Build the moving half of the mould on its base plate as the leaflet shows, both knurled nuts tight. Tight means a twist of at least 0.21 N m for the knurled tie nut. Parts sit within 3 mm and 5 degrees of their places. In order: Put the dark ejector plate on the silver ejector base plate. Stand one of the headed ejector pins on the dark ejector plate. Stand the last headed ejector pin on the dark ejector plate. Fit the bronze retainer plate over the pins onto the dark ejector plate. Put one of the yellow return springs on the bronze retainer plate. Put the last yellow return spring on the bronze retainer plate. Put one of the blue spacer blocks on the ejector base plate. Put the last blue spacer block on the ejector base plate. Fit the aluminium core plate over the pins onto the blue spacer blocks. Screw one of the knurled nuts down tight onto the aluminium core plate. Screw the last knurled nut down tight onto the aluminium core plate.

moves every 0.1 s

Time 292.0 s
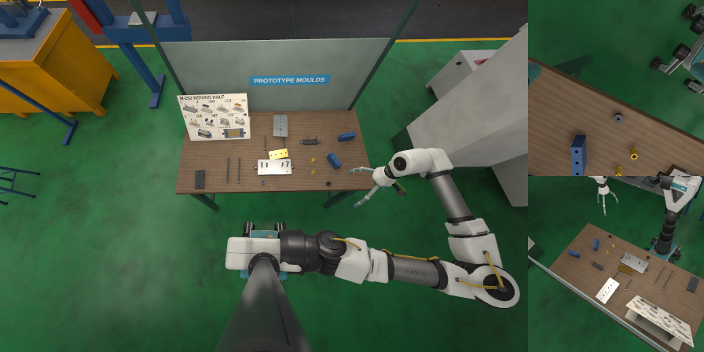C569 R618702310500600500400500503175t500404700i583548700m417548700e642634225

R499499499
R495500501500499500500t500506500i495497500m505497500
R489501504500497500500t500512500i490494500m510494500
R479505509500493500500t500512500i490494500m510494500
R469508515500488500500t500511500i491495500m509495500
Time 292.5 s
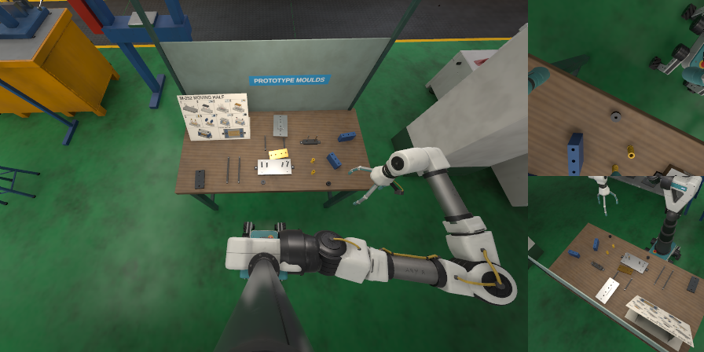C569 R616702312500600500400500500157t500415700i574542700m426542700e643636227

R456513522500482500500t500511500i490495500m510495500
R444517529500477500500t500511500i490495500m510495500
R435520533500471500500t500511500i491495500m509495500
R430521535500467500500t500511500i491494500m509494500
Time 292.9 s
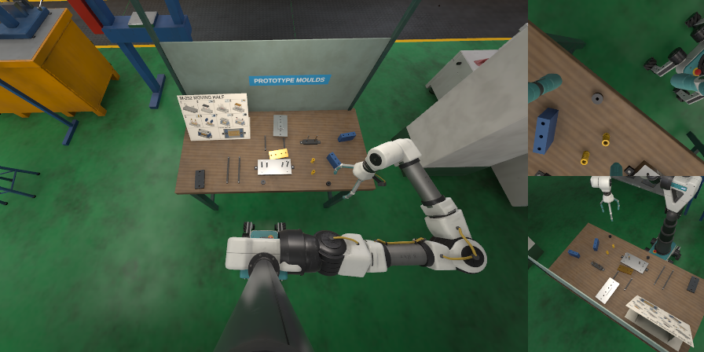C569 R600708320500600500403500476130t500429700i562536700m438536700e645649246

R427521533500463500500t500511500i491494500m509494500e486557581
R425521530501461500500t500511500i490494500m509494500
R423520526501459500500t500509500i491495500m509495500e472537574
R422520522501458500500t500507500i490495500m510495500e469522569
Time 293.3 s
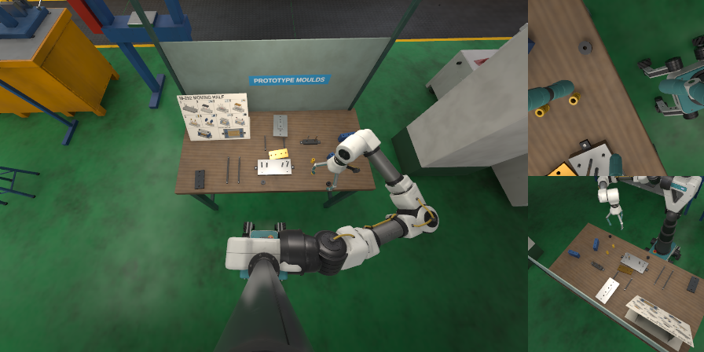C569 R576715330500600500422500437103t500443700i551529700m449529700e638668273

R421519518500456500500t500501500i499500500m501500500e469506565
R420519514500455500500t500503500i496498500m504498500e464504563
R419519510500454500500t500500499i501500500m499500500e461499561
R419518506501453501500t500501500e456503557
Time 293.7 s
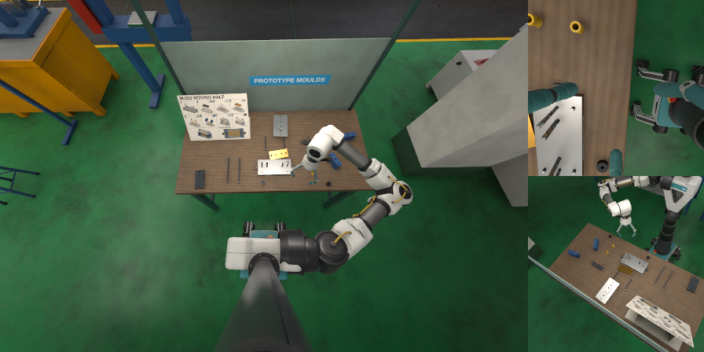C569 R551722336501600499463499407093t500447700i546527700m454527700e626671297

R419517503501453501500t500499500e451506554
R419516498501453501500e449504550
R418516494500453501500e445499548
R419515491500452500500
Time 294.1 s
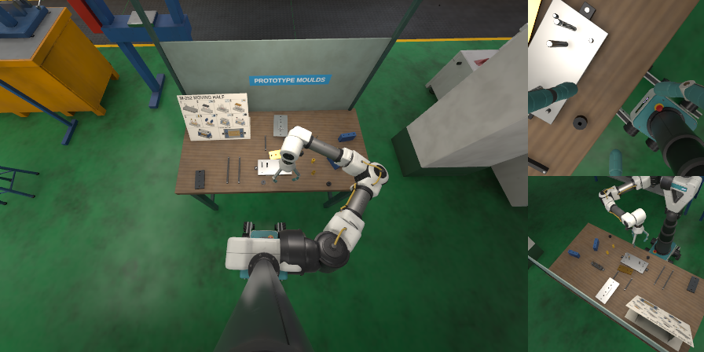C569 R524728336500600500516500401095t500446700i547527700m453527700e608671315

R419515487500453500500
R419514484500453501500
R419513482500455501500
R420513482501456501500
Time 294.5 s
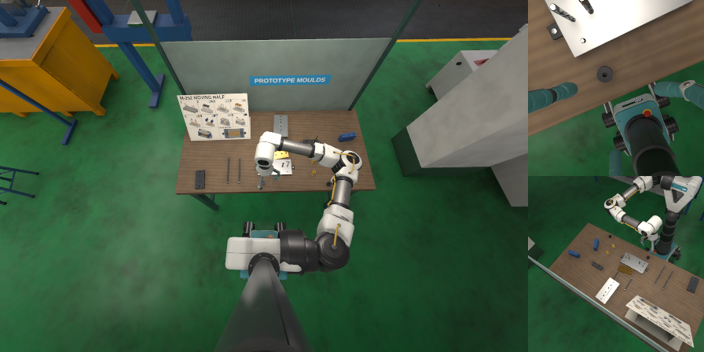C569 R498733331501600499565499424095t500446700i547527700m453527700e585673328

R420513482501457501500
R420513482500459501500
R420514482500461501500
R419514482500463501500
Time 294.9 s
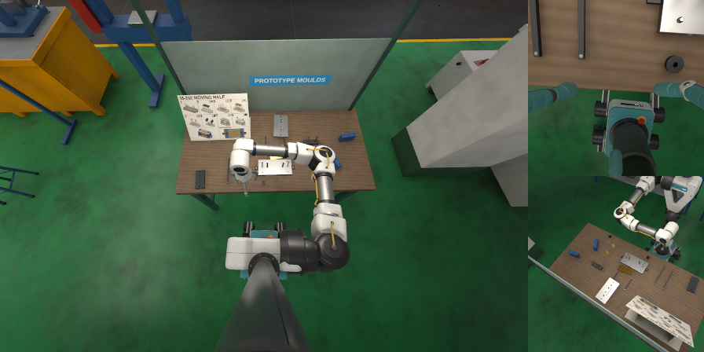C569 R472738326501600499593499462095t500446700i547527700m453527700e560674334

R421516482501465501500
R424517483501468501500
R433520485501474501500
R445523487500480501500
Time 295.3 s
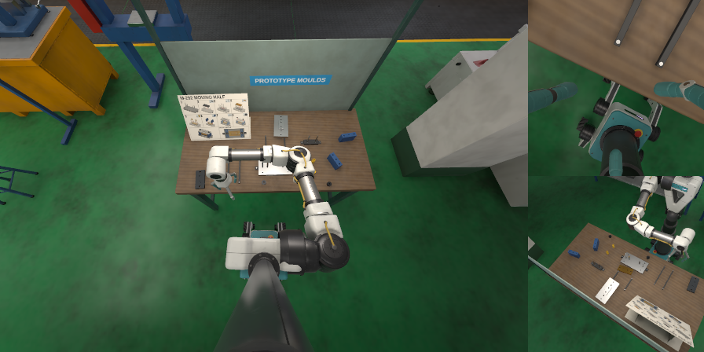C569 R448744321501600500600499499095t500446700i547527700m453527700e535675333

R462523491500487501500
R478521494
R489515497
hold
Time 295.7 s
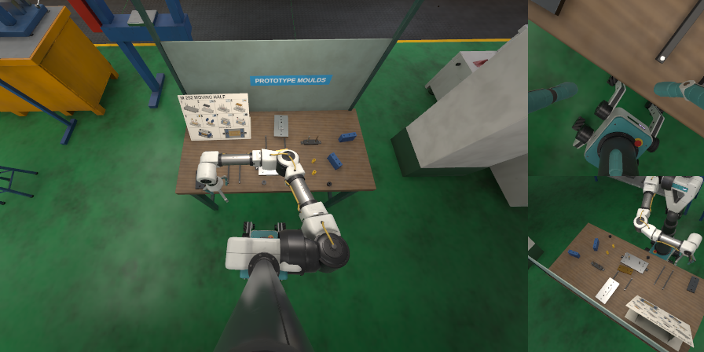C569 R438751318500600500599500510095t500446700i547527700m453527700e526678330

hold
hold
hold
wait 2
R500498499
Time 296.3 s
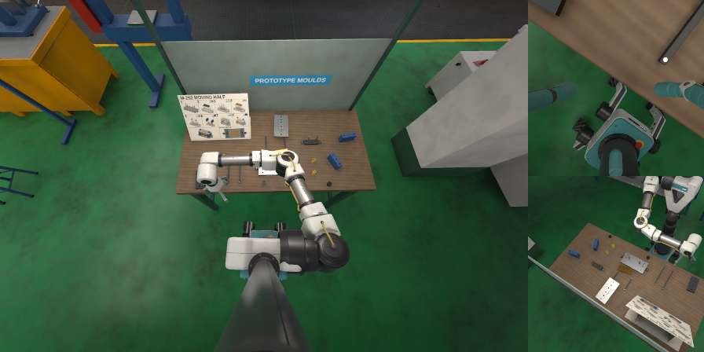C569 R438752318500600500599500510095t500446700i547527700m453527700e526678330

hold
hold
hold
hold
B502504500
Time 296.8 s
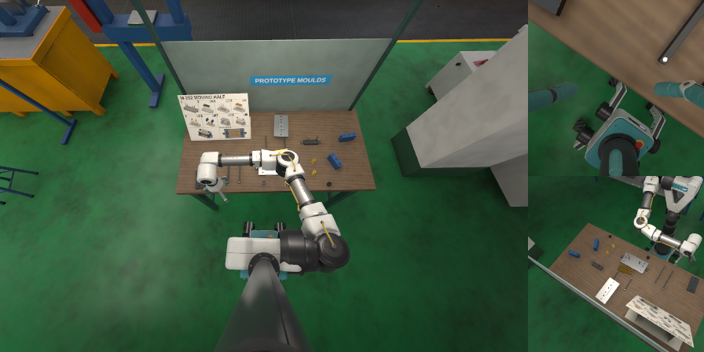C569 R438752318500600500599500510095t500446700i547527700m453527700e526678330

B509513500
B518525500
B526537500
B531546500
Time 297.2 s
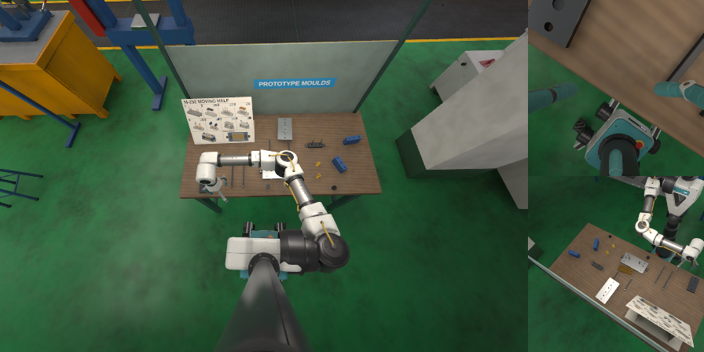C569 R434751319499600500599501510095t500446700i547527700m453527700e523678329

B534550500
B534550500
B531545500
B526537500
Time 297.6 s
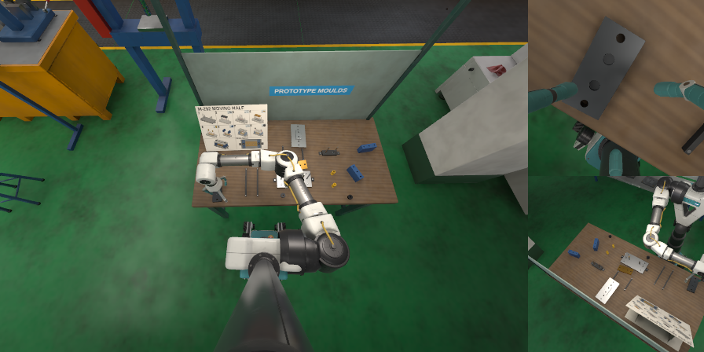C569 R438752318501600500599500510095t500446700i547527700m453527700e529678328

B520526500
B511514500
hold
hold
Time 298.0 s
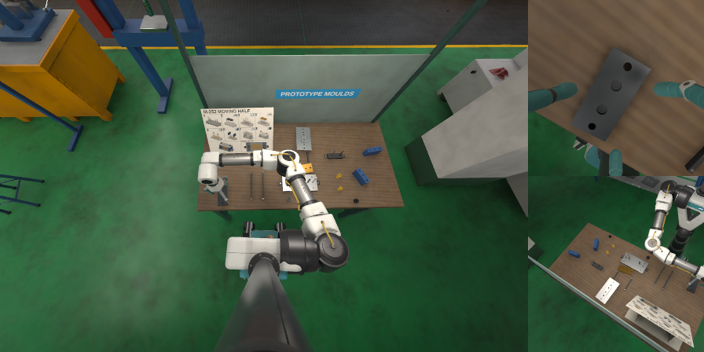C569 R441752318500600500599500510095t500446700i547527700m453527700e531678330

hold
hold
hold
hold
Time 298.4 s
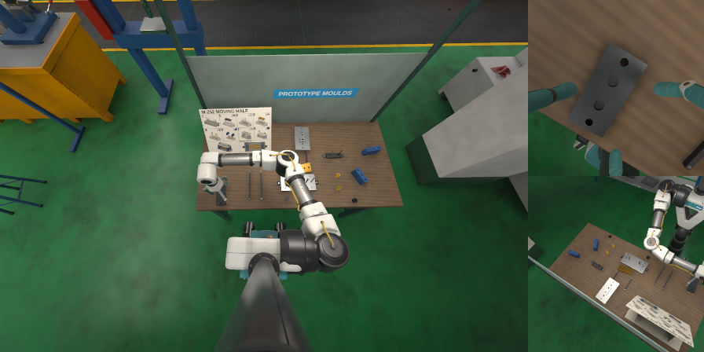C569 R438752318500600500599500510095t500446700i547527700m453527700e526678330

hold
hold
hold
hold
R500503499
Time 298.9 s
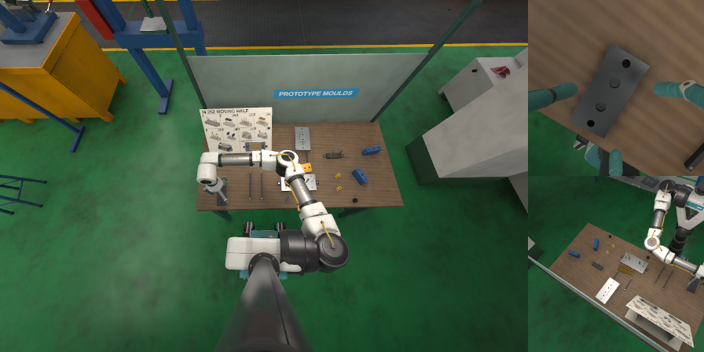C569 R438752318500600500599500510095t500446700i547527700m453527700e526678330

R499508499
R499515498
R499520498
R499523498
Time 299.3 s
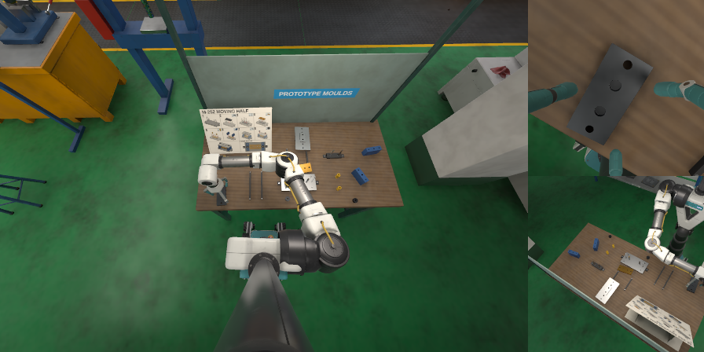C569 R438757318500600500599500510095t500446700i547527700m453527700e526680330

R499524499
R499522499
R500518499
R500512499
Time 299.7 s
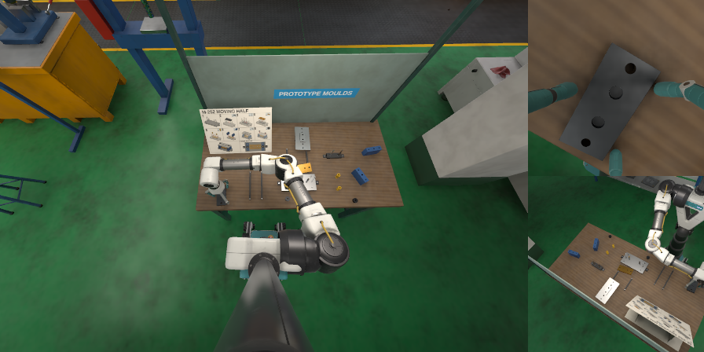C569 R438764318500600500599500510095t500446700i547527700m453527700e526683328

R500508499
hold
hold
hold
Rt500506500i495497500m505497500
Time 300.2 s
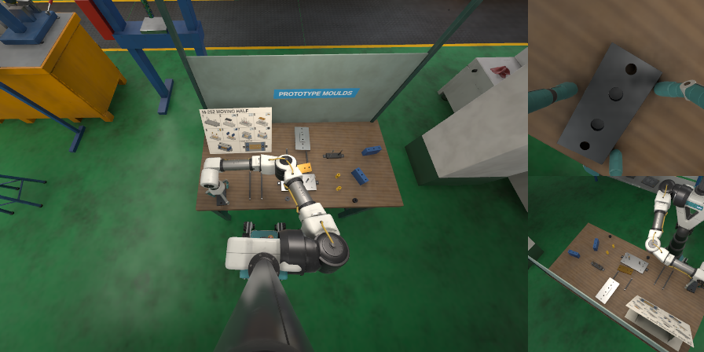C569 R437765318500600500599500510095t500446700i547527699m453527699e525684328

Rt500511500i490495500m510495500
Rt500512500i489494500m511494500
Rt500512500i489494500m511494500
Rt500499500i490494500m510494500
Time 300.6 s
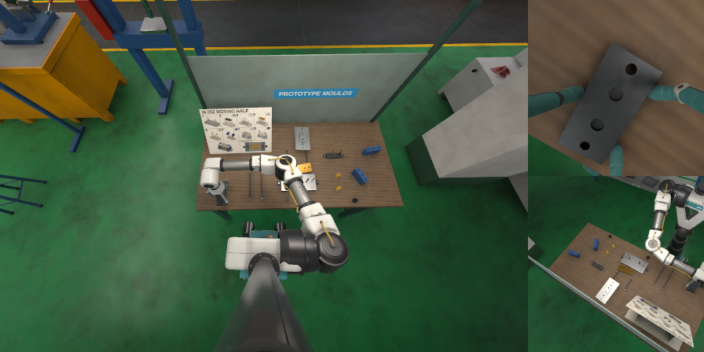C569 R437765318500600500599500510078t500455700i539523699m461523699e525684328

Ri500499500m510494500
Ri501500500m510493500
Rm510494500
Ri499500500m505496500
Rt500507499i490495499m507495499
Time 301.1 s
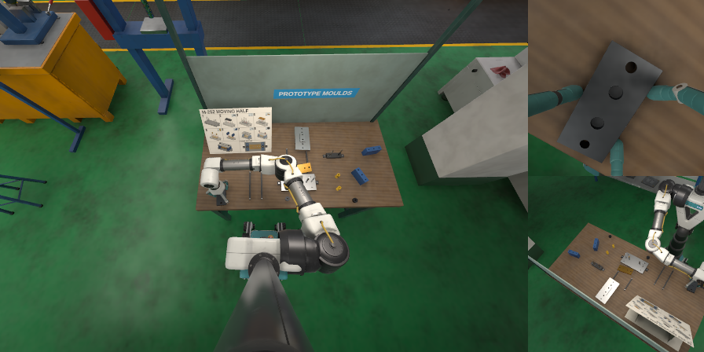C569 R437765318500600499599500510075t500452700i539522699m466521700e525684328

Rt500514498i482490497m514490497
Rt500519497i478487496m521486495
R499502500i486488497
R499502500t500522496i490485497m516483495
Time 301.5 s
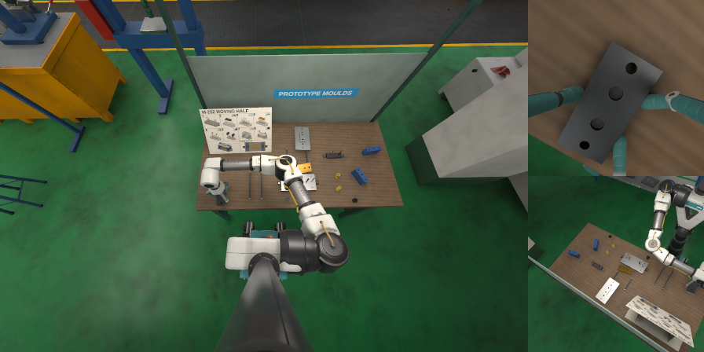C569 R437765318500600499599500510061t500455699i526520698m475520698e525684328

R499503500t500520497i492484497m510483496
Ri493483497m509482496
R499504500
Ri494483498m508481497
hold
Ri496483498m507481497
hold
Ri497482498m505481497
hold
Ri486488497m515487496
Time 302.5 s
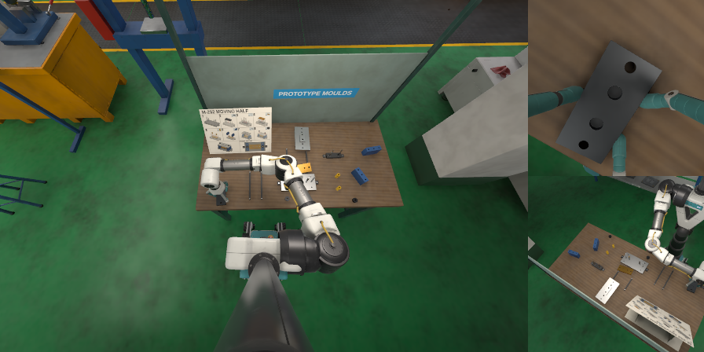C569 R437765318500600500599500510060t500454699i527519698m475519698e525684329

Rt500524496i482486495m519485494
R499501500t500527496i479484494m522483493
R500495500i479482493m519481493
R503484500i486481494m513480494
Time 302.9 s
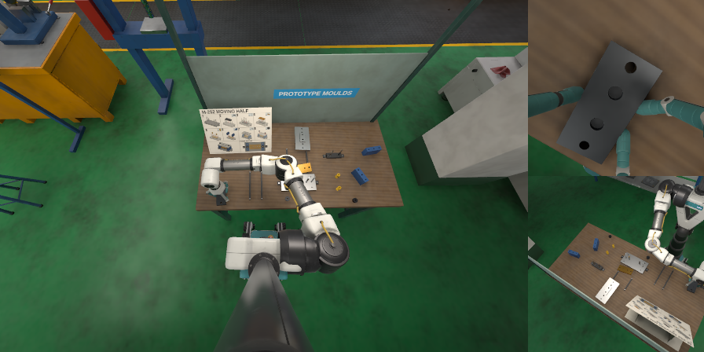C569 R437765318500600500599500510052t500454699i518519697m484519697e526684328

R508472501500499499500t500527495i490481495m510480494
R521460503500494500500t500528495i493482496m509480495
R536452506500489500500i493481496m508479495
R554455510500482500500
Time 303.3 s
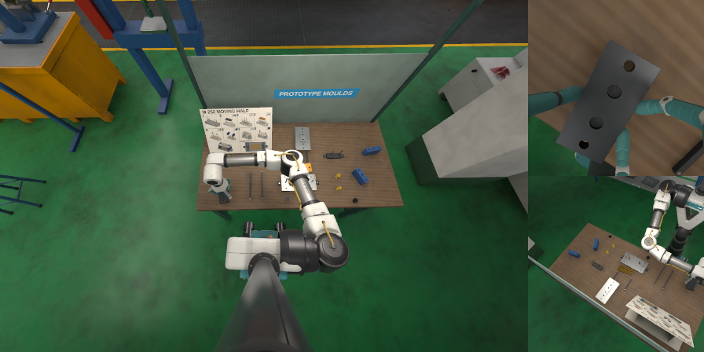C569 R446754320500600500598500518051t500454699i518518697m484518697e532679331

R567461513500478500500i493480495m507478495
R576469514500473500500
R579474514500471500500i494480495m506477495
R580477515500469500500
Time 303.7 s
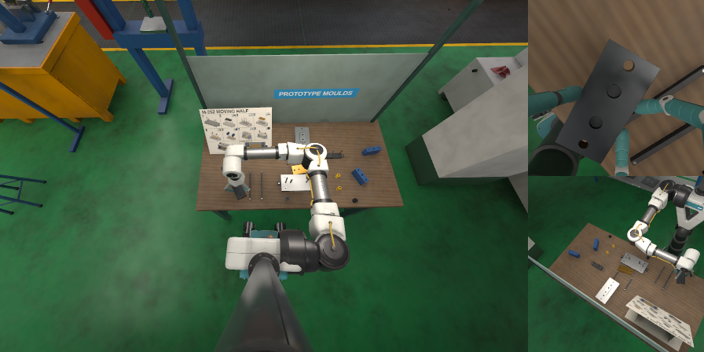C569 R470744325500600500589500546051t500453699i519517697m483518697e555671335

R580478515499468500500i495480496m505477496
R579479515499466499500
R579479515499466499500i496480496m504478496
R578479515500465499500
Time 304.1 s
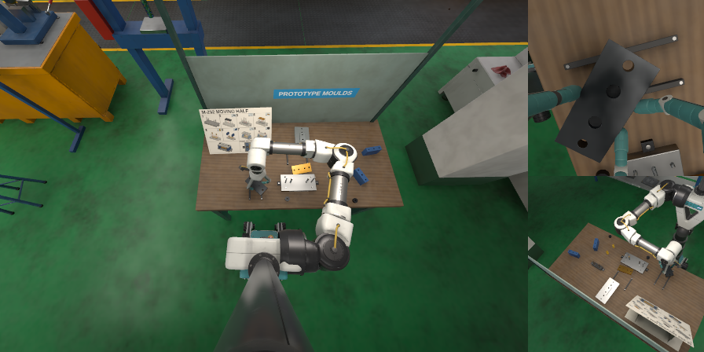C569 R496738330500600500565500576052t500452699i519517697m483517698e581665331

R578478515500466500500i498480496m503477495
R579478514500466500500
R579478515500468499500
R579480515500469499500i499480497m502477496
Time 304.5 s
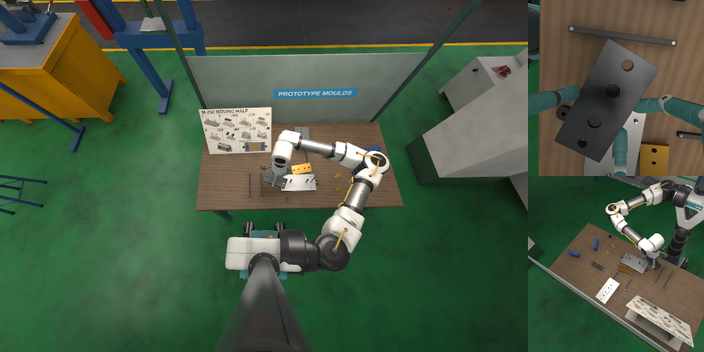C569 R522732336499600500532500595052t500452699i519516697m483516697e606659319

R578482515499471499500
R576489514499474499500
R570499513499478499500
R556513510500484499500
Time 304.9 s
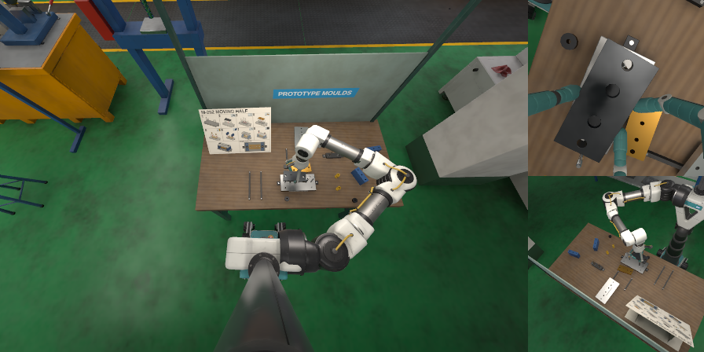C569 R546730341500600500504500600052t500451699i519516697m483516698e623657302

R539523507
R521524504500496499500
R509520502
R502511500500499500500
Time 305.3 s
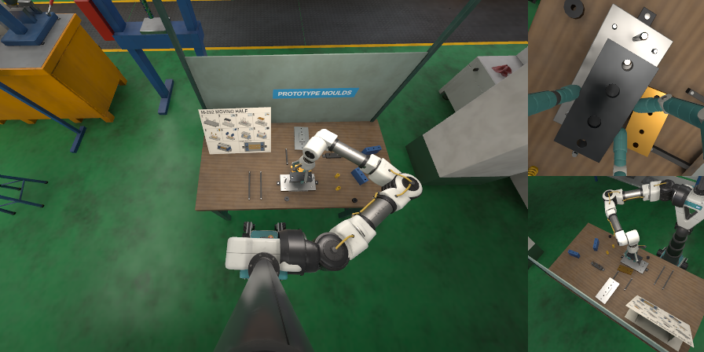C569 R554738343500600500498500600052t500451699i519516697m482516698e628659295

hold
hold
hold
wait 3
R497495498
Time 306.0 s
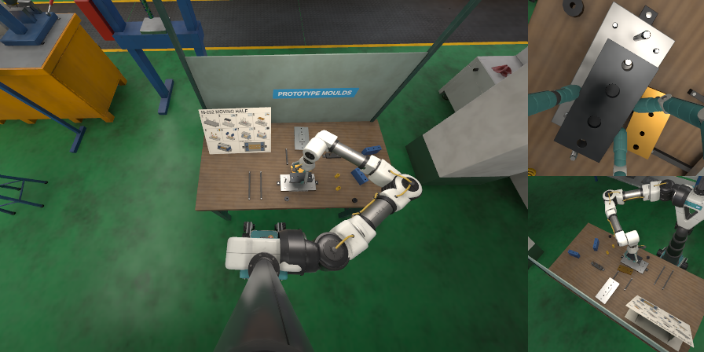C569 R554740343500600500498500600052t500451699i519516697m483516698e628660295

hold
R497495499499500500500
R498496499
hold
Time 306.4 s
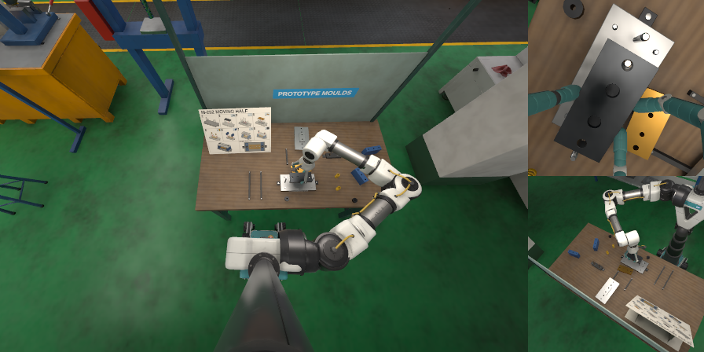C569 R554739342500600500498500600052t500451699i519516697m483516698e628660295

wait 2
R499499499
R499501500500500501500
R499503500
R499503500
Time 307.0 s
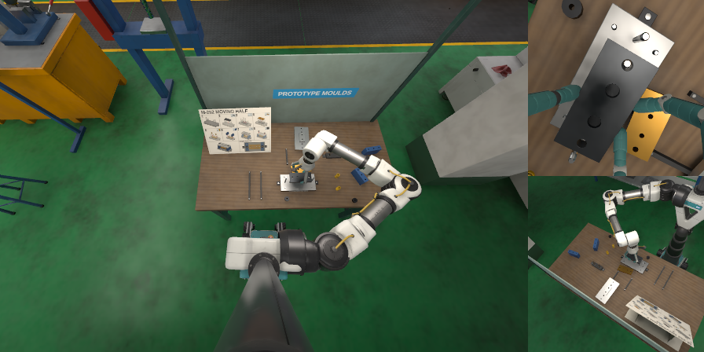C569 R554740343499600500498500600052t500451699i519516697m483516698e628661295

R499502499
R498501499499500500500
R498501498
R498501498
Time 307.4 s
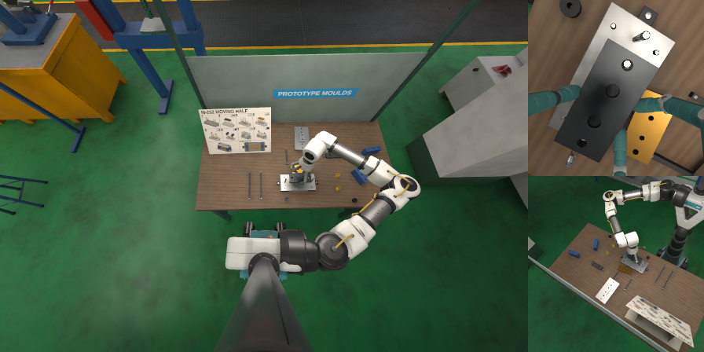C569 R553742343499600499498501600052t500451699i519516697m483516698e628661295

R499501498
R499502499
R499503499
R499504499
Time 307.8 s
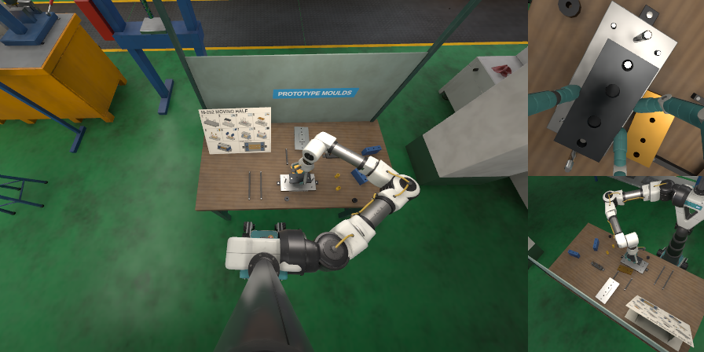C569 R554744343499600499498501600052t500451699i519516697m482516698e628662295

R499504499
R499504499
R499504498
R498504498
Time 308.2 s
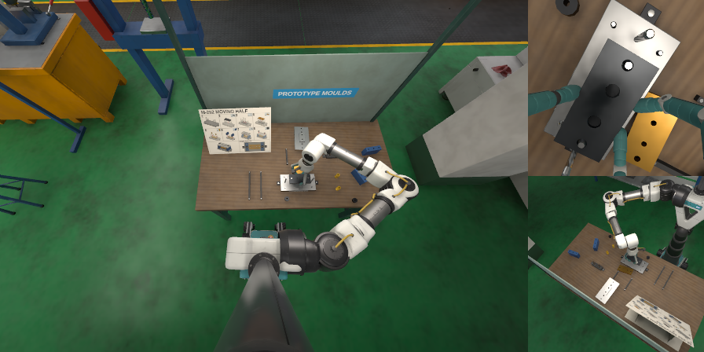C569 R554747343499600499498501600052t500451699i519516697m482516698e628663295

R498504499
R499504499
R499504499
R499504499
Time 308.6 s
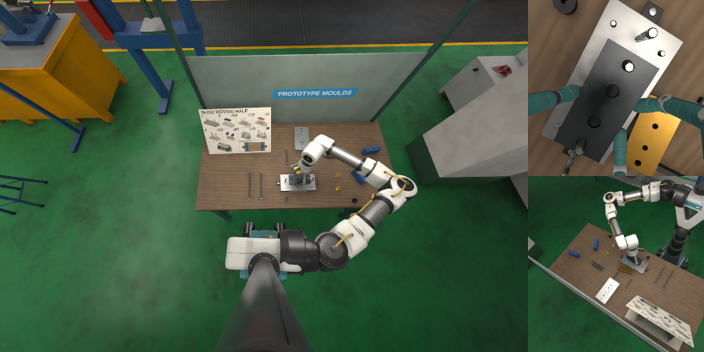C569 R554749343499600499498501600052t500451699i519516697m482516698e628664295

R499504499e502499498
R499504499
R499503499
R498503498
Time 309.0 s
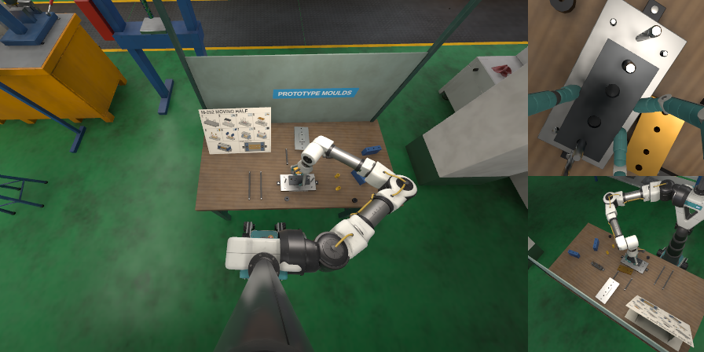C569 R554752343499600499498501600052t500451699i519516697m482516698e628664296

R499504499
R499504499
R499504499
R499504498
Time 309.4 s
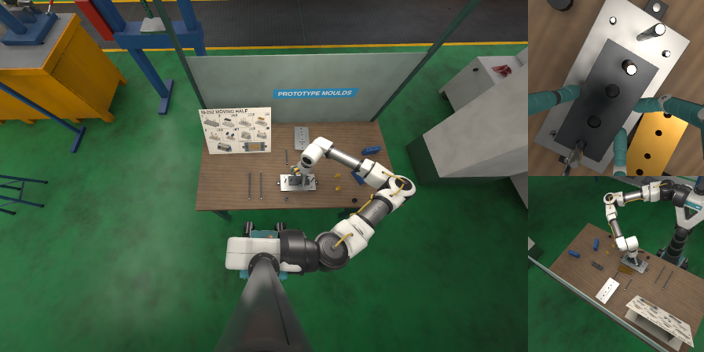C569 R554754343499600499498501600052t500451699i519516697m482516698e627665296

R499504498
R499504498
R499504499
R499504499
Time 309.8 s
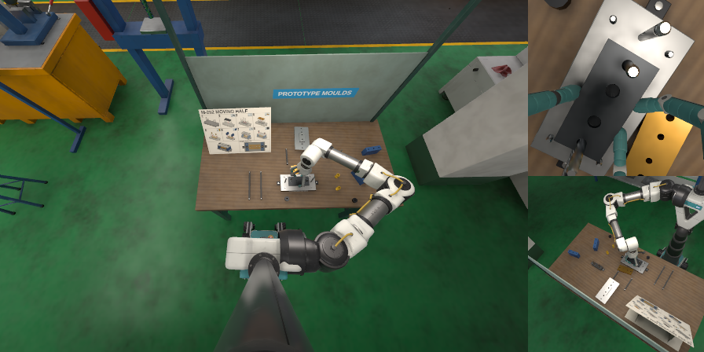C569 R554756343499600499498501600052t500451699i519516697m482516698e627666296

R499504499
R499504499
R499503499
R499503499
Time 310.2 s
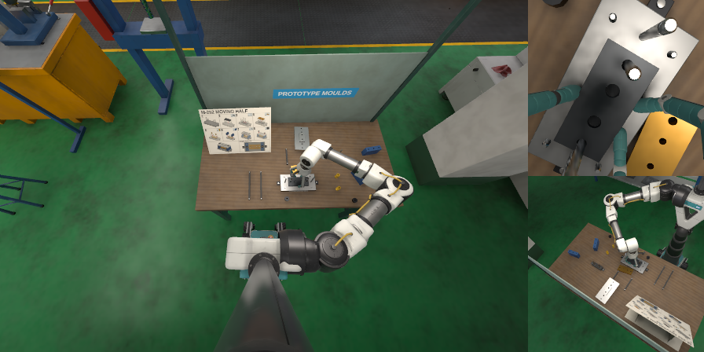C569 R554759343499600499498501600052t500451699i519516697m482516698e627667296

R499501499
R499500498
R498499498
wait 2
R499497499
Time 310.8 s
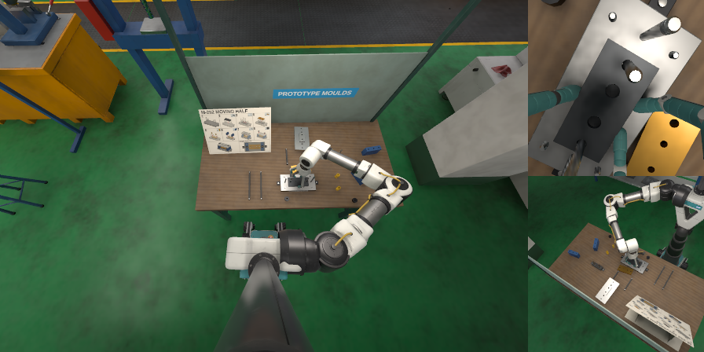C569 R553760343499600499498501600052t500451699i519516697m482516698e627668296

hold
hold
hold
R499496499
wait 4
R499499499t500518498i498493499m503492498
R498500499t500502500i500499500m500499500
Rt500499500i501500500m499500500
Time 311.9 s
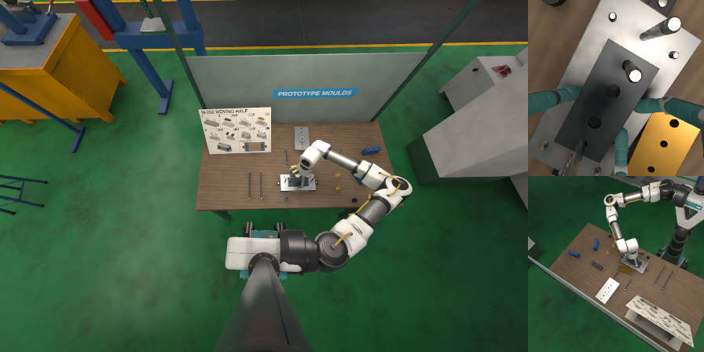C569 R553760343499600499498501600054t500450699i519517698m483517698e627668296

R498500499t500498500i502500500m498500500
Rt500498500i503500500m497500500
R499500498t500498500i503501500m497500500
Rt500493500i514505501m486504501
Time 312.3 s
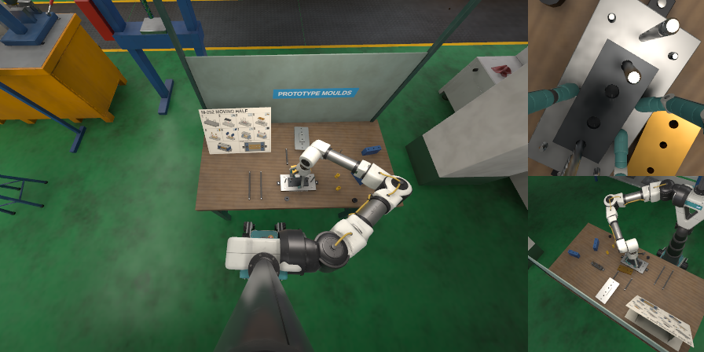C569 R553760343499600499498501600059t500447699i522518698m481518697e627668297

Rt500488500i525510501m471510501
Rt500491500i522508501m465512501
Rt500497500i516506501m469512500
Rt500502500i505501500m478508499
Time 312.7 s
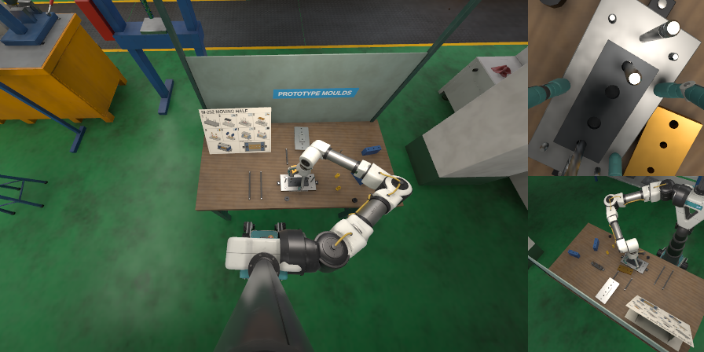C569 R554760343499600499498501600106t500438699i547527699m446530698e627668297

Rt500504500i501500500
Rt500504500m498501500
Rt500504500m510496502
Rt500504500i499499501m515495502
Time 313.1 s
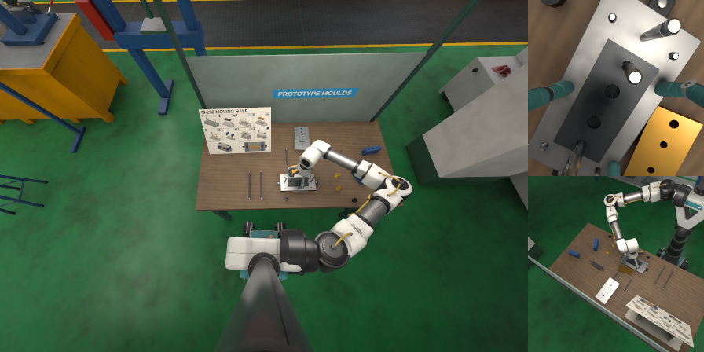C569 R554760343499600499498501600106t500442699i547527699m441532698e627668296

Rt500505500m517494502
R498500499500500500500m515494501
Rm512495501
Rm509496501
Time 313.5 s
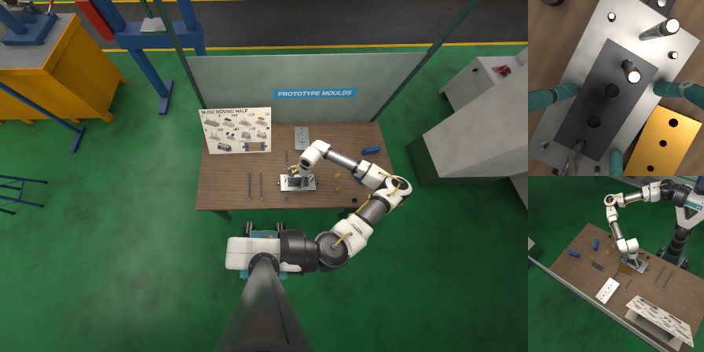C569 R554760343499600500498500600093t500447699i546526700m455526699e627668297

R499500498m507497501
R499497498
R499492498m504498500
R499482499m502499500
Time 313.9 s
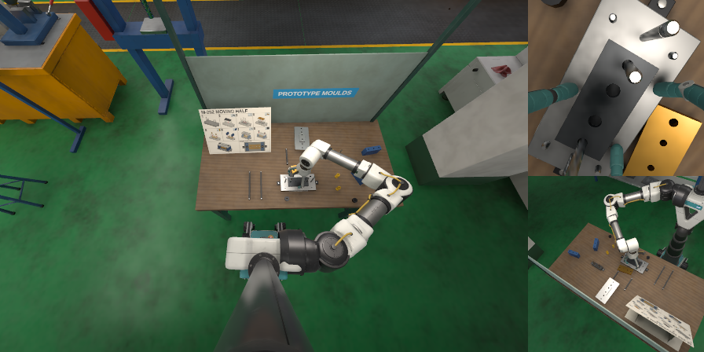C569 R554759343499600499498501600089t500447699i546526700m460524700e627668296

R499469499m496502500
R503457502500502500500t500505501i496498500m504496500
R510447508500507500500t500511501i491495500m510493500
R521445517500513500500t500512500i490494499m510493499
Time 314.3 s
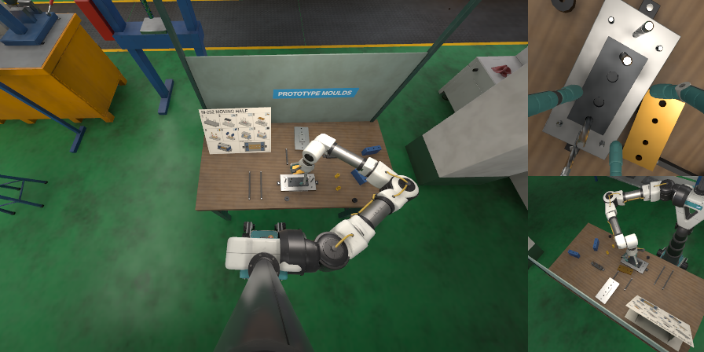C569 R556745344499600499502501600074t500454700i540523700m466520700e628663295

R534450527500520500500t500512500i490494500m510494500
R544461535500526500500t500512500i489494500m511494500
R552473540500531499500t500512500i490494500m510494500
R555483543500533499500t500513500i489494500m511494500
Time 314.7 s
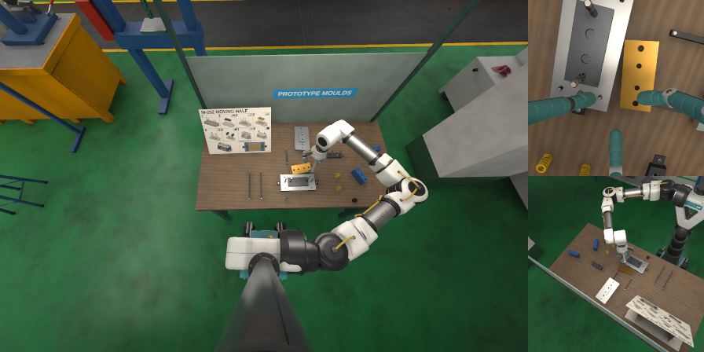C569 R570733356499600500531501595045t500470700i528516700m478512700e631658292

R557488545500535499500t500513500i489494500m505497500e501493499
R557491545501535499500t500506500i490494500m505498500
R558492545501535499500t500505500i495498500m502499500
R557494544501533499500t500503499i498499499m503498499
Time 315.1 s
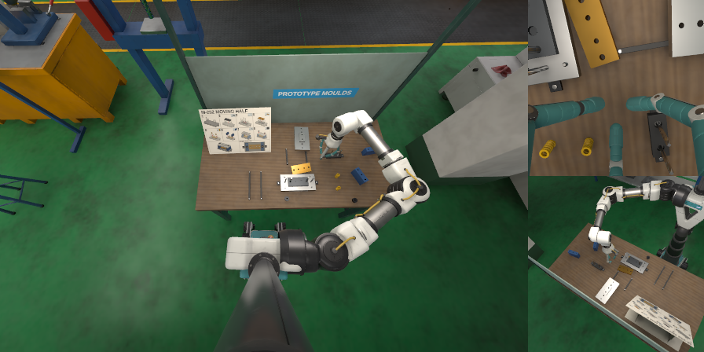C569 R589730371499600500566501575026t500480700i517510700m484510700e631656292

R556497544501530499500t500510497i492495497m510494497
R551502540500525498500t500501500i499499500m501500500
R542508533500518498500m498501501
R531512524501512498500
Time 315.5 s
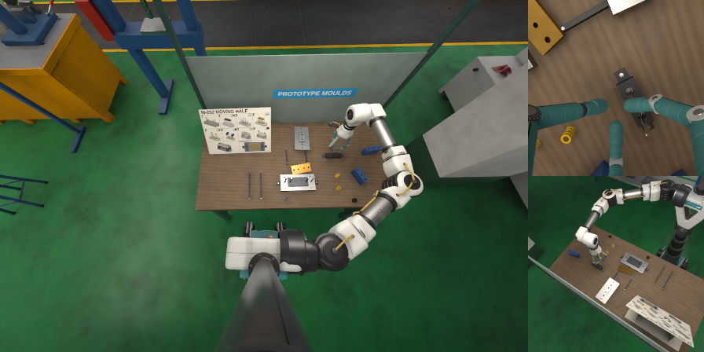C569 R606732384500600499584501555021t500483700i515509699m486508699e627657297

R518514514501506499500
R509512506
hold
hold
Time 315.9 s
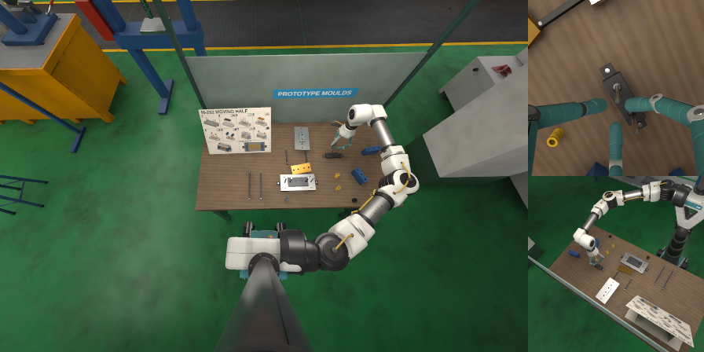C569 R609736387500600500586500552023t500482700i516509699m485509700e625658299

R499499499
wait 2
R499503499
R499507499
R499513499
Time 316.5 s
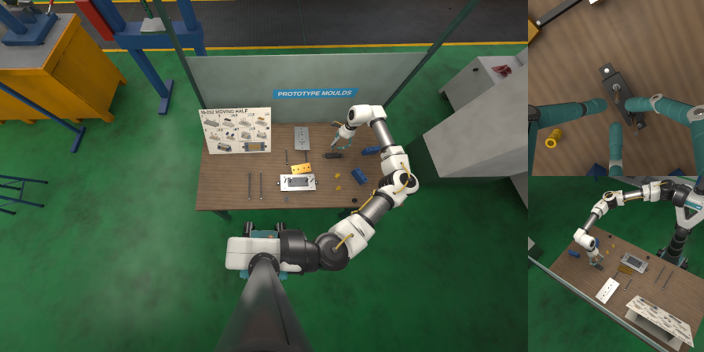C569 R610737387500600500586500552023t500482700i516509699m485509700e625659299

R499517499
R499521499
R499522499
R499519499
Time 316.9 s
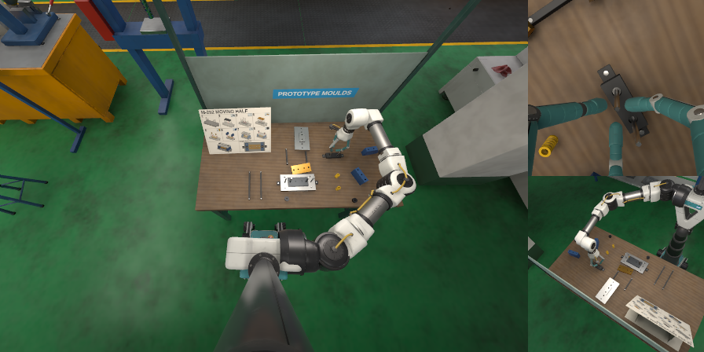C569 R610744387500600500586500552023t500482700i516509699m485509700e625661300

R499515499
R499511498
R499506499
hold
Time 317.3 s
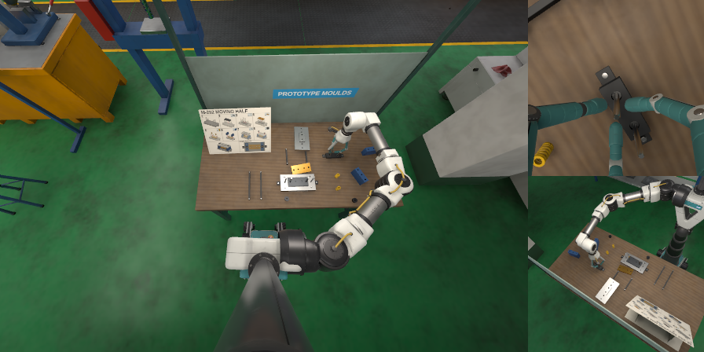C569 R610748387500600500586500552023t500482700i516509699m485509700e624663300

R499500499
hold
Rt500506500i496498500m504498500
hold
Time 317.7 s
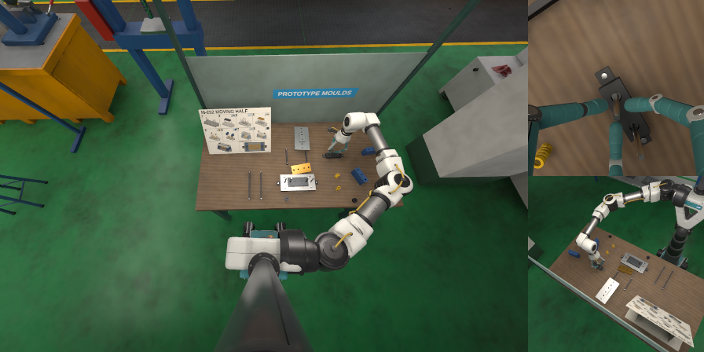C569 R610749387500600500586500552018t500485700i514508699m486508700e624663300

Rt500506500i496498500m505497500
Rt500506500i496498500m504497500
Rt500506500i496498500m504497500
Rt500506500i496498500m505498500
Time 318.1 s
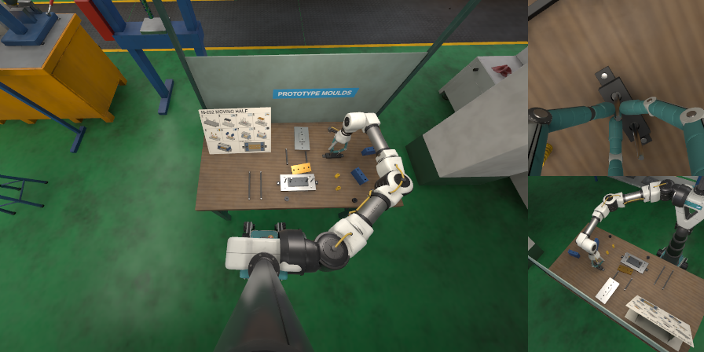C569 R610749387500600500586500552006t500493700i510506699m491505700e624663300

Rt500506500i496498500m505498500
Rt500503499i497498499m503498499
Rt500506497i492495496m508495496
Rt500509495i487492493m513492493
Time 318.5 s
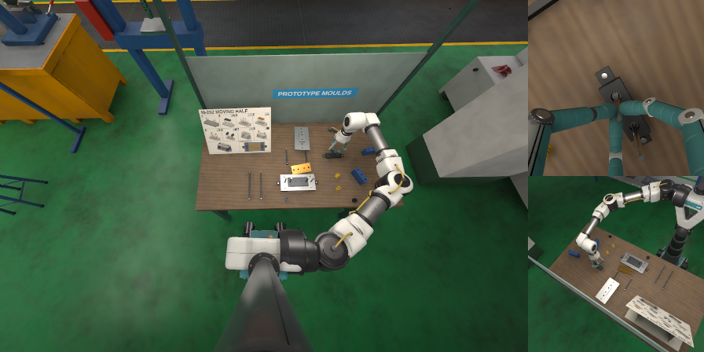C569 R610749387500600500586500552003t500495699i509505699m492504700e624663300

Rt500511495i486491493m514492493
Rt500510496i486492494
hold
hold
R499495499m514494495
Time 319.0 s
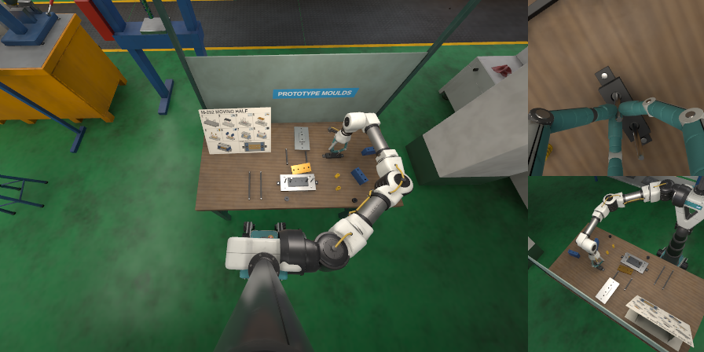C569 R610749387500600500586500552002t500495699i508505699m493503699e624663300

R499490499
R498479498
R496469496
R486461489
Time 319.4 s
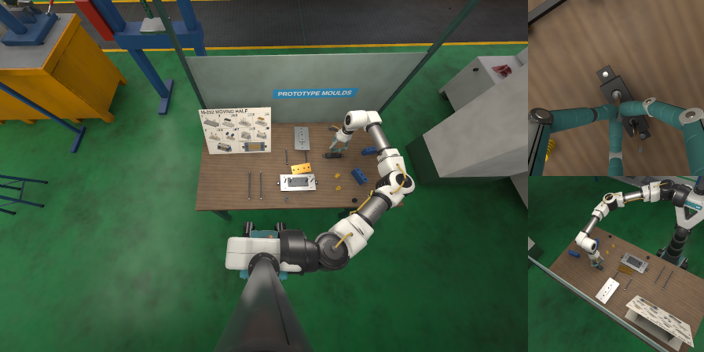C569 R609744387500600500586500552002t500495699i508505699m493504699e625662299

R474459479
R458466467
R447475458e513490482
R439486453
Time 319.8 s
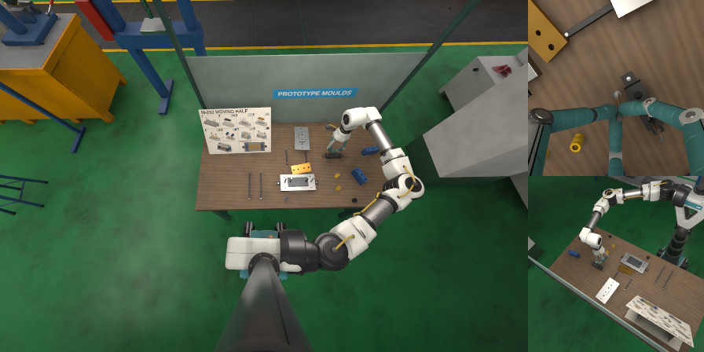C569 R598733379501600501586499552002t500495699i508505699m493504699e629657294

R436492451
R435497449
R436497449
R436498449
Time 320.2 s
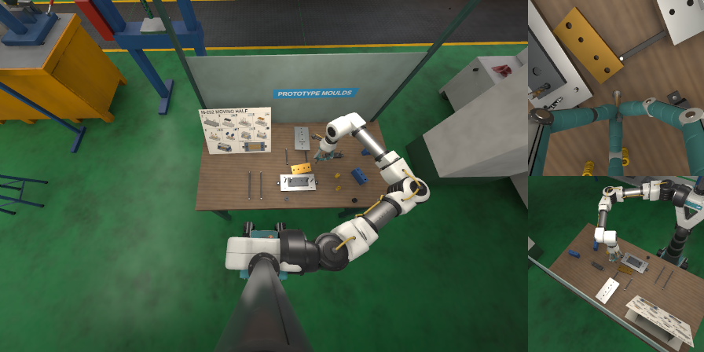C569 R578731363501600501586499552002t500495699i508505699m493504699e631657291

R437499450
R438503451t500509497m515494494e494503509
R442507454e492504512
R452513461e490506513
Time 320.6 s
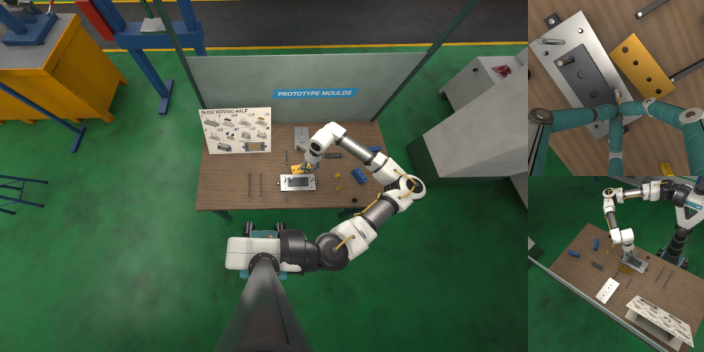C569 R558732347501600501586499552002t500495699i508505699m493504699e629658295

R462517470
R476519481
R486517489
R494511495
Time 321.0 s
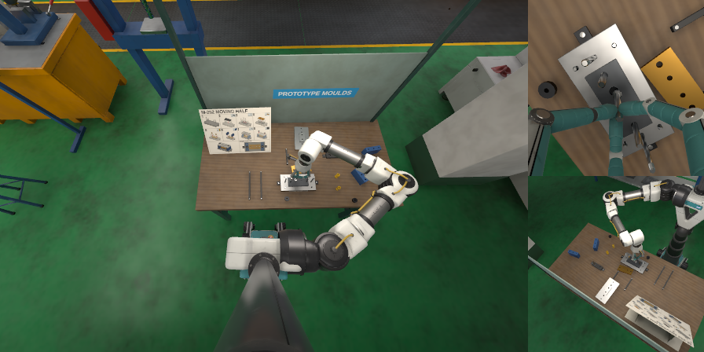C569 R548738339501600500586499552002t500495699i508505699m493504699e626661299

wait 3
R499499499
hold
hold
R500499499
hold
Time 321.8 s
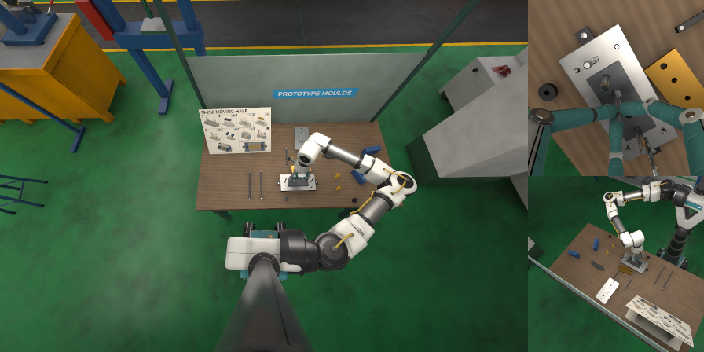C569 R548740339500600500586500552002t500495699i508505699m493504699e626661299

hold
hold
hold
R498500499501500499500
R496502498501500497500
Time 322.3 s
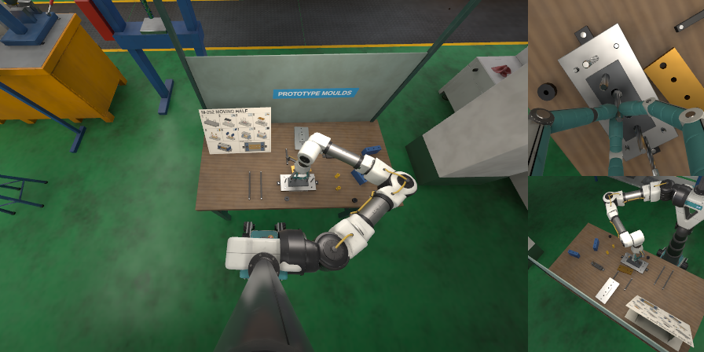C569 R548740339501600500586499552002t500495699i508505699m493504699e626661298

R495503497501500496500
R495503498
R497503498
R499503499
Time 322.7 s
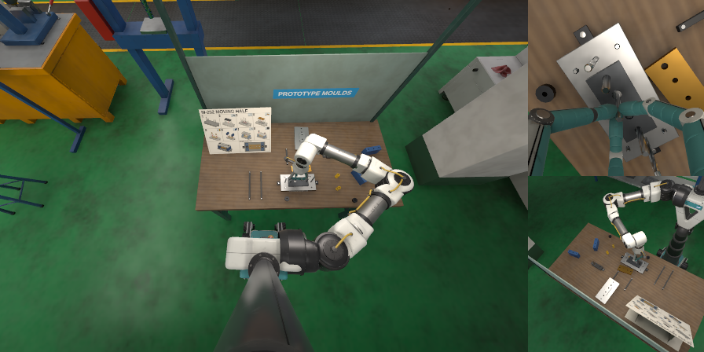C569 R547741338504600501586496552002t500495699i508505699m493504699e625662301

R499504499t500508497i486493495m516494493
R499504499
R499504499
R499498499
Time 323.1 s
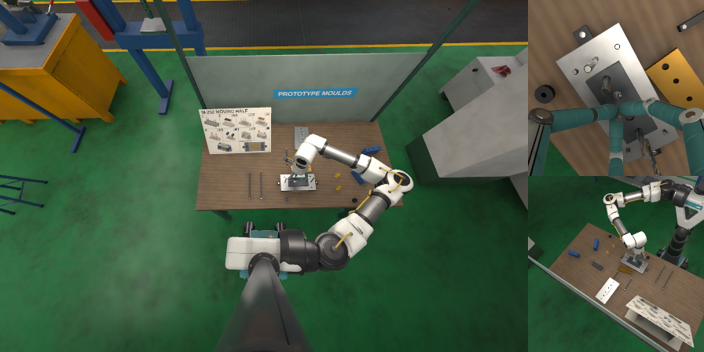C569 R547742339504600501586496552002t500496699i508505699m493504699e625662301

hold
hold
R499499499
hold
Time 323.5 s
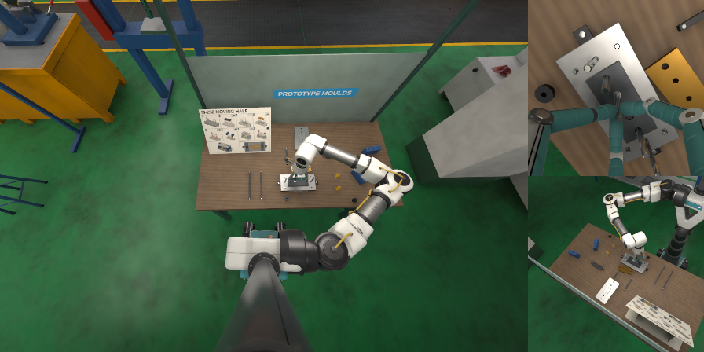C569 R547742338504600501586496552002t500495699i509505699m494504699e625662301

hold
R499498499i484493494m515494494
R499496499
hold
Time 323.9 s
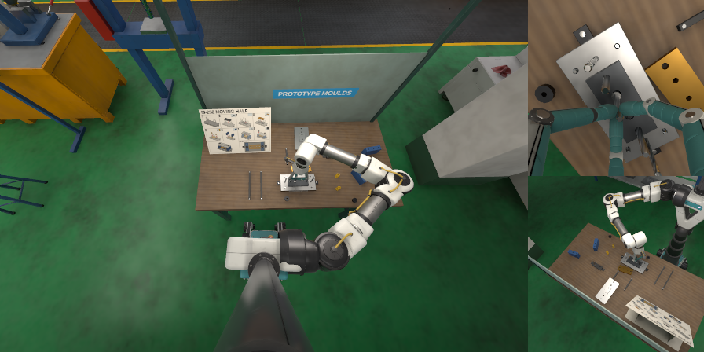C569 R547742338504600501586496552002t500496699i509506699m493504699e625662301

R499496498
R500498498
R500500498
R499501499
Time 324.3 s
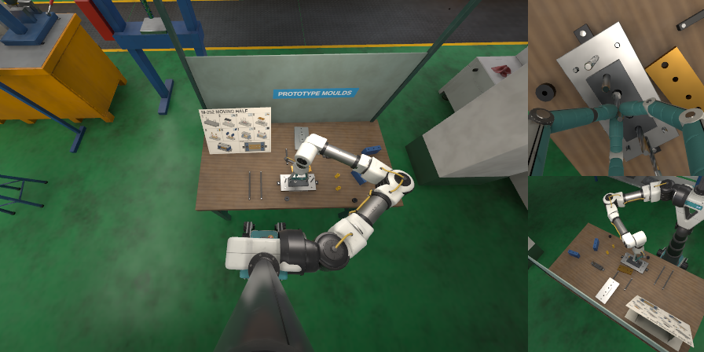C569 R548741338504600501586496552002t500496699i508506699m493504699e625662300

R499503499
R499503499
R499504499
R499499499
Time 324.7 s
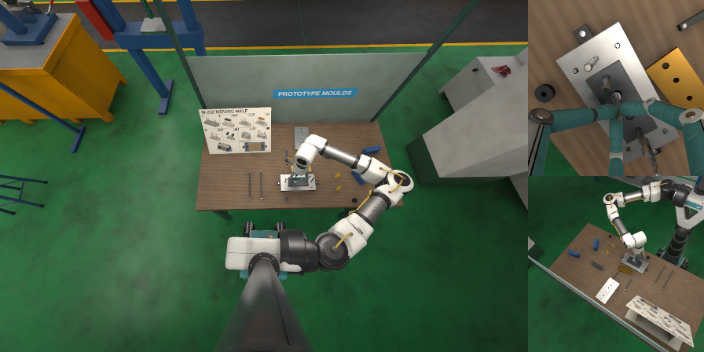C569 R548742338504600501586496552002t500496699i509506699m493504699e625662301

hold
Rt501507498i485492494m515495494
hold
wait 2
R499497499
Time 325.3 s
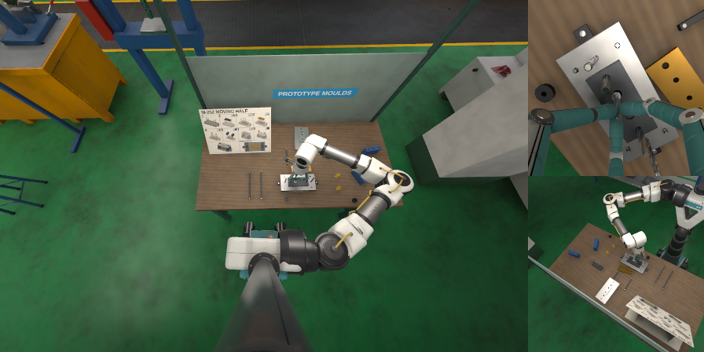C569 R548742338504600501586496552002t500495699i509506699m493504699e625662300

R499495499
R499495498501500500500
R499495498503499501500
R499498498
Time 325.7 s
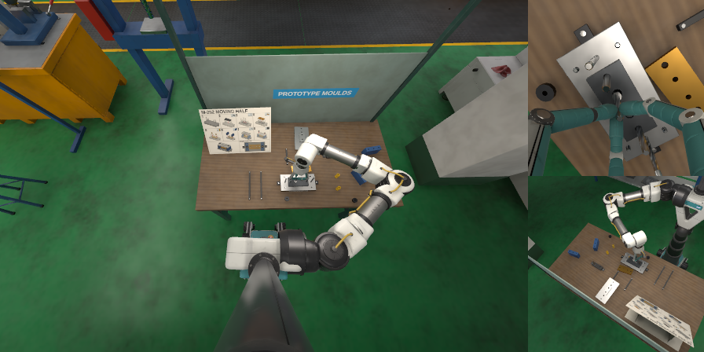C569 R548741338503600502585496552002t500495699i509505699m494504699e625662300

hold
R499501499501500500500
R499500499
hold
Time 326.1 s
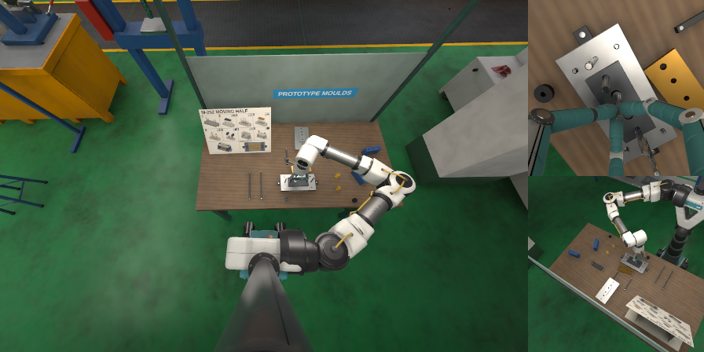C569 R548741338503600504585496552002t500495699i509505699m494504699e626662299

hold
Rt501507497i484492493m514495494
hold
R499499499500500501500
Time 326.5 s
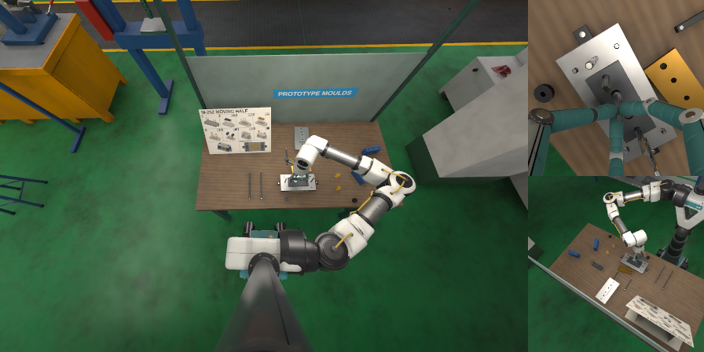C569 R548741338503600504585496552002t500495699i508505699m493504699e626662299

hold
R499500499500501502500
R498502499
R498503499
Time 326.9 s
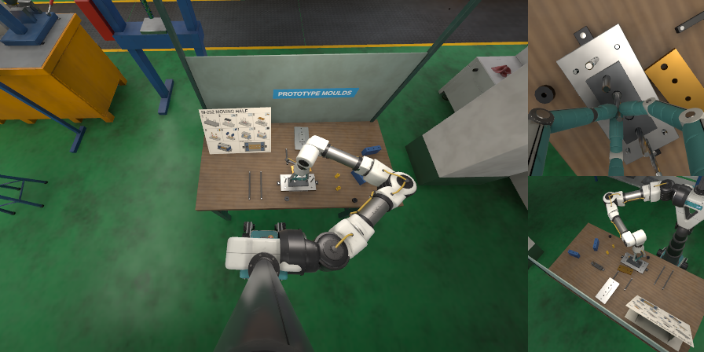C569 R548742338501600504586497552002t500495699i508505699m493504699e627662298

R499503499
R499503499
R499499499
R499498499
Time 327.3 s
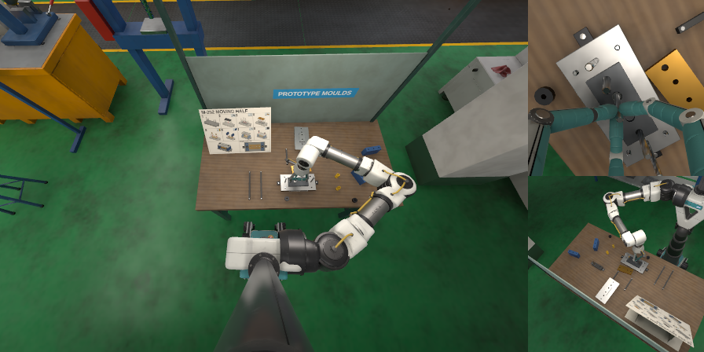C569 R547742338501600504586497551002t500495699i508505699m493504699e627663298

hold
hold
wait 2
R499497499
R499495499
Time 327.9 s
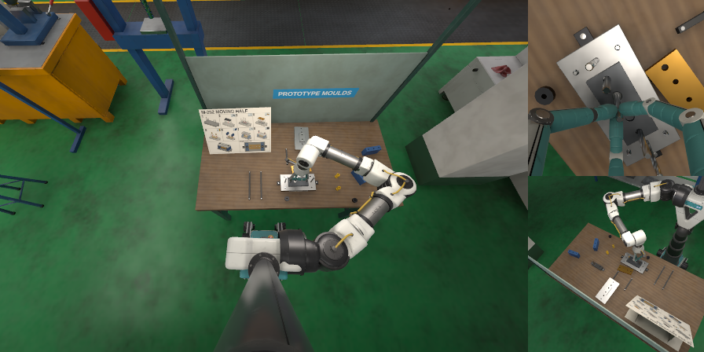C569 R547742338501600504586497551002t500495699i508505699m493504699e627662298

R500494499501499500500
hold
R500498500
R499500500
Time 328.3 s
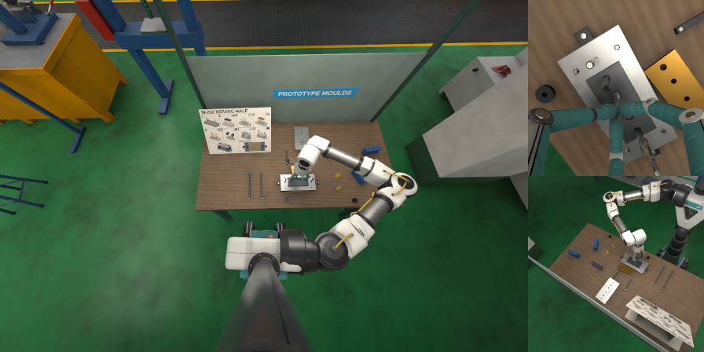C569 R548741338501600504585497552002t500495699i508505699m493504699e627662298

R499501500
hold
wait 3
R499499498
R499500498499501501500
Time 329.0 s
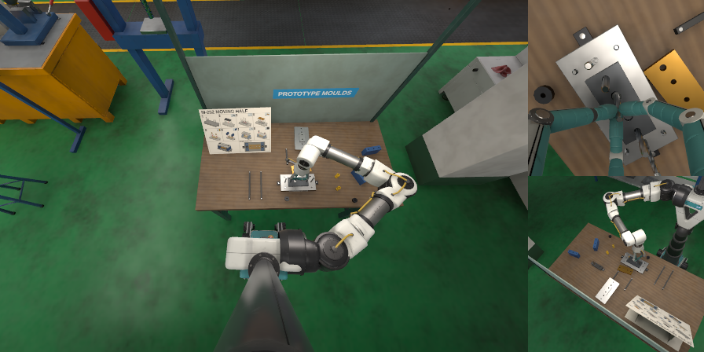C569 R548741338501600504585497552002t500495699i508505699m493504699e627662298

R499501498
R499502499
R499503499500500500500
R499503499
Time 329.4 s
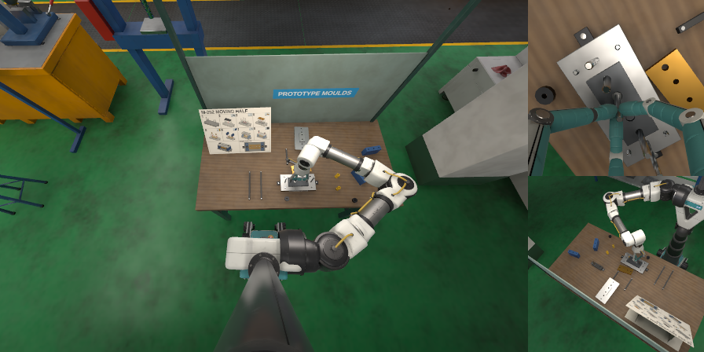C569 R548742338500600503586499551002t500495699i508505699m493504699e627663297

R499503499
R499502499
Rt501507498i484493493
hold
hold
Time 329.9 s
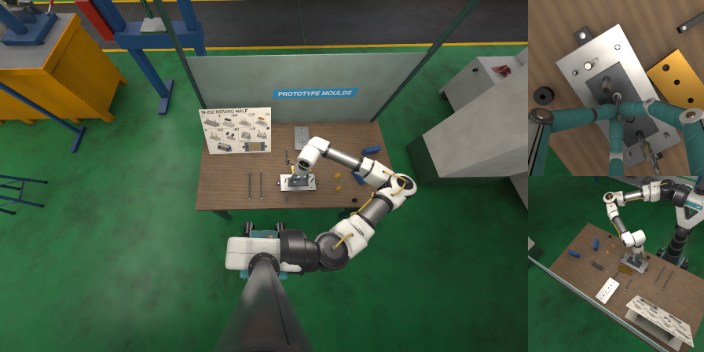C569 R548743338500600504586498552002t500495699i508505699m493504699e627663297

Rt500503499i492496497m507497498
Rt500500499i500500501m501500500
Rt500499500i501500500m499501500
Rt500498500i501501500m499501500
Rt500498500i501501499m498501499
Rt500497500i502501500m498501500
Rt500491500i506503500m494504500
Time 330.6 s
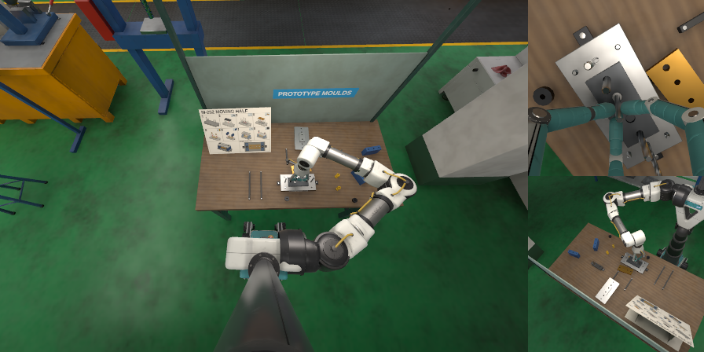C569 R548744338500600503586498552008t500492699i511507699m490506699e627663297

Rm495503501
Rt500493500i503501500
hold
hold
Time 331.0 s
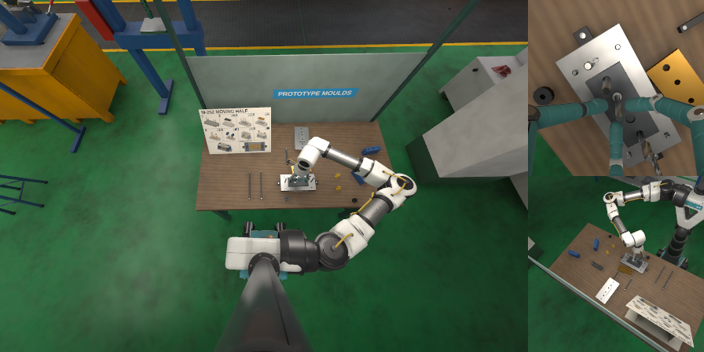C569 R548743338500600503586498552021t500483699i515509699m486508699e627663297

R499498499
R499494499t500499500i501500500m498501500
R499489499
R500479500
R502469502
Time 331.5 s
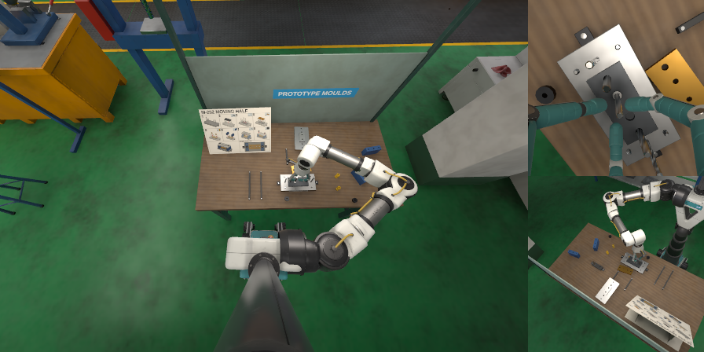C569 R548741338500600503586498552024t500482699i516509699m484509700e627662297

R513462508
R527462517
R543468528
R554478534499500500500
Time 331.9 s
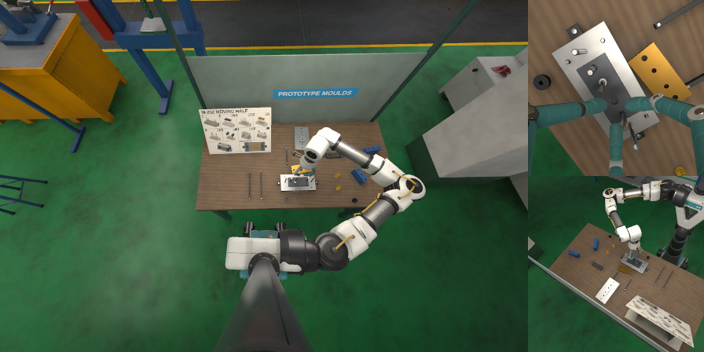C569 R555729343500600504586498552024t500482699i516509699m484509700e631658293

R560487538
R562494539
R562497540499500499500e507496488
R562499540e504496493
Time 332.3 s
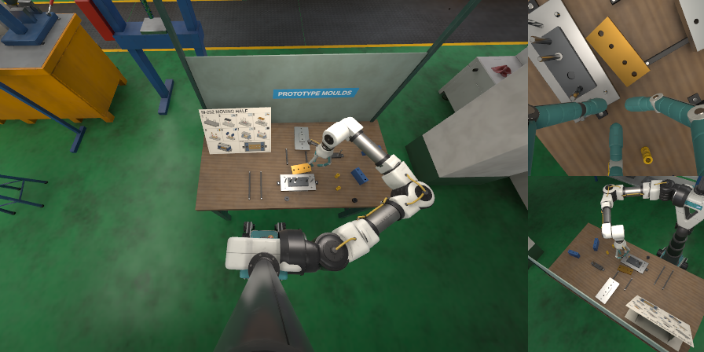C569 R575726356499600502586500552024t500482699i516509699m484509700e634656287

R562499540
R562500540500500499500
R562499540
R562500540500500499500
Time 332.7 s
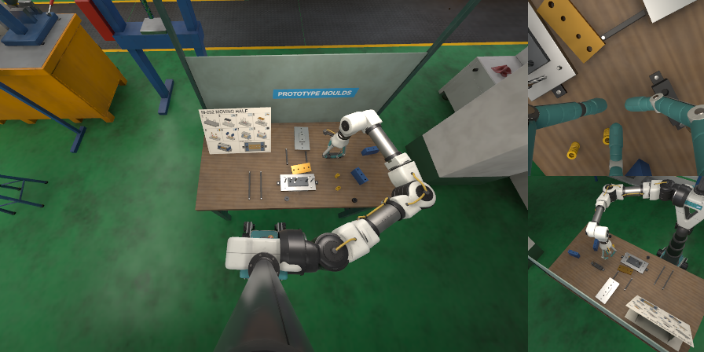C569 R596727370499600501586500552024t500482699i516509699m484509700e633655288

R561502539
R559506538500500499500
R552512533
R542518527500500499500
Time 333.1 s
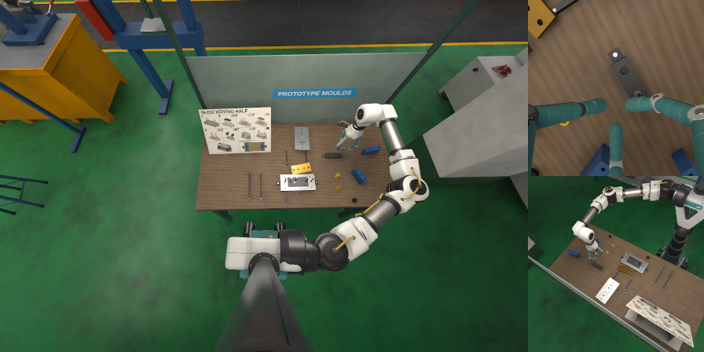C569 R616729383499600500586501552024t500482699i516509699m484509700e629656294

R529520518
R516519510
R507513503
R501507500
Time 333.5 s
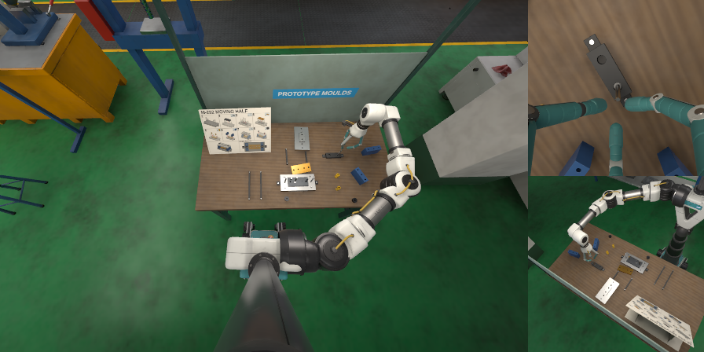C569 R624735387500600499586501552024t500482699i516509699m484509700e626659298

hold
hold
hold
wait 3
R499497498
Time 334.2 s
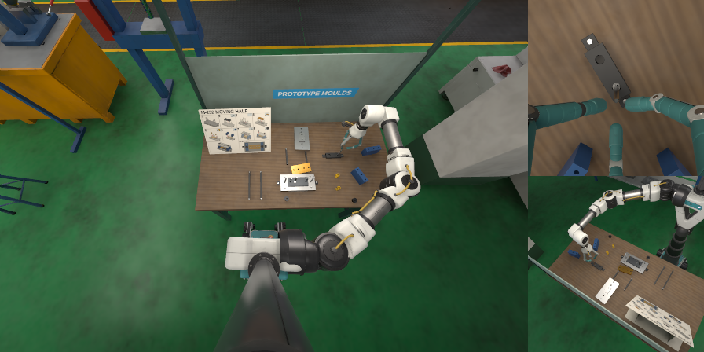C569 R624736388500600500586500552024t500482699i516509699m484509700e626659298

hold
hold
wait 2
R498503499
R498507499
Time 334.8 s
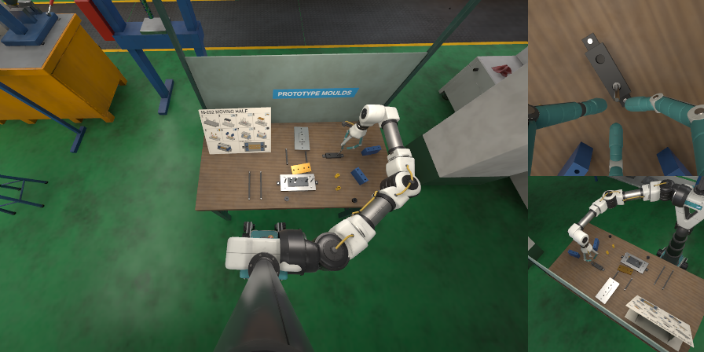C569 R624736387500600500586500552024t500482699i516509699m484509700e627659297

R498514499
R499518500
R499521500
R499521500
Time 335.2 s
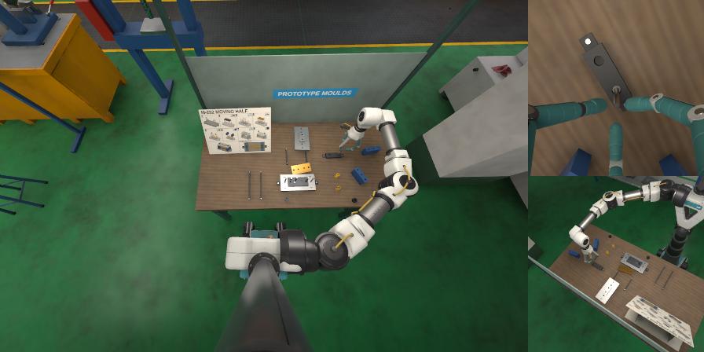C569 R624742388500600500586500552024t500482699i516509699m484509700e626661298

R499519499
R498515499
R498510498
R498506498
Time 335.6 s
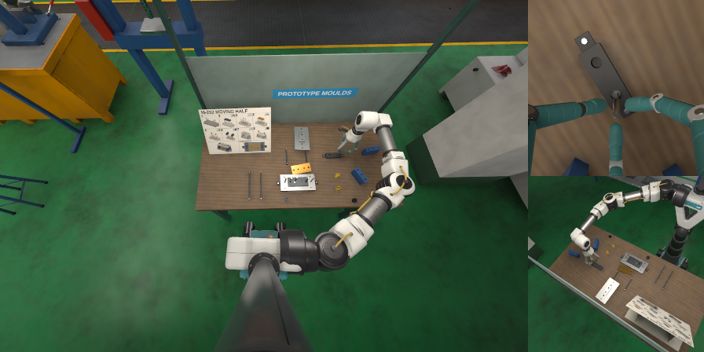C569 R624748388500600500586500552024t500482699i516509699m484509700e625663298

hold
R499500499
hold
Rt500504500i496498500m504497500
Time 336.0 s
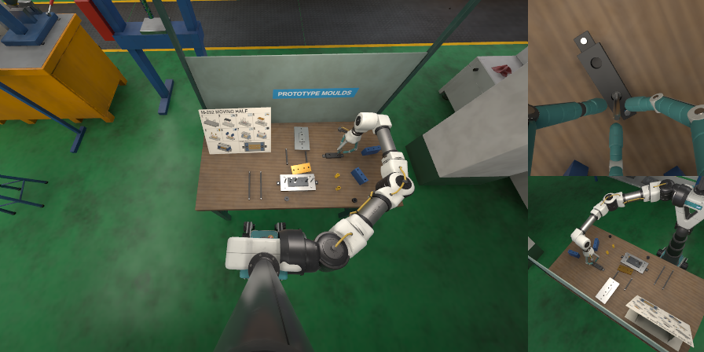C569 R624749388500600500586500552024t500482699i516509699m484509700e625664298

hold
Rm504497500
Rt500504500i496498500m505498500
Rm505498500
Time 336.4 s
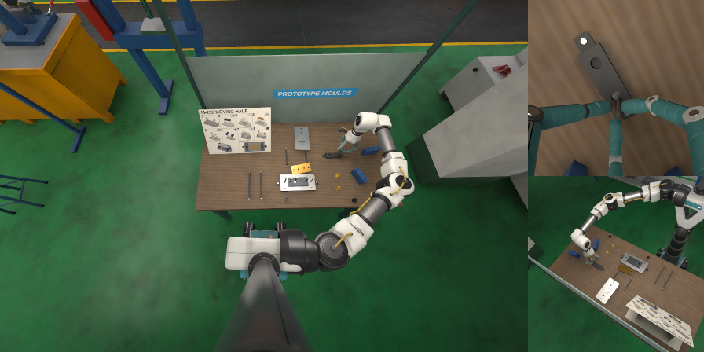C569 R624749388500600500586500552012t500487699i511506699m490506700e625664298

Rt500504500i496498500m505498500
Rt500504500i496498500m504497500
Rm504497500
Rt500499500i499500500m501499499
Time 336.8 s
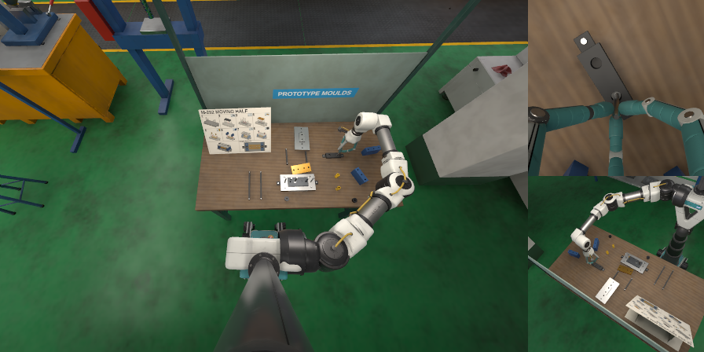C569 R624749388500600500586500552005t500490699i509505700m493504700e625664298

Rt500503499i495497498m506497497
Rt500508497i489494495m511494495
Rt500511496i486492494m514493494
hold
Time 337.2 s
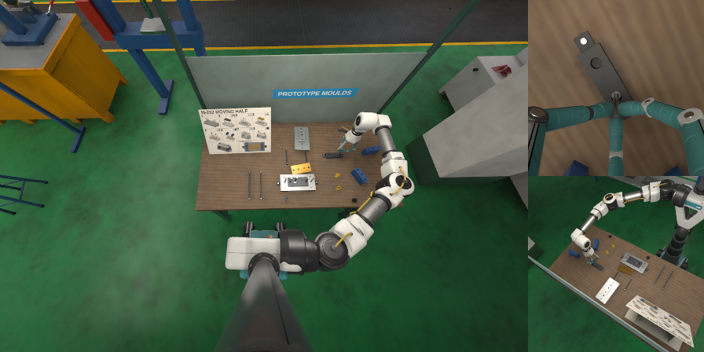C569 R624749388500600500586500552003t500491699i508505699m495503699e625664298

Rm512493495
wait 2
R499495499
R499489499
R498478498
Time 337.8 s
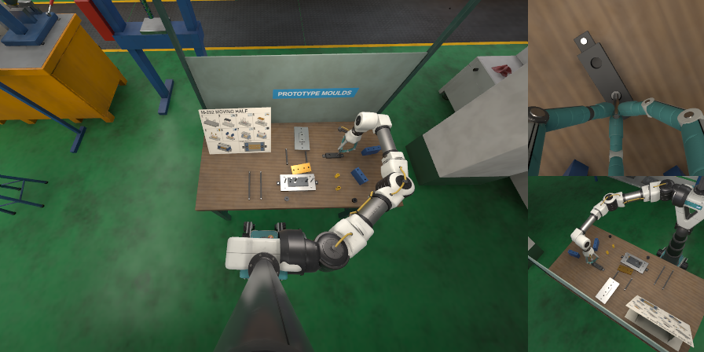C569 R624748388500600500586500552003t500492699i508505699m495503699e625664298

R495468496i488491494
R486458489
R474453481e511482487
R459456469e515483480
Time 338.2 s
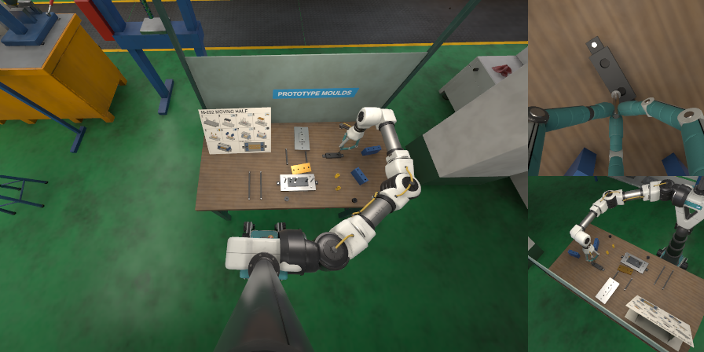C569 R620737385500600500586500552003t500491699i508504699m495503699e628659295

R447462460e516487476
R439471453e515491476
R435476451
R433479450499500501500
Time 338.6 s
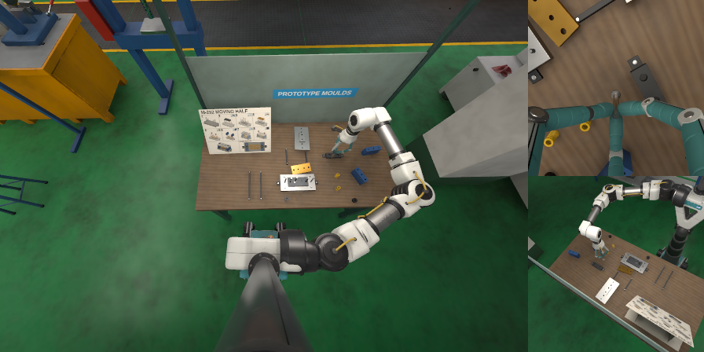C569 R602726372501600501586499552003t500491699i508504699m495503699e633655288

R432481450
R432482450
R433483449
R433489449
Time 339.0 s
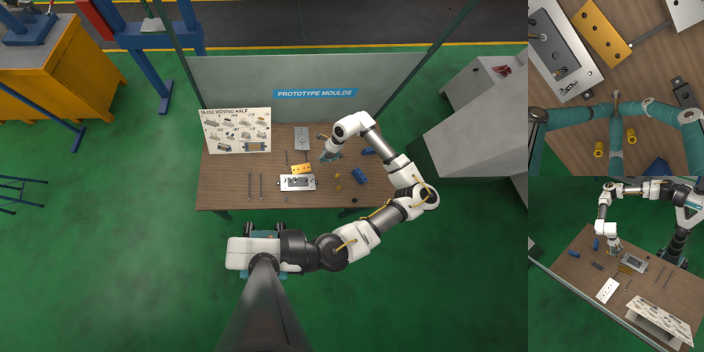C569 R580720356501600501586499552003t500491699i508504699m495503699e634654286

R435498451
R443518457e494506510
R455536466e494511509
R472546478
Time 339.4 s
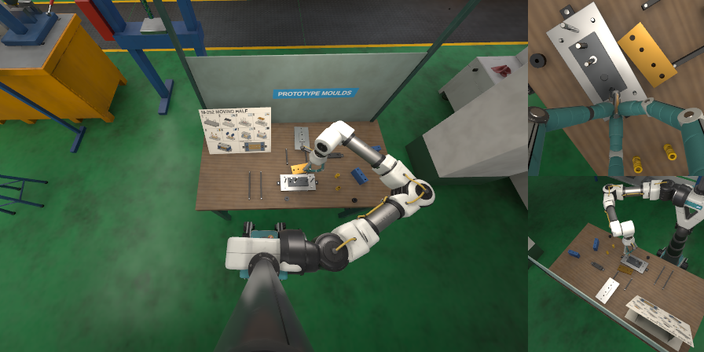C569 R562724342501600501586499552003t500491699i508504699m495503699e633655290

R486547488
R495537496
R498527498
R499514499i488490494m511494495
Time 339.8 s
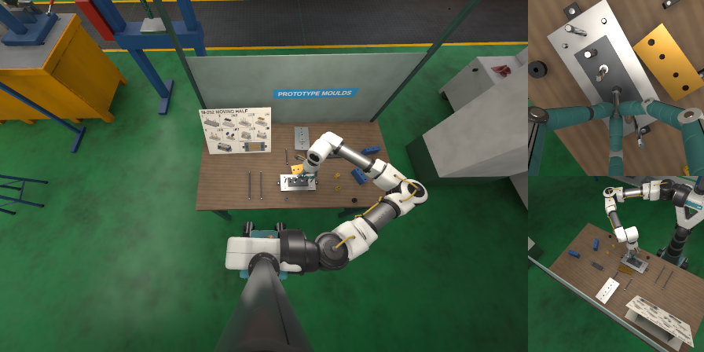C569 R558738339500600500586500552003t500491699i508504699m495503699e632660290

R499506499
hold
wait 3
R499499499
R499501499501500501500
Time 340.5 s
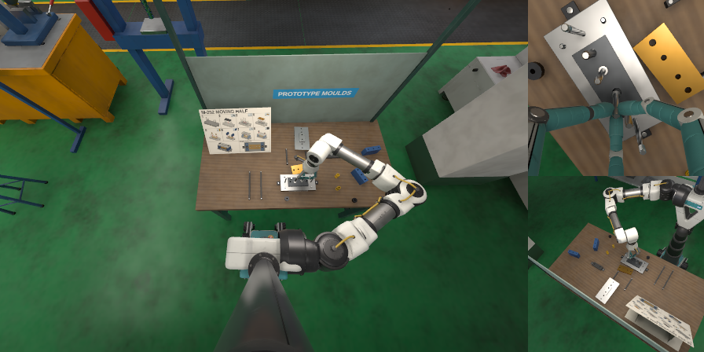C569 R558740339500600500586500552003t500491699i508504699m495503699e632661290

R500503500502500502500
R500504499
R500503499
R499503499
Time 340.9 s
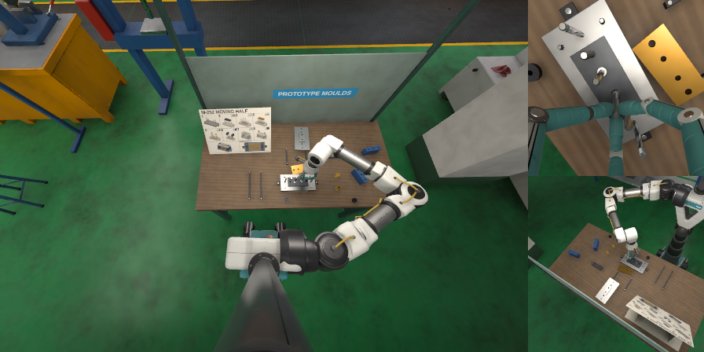C569 R558741339498600501586501552003t500491699i508504699m495503699e633661289

R498503500
R498504499
R499504499
R499503499
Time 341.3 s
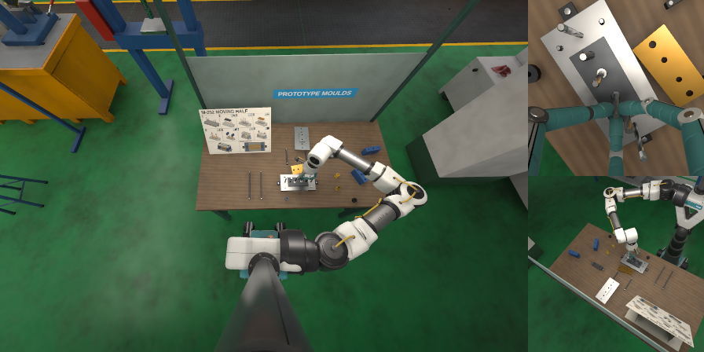C569 R558742339498600502586501552002t500491699i508504699m495503699e633662289

R499498499m510494496
hold
hold
hold
R499499499
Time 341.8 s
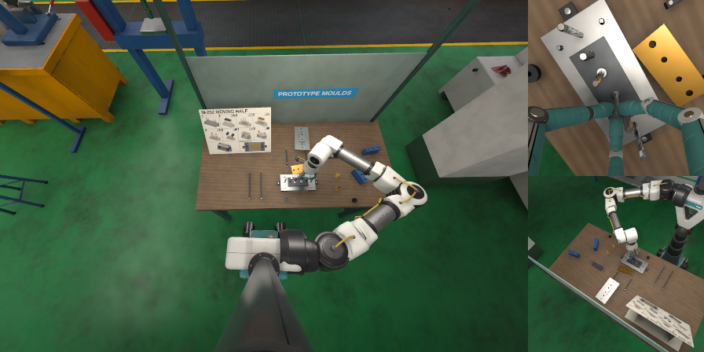C569 R558742339498600501586501552003t500491699i508504699m495503699e633662289

hold
R499498499
R499496499
hold
R500496499499500500500
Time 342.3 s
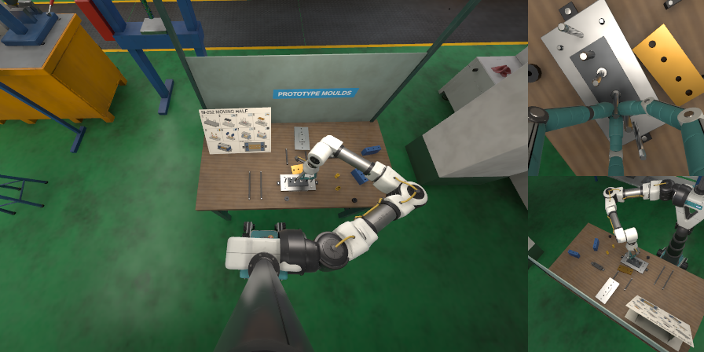C569 R558742339498600501586501552003t500491699i508504699m495503699e633662289

R500498499
R500500499
R499502499
R499503499t501510496m509494496
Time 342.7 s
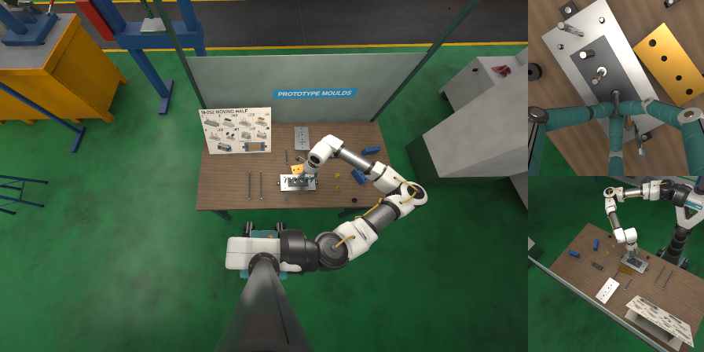C569 R559742339498600500586502552003t500491699i508504699m495503699e633662289

R498503499
R499503499
R499503499
R499502499
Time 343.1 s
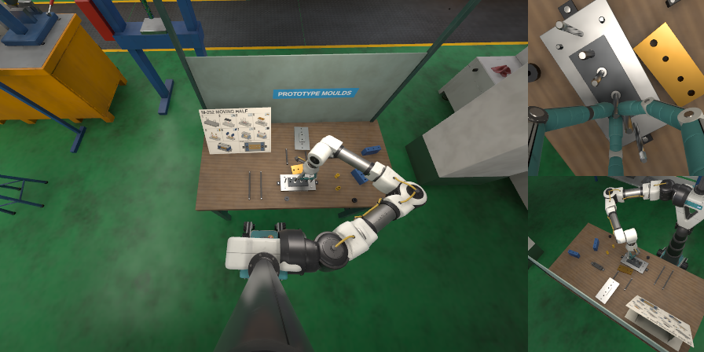C569 R559743339498600500586502552003t500491698i508504699m495503699e633662289

R499501499
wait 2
Rt500505498i494495497m505497498
Rt500500501i500500501m500500501
Rt500499500i501500500m499501500
Rt500499500i501501500m498501500
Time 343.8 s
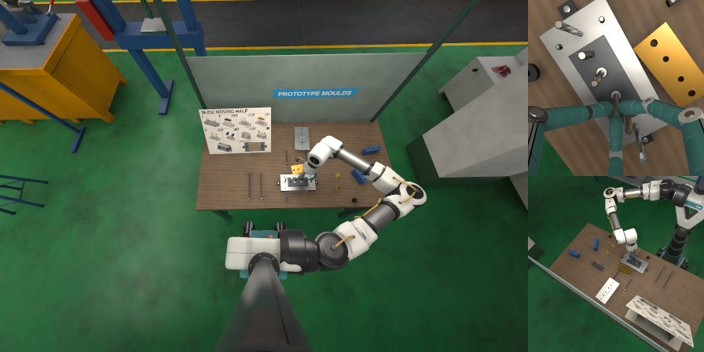C569 R559744339498600500586502552006t500490699i509504699m494504699e633663289

Rt500498499i502501499m498501499
Rt500497500m498501500
Rt500494500i505503500m493504500
Rt500495501i504503501
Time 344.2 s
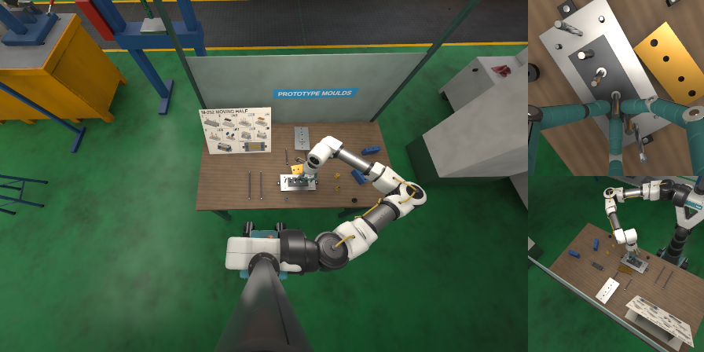C569 R559744339498600500586502552015t500485699i513507699m489506699e633663289

hold
Rm498502501
Ri501501500
R499498499m499501500
R499494499
R499488499
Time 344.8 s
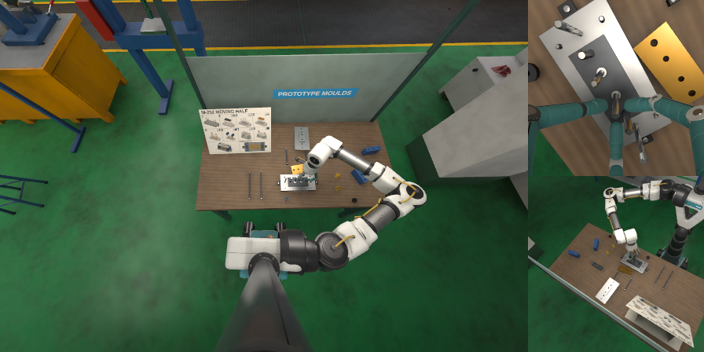C569 R559744339498600500586502552021t500483699i515509699m485509699e633662289

R495480502500501500500
R489473508500503499500
R478478520500507499500
R465493534499514499500
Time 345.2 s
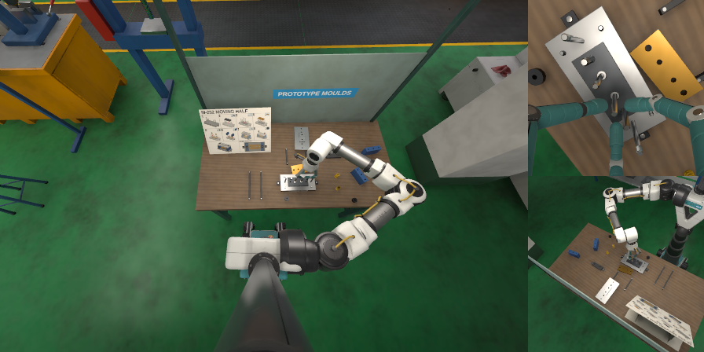C569 R556737342498600501587501549022t500483699i515509699m485509699e630661293

R455512544499519499500i499500500
R451527548499523499500t500507498i491495497m509495497
R456535542500521498500t500502500i498499500m501499500
R467538532501516499500t500505499i494496498m506496498
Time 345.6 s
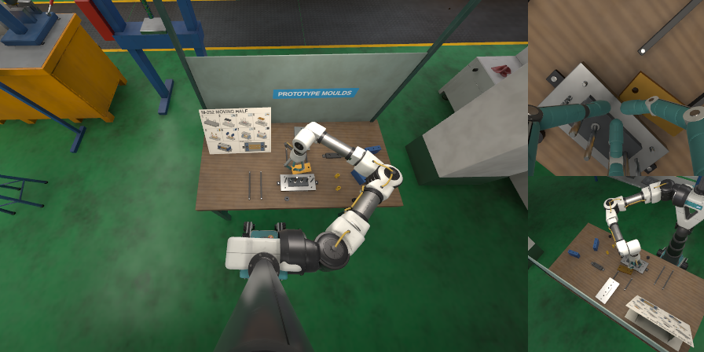C569 R542743356500600499596501528011t500487698i510506698m490506698e616666309

R479535520501509499500t500513496i484491494m515491494e478515517
R489528510t500502499i497498499m503498499
R494518504t500495502i506504503m494503503
R497510500501501500500
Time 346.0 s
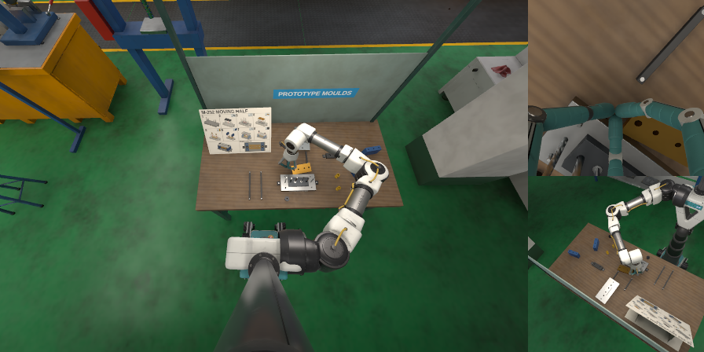C569 R537753361501600499598500520005t500490698i507504697m493504697e610670314

hold
hold
Ri501500500
hold
R500499499
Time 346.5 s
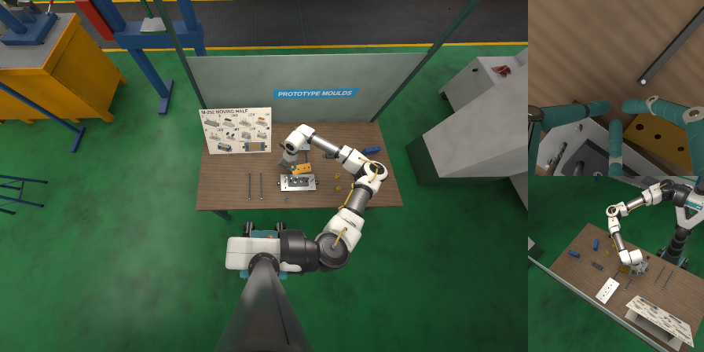C569 R537755362500600500598500519015t500486699i512507699m488507699e610670314

R500504499
R500510499
R500516499
R499519499
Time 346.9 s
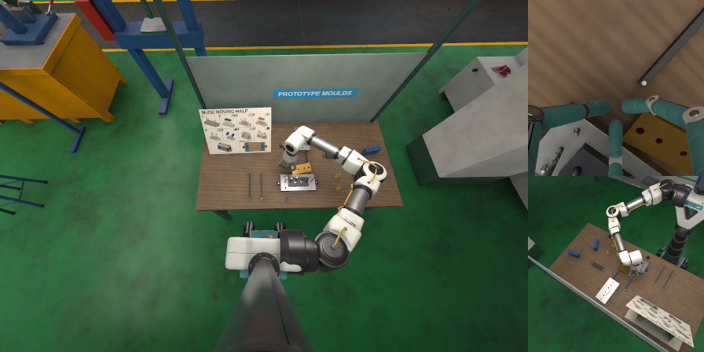C569 R537758362501600500598500519015t500486699i512507699m488507699e610672314

R499518499
R500516499
R502512499
R503509499
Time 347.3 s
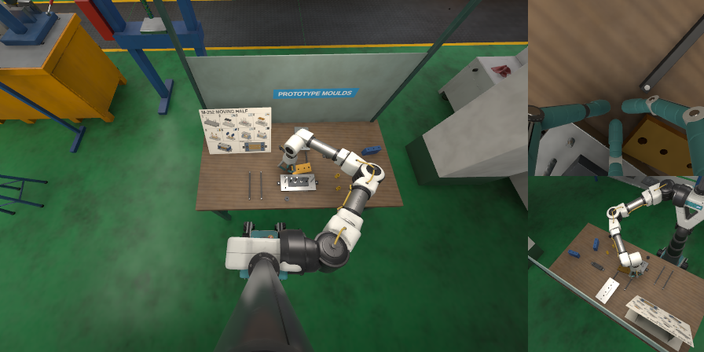C569 R537764362500600500598500519015t500486699i512507699m488507699e609674313

R505505499
R507502499
R508500499
R508499499
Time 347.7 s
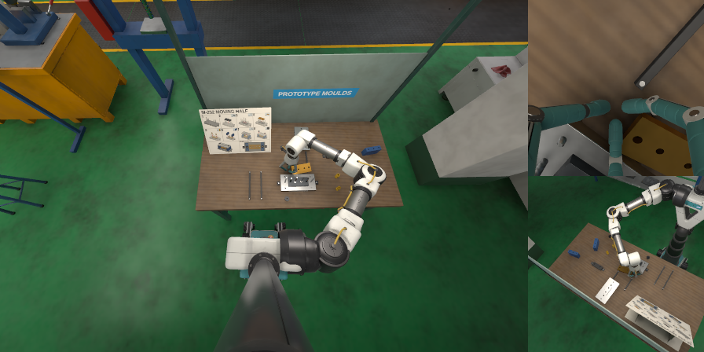C569 R540765362500600500598500519015t500486699i512507699m488507699e611675312

R508499499
R508499500
R510499500500501500500
R513499500500502500500i500501500m500502500
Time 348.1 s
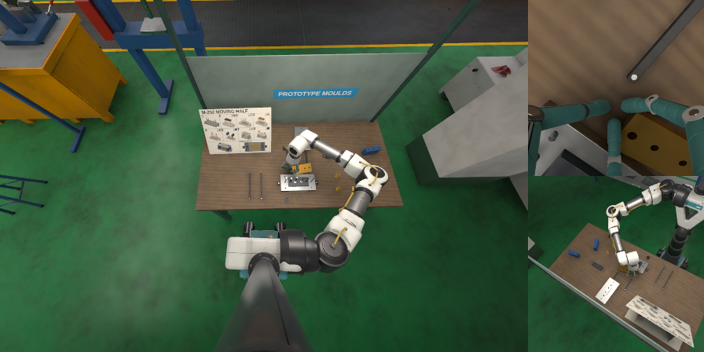C569 R543765362500600500598500519014t500486699i513506699m488505699e613674311

R517499500500503500500
R520498500500503500500
R522498501500504500500i499502500m499503501
R524498501500504500500m499504501
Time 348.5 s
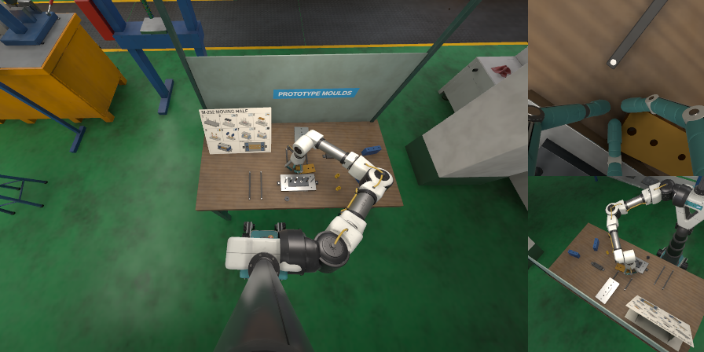C569 R549765362500600499599500515015t500486699i513506699m488506699e616674308

R525499501501505500500
R526499501501504500500i499503500
R527499501500505500500
R527499501500504500500m500503501
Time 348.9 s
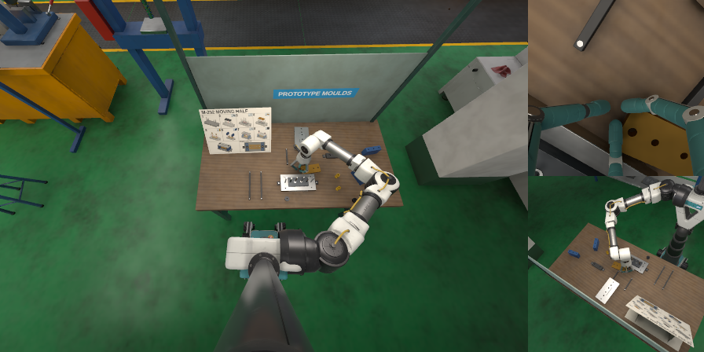C569 R558765363500600500599500510015t500486699i512506699m487507699e621673303

R526499501500505499500
R525499501500504499500i500504501
R522499500500504499500
R519499500500503500500
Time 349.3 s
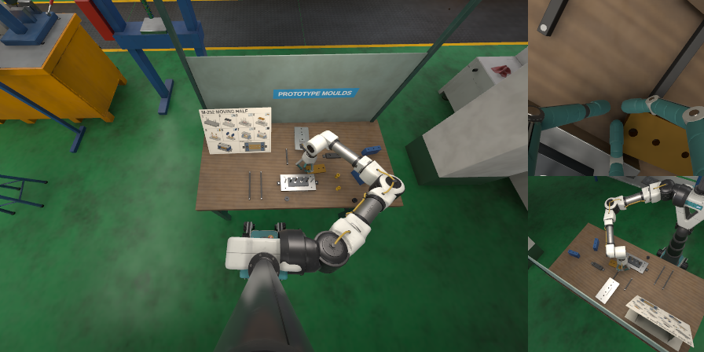C569 R566765364500600500600500505016t500486699i512507699m487508700e624672299

R516499500500503500500
R512499500m500501500
R508499500
R506499499500501500500m501501499
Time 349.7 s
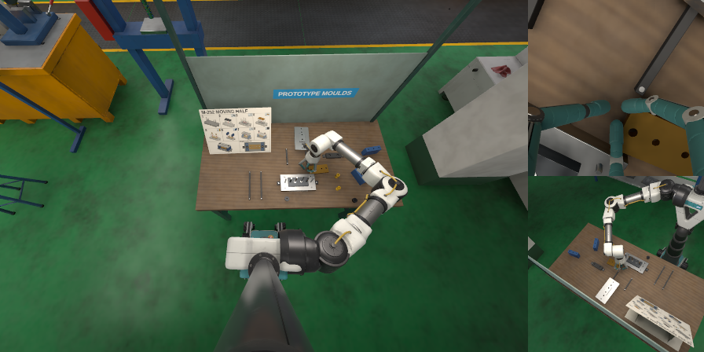C569 R570765364500600500600500503016t500486699i512507699m487508700e625671297

Ri500504501m501501499
hold
Rm500501500
Rm500499500
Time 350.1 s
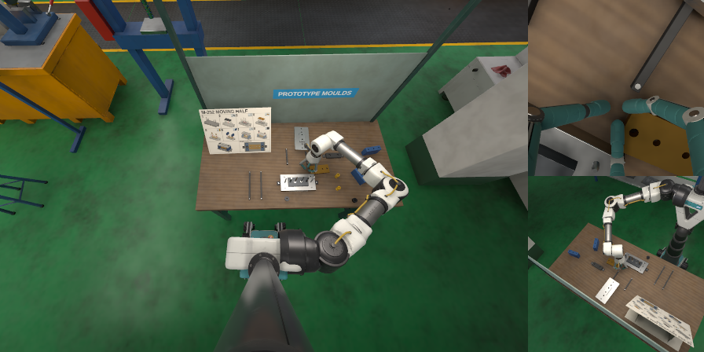C569 R571765364500600500600500503016t500486699i512508700m488509699e626671297

Rm499499500
hold
Ri500502500m500499500
hold
R499500500i500501499
Ri500500499
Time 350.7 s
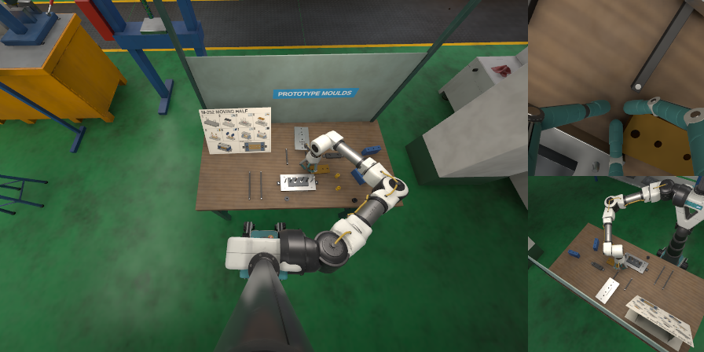C569 R571765364500600500600500503016t500486699i512509699m488507699e626671297

hold
Ri501499500
Ri501498500
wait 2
R500493499
R502488499500498500500t500496500i502501500m497502500
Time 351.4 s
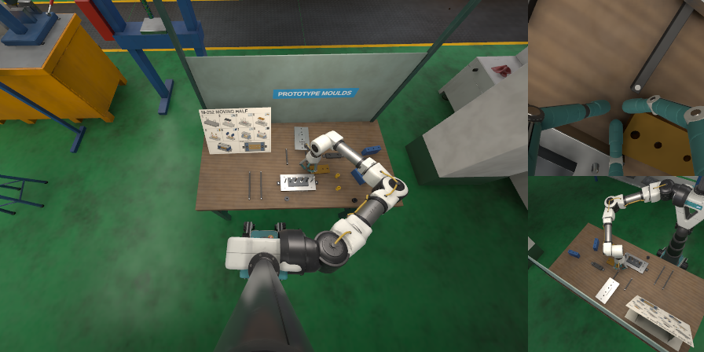C569 R571765364500600500600500503016t500486699i513507699m488507699e625671297

R505484500500490500500t500491500i507504500m492505500
R508484500500481500500t500486500i512507500m488507500
R511484500500470499500t500484500i515509500m485508500
R513484500500463499500t500483500i516509500m485509500e506488495
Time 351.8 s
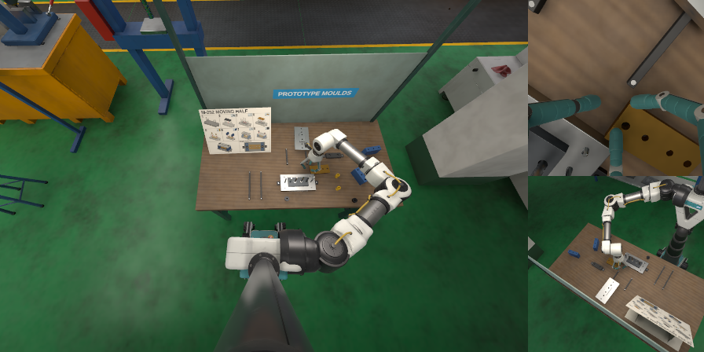C569 R573760364500600500598500520043t500471700i524514699m476514699e627669296

R514485500500457500500t500483500i516509500m484509500
R514487500500455500500t500483500i515509500m484509500
R515489500500454500500t500485500i513508500m486508500
R515490500500454500500t500491500
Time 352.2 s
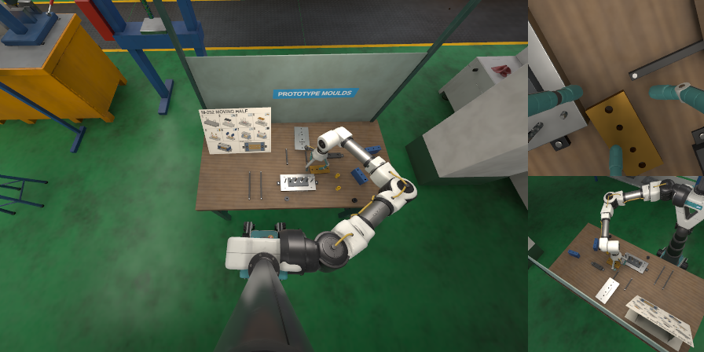C569 R578756364500600500576500565087t500450700i543525699m457525699e629666294

R516490501500453500500i504502500m496502500
R515490501500453500500
R516490501500454500500
R517490500500456500500
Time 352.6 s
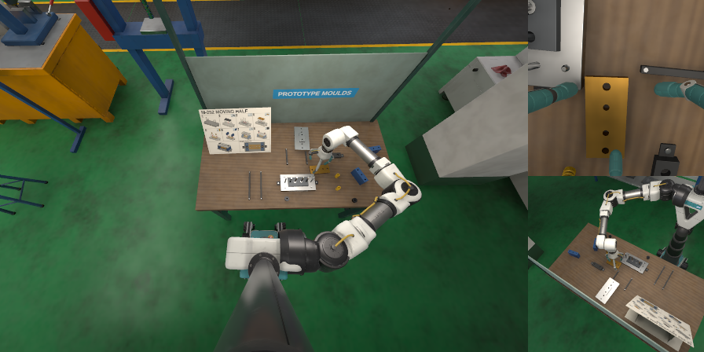C569 R584753365500600500533500594095t500446700i547527699m453527699e631664291

R517492500500462500500
R515495500500468499500
R513499500500479499500
R510503500500488499500
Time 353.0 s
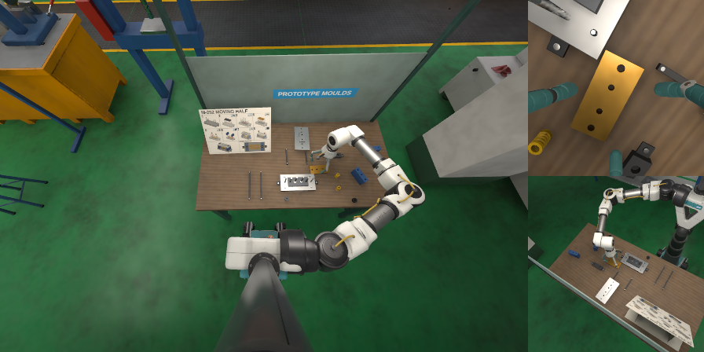C569 R589752366500600500495500600095t500446700i547527699m453527699e632663289

R506503499
hold
hold
R499499499500500500500
hold
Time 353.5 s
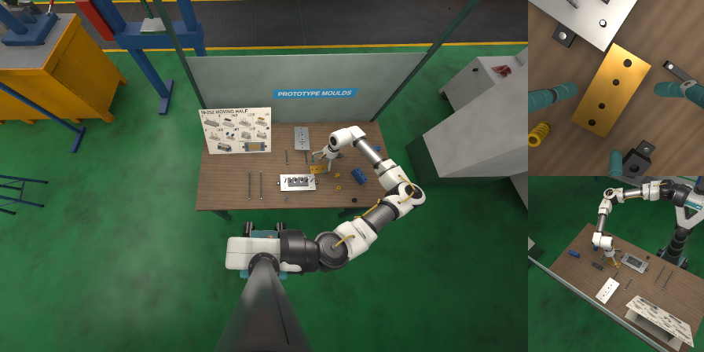C569 R591753365500600500491500600095t500446700i547527699m453527699e632664288

hold
R499503499
R499507499
R499513499
R499517499
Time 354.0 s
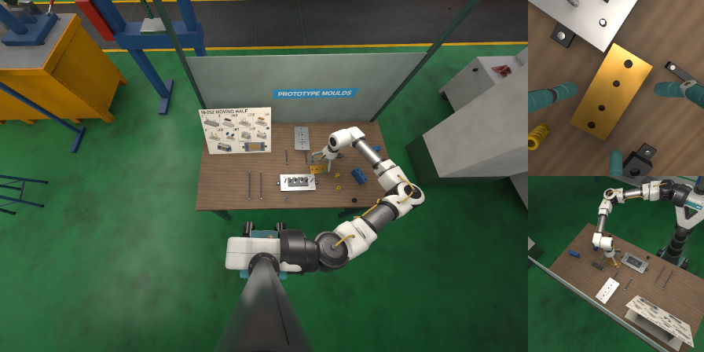C569 R591755365500600500491500600095t500446700i547527699m453527699e632664289

R499521499
R499522499
R499520499
R499516499e498504502
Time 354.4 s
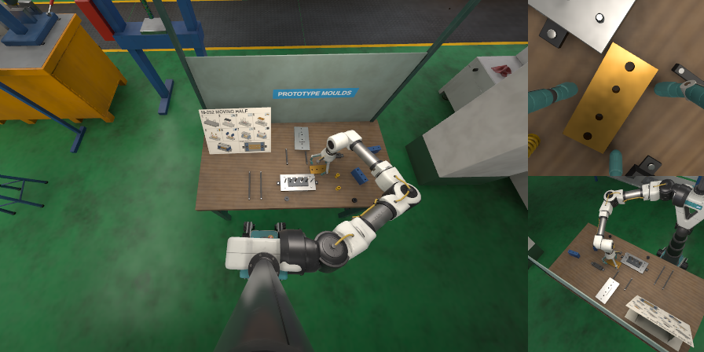C569 R591762366500600500491500600095t500446700i547527699m453527699e631667289

R499511499
R498506499
R498502499
hold
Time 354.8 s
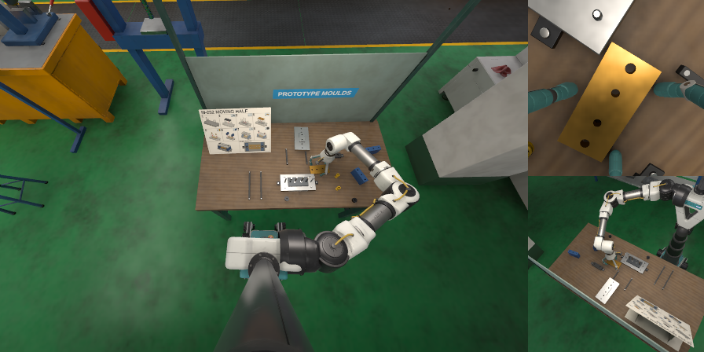C569 R591765366500600500491500600095t500446700i546527699m452527699e631668290

hold
Rt500503500i497499500m503499500
Rt500508500i492496500m508496500
R499501499t500512500i489494500m511494500
Rt500512500i489494500m511494500
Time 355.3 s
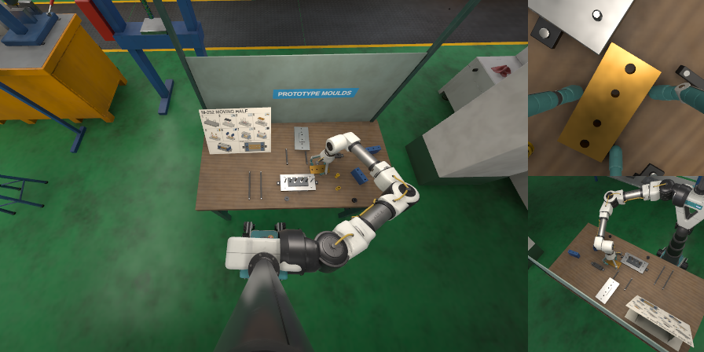C569 R591765366500600500491500600079t500453700i539523699m460523699e631668290

Rt500506500i490494500m510494500
Rt500499500i490494501m510494501
Ri490493500m499500500
Ri490493500
Rt500506499i498498499m505498499
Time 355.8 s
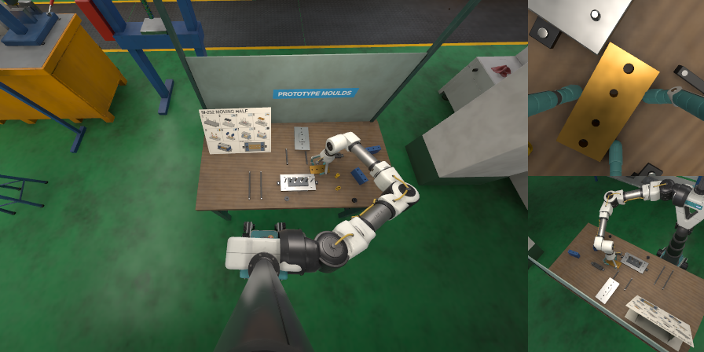C569 R591765366500600500491500600073t500452700i533520700m463521700e631668290

Rt500512499i490493498m514492498
Rt500518497i483489495m522488495
Ri481487495m517488496
Rt500519497i485486496m512487497
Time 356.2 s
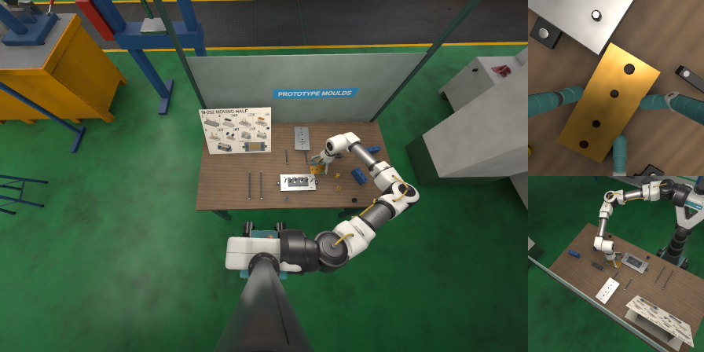C569 R591766366500600500491500600059t500454699i524520698m476520698e631668290

Ri491486498m506486498
R500501498i494485498m505486498
R500502498i494484498m505485498
hold
R500503498i495484498m504485498
R500504498500500500500
Ri497483498m503485498
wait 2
R500500497t500524497i494480496m507482497
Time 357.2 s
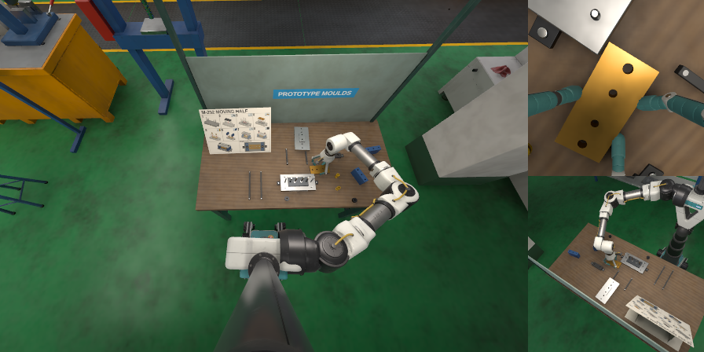C569 R591766366500600500491500600059t500453699i523518698m475518698e631668291

R500496497t500525497i493479496m507481497
R500486497t500525496m507480496
R499474498t500526496i493479496m505480496
R498457499i495479496
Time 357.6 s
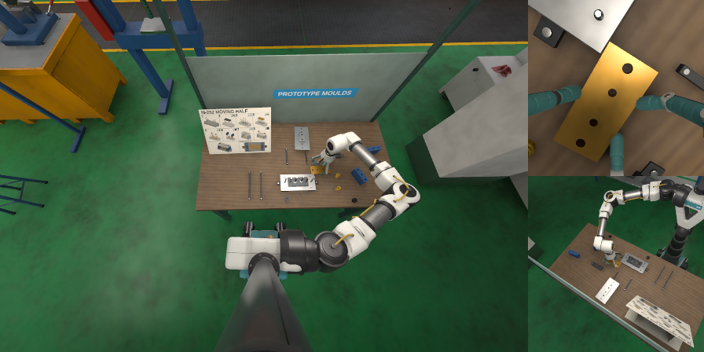C569 R591763365500600500491500600058t500452699i523517698m474516698e631667289

R496444498
R491434494500501500500
R483432489
R469440482500502500500
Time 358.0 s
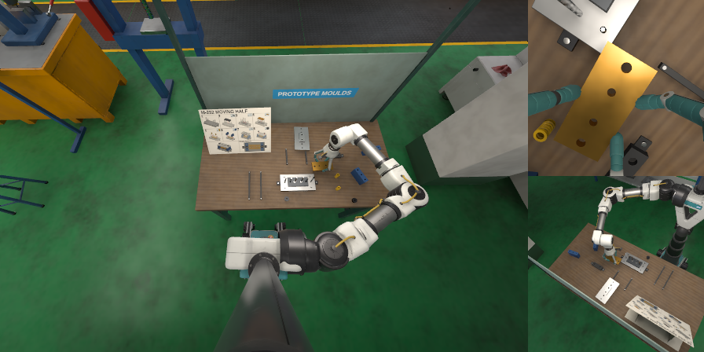C569 R588745364500600501492499600058t500451699i523516698m475516698e633661287

R457452474499502500500
R447468468499503500500e498492505
R441480465499503500500e495493510
R440490464499503500500
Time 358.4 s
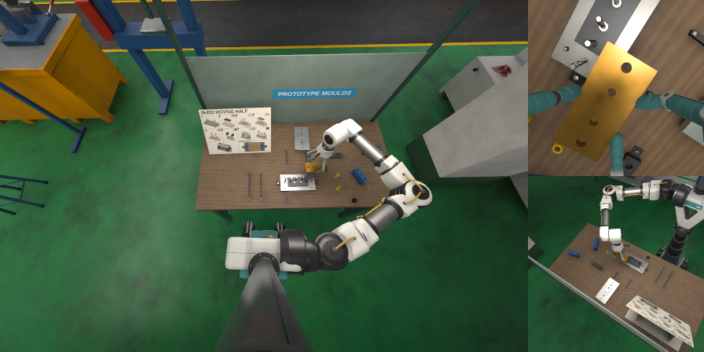C569 R573733355500600501495499600058t500451699i523516698m475516698e632657289

R443496465
R451502469499502500500
R460507475
R473510483
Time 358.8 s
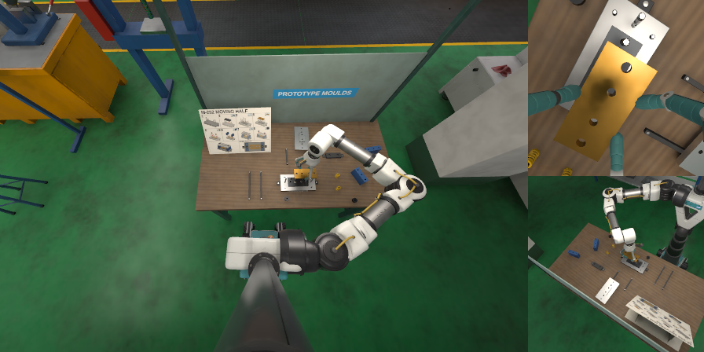C569 R557733345500600500497500600058t500451699i523516698m475516698e629658294

R484510490
R493507495
hold
R498499498
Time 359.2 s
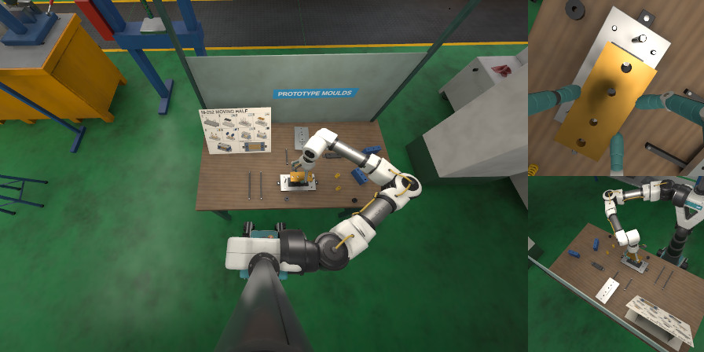C569 R553737343500600500497500600058t500451699i523516698m475516698e628660296

hold
hold
R498498499
R498499500499500500500
R497500501
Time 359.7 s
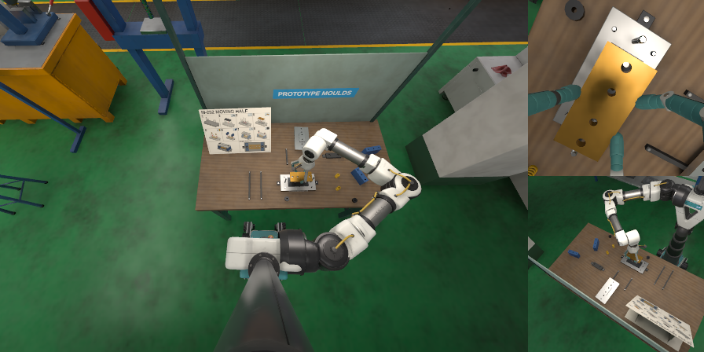C569 R553737343500600500497500600058t500451699i523516698m475516698e628660296

R498501500i494481496m505482497
R498501500
R499501499
R499501499
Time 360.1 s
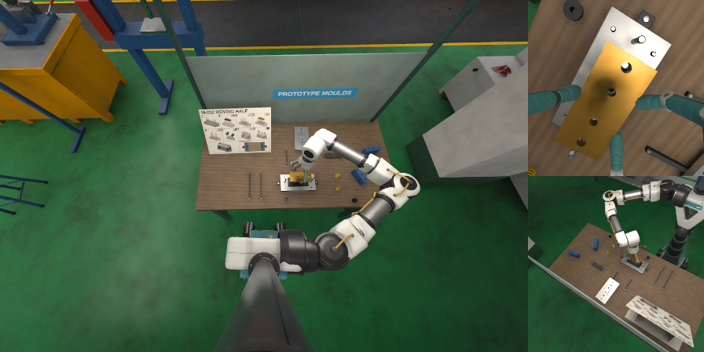C569 R553738343500600499497501600058t500451699i523516698m475516699e627660297

R499502499
R499502499
R499503499
R498503499
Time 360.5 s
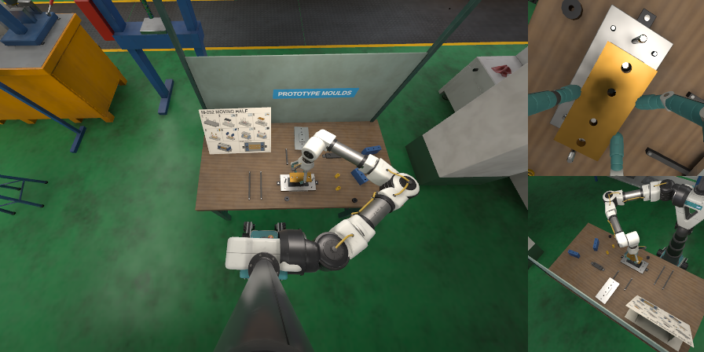C569 R553740343500600499497501600058t500451699i523516698m475516699e627661296

R498504498
R498503498
R499502498
R499501499
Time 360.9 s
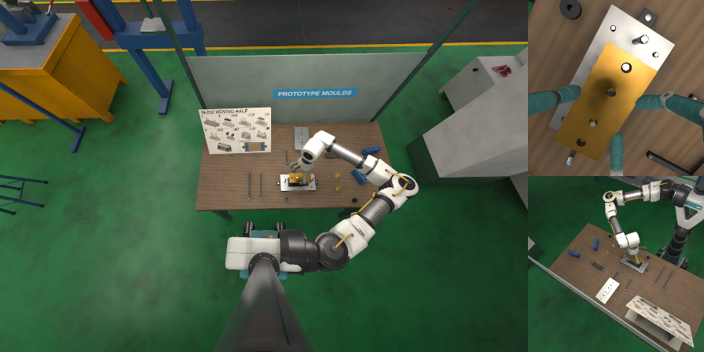C569 R553742343500600499497501600058t500451699i523516698m475516699e627662297

R499502499
R499503499
R499504499
R499504499
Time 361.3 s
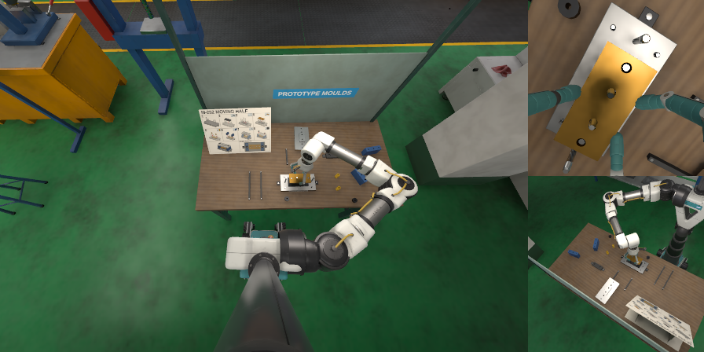C569 R553744343500600499497501600058t500451699i523516698m475516699e627663296

R499505499
R499505499
R499505499
R499504499
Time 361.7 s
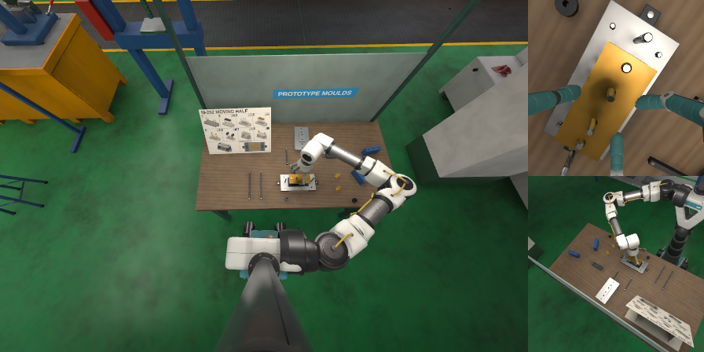C569 R553747343500600499497501600058t500451699i523516698m475516699e627664296

R498504499
R498504498
R499505498
R499505499
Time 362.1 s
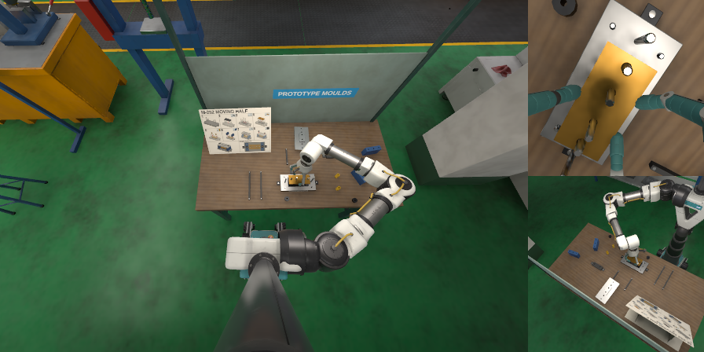C569 R553749343500600499497501600058t500451699i523516698m475516699e627665297

R499505499
R499504499
R499504499
R499504499
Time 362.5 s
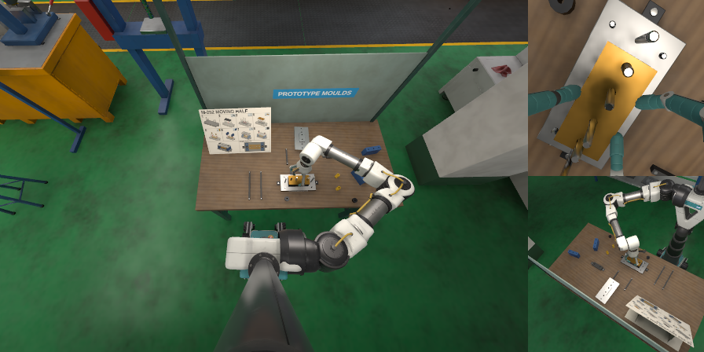C569 R553752343500600499497501600058t500451699i523516698m475516699e627666297

R499505499
R499505499
R499505499
R499504499
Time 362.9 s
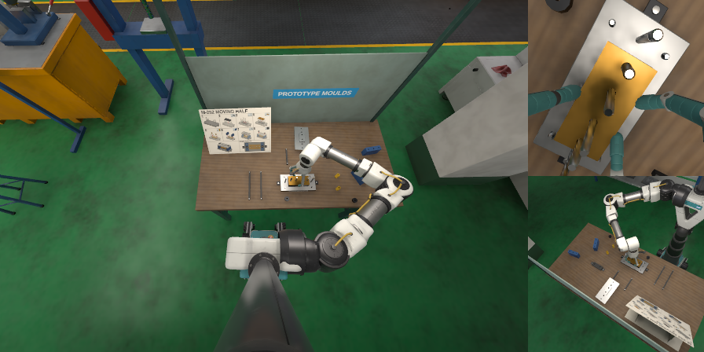C569 R553754343500600499497501600058t500451699i523516698m475516699e627667297

R498503499
R498502499
R498502499
R499502499
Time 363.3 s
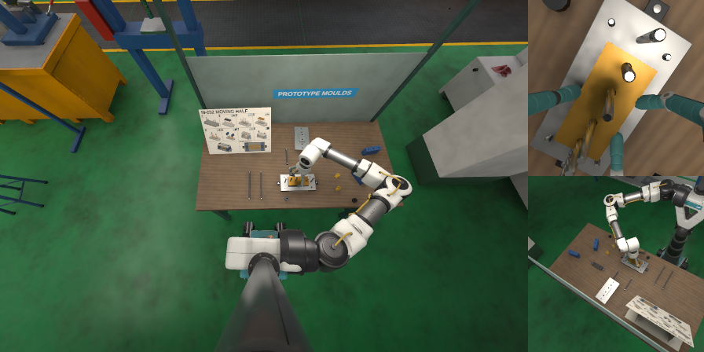C569 R553756343500600499497501600058t500451699i523516698m475516699e626668297

R499501499
R499500499
R499499498
hold
hold
R499497499t501527496m504482497
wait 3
R499497499
hold
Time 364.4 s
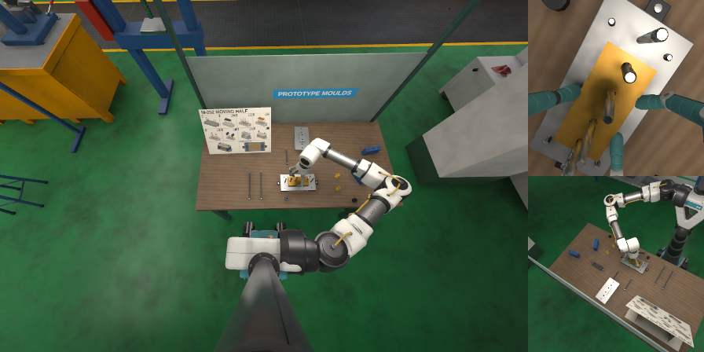C569 R553757343500600499497501600059t500451699i523516698m475516699e626668297

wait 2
R499499499t501524496i493485496m504486497
Rt500510499i498493499m501494499
R499500499t500499500i501500500m499500500
Rt500499500m499500500
Rt500499500i502501500m498501500
Rt500499500i503501500m497501500
Rt500496500i505502500m495502500
Rt500490500i518507500m483508500
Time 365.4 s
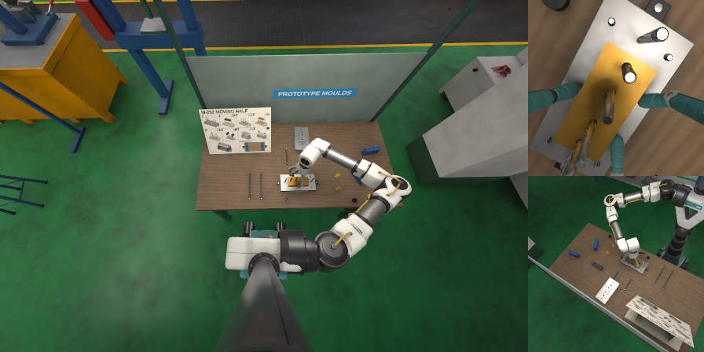C569 R553757343500600499497501600069t500446699i528519698m470519699e626668297

Ri520509501m482509501
R499499499t500496501i515507501
Rt500502500
Rt500504500m499500500
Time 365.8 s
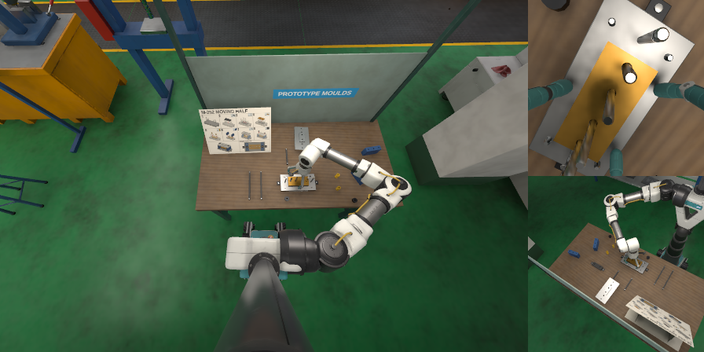C569 R553757343500600499497501600097t500441699i545527699m454527700e626668297

R499498499t500504500i501500500
R499493499t500504500
R499486499t500504500
R499474499
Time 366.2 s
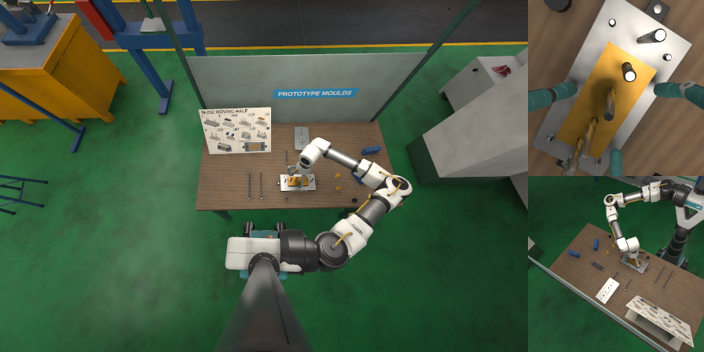C569 R553755343500600499497501600094t500446699i546527699m454527699e626668297

R501464499
R512454501500504500500
R526449502500509500500
R546456504500516500500
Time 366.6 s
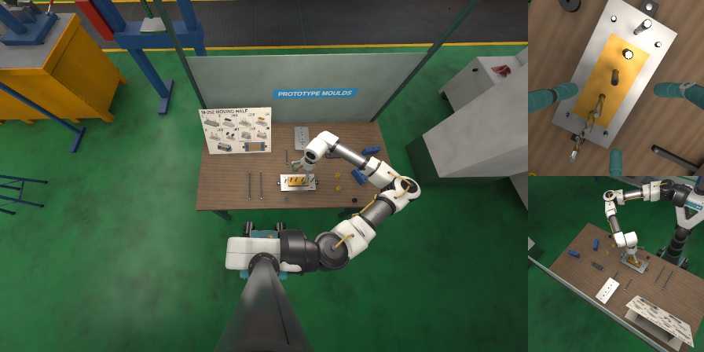C569 R558740344500600499503501600094t500446699i546527699m454527699e629662294

R561470505500522500500
R571487506500527500500
R575499507500529500500
R575506507500530499500
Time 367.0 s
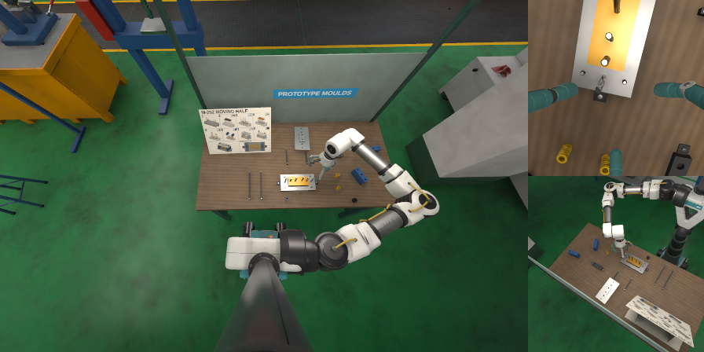C569 R581736346499600499532501595094t500446699i546527699m454527699e637659280

R575508507500531499500t500502500i499499500m502499500
R573511507501529499500t500508500i494496500m506496500
R571513506501527499500t500512500i490494500m510494500
R561517505501521499500t500512500i490494500m510494500e506497481
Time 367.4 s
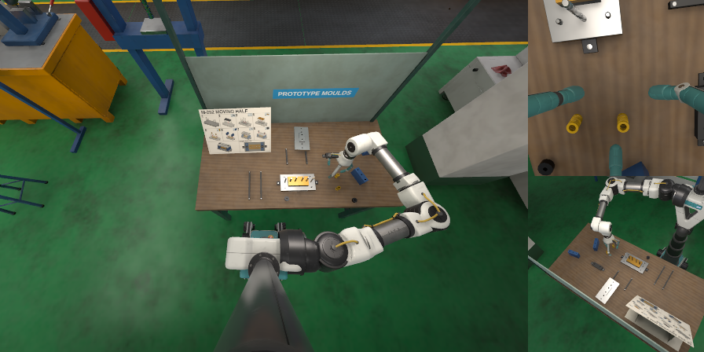C569 R605740349499600500561501579076t500456699i539522699m461522699e641658269

R549519504500515499500t500512500i490494500m511494500
R532519503500509499500t500512500i490494500m511494500
R518516501t500512500i490494500m511494500
R508511500t500511500i490494500m511494500
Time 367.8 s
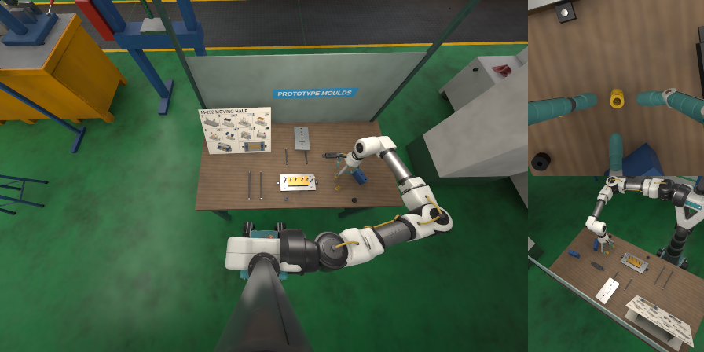C569 R616747350499600499569501572047t500471699i527515700m474515700e642658266

R502505499t500505499i494496499m506496499
Rt500501500i499500500m501500500
Rt500501500i497499500m501499500
Rt500510498i488493497m513493497
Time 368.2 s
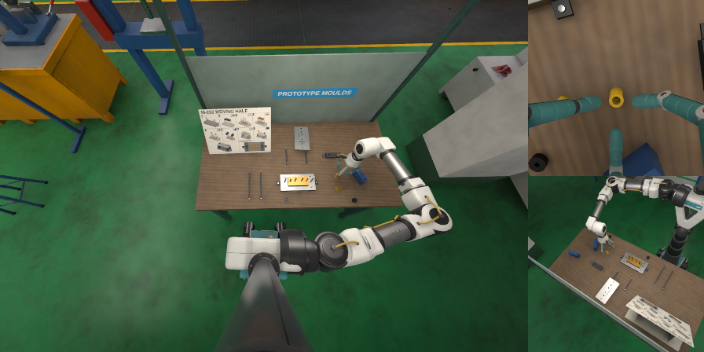C569 R616748350500600500569500572037t500475699i522513699m479512699e642658266

Rt500500501i500499500m501500500
R499500499t500499501i501500501m499501501
R499504499
R499509499
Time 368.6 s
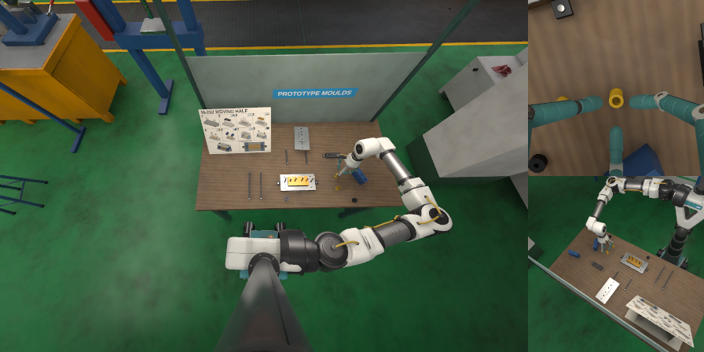C569 R616748350500600500569500572034t500476700i521512700m480512700e642658266

R499515499
R499519499
R499521499
R498521499
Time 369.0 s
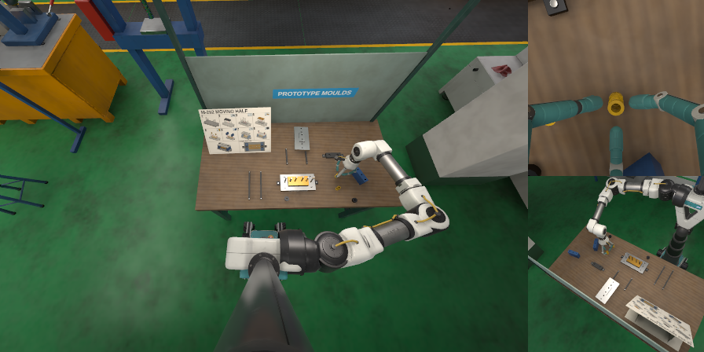C569 R616755350500600500569500572034t500476700i521511700m480512700e641660267

R499519499
R499514499
R499510499
R499505499
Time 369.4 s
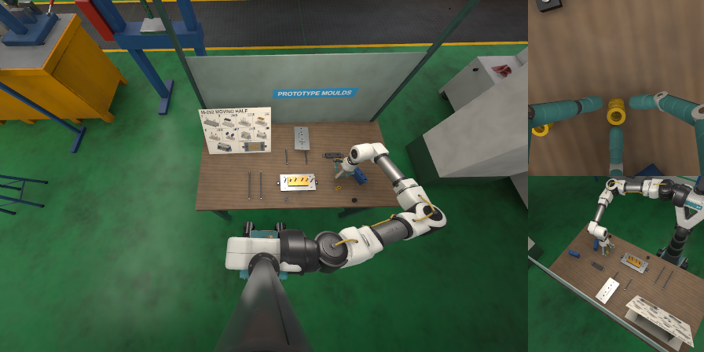C569 R616760350500600500569500572034t500476700i521511700m480512700e641661268

hold
hold
Rt500502500i498499500m502498500
Rt500508500i493496500m507496500
R499499499m506496500
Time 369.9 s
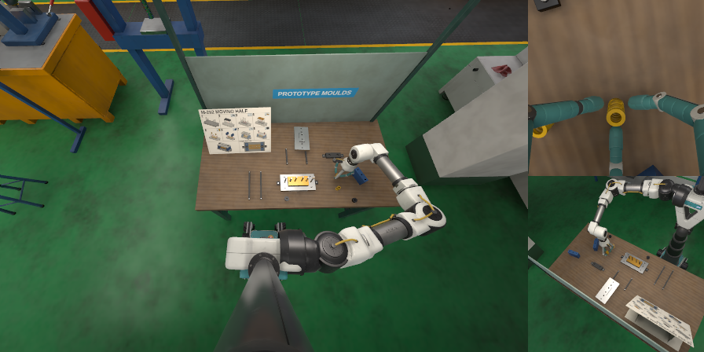C569 R616761350500600500569500572028t500479700i518510700m482510700e641661268

Rt500505499i493496498m507496498
Rt500502500i498499500m502499500
hold
Rt500505499i495497499m505497499
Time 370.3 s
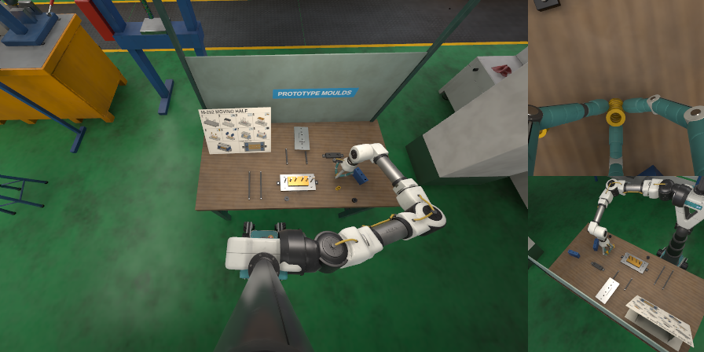C569 R616761350500600500569500572018t500484700i514507700m487508700e641662268

Rt500509497i489494496m511494496
hold
Ri489495496m511493495
Rm511493496
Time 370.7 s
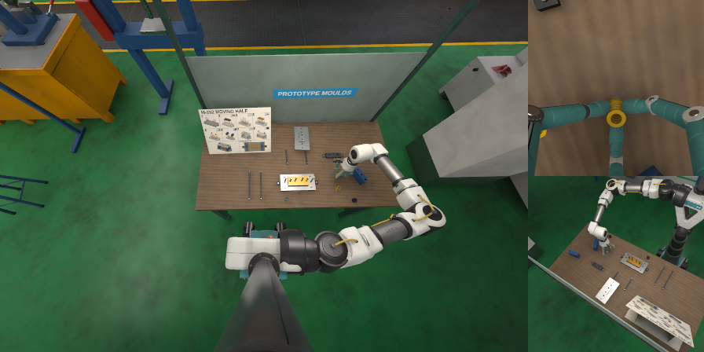C569 R616761350500600500569500572014t500487699i512506699m488507699e641662268

Rt500507498
hold
hold
R499494499
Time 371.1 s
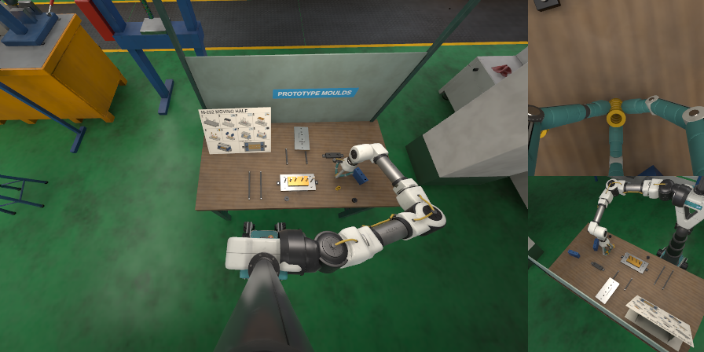C569 R616761350500600500569500572014t500487699i512507699m488507699e641662268

R498489499
R496478498
R492468497
R481457495500502500500
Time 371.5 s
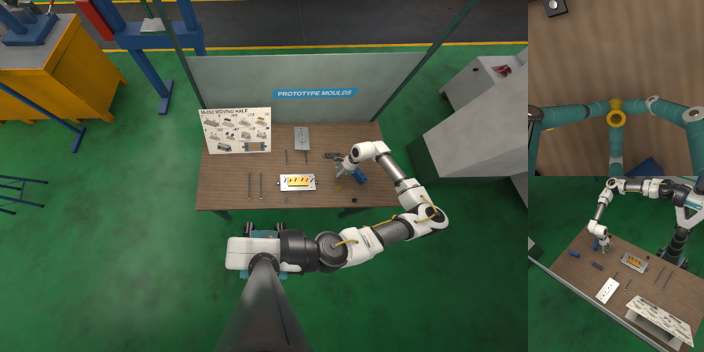C569 R615754350500600500569500572014t500487699i512507699m488507699e641660267

R468451493500505500500
R452450490500508500500
R439454487500511500500
R429459485500512500500e495494517
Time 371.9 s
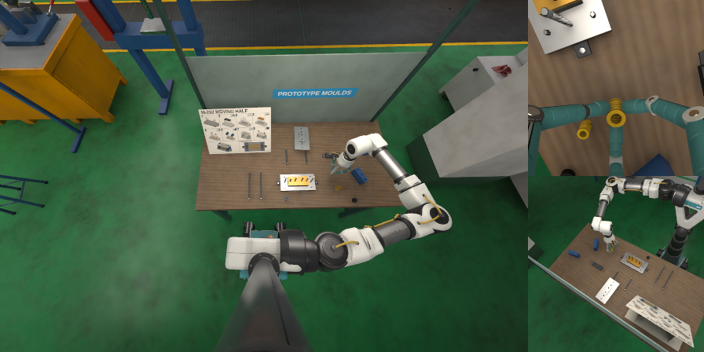C569 R600739347500600500576500565014t500487699i512507699m488507699e641658268

R424465483499513500500e494495522
R424472483499512500500e490496530
R427481483499511501500
R438495486500508501500
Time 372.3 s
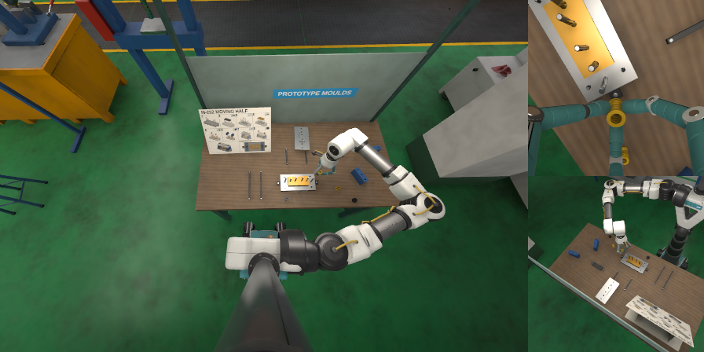C569 R576730342500600500584500555014t500487699i512507699m488507699e638656277

R451508489500505501500
R469515493
R483516495
R493511497
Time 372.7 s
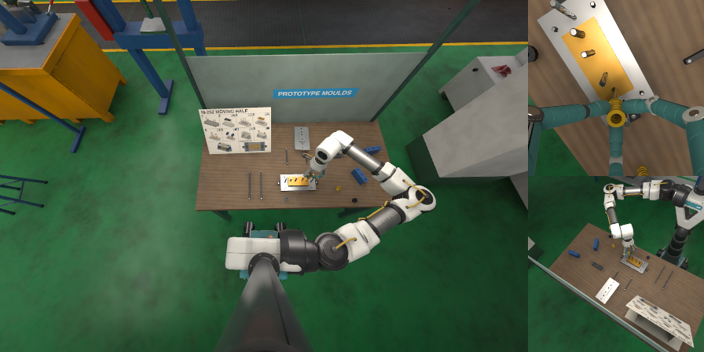C569 R566735339500600500585500552014t500487699i512507699m488507699e635658284

R497506498
hold
hold
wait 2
R499500499500500499500
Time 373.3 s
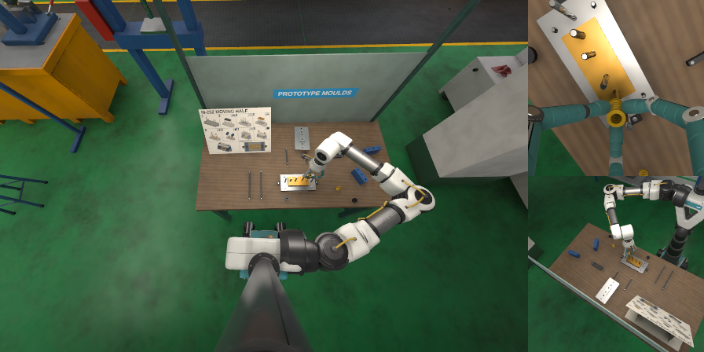C569 R565736339499600500585501552014t500487699i512507699m488507699e635659284

R498502500499500497500
R498503500
R498504500
R498503499
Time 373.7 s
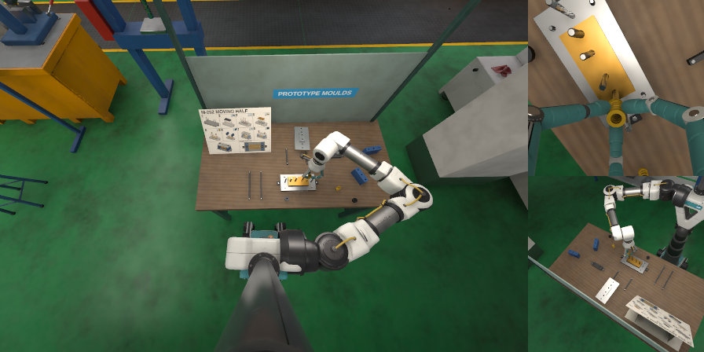C569 R566737339502600499585499552014t500487699i512507699m488507699e634659286

R499503498
R499503499
R499503499
R499504500
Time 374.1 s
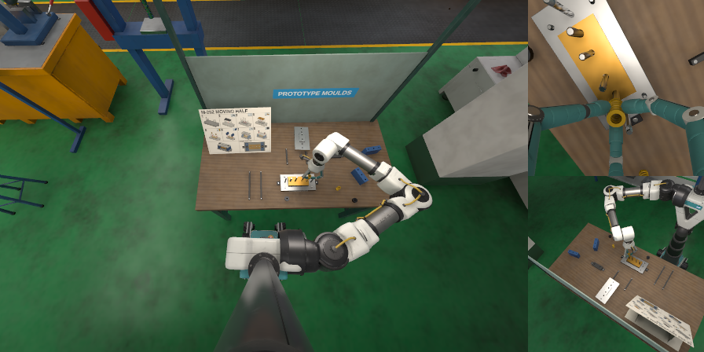C569 R566738339502600499585499552014t500487699i512507699m488507699e634660286

R499505499
R499506499
R499506499
R499506499
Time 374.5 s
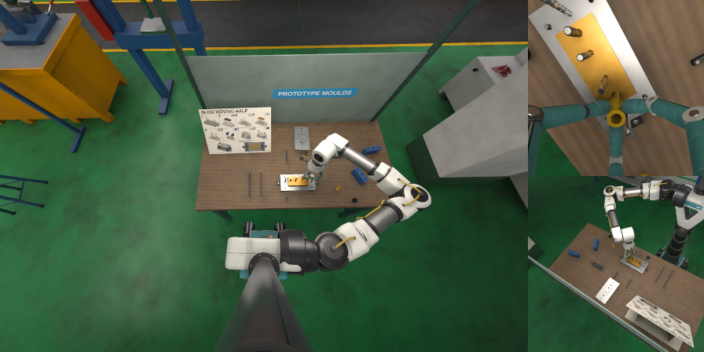C569 R566741339502600499585499552014t500487699i512507699m488507699e634661286

R498506499
R498506499
R498506499
R499506499
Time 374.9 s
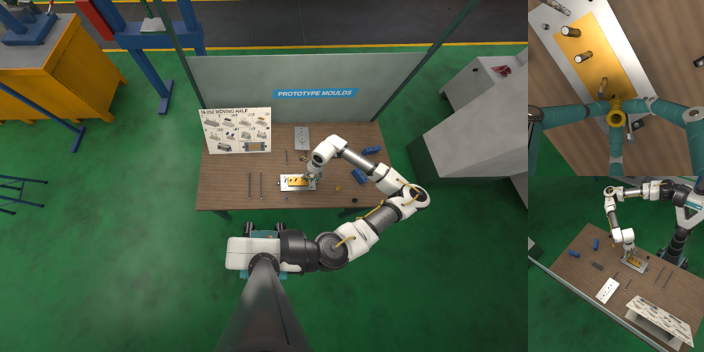C569 R565743339502600499585499552014t500487699i512507699m488507699e634662286

R499506499
R499506499
R499506499
R499506499
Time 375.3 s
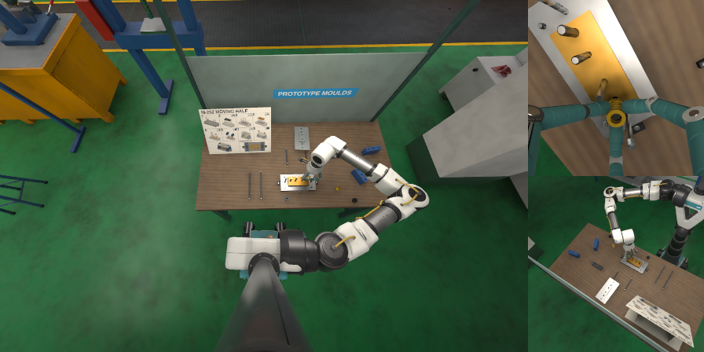C569 R565745339502600499585499552014t500487699i512507699m488507699e634662286

R499507499
R499507499
R499507499
R499506499
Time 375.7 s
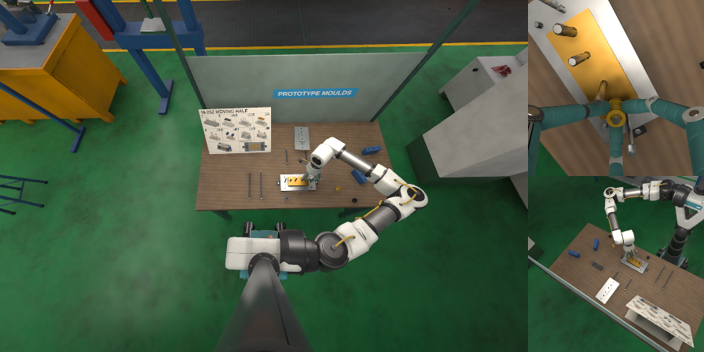C569 R565748339502600499585499552014t500487699i512507699m488507699e634663286

R499505499
R499503499
R499502499
R499501499
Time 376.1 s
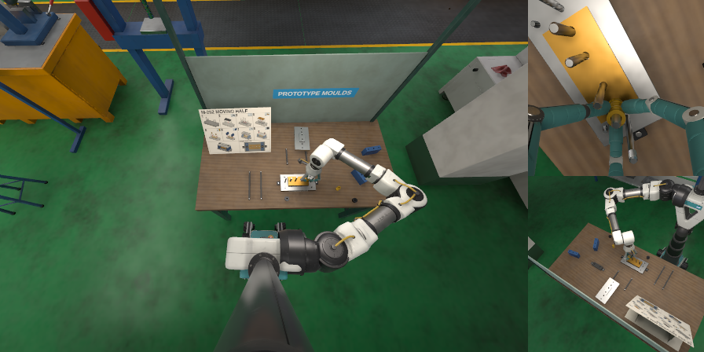C569 R565750339502600499585499552014t500487699i512506699m488507699e633664286

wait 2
Rt500504499i493497498m508495497
Rt500501499i498499499m502499499
Rt500499500i501500500m499500500
Rt500499500i501501500m499501500
Rt500498500i502501500m498501500
Rt500497500i502502500m498501500
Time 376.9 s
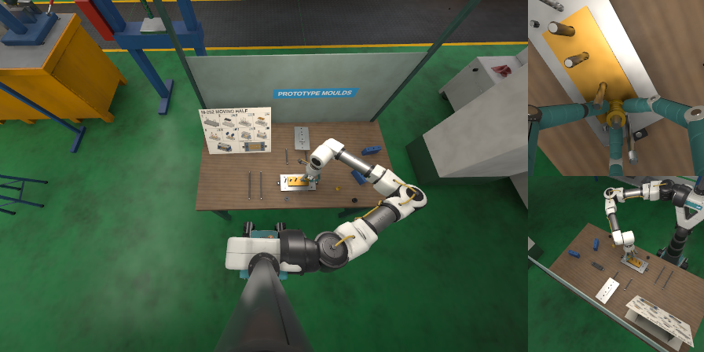C569 R565750339502600499585499552019t500484699i514507699m486508699e633664286

Rt500496500i503502500m497502500
Ri503502500m497502500
Rt500498500
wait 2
R499498499
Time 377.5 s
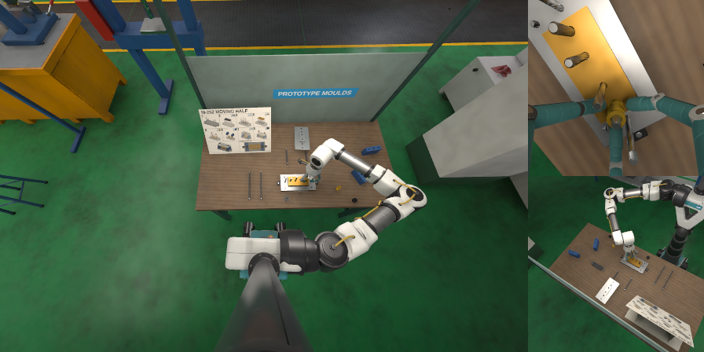C569 R565750339502600499585499552027t500480699i517510699m482510699e633664286

R499496499
R499491499t500499500
R499483499
R500472499
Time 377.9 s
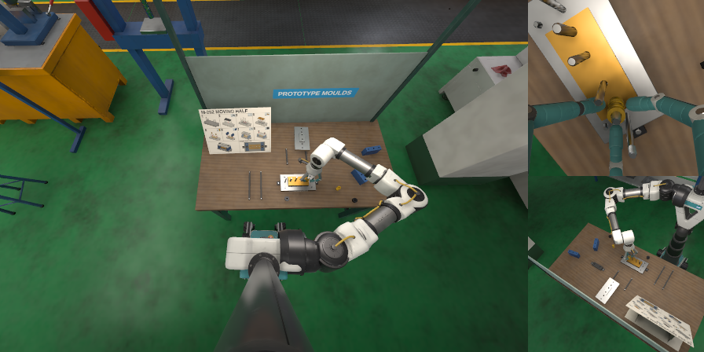C569 R565747339502600499585499552027t500480699i517510699m482510699e634664286

R504461498
R516454495e511481481
R532454492t500497500i503502500m497501500e518479466
R551470487500501500500
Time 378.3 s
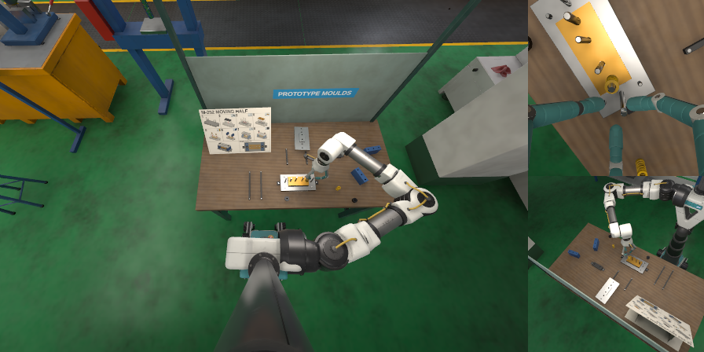C569 R572734338502600500585499552030t500478699i518511699m481511699e637659282

R564488485m498501500
R571506483
R572516484500500501500
R569522484
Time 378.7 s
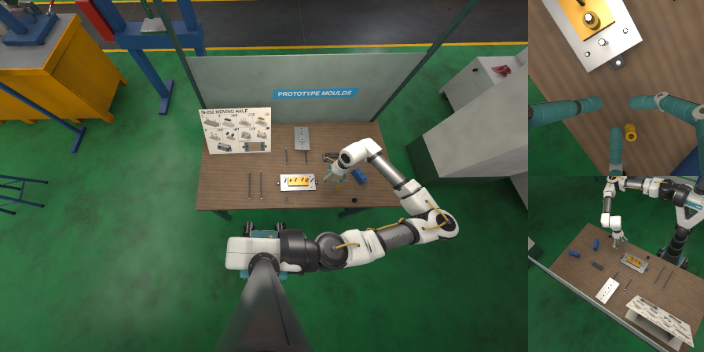C569 R595735333500600499586500552033t500477699i520512699m480511700e643656263

R564525485
R554526487
R542525489
R527521493
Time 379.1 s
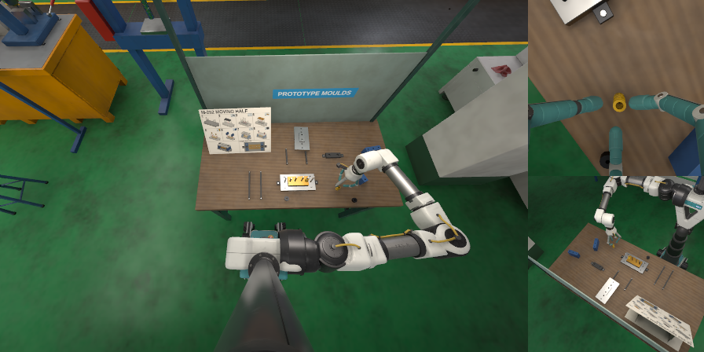C569 R612744330500600499586500552033t500477699i520512699m480511700e645654250

R514517495
R505510498
hold
hold
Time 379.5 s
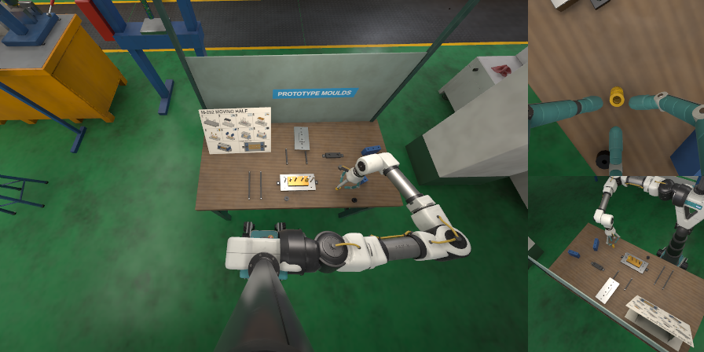C569 R615748329500600500586500552033t500477699i520512699m480511700e645654248

hold
R499499499
R499502499
R499507499
R499513499
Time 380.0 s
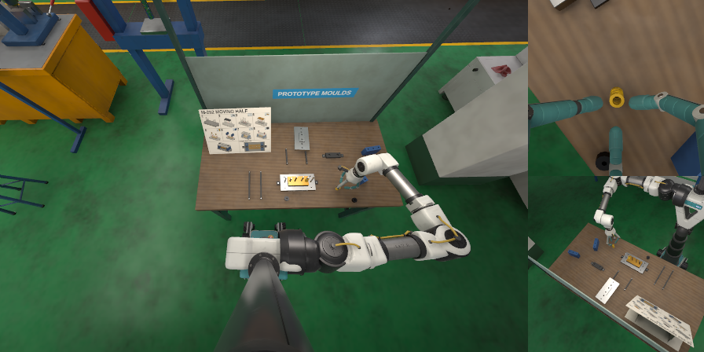C569 R615750329500600500586500552033t500477699i520512699m480511700e645654249

R499517500
R499520500
R499522499
R499520499
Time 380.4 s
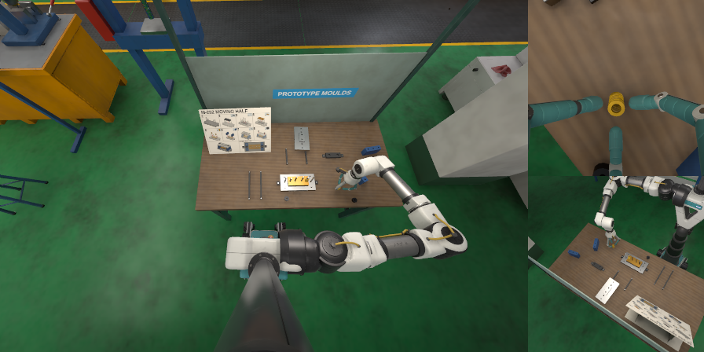C569 R615757329500600499586500552033t500477699i520512699m480511700e645656250

R499516499
R499511499
R499506499
hold
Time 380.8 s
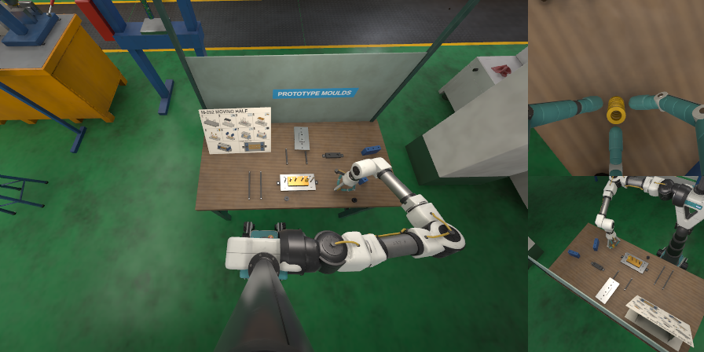C569 R615761329500600499586500552033t500477699i520512699m480511700e645657251

R499500499
hold
Rt500504500i496498500m505497500
Rt500510500i491495500m510495500
Rt500510500i490494500m509495500
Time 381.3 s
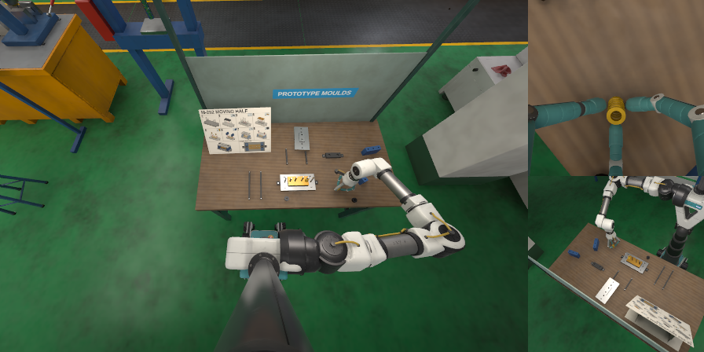C569 R615761329500600500586500552020t500483699i514508699m486508700e645657251

Rt500504500i496498500m505498500
hold
Rt500504498i495497497m507496497
Rt500508498i489494496m511493496
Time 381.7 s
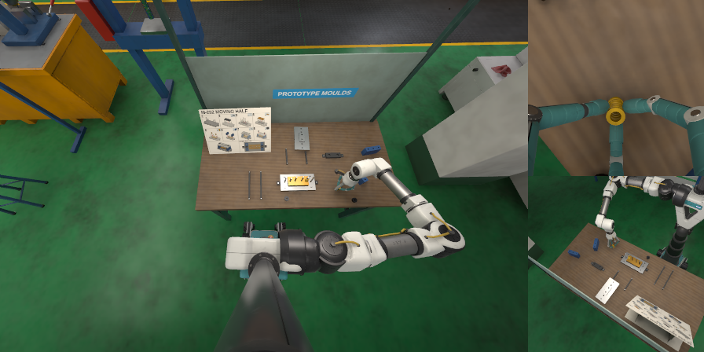C569 R615761329500600500586500552015t500485699i512507699m489507699e645657251

Rt500508498i490494496
Rt500505499i494496498m506496498
hold
hold
R498495499
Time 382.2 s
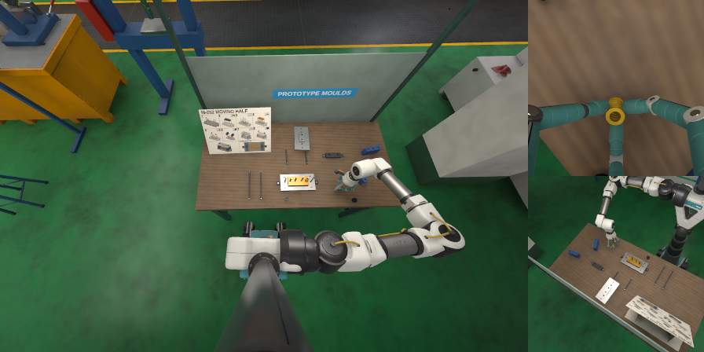C569 R615761329500600500586500552015t500485699i512507699m489507699e644657251

R498491499
R499481499
R499470499
R498456500
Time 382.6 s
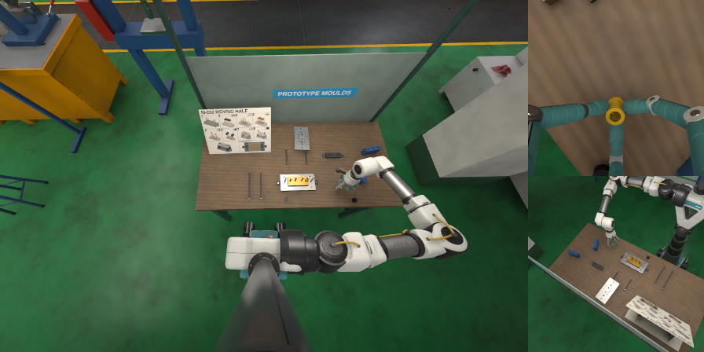C569 R615755329500600500586500552015t500485699i512507699m489507699e645656250

R493447500
R480442502
R466443503i495496498m505495497
R449453506
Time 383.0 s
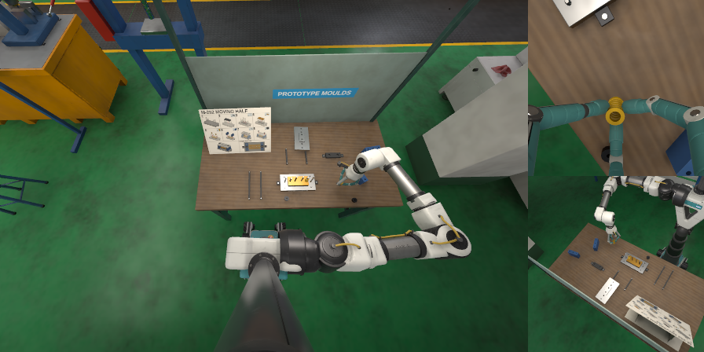C569 R608737330500600500586500552015t500485699i512507699m489506699e645654249

R437466508e496502535
R429479509e493503546
R426487509
R425492509
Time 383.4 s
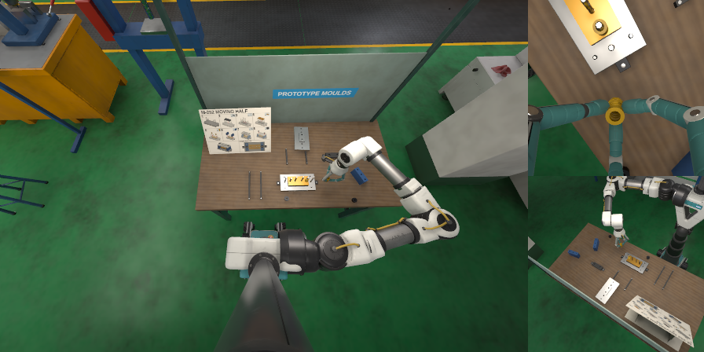C569 R586730333501600500586500552015t500485699i512507699m489506699e643655263

R424494509
R424496509
R424497509
R427500508e467506560
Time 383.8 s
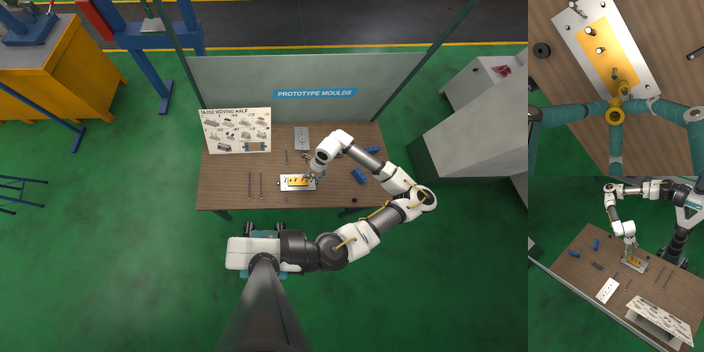C569 R562729336501600499586499552015t500485699i512507699m489506699e635657284

R431503507e467505554
R442509506
R454515504
R471517503
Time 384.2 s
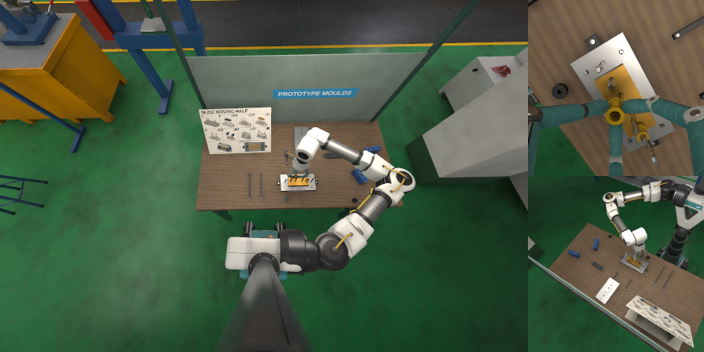C569 R544732338501600499586500552015t500485699i512507699m489506699e624660301

R484516501
R494510499
hold
hold
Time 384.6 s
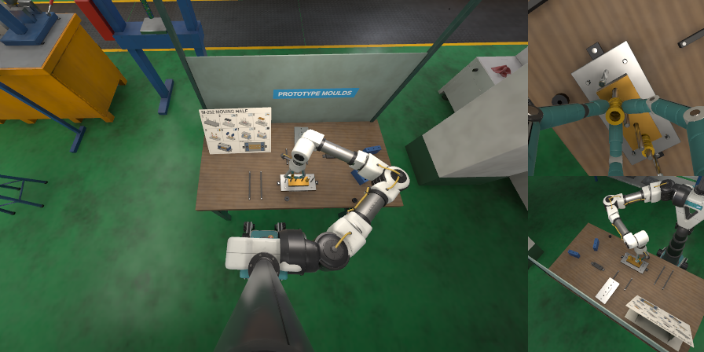C569 R541736339501600499586500552015t500485699i512507699m489506699e622662304

hold
Rt500506498m504496499
hold
R499500499500500501500
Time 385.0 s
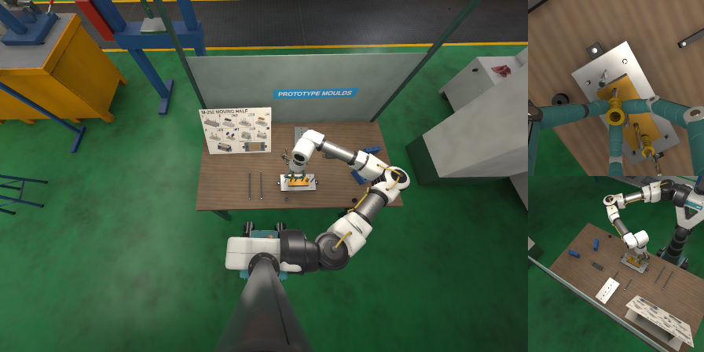C569 R541736339500600500586500552015t500485699i512507699m488507699e622662304

R499502500500500503500
R500504500499500504500
R500504500
R499504499
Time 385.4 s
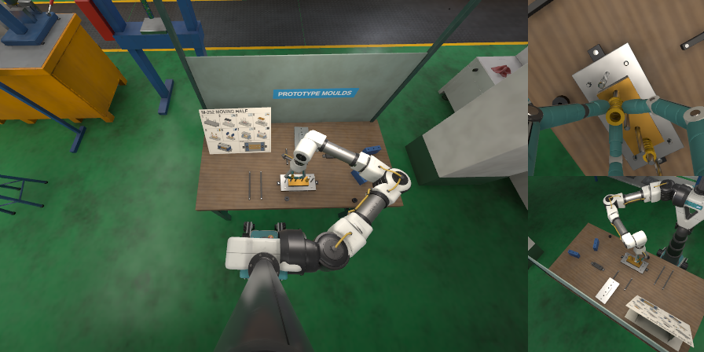C569 R541737339497600499585503552015t500485699i512507699m488507699e623663302

R499503499i496495499m505495498
R499504499
R499503499
R499504499
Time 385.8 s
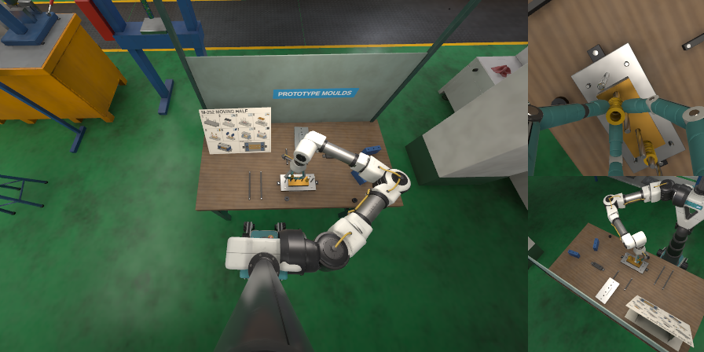C569 R541739339497600499585504552015t500485699i513507699m489506699e623664302

R499505499
R499506499
R499506499
R499506499
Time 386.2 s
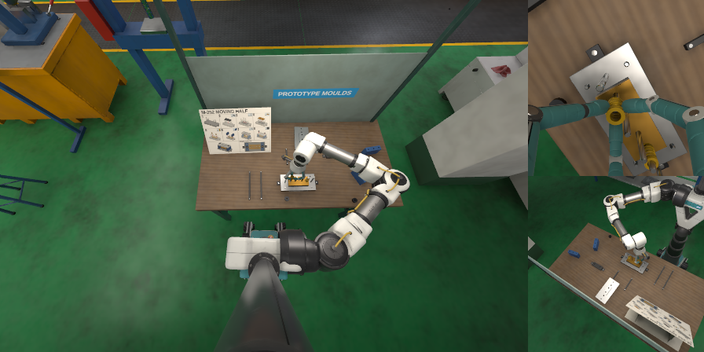C569 R541741339497600499585504552015t500485699i513507699m489506699e623665302

R498506499
R498506499
R498506499
R499507499
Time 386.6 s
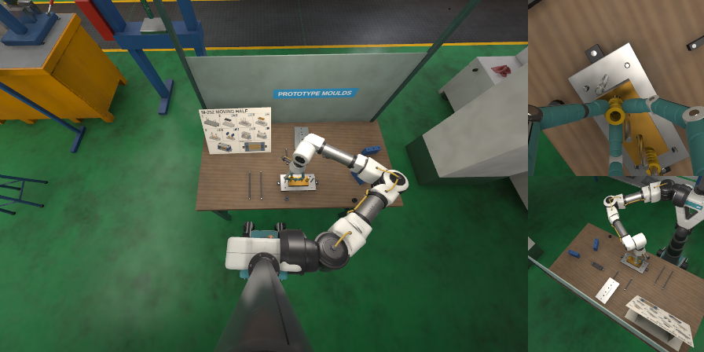C569 R541743339497600498585504552015t500485699i513507699m489506699e623666302

R499507499
R499507499
R499506499
R499506499
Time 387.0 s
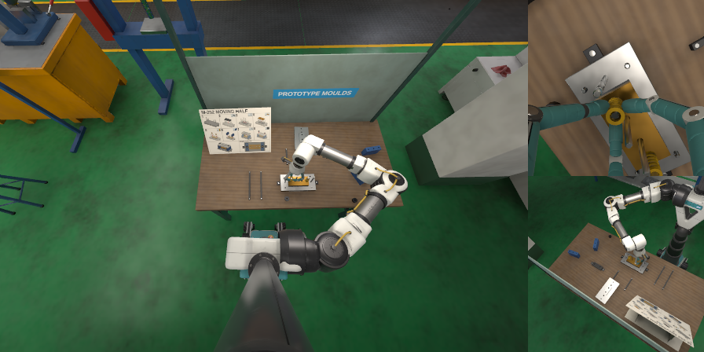C569 R541746339497600499585504552015t500485699i512507699m489506699e623667302

R499506499
R499506499
R499506499
R499506499
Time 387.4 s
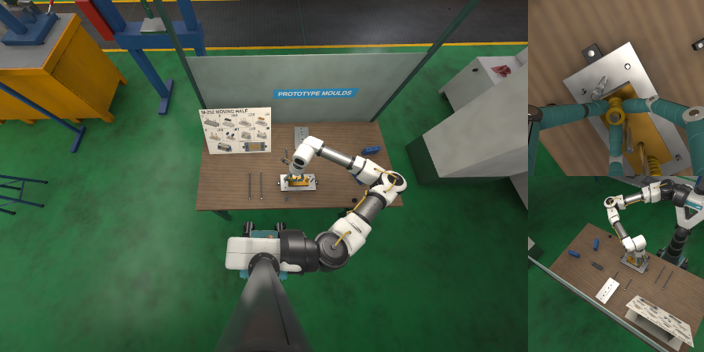C569 R541748339497600499585504552015t500485699i512507699m489506699e623668302

R499506499
R498505499
R498503499
R499502499
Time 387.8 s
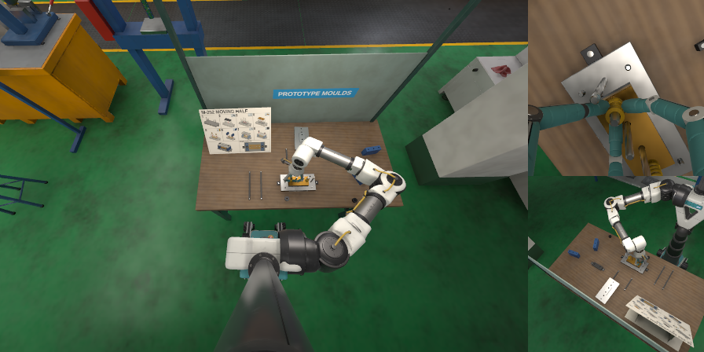C569 R541750339497600499585504552015t500485699i512507699m489506699e623669302

R499501499
Rt500506498i494495498m506495498
R499499499t500508497i492494496m507494497
hold
Ri493495497
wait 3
Rt500504499i496497499m504497499
Rt500499500i499500500m500500501
Ri501500500m499500500
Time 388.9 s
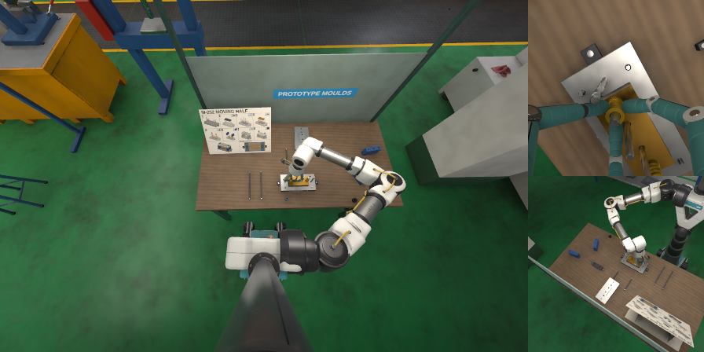C569 R541750339497600499585504552015t500485699i512507699m488507700e623669302

R499499499t500498500i501501500m498501500
Rt500498500i502501500m498501499
Rt500497500i503501500m498501500
Rt500498500i503502500m496502500
Ri503502500m496502500
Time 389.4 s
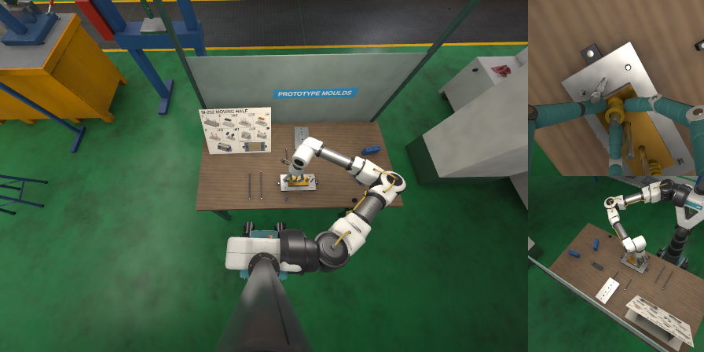C569 R541750339497600499585504552023t500481699i516509699m485508699e623669302

R499498499m497502500
Rt500499501
R499494499t500494501i505503500m495503500
R499488499t500488500i510506500m490506500
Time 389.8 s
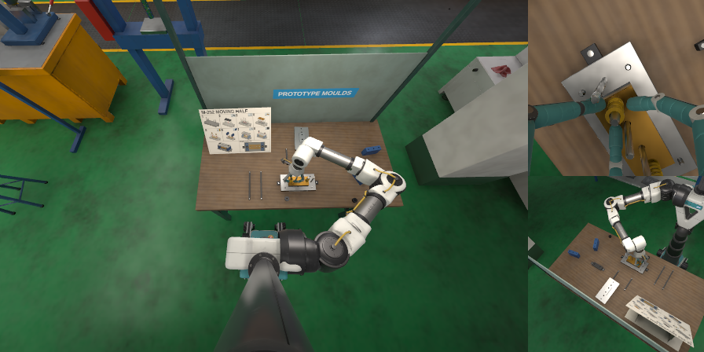C569 R541750339497600499585504552029t500479700i518510699m482510699e623668302

R499477499t500486500i512507500m488507500
R499464499t500490500i509505500
R505452500500506500500
R516441501500516500500
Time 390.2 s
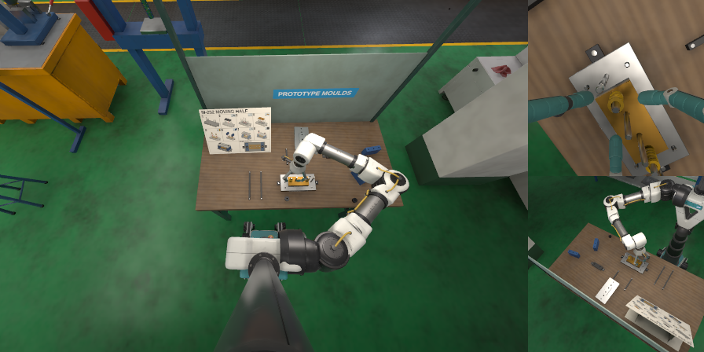C569 R541740339497600499586504551056t500465700i530517699m470517699e624665301

R533444501500529499500
R548457502500540499500
R558475502500547499500
R561489503500550499500
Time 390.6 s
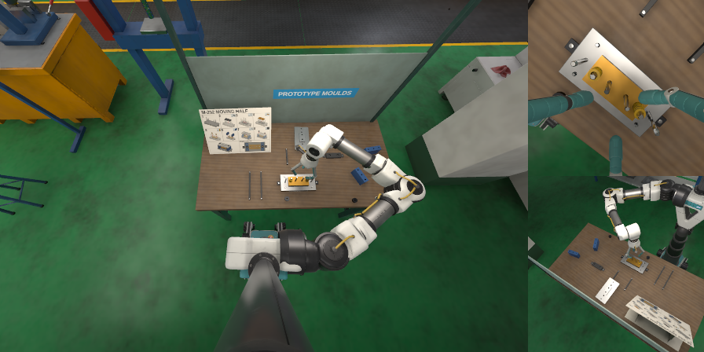C569 R555725340497600500599503514057t500465700i530517699m470517699e632658292

R559497503500551499500
R556502503499551499500e520494459
R554504503500551499500e517494461
R552505503500551499500e515495463
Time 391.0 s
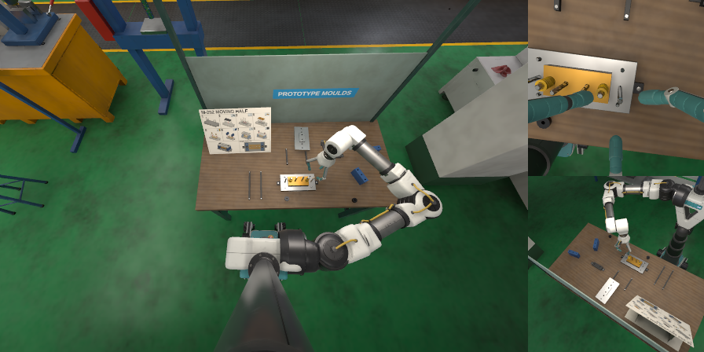C569 R574725342498600501590503457057t500465700i530517699m470517699e638656278

R552505503500551499500e513497465
R551505503500551499500e510497470
R550504503499551499500
R550504503499551499500
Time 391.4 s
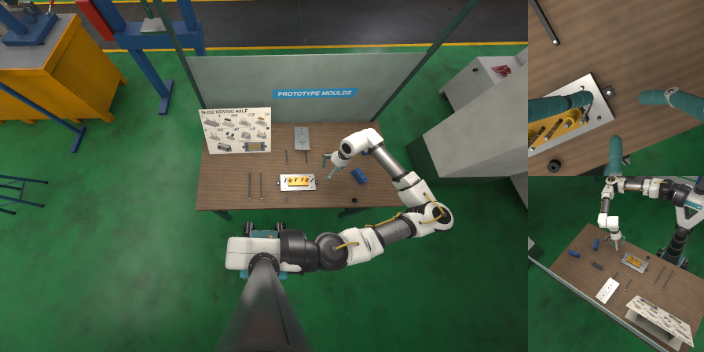C569 R592727343499600502551502414057t500465700i530517699m470517699e642655268

R550504502499551500500
R551504503500551500500
R552504503500551499500
R553505503500551499500
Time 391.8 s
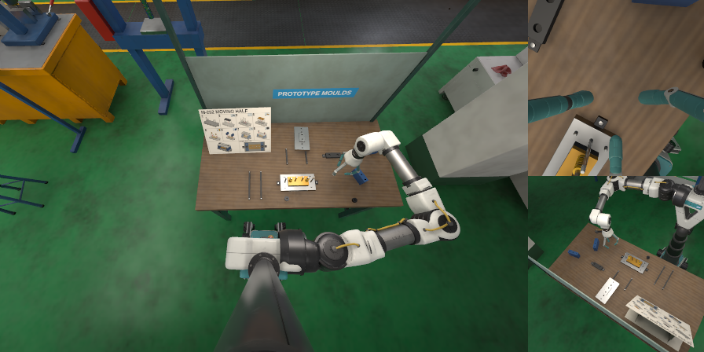C569 R609729344499600501495501400057t500465700i530517699m470517699e643655262

R555505503500551499500
R558506503500551500500
R561508503500551500500
R563512504500549500500
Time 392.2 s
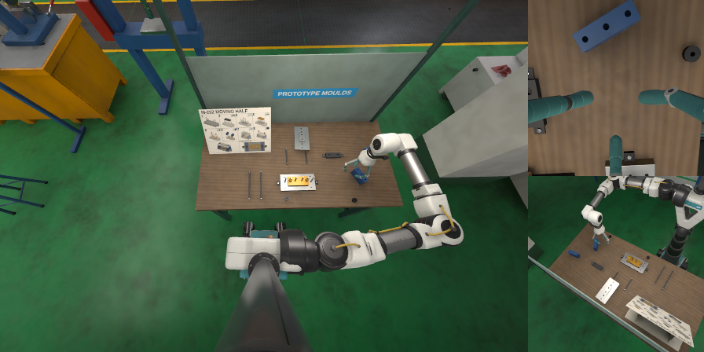C569 R628731346500600500440500420057t500465700i530517699m470517699e644655258

R559517503500543500500
R550523502500534499500
R536524501500522499500
R521522501
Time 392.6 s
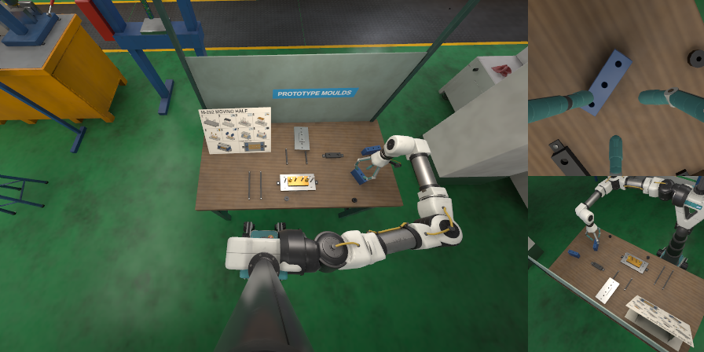C569 R645738347499600500412499452057t500465700i530517699m470517699e643656258

R509516500500504499500
hold
hold
R499499499
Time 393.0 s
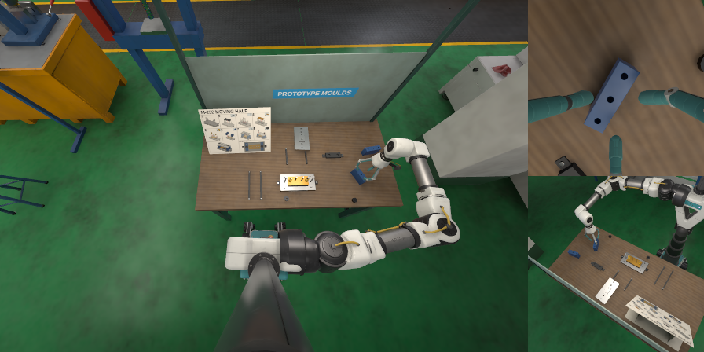C569 R648743347500600500411500455057t500465700i530517699m470517699e643657259

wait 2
R499502499
R499507500
R499513500
R498517500
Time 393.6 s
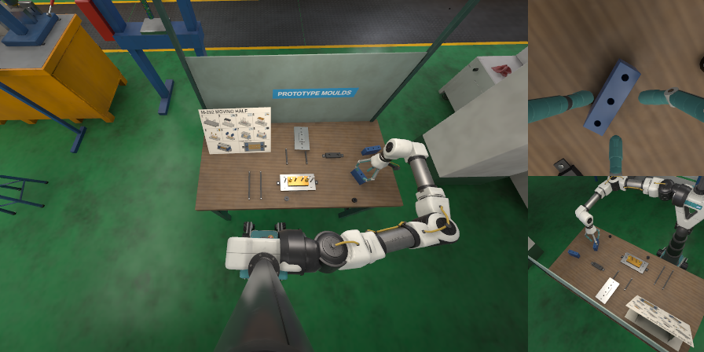C569 R648745347500600500411500455057t500465700i530517699m470517699e643657259

R498520499
R498522499
R499520499e499501506
R499516499e499501505
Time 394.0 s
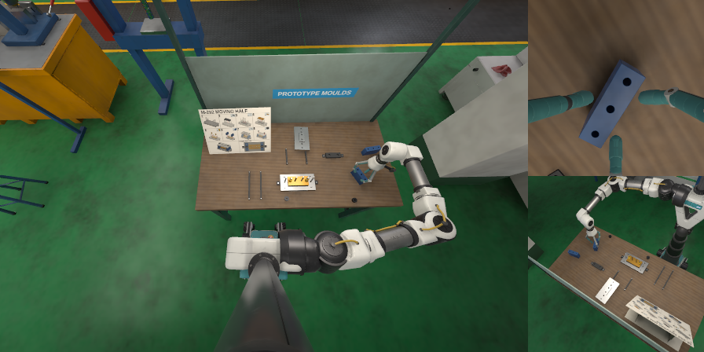C569 R648752347500600499411500455057t500465700i530517699m470517699e643659260

R499510499
R499506499
hold
hold
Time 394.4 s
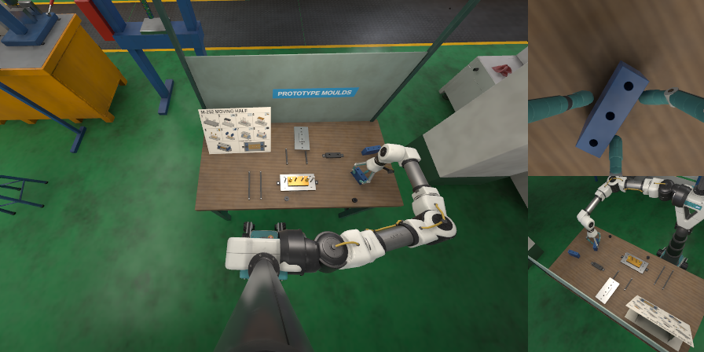C569 R648755347500600500411500455057t500465700i530517699m470517699e643658261

hold
Rt500503500i498499500m502499500
Rt500508500i493496500m507496500
Rt500512500i490494500m510494500
Rt500512500i490494500m510494500
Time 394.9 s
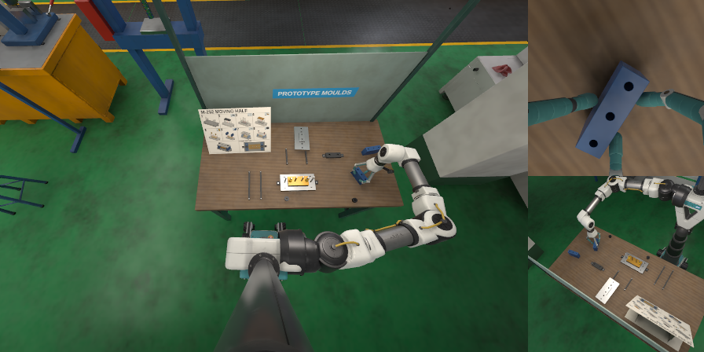C569 R648755347500600500411500455043t500472700i525514699m476514699e643658261

Ri490494500m505497500
Rt500499500i489493500m498501500
Rt500505498i497497498m504496498
Rt500512496i494493496m512492496
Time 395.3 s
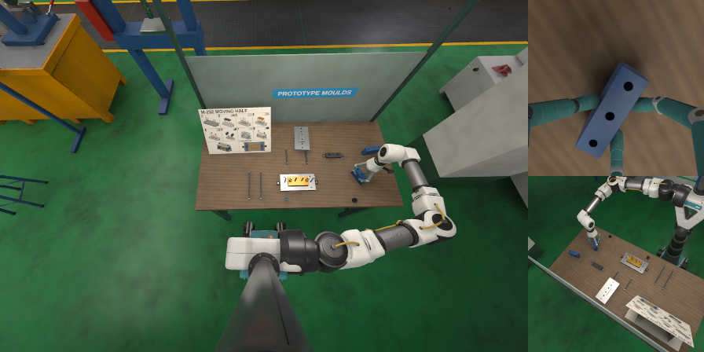C569 R648755347500600500411500455036t500473700i517512701m478513700e643658261

Rt500519494i490490494m518489494
Rt500519494i487487494m516488494
Ri487486494m509488496
R498498499t500517495i490485495m505487497
Rt500517496m504487498
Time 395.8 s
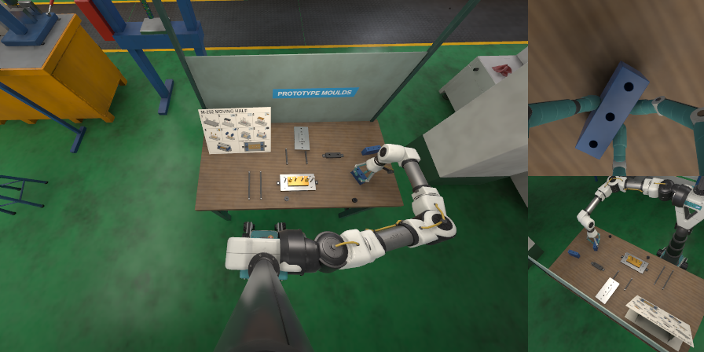C569 R648755347500600500411500455028t500475699i514512698m487512698e643658261

Ri492485496
Rm504486497
R499499499t500518495i493485496m503486497
hold
Ri494484496m502486497
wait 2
R499496500t500529490i487478492m510481494
R499491499t500533488i483476490m513478492
R496481499t500529490
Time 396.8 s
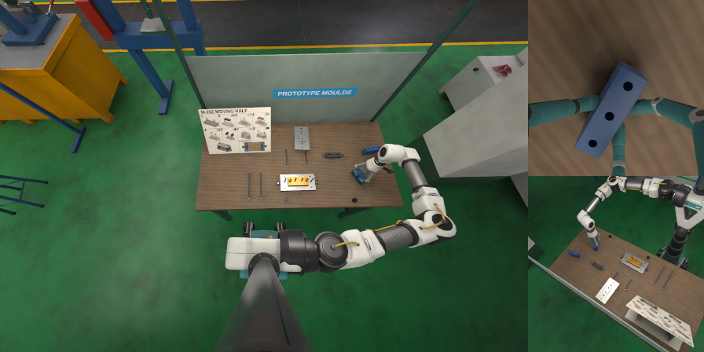C569 R648755347500600500411500455027t500474699i514511698m487511698e642658261

R491469498500501500500i484475490m512478492
R477457497501503500500i486475490m511478492
R462447496501506500500i488476490m509479492
R446449494501508500500
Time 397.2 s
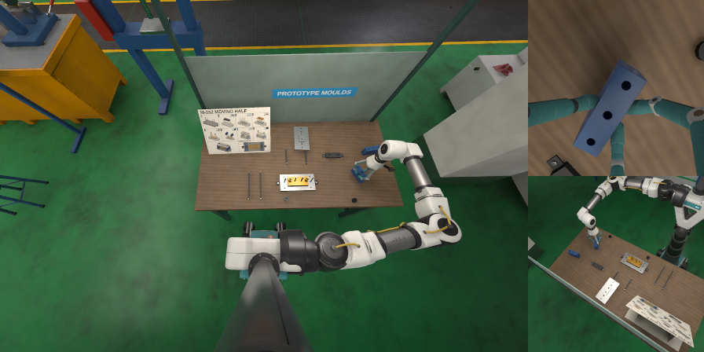C569 R640744346500600500409500459026t500472699i512509698m488509698e642656258

R435453493500511500500i489476491m508479493
R428462492500512500500
R426467491500514500500
R424470492500514500500i490477492m507479494
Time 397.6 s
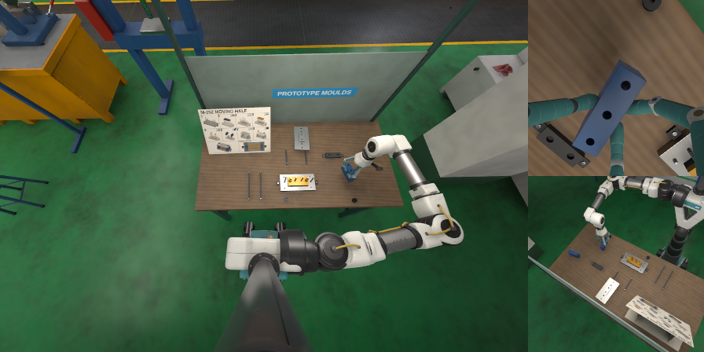C569 R617732344500600500404500472026t500472700i512509698m487509698e643654258

R424471491499515500500
R423472491499515500500
R424473491500514500500
R426476491500513500500e492499530
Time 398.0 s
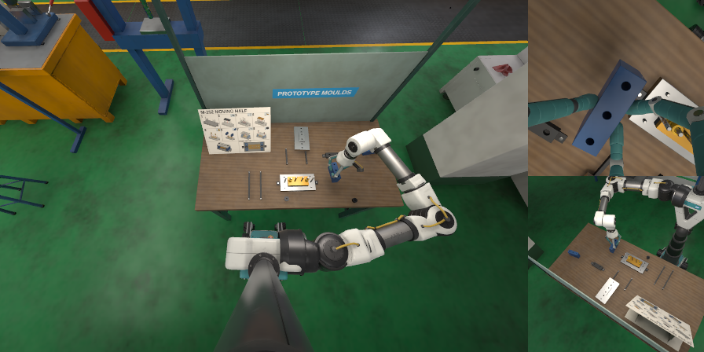C569 R593725341500600500401500488026t500472700i512509698m487508698e641655265

R429480491500511500500e489500534
R438489492500509500500e490500530
R450498493500506500500e490503526
R467506495e494504515
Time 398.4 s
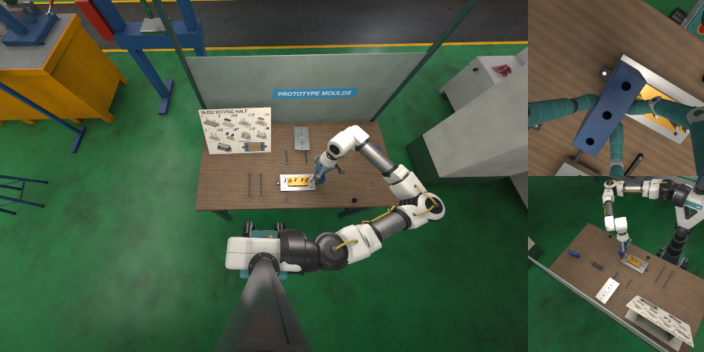C569 R574724339500600500400500497026t500472700i512509698m487508698e638656277

R481509497e497506507
R492506498e499502502
hold
hold
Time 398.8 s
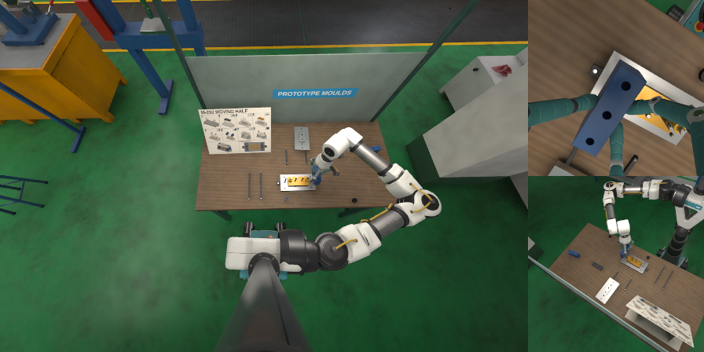C569 R571727339500600500400500498026t500472700i512509698m487508698e637657280

hold
hold
hold
R498495498501499499500
R496496497502498499500
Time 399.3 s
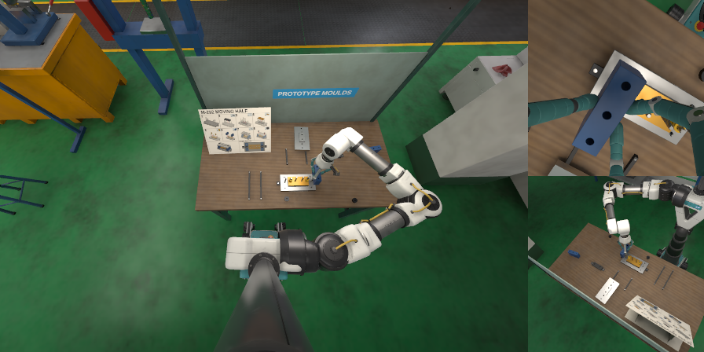C569 R571727339500600500400500497026t500472700i512509698m487508698e637657279

R496497496503498499500
R496498497
R498499497501499499500
R498499498
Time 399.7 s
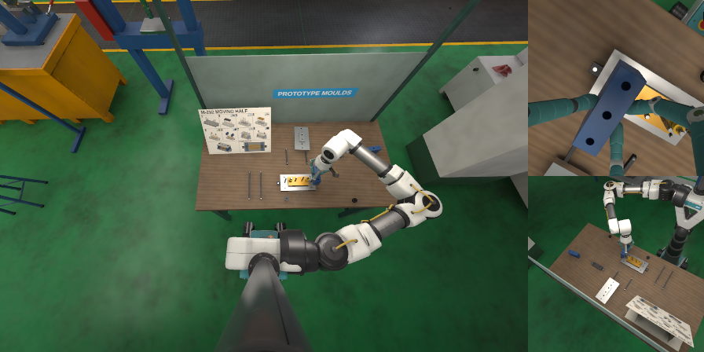C569 R571728339500600502400500496026t500472700i512509698m487508698e637657279

R498499499
R498499499
R499499499
R499500499
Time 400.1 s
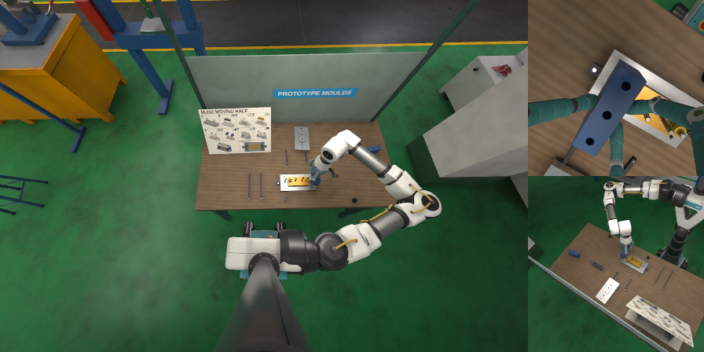C569 R571730339500600502400500495026t500472700i512509698m487508698e637657279

R499500499
R498500498
R498499498
R498499498
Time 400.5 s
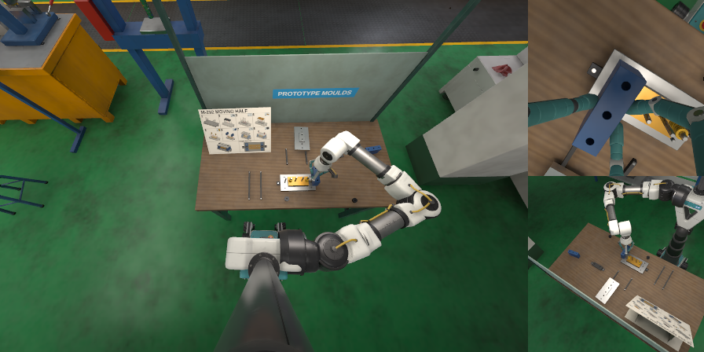C569 R571732339500600502400500496026t500472700i512509698m487508698e637658279

R499499498
R499501499
R499501499
R498502499
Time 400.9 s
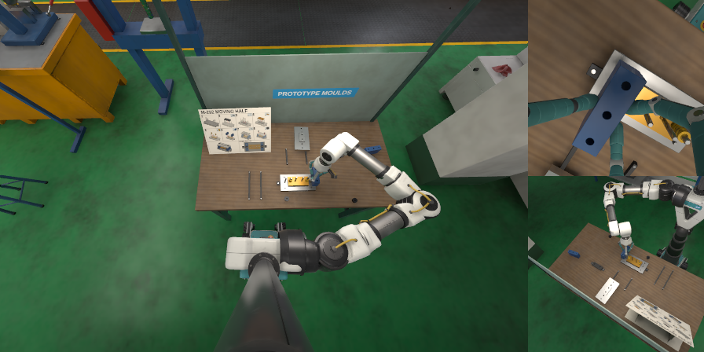C569 R571734339500600502400500496026t500472700i512509698m487508698e637658279

R498502498
R498502498t501532489m507479493
R499502498
R499502498
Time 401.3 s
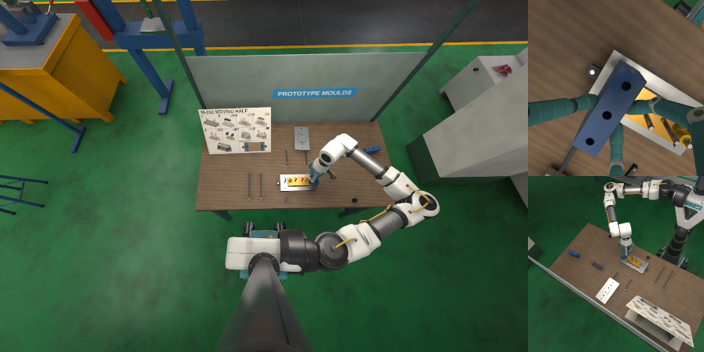C569 R571736339500600502400500495026t500472699i512509698m487508698e637659279

R499502499
R499502499
R498502499
R498502498
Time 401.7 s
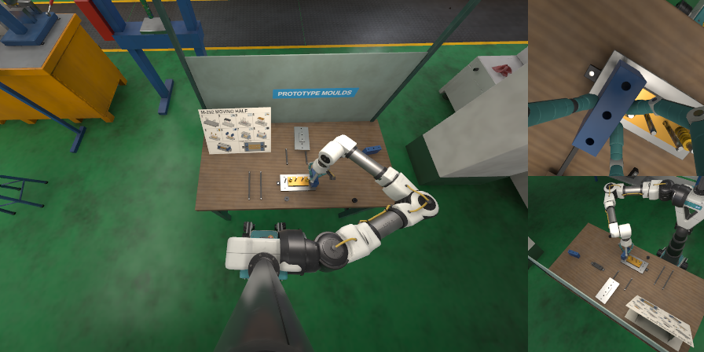C569 R571739339500600502400500496026t500472699i512509698m487508698e637660279

R498502498
R499502498
R499502499
R499502499
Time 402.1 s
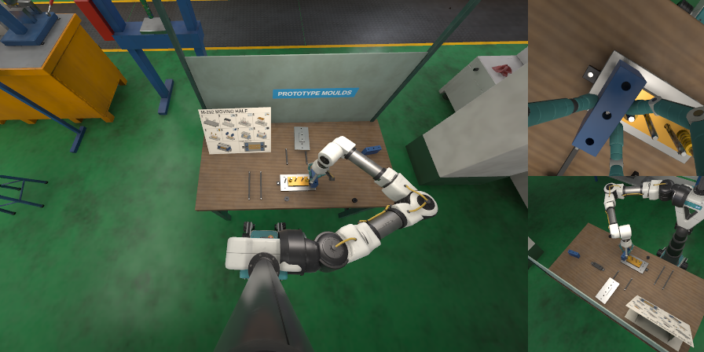C569 R571741339500600502400500496026t500472699i512509698m487508698e637661279

R499502499
R498502498
R498502498
R498502499
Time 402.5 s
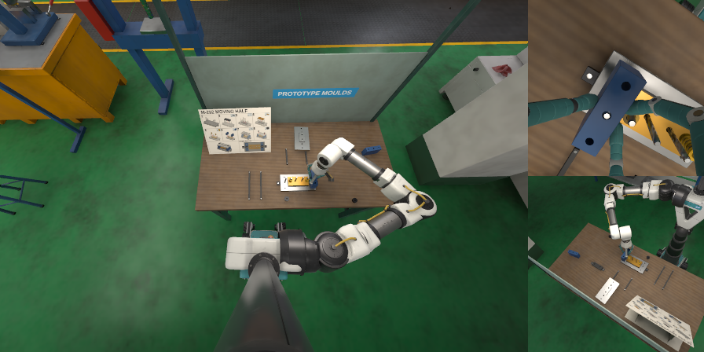C569 R571744338500600502400500495026t500472699i512509698m487508698e637662279

R499502499
R499502499
R499502498
R499502498
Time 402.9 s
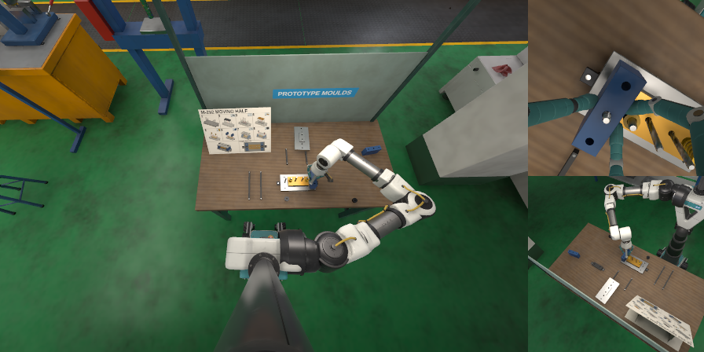C569 R571746339500600502400500496026t500472699i512509698m487508698e636662279

R498501498
R498501499
R499500499
R499499499
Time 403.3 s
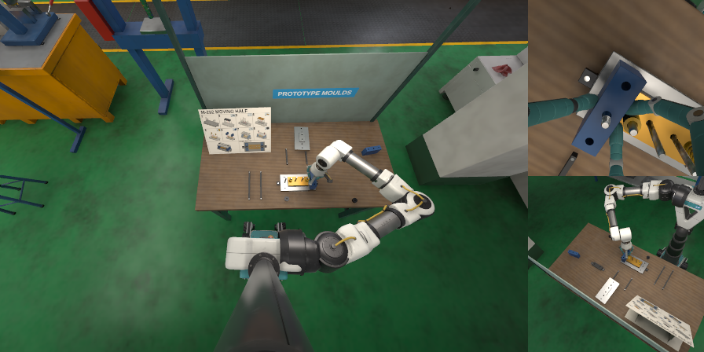C569 R571748339500600502400500496026t500472699i512509698m487508698e636663279

R499499499
R499500498
R499500498
R499500498t501533489i490478492m506479494
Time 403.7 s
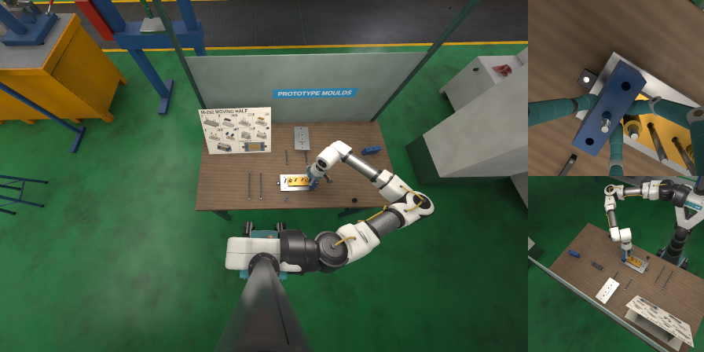C569 R571750338500600502400500495026t500472699i512509698m487508698e636664279

R499499499
R498498499
R499497499
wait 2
R499495499
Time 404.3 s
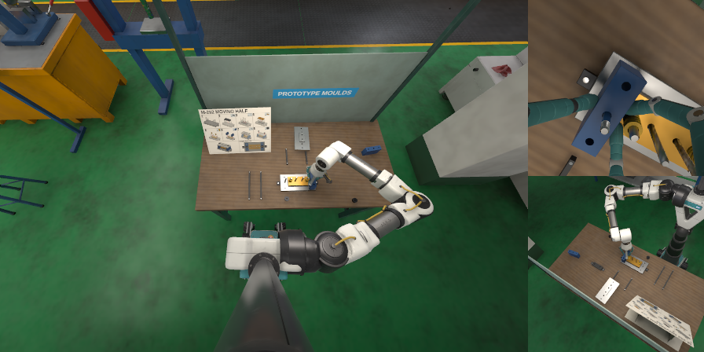C569 R571750339500600502400500495026t500472699i512509698m487508698e636664279

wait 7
R499499499t501523493i491487495m505487496
Rt500507498i498495499m501496499
R499500499t500499500i501500500m499500500
Rt500499500i502500500m499500500
Rt500498500i502500500m498500500
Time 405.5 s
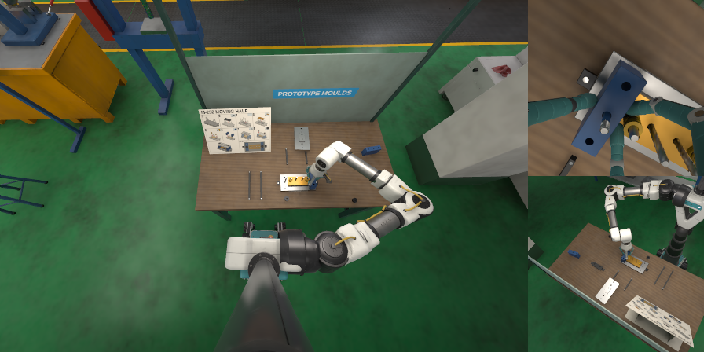C569 R571751339500600502400501496030t500469700i513511698m486510698e637664280

R499500498t500498500i502500500m497501500
Rt500494500i509504501m491504501
Rt500493500i517507501m484508501
Rt500496500i516506501m487506501
Rt500501500i508503501m493503500
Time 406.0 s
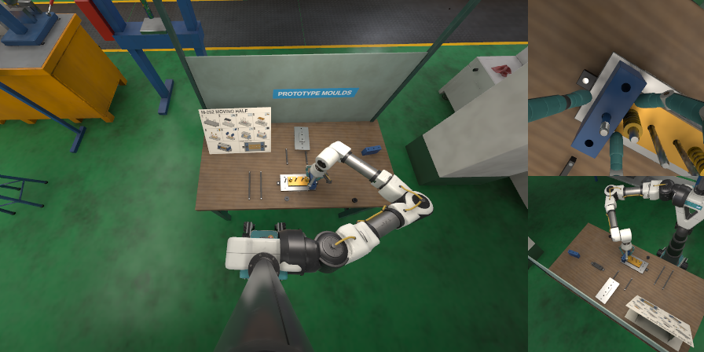C569 R571751339501600502400501496055t500463700i528517699m472517699e637664280

Rt500503500
R499498499
R499496499
R499490499
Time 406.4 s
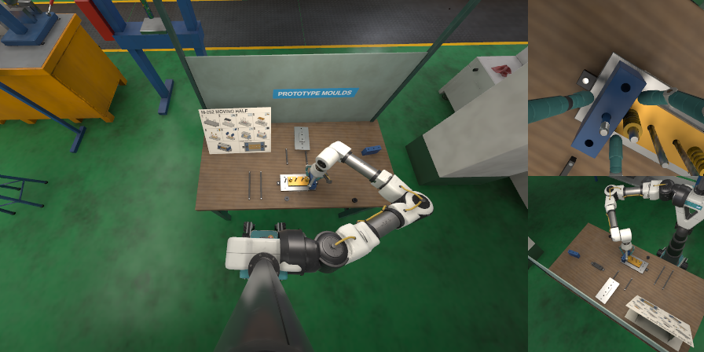C569 R571751339501600502400501496055t500465700i530517700m471517699e637664280

R499483500
R501471501500499500500
R506462504500495500500t500499500i501501500m499501500
R520458515500483500500
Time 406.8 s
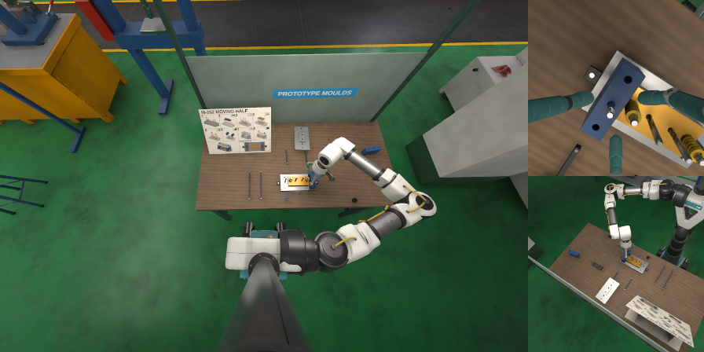C569 R572741340500600503400501492056t500465700i530517700m470517699e637662279

R536462526499470500500
R548472535499460500500
R552483538499454500500
R551491537500452500500
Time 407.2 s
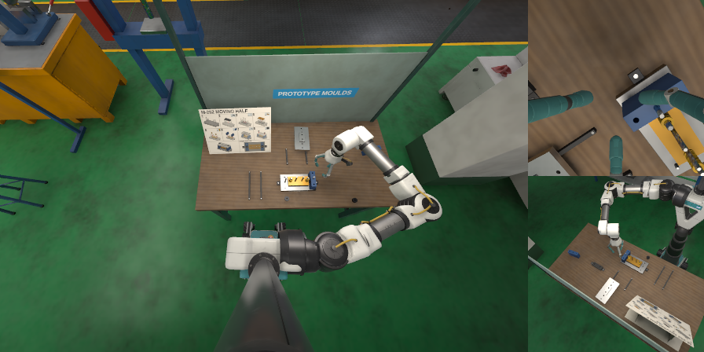C569 R587733351499600501413500451057t500465700i530518700m470518699e638659277

R550495536500451499500
R548497535500451499500e497497508
R548498535500451499500
R549498536500450499500
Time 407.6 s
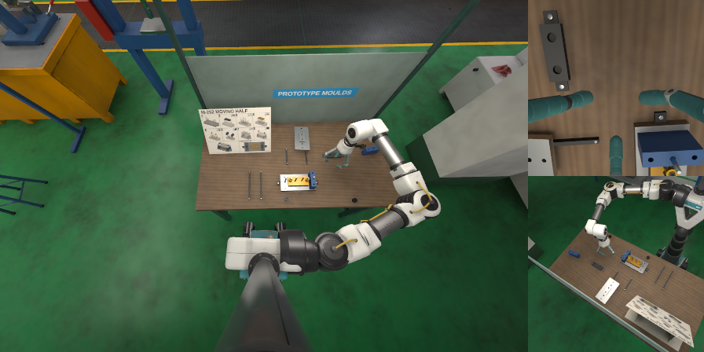C569 R604732363499600500452499412057t500465700i530518700m470518699e637658280

R551499537501451499500
R552504538501452499500
R551510537501456499500
R544517532501466498500
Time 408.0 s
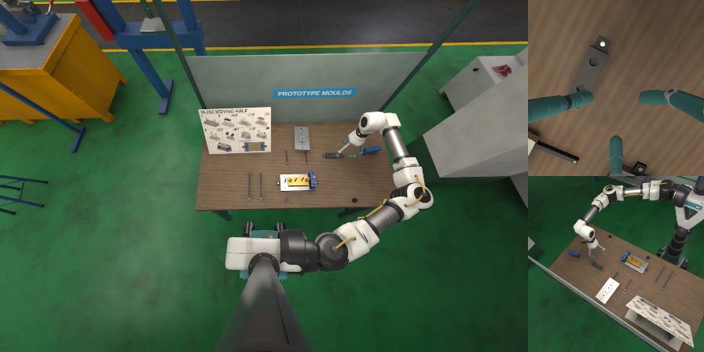C569 R621734376499600499503499400057t500465700i530518700m470518699e634658286

R533522524501477498500
R520522514
R510518506501495499500
R503511501
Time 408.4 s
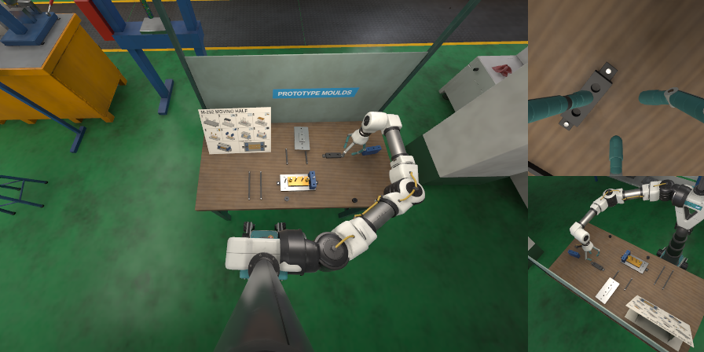C569 R628742381500600499518499402057t500465700i530518700m470518699e630661291

hold
hold
hold
hold
B501496500
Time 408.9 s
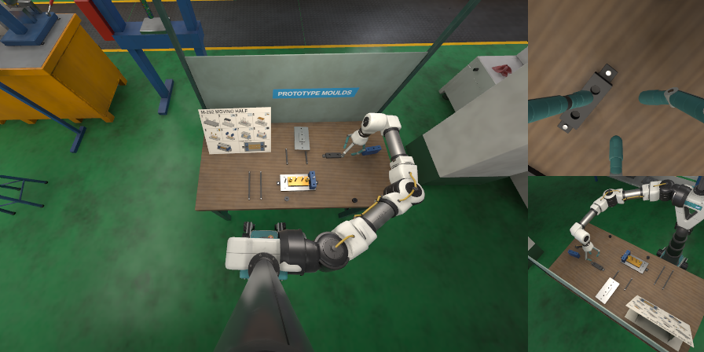C569 R628742381500600500518500402057t500465700i530518700m470518699e630662291

B503487500
B506475500
B509462500
B512452500
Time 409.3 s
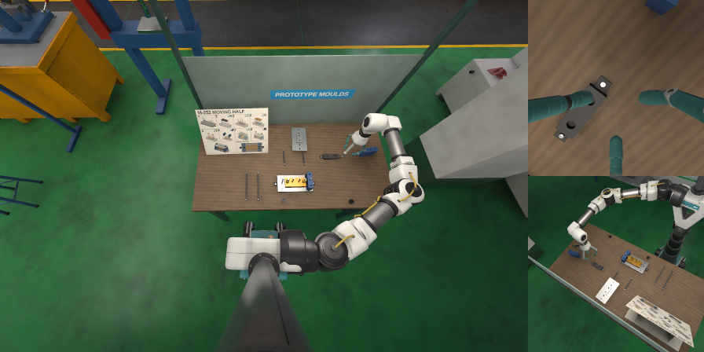C569 R632742381501600500518500402057t500465700i530518700m470518699e635662292

B513445500
B514443500
B514443500
B514447500
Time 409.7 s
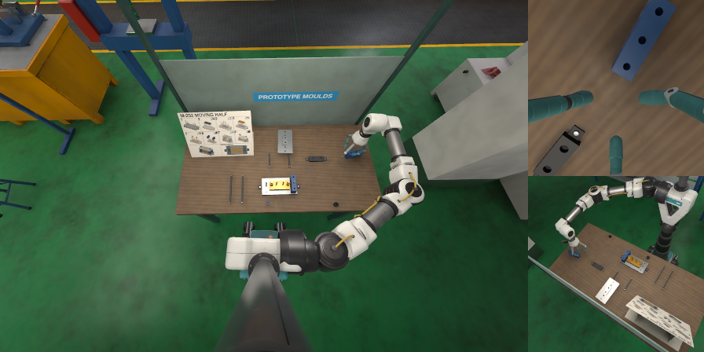C569 R630743381500600500518500402057t500465700i530518700m470518699e631662291

B512453500
B510462500
B507472500
B504485500
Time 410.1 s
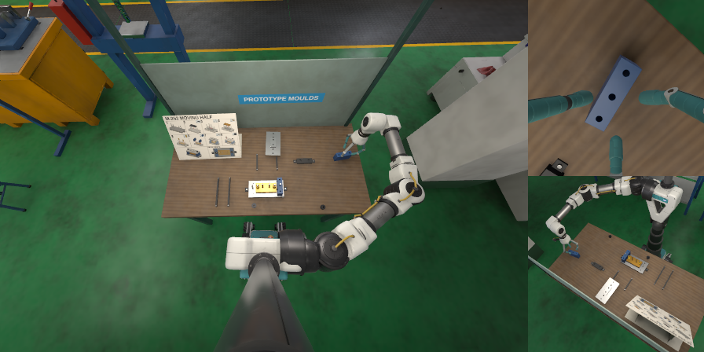C569 R626743381500600500518500402057t500465700i530518700m470518699e627661291

hold
hold
hold
hold
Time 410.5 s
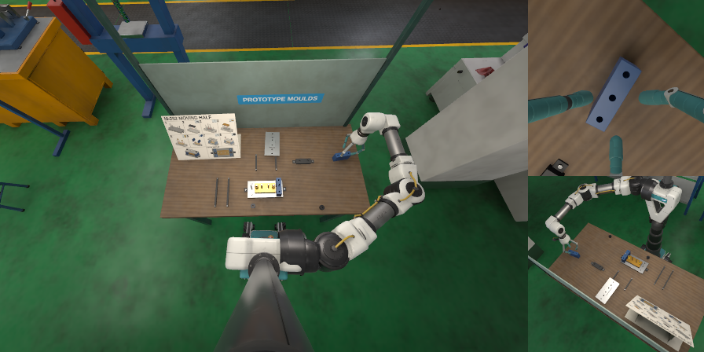C569 R626742381501600500518500402057t500465700i530518700m470518699e629661292

hold
hold
hold
hold
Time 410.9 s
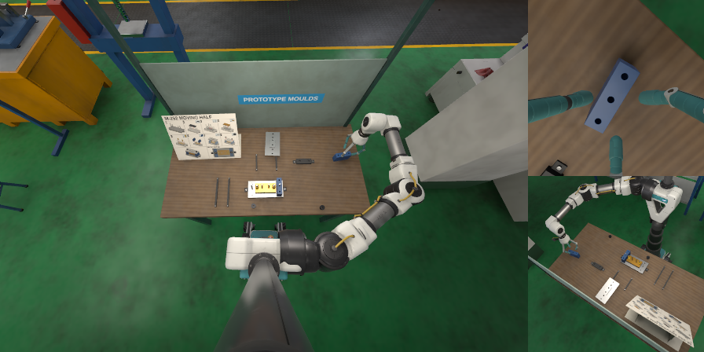C569 R628742381500600500518500402057t500465700i530518700m470518699e630662291

hold
hold
R498502499
R498507499
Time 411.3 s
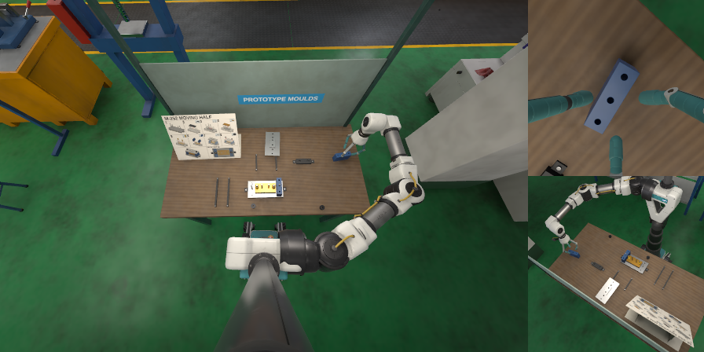C569 R628743381500600500518500402057t500465700i530518700m470518699e630662291

R497513499
R497517499
R497520499
R498521499
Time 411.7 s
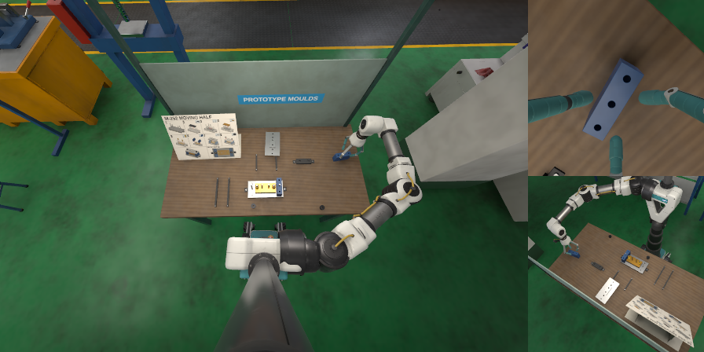C569 R628748381500600500518500402057t500465700i530518700m470518699e630664292

R499519499
R499515499
R499511498
R498506499
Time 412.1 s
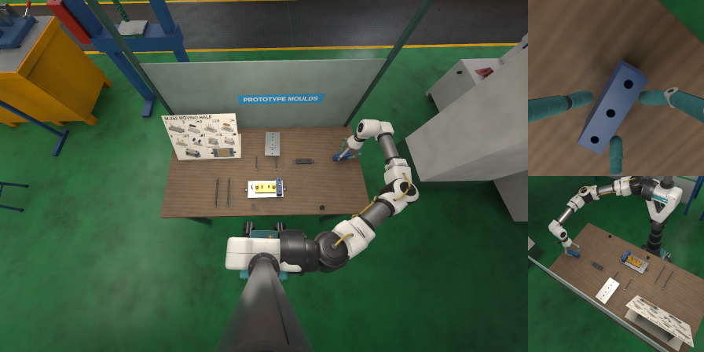C569 R628754381500600500518500402057t500465700i530518700m470518699e629666292

R498502499
hold
hold
Rt500506500i495497500m504497500
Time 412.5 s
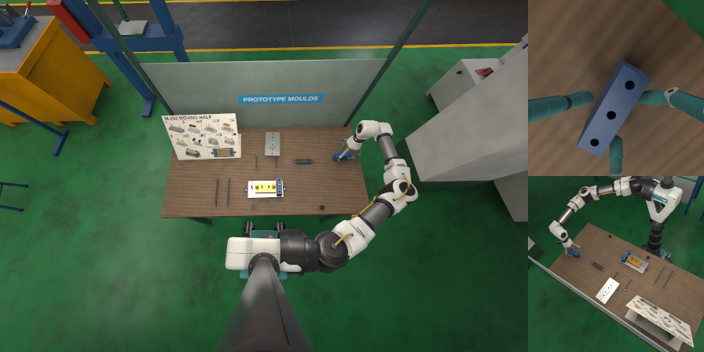C569 R627755381500600500518500402057t500465700i530518700m470518699e629667292

Rt500511500i490494500m509495500
R499499499t500512500i490494500m510494500
Rt500512500i489494500m510494500
Rt500500499i501500500m510494500
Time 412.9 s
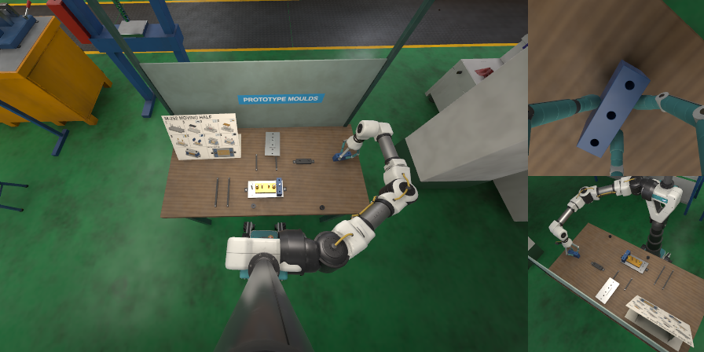C569 R628755381500600500518500402037t500475701i520514700m479514700e629667293

Rt500499499m510493500
Rt500505499i497496499m501497499
Rt500512498i489492497m506494497
Rt500517496i481488494m512490494
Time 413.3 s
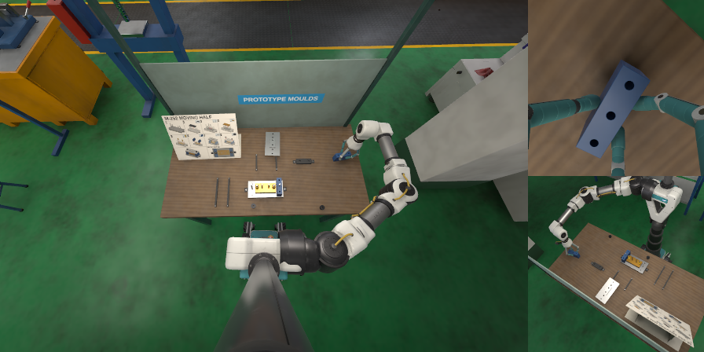C569 R628755381500600500518500402033t500475700i518513699m483513700e629667293

Rt500519494i481487493m518487492
Ri487487495m515486493
Rt500518495i493487496m509486495
Ri495486496m505486496
hold
R499499499i495485497m505485497
hold
Rt500519495i496485497m504484497
hold
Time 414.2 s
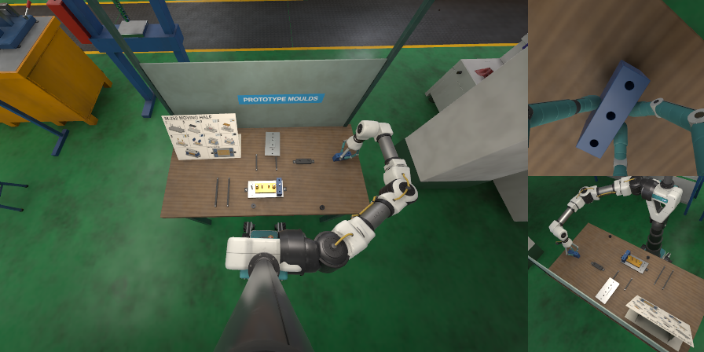C569 R628756381500600500518500402026t500475700i512512698m489512698e629667293

Ri497484496m503484496
hold
Ri498484497m502484497
hold
R498498500t500527491i495481496m505481496
R498495500t500533488i488476492m513476492
R498490500t499532489i487475491m514475491
R496480499t499529490m513475491
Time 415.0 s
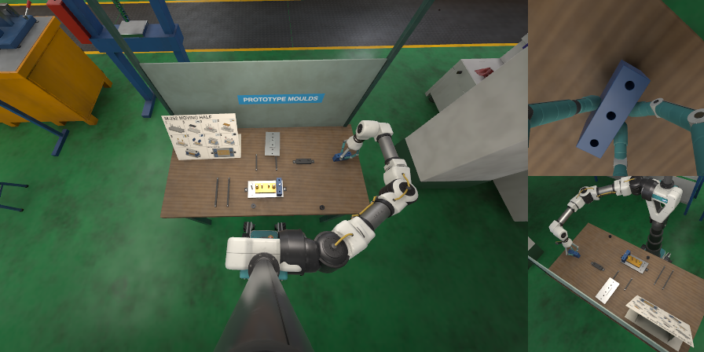C569 R628755381500600499518499402025t500475699i511512698m490512698e629666292

R491469497501499500500i489475491m512475491
R478457492501496500500
R465449486501492500500t499531489i489477492m509476492
R449453480500488500500
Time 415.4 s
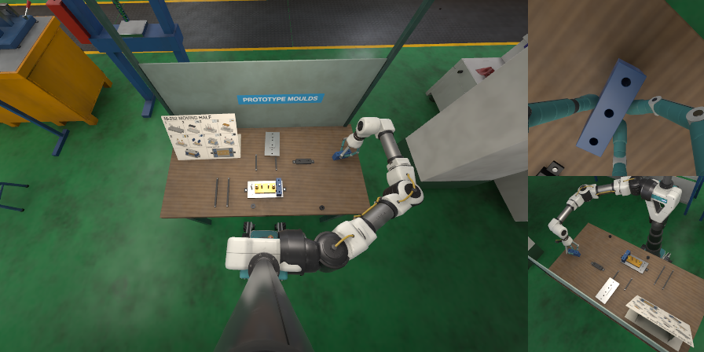C569 R622746378500600500521500402024t500473700i512509698m491510698e630663289

R437460477500486500500i490478492m507476492
R430471474500483500500
R427477472500482500500
R426481471500480501500t499533489i491477493m508478493
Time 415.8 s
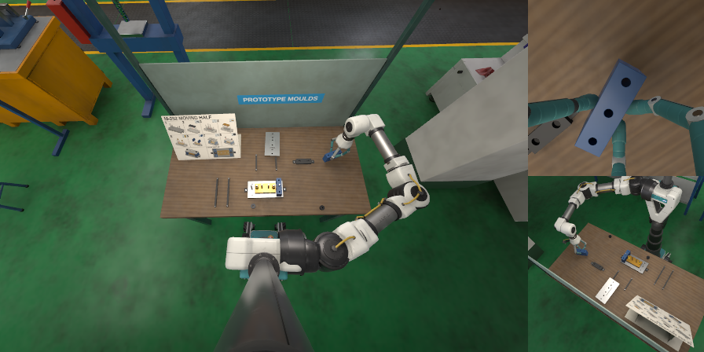C569 R601736371501600500538500408024t500473700i512509698m491509698e632660287

R426482471500479501500e497497506
R426483472500478501500e494497511
R426483472500477500500e491499515
R426483472500477500500e487500520
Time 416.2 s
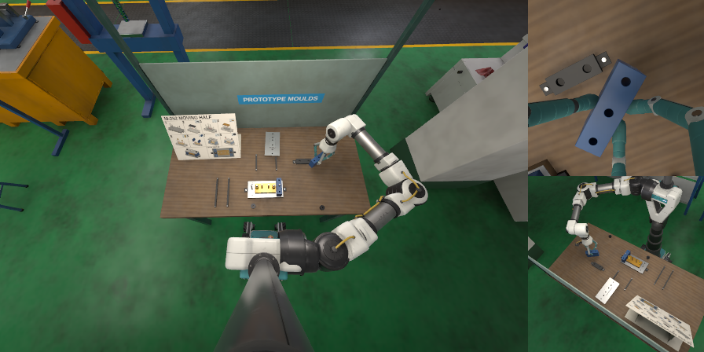C569 R577732362501600500560500420024t500473700i512509699m491509698e630659291

R426483471500476500500e485499523
R426483472500476501500e481499527
R426482472500476501500e477500530
R427482472500476501500e472499533
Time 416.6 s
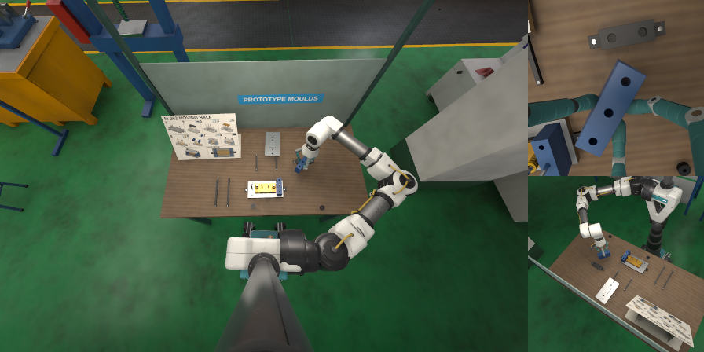C569 R554728353501600500579500439024t500473700i513509699m491510698e624659300

R427483471500476500500e470499534
R427483471500476500500e465499536
R427483471500477500500e458499538
R426483472500478501500e453498538
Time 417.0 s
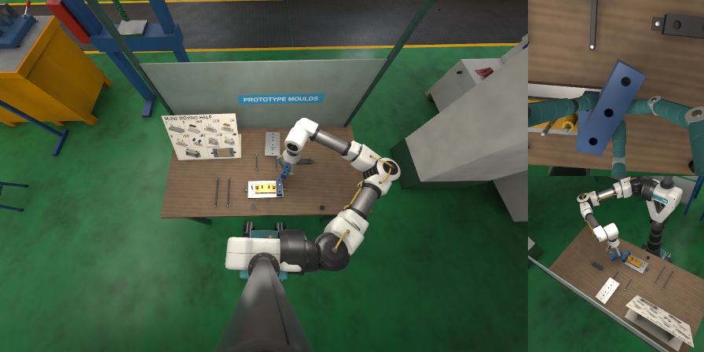C569 R530725344501600500593499463024t500473700i513509699m491510698e611660313

R426483472500479501500t499533488i492477492e450495537
R426484471500480501500e447494535
R427485471500481501500e441494533
R429489472500483501500e439497529
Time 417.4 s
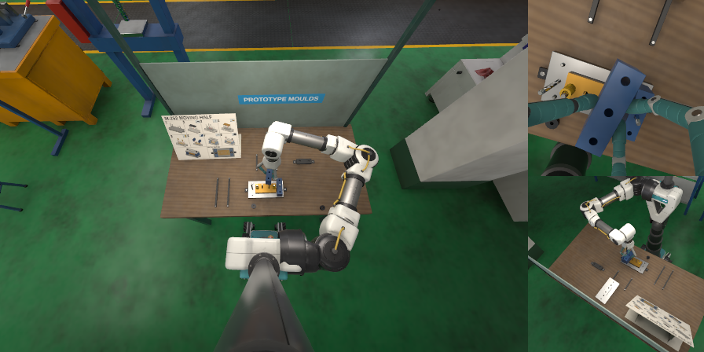C569 R507721335501600500599499486024t500472700i513508699m491509698e593658326

R433494474500486501500e440500524
R444503478500489501500e450503517
R457510482500493501500e462508510
R474514488500496501500e478509505
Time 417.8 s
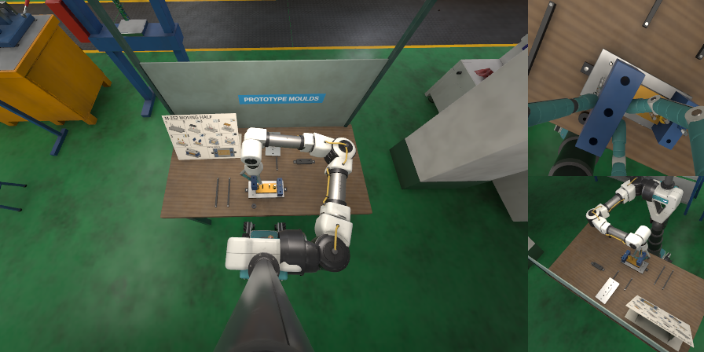C569 R488722328501600500600499500024t500472700i513508699m491509698e575658333

R486513493e491511501
R495507497e499505500
Re501502499
R499497498
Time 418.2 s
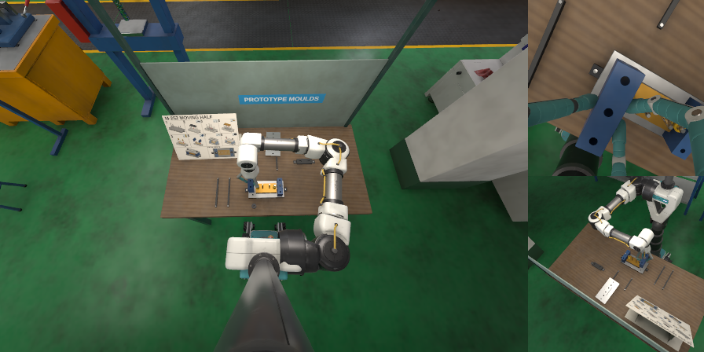C569 R485727327501600500600499501024t500472700i513508699m491509698e572661334

hold
hold
hold
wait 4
R500495498501501501500
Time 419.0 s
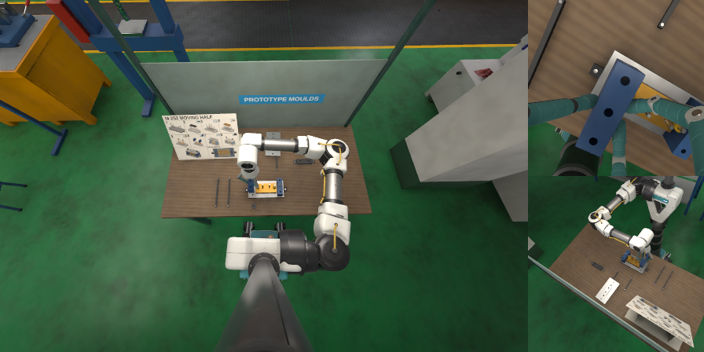C569 R485727326500600500600500501024t500472700i513508699m492509698e572662334

R502496496503504502500
R503498496504505502500
R502499496
R501500498
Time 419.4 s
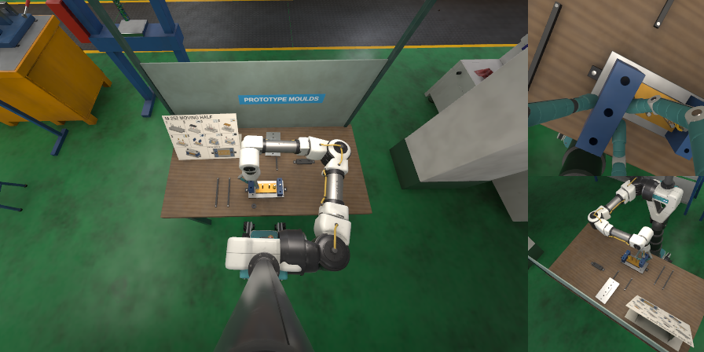C569 R485728326499600503600501497024t500472700i513508699m491509698e574662334

R499500499
R499500499
R499499499t499534488i491478492m506478493
R499499498
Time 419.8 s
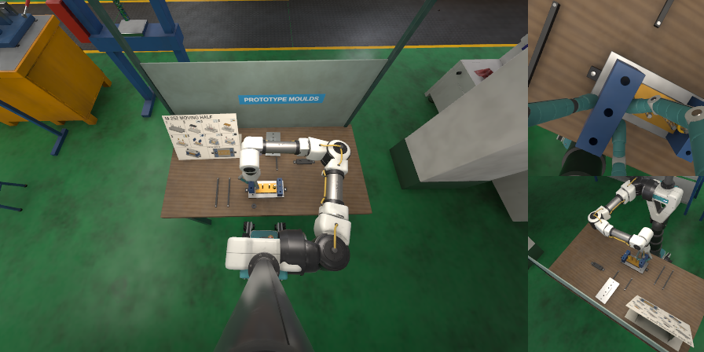C569 R485730326499600503600501497024t500472700i513508699m491509698e574663333

R499500499
R499500499
R499500499
R499500499
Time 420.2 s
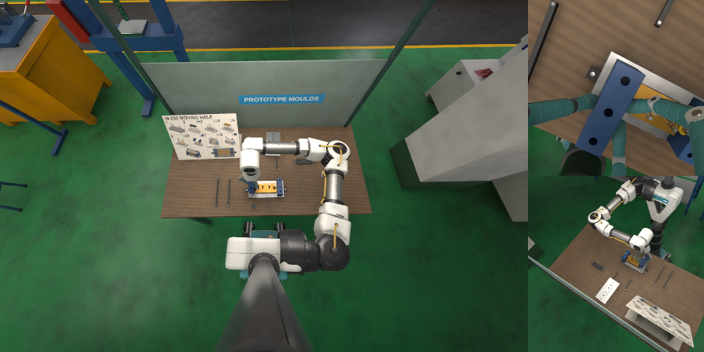C569 R485731326499600503600501497024t500472700i513508699m491509698e574664333

R499500498
R499500498
R499501498
R499502498
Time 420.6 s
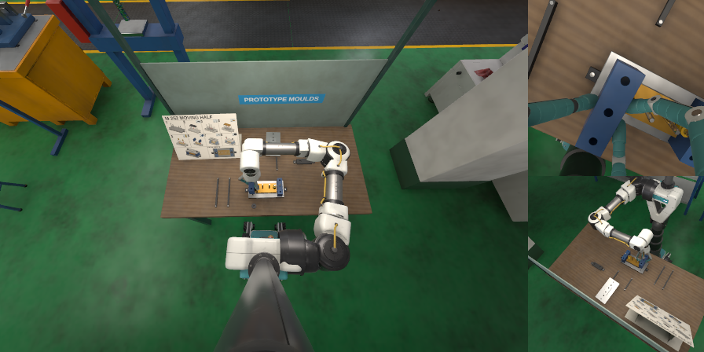C569 R485733326499600503600501497024t500472700i513508699m491509698e574665333

R499502499
R499502499
R499502499
R499503498
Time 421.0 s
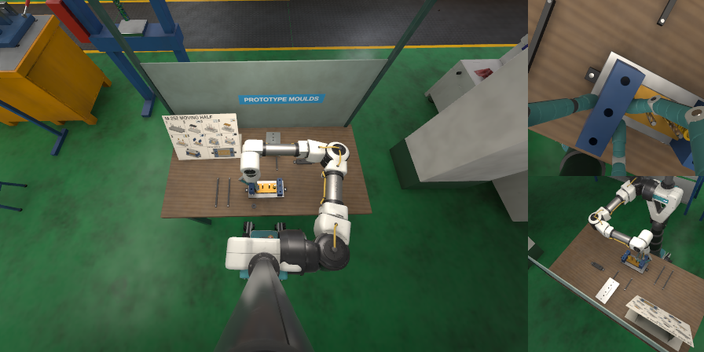C569 R485735326499600503600501497024t500472700i513508699m491509698e574666333

R499503498
R499503499
R499502499
R499502499
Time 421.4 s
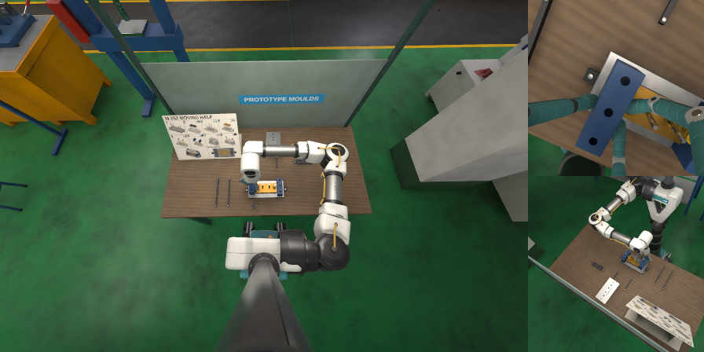C569 R485738326499600503600501497024t500472700i513508699m491509698e574667333

R499502498
R499503498
R499503498
R499503499
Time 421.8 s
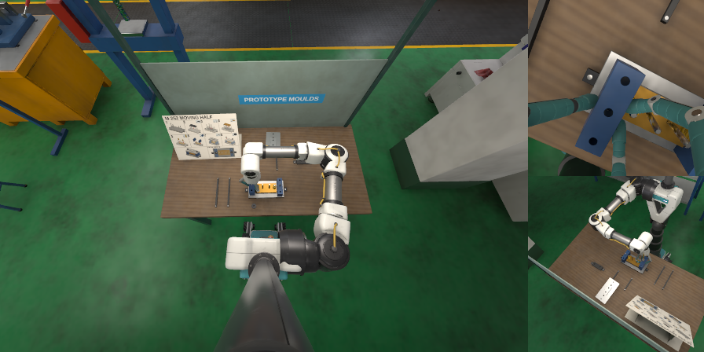C569 R485740326499600503600501497024t500472700i513508699m491509698e574669332

R499502499
R499502499
R499502498
R499503498
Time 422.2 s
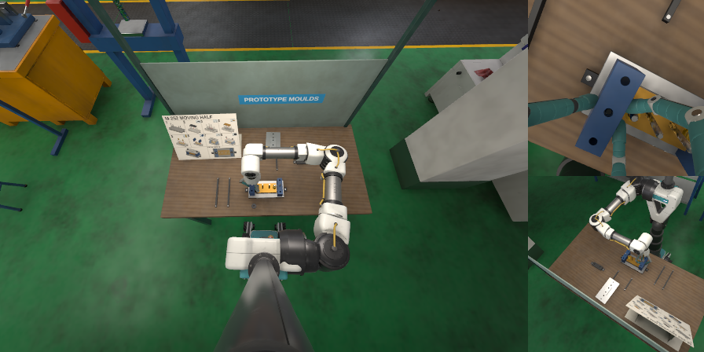C569 R485743326499600503600501497024t500472700i513508699m491509698e574670332

R499503498
R499503499
R499502499
R499502499
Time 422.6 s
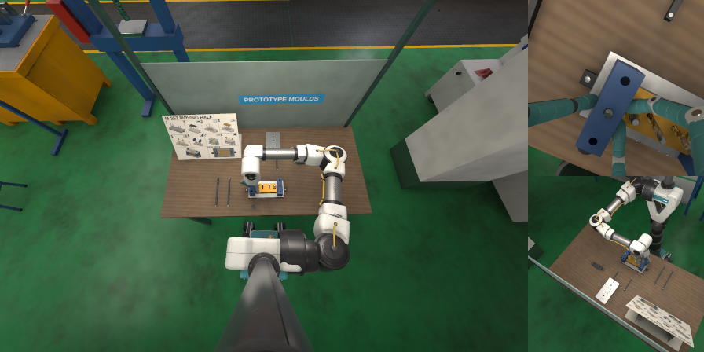C569 R485745326499600503600501497024t500472700i513508699m491509698e574671332

R499502499
R499502499
R499501499
R499500499
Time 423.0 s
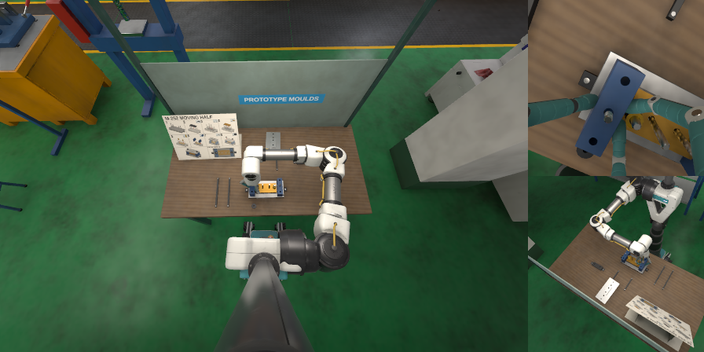C569 R485748326499600503600501497024t500472700i513508699m491509698e574672332

R499500498
R499500498
R499500498
R499500499
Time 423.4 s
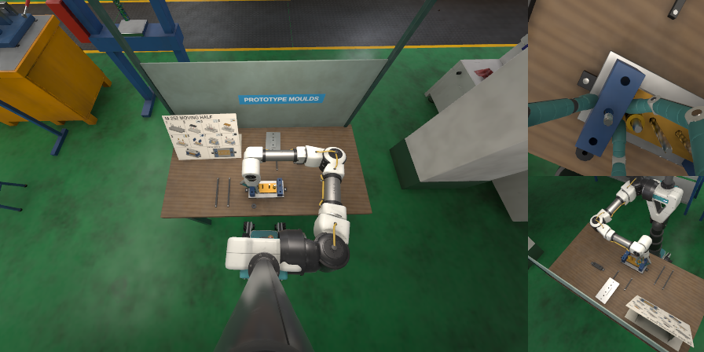C569 R485749326499600503600501497024t500472700i513508699m491509698e574673331

R499500499
R499500499
hold
R499497499
hold
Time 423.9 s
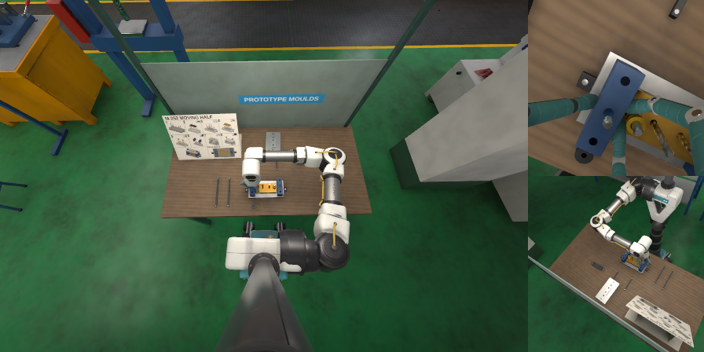C569 R485751326499600503600501497024t500472700i513508699m491509698e574674331

hold
R499500499t500518495i494491496m504492497
Rt500501500i500500501m501500500
Rt500499500i501500500m499500500
Rt500498500i502500500m498500500
Rt500498500i502500500m497500500
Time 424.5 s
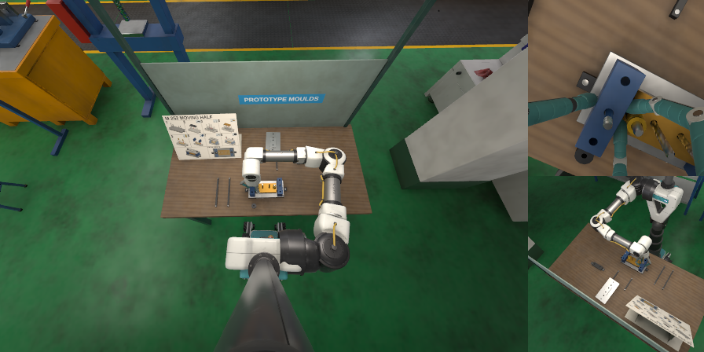C569 R485751327499600504600502497029t500469700i514510699m490511698e574674332

Rt500498500i503500500m497500500
Rt500492500i514506500m485505501
Ri518508500m479507501
Rt500496499i513506500m483506501
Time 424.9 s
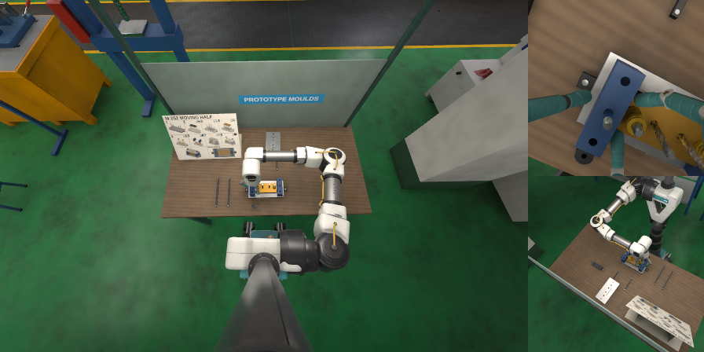C569 R485751327498600504600502497055t500462700i529516699m473516699e574674332

Rt500501500i504502501m493502501
Rt500503500
Rt500503500
R499495499i499500500
R499489499
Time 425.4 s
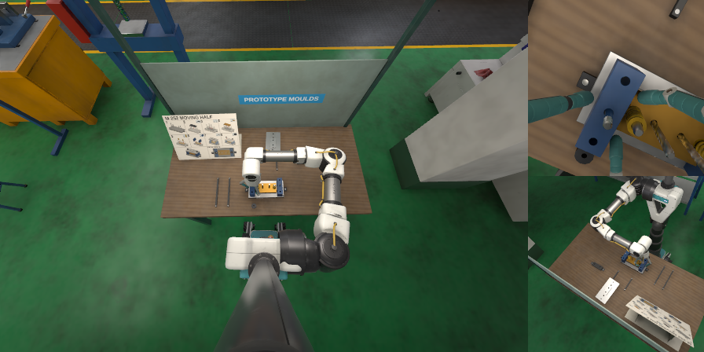C569 R485750327499600504600502497056t500465699i530517700m470517700e574674332

R499479499
R500468501
R504461511
R511459528499500500500
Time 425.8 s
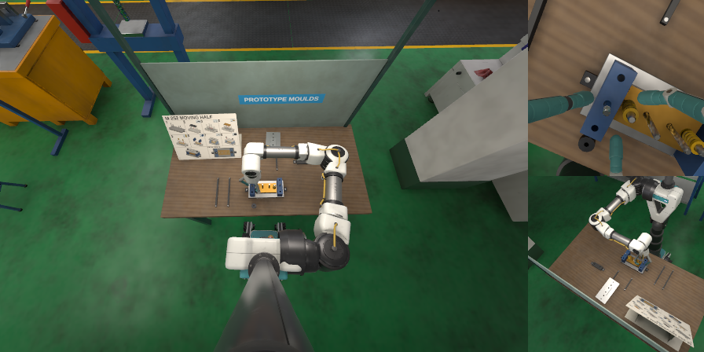C569 R486740328498600504600502497056t500465699i529517700m470517700e575670333

R518468545498500499500
R524480559
R527493566498500499500
R528500569498500500500
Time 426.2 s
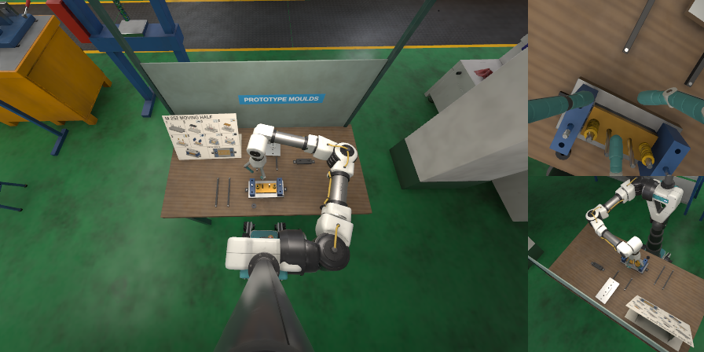C569 R494734347499600501600501497056t500465699i529517700m470517700e581664331

R529505570498500500500t500495500i505503500m495503500
R529507570498500500500t500489500i510506500m490505500
R529508569498500500500t500484500i514508500m486508500
R528507569498500499500t500483500i515509500m485509500
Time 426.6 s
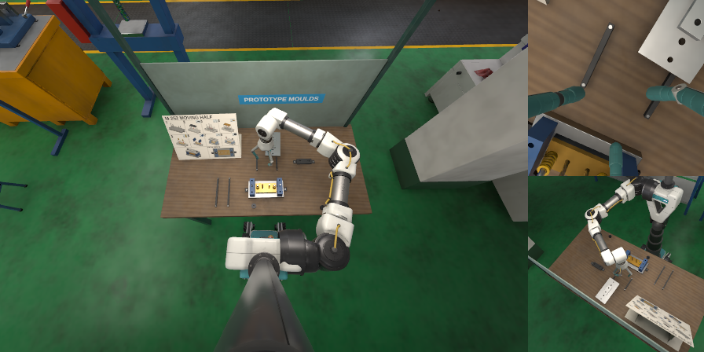C569 R503737370499600497600501497082t500452699i541524700m459524700e583664331

R528508569498501499500t500483500i515509500m485509500
R528508569498501499500t500483500i516509500m485509500
R528511567t500483500i516509500m485509500
R527514565499500500500t500483500i516509499m485509499
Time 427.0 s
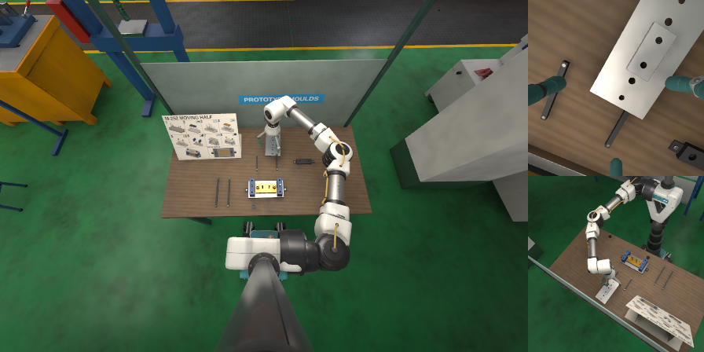C569 R513740393499600494600500496127t500430700i561535700m440535700e576664333

R523518557t500483500i515509499m485509499
R518523545
R512523531i505503500m494503500
R507521517501500499500
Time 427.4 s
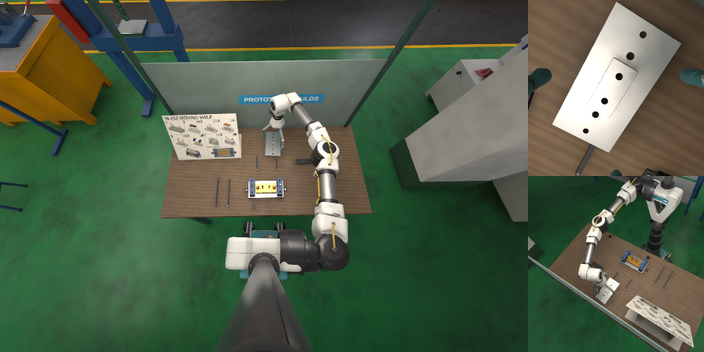C569 R519747408499600492600501496156t500415700i573542699m427542699e564666335

R503514508
R500508502
hold
hold
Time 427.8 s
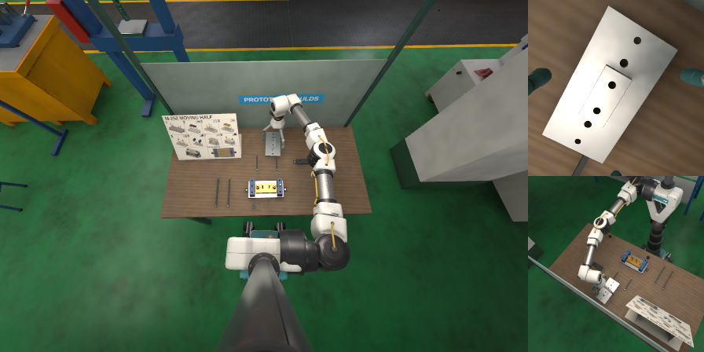C569 R520751409500600493600500496156t500415700i573542699m427542699e561667335

hold
R500503498
R500507497
R500513497
R500517497
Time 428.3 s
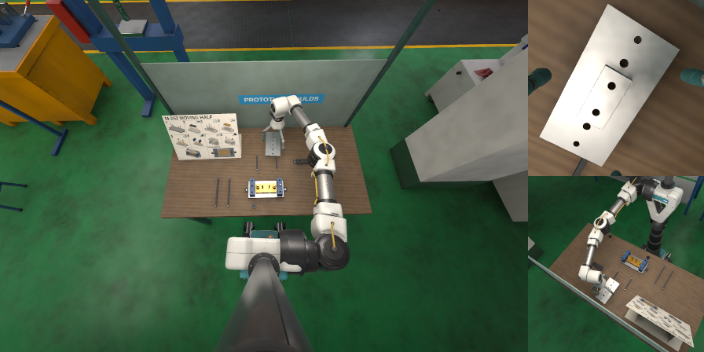C569 R520753409500600493600500496156t500415700i573542699m427542699e561668335

R499520496
R499521496
R499519497
R499516497
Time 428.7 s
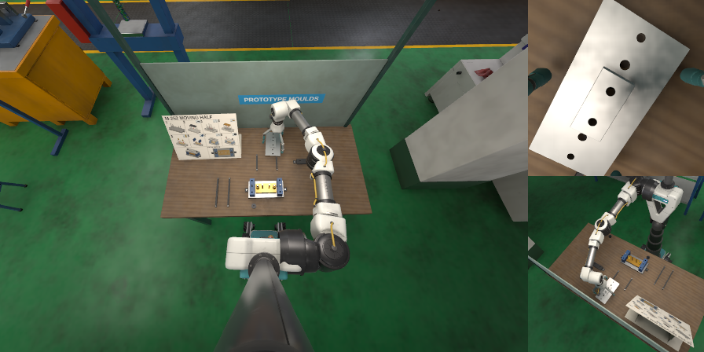C569 R520760408500600493600500496156t500415700i573542699m427542699e560672334

R499510498
R499506498
hold
hold
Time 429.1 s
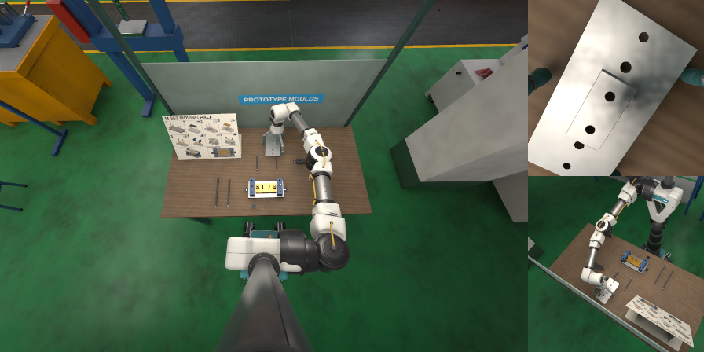C569 R520763408500600493600500496156t500415700i573542699m427542699e559673334

hold
Rt500505500i495497500m505497500
Rt500511500i490494500m510494500
Rt500512500i490494500m511494500
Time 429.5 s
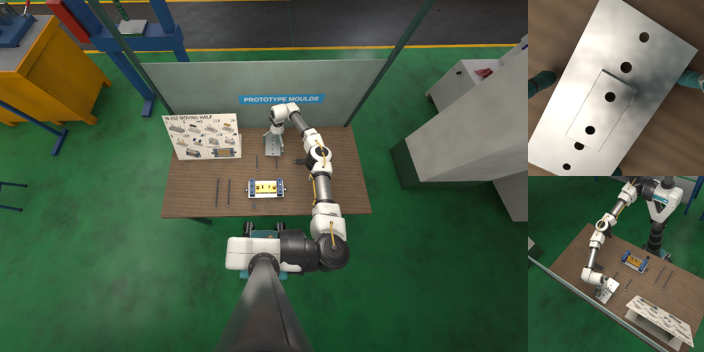C569 R520763408500600493600500496140t500423700i566538699m434538699e559674334

Rt500512500i490494500m511494500
Rt500512500i489494500m503498500
Rt500499500i489493500m499500500
Ri489492500
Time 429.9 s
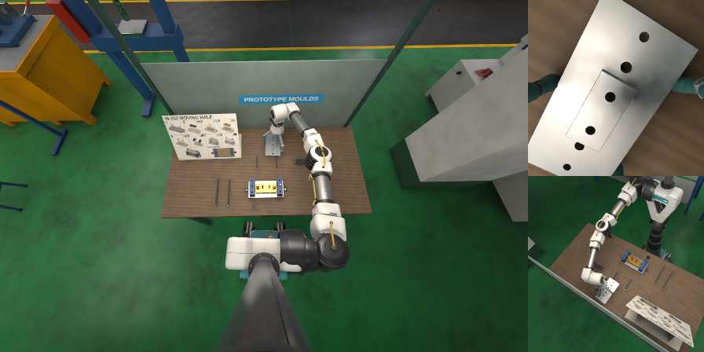C569 R520763408500600493600500496130t500427699i558536699m438538699e559674334

Rt500507501i495494501m508493501
Rt500522501i486488501m522486501
Rt500533500i475482500m533480500
R499499498t500535499i470478498m530478498
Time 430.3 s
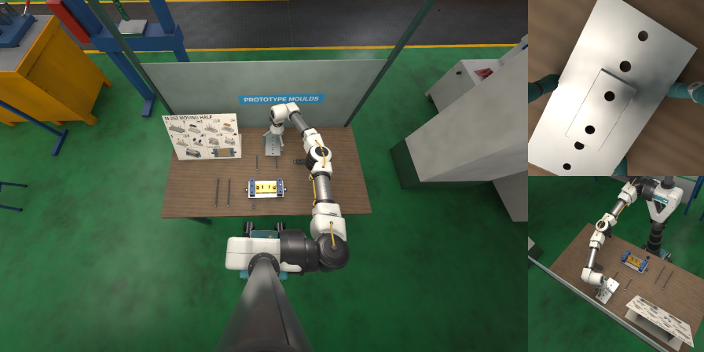C569 R520763408500600493600500496113t500429699i548535700m453536700e559673334

Rt500535499i476476498m519476499
Rt500532500i485474498m510475499
Ri489473499m509473499
Ri490473498m508472498
R499500498i492473498m507472498
Ri493473498m506473498
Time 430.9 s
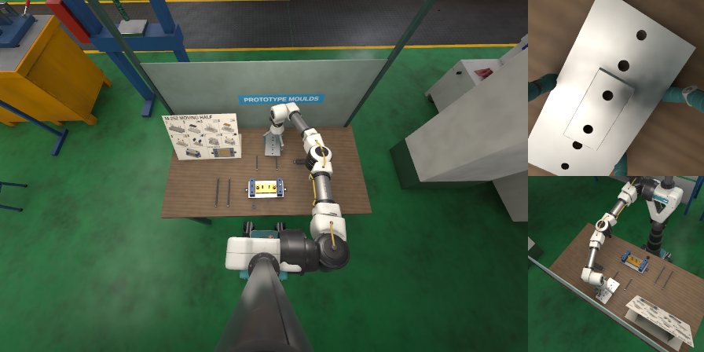C569 R520763408500600493600500496110t500427699i543533700m454533700e559674334

R499500499500500500500i495473498m506473498
Ri496473498m504473498
Ri497473498m503473498
Ri498473498
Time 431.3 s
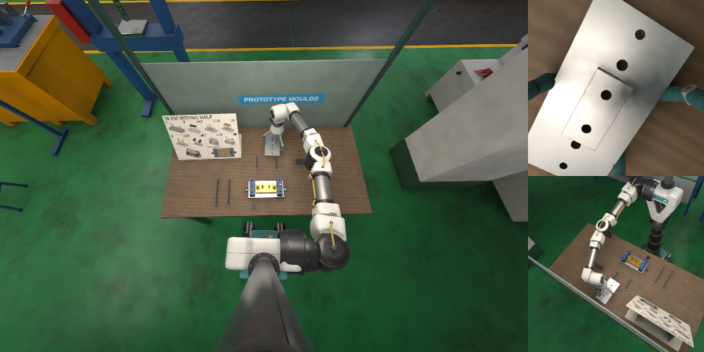C569 R520764408500600493600499496110t500425698i544531700m453531700e559674334

hold
Rt500535501i499475499m502476499
R499499498t500532501i501478499m500479499
Rt500531501i502480499m499481499
Rt500530502i502481500m498482500
Rt500529502i503482500m498483500
Rt500528502i503483500m497484500
hold
Ri503484500
Rt500528502i503484499m497485499
R500497499t500532502i500480499m499480499
R500494499t500533502i499479499m500479499
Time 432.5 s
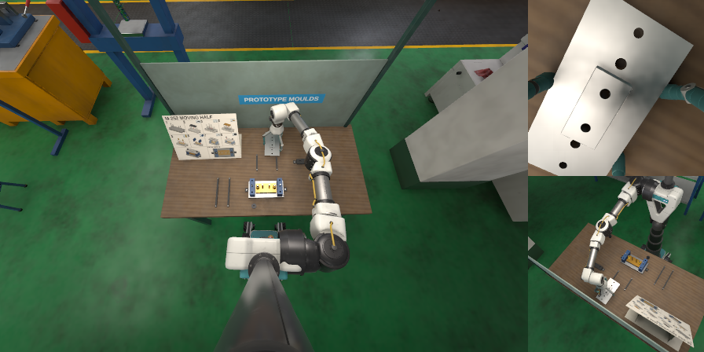C569 R520763408501600493600499496111t500423698i545530700m453531700e559673334

R499486497t500534501i500478499
R498476494500501500500
R495464485500506501500
R491456473501515501500
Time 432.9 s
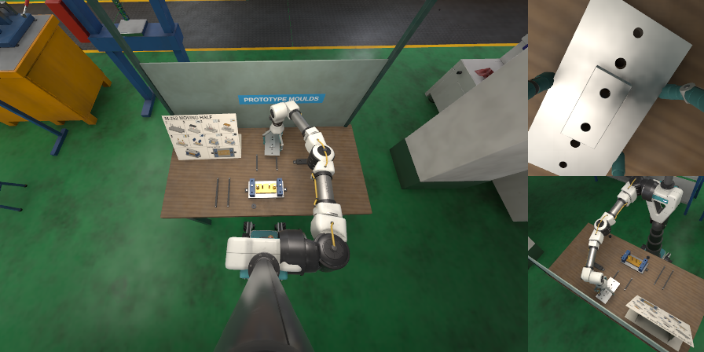C569 R520759406501600493600499495111t500423698i545529701m454530701e562671333

R489452459501526501500
R486455447502536501500
R485460441502541500500
R483467439501544500500
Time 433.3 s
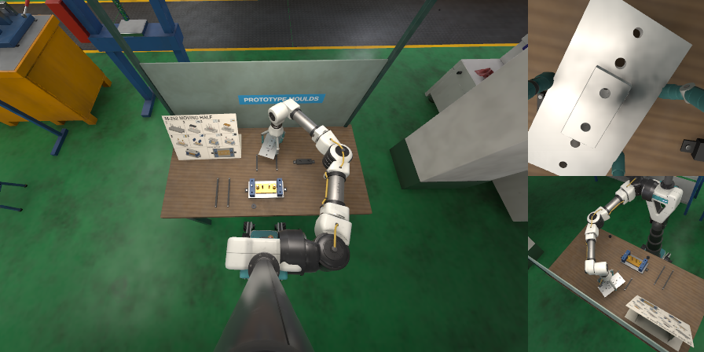C569 R516746392499600496592499461111t500423698i545529701m453530701e579667331

R483472440501545500500
R483474441501546500500
R483475441501545499500
R483475440500545499500
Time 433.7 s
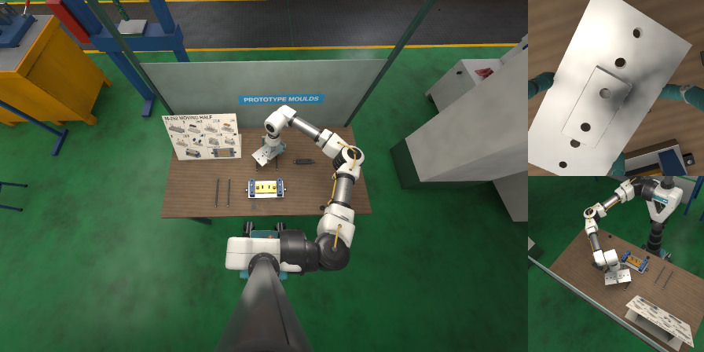C569 R511738373498600499561500421111t500423698i545529701m453530701e588665328

R482477439500544499500
R482479437500542499500t501535501i499479498
R483484440500536499500
R485492447500527499500
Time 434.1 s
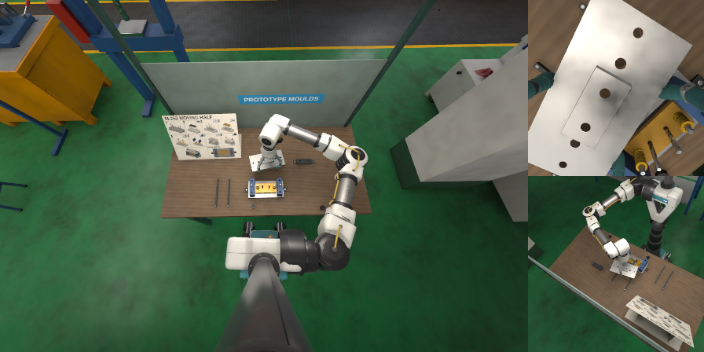C569 R505732353499600500518500402111t500423698i545530700m453530701e590664327

R489500460500518499500
R493507474
R496507487
R498504494
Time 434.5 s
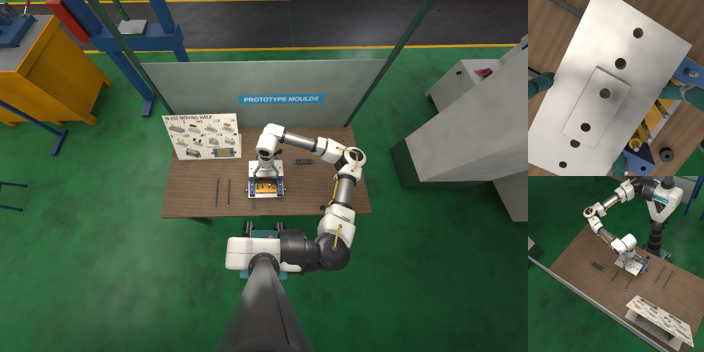C569 R503734343500600499502499400111t500423698i545530700m453530701e590666327

hold
hold
hold
R499497495
R499497490
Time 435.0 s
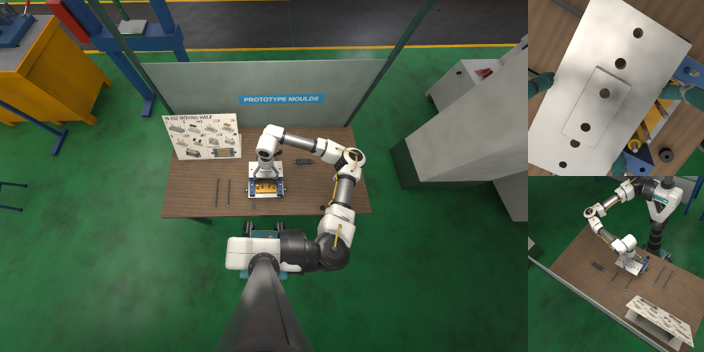C569 R503735342500600499502499400111t500423698i545529700m453530701e590667327

R499498483
R499497477
R499498471
R500498466e504499498
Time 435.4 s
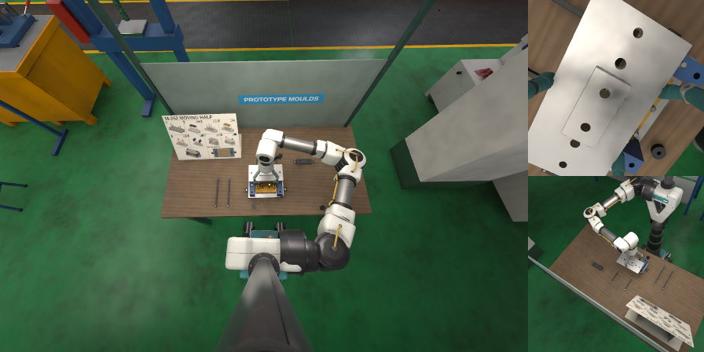C569 R503735336500600499502499400111t500423698i545529700m453530701e590668327

R500499465
R500498467
R499498472501501500500
R499498477
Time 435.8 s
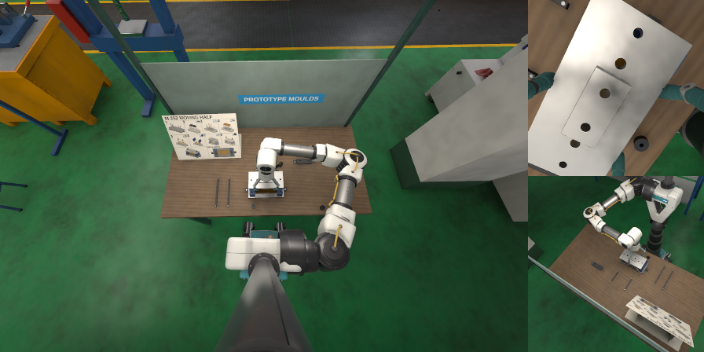C569 R503736326500600499502499400111t500423698i545530700m453530701e591668326

R499498484
R499497489
hold
hold
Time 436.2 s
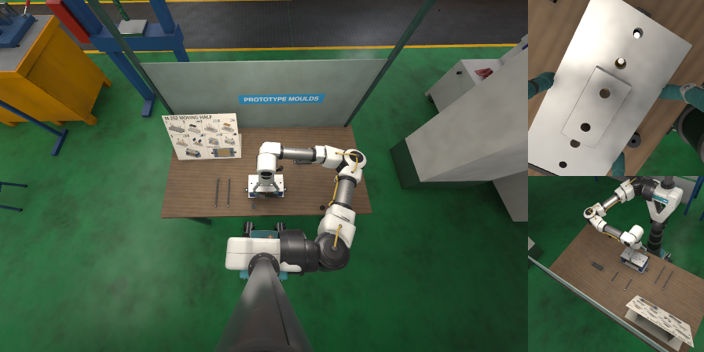C569 R503736322500600500501500400111t500423698i545530700m453530701e591669326

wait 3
R499497499
R499498498500500499500
R499500498
R499501498
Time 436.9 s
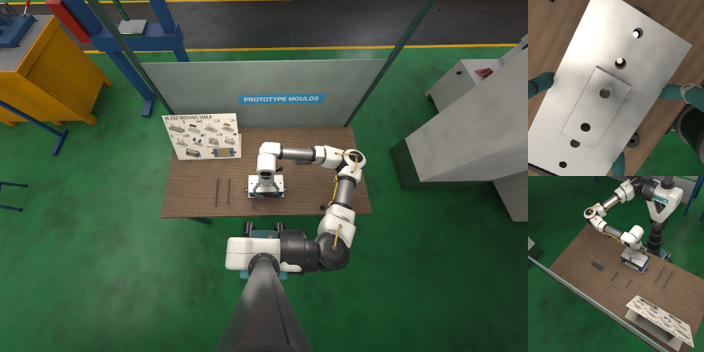C569 R503737321501600499501499400111t500423698i545529700m453530701e591669326

R499501499
R499500499
R499500499
R499501499
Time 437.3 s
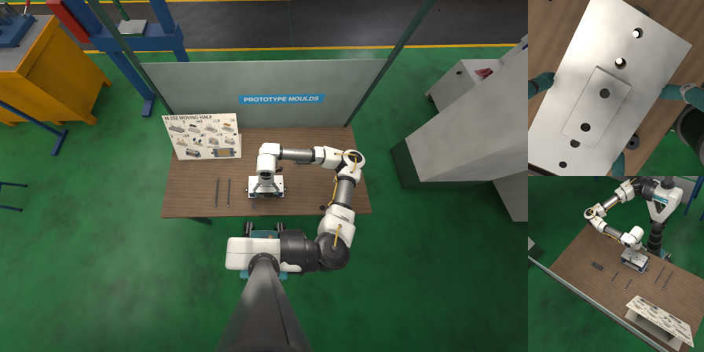C569 R503738321501600498501498400111t500423698i545529700m453530701e590670326

R499501499
R499502499
R499501499
R499501499
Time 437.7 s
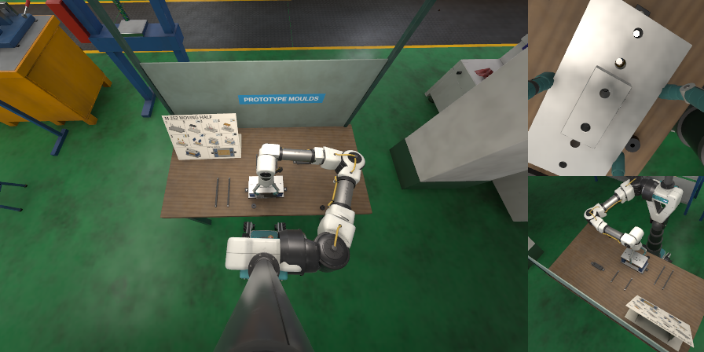C569 R503740321501600498501498400111t500423698i545529700m453530701e591671326

R499501499
R499501499
R499501499
R499501499
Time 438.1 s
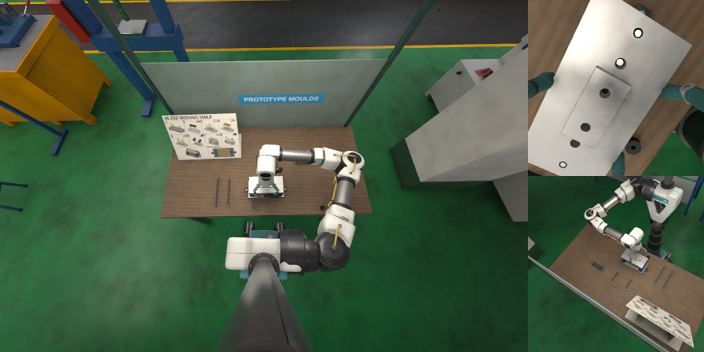C569 R503742321501600499501499400111t500423698i545529700m453530701e591672326

R499501498
R499502498
R499503498
R499503499
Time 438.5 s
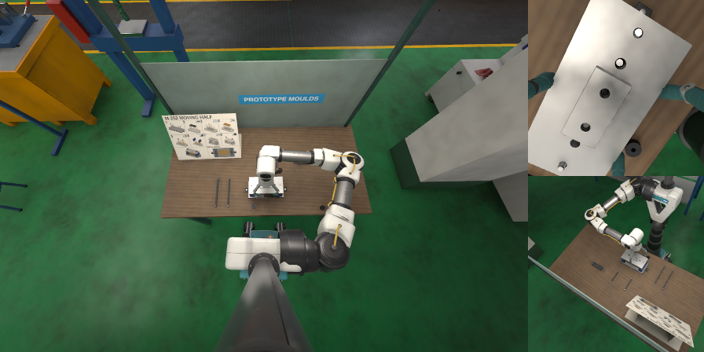C569 R503743321501600499501498400111t500423698i545529700m453530701e591673326

R499502499
R499500499
hold
R499496499
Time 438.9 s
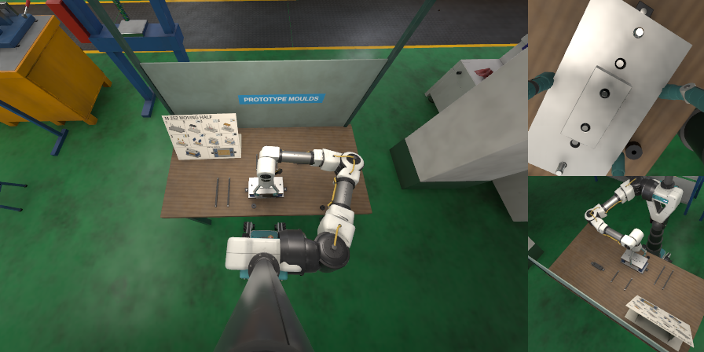C569 R503745321501600499501499400111t500423698i545529700m453530701e591673325

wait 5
R499499499500500500500t500519502i497492500m502493500
Rt500502500i500499500m500499500
Rt500499500i501500500m499500500
Rt500498500i502500500m498500500
Rt500498500i503500500m497500500
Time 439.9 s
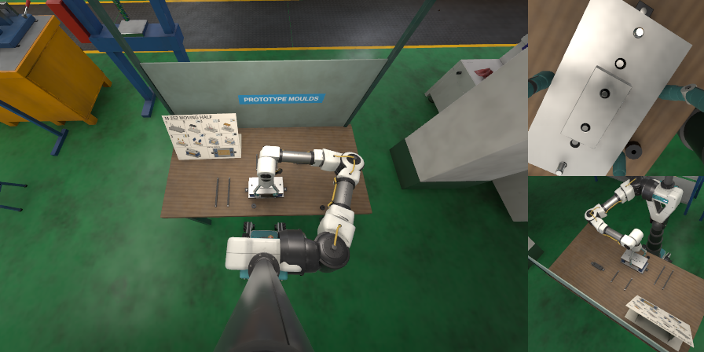C569 R503745321501600498501498400115t500420698i545531700m453532701e591673325

Rt500498500i504500500m496501500
Rt500495501i513504500m487505500
Rt500491501i526511499m478509499
hold
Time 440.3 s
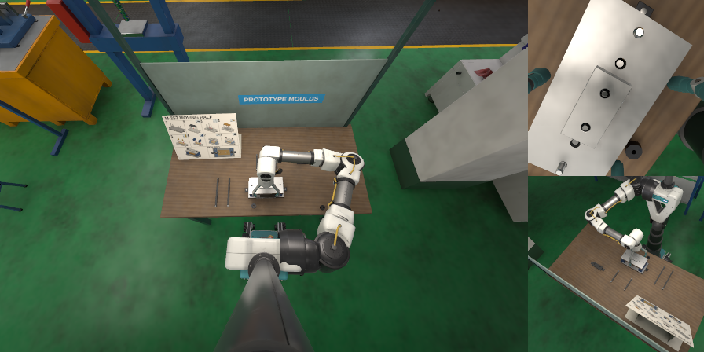C569 R503745322501600499501499400146t500413699i565539700m435539700e591673326

Rt500498501i512505499m490504499
Rt500503501
R499498499t500504501i499499500
R499495499t500504500
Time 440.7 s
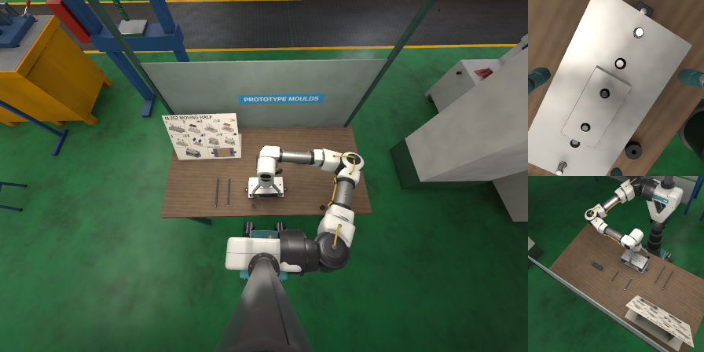C569 R503744322501600499501499400153t500414700i571541700m430541700e591673326

R499489499t500504500
R499482498500497500500t500503500
R498475497500492500500t500502500
R497471494500484500500
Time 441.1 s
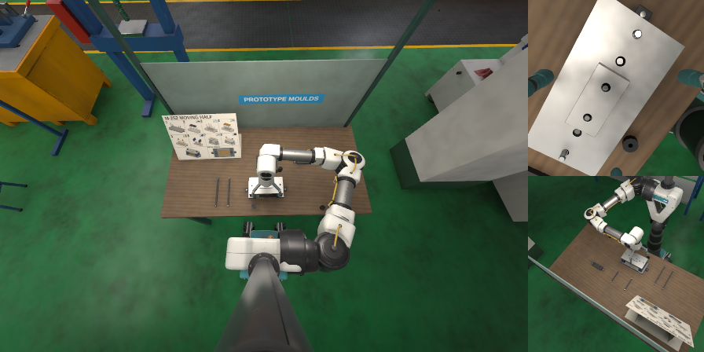C569 R503739321501600498506498400150t500418700i571541700m430541700e591671326

R494472490501473500500
R492477485501464500500t500504500i496498500m503498500
R490484481501458500500t500509500i491495500m508495500
R489488479500459500500t500511500i490494500m509494500
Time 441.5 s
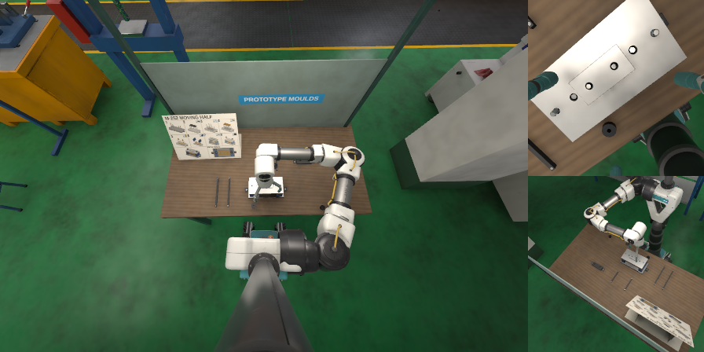C569 R501732317501600500545500411137t500425700i565537700m435538700e588666328

R489492479500464500500t500511500i490494500m510494500
R491495482500472500500t500511500i490494500m510494500
R492498485500481500500t500511500i490494500m510494500
R494500489500488500500t500511500i490494500m510494500
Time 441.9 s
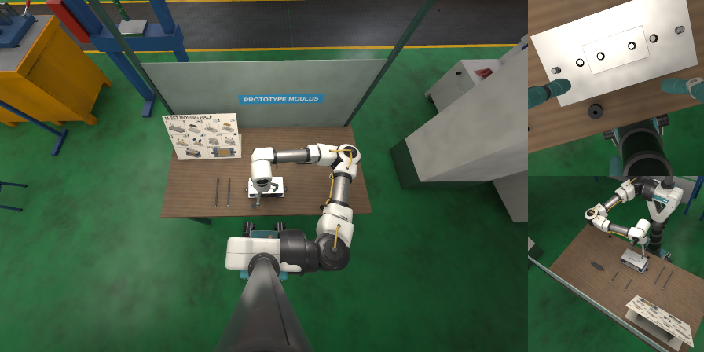C569 R498730311501600500570500429108t500439700i552530700m448530700e584665330

Rt500511500i490494500m510494500
Rt500512500i490494500m510494500
Rt500512500i490494500m510494500
Rt500512500i490494500m510494500
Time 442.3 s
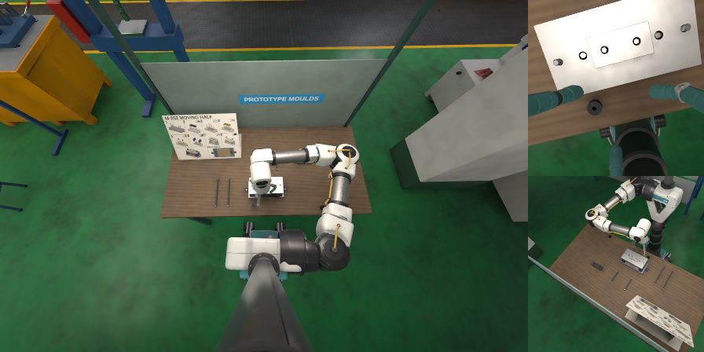C569 R498731310500600500573500431078t500455700i540523700m460523700e583665331

Rt500512500i490494500m510494500
Rt500512500i489494500m511494500
Rt500511500i489494500m511494500
Rt500507498i492495498m508495498
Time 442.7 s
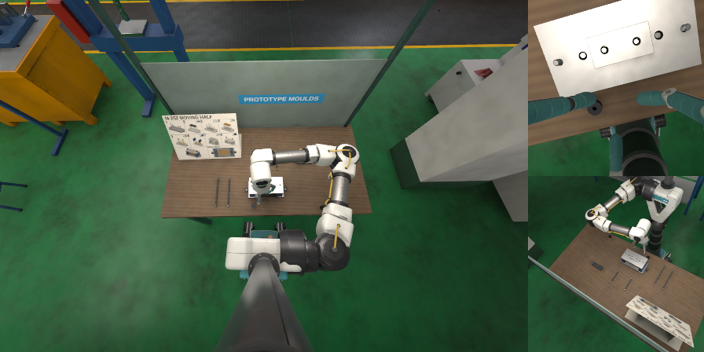C569 R498731310500600500573500431049t500469700i527515700m473516700e583665331

Rt500502500i499499500m501499500
Rt500503499i497498499m503498499
Rt500512498i486492497m514492497
Rt500502500i497499500m503498500
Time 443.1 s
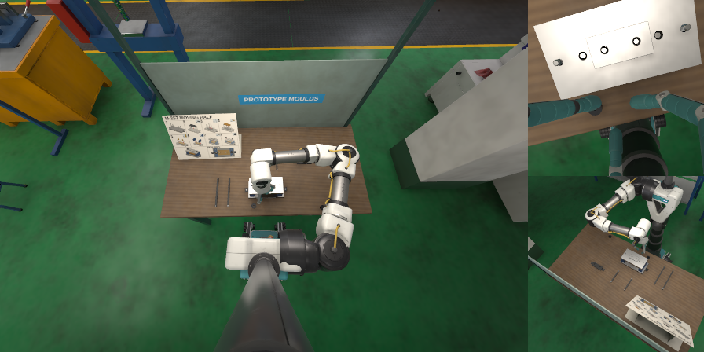C569 R498731310500600500573500431028t500478698i518510697m482510697e583665331

Rt500497501i503502501m497502501
hold
hold
B494506500
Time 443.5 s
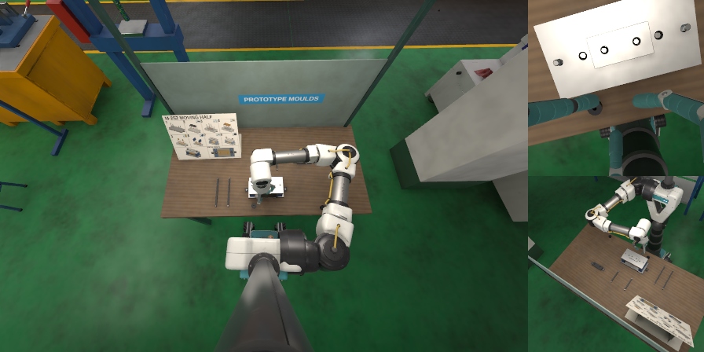C569 R498731310500600500572500431043t500472699i524514699m476514699e583665331

B484516500
R497499498 B474526500
B470530500
B474526500
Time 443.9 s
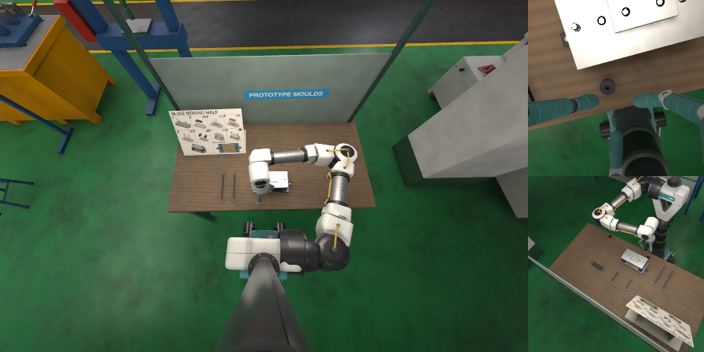C569 R496730311500600500572500431043t500472699i524514699m476514699e581665333

R497500500 B485515500
hold
hold
hold
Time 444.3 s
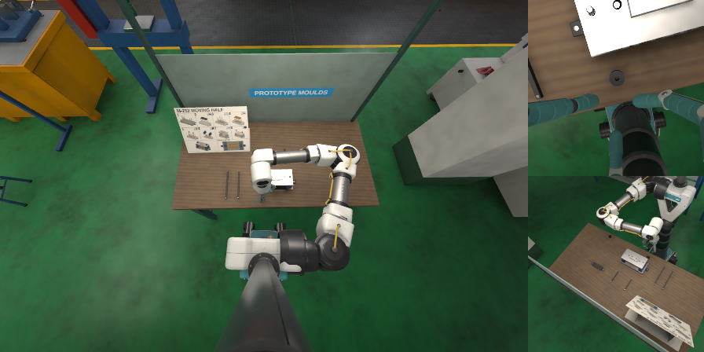C569 R500731310501600500572499431043t500472699i524514699m476514699e586665330

hold
hold
hold
R495505500500499499500 B500500500
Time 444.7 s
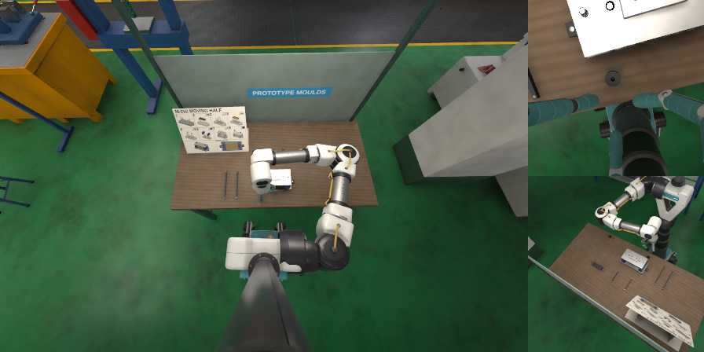C569 R497731310500600500573500431043t500472699i524514699m476514699e583665330

R497511500500498500500
R499519501500496500500
R500525502500494500500
R498533503500491500500
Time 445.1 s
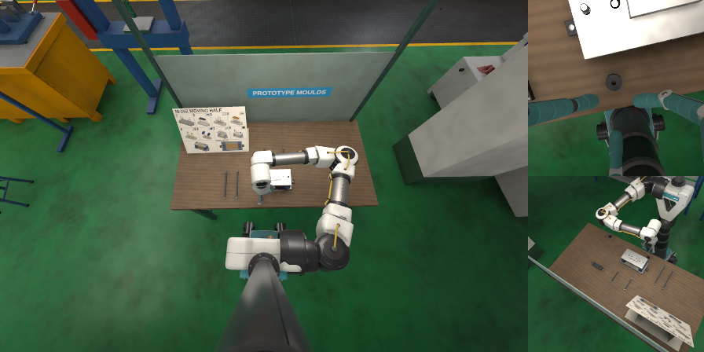C569 R498737311501600500576499435043t500472699i524514699m476514699e583668330

R496539504500488500500
R497543505500487500500
R497544505500487500500
R498541503501489500500
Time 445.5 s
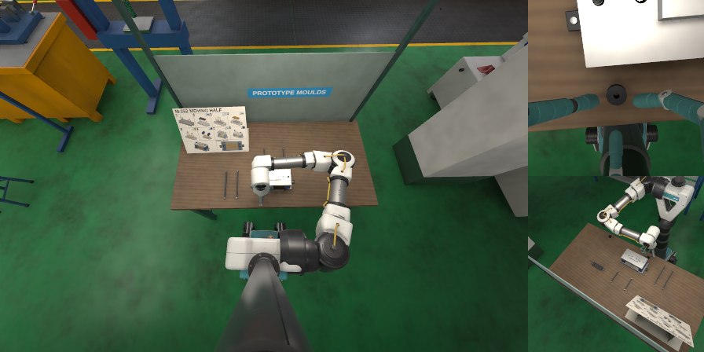C569 R497751313501600499584499446043t500472699i524514699m476514699e583675329

R498537502501491500500
R498530501
R498524500
R499516500
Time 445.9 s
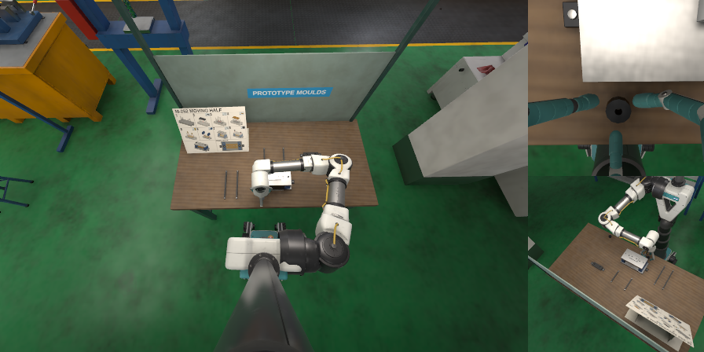C569 R497762314501600500587499452043t500472699i524514699m476514699e583680327

R499510499
hold
hold
hold
Rt500502500i498499500m502499500
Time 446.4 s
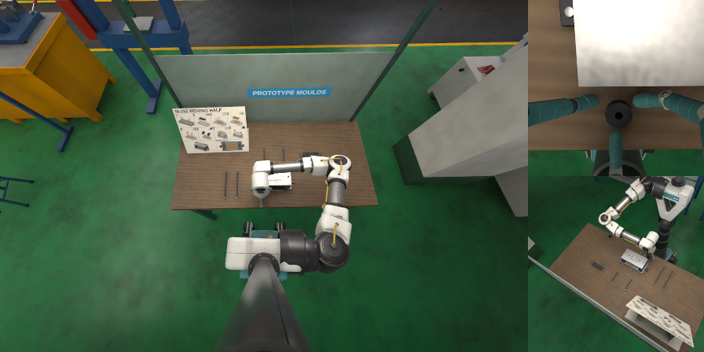C569 R497764314501600500587500452043t500472699i524514699m476514699e583681327

Rt500508500i494496500m507496500
Rt500511500i490494500m510494500
Rt500511500i490495500m510494500
Rt500501499i498499499m502499499
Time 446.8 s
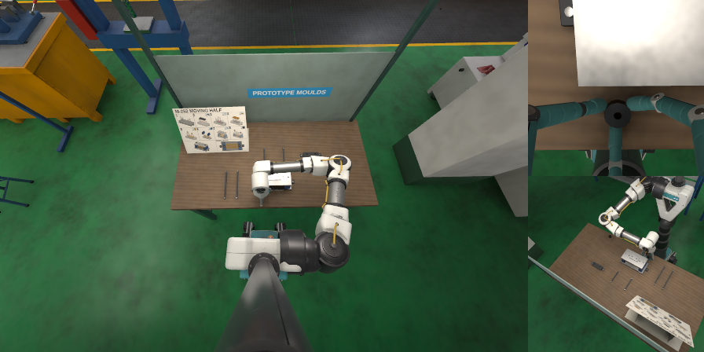C569 R496763314501600500587500451025t500482700i517510700m483509700e583681327

R499500499t500503498i493497497m507497497
Rt500508496i487493494m513493494
Rt500511496i485491494m515492494
Rt500510497
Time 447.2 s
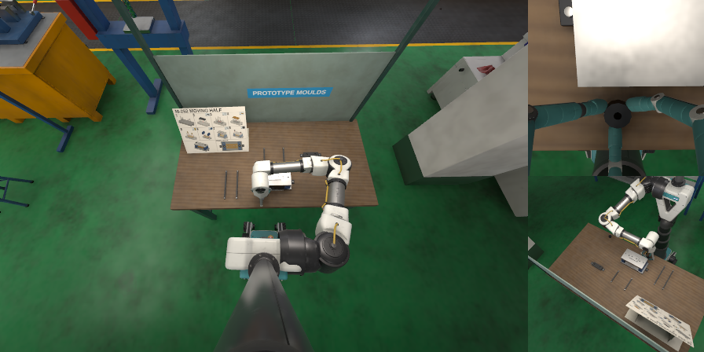C569 R496764314501600500587500451023t500483698i517509698m484508698e583681327

hold
hold
R499495499
R499490499
R499479499
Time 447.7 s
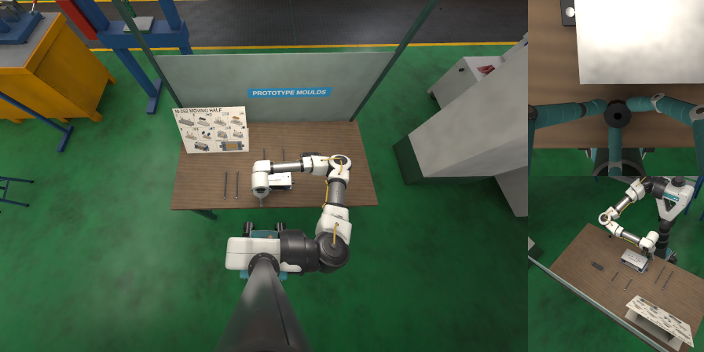C569 R496762314501600500587500451023t500483698i517509698m484508698e583681327

R499469499500499500500
R499456500500498500500m515494496
R499449500500494500500
R499451501500481500500
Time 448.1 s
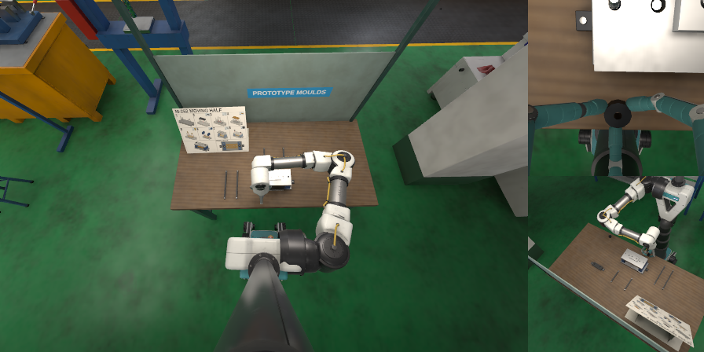C569 R496748314500600500589500455023t500483698i517509698m484509699e583675329

R499460502500467500500
R498470504499456499500
R498475507499452499500
R498479509500450499500e502478503
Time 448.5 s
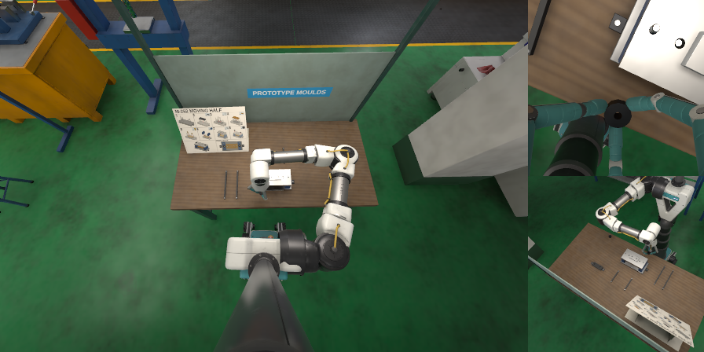C569 R496738316501600500600499501023t500483698i517509698m484509699e583666330

R499481510500450500500e504480501
R499484510500450500500e505483500
R498486512500450500500e504486500
R498488513500450500500
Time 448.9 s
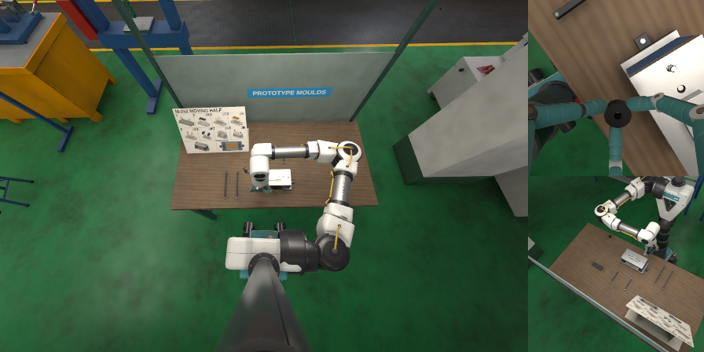C569 R496733320500600500584499555023t500483698i517509698m484509699e583660331

R498489515500450500500
R498491515500450500500
R498492516500450500500
R498494516500450500500
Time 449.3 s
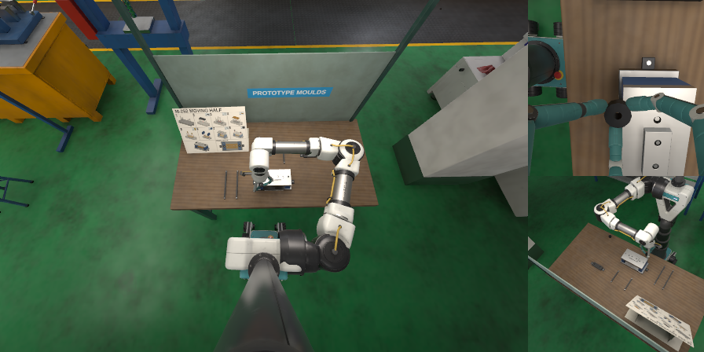C569 R496730325500600500541500591023t500483698i517509698m484509699e584657331

R498495517500450500500
R498497517500450500500
R498497518500450500500
R498498519500450500500
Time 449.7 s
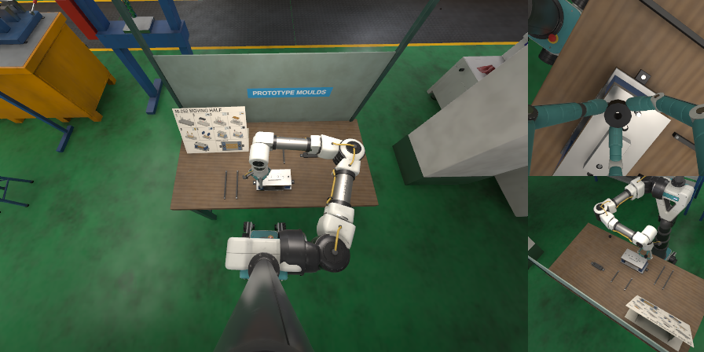C569 R495730331500600500485500599023t500483698i517509698m484509699e584656331

R498498520500451500500
R498500520501452500500
R498501520501454500500t500508498i484492495m515494494
R498502519501460500500
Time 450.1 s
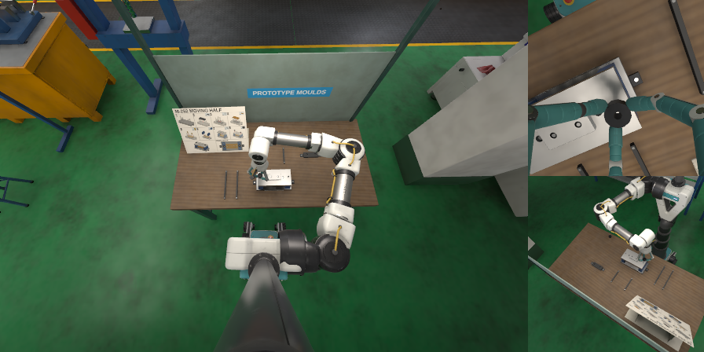C569 R495730338500600500436500577023t500483698i517509698m484509699e584656331

R498504517500467500500
R498507513500478500500
R498510509
R499508505
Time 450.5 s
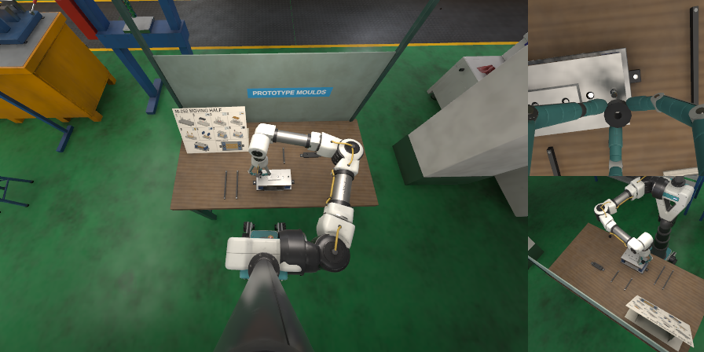C569 R495732342499600500419500559023t500483698i517509699m485508698e583657331

R499504502
hold
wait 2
R499499498
R500500496
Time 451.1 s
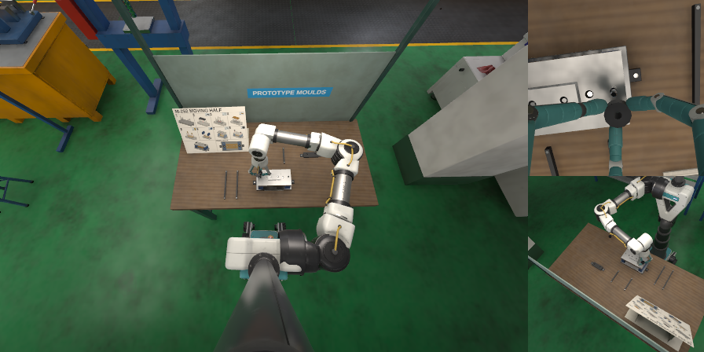C569 R495733343499600500419500559023t500483698i517509699m485508698e583658331

R500501494
R500502492500500501500
R500502492
R500502492
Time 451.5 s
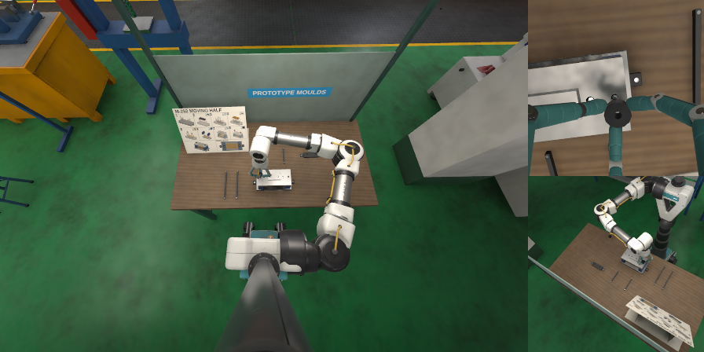C569 R495734341498600500419499559023t500483698i517509699m485508698e584658331

R501502492500500501500
R500503494
R500503496
R500503498
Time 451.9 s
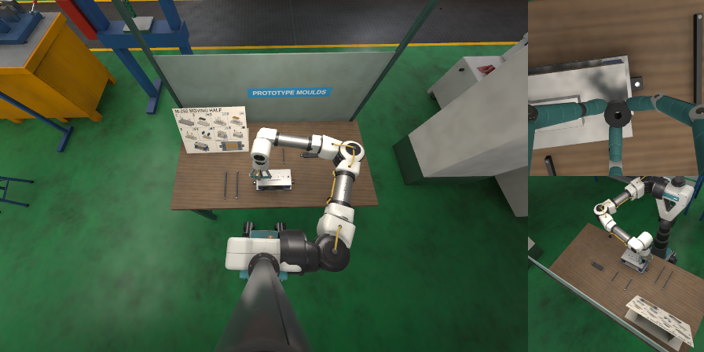C569 R495735339498600500419498559023t500483698i517509699m485508698e585659330

R499504499
R499504499
R499504499
R499503499
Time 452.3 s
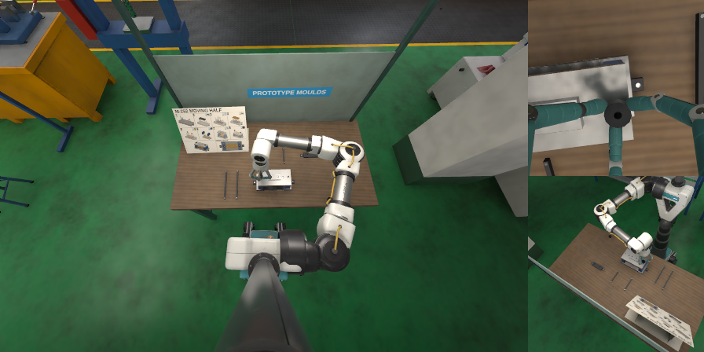C569 R496737339498600500419498559023t500483698i517509699m485508698e585660330

R499503499
R499503499
R499503499
R499503499
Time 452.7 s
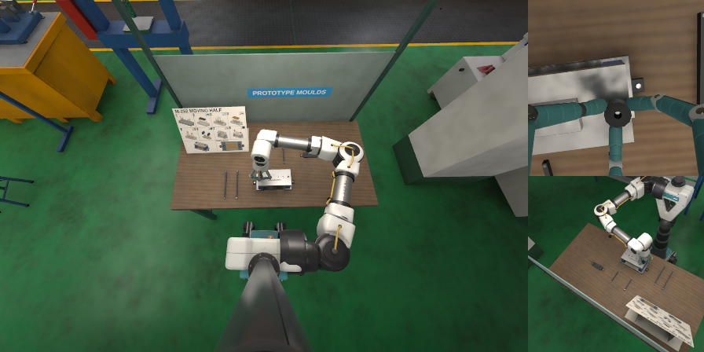C569 R496738339498600500419498559023t500483698i517509699m485508698e585661330

hold
hold
R499501498500525500500e502500499
R498501497500549500500
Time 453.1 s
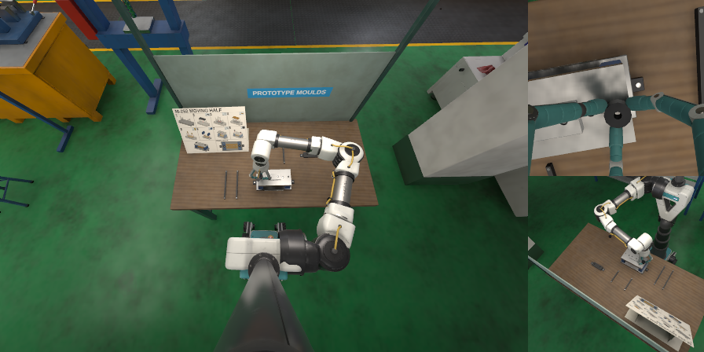C569 R495739339497600500427498568023t500483698i517508699m485509698e585661330

R498500497500569500500t501508498i483493494m514494495
R497501497500576500500
R497501498500579500500
R497500498500579500500
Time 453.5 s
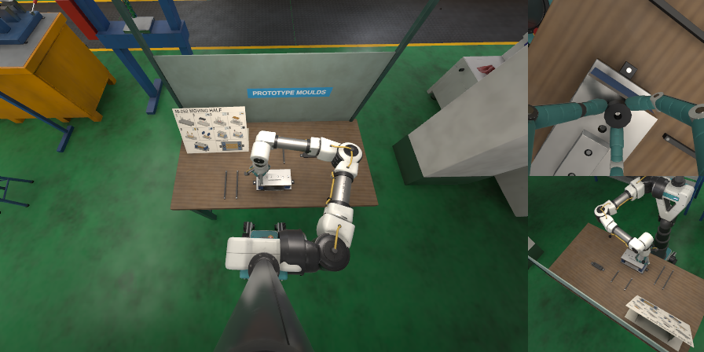C569 R495739339498600502502498600023t500483698i517508698m485510698e584662330

R497500498500579500500t501508498i483494494m514492495
R497501499500579499500
R496501499500580499500
R497500500501580500500
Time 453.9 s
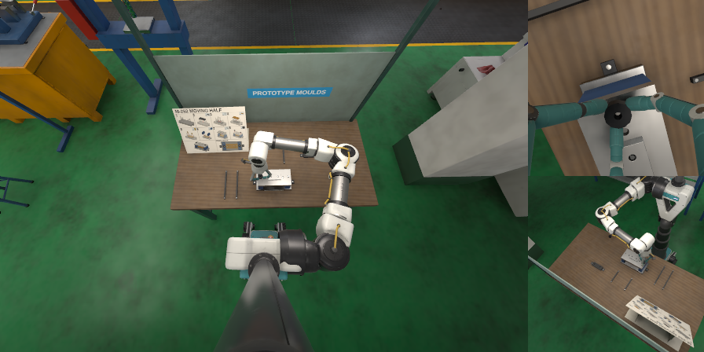C569 R495739339501600502579498561023t500483698i517509698m485510698e582665331

R497500500501579500500
R498500500501579500500t501507498i482494494m514491495
R498501501500579500500
R498501501500579500500e498509499
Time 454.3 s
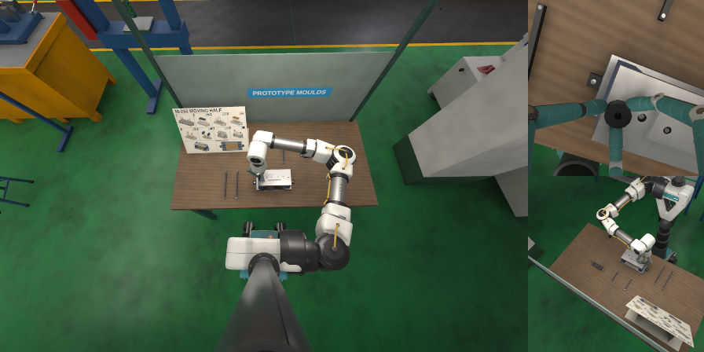C569 R494739339502600501597498476023t500483698i517509698m484509698e581668331

R498500501500578500500
R499500501500578500500
R499500500500578500500
R500501500500579500500
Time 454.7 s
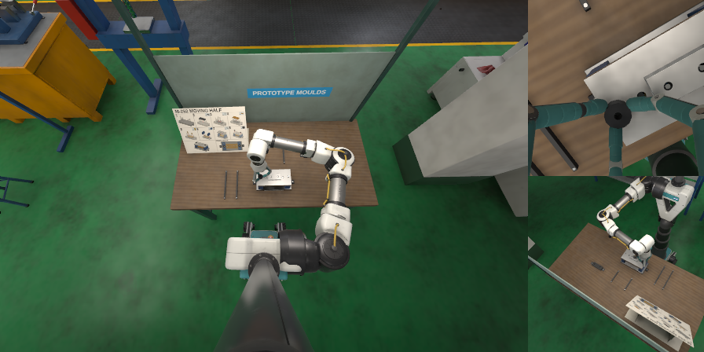C569 R495739340502600499542498409023t500483698i517509698m484509698e581671330

R500500500500579499500
R500500500500579499500
R500500500500579500500
R500501499501579500500
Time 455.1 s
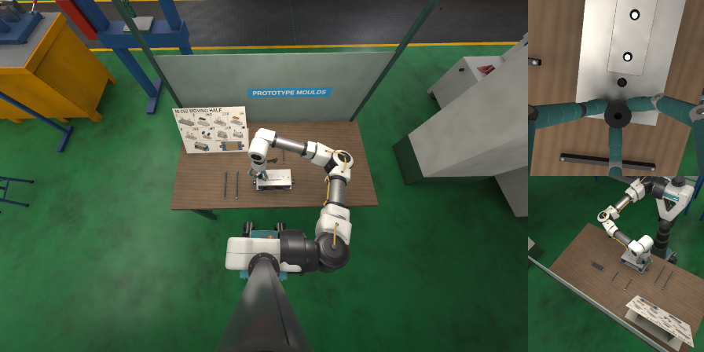C569 R495739340501600497456498410023t500483698i517509698m484508698e581675329

R501500499501579500500
R501500498500577500500
R500500498500569500500
R500500498500560500500
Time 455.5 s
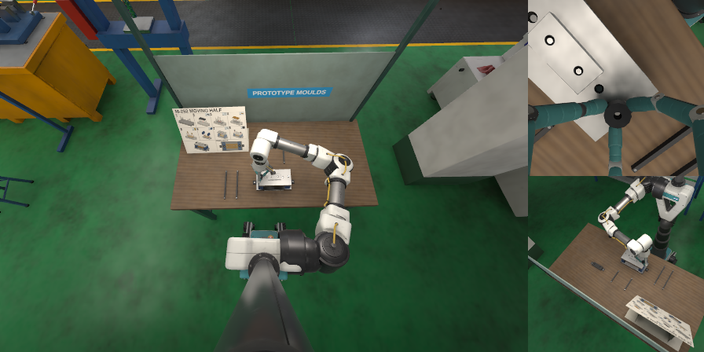C569 R495739340499600498404498473023t500483698i516509698m484508698e583680327

R500501498500552500500e500519493
R500500499500538500500e499523492
Rt501508498i483492494m514494496
hold
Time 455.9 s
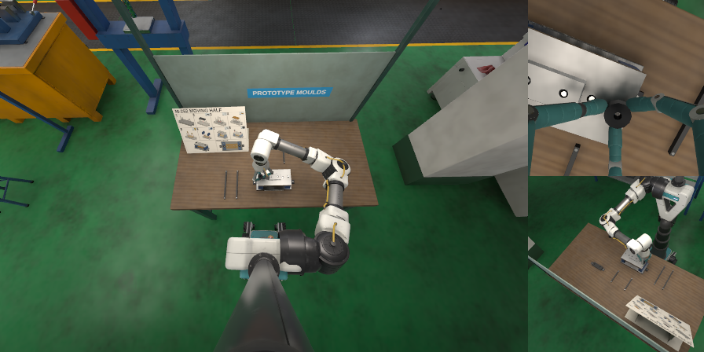C569 R495739340498600499401498514023t500483698i516509698m484508698e582686325

hold
hold
R498499499501496498500t501507498i485493495m512494496
R496498498502488497500t500503499i494497498m505498498
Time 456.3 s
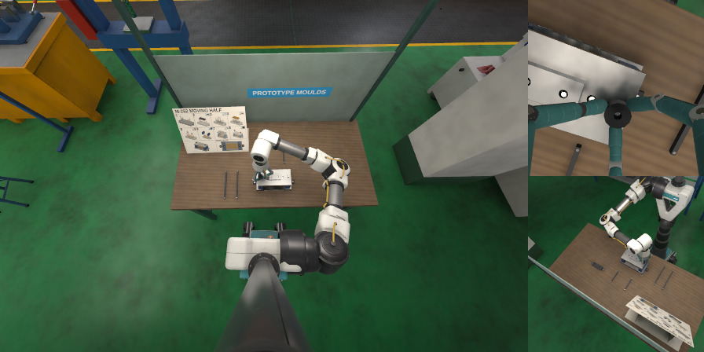C569 R495739340498600499401499513023t500483698i517509698m484508698e582686325

R496497498502467498500t500499500i501500500m499500500
R497498499501447499500t500499500i501501500m499501500e502484505
R498498499500432500500t500499500i502501500m499502500e506472507
R499499499500426500500t500499500i502501500m499503500
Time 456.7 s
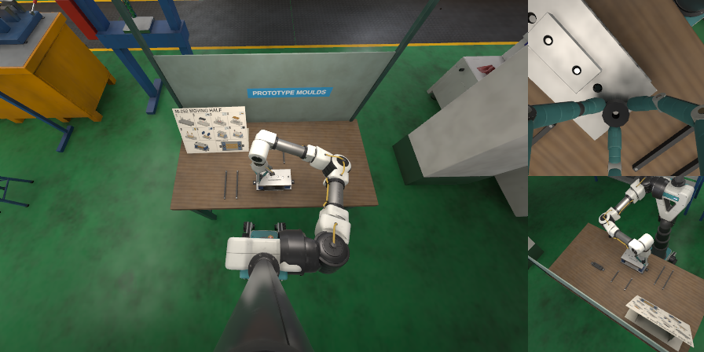C569 R495739339500600500410500456028t500480698i518511698m482509698e581682327

R499499499500424500500t500498500i503501500m499502500
R499499499500424500500t500498500i501500500
R499499499500423499500i501500500m499501500
R499499499500423500500t500498500i501501500m498501500
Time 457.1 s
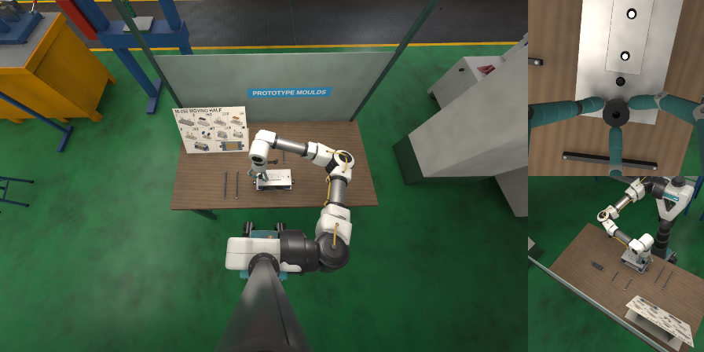C569 R495739339500600500475500403032t500478698i520511699m480511699e582675329

R499499499500423500500t500498501i501501501m498501501
R499499499500424500500t500498501i501501501m498501501
R499499499500424500500t500498501i501501501
R499499499500424500500
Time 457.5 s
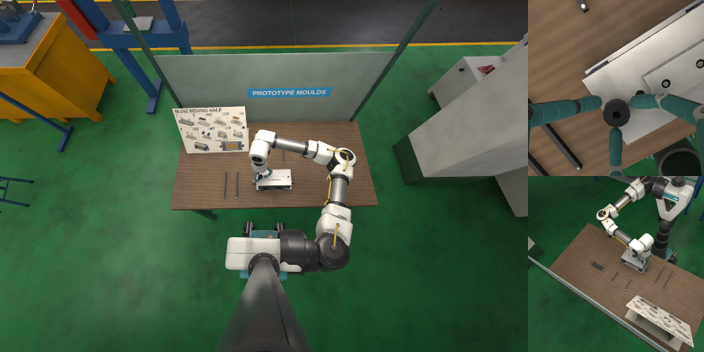C569 R495739339500600500558500419037t500475700i522512700m478512699e583671330

R499499499500423500500
R499499499500423500500
R499499499500423500500
R499499499500424500500
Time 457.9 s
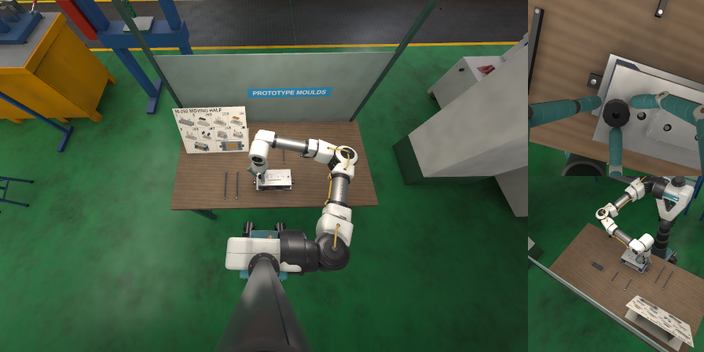C569 R495739339500600500600500492037t500475700i522512700m478512699e583668330

R499498499500424500500
R499499499500424500500
R499499499500423500500
R499499499500423500500
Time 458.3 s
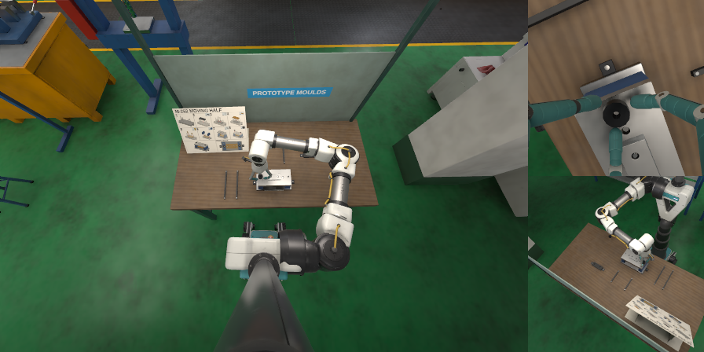C569 R495738339500600500570500571037t500475700i522512700m478512699e583665330

R499499499500423500500
R499499499500423500500
R499499499500423499500
R499499499500424499500
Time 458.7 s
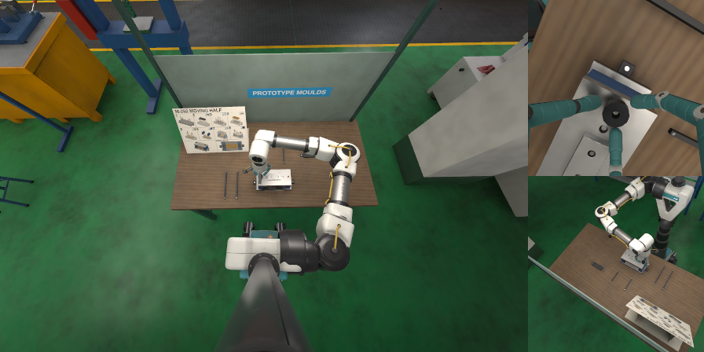C569 R495738339500600500491500600037t500475700i522512700m478512699e583663331

R499499499500424500500
R499499499500427500500t500503500i497498500m503499500
R499499499500444500500t500509500i492496500m507496500
R499499499500465500500t500512500i490494500m510494500
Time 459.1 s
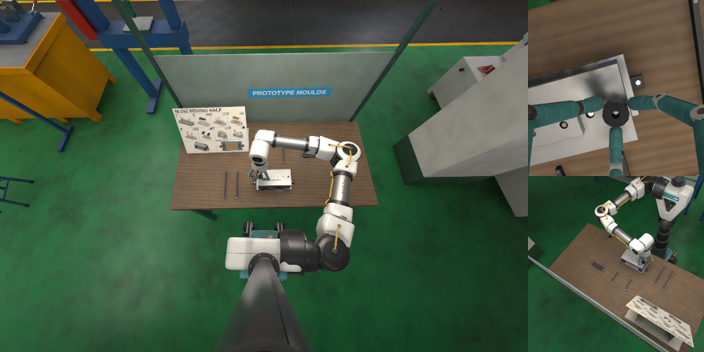C569 R495738339500600500425500566027t500480700i517510700m482510700e583661331

R499499499500483499500t500504499i495497499m505497499
Rt500507497i491494496m511495496
Rt500513494i485490492m518492492
R499499499500500500500i484489493m518492493
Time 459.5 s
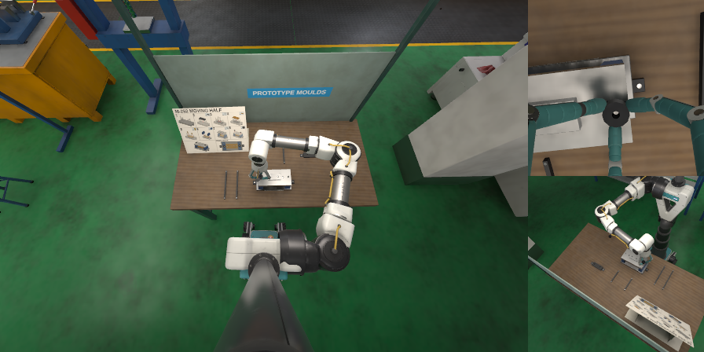C569 R495739339501600500419500558023t500482699i515510699m483508699e583661331

R499499499
Rt500507498i490493496m512496496
R498499499500513500500
R498499499500537500500i490492496e503501499
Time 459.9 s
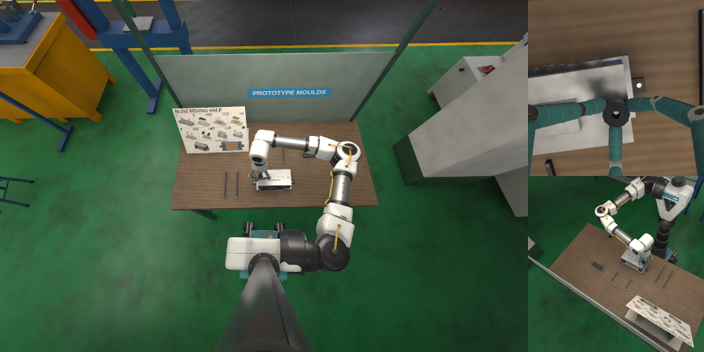C569 R495739339500600500423500564024t500482699i516509699m484509699e583661331

R499499499500559500500
R498499499500573500500t500509498i488494496m512494496
R498499499500577500500t500510497i485493495m513493495
R498499499500578500500t500509497i487494495m511493496
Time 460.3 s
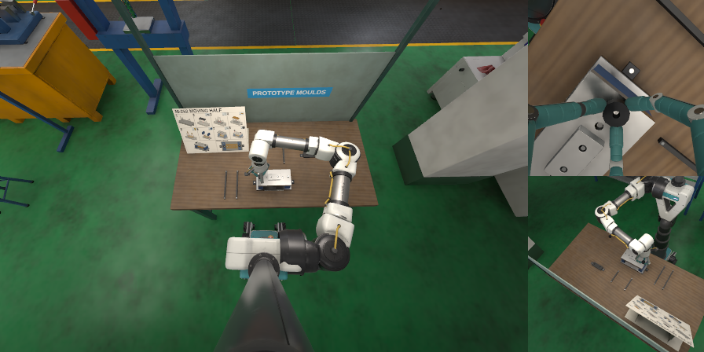C569 R495739339500600500492500600023t500482699i516508699m484509699e583662331

R498499499501578500500t500510497i485493495m513493495
R498499499501579500500t500511496i484492494m515492494
R498499499501579500500t500512496i483491494m516491494
R499499499500579500500
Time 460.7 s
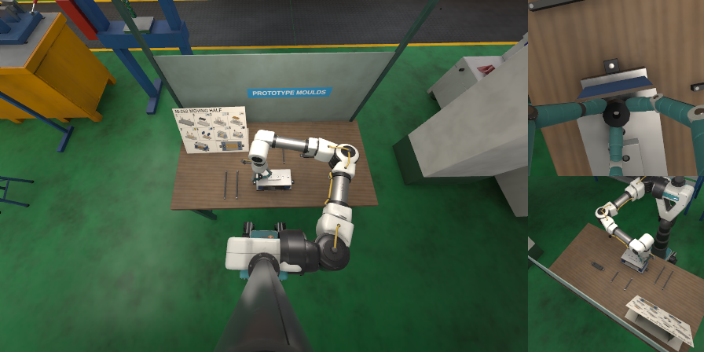C569 R495739339500600500572500569023t500482698i516509699m484509699e582665331

R499499500500579500500e503507498
R499499500500579500500
R499499500501579500500t500507498i488494496m510494496
R499499499501578500500t500508498i487494496m512494496
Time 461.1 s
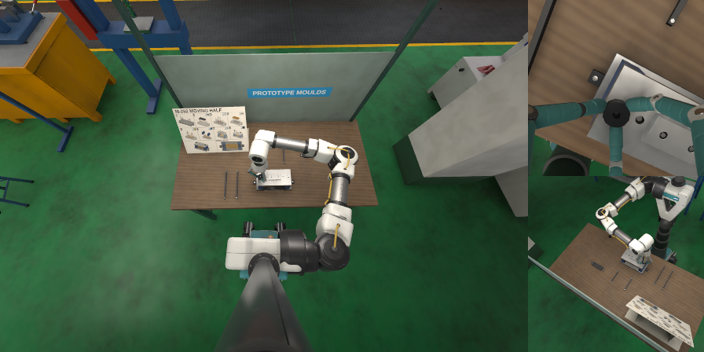C569 R495739339500600500599500487023t500482698i516509699m484509699e583667330

R499499499501578500500t500509498i486493495m514492495
R499499499500578500500t500508498i487494496m512493496
R499499499500579500500t500507498i488494496m511494496
R499499499500579500500
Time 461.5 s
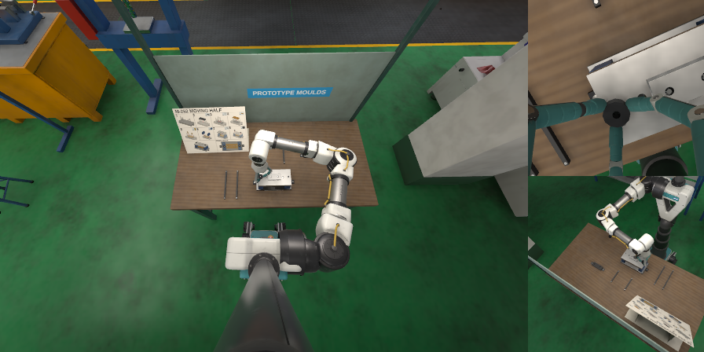C569 R495739339500600500552500415024t500482699i516509699m484509699e583671330

R499499499500579500500
R499499499500578500500
R499499499500578500500e500509498
R499499499500579500500
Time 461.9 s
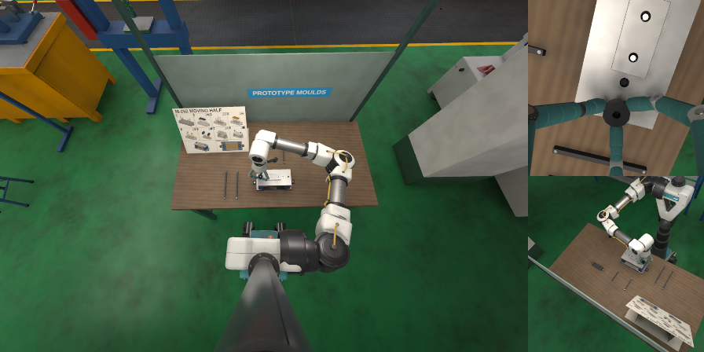C569 R495739339500600500466500406024t500482699i516509699m484509699e582675329

R499499499500579500500
R499499499500579500500
R499499499500569500500
R499499498500554499500
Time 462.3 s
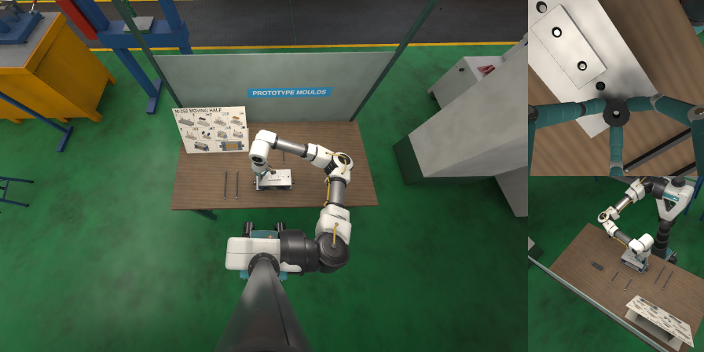C569 R495739339500600500407500463024t500482699i516509699m484509699e582678328

R499499498500539499500
R499499499500530500500
R499499499500526500500
R498499498500525500500e497518494
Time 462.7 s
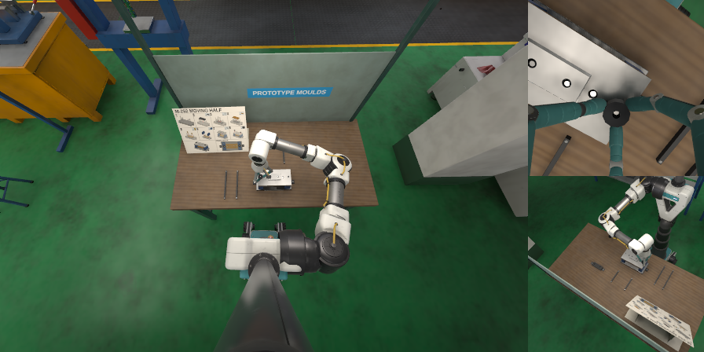C569 R495739339500600500400500498024t500482699i516509699m484509699e581680327

R498499498500522500500e492535489
Ri487495496m510493496
R499499498t500509498i485495495m512493496e496522492
Rt500511497i484494495m514492495
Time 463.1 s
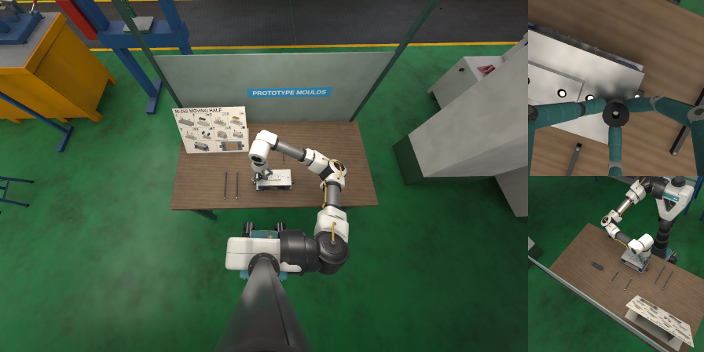C569 R495739339500600500401500514023t500482699i515509699m484508699e579689325

Rt500512497i483492494m517491494
Ri483491494
Rt500508498i489494496m511495496
R499499499500496500500t500503499i496498499m504498499
R499499499500490500500t500499500i501500500m499500500e505489503
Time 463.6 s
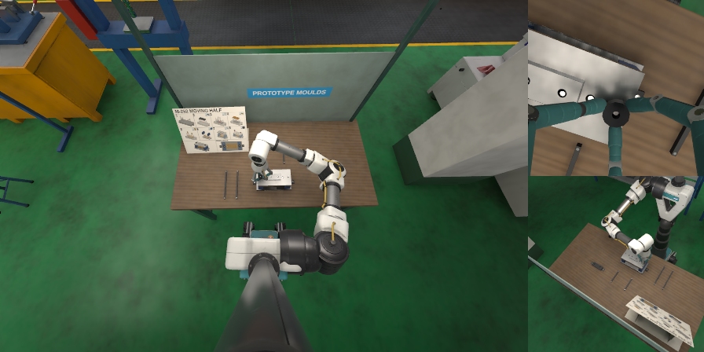C569 R495739339500600500401500513024t500482699i515509699m483509699e579690324

R499499499500471500500t500499500i501501500m499501500e508479506
R499499499500450500500t500498500i502501500m499501500e510468509
R499499499500433500500t500498500i502501500m499502500e509463510
R499498500500426500500t500496500i503501500m497502500
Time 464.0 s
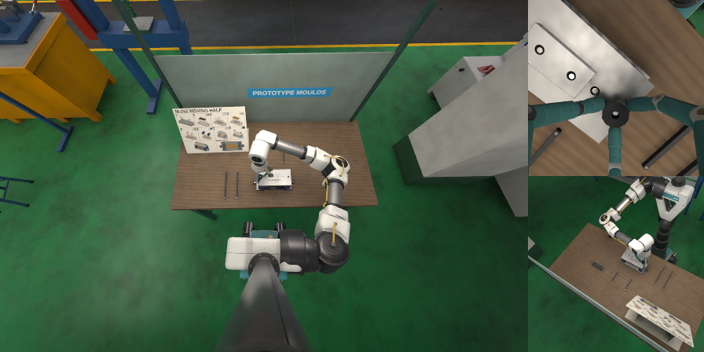C569 R495739339500600500405500468029t500479699i518511699m481510699e581682327

R499499500500424500500m498501500
R499499499500424500500i503501500m499501500
R499499499500424500500t500499500m499501500
R499499499500424500500i502501500
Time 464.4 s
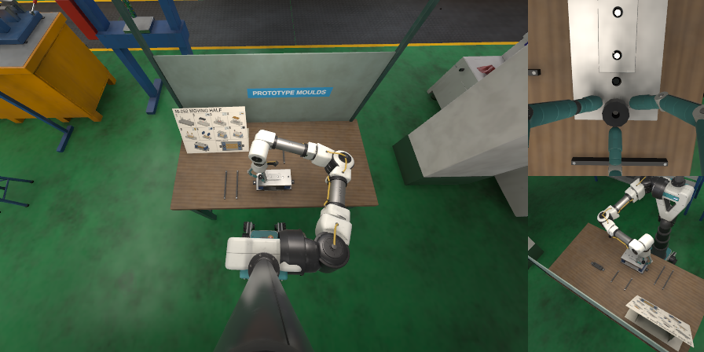C569 R495739339500600500463500407035t500476699i521512699m479511699e582675329

R499499499500424500500t500499500m499501500
R499499499500423500500
R499499499500423500500m500501500
R499499499500423500500
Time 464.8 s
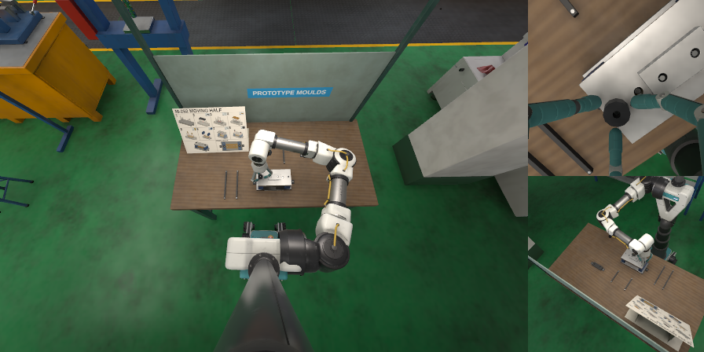C569 R495739339500600500547500412037t500475699i522513699m478512699e582671330

R500499499500424500500
R499499499500424500500
R499499499500424500500
R499499499500423500500
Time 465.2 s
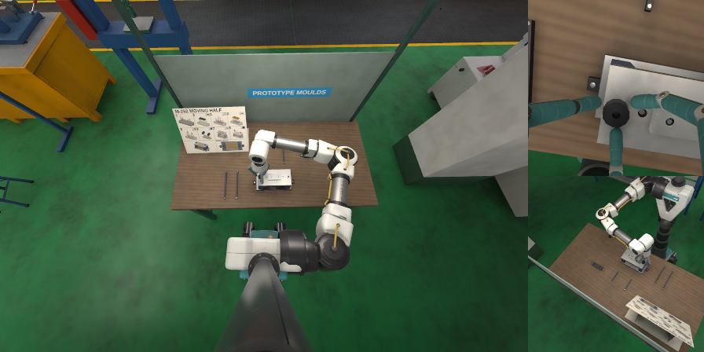C569 R495739339500600500598500479037t500475699i522513699m478513699e583668330

R499499499500423500500
R499499499500423500500
R499499499500423500500
R499499499500423500500
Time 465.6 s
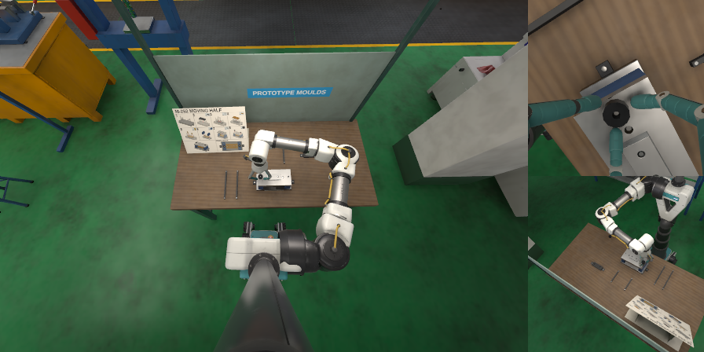C569 R495739339500600500579500562037t500475699i522513699m478513699e583665330

R499499499500424500500
R499499499500424499500
R499499499500424499500
R499499499500423500500
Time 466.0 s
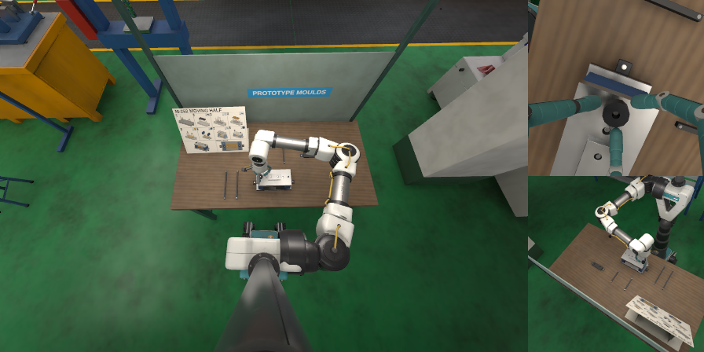C569 R495739339500600500504500600037t500475699i522513699m478513699e583663331

R499499499499423500500
R499499499499426500500t500501500i499499500m501499500
R499499499500442500500t500507500i494496500m506496500
R499499499500463500500t500511500i490494500m510494500
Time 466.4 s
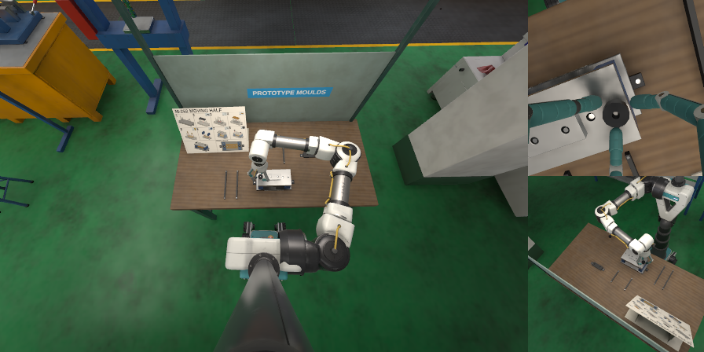C569 R495739339500600500429500571033t500477699i520512699m480511699e583661331

R499499499500482500500t500511500i490495500m509495500
Rt500502499i496498498m505498498
Rt500507497i490493495m512494495
Rt500511495i484489492m518490492
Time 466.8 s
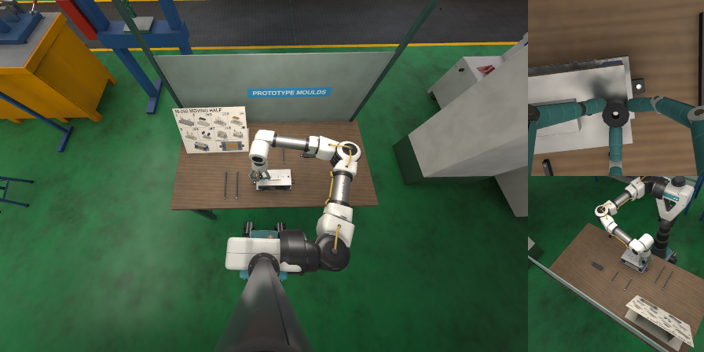C569 R495739339500600500419500559025t500481699i516510699m483509699e583661331

Ri485489494m517491494
hold
R499499499501511500500m515491494
R499499499501534500500
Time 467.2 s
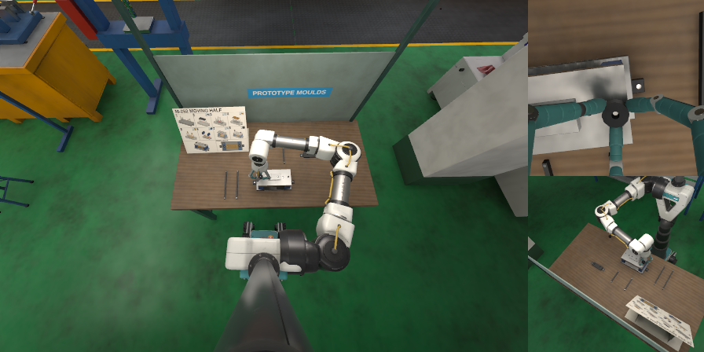C569 R495739339500600500420500560023t500482699i516509699m484509699e583661331

R499499499500557500500
R499499499500571500500e501503499
R499499499500577500500
R499499498500578500500
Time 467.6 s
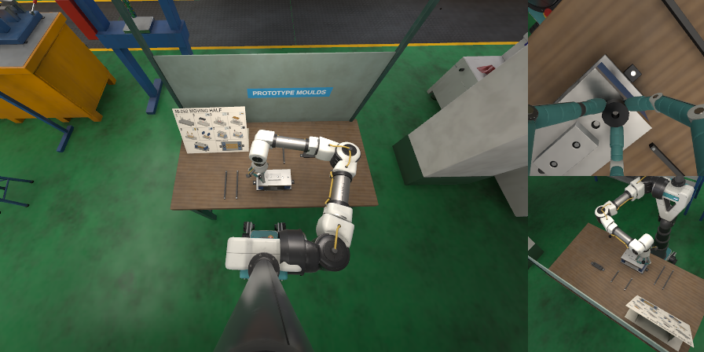C569 R495739339500600500478500598023t500482699i516508699m485510699e583662331

R499499498500579500500i484492494m513489494
R499499499500579500500
R498499499500579500500
R498498499500578500500
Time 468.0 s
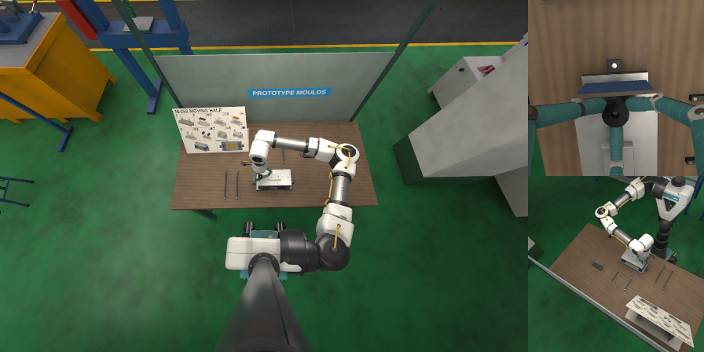C569 R495739339500600500563500578023t500482698i516509699m485509699e583665330

R499499499500578500500
R499499499500578500500
R498499499501579500500
R498499499501579499500
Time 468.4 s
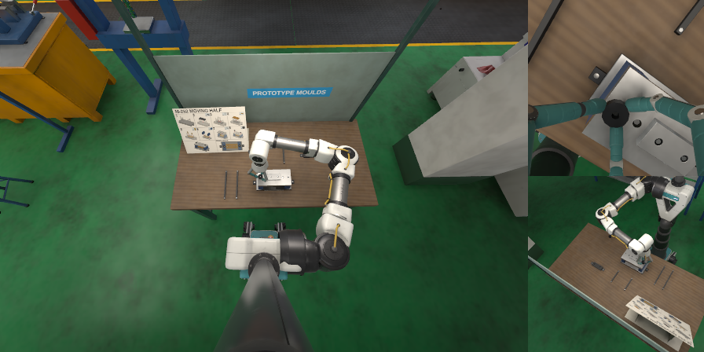C569 R495739339500600500600500501023t500482698i516509699m485509699e583668330

R498499499500579499500
R498498499500579500500
R499499499500579500500
R499499499501578500500m513488494e502508498
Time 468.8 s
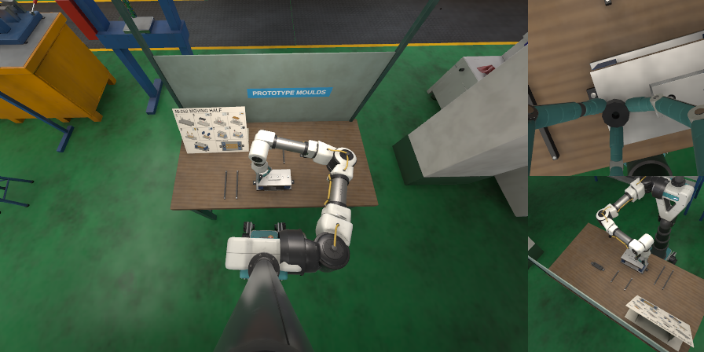C569 R495739339500600500563500422023t500482698i516509699m485510699e582671329

R499499499501578500500
R498499499500578500500
R498499499500579500500
R499499500500579500500
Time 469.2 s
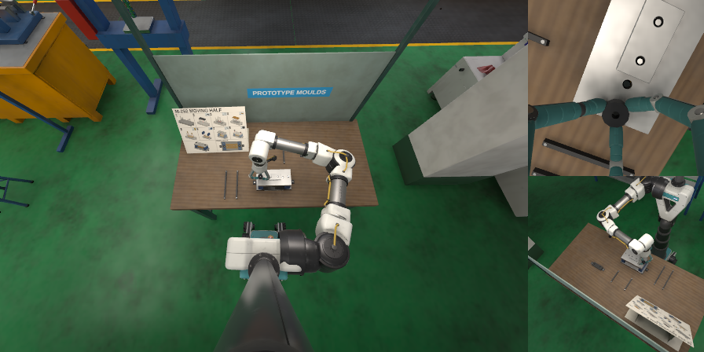C569 R495739339500600500479500402023t500482698i516509699m485509698e582674329

R499499500500579500500
R499499500500579500500
R499499499500572500500
R499499499500557499500
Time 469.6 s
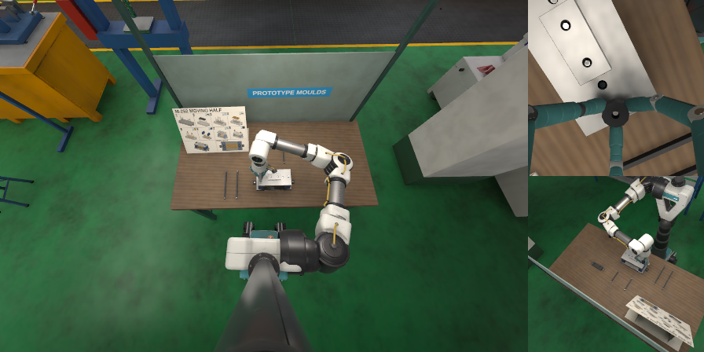C569 R495739339500600500411500454023t500482698i516509699m485509698e582679328

R499498499500542499500
R499499499500533500500
R499499499501530500500
R499498499501527500500e495528491
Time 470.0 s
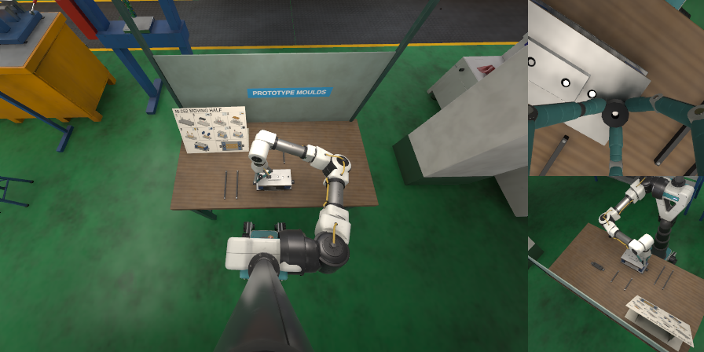C569 R495739339500600500400500497023t500482698i516509699m485509698e581681327

R499498499500520500500e493532490
Rm512488495
hold
hold
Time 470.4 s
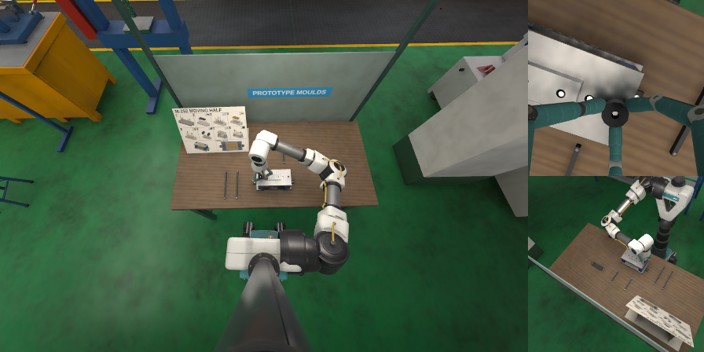C569 R495739339500600500401500514023t500481698i515509699m484508699e579689325

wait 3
R500498499i486491494m513488494
hold
hold
R500498499500496500500t500506499i493495498m507494498
R500498499500488500500t500499500i499500500m500500501
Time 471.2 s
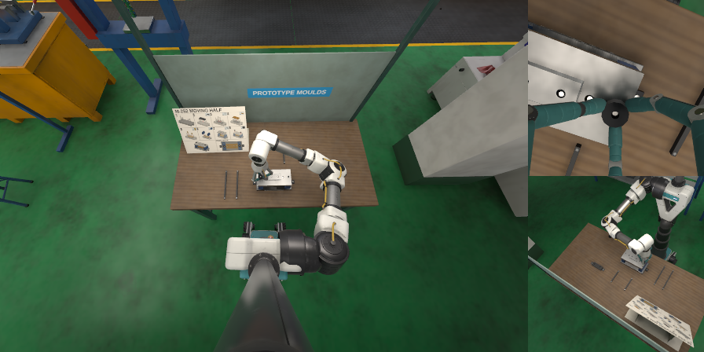C569 R495739339500600500401500513023t500481699i516509699m484508699e580689325

R500498499501468499500i501500500m499500500e507479506
R500498499501447499500t500498500i501500500m499501500
R499498499500432500500t500498500i502500500m499501499e511461510
R499499499499426500500t500497500i502501500m498502500
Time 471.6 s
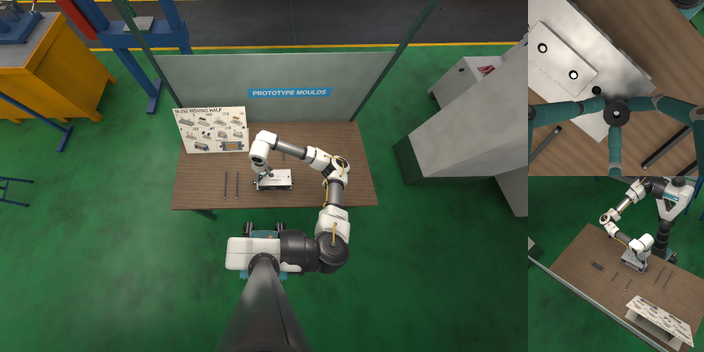C569 R495739339500600500406501465028t500479699i517510699m482509699e581682327

R499499499499424500500t500498500e507471506
R499500499500424500500i502501500m498502500
R499499499500424500500t500499500i502501500
R499499499500424500500t500498500i502501500m498502500
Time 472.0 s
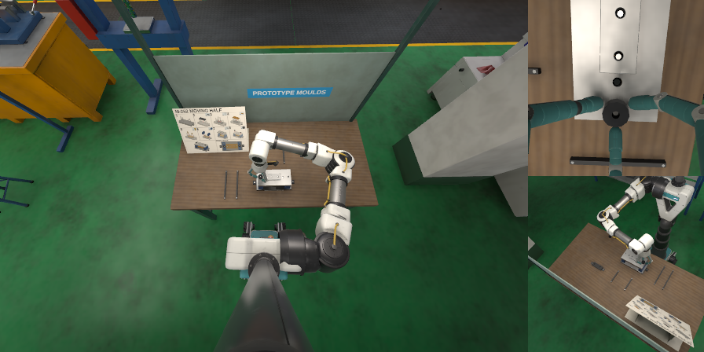C569 R495739339500600500465500406033t500477699i520512699m479511699e583674329

R499499499500423500500i502501500
R499499499500423500500
R499499499500423500500t500499501
R499499499500424500500
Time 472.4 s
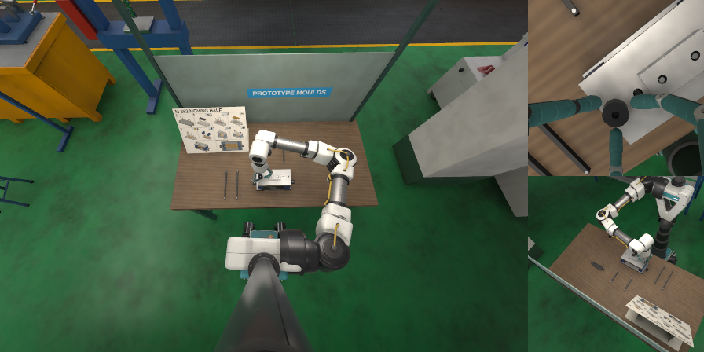C569 R495739339500600500549500413037t500475699i522513699m478513699e583671330

R499499499500424500500
R499499499500424500500
R499499499500423500500
R499499499500423500500
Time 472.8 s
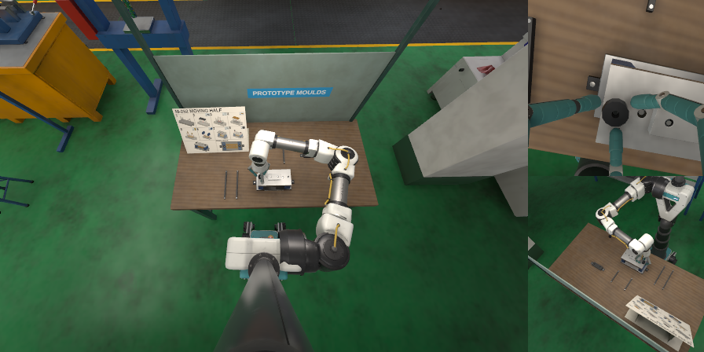C569 R495739339500600500598500481038t500474700i522513699m478513699e583668330

R499499499500423500500
R499499499500424500500
R499499499500424500500
R499499499500423500500
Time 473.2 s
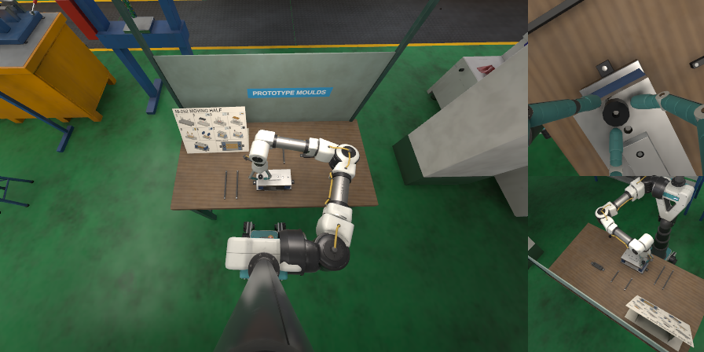C569 R495739339500600500578500563038t500474700i522513699m478513699e583665330

R499499499500423499500
R499499499500423500500
R498499499500424500500
R499499499500424500500
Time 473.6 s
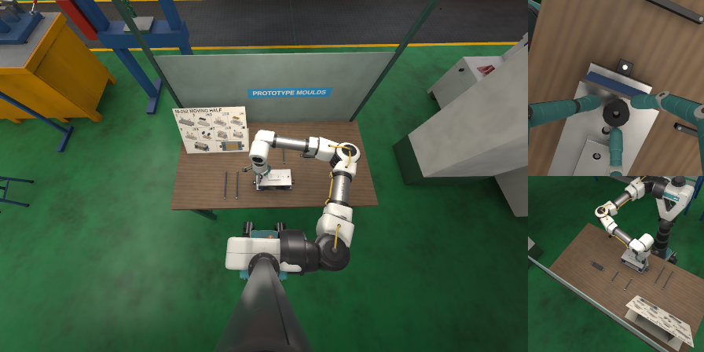C569 R495739339500600500501500600038t500474700i522513699m478513699e583663331

R499499499500423500500
R499499499500427499500t500503500i498499500m502499500
R499499499500444499500t500509500i493496500m507496500
R499499499500465500500t500513500i490494500m510494500
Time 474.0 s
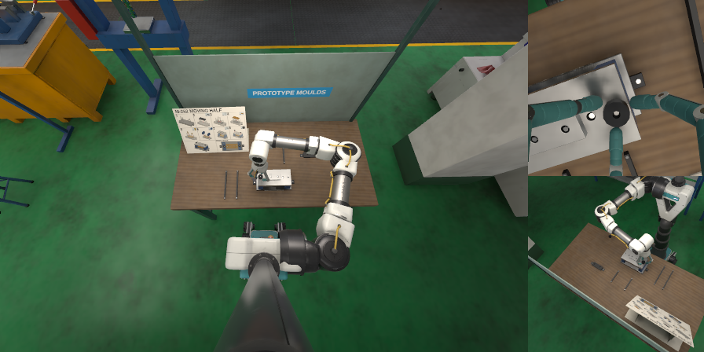C569 R495739339500600500428500570032t500478700i520512699m480511699e583661331

R499499499500483500500t500502500i499499500m501499500
Rt500505498i494496498m506497498
Rt500510495i488492494m513493494
Rt500514494i483490493m517491493
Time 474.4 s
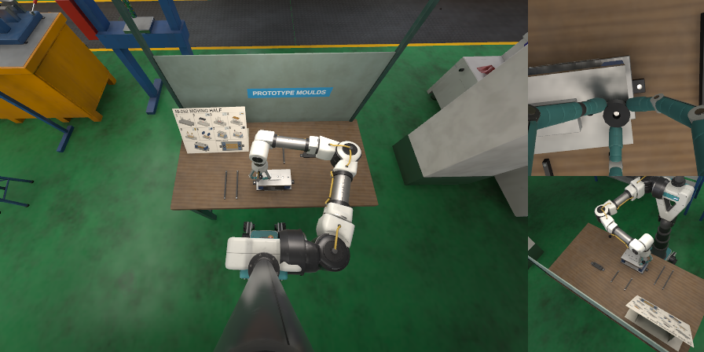C569 R495739339500600500419500558024t500482699i516509699m483509699e583661331

Rt500513495i484491494
hold
R499498500500514500500
R499498500500537500500
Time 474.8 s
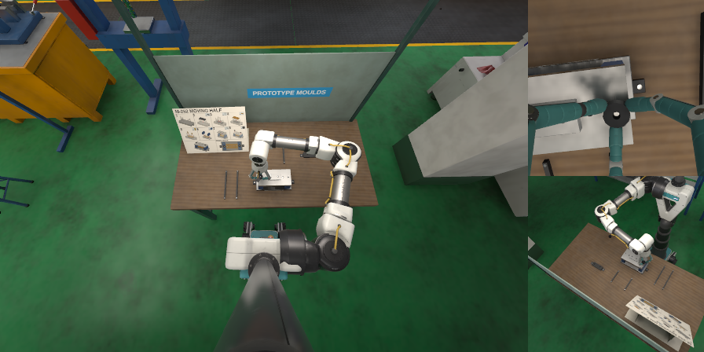C569 R495739339500600500420500560023t500483698i516509699m484509699e583661331

R499499500500559500500
R499499499500572500500
R499499499500577500500i483494495m514490495e501504499
R499499499500579500500
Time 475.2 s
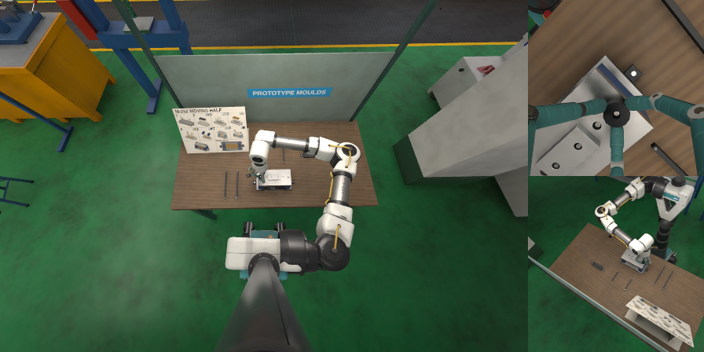C569 R495739339500600500480500598023t500483698i517508699m485510698e583663331

R499498500500579500500t500512497i482495494m514489495
R499499500500579500500
R499499500500578500500
R499499499500578499500
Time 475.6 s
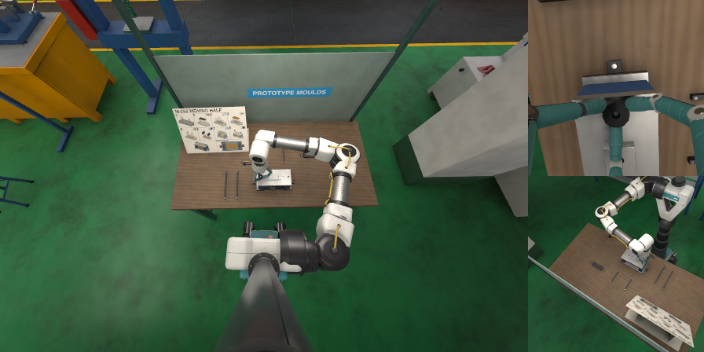C569 R495739339500600500564500577023t500482699i516508699m484509699e583664331

R500499499500578499500
R500499499500579499500
R500499499501579500500
R500499499501579500500
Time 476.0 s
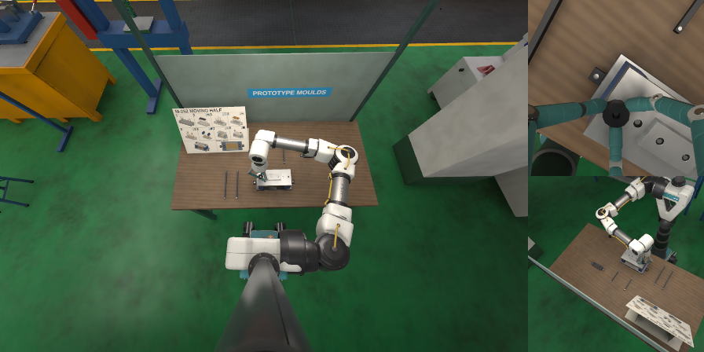C569 R495739339500600500600500498023t500482699i516508699m484509699e583667330

R500499498501579500500
R499499498500579500500
R499499498500578500500
R499499498500578500500
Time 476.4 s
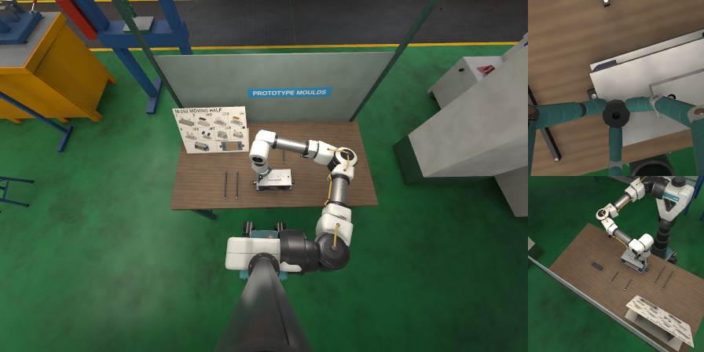C569 R495739339500600500561500421023t500482699i515508699m484509699e583671329

R499499498500578500500e500508498
R499499498500579500500
R499499498500579500500
R499499499500579500500
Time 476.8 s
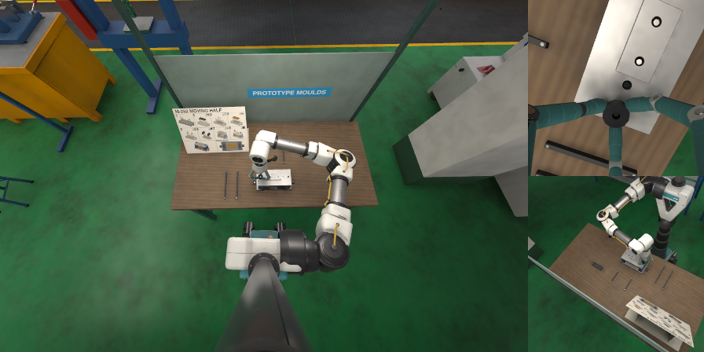C569 R495739339500600500477500403023t500482699i515509699m484509699e583674329

R498499499500578499500
R498499499500578500500
R498499499500570500500
R499499499500555500500
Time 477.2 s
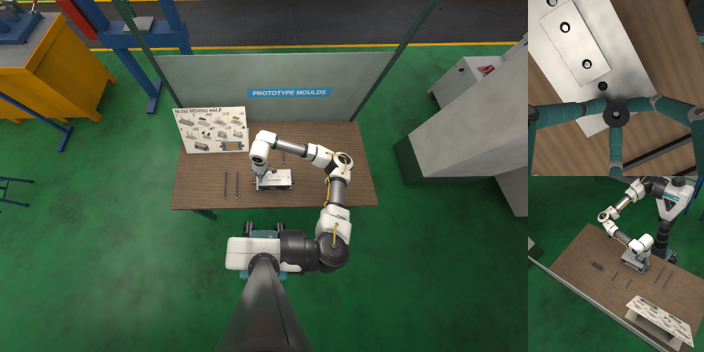C569 R495740339500600500411500455023t500482699i516509699m484509699e582678328

R499499499500540500500
R498499499500531500500
R498499499500528500500
R498499499500527500500i483495494m516489493e494526493
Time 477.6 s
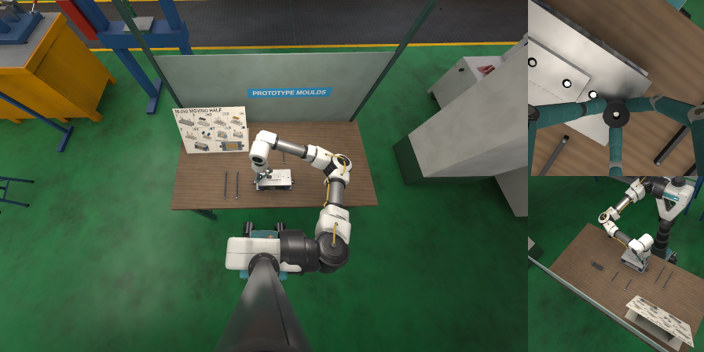C569 R495740339500600500400500496023t500482699i515509699m484509699e582681327

R498499500500521499500e492532491
hold
hold
hold
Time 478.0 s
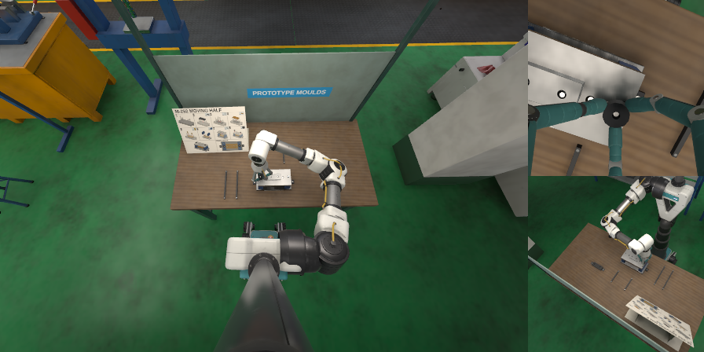C569 R495739339500600500401501514023t500482699i515509699m484509699e579689325

hold
R499499499501495500500t500510497i486496496m514492495
R499499499501487500500t500504499i494498498m506496498
R499499500500467500500t500499500i501500500m499500500e508481505
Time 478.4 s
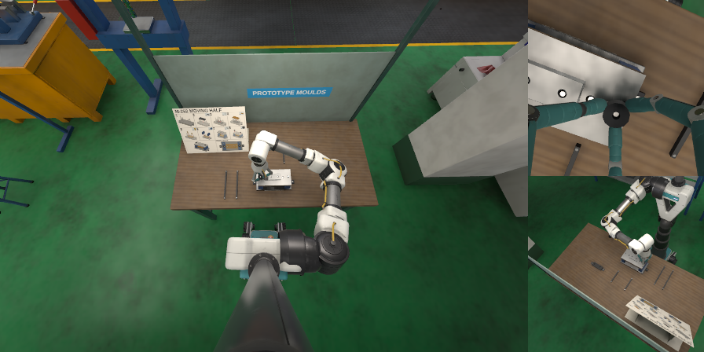C569 R495739339500600500400500510023t500482699i515509699m483508699e579689325

R499499500500446500500t500499500i501500500m499501500
R499499500500431500500t500499500i502500500m499502500
R499499499500424500500t500498500i502501500m499502500
R499498499500422500500t500496500i503501500m497502500
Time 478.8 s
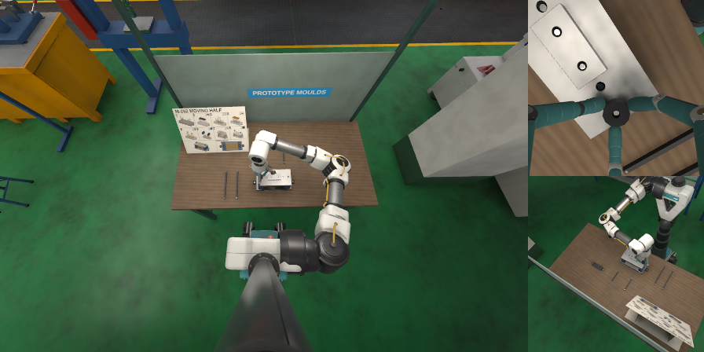C569 R495739339500600500416500445028t500480699i518511699m481510699e581681327

R499499499500421500500i503501500m498501500
R499499499499421499500t500497500m498501500
R499499499500421500500i502501500m499501500
R499499499500422500500
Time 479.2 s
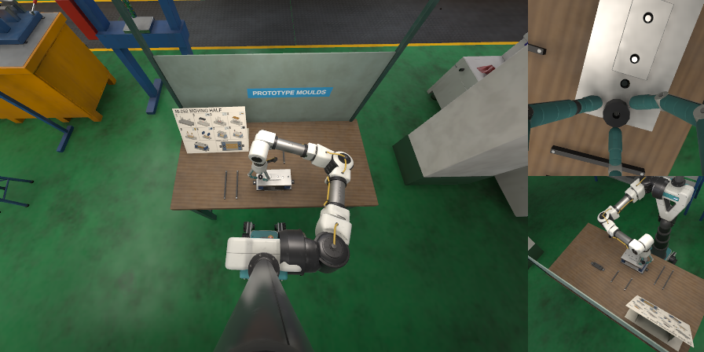C569 R495739339500600500491500400035t500476699i521512699m479511699e582676328

R500499499500422500500t500499500m499501500
R500499499500422500500
R499499499500421500500
R499499499500421500500
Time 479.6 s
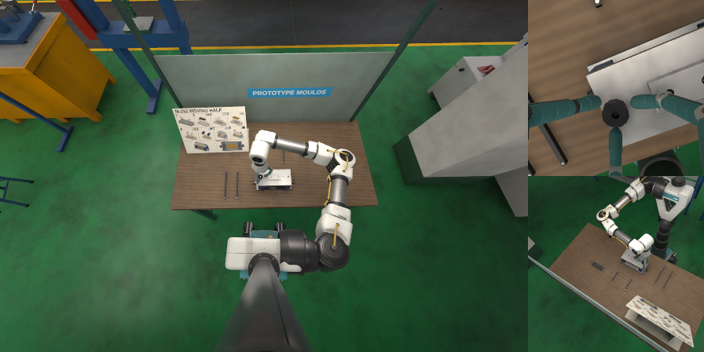C569 R495739339500600500571500430037t500475699i522512699m478512699e583672329

R499499499500421500500
R499499499500421500500
R499499499500422500500
R499499499500422500500
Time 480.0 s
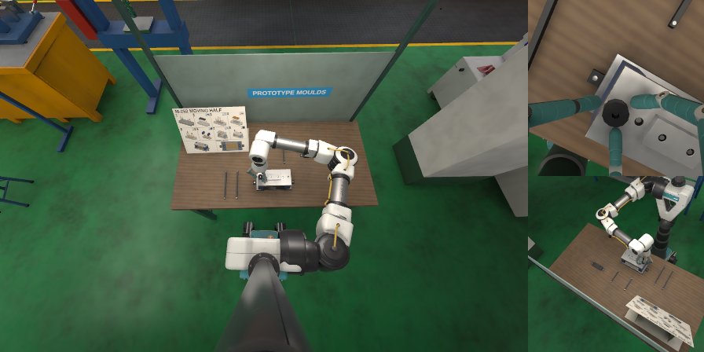C569 R495739339500600500599500512037t500475699i522513699m478512699e583669330

R499499499500422500500
R499499499500421500500
R499499499500421499500
R499499499500421500500
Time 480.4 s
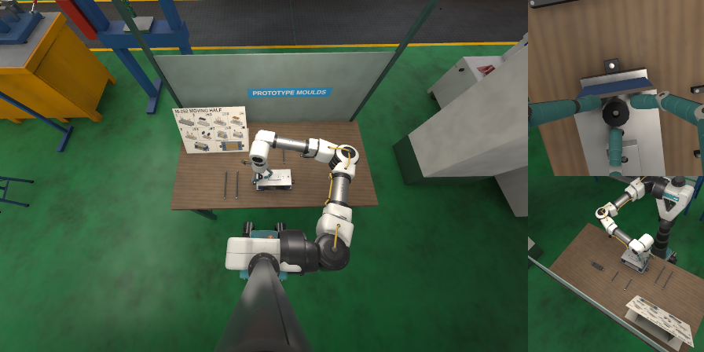C569 R495739339500600500553500585037t500475699i522513699m478512699e583666330

R498499499500421500500
R499499499500421500500
R499499499500425500500t500502500i499499500m502500500
R499499499500443500500t500508500i494496500m506497500
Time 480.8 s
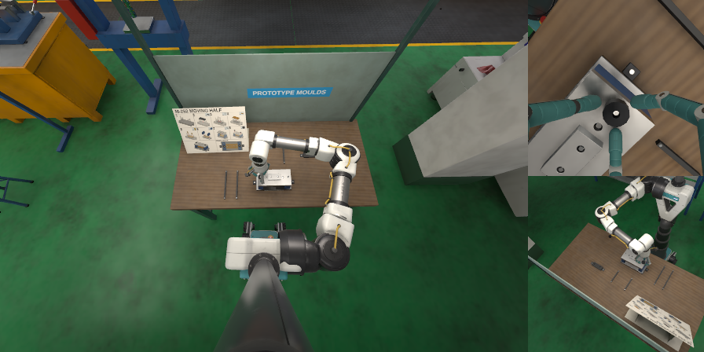C569 R495739339500600500467500595037t500475699i522512699m478512699e583663331

R499499499500464499500t500511500i491495500m509495500
Rt500510500i491495500m509495500
Rt500505498i493496497m506496498
R499500499500498500500t500512495i484489493m516491493
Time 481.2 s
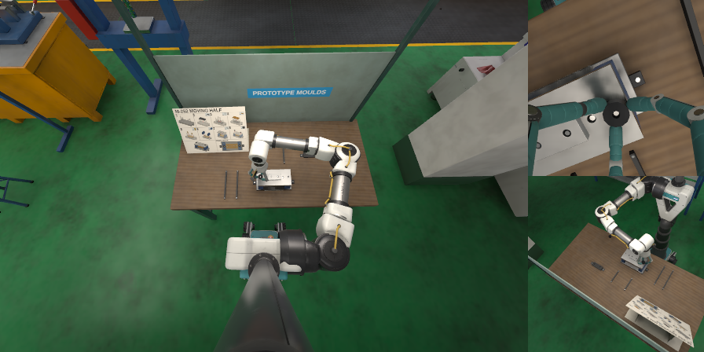C569 R495739339501600500440500580025t500482700i517510700m484509700e583662331

Rt500519492i476485489m524487489
Ri477485490
Rt500518493i477486490
R499498500500513500500
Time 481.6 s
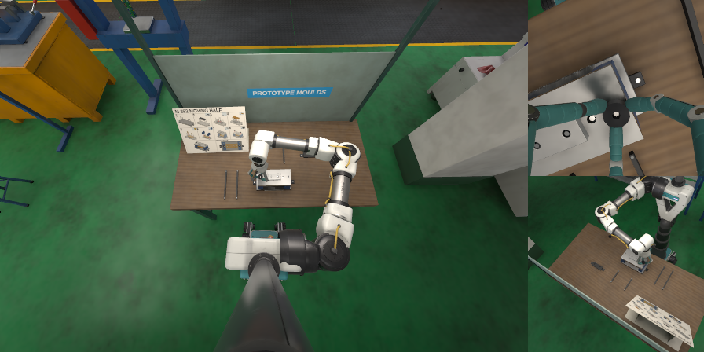C569 R495739339500600500439500579022t500483698i516509699m485509699e583663331

R499498500500536500500t500517494
R499499500500557500500
R499499499500570500500i476489490m521486490
R499499499500574500500
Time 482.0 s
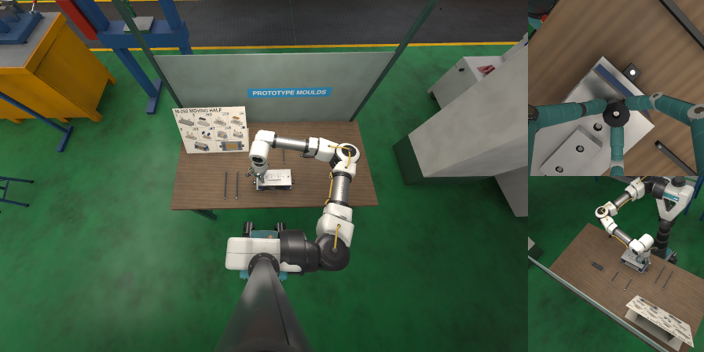C569 R495739339500600500486500599022t500483698i517508699m486510698e583664331

R499499499500575500500
R499499499500575500500
R499498499500575500500e500503499
R499498499501576500500
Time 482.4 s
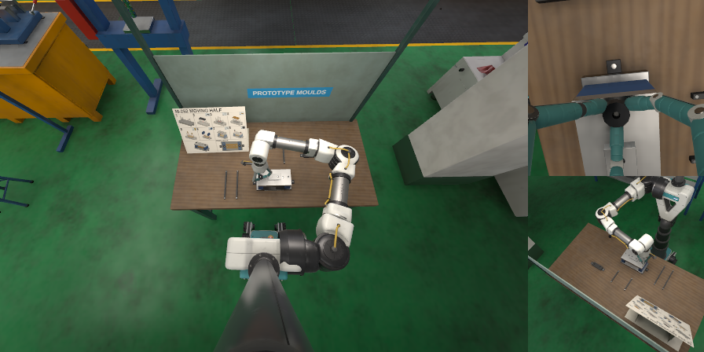C569 R495740339500600500565500576022t500483698i517508699m485510698e583667330

R499498499500576499500i475490490m521485490
R499499499500576500500
R500499499500575500500
R500499499501568500500
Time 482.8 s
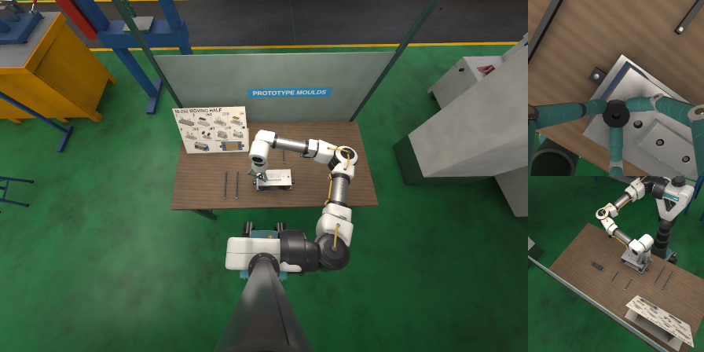C569 R495740339500600500600500500022t500483698i516509699m485509698e583669330

R500498499500556500500
R499498499500545500500
R499499499500539500500
R499498498500536499500
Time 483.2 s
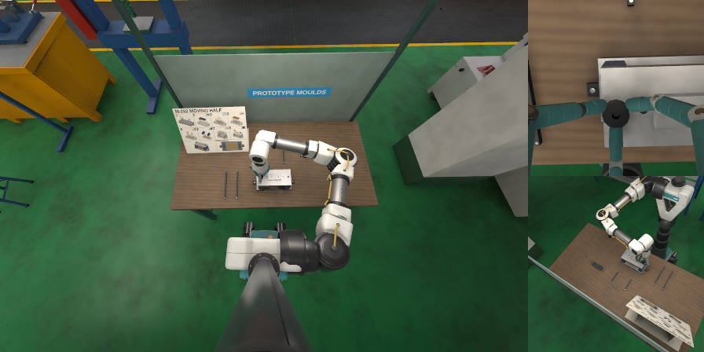C569 R495740339500600500583500445022t500483698i516509698m484509698e583671329

R499498498500535499500
R499498499500535500500
R499499499500535500500t500520493i472487488m525484488
R499499498501535500500t500518494i475488490m523485490
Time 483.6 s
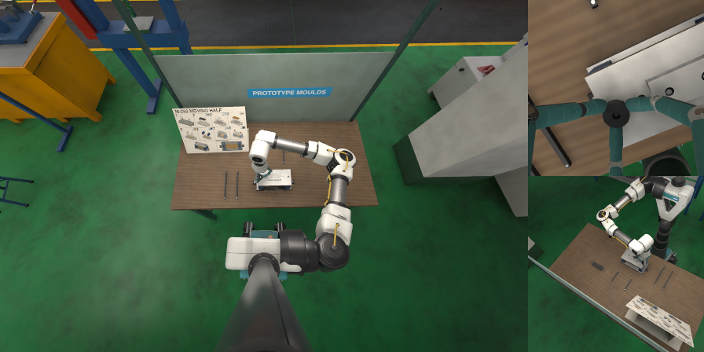C569 R495740339500600500555500417022t500483698i516509698m484509698e583673329

R499498498501535500500t500517494i476489490m522486490
R499498498500535500500
R499498499500535500500
R499498499500535500500t500518494i473489489m523484489
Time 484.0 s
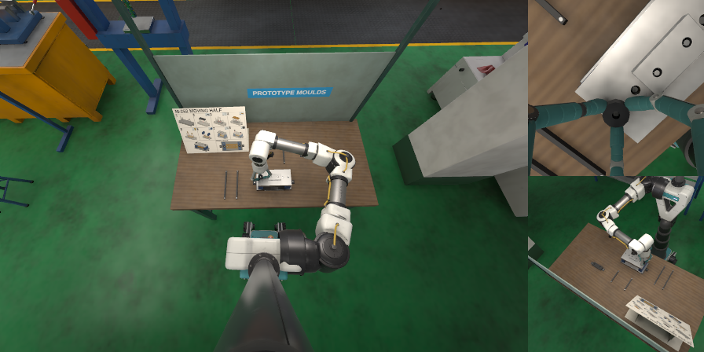C569 R495740339500600500518500402023t500483698i517508699m485510698e583675328

R499498499500535500500t500521492i469488487m526481487
R499498499500535500500t500524491i465486484m528478485
R500498499500535500500t500525490i464485483m528477484
R500498499500536499500
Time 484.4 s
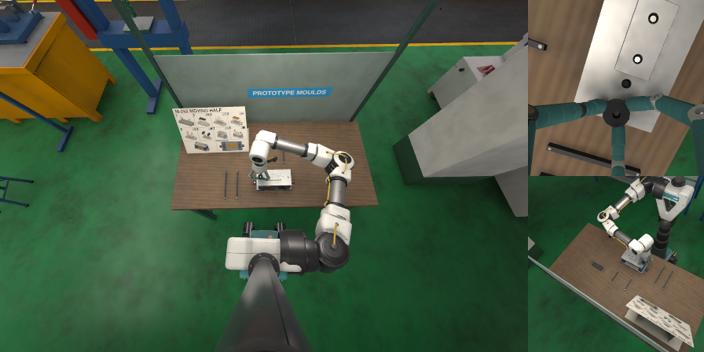C569 R495740339500600500479500402022t500483698i516508698m487511698e583677328

R500498499500536499500m527475484
R499498499500532500500
R500498498500524500500
R500498498501518500500i463486483m526473485
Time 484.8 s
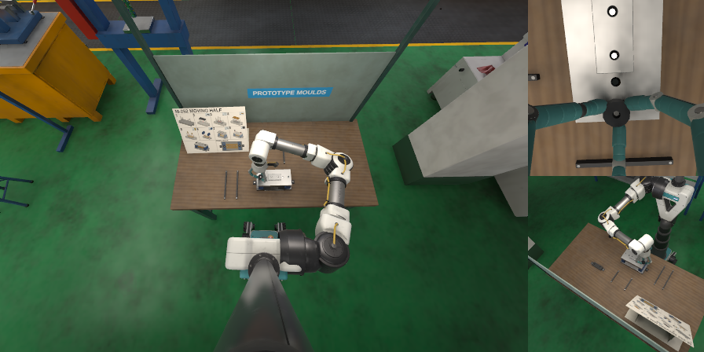C569 R495740339500600500446500416022t500483698i517507698m488512698e582679328

R500498499501514500500
R499498499500512500500i463488484m525472485
R500498499500512500500
R499498499500512500500i462488483m525471484
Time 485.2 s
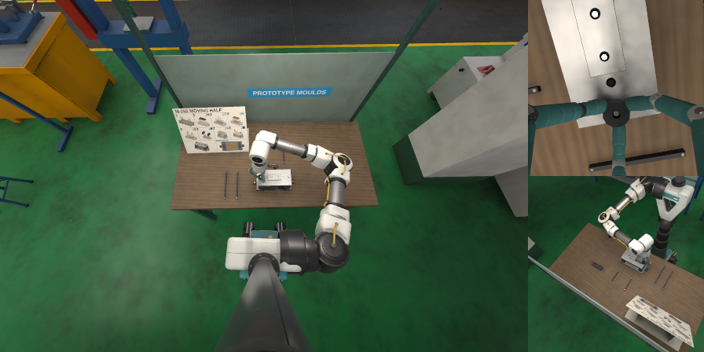C569 R495740339500600500434500425022t500483698i517507698m487512698e582679327

R499498499500512500500
R499498499500512500500m524470484
R500498499500513500500
R500498499500513500500
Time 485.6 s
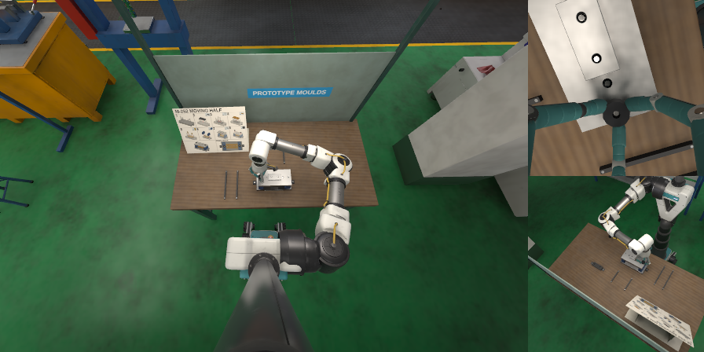C569 R495740339500600500425500434022t500483698i516508698m487511698e582680327

R500498498500513500500i462488483m523469484
R500498498500512499500
R500498498500512499500
R499498499500512499500m523468484
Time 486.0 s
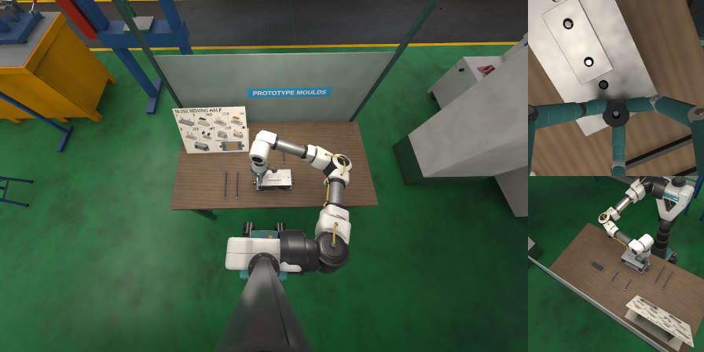C569 R495740339500600500417500444022t500483698i515509698m487511698e582681327

R499498499500513500500
R499499499500498500500t501525491i463488483m522467484
hold
hold
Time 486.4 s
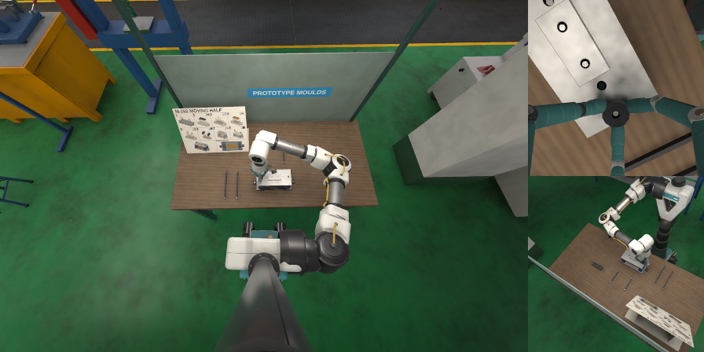C569 R495740339500600500415500447021t500483698i514510698m486510698e582681327

Rt501525491i465487484m523468484
Rt501525491i467485485
R500499499500502500500
R500499499500506500500
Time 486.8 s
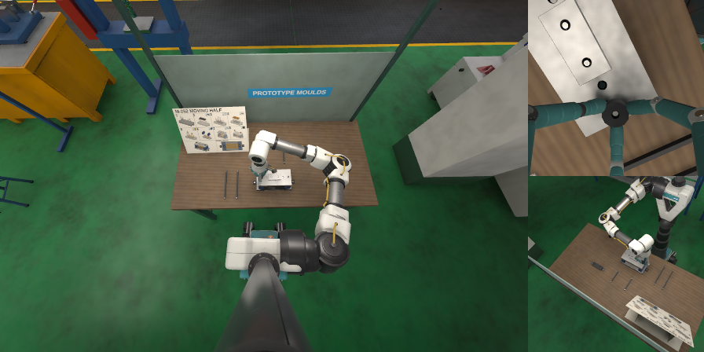C569 R495740339500600500416500445021t500482698i513510698m486509698e582681327

R500499499500510500500t501525491i468484485
R500499499500513500500
R500499499500514500500
hold
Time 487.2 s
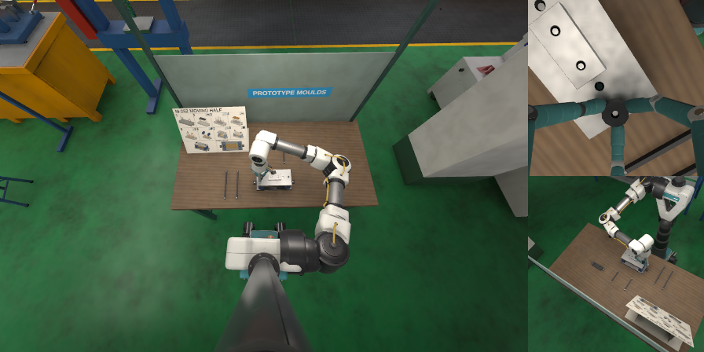C569 R495740339500600500410500456021t500482698i515508698m487510698e582682327

hold
Rt501526490i467487485m521466484
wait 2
R500498499t501518494i476491491m516476490
Rt500505499i493497498m504493498
R500497499t500499500i501500500m499500500
R500497499t500499500i501501500m498500500
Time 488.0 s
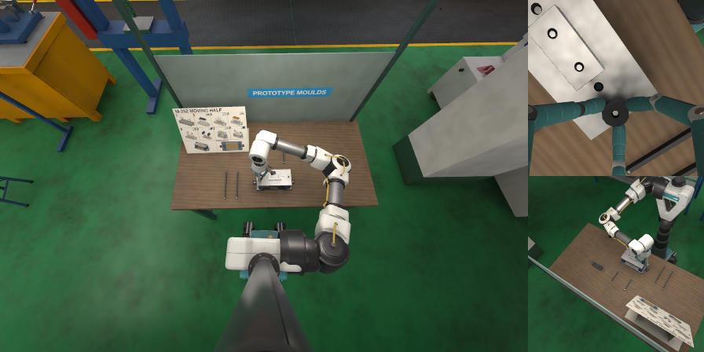C569 R495740339500600499409500458024t500481699i516508699m487512698e582682327

R500496499500502500500t500498500i501501500m498500500
R499496499t500501500i499500500m500498500
R499491499t500497500i502501500m498500500e501488503
R500485499t500494500i506504500m492501500e503480505
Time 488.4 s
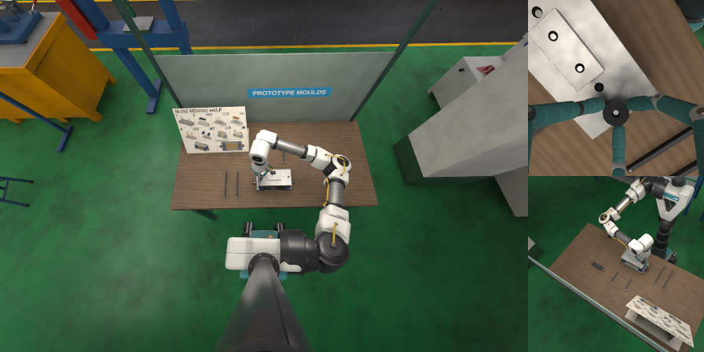C569 R495739339500600499408500460028t500479699i517509699m484513699e582681327

R503474499501499500500t500493500i507504500m490502500e505472506
R510466497500495500500t500495501i505503501m493501501e513466504
R528465495500485500500e530462496
R547469493500474499500
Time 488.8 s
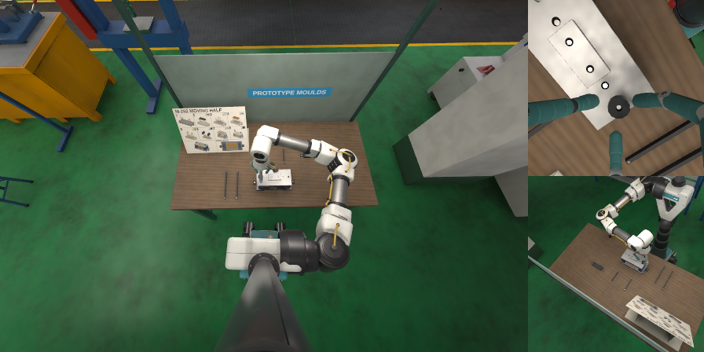C569 R499729339500600500411500455043t500472699i524514699m475514699e586670329

R562482491500463499500i500501500
R569493490500457500500
R568501490499454500500
R565504490500453500500
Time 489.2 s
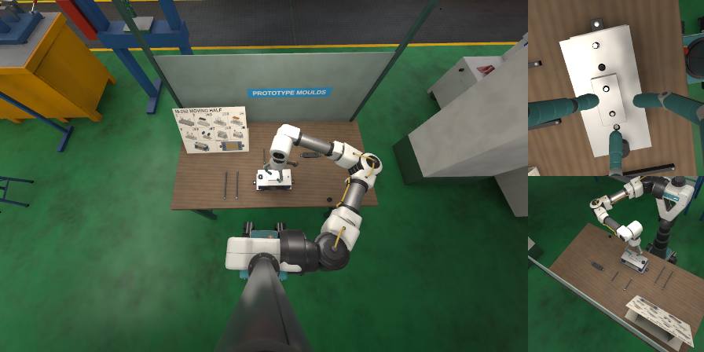C569 R520725337500600500439500421044t500472700i524514700m475514700e606665318

R561505491500452499500
R559506491500451499500
R557507491500451499500
R556507490500452499500
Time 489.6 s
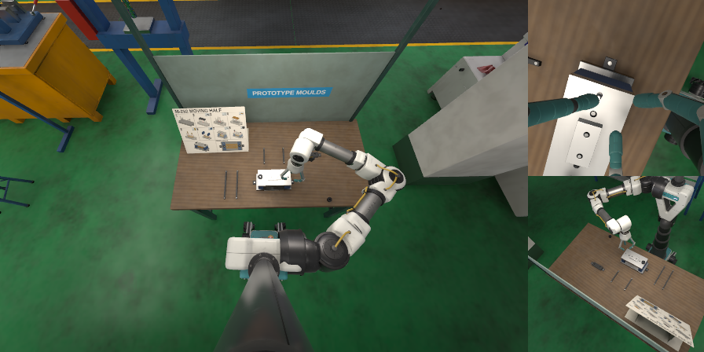C569 R540728334500600500489500401044t500472700i524514700m475514700e622664303

R555507489500452499500
R555507488500452499500
R555508487500452499500
R555508485500452500500
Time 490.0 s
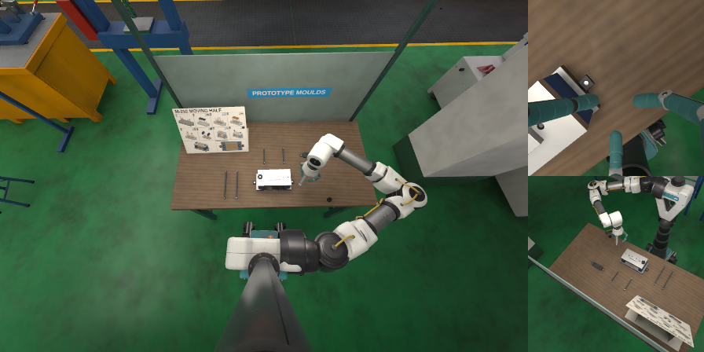C569 R558731331500600500543500410044t500472700i524514700m475514700e634662286

R556509483500452500500
R556510480500451500500
R557512475500451499500
R557514470500452499500
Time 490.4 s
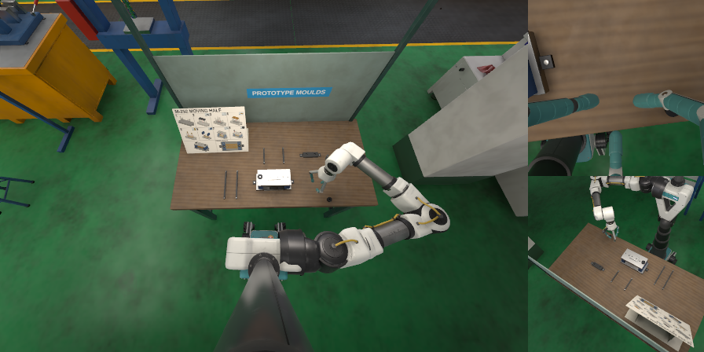C569 R577734325500600500584501445044t500472700i524514700m475514700e642658265

R556520466500454499500
R553525465500458500500
R543529470500467500500
R531531477500477499500
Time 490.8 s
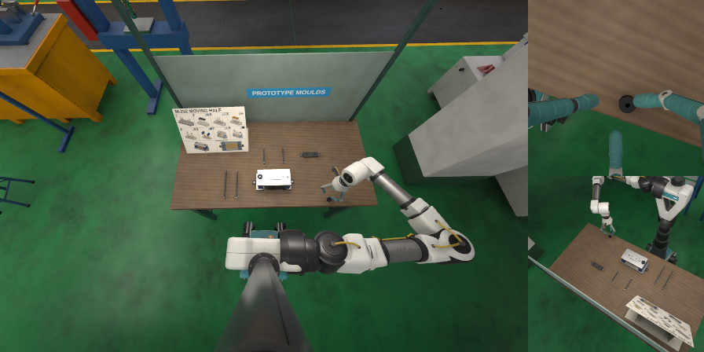C569 R595742315500600500600500490044t500472700i524514700m475514700e645652244

R518527487500487499500
R508521493
R502512497
hold
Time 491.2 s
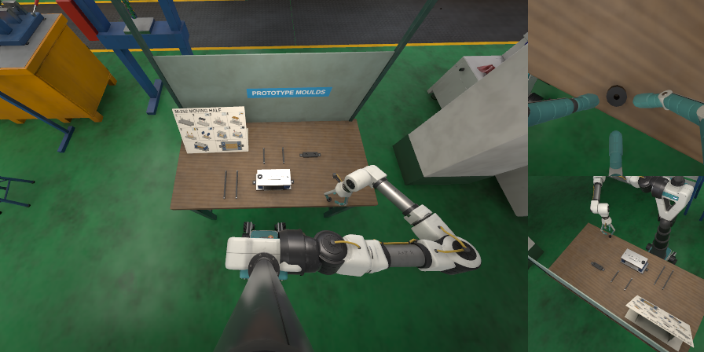C569 R599750311500600500600500501044t500472700i524514700m475514700e645651240

hold
hold
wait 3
R498499500
hold
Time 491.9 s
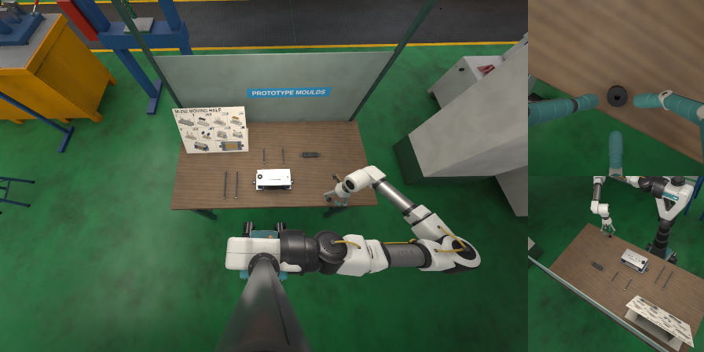C569 R599751311500600500600500501044t500472700i524514700m475514700e645651240

hold
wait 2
R499503500
R499507500
R499513500
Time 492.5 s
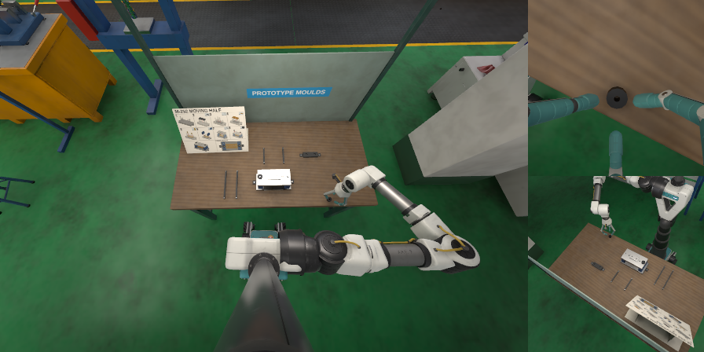C569 R599752312500600500600500501044t500472700i524514700m475514700e645652241

R499517501500499500500
R499521501
R499522501
R499520499
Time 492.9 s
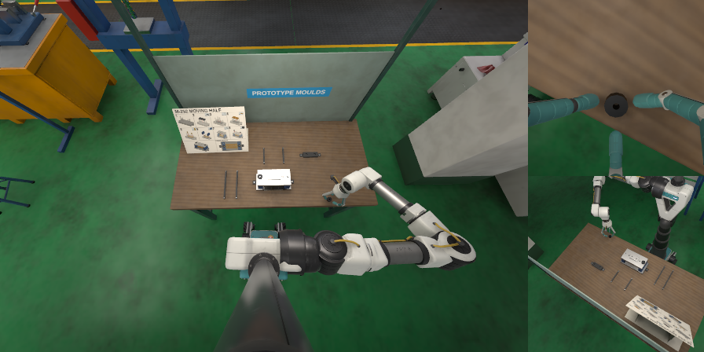C569 R599758312500600500600500502044t500472700i524514700m475514700e645653243

R499516499
R499511499
R499507500
hold
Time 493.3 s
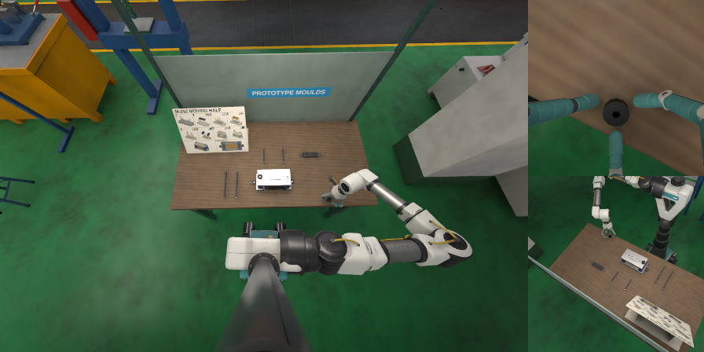C569 R599763312500600500600500502044t500472700i524514700m475514700e645655245

hold
hold
Rt500503500i498498500m503499500
Rt500509500i493495500m507496500
Rt500512500i490494500m511494500
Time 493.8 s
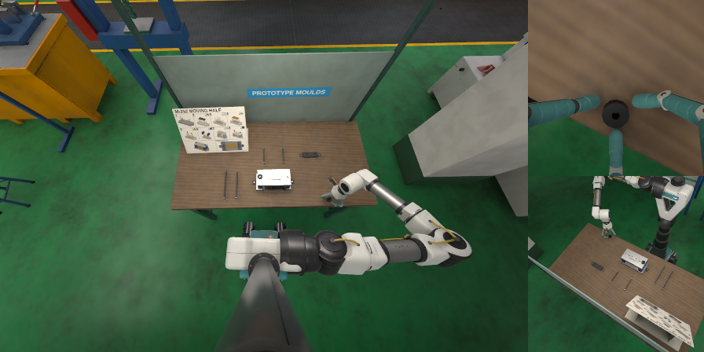C569 R599764312500600500600500502037t500475700i522513700m478513700e645655245

Rt500511500i490494500m510494500
Rt500503499i496498499m504498499
R499499499t500506497i492495496m509495496
Rt500510495i486492493m514492493
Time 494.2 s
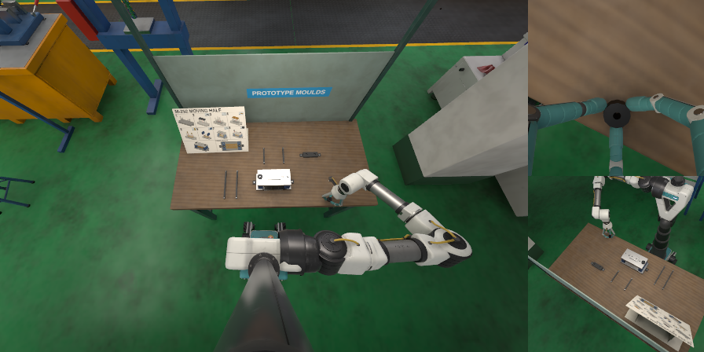C569 R599764312500600500600500502025t500482699i516509699m483510700e645655245

hold
Ri487493495m513492495
hold
hold
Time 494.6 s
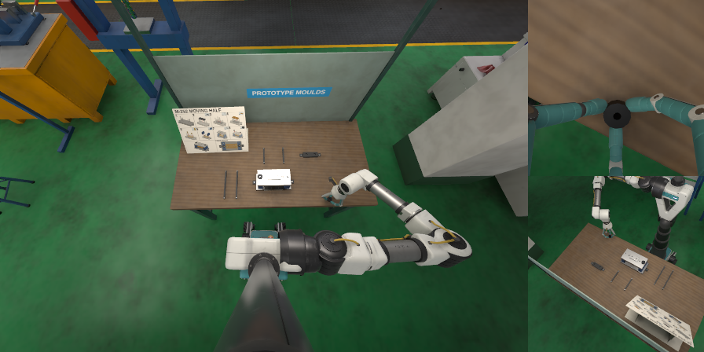C569 R599764312500600500600500502023t500483698i516509699m484509699e645655245

R499495499i486492495
R498490499
R496481500t500510497m514493495
R492472502500497500500m515493495
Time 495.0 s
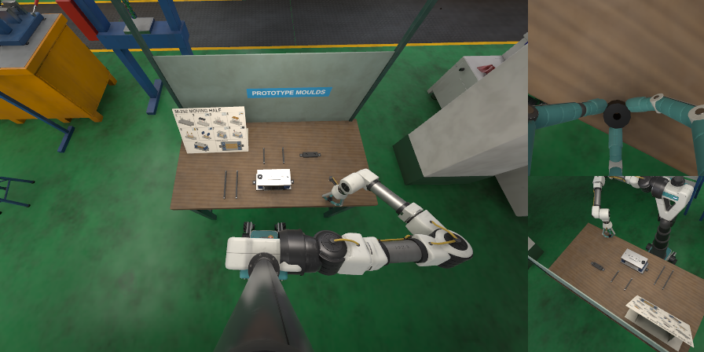C569 R599762312500600500600500502023t500483698i516509699m484509699e645654244

R482464508500487500500i485491495m515492495
R472461513500475500500
R463463518500464500500
R458467520500458500500
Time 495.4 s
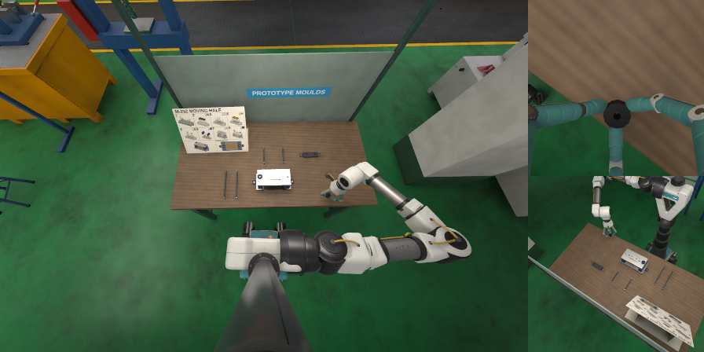C569 R592750316500600500597500524023t500483698i516509699m484509699e645655248

R456473521500454500500
R457477520500453500500e493510542
R458480520500453500500
R459481519500453500500
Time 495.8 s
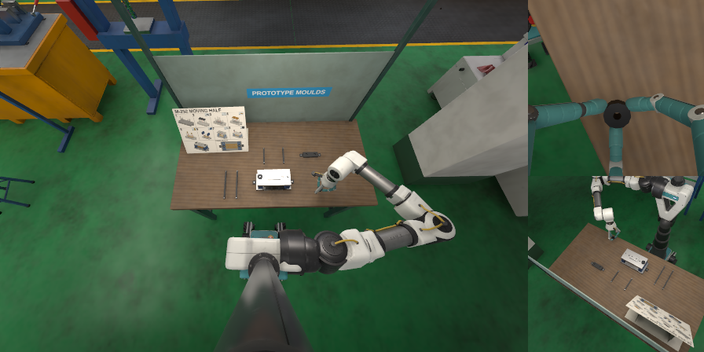C569 R578742323500600500571500570023t500483698i516509699m484509699e643659263

R460482519500453500500
R460483519500453500500
R459483519500453500500
R458483519500453500500e481502544
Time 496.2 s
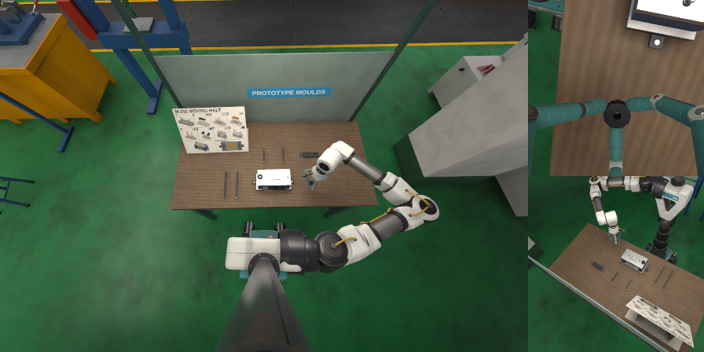C569 R565737329500600500525500597023t500483698i516509699m484509699e637662278

R457483520500454500500
R456482521501454500500
R454483522501455500500
R452486522501457500500
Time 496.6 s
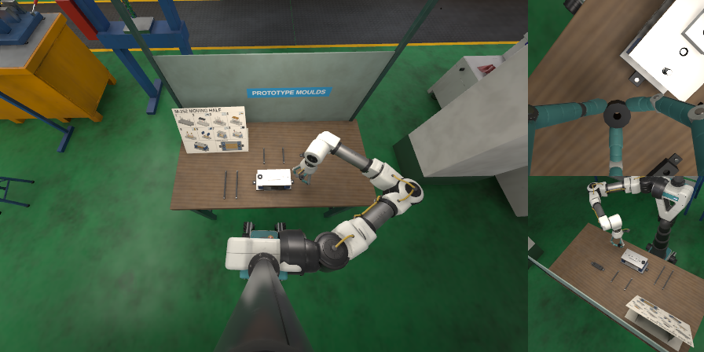C569 R551731336500600500473500596023t500483698i516509699m484509699e629662294

R454493521500465500500
R459500519500474500500
R472507513500485500500
R484510507
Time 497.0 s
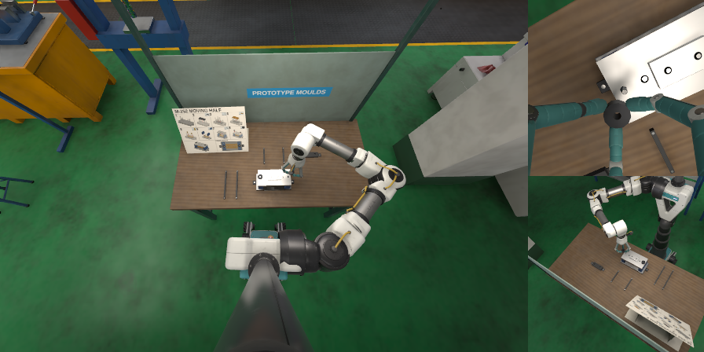C569 R538730343500600500442500581023t500483698i516509699m484509699e619663307

R493509502
hold
hold
R499499499501500500500
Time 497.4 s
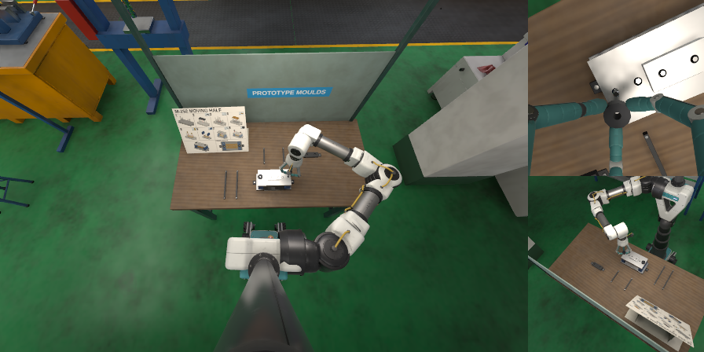C569 R537733343500600500441500580023t500483698i516509699m484509699e618665308

hold
hold
R499499498i484491494m515493495
R498500496
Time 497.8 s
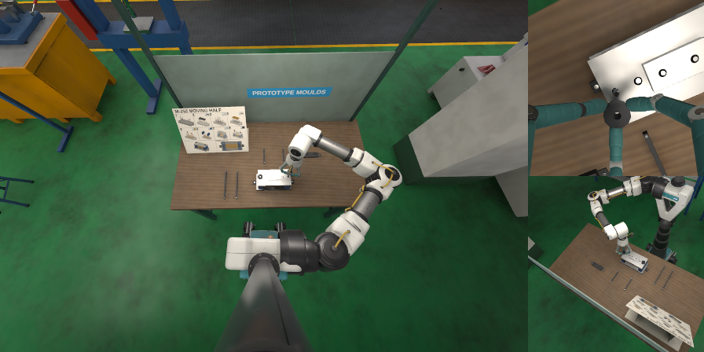C569 R537733343500600501440499580023t500483698i516509699m484509699e618665308

R497501494500500501500
R497502492
R497503492
R497503492501500501500
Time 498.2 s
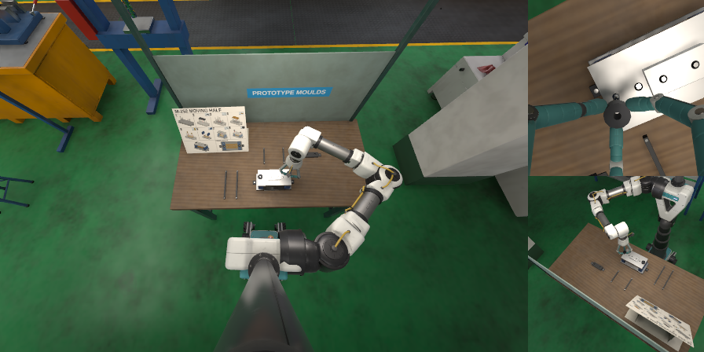C569 R536734342499600501441499580023t500483698i516509699m484510699e618665307

R497503493
R498502494
R498503496
R499504498
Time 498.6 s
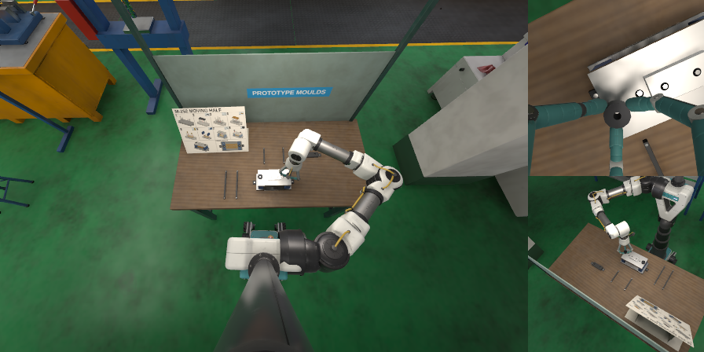C569 R536735340498600501441498580023t500483698i516509699m484510699e619666306

R499504499
R499504499
R499503499
R499503499
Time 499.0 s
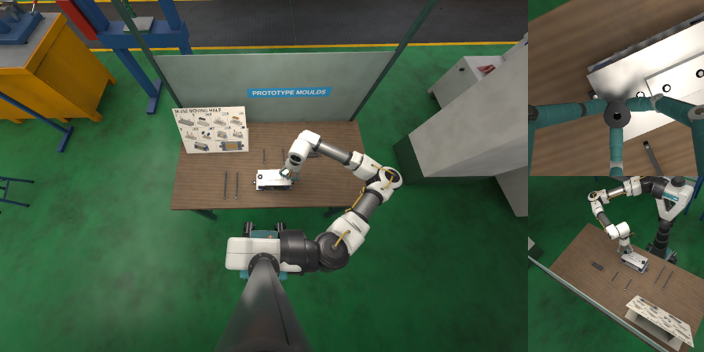C569 R536737340498600501441498580023t500483698i516509699m484510699e619667306

R499503499
R499504499
R499503499
R499502499
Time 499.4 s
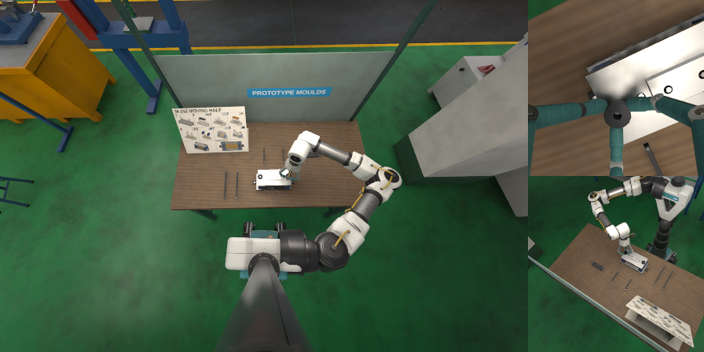C569 R536738340498600501441498580023t500483698i516509699m484510699e619667306

R499501499t500509498i483491493m515491495
hold
hold
R499500498500525500500
R498500498500549500500
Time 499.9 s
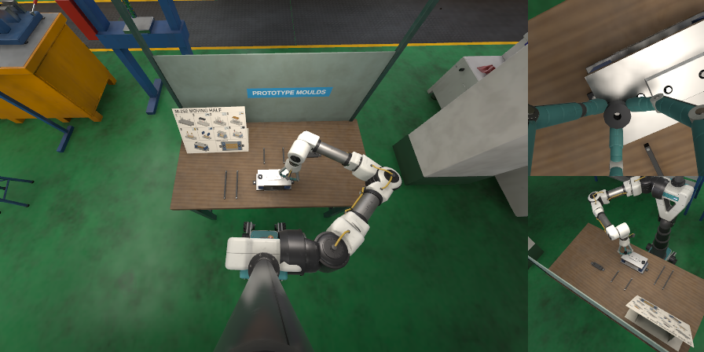C569 R536739340498600501444498583023t500483698i516509698m484510699e619668306

R498501498500569500500
R498501498500576500500e498504500
R497501498500579500500
R497500498500579500500
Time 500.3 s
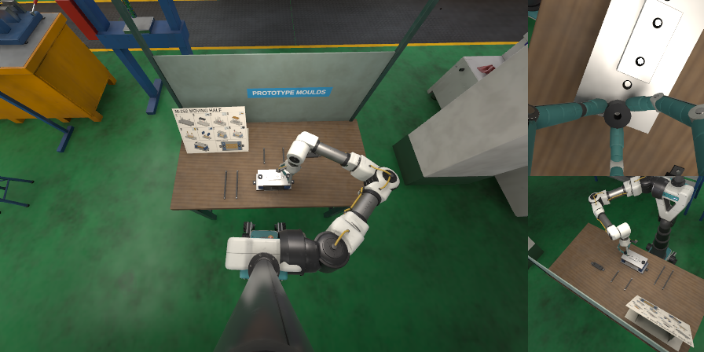C569 R536739340500600502521498598023t500483698i517509698m485510699e618669307

R497500499500579500500
R498500499500579500500m514490494
R498501500500579500500
R498501500500580500500
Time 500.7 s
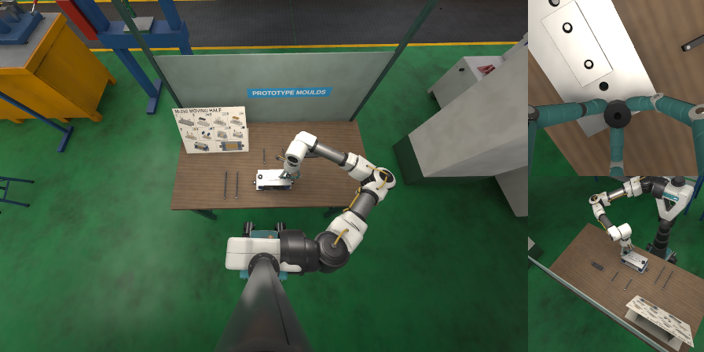C569 R535739340501600502589498545023t500483699i517508698m485510698e617672307

R498500500500580500500
R498500500500579500500i482493494m513491495
R499500500500579500500
R499500500500579500500
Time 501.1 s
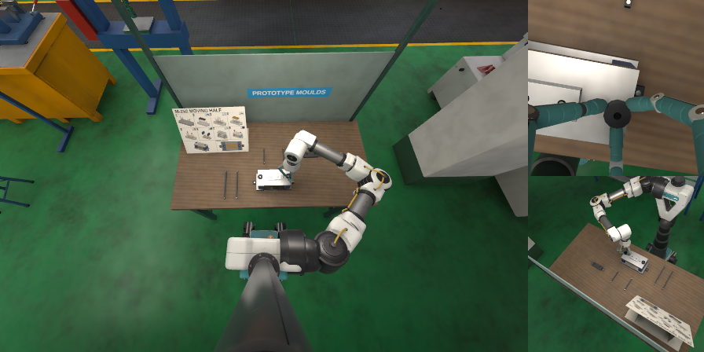C569 R535739340502600500591498458023t500483699i516509698m484509698e615676308

R499501500500579499500
R499500500500579499500e501507497
R500501500500579499500
R500500500500580500500
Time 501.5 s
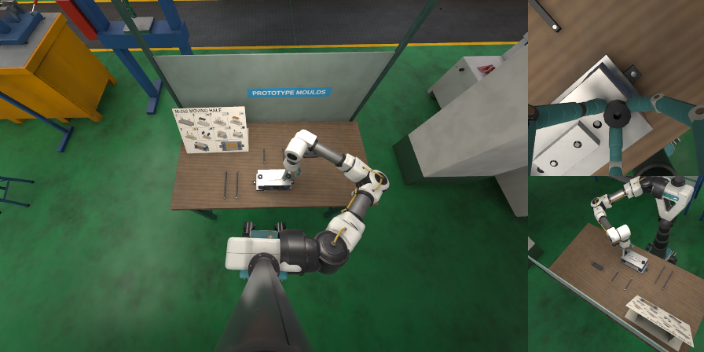C569 R535739341501600498525498403023t500483699i516509698m484509698e615678307

R501500499500580500500
R501500499500580500500
R501500499500579500500
R500501498500579500500
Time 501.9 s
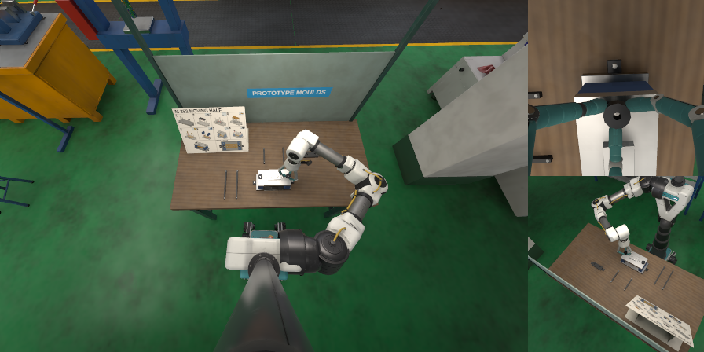C569 R536739341499600498440498420023t500483699i516509698m484509698e615682305

R500501498500579500500
R500500498500577500500
R500500498500564500500i484491494m515492495
R499500498500549500500
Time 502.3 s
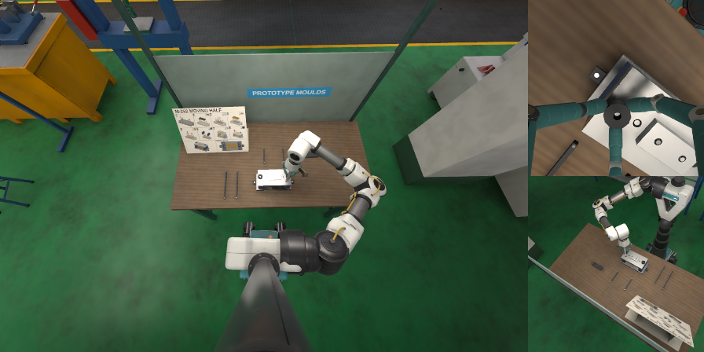C569 R536739341498600499400498493023t500483699i516509698m484509698e615685304

R499500498500537500500
R499500498500531500500
R499500498500529500500e497516494
R499500498500523500500e492526492
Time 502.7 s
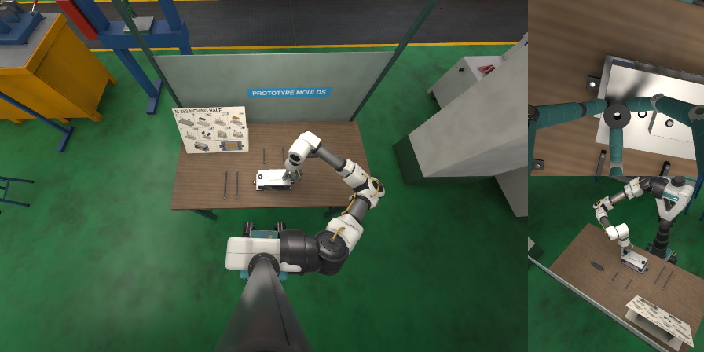C569 R536739340498600500405498531023t500483699i516509698m484510698e615688303

R499501498500515500500
hold
hold
R499500499
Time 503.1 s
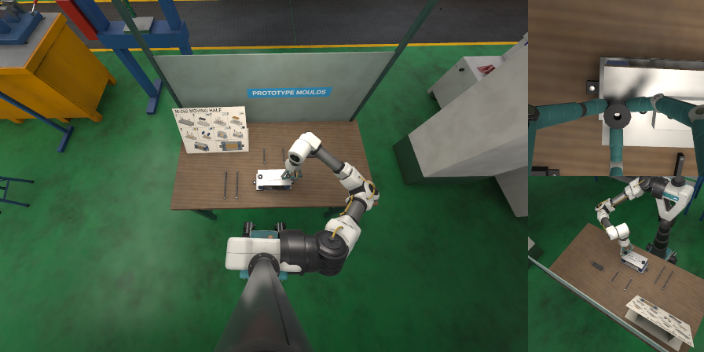C569 R536739340498600500410498544023t500483699i516509698m484510698e613693301

hold
R499500499500499500500t500506498i488494496m510494497
R498498499500495498500t500502499i496498499m503498499
R497497499500486497500t500499500i501500500m499500500e502488506
R496497500500465497500t500498500i501500500m499501500e507473510
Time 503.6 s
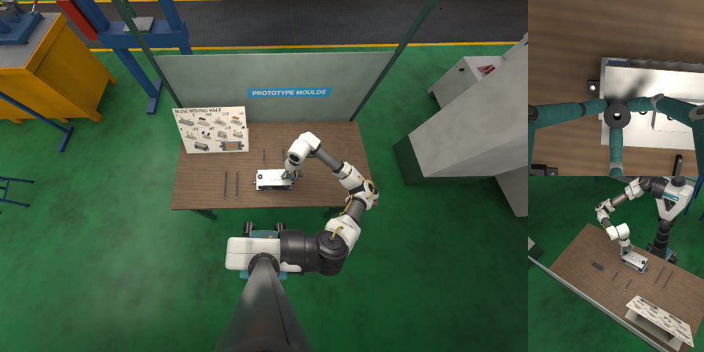C569 R536739340499600500408499539025t500482698i516510699m483510699e612693302

R497497500500445499500t500498500i502501500m499501500e512466508
R498498499500432500500t500498500i502501500m499502500
R499498499500426500500t500497500i503502500m498502500
R500499499500424500500t500498500i502501500
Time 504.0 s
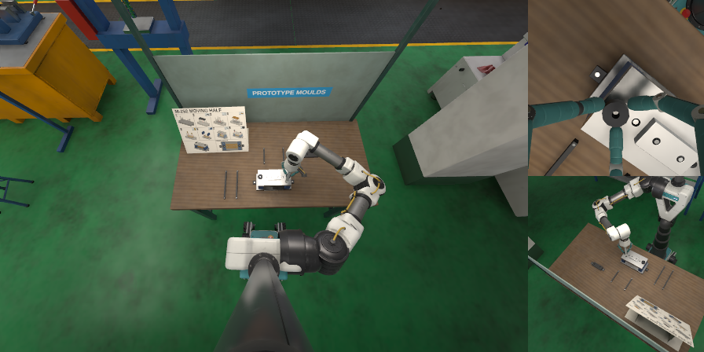C569 R535739340500600500404500473031t500479699i519511699m481511699e614684305

R499498499500423500500t500498500
R499499499500424500500t500498500i501501500m499500500
R499499499500424500500t500498501
R499499499500424500500i502501501m499500501
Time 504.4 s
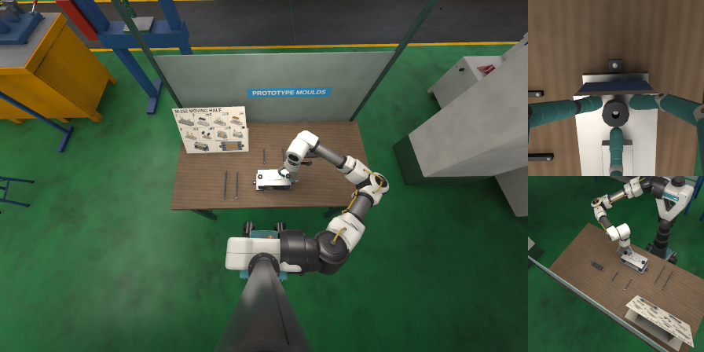C569 R535738340500600500459500409035t500476699i521512699m479512699e615680306

R499499499500423500500
R499499499500423500500m499500500
R499499499501423500500e505488499
R499499499501424500500
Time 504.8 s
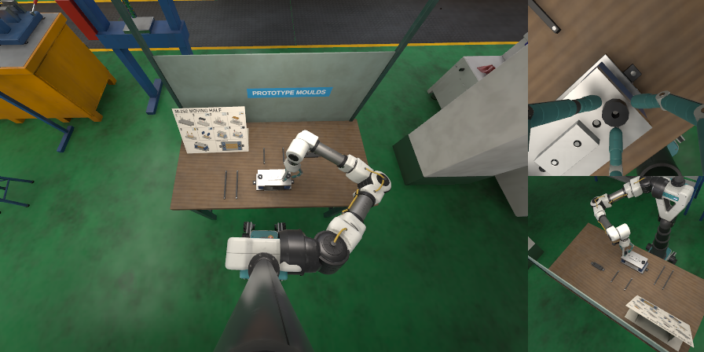C569 R535739340500600500543500410037t500475700i522513700m479512699e616677306

R499498499501424500500t500499500
R499499498500423500500
R499499499500423500500
R499499499500423499500
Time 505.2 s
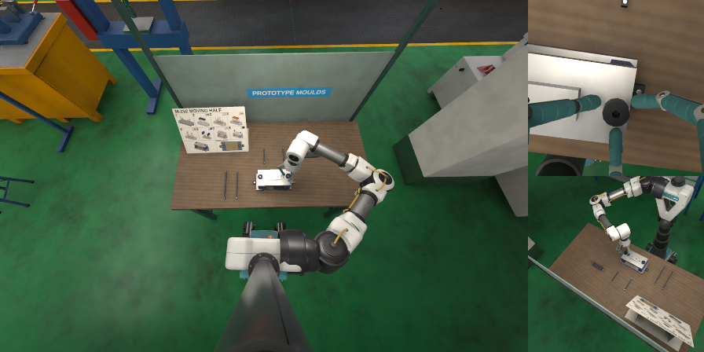C569 R535739340500600500597500475038t500474700i522513700m478512699e617674306

R499499499500424499500
R498499499500424500500
R498499499500424500500
R499499499500423500500
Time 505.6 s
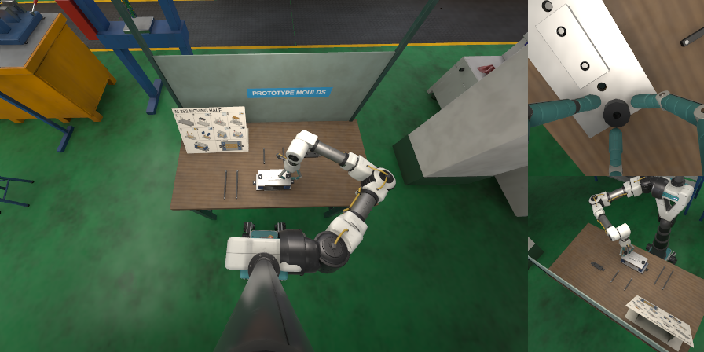C569 R535739340500600500582500558038t500474700i522513700m478512699e617672307

R500499499500423500500
R499499499500423500500e503490499
R499499499500424500500
R499499499500424500500
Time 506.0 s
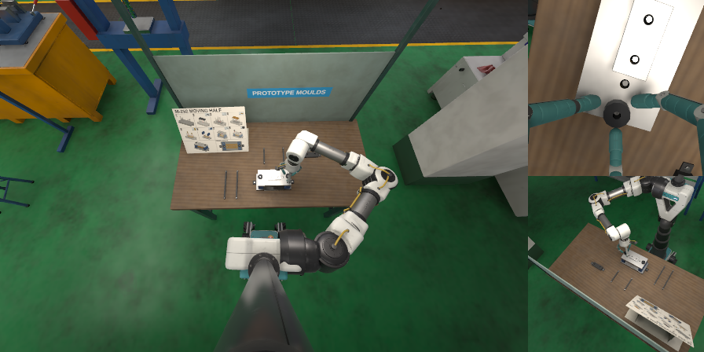C569 R535739340500600500508500600038t500474700i522513700m478512699e617669307

R499499499500428499500t500504500i497498500m502499500
R499499499500446499500t500509500i492495500m507496500
R499498500500467500500t500512500i489494500m510495500
R499498499500485500500t500502500i498499500m501500500
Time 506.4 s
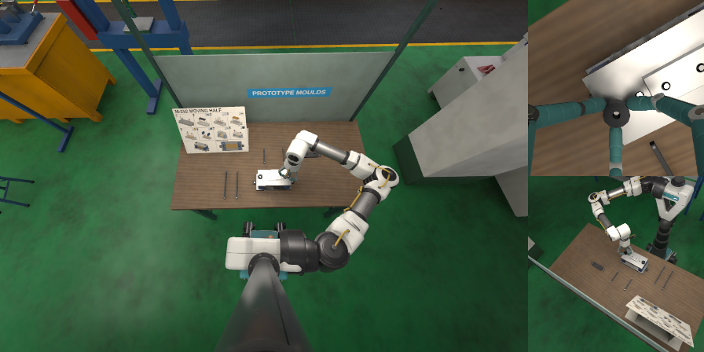C569 R535739340500600500445500583026t500482700i517510700m482510700e617668308

R499499499t500504498i494496497m507497498
Rt500509496i487492494m513493495
Rt500509497i488492495m512494496
Rt500508497
hold
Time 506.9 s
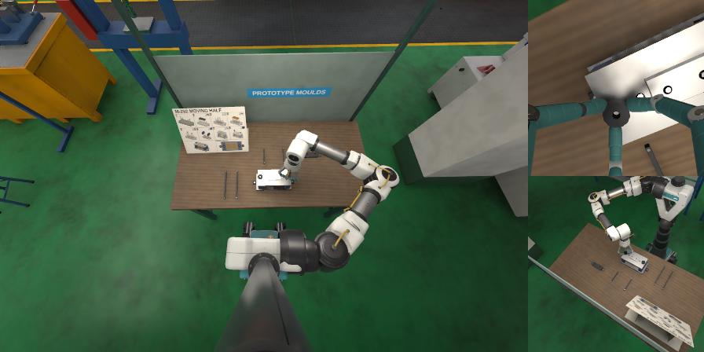C569 R535739340500600500441500580024t500482699i516510699m483509699e617668308

R499498499500515500500i490492496
R499498499500539500500t500507498
R499498499500561500500
R498499499500573500500
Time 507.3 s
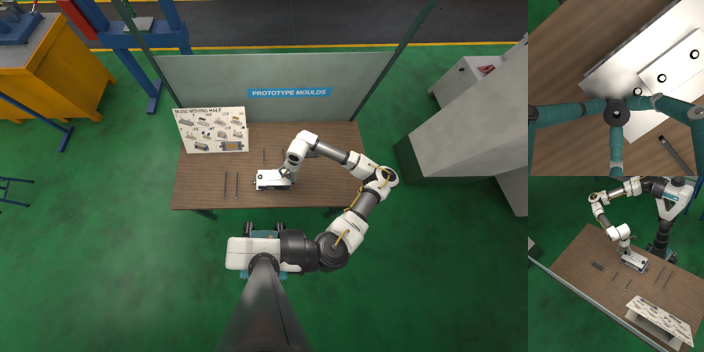C569 R535739340500600500470500595024t500482699i517508699m484510699e617669307

R498499499500577500500i488495496
R498499499500578500500
R498498499500579500500e502504497
R499499499501579500500
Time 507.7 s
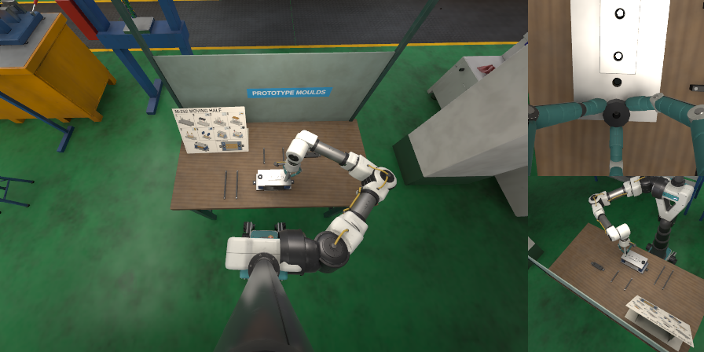C569 R535739340500600500554500584024t500482699i517509699m484510699e617671307

R499498499501579500500
R499499499500579500500
R499499499500579500500
R499499499500578500500i488495496m509493496
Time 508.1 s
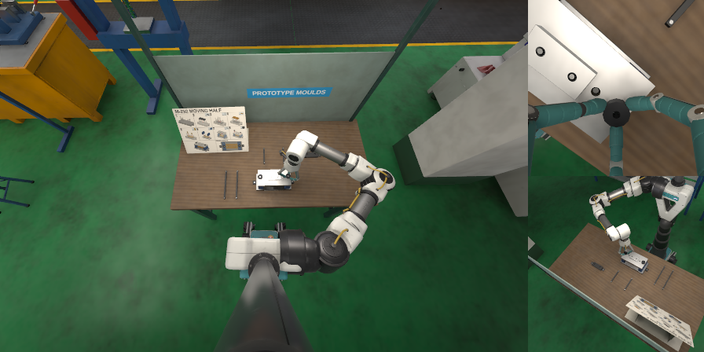C569 R535739340500600500600500510024t500482699i517509699m484510699e617673307

R499498499500578500500
R499499499500578500500
R499499499500579500500
R499499499500579500500e501506497
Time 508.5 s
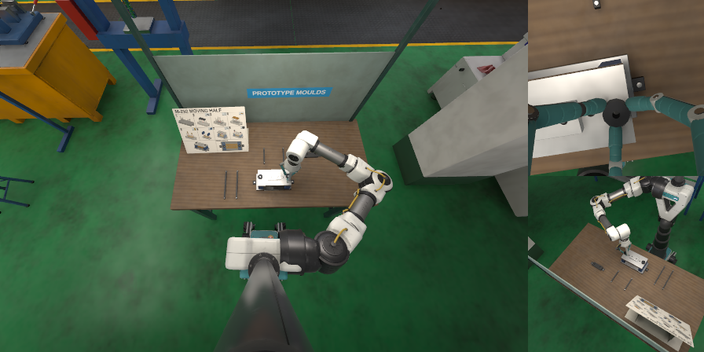C569 R535739340500600500570500429024t500482699i517509699m484509699e616677306

R499498499500579500500
R499498499500578500500
R499499499500578500500
R499499499500579500500
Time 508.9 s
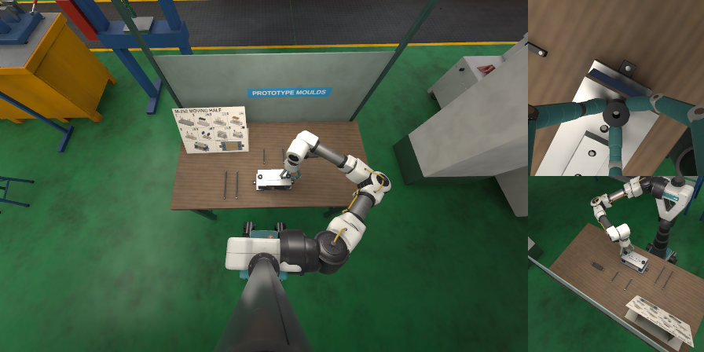C569 R535739340500600500489500401024t500482699i516509699m483509699e616679305

R499499498500579500500
R499498498500579500500
R499498498500578500500
R499498499500578500500t500508498i488494496m511494496
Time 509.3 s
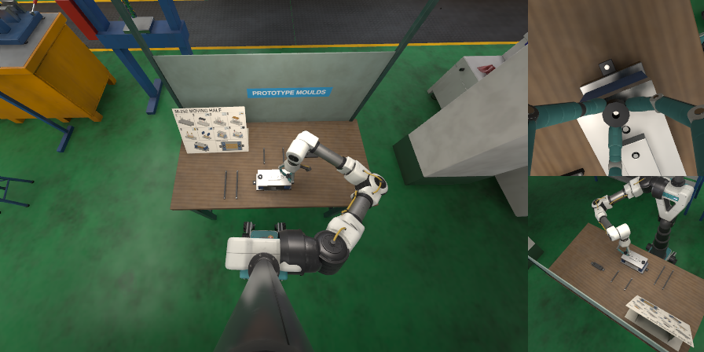C569 R535739340500600501416500446024t500482699i516509699m483509699e615683305

R499499499500567500500t500509497i487494495m512493495
R499499499500549500500i487493495m513493495
R499498498500533500500t500511497i485492495m514492495
R499498498500524500500
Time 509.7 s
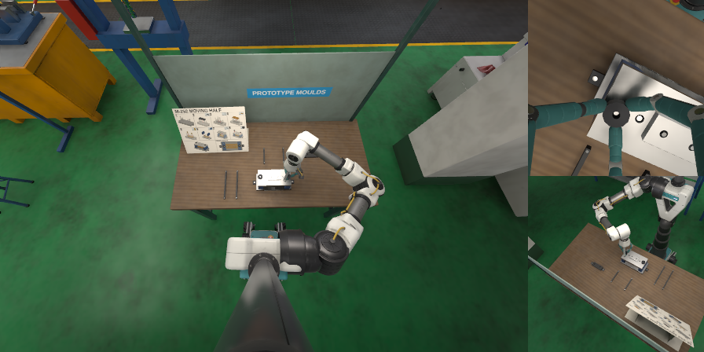C569 R535739340500600501400500508024t500482699i516509699m483509699e614686304

R499498498500521500500t500510497e502499498
R499498499500519500500t500511497i484491494m516491494
R498498499500519500500
R497498499500518500500e490528493
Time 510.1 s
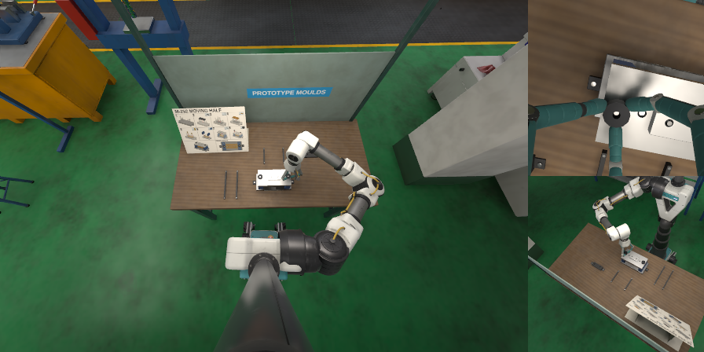C569 R536739340500600500405500530023t500483699i516509699m484509699e614686304

R498498499500515500500e484541490
R499499498500510500500
hold
hold
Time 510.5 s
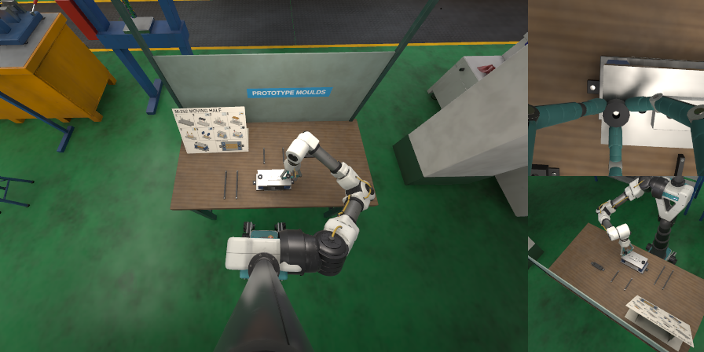C569 R535739340500600500410500543023t500482699i516509699m484509699e609696302

hold
R499498498500499500500i484492494m514492494
R499498498500495500500t500505499i492496498m507496498e505494499
R498498499500488500500t500499500i501500500m500500501e510483502
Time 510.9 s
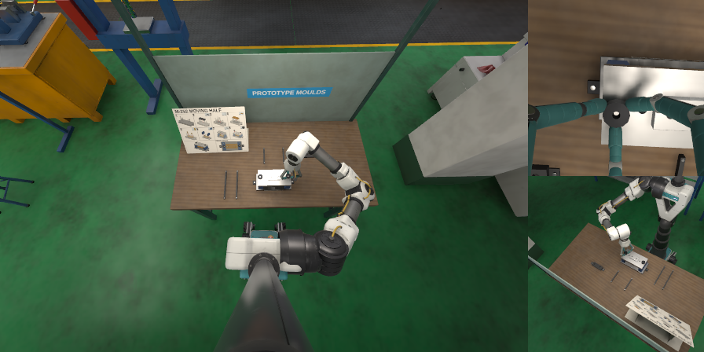C569 R535739340500600500409500542024t500482699i516509699m483509699e609696302

R498498499500468500500i501500500m499500500e516469505
R499499499500448500500t500498500i502500500m499501500e518459507
R500499499500433500500t500498500i502501500m499501499
R500499499500426500500t500497500i503501500m498502500
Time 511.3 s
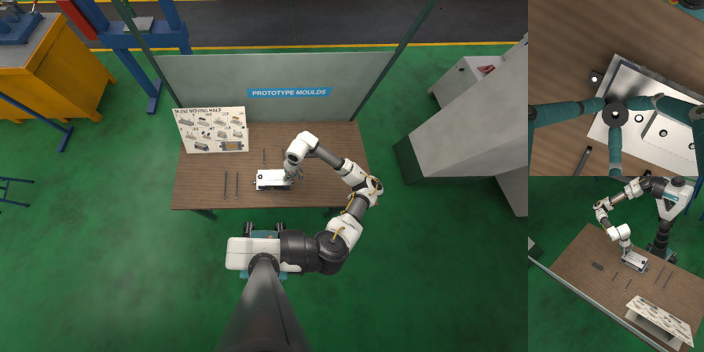C569 R535739340500600500400500496029t500479699i518510699m481510699e614685305

R499499499500424500500t500497500i503502500
R498499499500423500500i503502500
R499499499500424500500t500498500m499501500
R499499500500424500500m498501500e506486500
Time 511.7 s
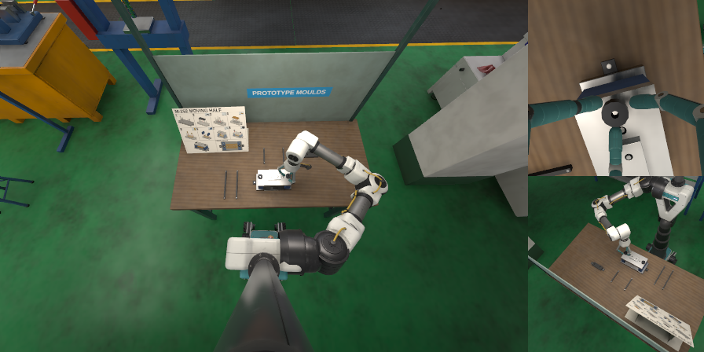C569 R535739340500600500439500421035t500476699i521512699m480511699e615681305

R499499499500424500500
R499499499500423500500m499501500
R499498499500423500500
R499498499501423500500
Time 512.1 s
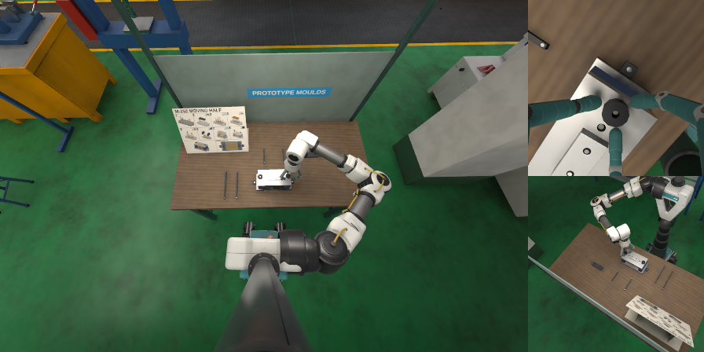C569 R535739340500600500521500402037t500475699i522512699m478512699e616677306

R499499499501423500500
R499499499500423500500
R499499499500424500500
R499499499500424500500
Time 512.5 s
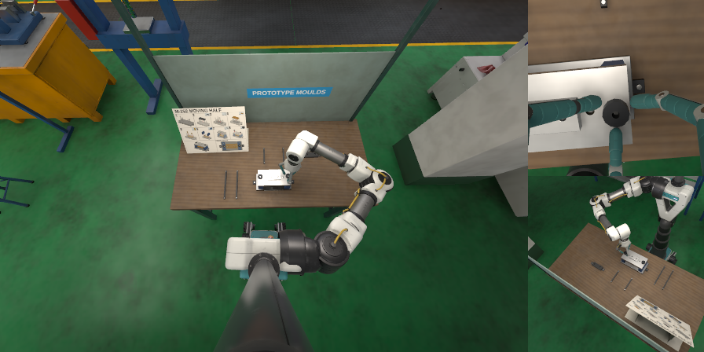C569 R535739340500600500588500453037t500475699i522512699m478512699e617675306

R499499499500424500500
R499498499500423500500
R499499499500423500500
R499499499500423500500e504490499
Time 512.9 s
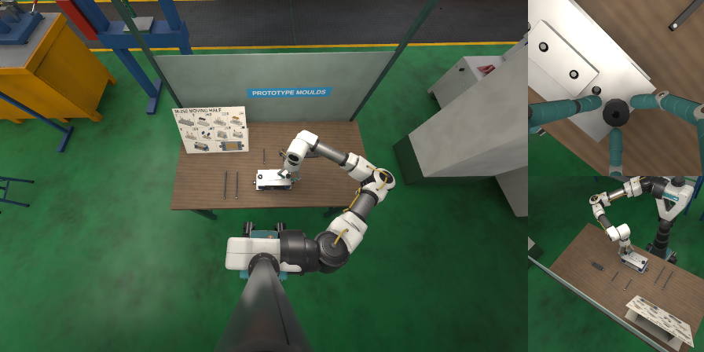C569 R535739340500600500593500537037t500475699i522512699m478512699e617672307

R499499499500424500500
R499498499501424500500
R499499499500424500500
R499499499500423500500
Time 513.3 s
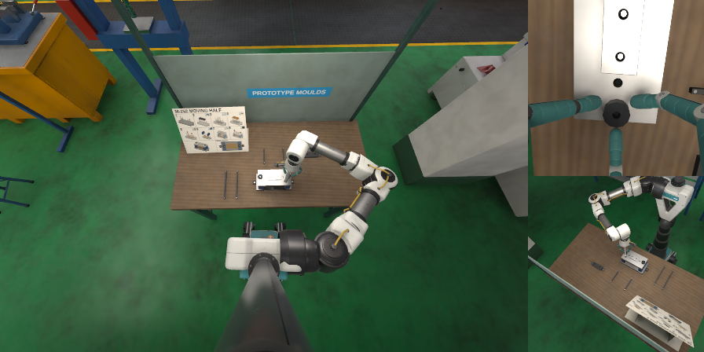C569 R535739340500600500532500595037t500475699i522512699m478512699e617670307

R499499499500423499500
R499499499500427500500t500502500i498499500m502499500
R499499499500444500500t500508500i493496500m506496500
R499499499500465500500t500511500i490494500m510495500
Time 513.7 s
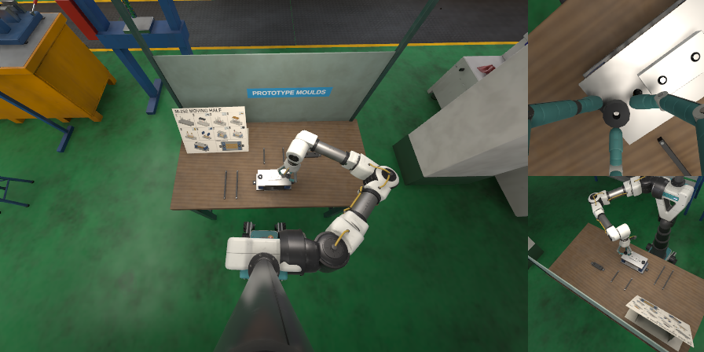C569 R535739340500600500453500588032t500478699i520511699m480511699e618668307

R499499499500483500500t500506500i495498500m505497500
Rt500502498i494497497m504498498
Rt500507497i489493495m511495496
Rm511495496
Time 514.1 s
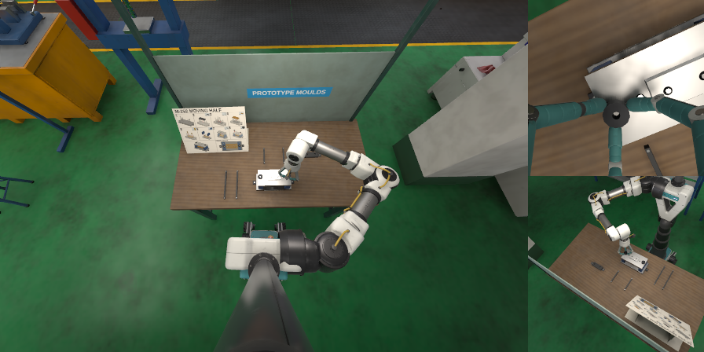C569 R535739340500600500440500580025t500482699i516510699m483509699e618668307

Ri490492496
Rt500507498
hold
R499498499500504500500
R499498499500525500500
R499499499500549500500
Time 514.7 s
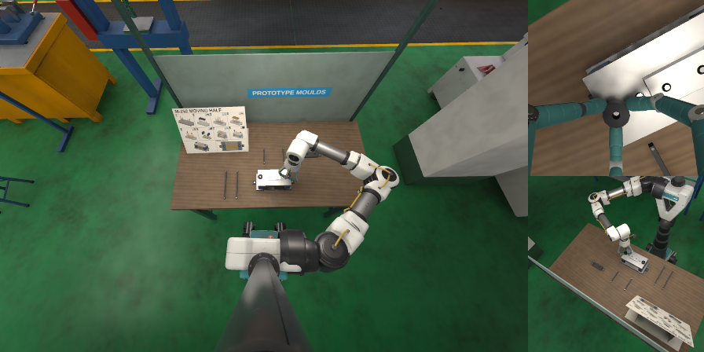C569 R535739340500600500452500587024t500482699i517509699m484510699e618668307

R499499499500567500500e501502498
R499499499500575500500
R499498499500578500500i488495497
R499499499500579500500
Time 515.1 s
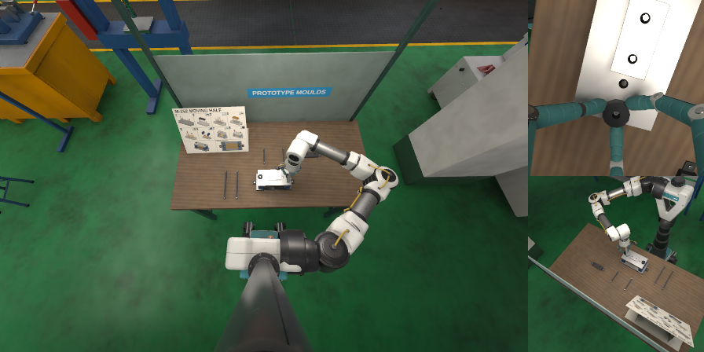C569 R535739340500600500533500595024t500482699i517508699m484510699e618669307

R499499499500579500500
R499499499500578499500i488495496m508493497
R499499499500578500500
R499499499500578500500
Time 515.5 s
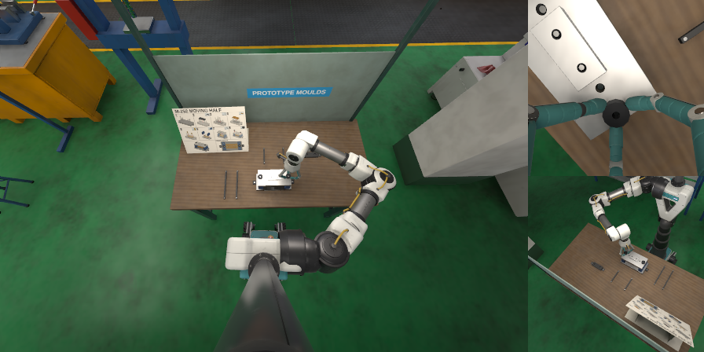C569 R535739340500600500594500534024t500482699i517509699m484509699e617672307

R499499499500579500500
R499499499500579500500
R499499499500579500500
R499499498500579500500e500505497
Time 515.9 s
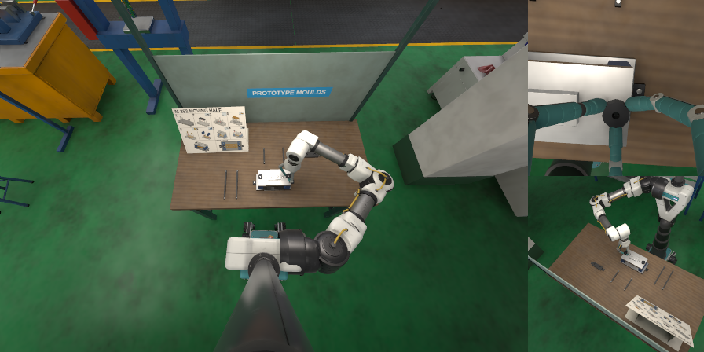C569 R535739340500600500585500448024t500482699i517509699m484509699e617675306

R499499498500579500500
R499499499500578500500
R499499499500578500500
R498499499500578500500
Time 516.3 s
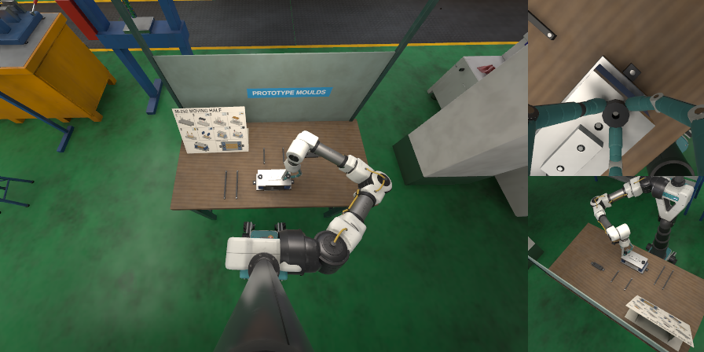C569 R535739340500600500513500401024t500482699i517509699m484509699e616677306

R498499499500579500500
R498499499500579500500
R499499499500579500500
R499499499500578500500i488496496m510493496
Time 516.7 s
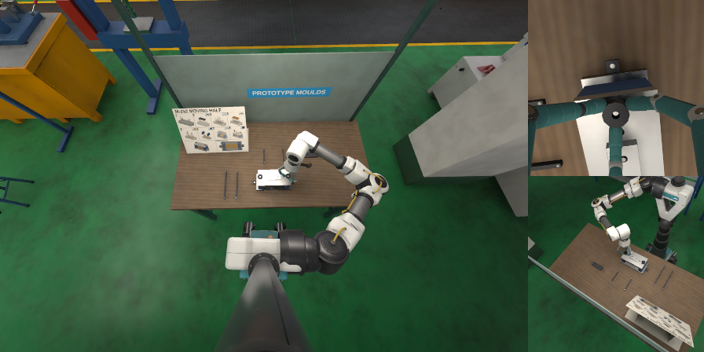C569 R535739340500600500431500428024t500482699i517509699m484509699e615681305

R499499499500578500500m509493497
R499499499500576500500e499508497
R499499499500560500500
R499498499500542500500i490495497m510494496
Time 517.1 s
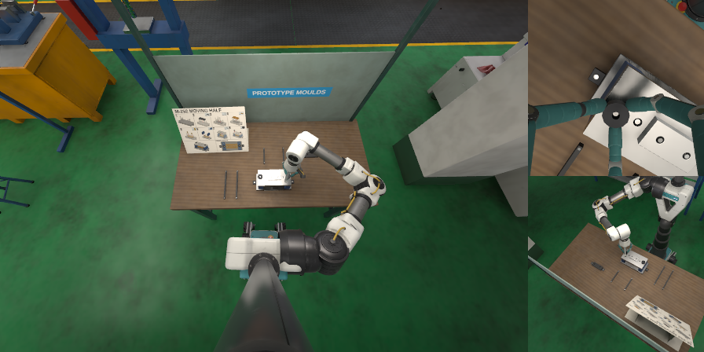C569 R535739340500600500400500498024t500482699i516509699m483509699e614684305

R499498499500528500500
R499499499500522500500
R499499499500521500500
R499499499500520500500
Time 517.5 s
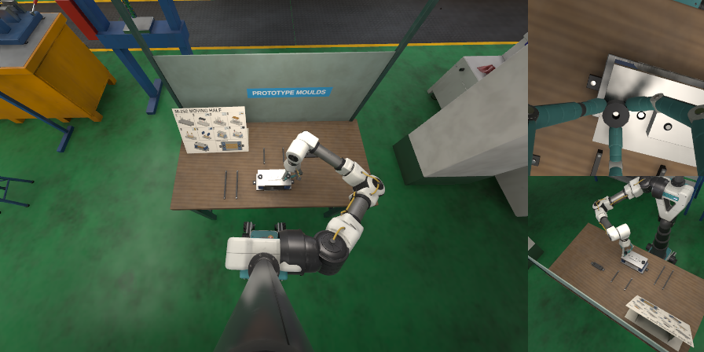C569 R535739340500600500403500525024t500482699i517509699m484509699e614685304

R498498499500519500500e496513496
R498498499500518500500e486536491
R499499499500513500500e486538490
Ri488495496m510493496
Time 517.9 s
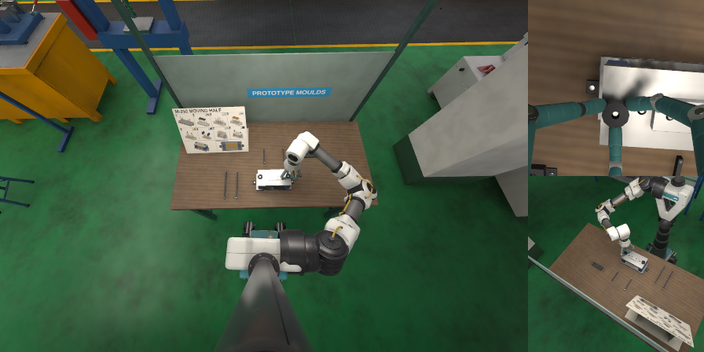C569 R535739340500600500409500542024t500482699i517509699m484509699e611694303

Rt500509497i487494495m512492495
Rt500507498i489495497m509493497
hold
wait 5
R499499499500496500500t500505499i492496498m507495498e506493499
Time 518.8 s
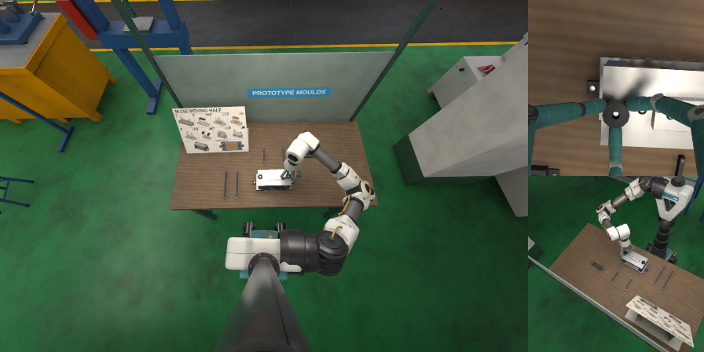C569 R535739340500600500410500543024t500482699i516509699m483509699e610696302

R499499499500488500500t500501499i498499499m502499499e510482501
R500499499500468500500t500499500i501500500m499500500e515470504
R499499499500447500500t500499500i501500500m499501500e517463505
R500499499500433500500t500498500i502501500m499502500e515464505
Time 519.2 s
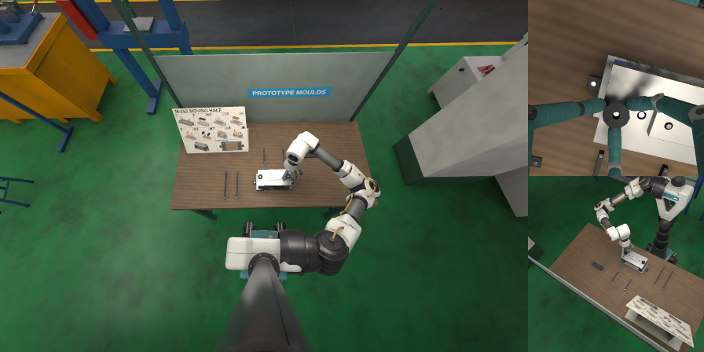C569 R536739340500600500401500515027t500480699i517510699m482509699e613689304

R499498499500426500500t500498500i503501500m498502500
R499499499500424500500t500497500i503502500m497502500
R499499499500423500500i503502500
R499499499500424500500t500497500m499501500
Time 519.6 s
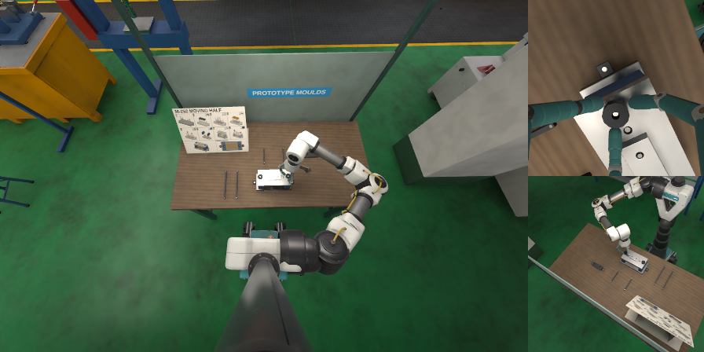C569 R536739340500600500423500436034t500477699i521512699m479511699e615681305

R499498499500424500500m499501500
R499499498500424500500
R499499499500423500500
R499499499500423500500
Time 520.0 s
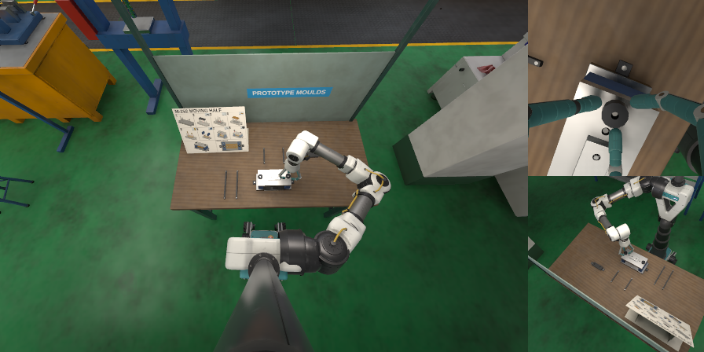C569 R536739340500600500499500400037t500475699i522512699m478512699e616678306

R498499499501423500500e504488500
R499498499501424500500t500499501
R499499499500424500500
R499499499500423500500
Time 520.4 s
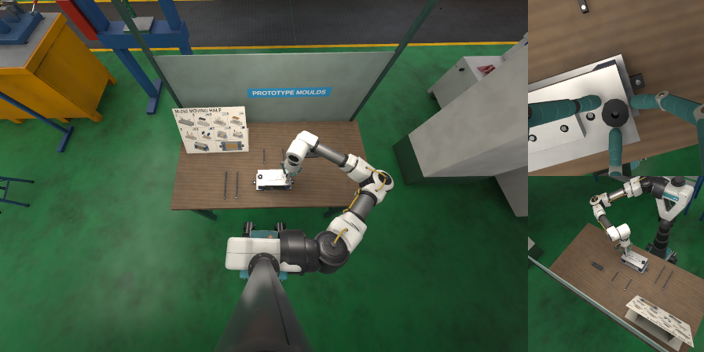C569 R536739340500600500576500435037t500474700i522512699m478512699e617675306

R499499499500423500500
R499499499500423500500
R499498499500424500500
R499499499500424500500
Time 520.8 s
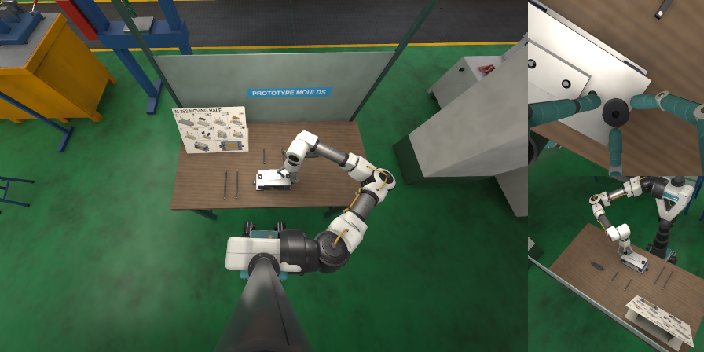C569 R536739340500600500599500516037t500474700i522512699m478512699e617673307

R499499499500424500500
R499499499500423500500
R499498499500423500500e504490499
R499499499500423500500
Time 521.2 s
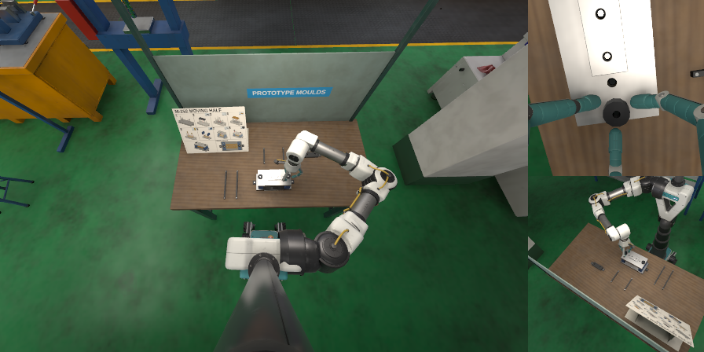C569 R536739340500600500551500586037t500474700i522512699m478512699e617670307

R499499499500423500500
R499499499500424500500
R499499499500427500500t500503500i498499500m502500500
R499499499501444500500t500509500i493496500m507497500
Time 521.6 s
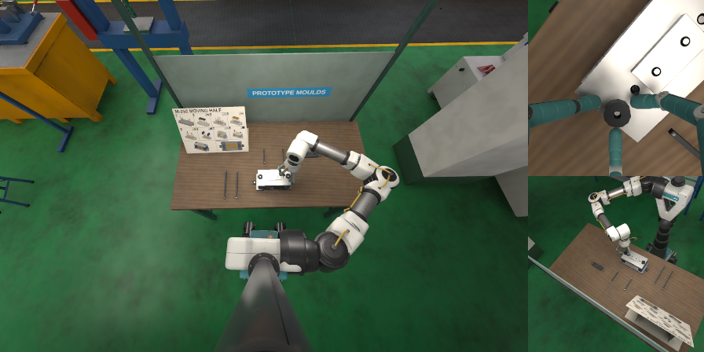C569 R536739340500600500468500595037t500475700i521512699m478512699e618668307

R499499499501465500500t500513500i490494500m510495500
R499499499500484500500t500506500i491495500m509495500
R499499499500494499500t500502499i498499499m501500500
Rt500507497i493495497m507496497
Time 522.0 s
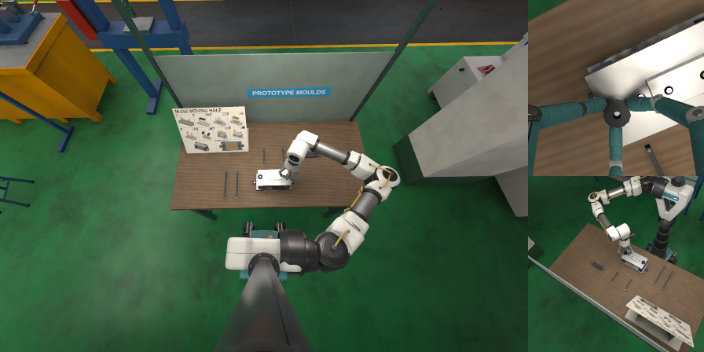C569 R536739340500600500441500580025t500481700i516510701m483509700e618667307

Rt500513495i486491494m514493494
R499499499500500500500t500516495i482488493m518491493
Rt500515495
R498498500500513500500t500510497i488491495m512494496
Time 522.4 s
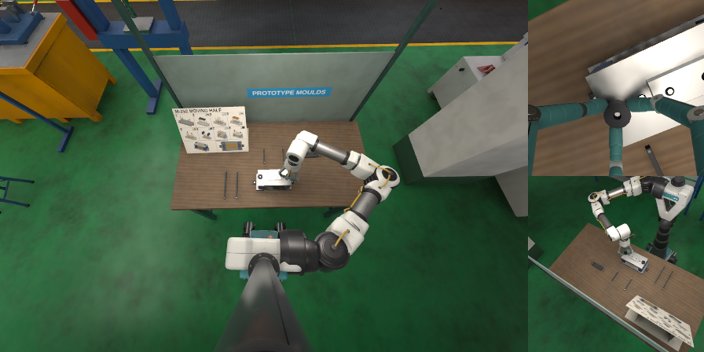C569 R536739340500600500440500580023t500483699i516510700m484509699e618667307

R498498500500537500500
R498499500500559500500
R499499499500572500500i487494496
R499499499501577500500e501505497
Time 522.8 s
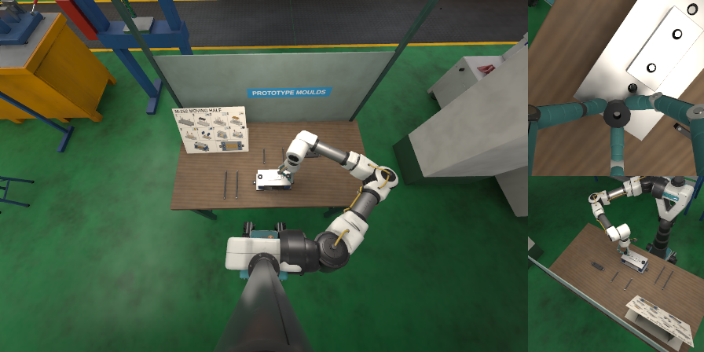C569 R535739340500600500499500600023t500483699i517508699m485510699e617669307

R499499499501578500500i486495495m510492496
R499499499500579500500
R499499500500579500500t500512496i483495494m512490495
R500499500500579500500i482494494m513490495
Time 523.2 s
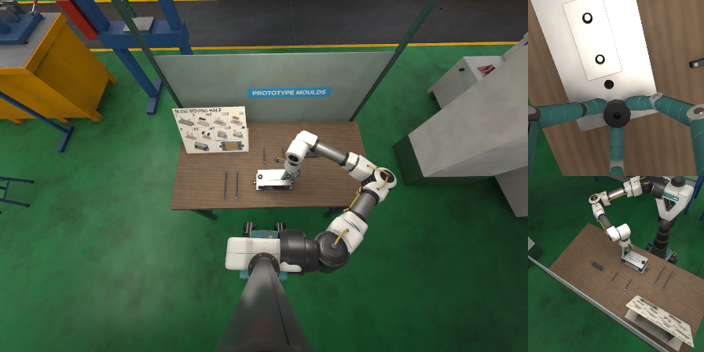C569 R535739340500600500578500563023t500483699i517508699m485510699e617671307

R500499499500579500500t500514496i481493494m515489494e503504496
R500498499500578500500i481493493
R500499499500578500500
R500499498500578500500
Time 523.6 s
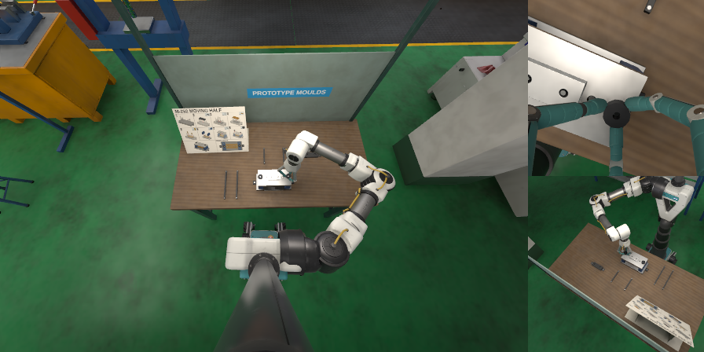C569 R535740340500600500598500480023t500483699i516508699m484509699e617673306

R500499498500579500500
R500499498500579500500
R500499498500579500500
R500499498500579499500
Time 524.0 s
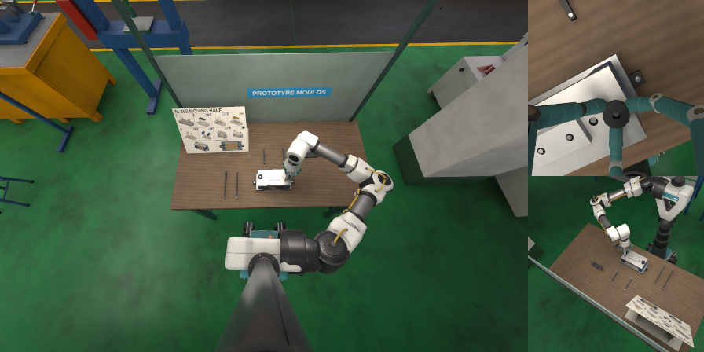C569 R536740340499600500545501411023t500482699i516508699m484509699e617676306

R499499498500578499500
R499499498500578500500
R499498498500578500500e500507497
R499499498500579500500t500514495m516489493
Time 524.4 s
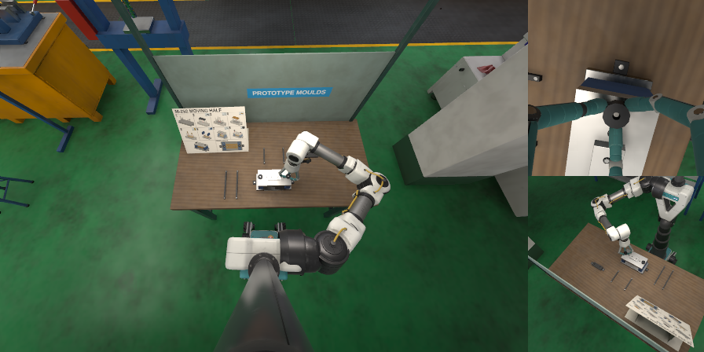C569 R536740340500600501459500409023t500483699i515508699m484509699e616680305

R499498498500579500500
R499499498500579500500
R499499498500578500500
R498498498500568500500
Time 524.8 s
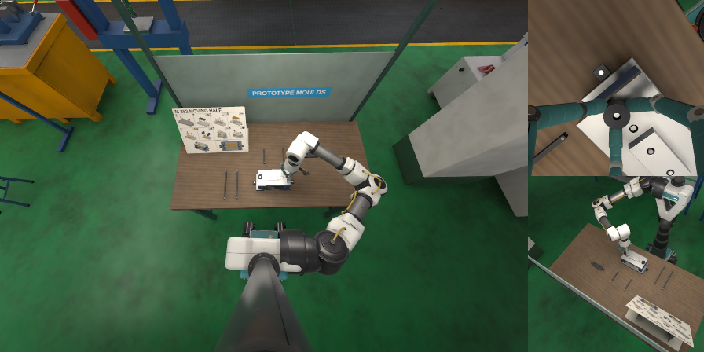C569 R536740340500600500403500474023t500483699i515509699m483509699e615683305

R498498499500551500500
R498498499500534500500
R498498499500524500500
R498498499500521500500
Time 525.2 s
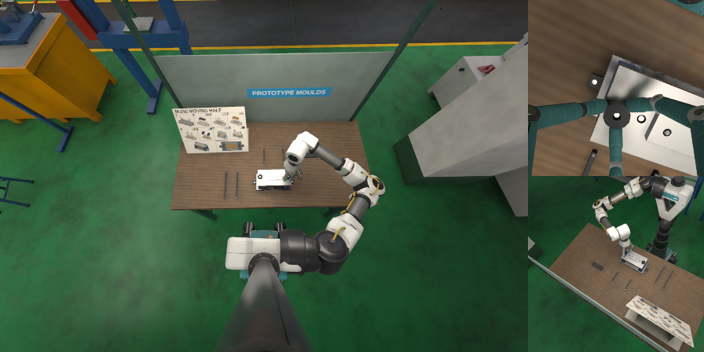C569 R536740340500600500401500516023t500483699i515509699m483509699e614685304

R498498499500520500500t500513496i482492494m518489493
R498498499500519500500
R497498500501519500500e494522494
R498498499500516500500e488537490
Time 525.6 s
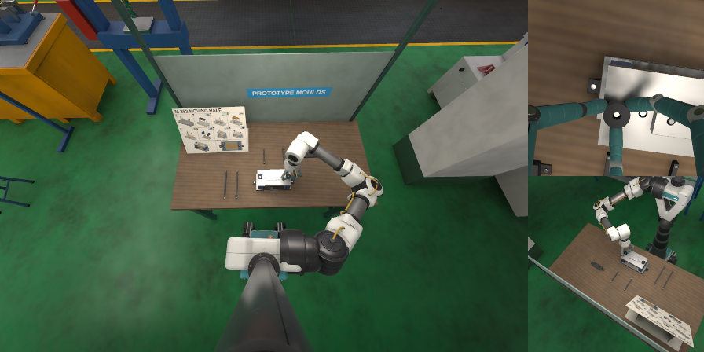C569 R535740340500600500407500537023t500483699i516509699m484509699e613687304

R499499499
R499499499500505500500
hold
hold
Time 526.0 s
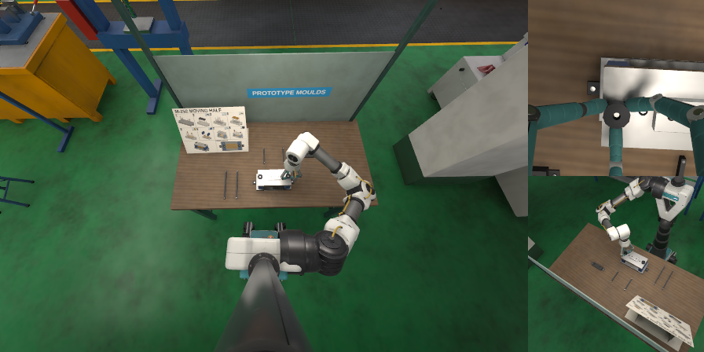C569 R535740340500600500410500543023t500483699i515509699m484509699e610695302

hold
R499498499500495500500t500507498i491497497m509494497e505495499
R499498499500487500500t500500501i499500500m500500501e508487501
R499498499500467500500t500499500i501500500m499501500e514472504
R499499500500446500500t500498500i502500500m499501500
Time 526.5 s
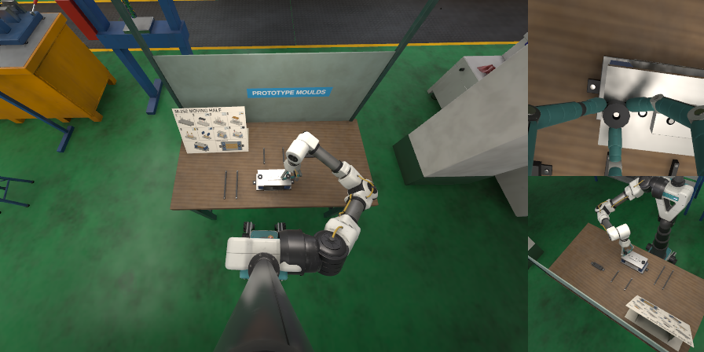C569 R535739340500600500405500530026t500481700i516510700m482509700e611692303

R499499500500431500500t500499499i502501500m499502499e515463505
R499499499500424500500t500498500i502501500m499502500
R499498499500423500500t500495500i504502500m496503500
R499499498500422500500m497502500e507483500
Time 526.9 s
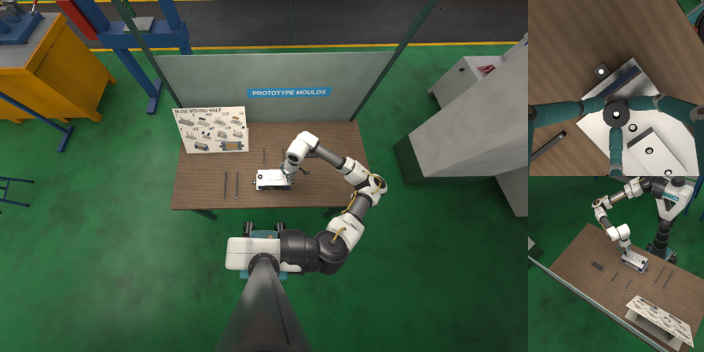C569 R535739340500600500412500452031t500478699i519511700m480512699e615682305

R499499499500421500500
R499499499500421500500t500499500
R499499499500421500500
R499499499500421500500
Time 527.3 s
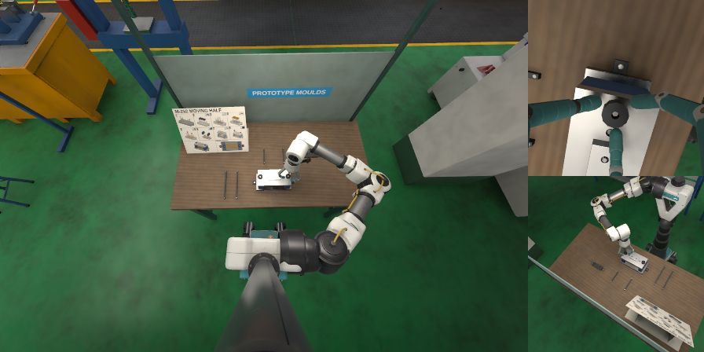C569 R535740340500600500483500402037t500475699i521512700m478513699e616678306

R499499499500421500500
R499499499501421500500
R499499499501422500500
R499499499500422500500
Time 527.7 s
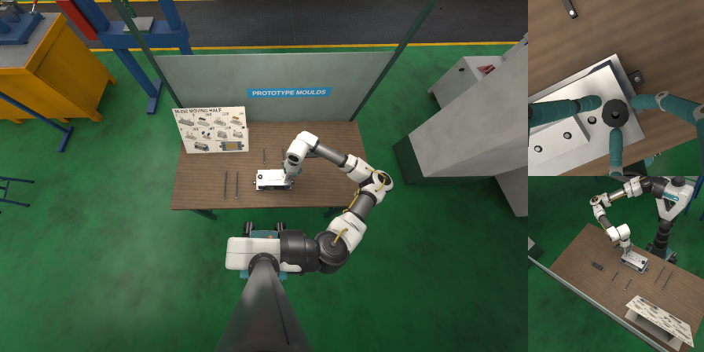C569 R536740340500600500566500425037t500475699i521512700m478513699e617676306

R499498499500421499500
R499499499500421500500e503489500
R499499499500421500500
R499499499500421500500
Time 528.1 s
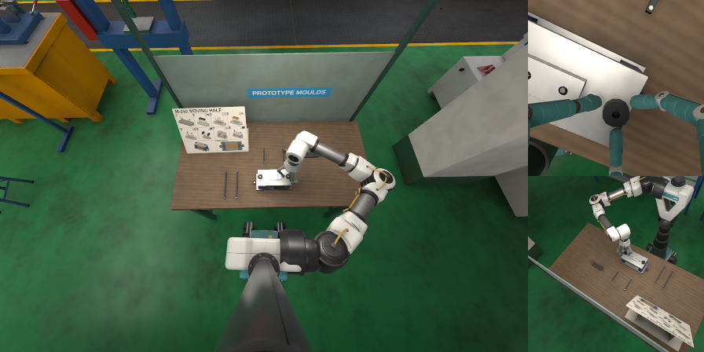C569 R536740340500600500600500505037t500475699i521512700m478513699e617672307

R499499499500421500500
R499498499500421500500
R499499499500422500500
R499499499500422500500
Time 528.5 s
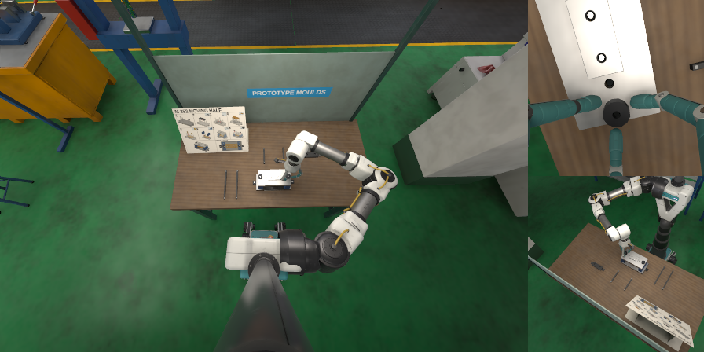C569 R536740340500600500559500581037t500475699i521512700m478513699e617670307

R499499499500422500500
R499499499500425500500t500503500i497499500m502499500
R499499499500442500500t500508500i493496500m507496500
R499499499500464500500t500512500i490494500m510494500
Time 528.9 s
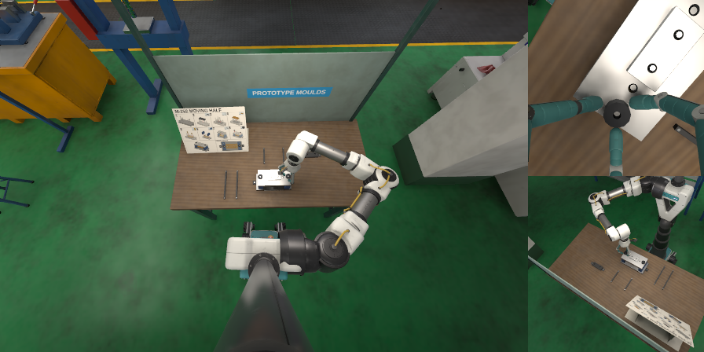C569 R536740340500600500480500598031t500478699i519511700m480512699e618668307

R499499499500483499500t500505500i496497500m509495500
Rm501500500
Rt500511495i485490493m514492494
Rt500522491i472483487m526486488
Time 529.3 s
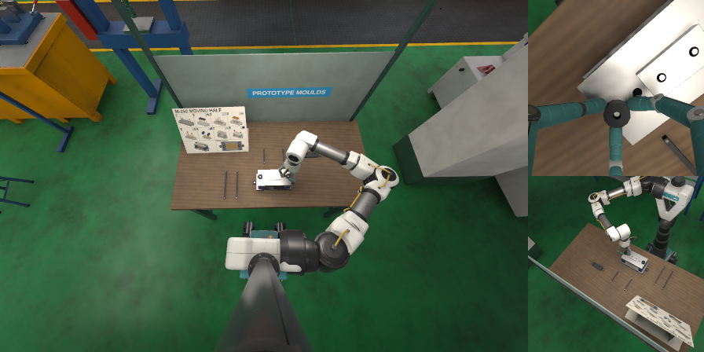C569 R536740340500600500465500594024t500482700i517510700m484509700e617668308

Rt500525490i468481485m531483485
Rt500526490i467481484m532482484
R499498500500512500500t500527489i464480482m535480482e503497498
R499498500500535500500
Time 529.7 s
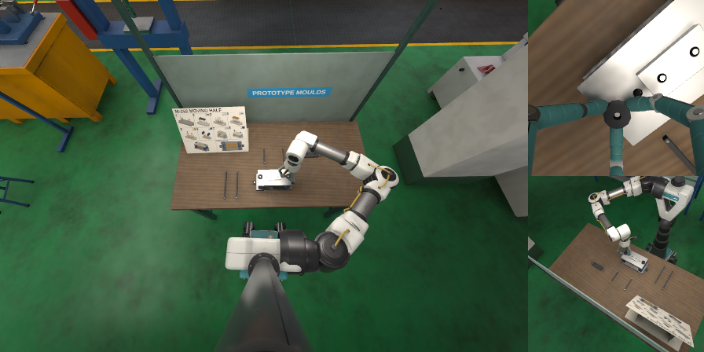C569 R536740340500600500467500595022t500484698i516508699m485510699e617668308

R499498500501556500500
R499498499501568500500i462483482m532478483
R499498499501572500500
R499498500500574500500i461485482m531477483
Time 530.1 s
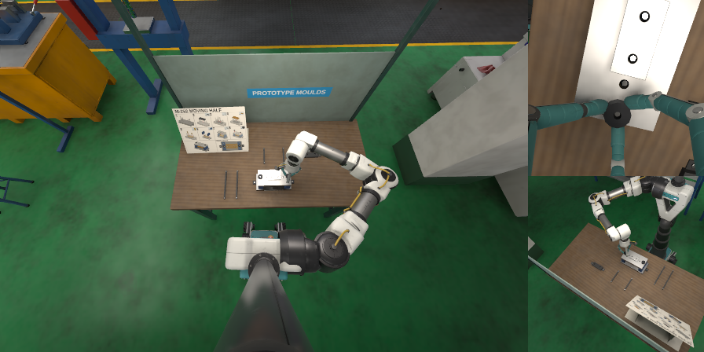C569 R536740340500600500534500594021t500484698i517507699m486510699e618669307

R499498500500574500500
R500498500500574500500
R500498499500574500500e503504496
R500498499500574500500
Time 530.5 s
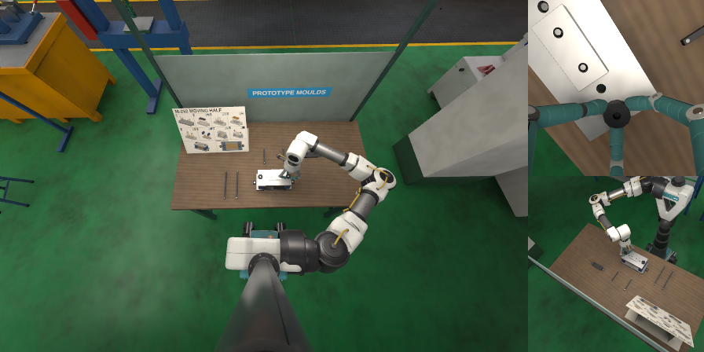C569 R536740340500600500593500537021t500484698i516507699m485510699e617672307

R500498499500574500500i461485482m532477483
R500498499500574500500
R501498498500568500500
R500498498500556500500
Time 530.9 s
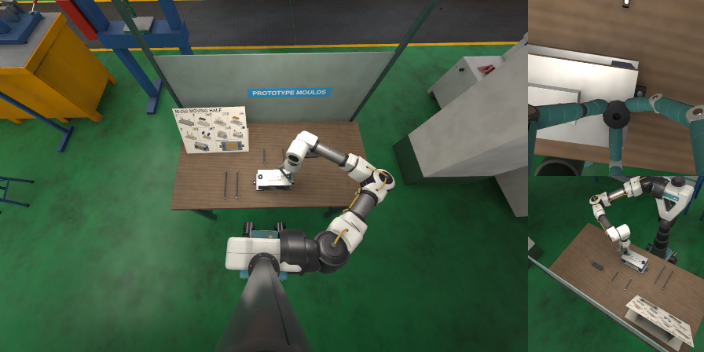C569 R536740340500600500590500457021t500484698i515508699m484509699e617674306

R500498498500545500500
R500498497500538500500
R500498497500536500500
R499498497500535499500
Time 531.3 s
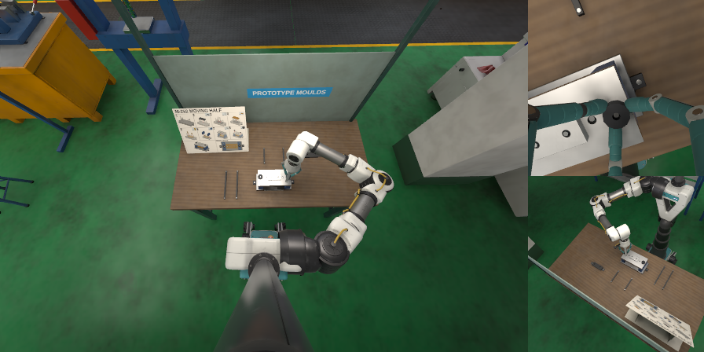C569 R536740340499600500560501420021t500483698i515508699m484508699e617676305

R499498497500535499500i463485483
R499498497500535500500
R499498497500535500500
R499498497500535500500
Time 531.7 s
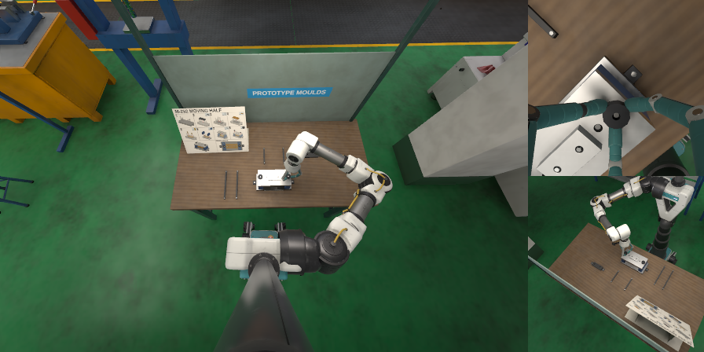C569 R536740340500600501523501403021t500484698i515508699m484508699e617677305

R499498498499535500500
R499498498499535500500e501500499
R499498498500535500500
R499498497500535500500i462486482m534478482
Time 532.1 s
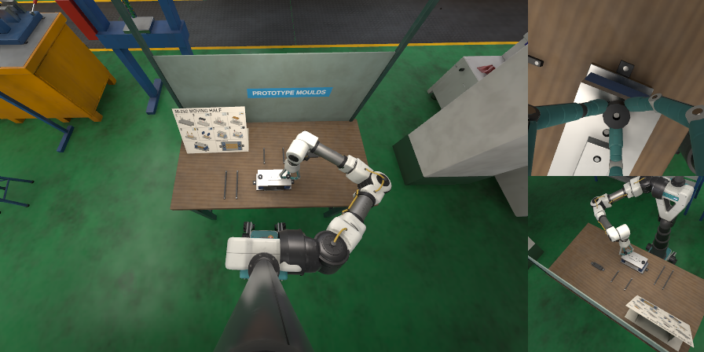C569 R536740340500600500484500401021t500484698i515508699m484509699e616678305

R499498497500535500500
R499498498500535500500
R499498498500531500500
R499498497500524500500t500526490i460489482m532475482
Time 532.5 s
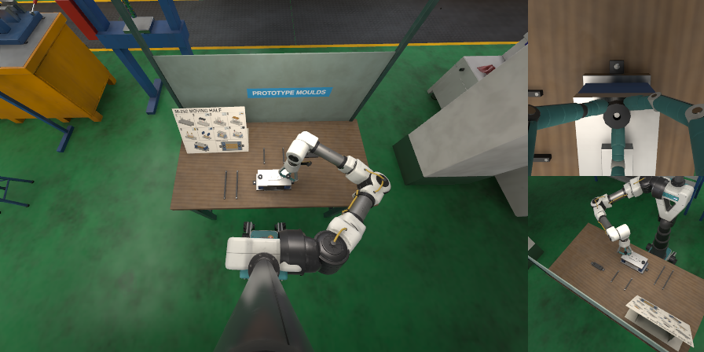C569 R536740340500600500448500415021t500484698i516506699m486512699e616679305

R499498497500518500500i459491482m531473482
R498498497500514500500
R498498498500512500500i459492482m530471482
R498498498500512500500
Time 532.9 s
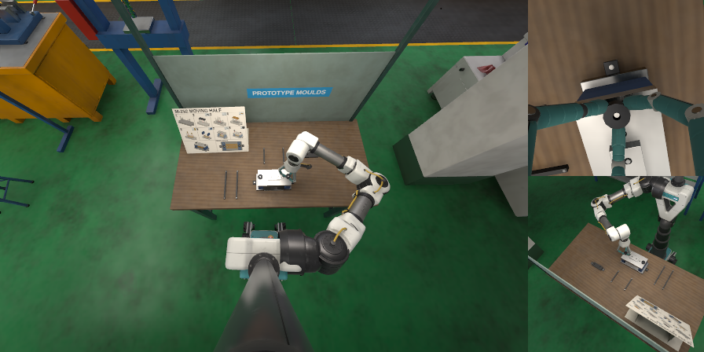C569 R536740340500600500433500426021t500484698i516506699m486511699e616680305

R498498498500512500500i458493482m530471482
R498498498500512500500
R498498498500512500500t500525491i458494482m530470482
R498498498500512500500
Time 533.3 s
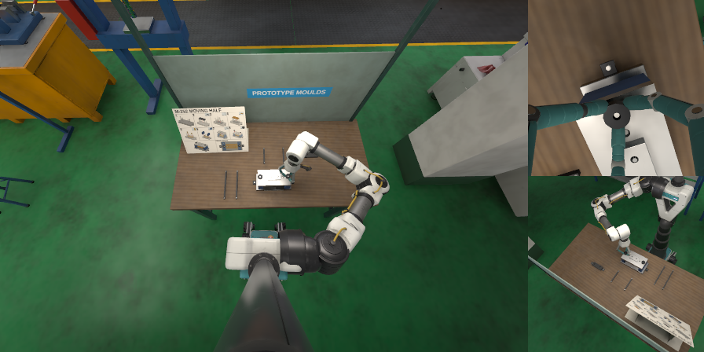C569 R536740340500600500424500435021t500484698i516506699m486511699e616681305

R498498498500512500500i457495482m529469482
R498498498500512500500
R498498498500512500500
R498498498500512500500
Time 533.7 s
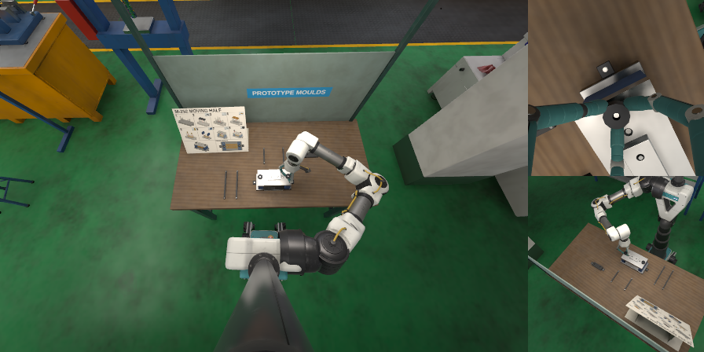C569 R535740340500600500416500446021t500484698i516507699m485510699e615681305

R498498499500512500500i458496482m530469481
R498498499500512500500
R498498499500513500500
R498498499500513500500
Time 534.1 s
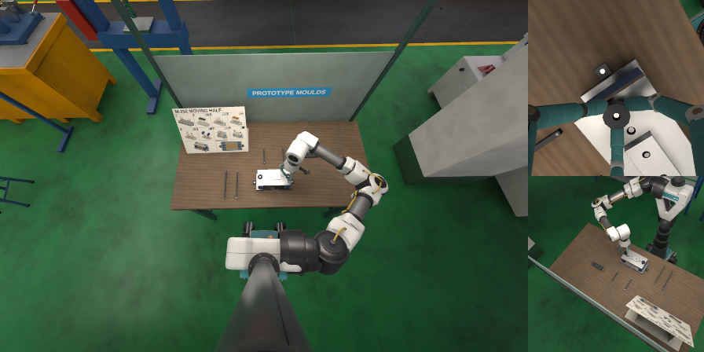C569 R535740340500600500410500457021t500484698i516507699m485510699e615682305

R498498499500513500500i457497482m529468481
R498498499500512500500
R499499499500500500500
hold
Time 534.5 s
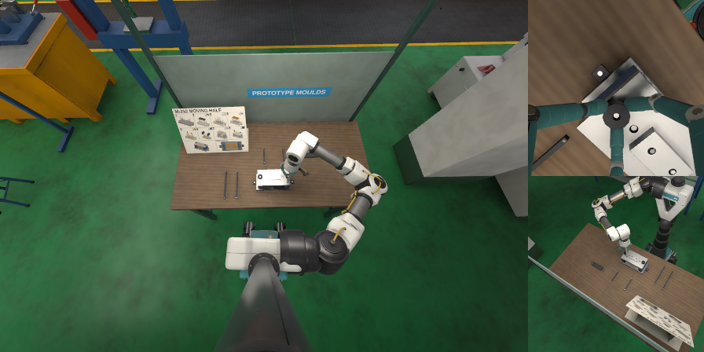C569 R535740340500600500405500467021t500484698i515508699m484510699e615682305

hold
hold
hold
Rt501524491i458497482m530467480
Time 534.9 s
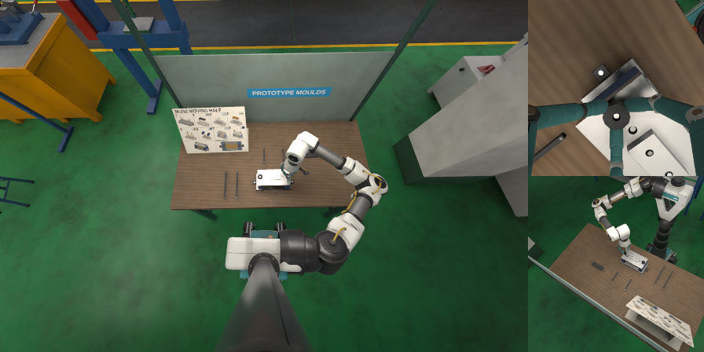C569 R536740340500600500407500463021t500484698i515508699m484510699e615682305

hold
hold
hold
hold
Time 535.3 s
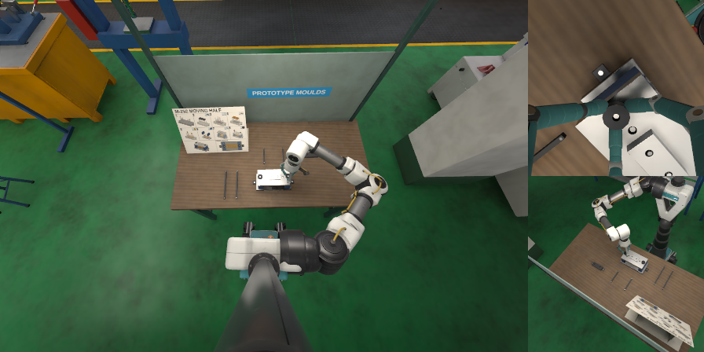C569 R536740340500600500407500463022t500484698i514509699m483509699e615682305

hold
hold
hold
hold
hold
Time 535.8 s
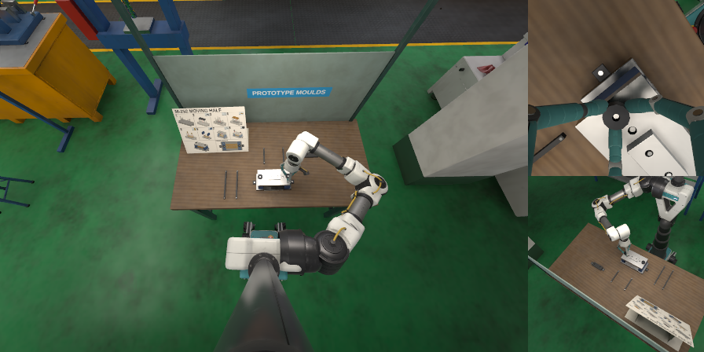C569 R536740340500600500407500463022t500484698i514509699m483509699e615682305

Ri459496483m532469480
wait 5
Rt500523492i460496483
Rt500521493i465491485m532477483
R498498500t500509497i484497495m514487494
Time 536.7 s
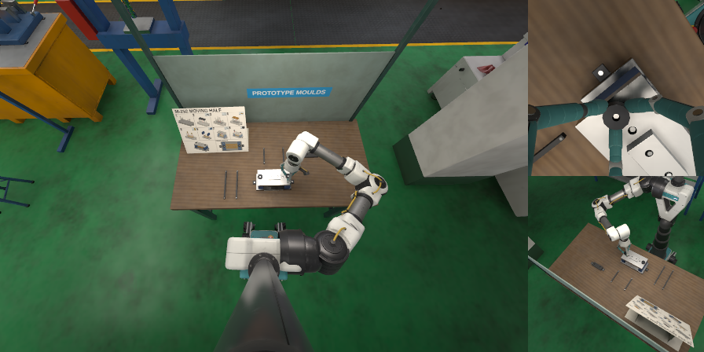C569 R536740340500600500407500463022t500484698i514509699m483510699e615682305

Rt500499500i500501500m499500500
R498497499i500501500
Rt500499500i500502500m498500500
R499497499t500499500i500502500m498500500
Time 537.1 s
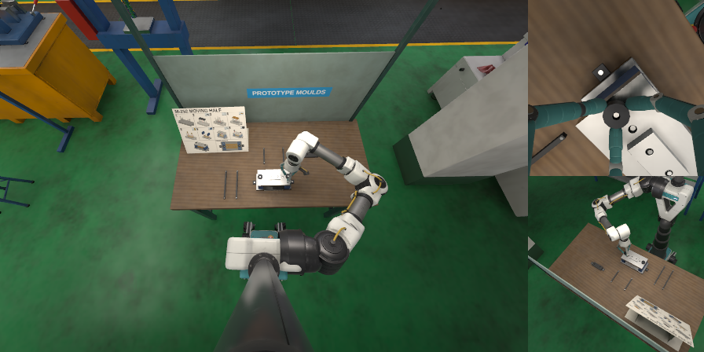C569 R535740340500600500407500463027t500481699i517509700m481510699e615682305

R499496499t500497500i502503500m497501500
R499492499t500493500i506504500m495503500
R499487499t500497501i502502500m500501500
R499476499t500494501i505503500m497502500e503483504
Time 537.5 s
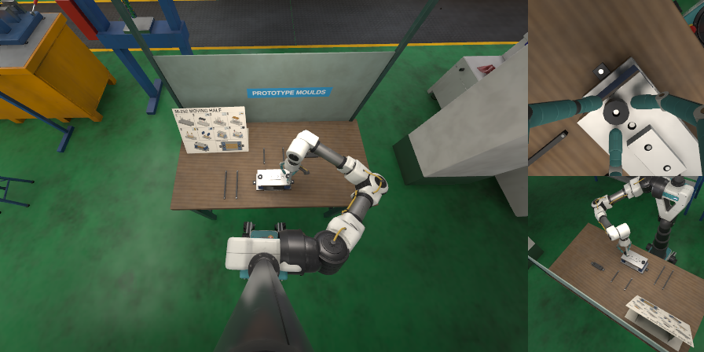C569 R536737340500600500407500464036t500476699i521513700m478512699e615681305

R499465499t500490501i508504500m493504500e503473507
R499457499t500488500i510505500m490506500e505463508
R499455499e506458507
R499460499e506460505
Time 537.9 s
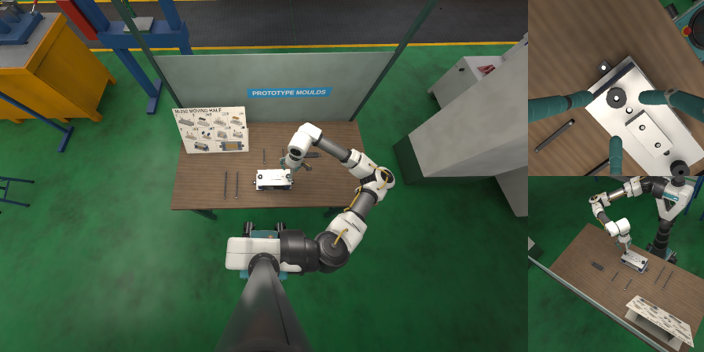C569 R536724340500600500407500464058t500464699i531518700m469518699e616671308

R499469499e505470502
R499481498e503482500
Re502491499
hold
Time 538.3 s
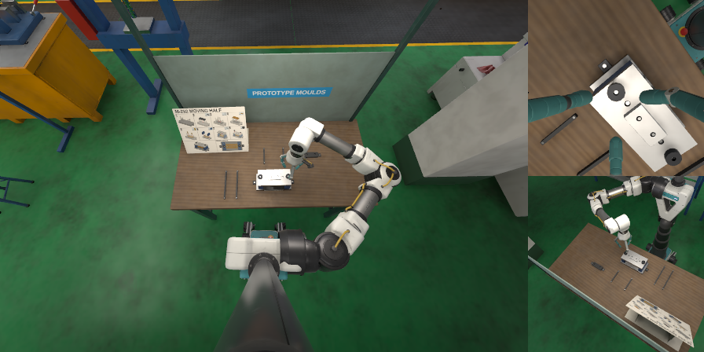C569 R536718340500600500407500464059t500464699i531518700m468518699e616663310

R499498499
hold
hold
hold
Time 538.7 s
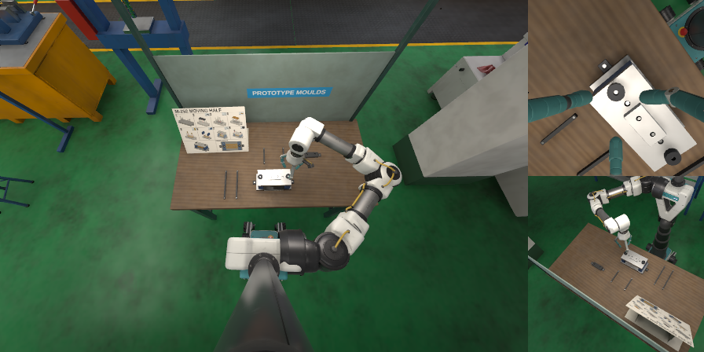C569 R536718340500600500407500464059t500464699i531518700m468518699e617662310

hold
hold
hold
hold
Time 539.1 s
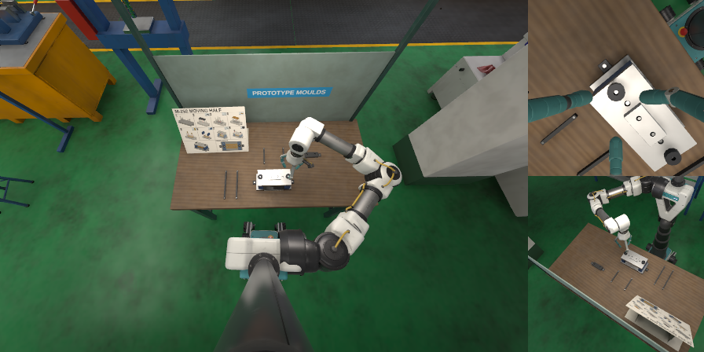C569 R536718340500600500407500464059t500464699i531518700m468518699e617662309

done
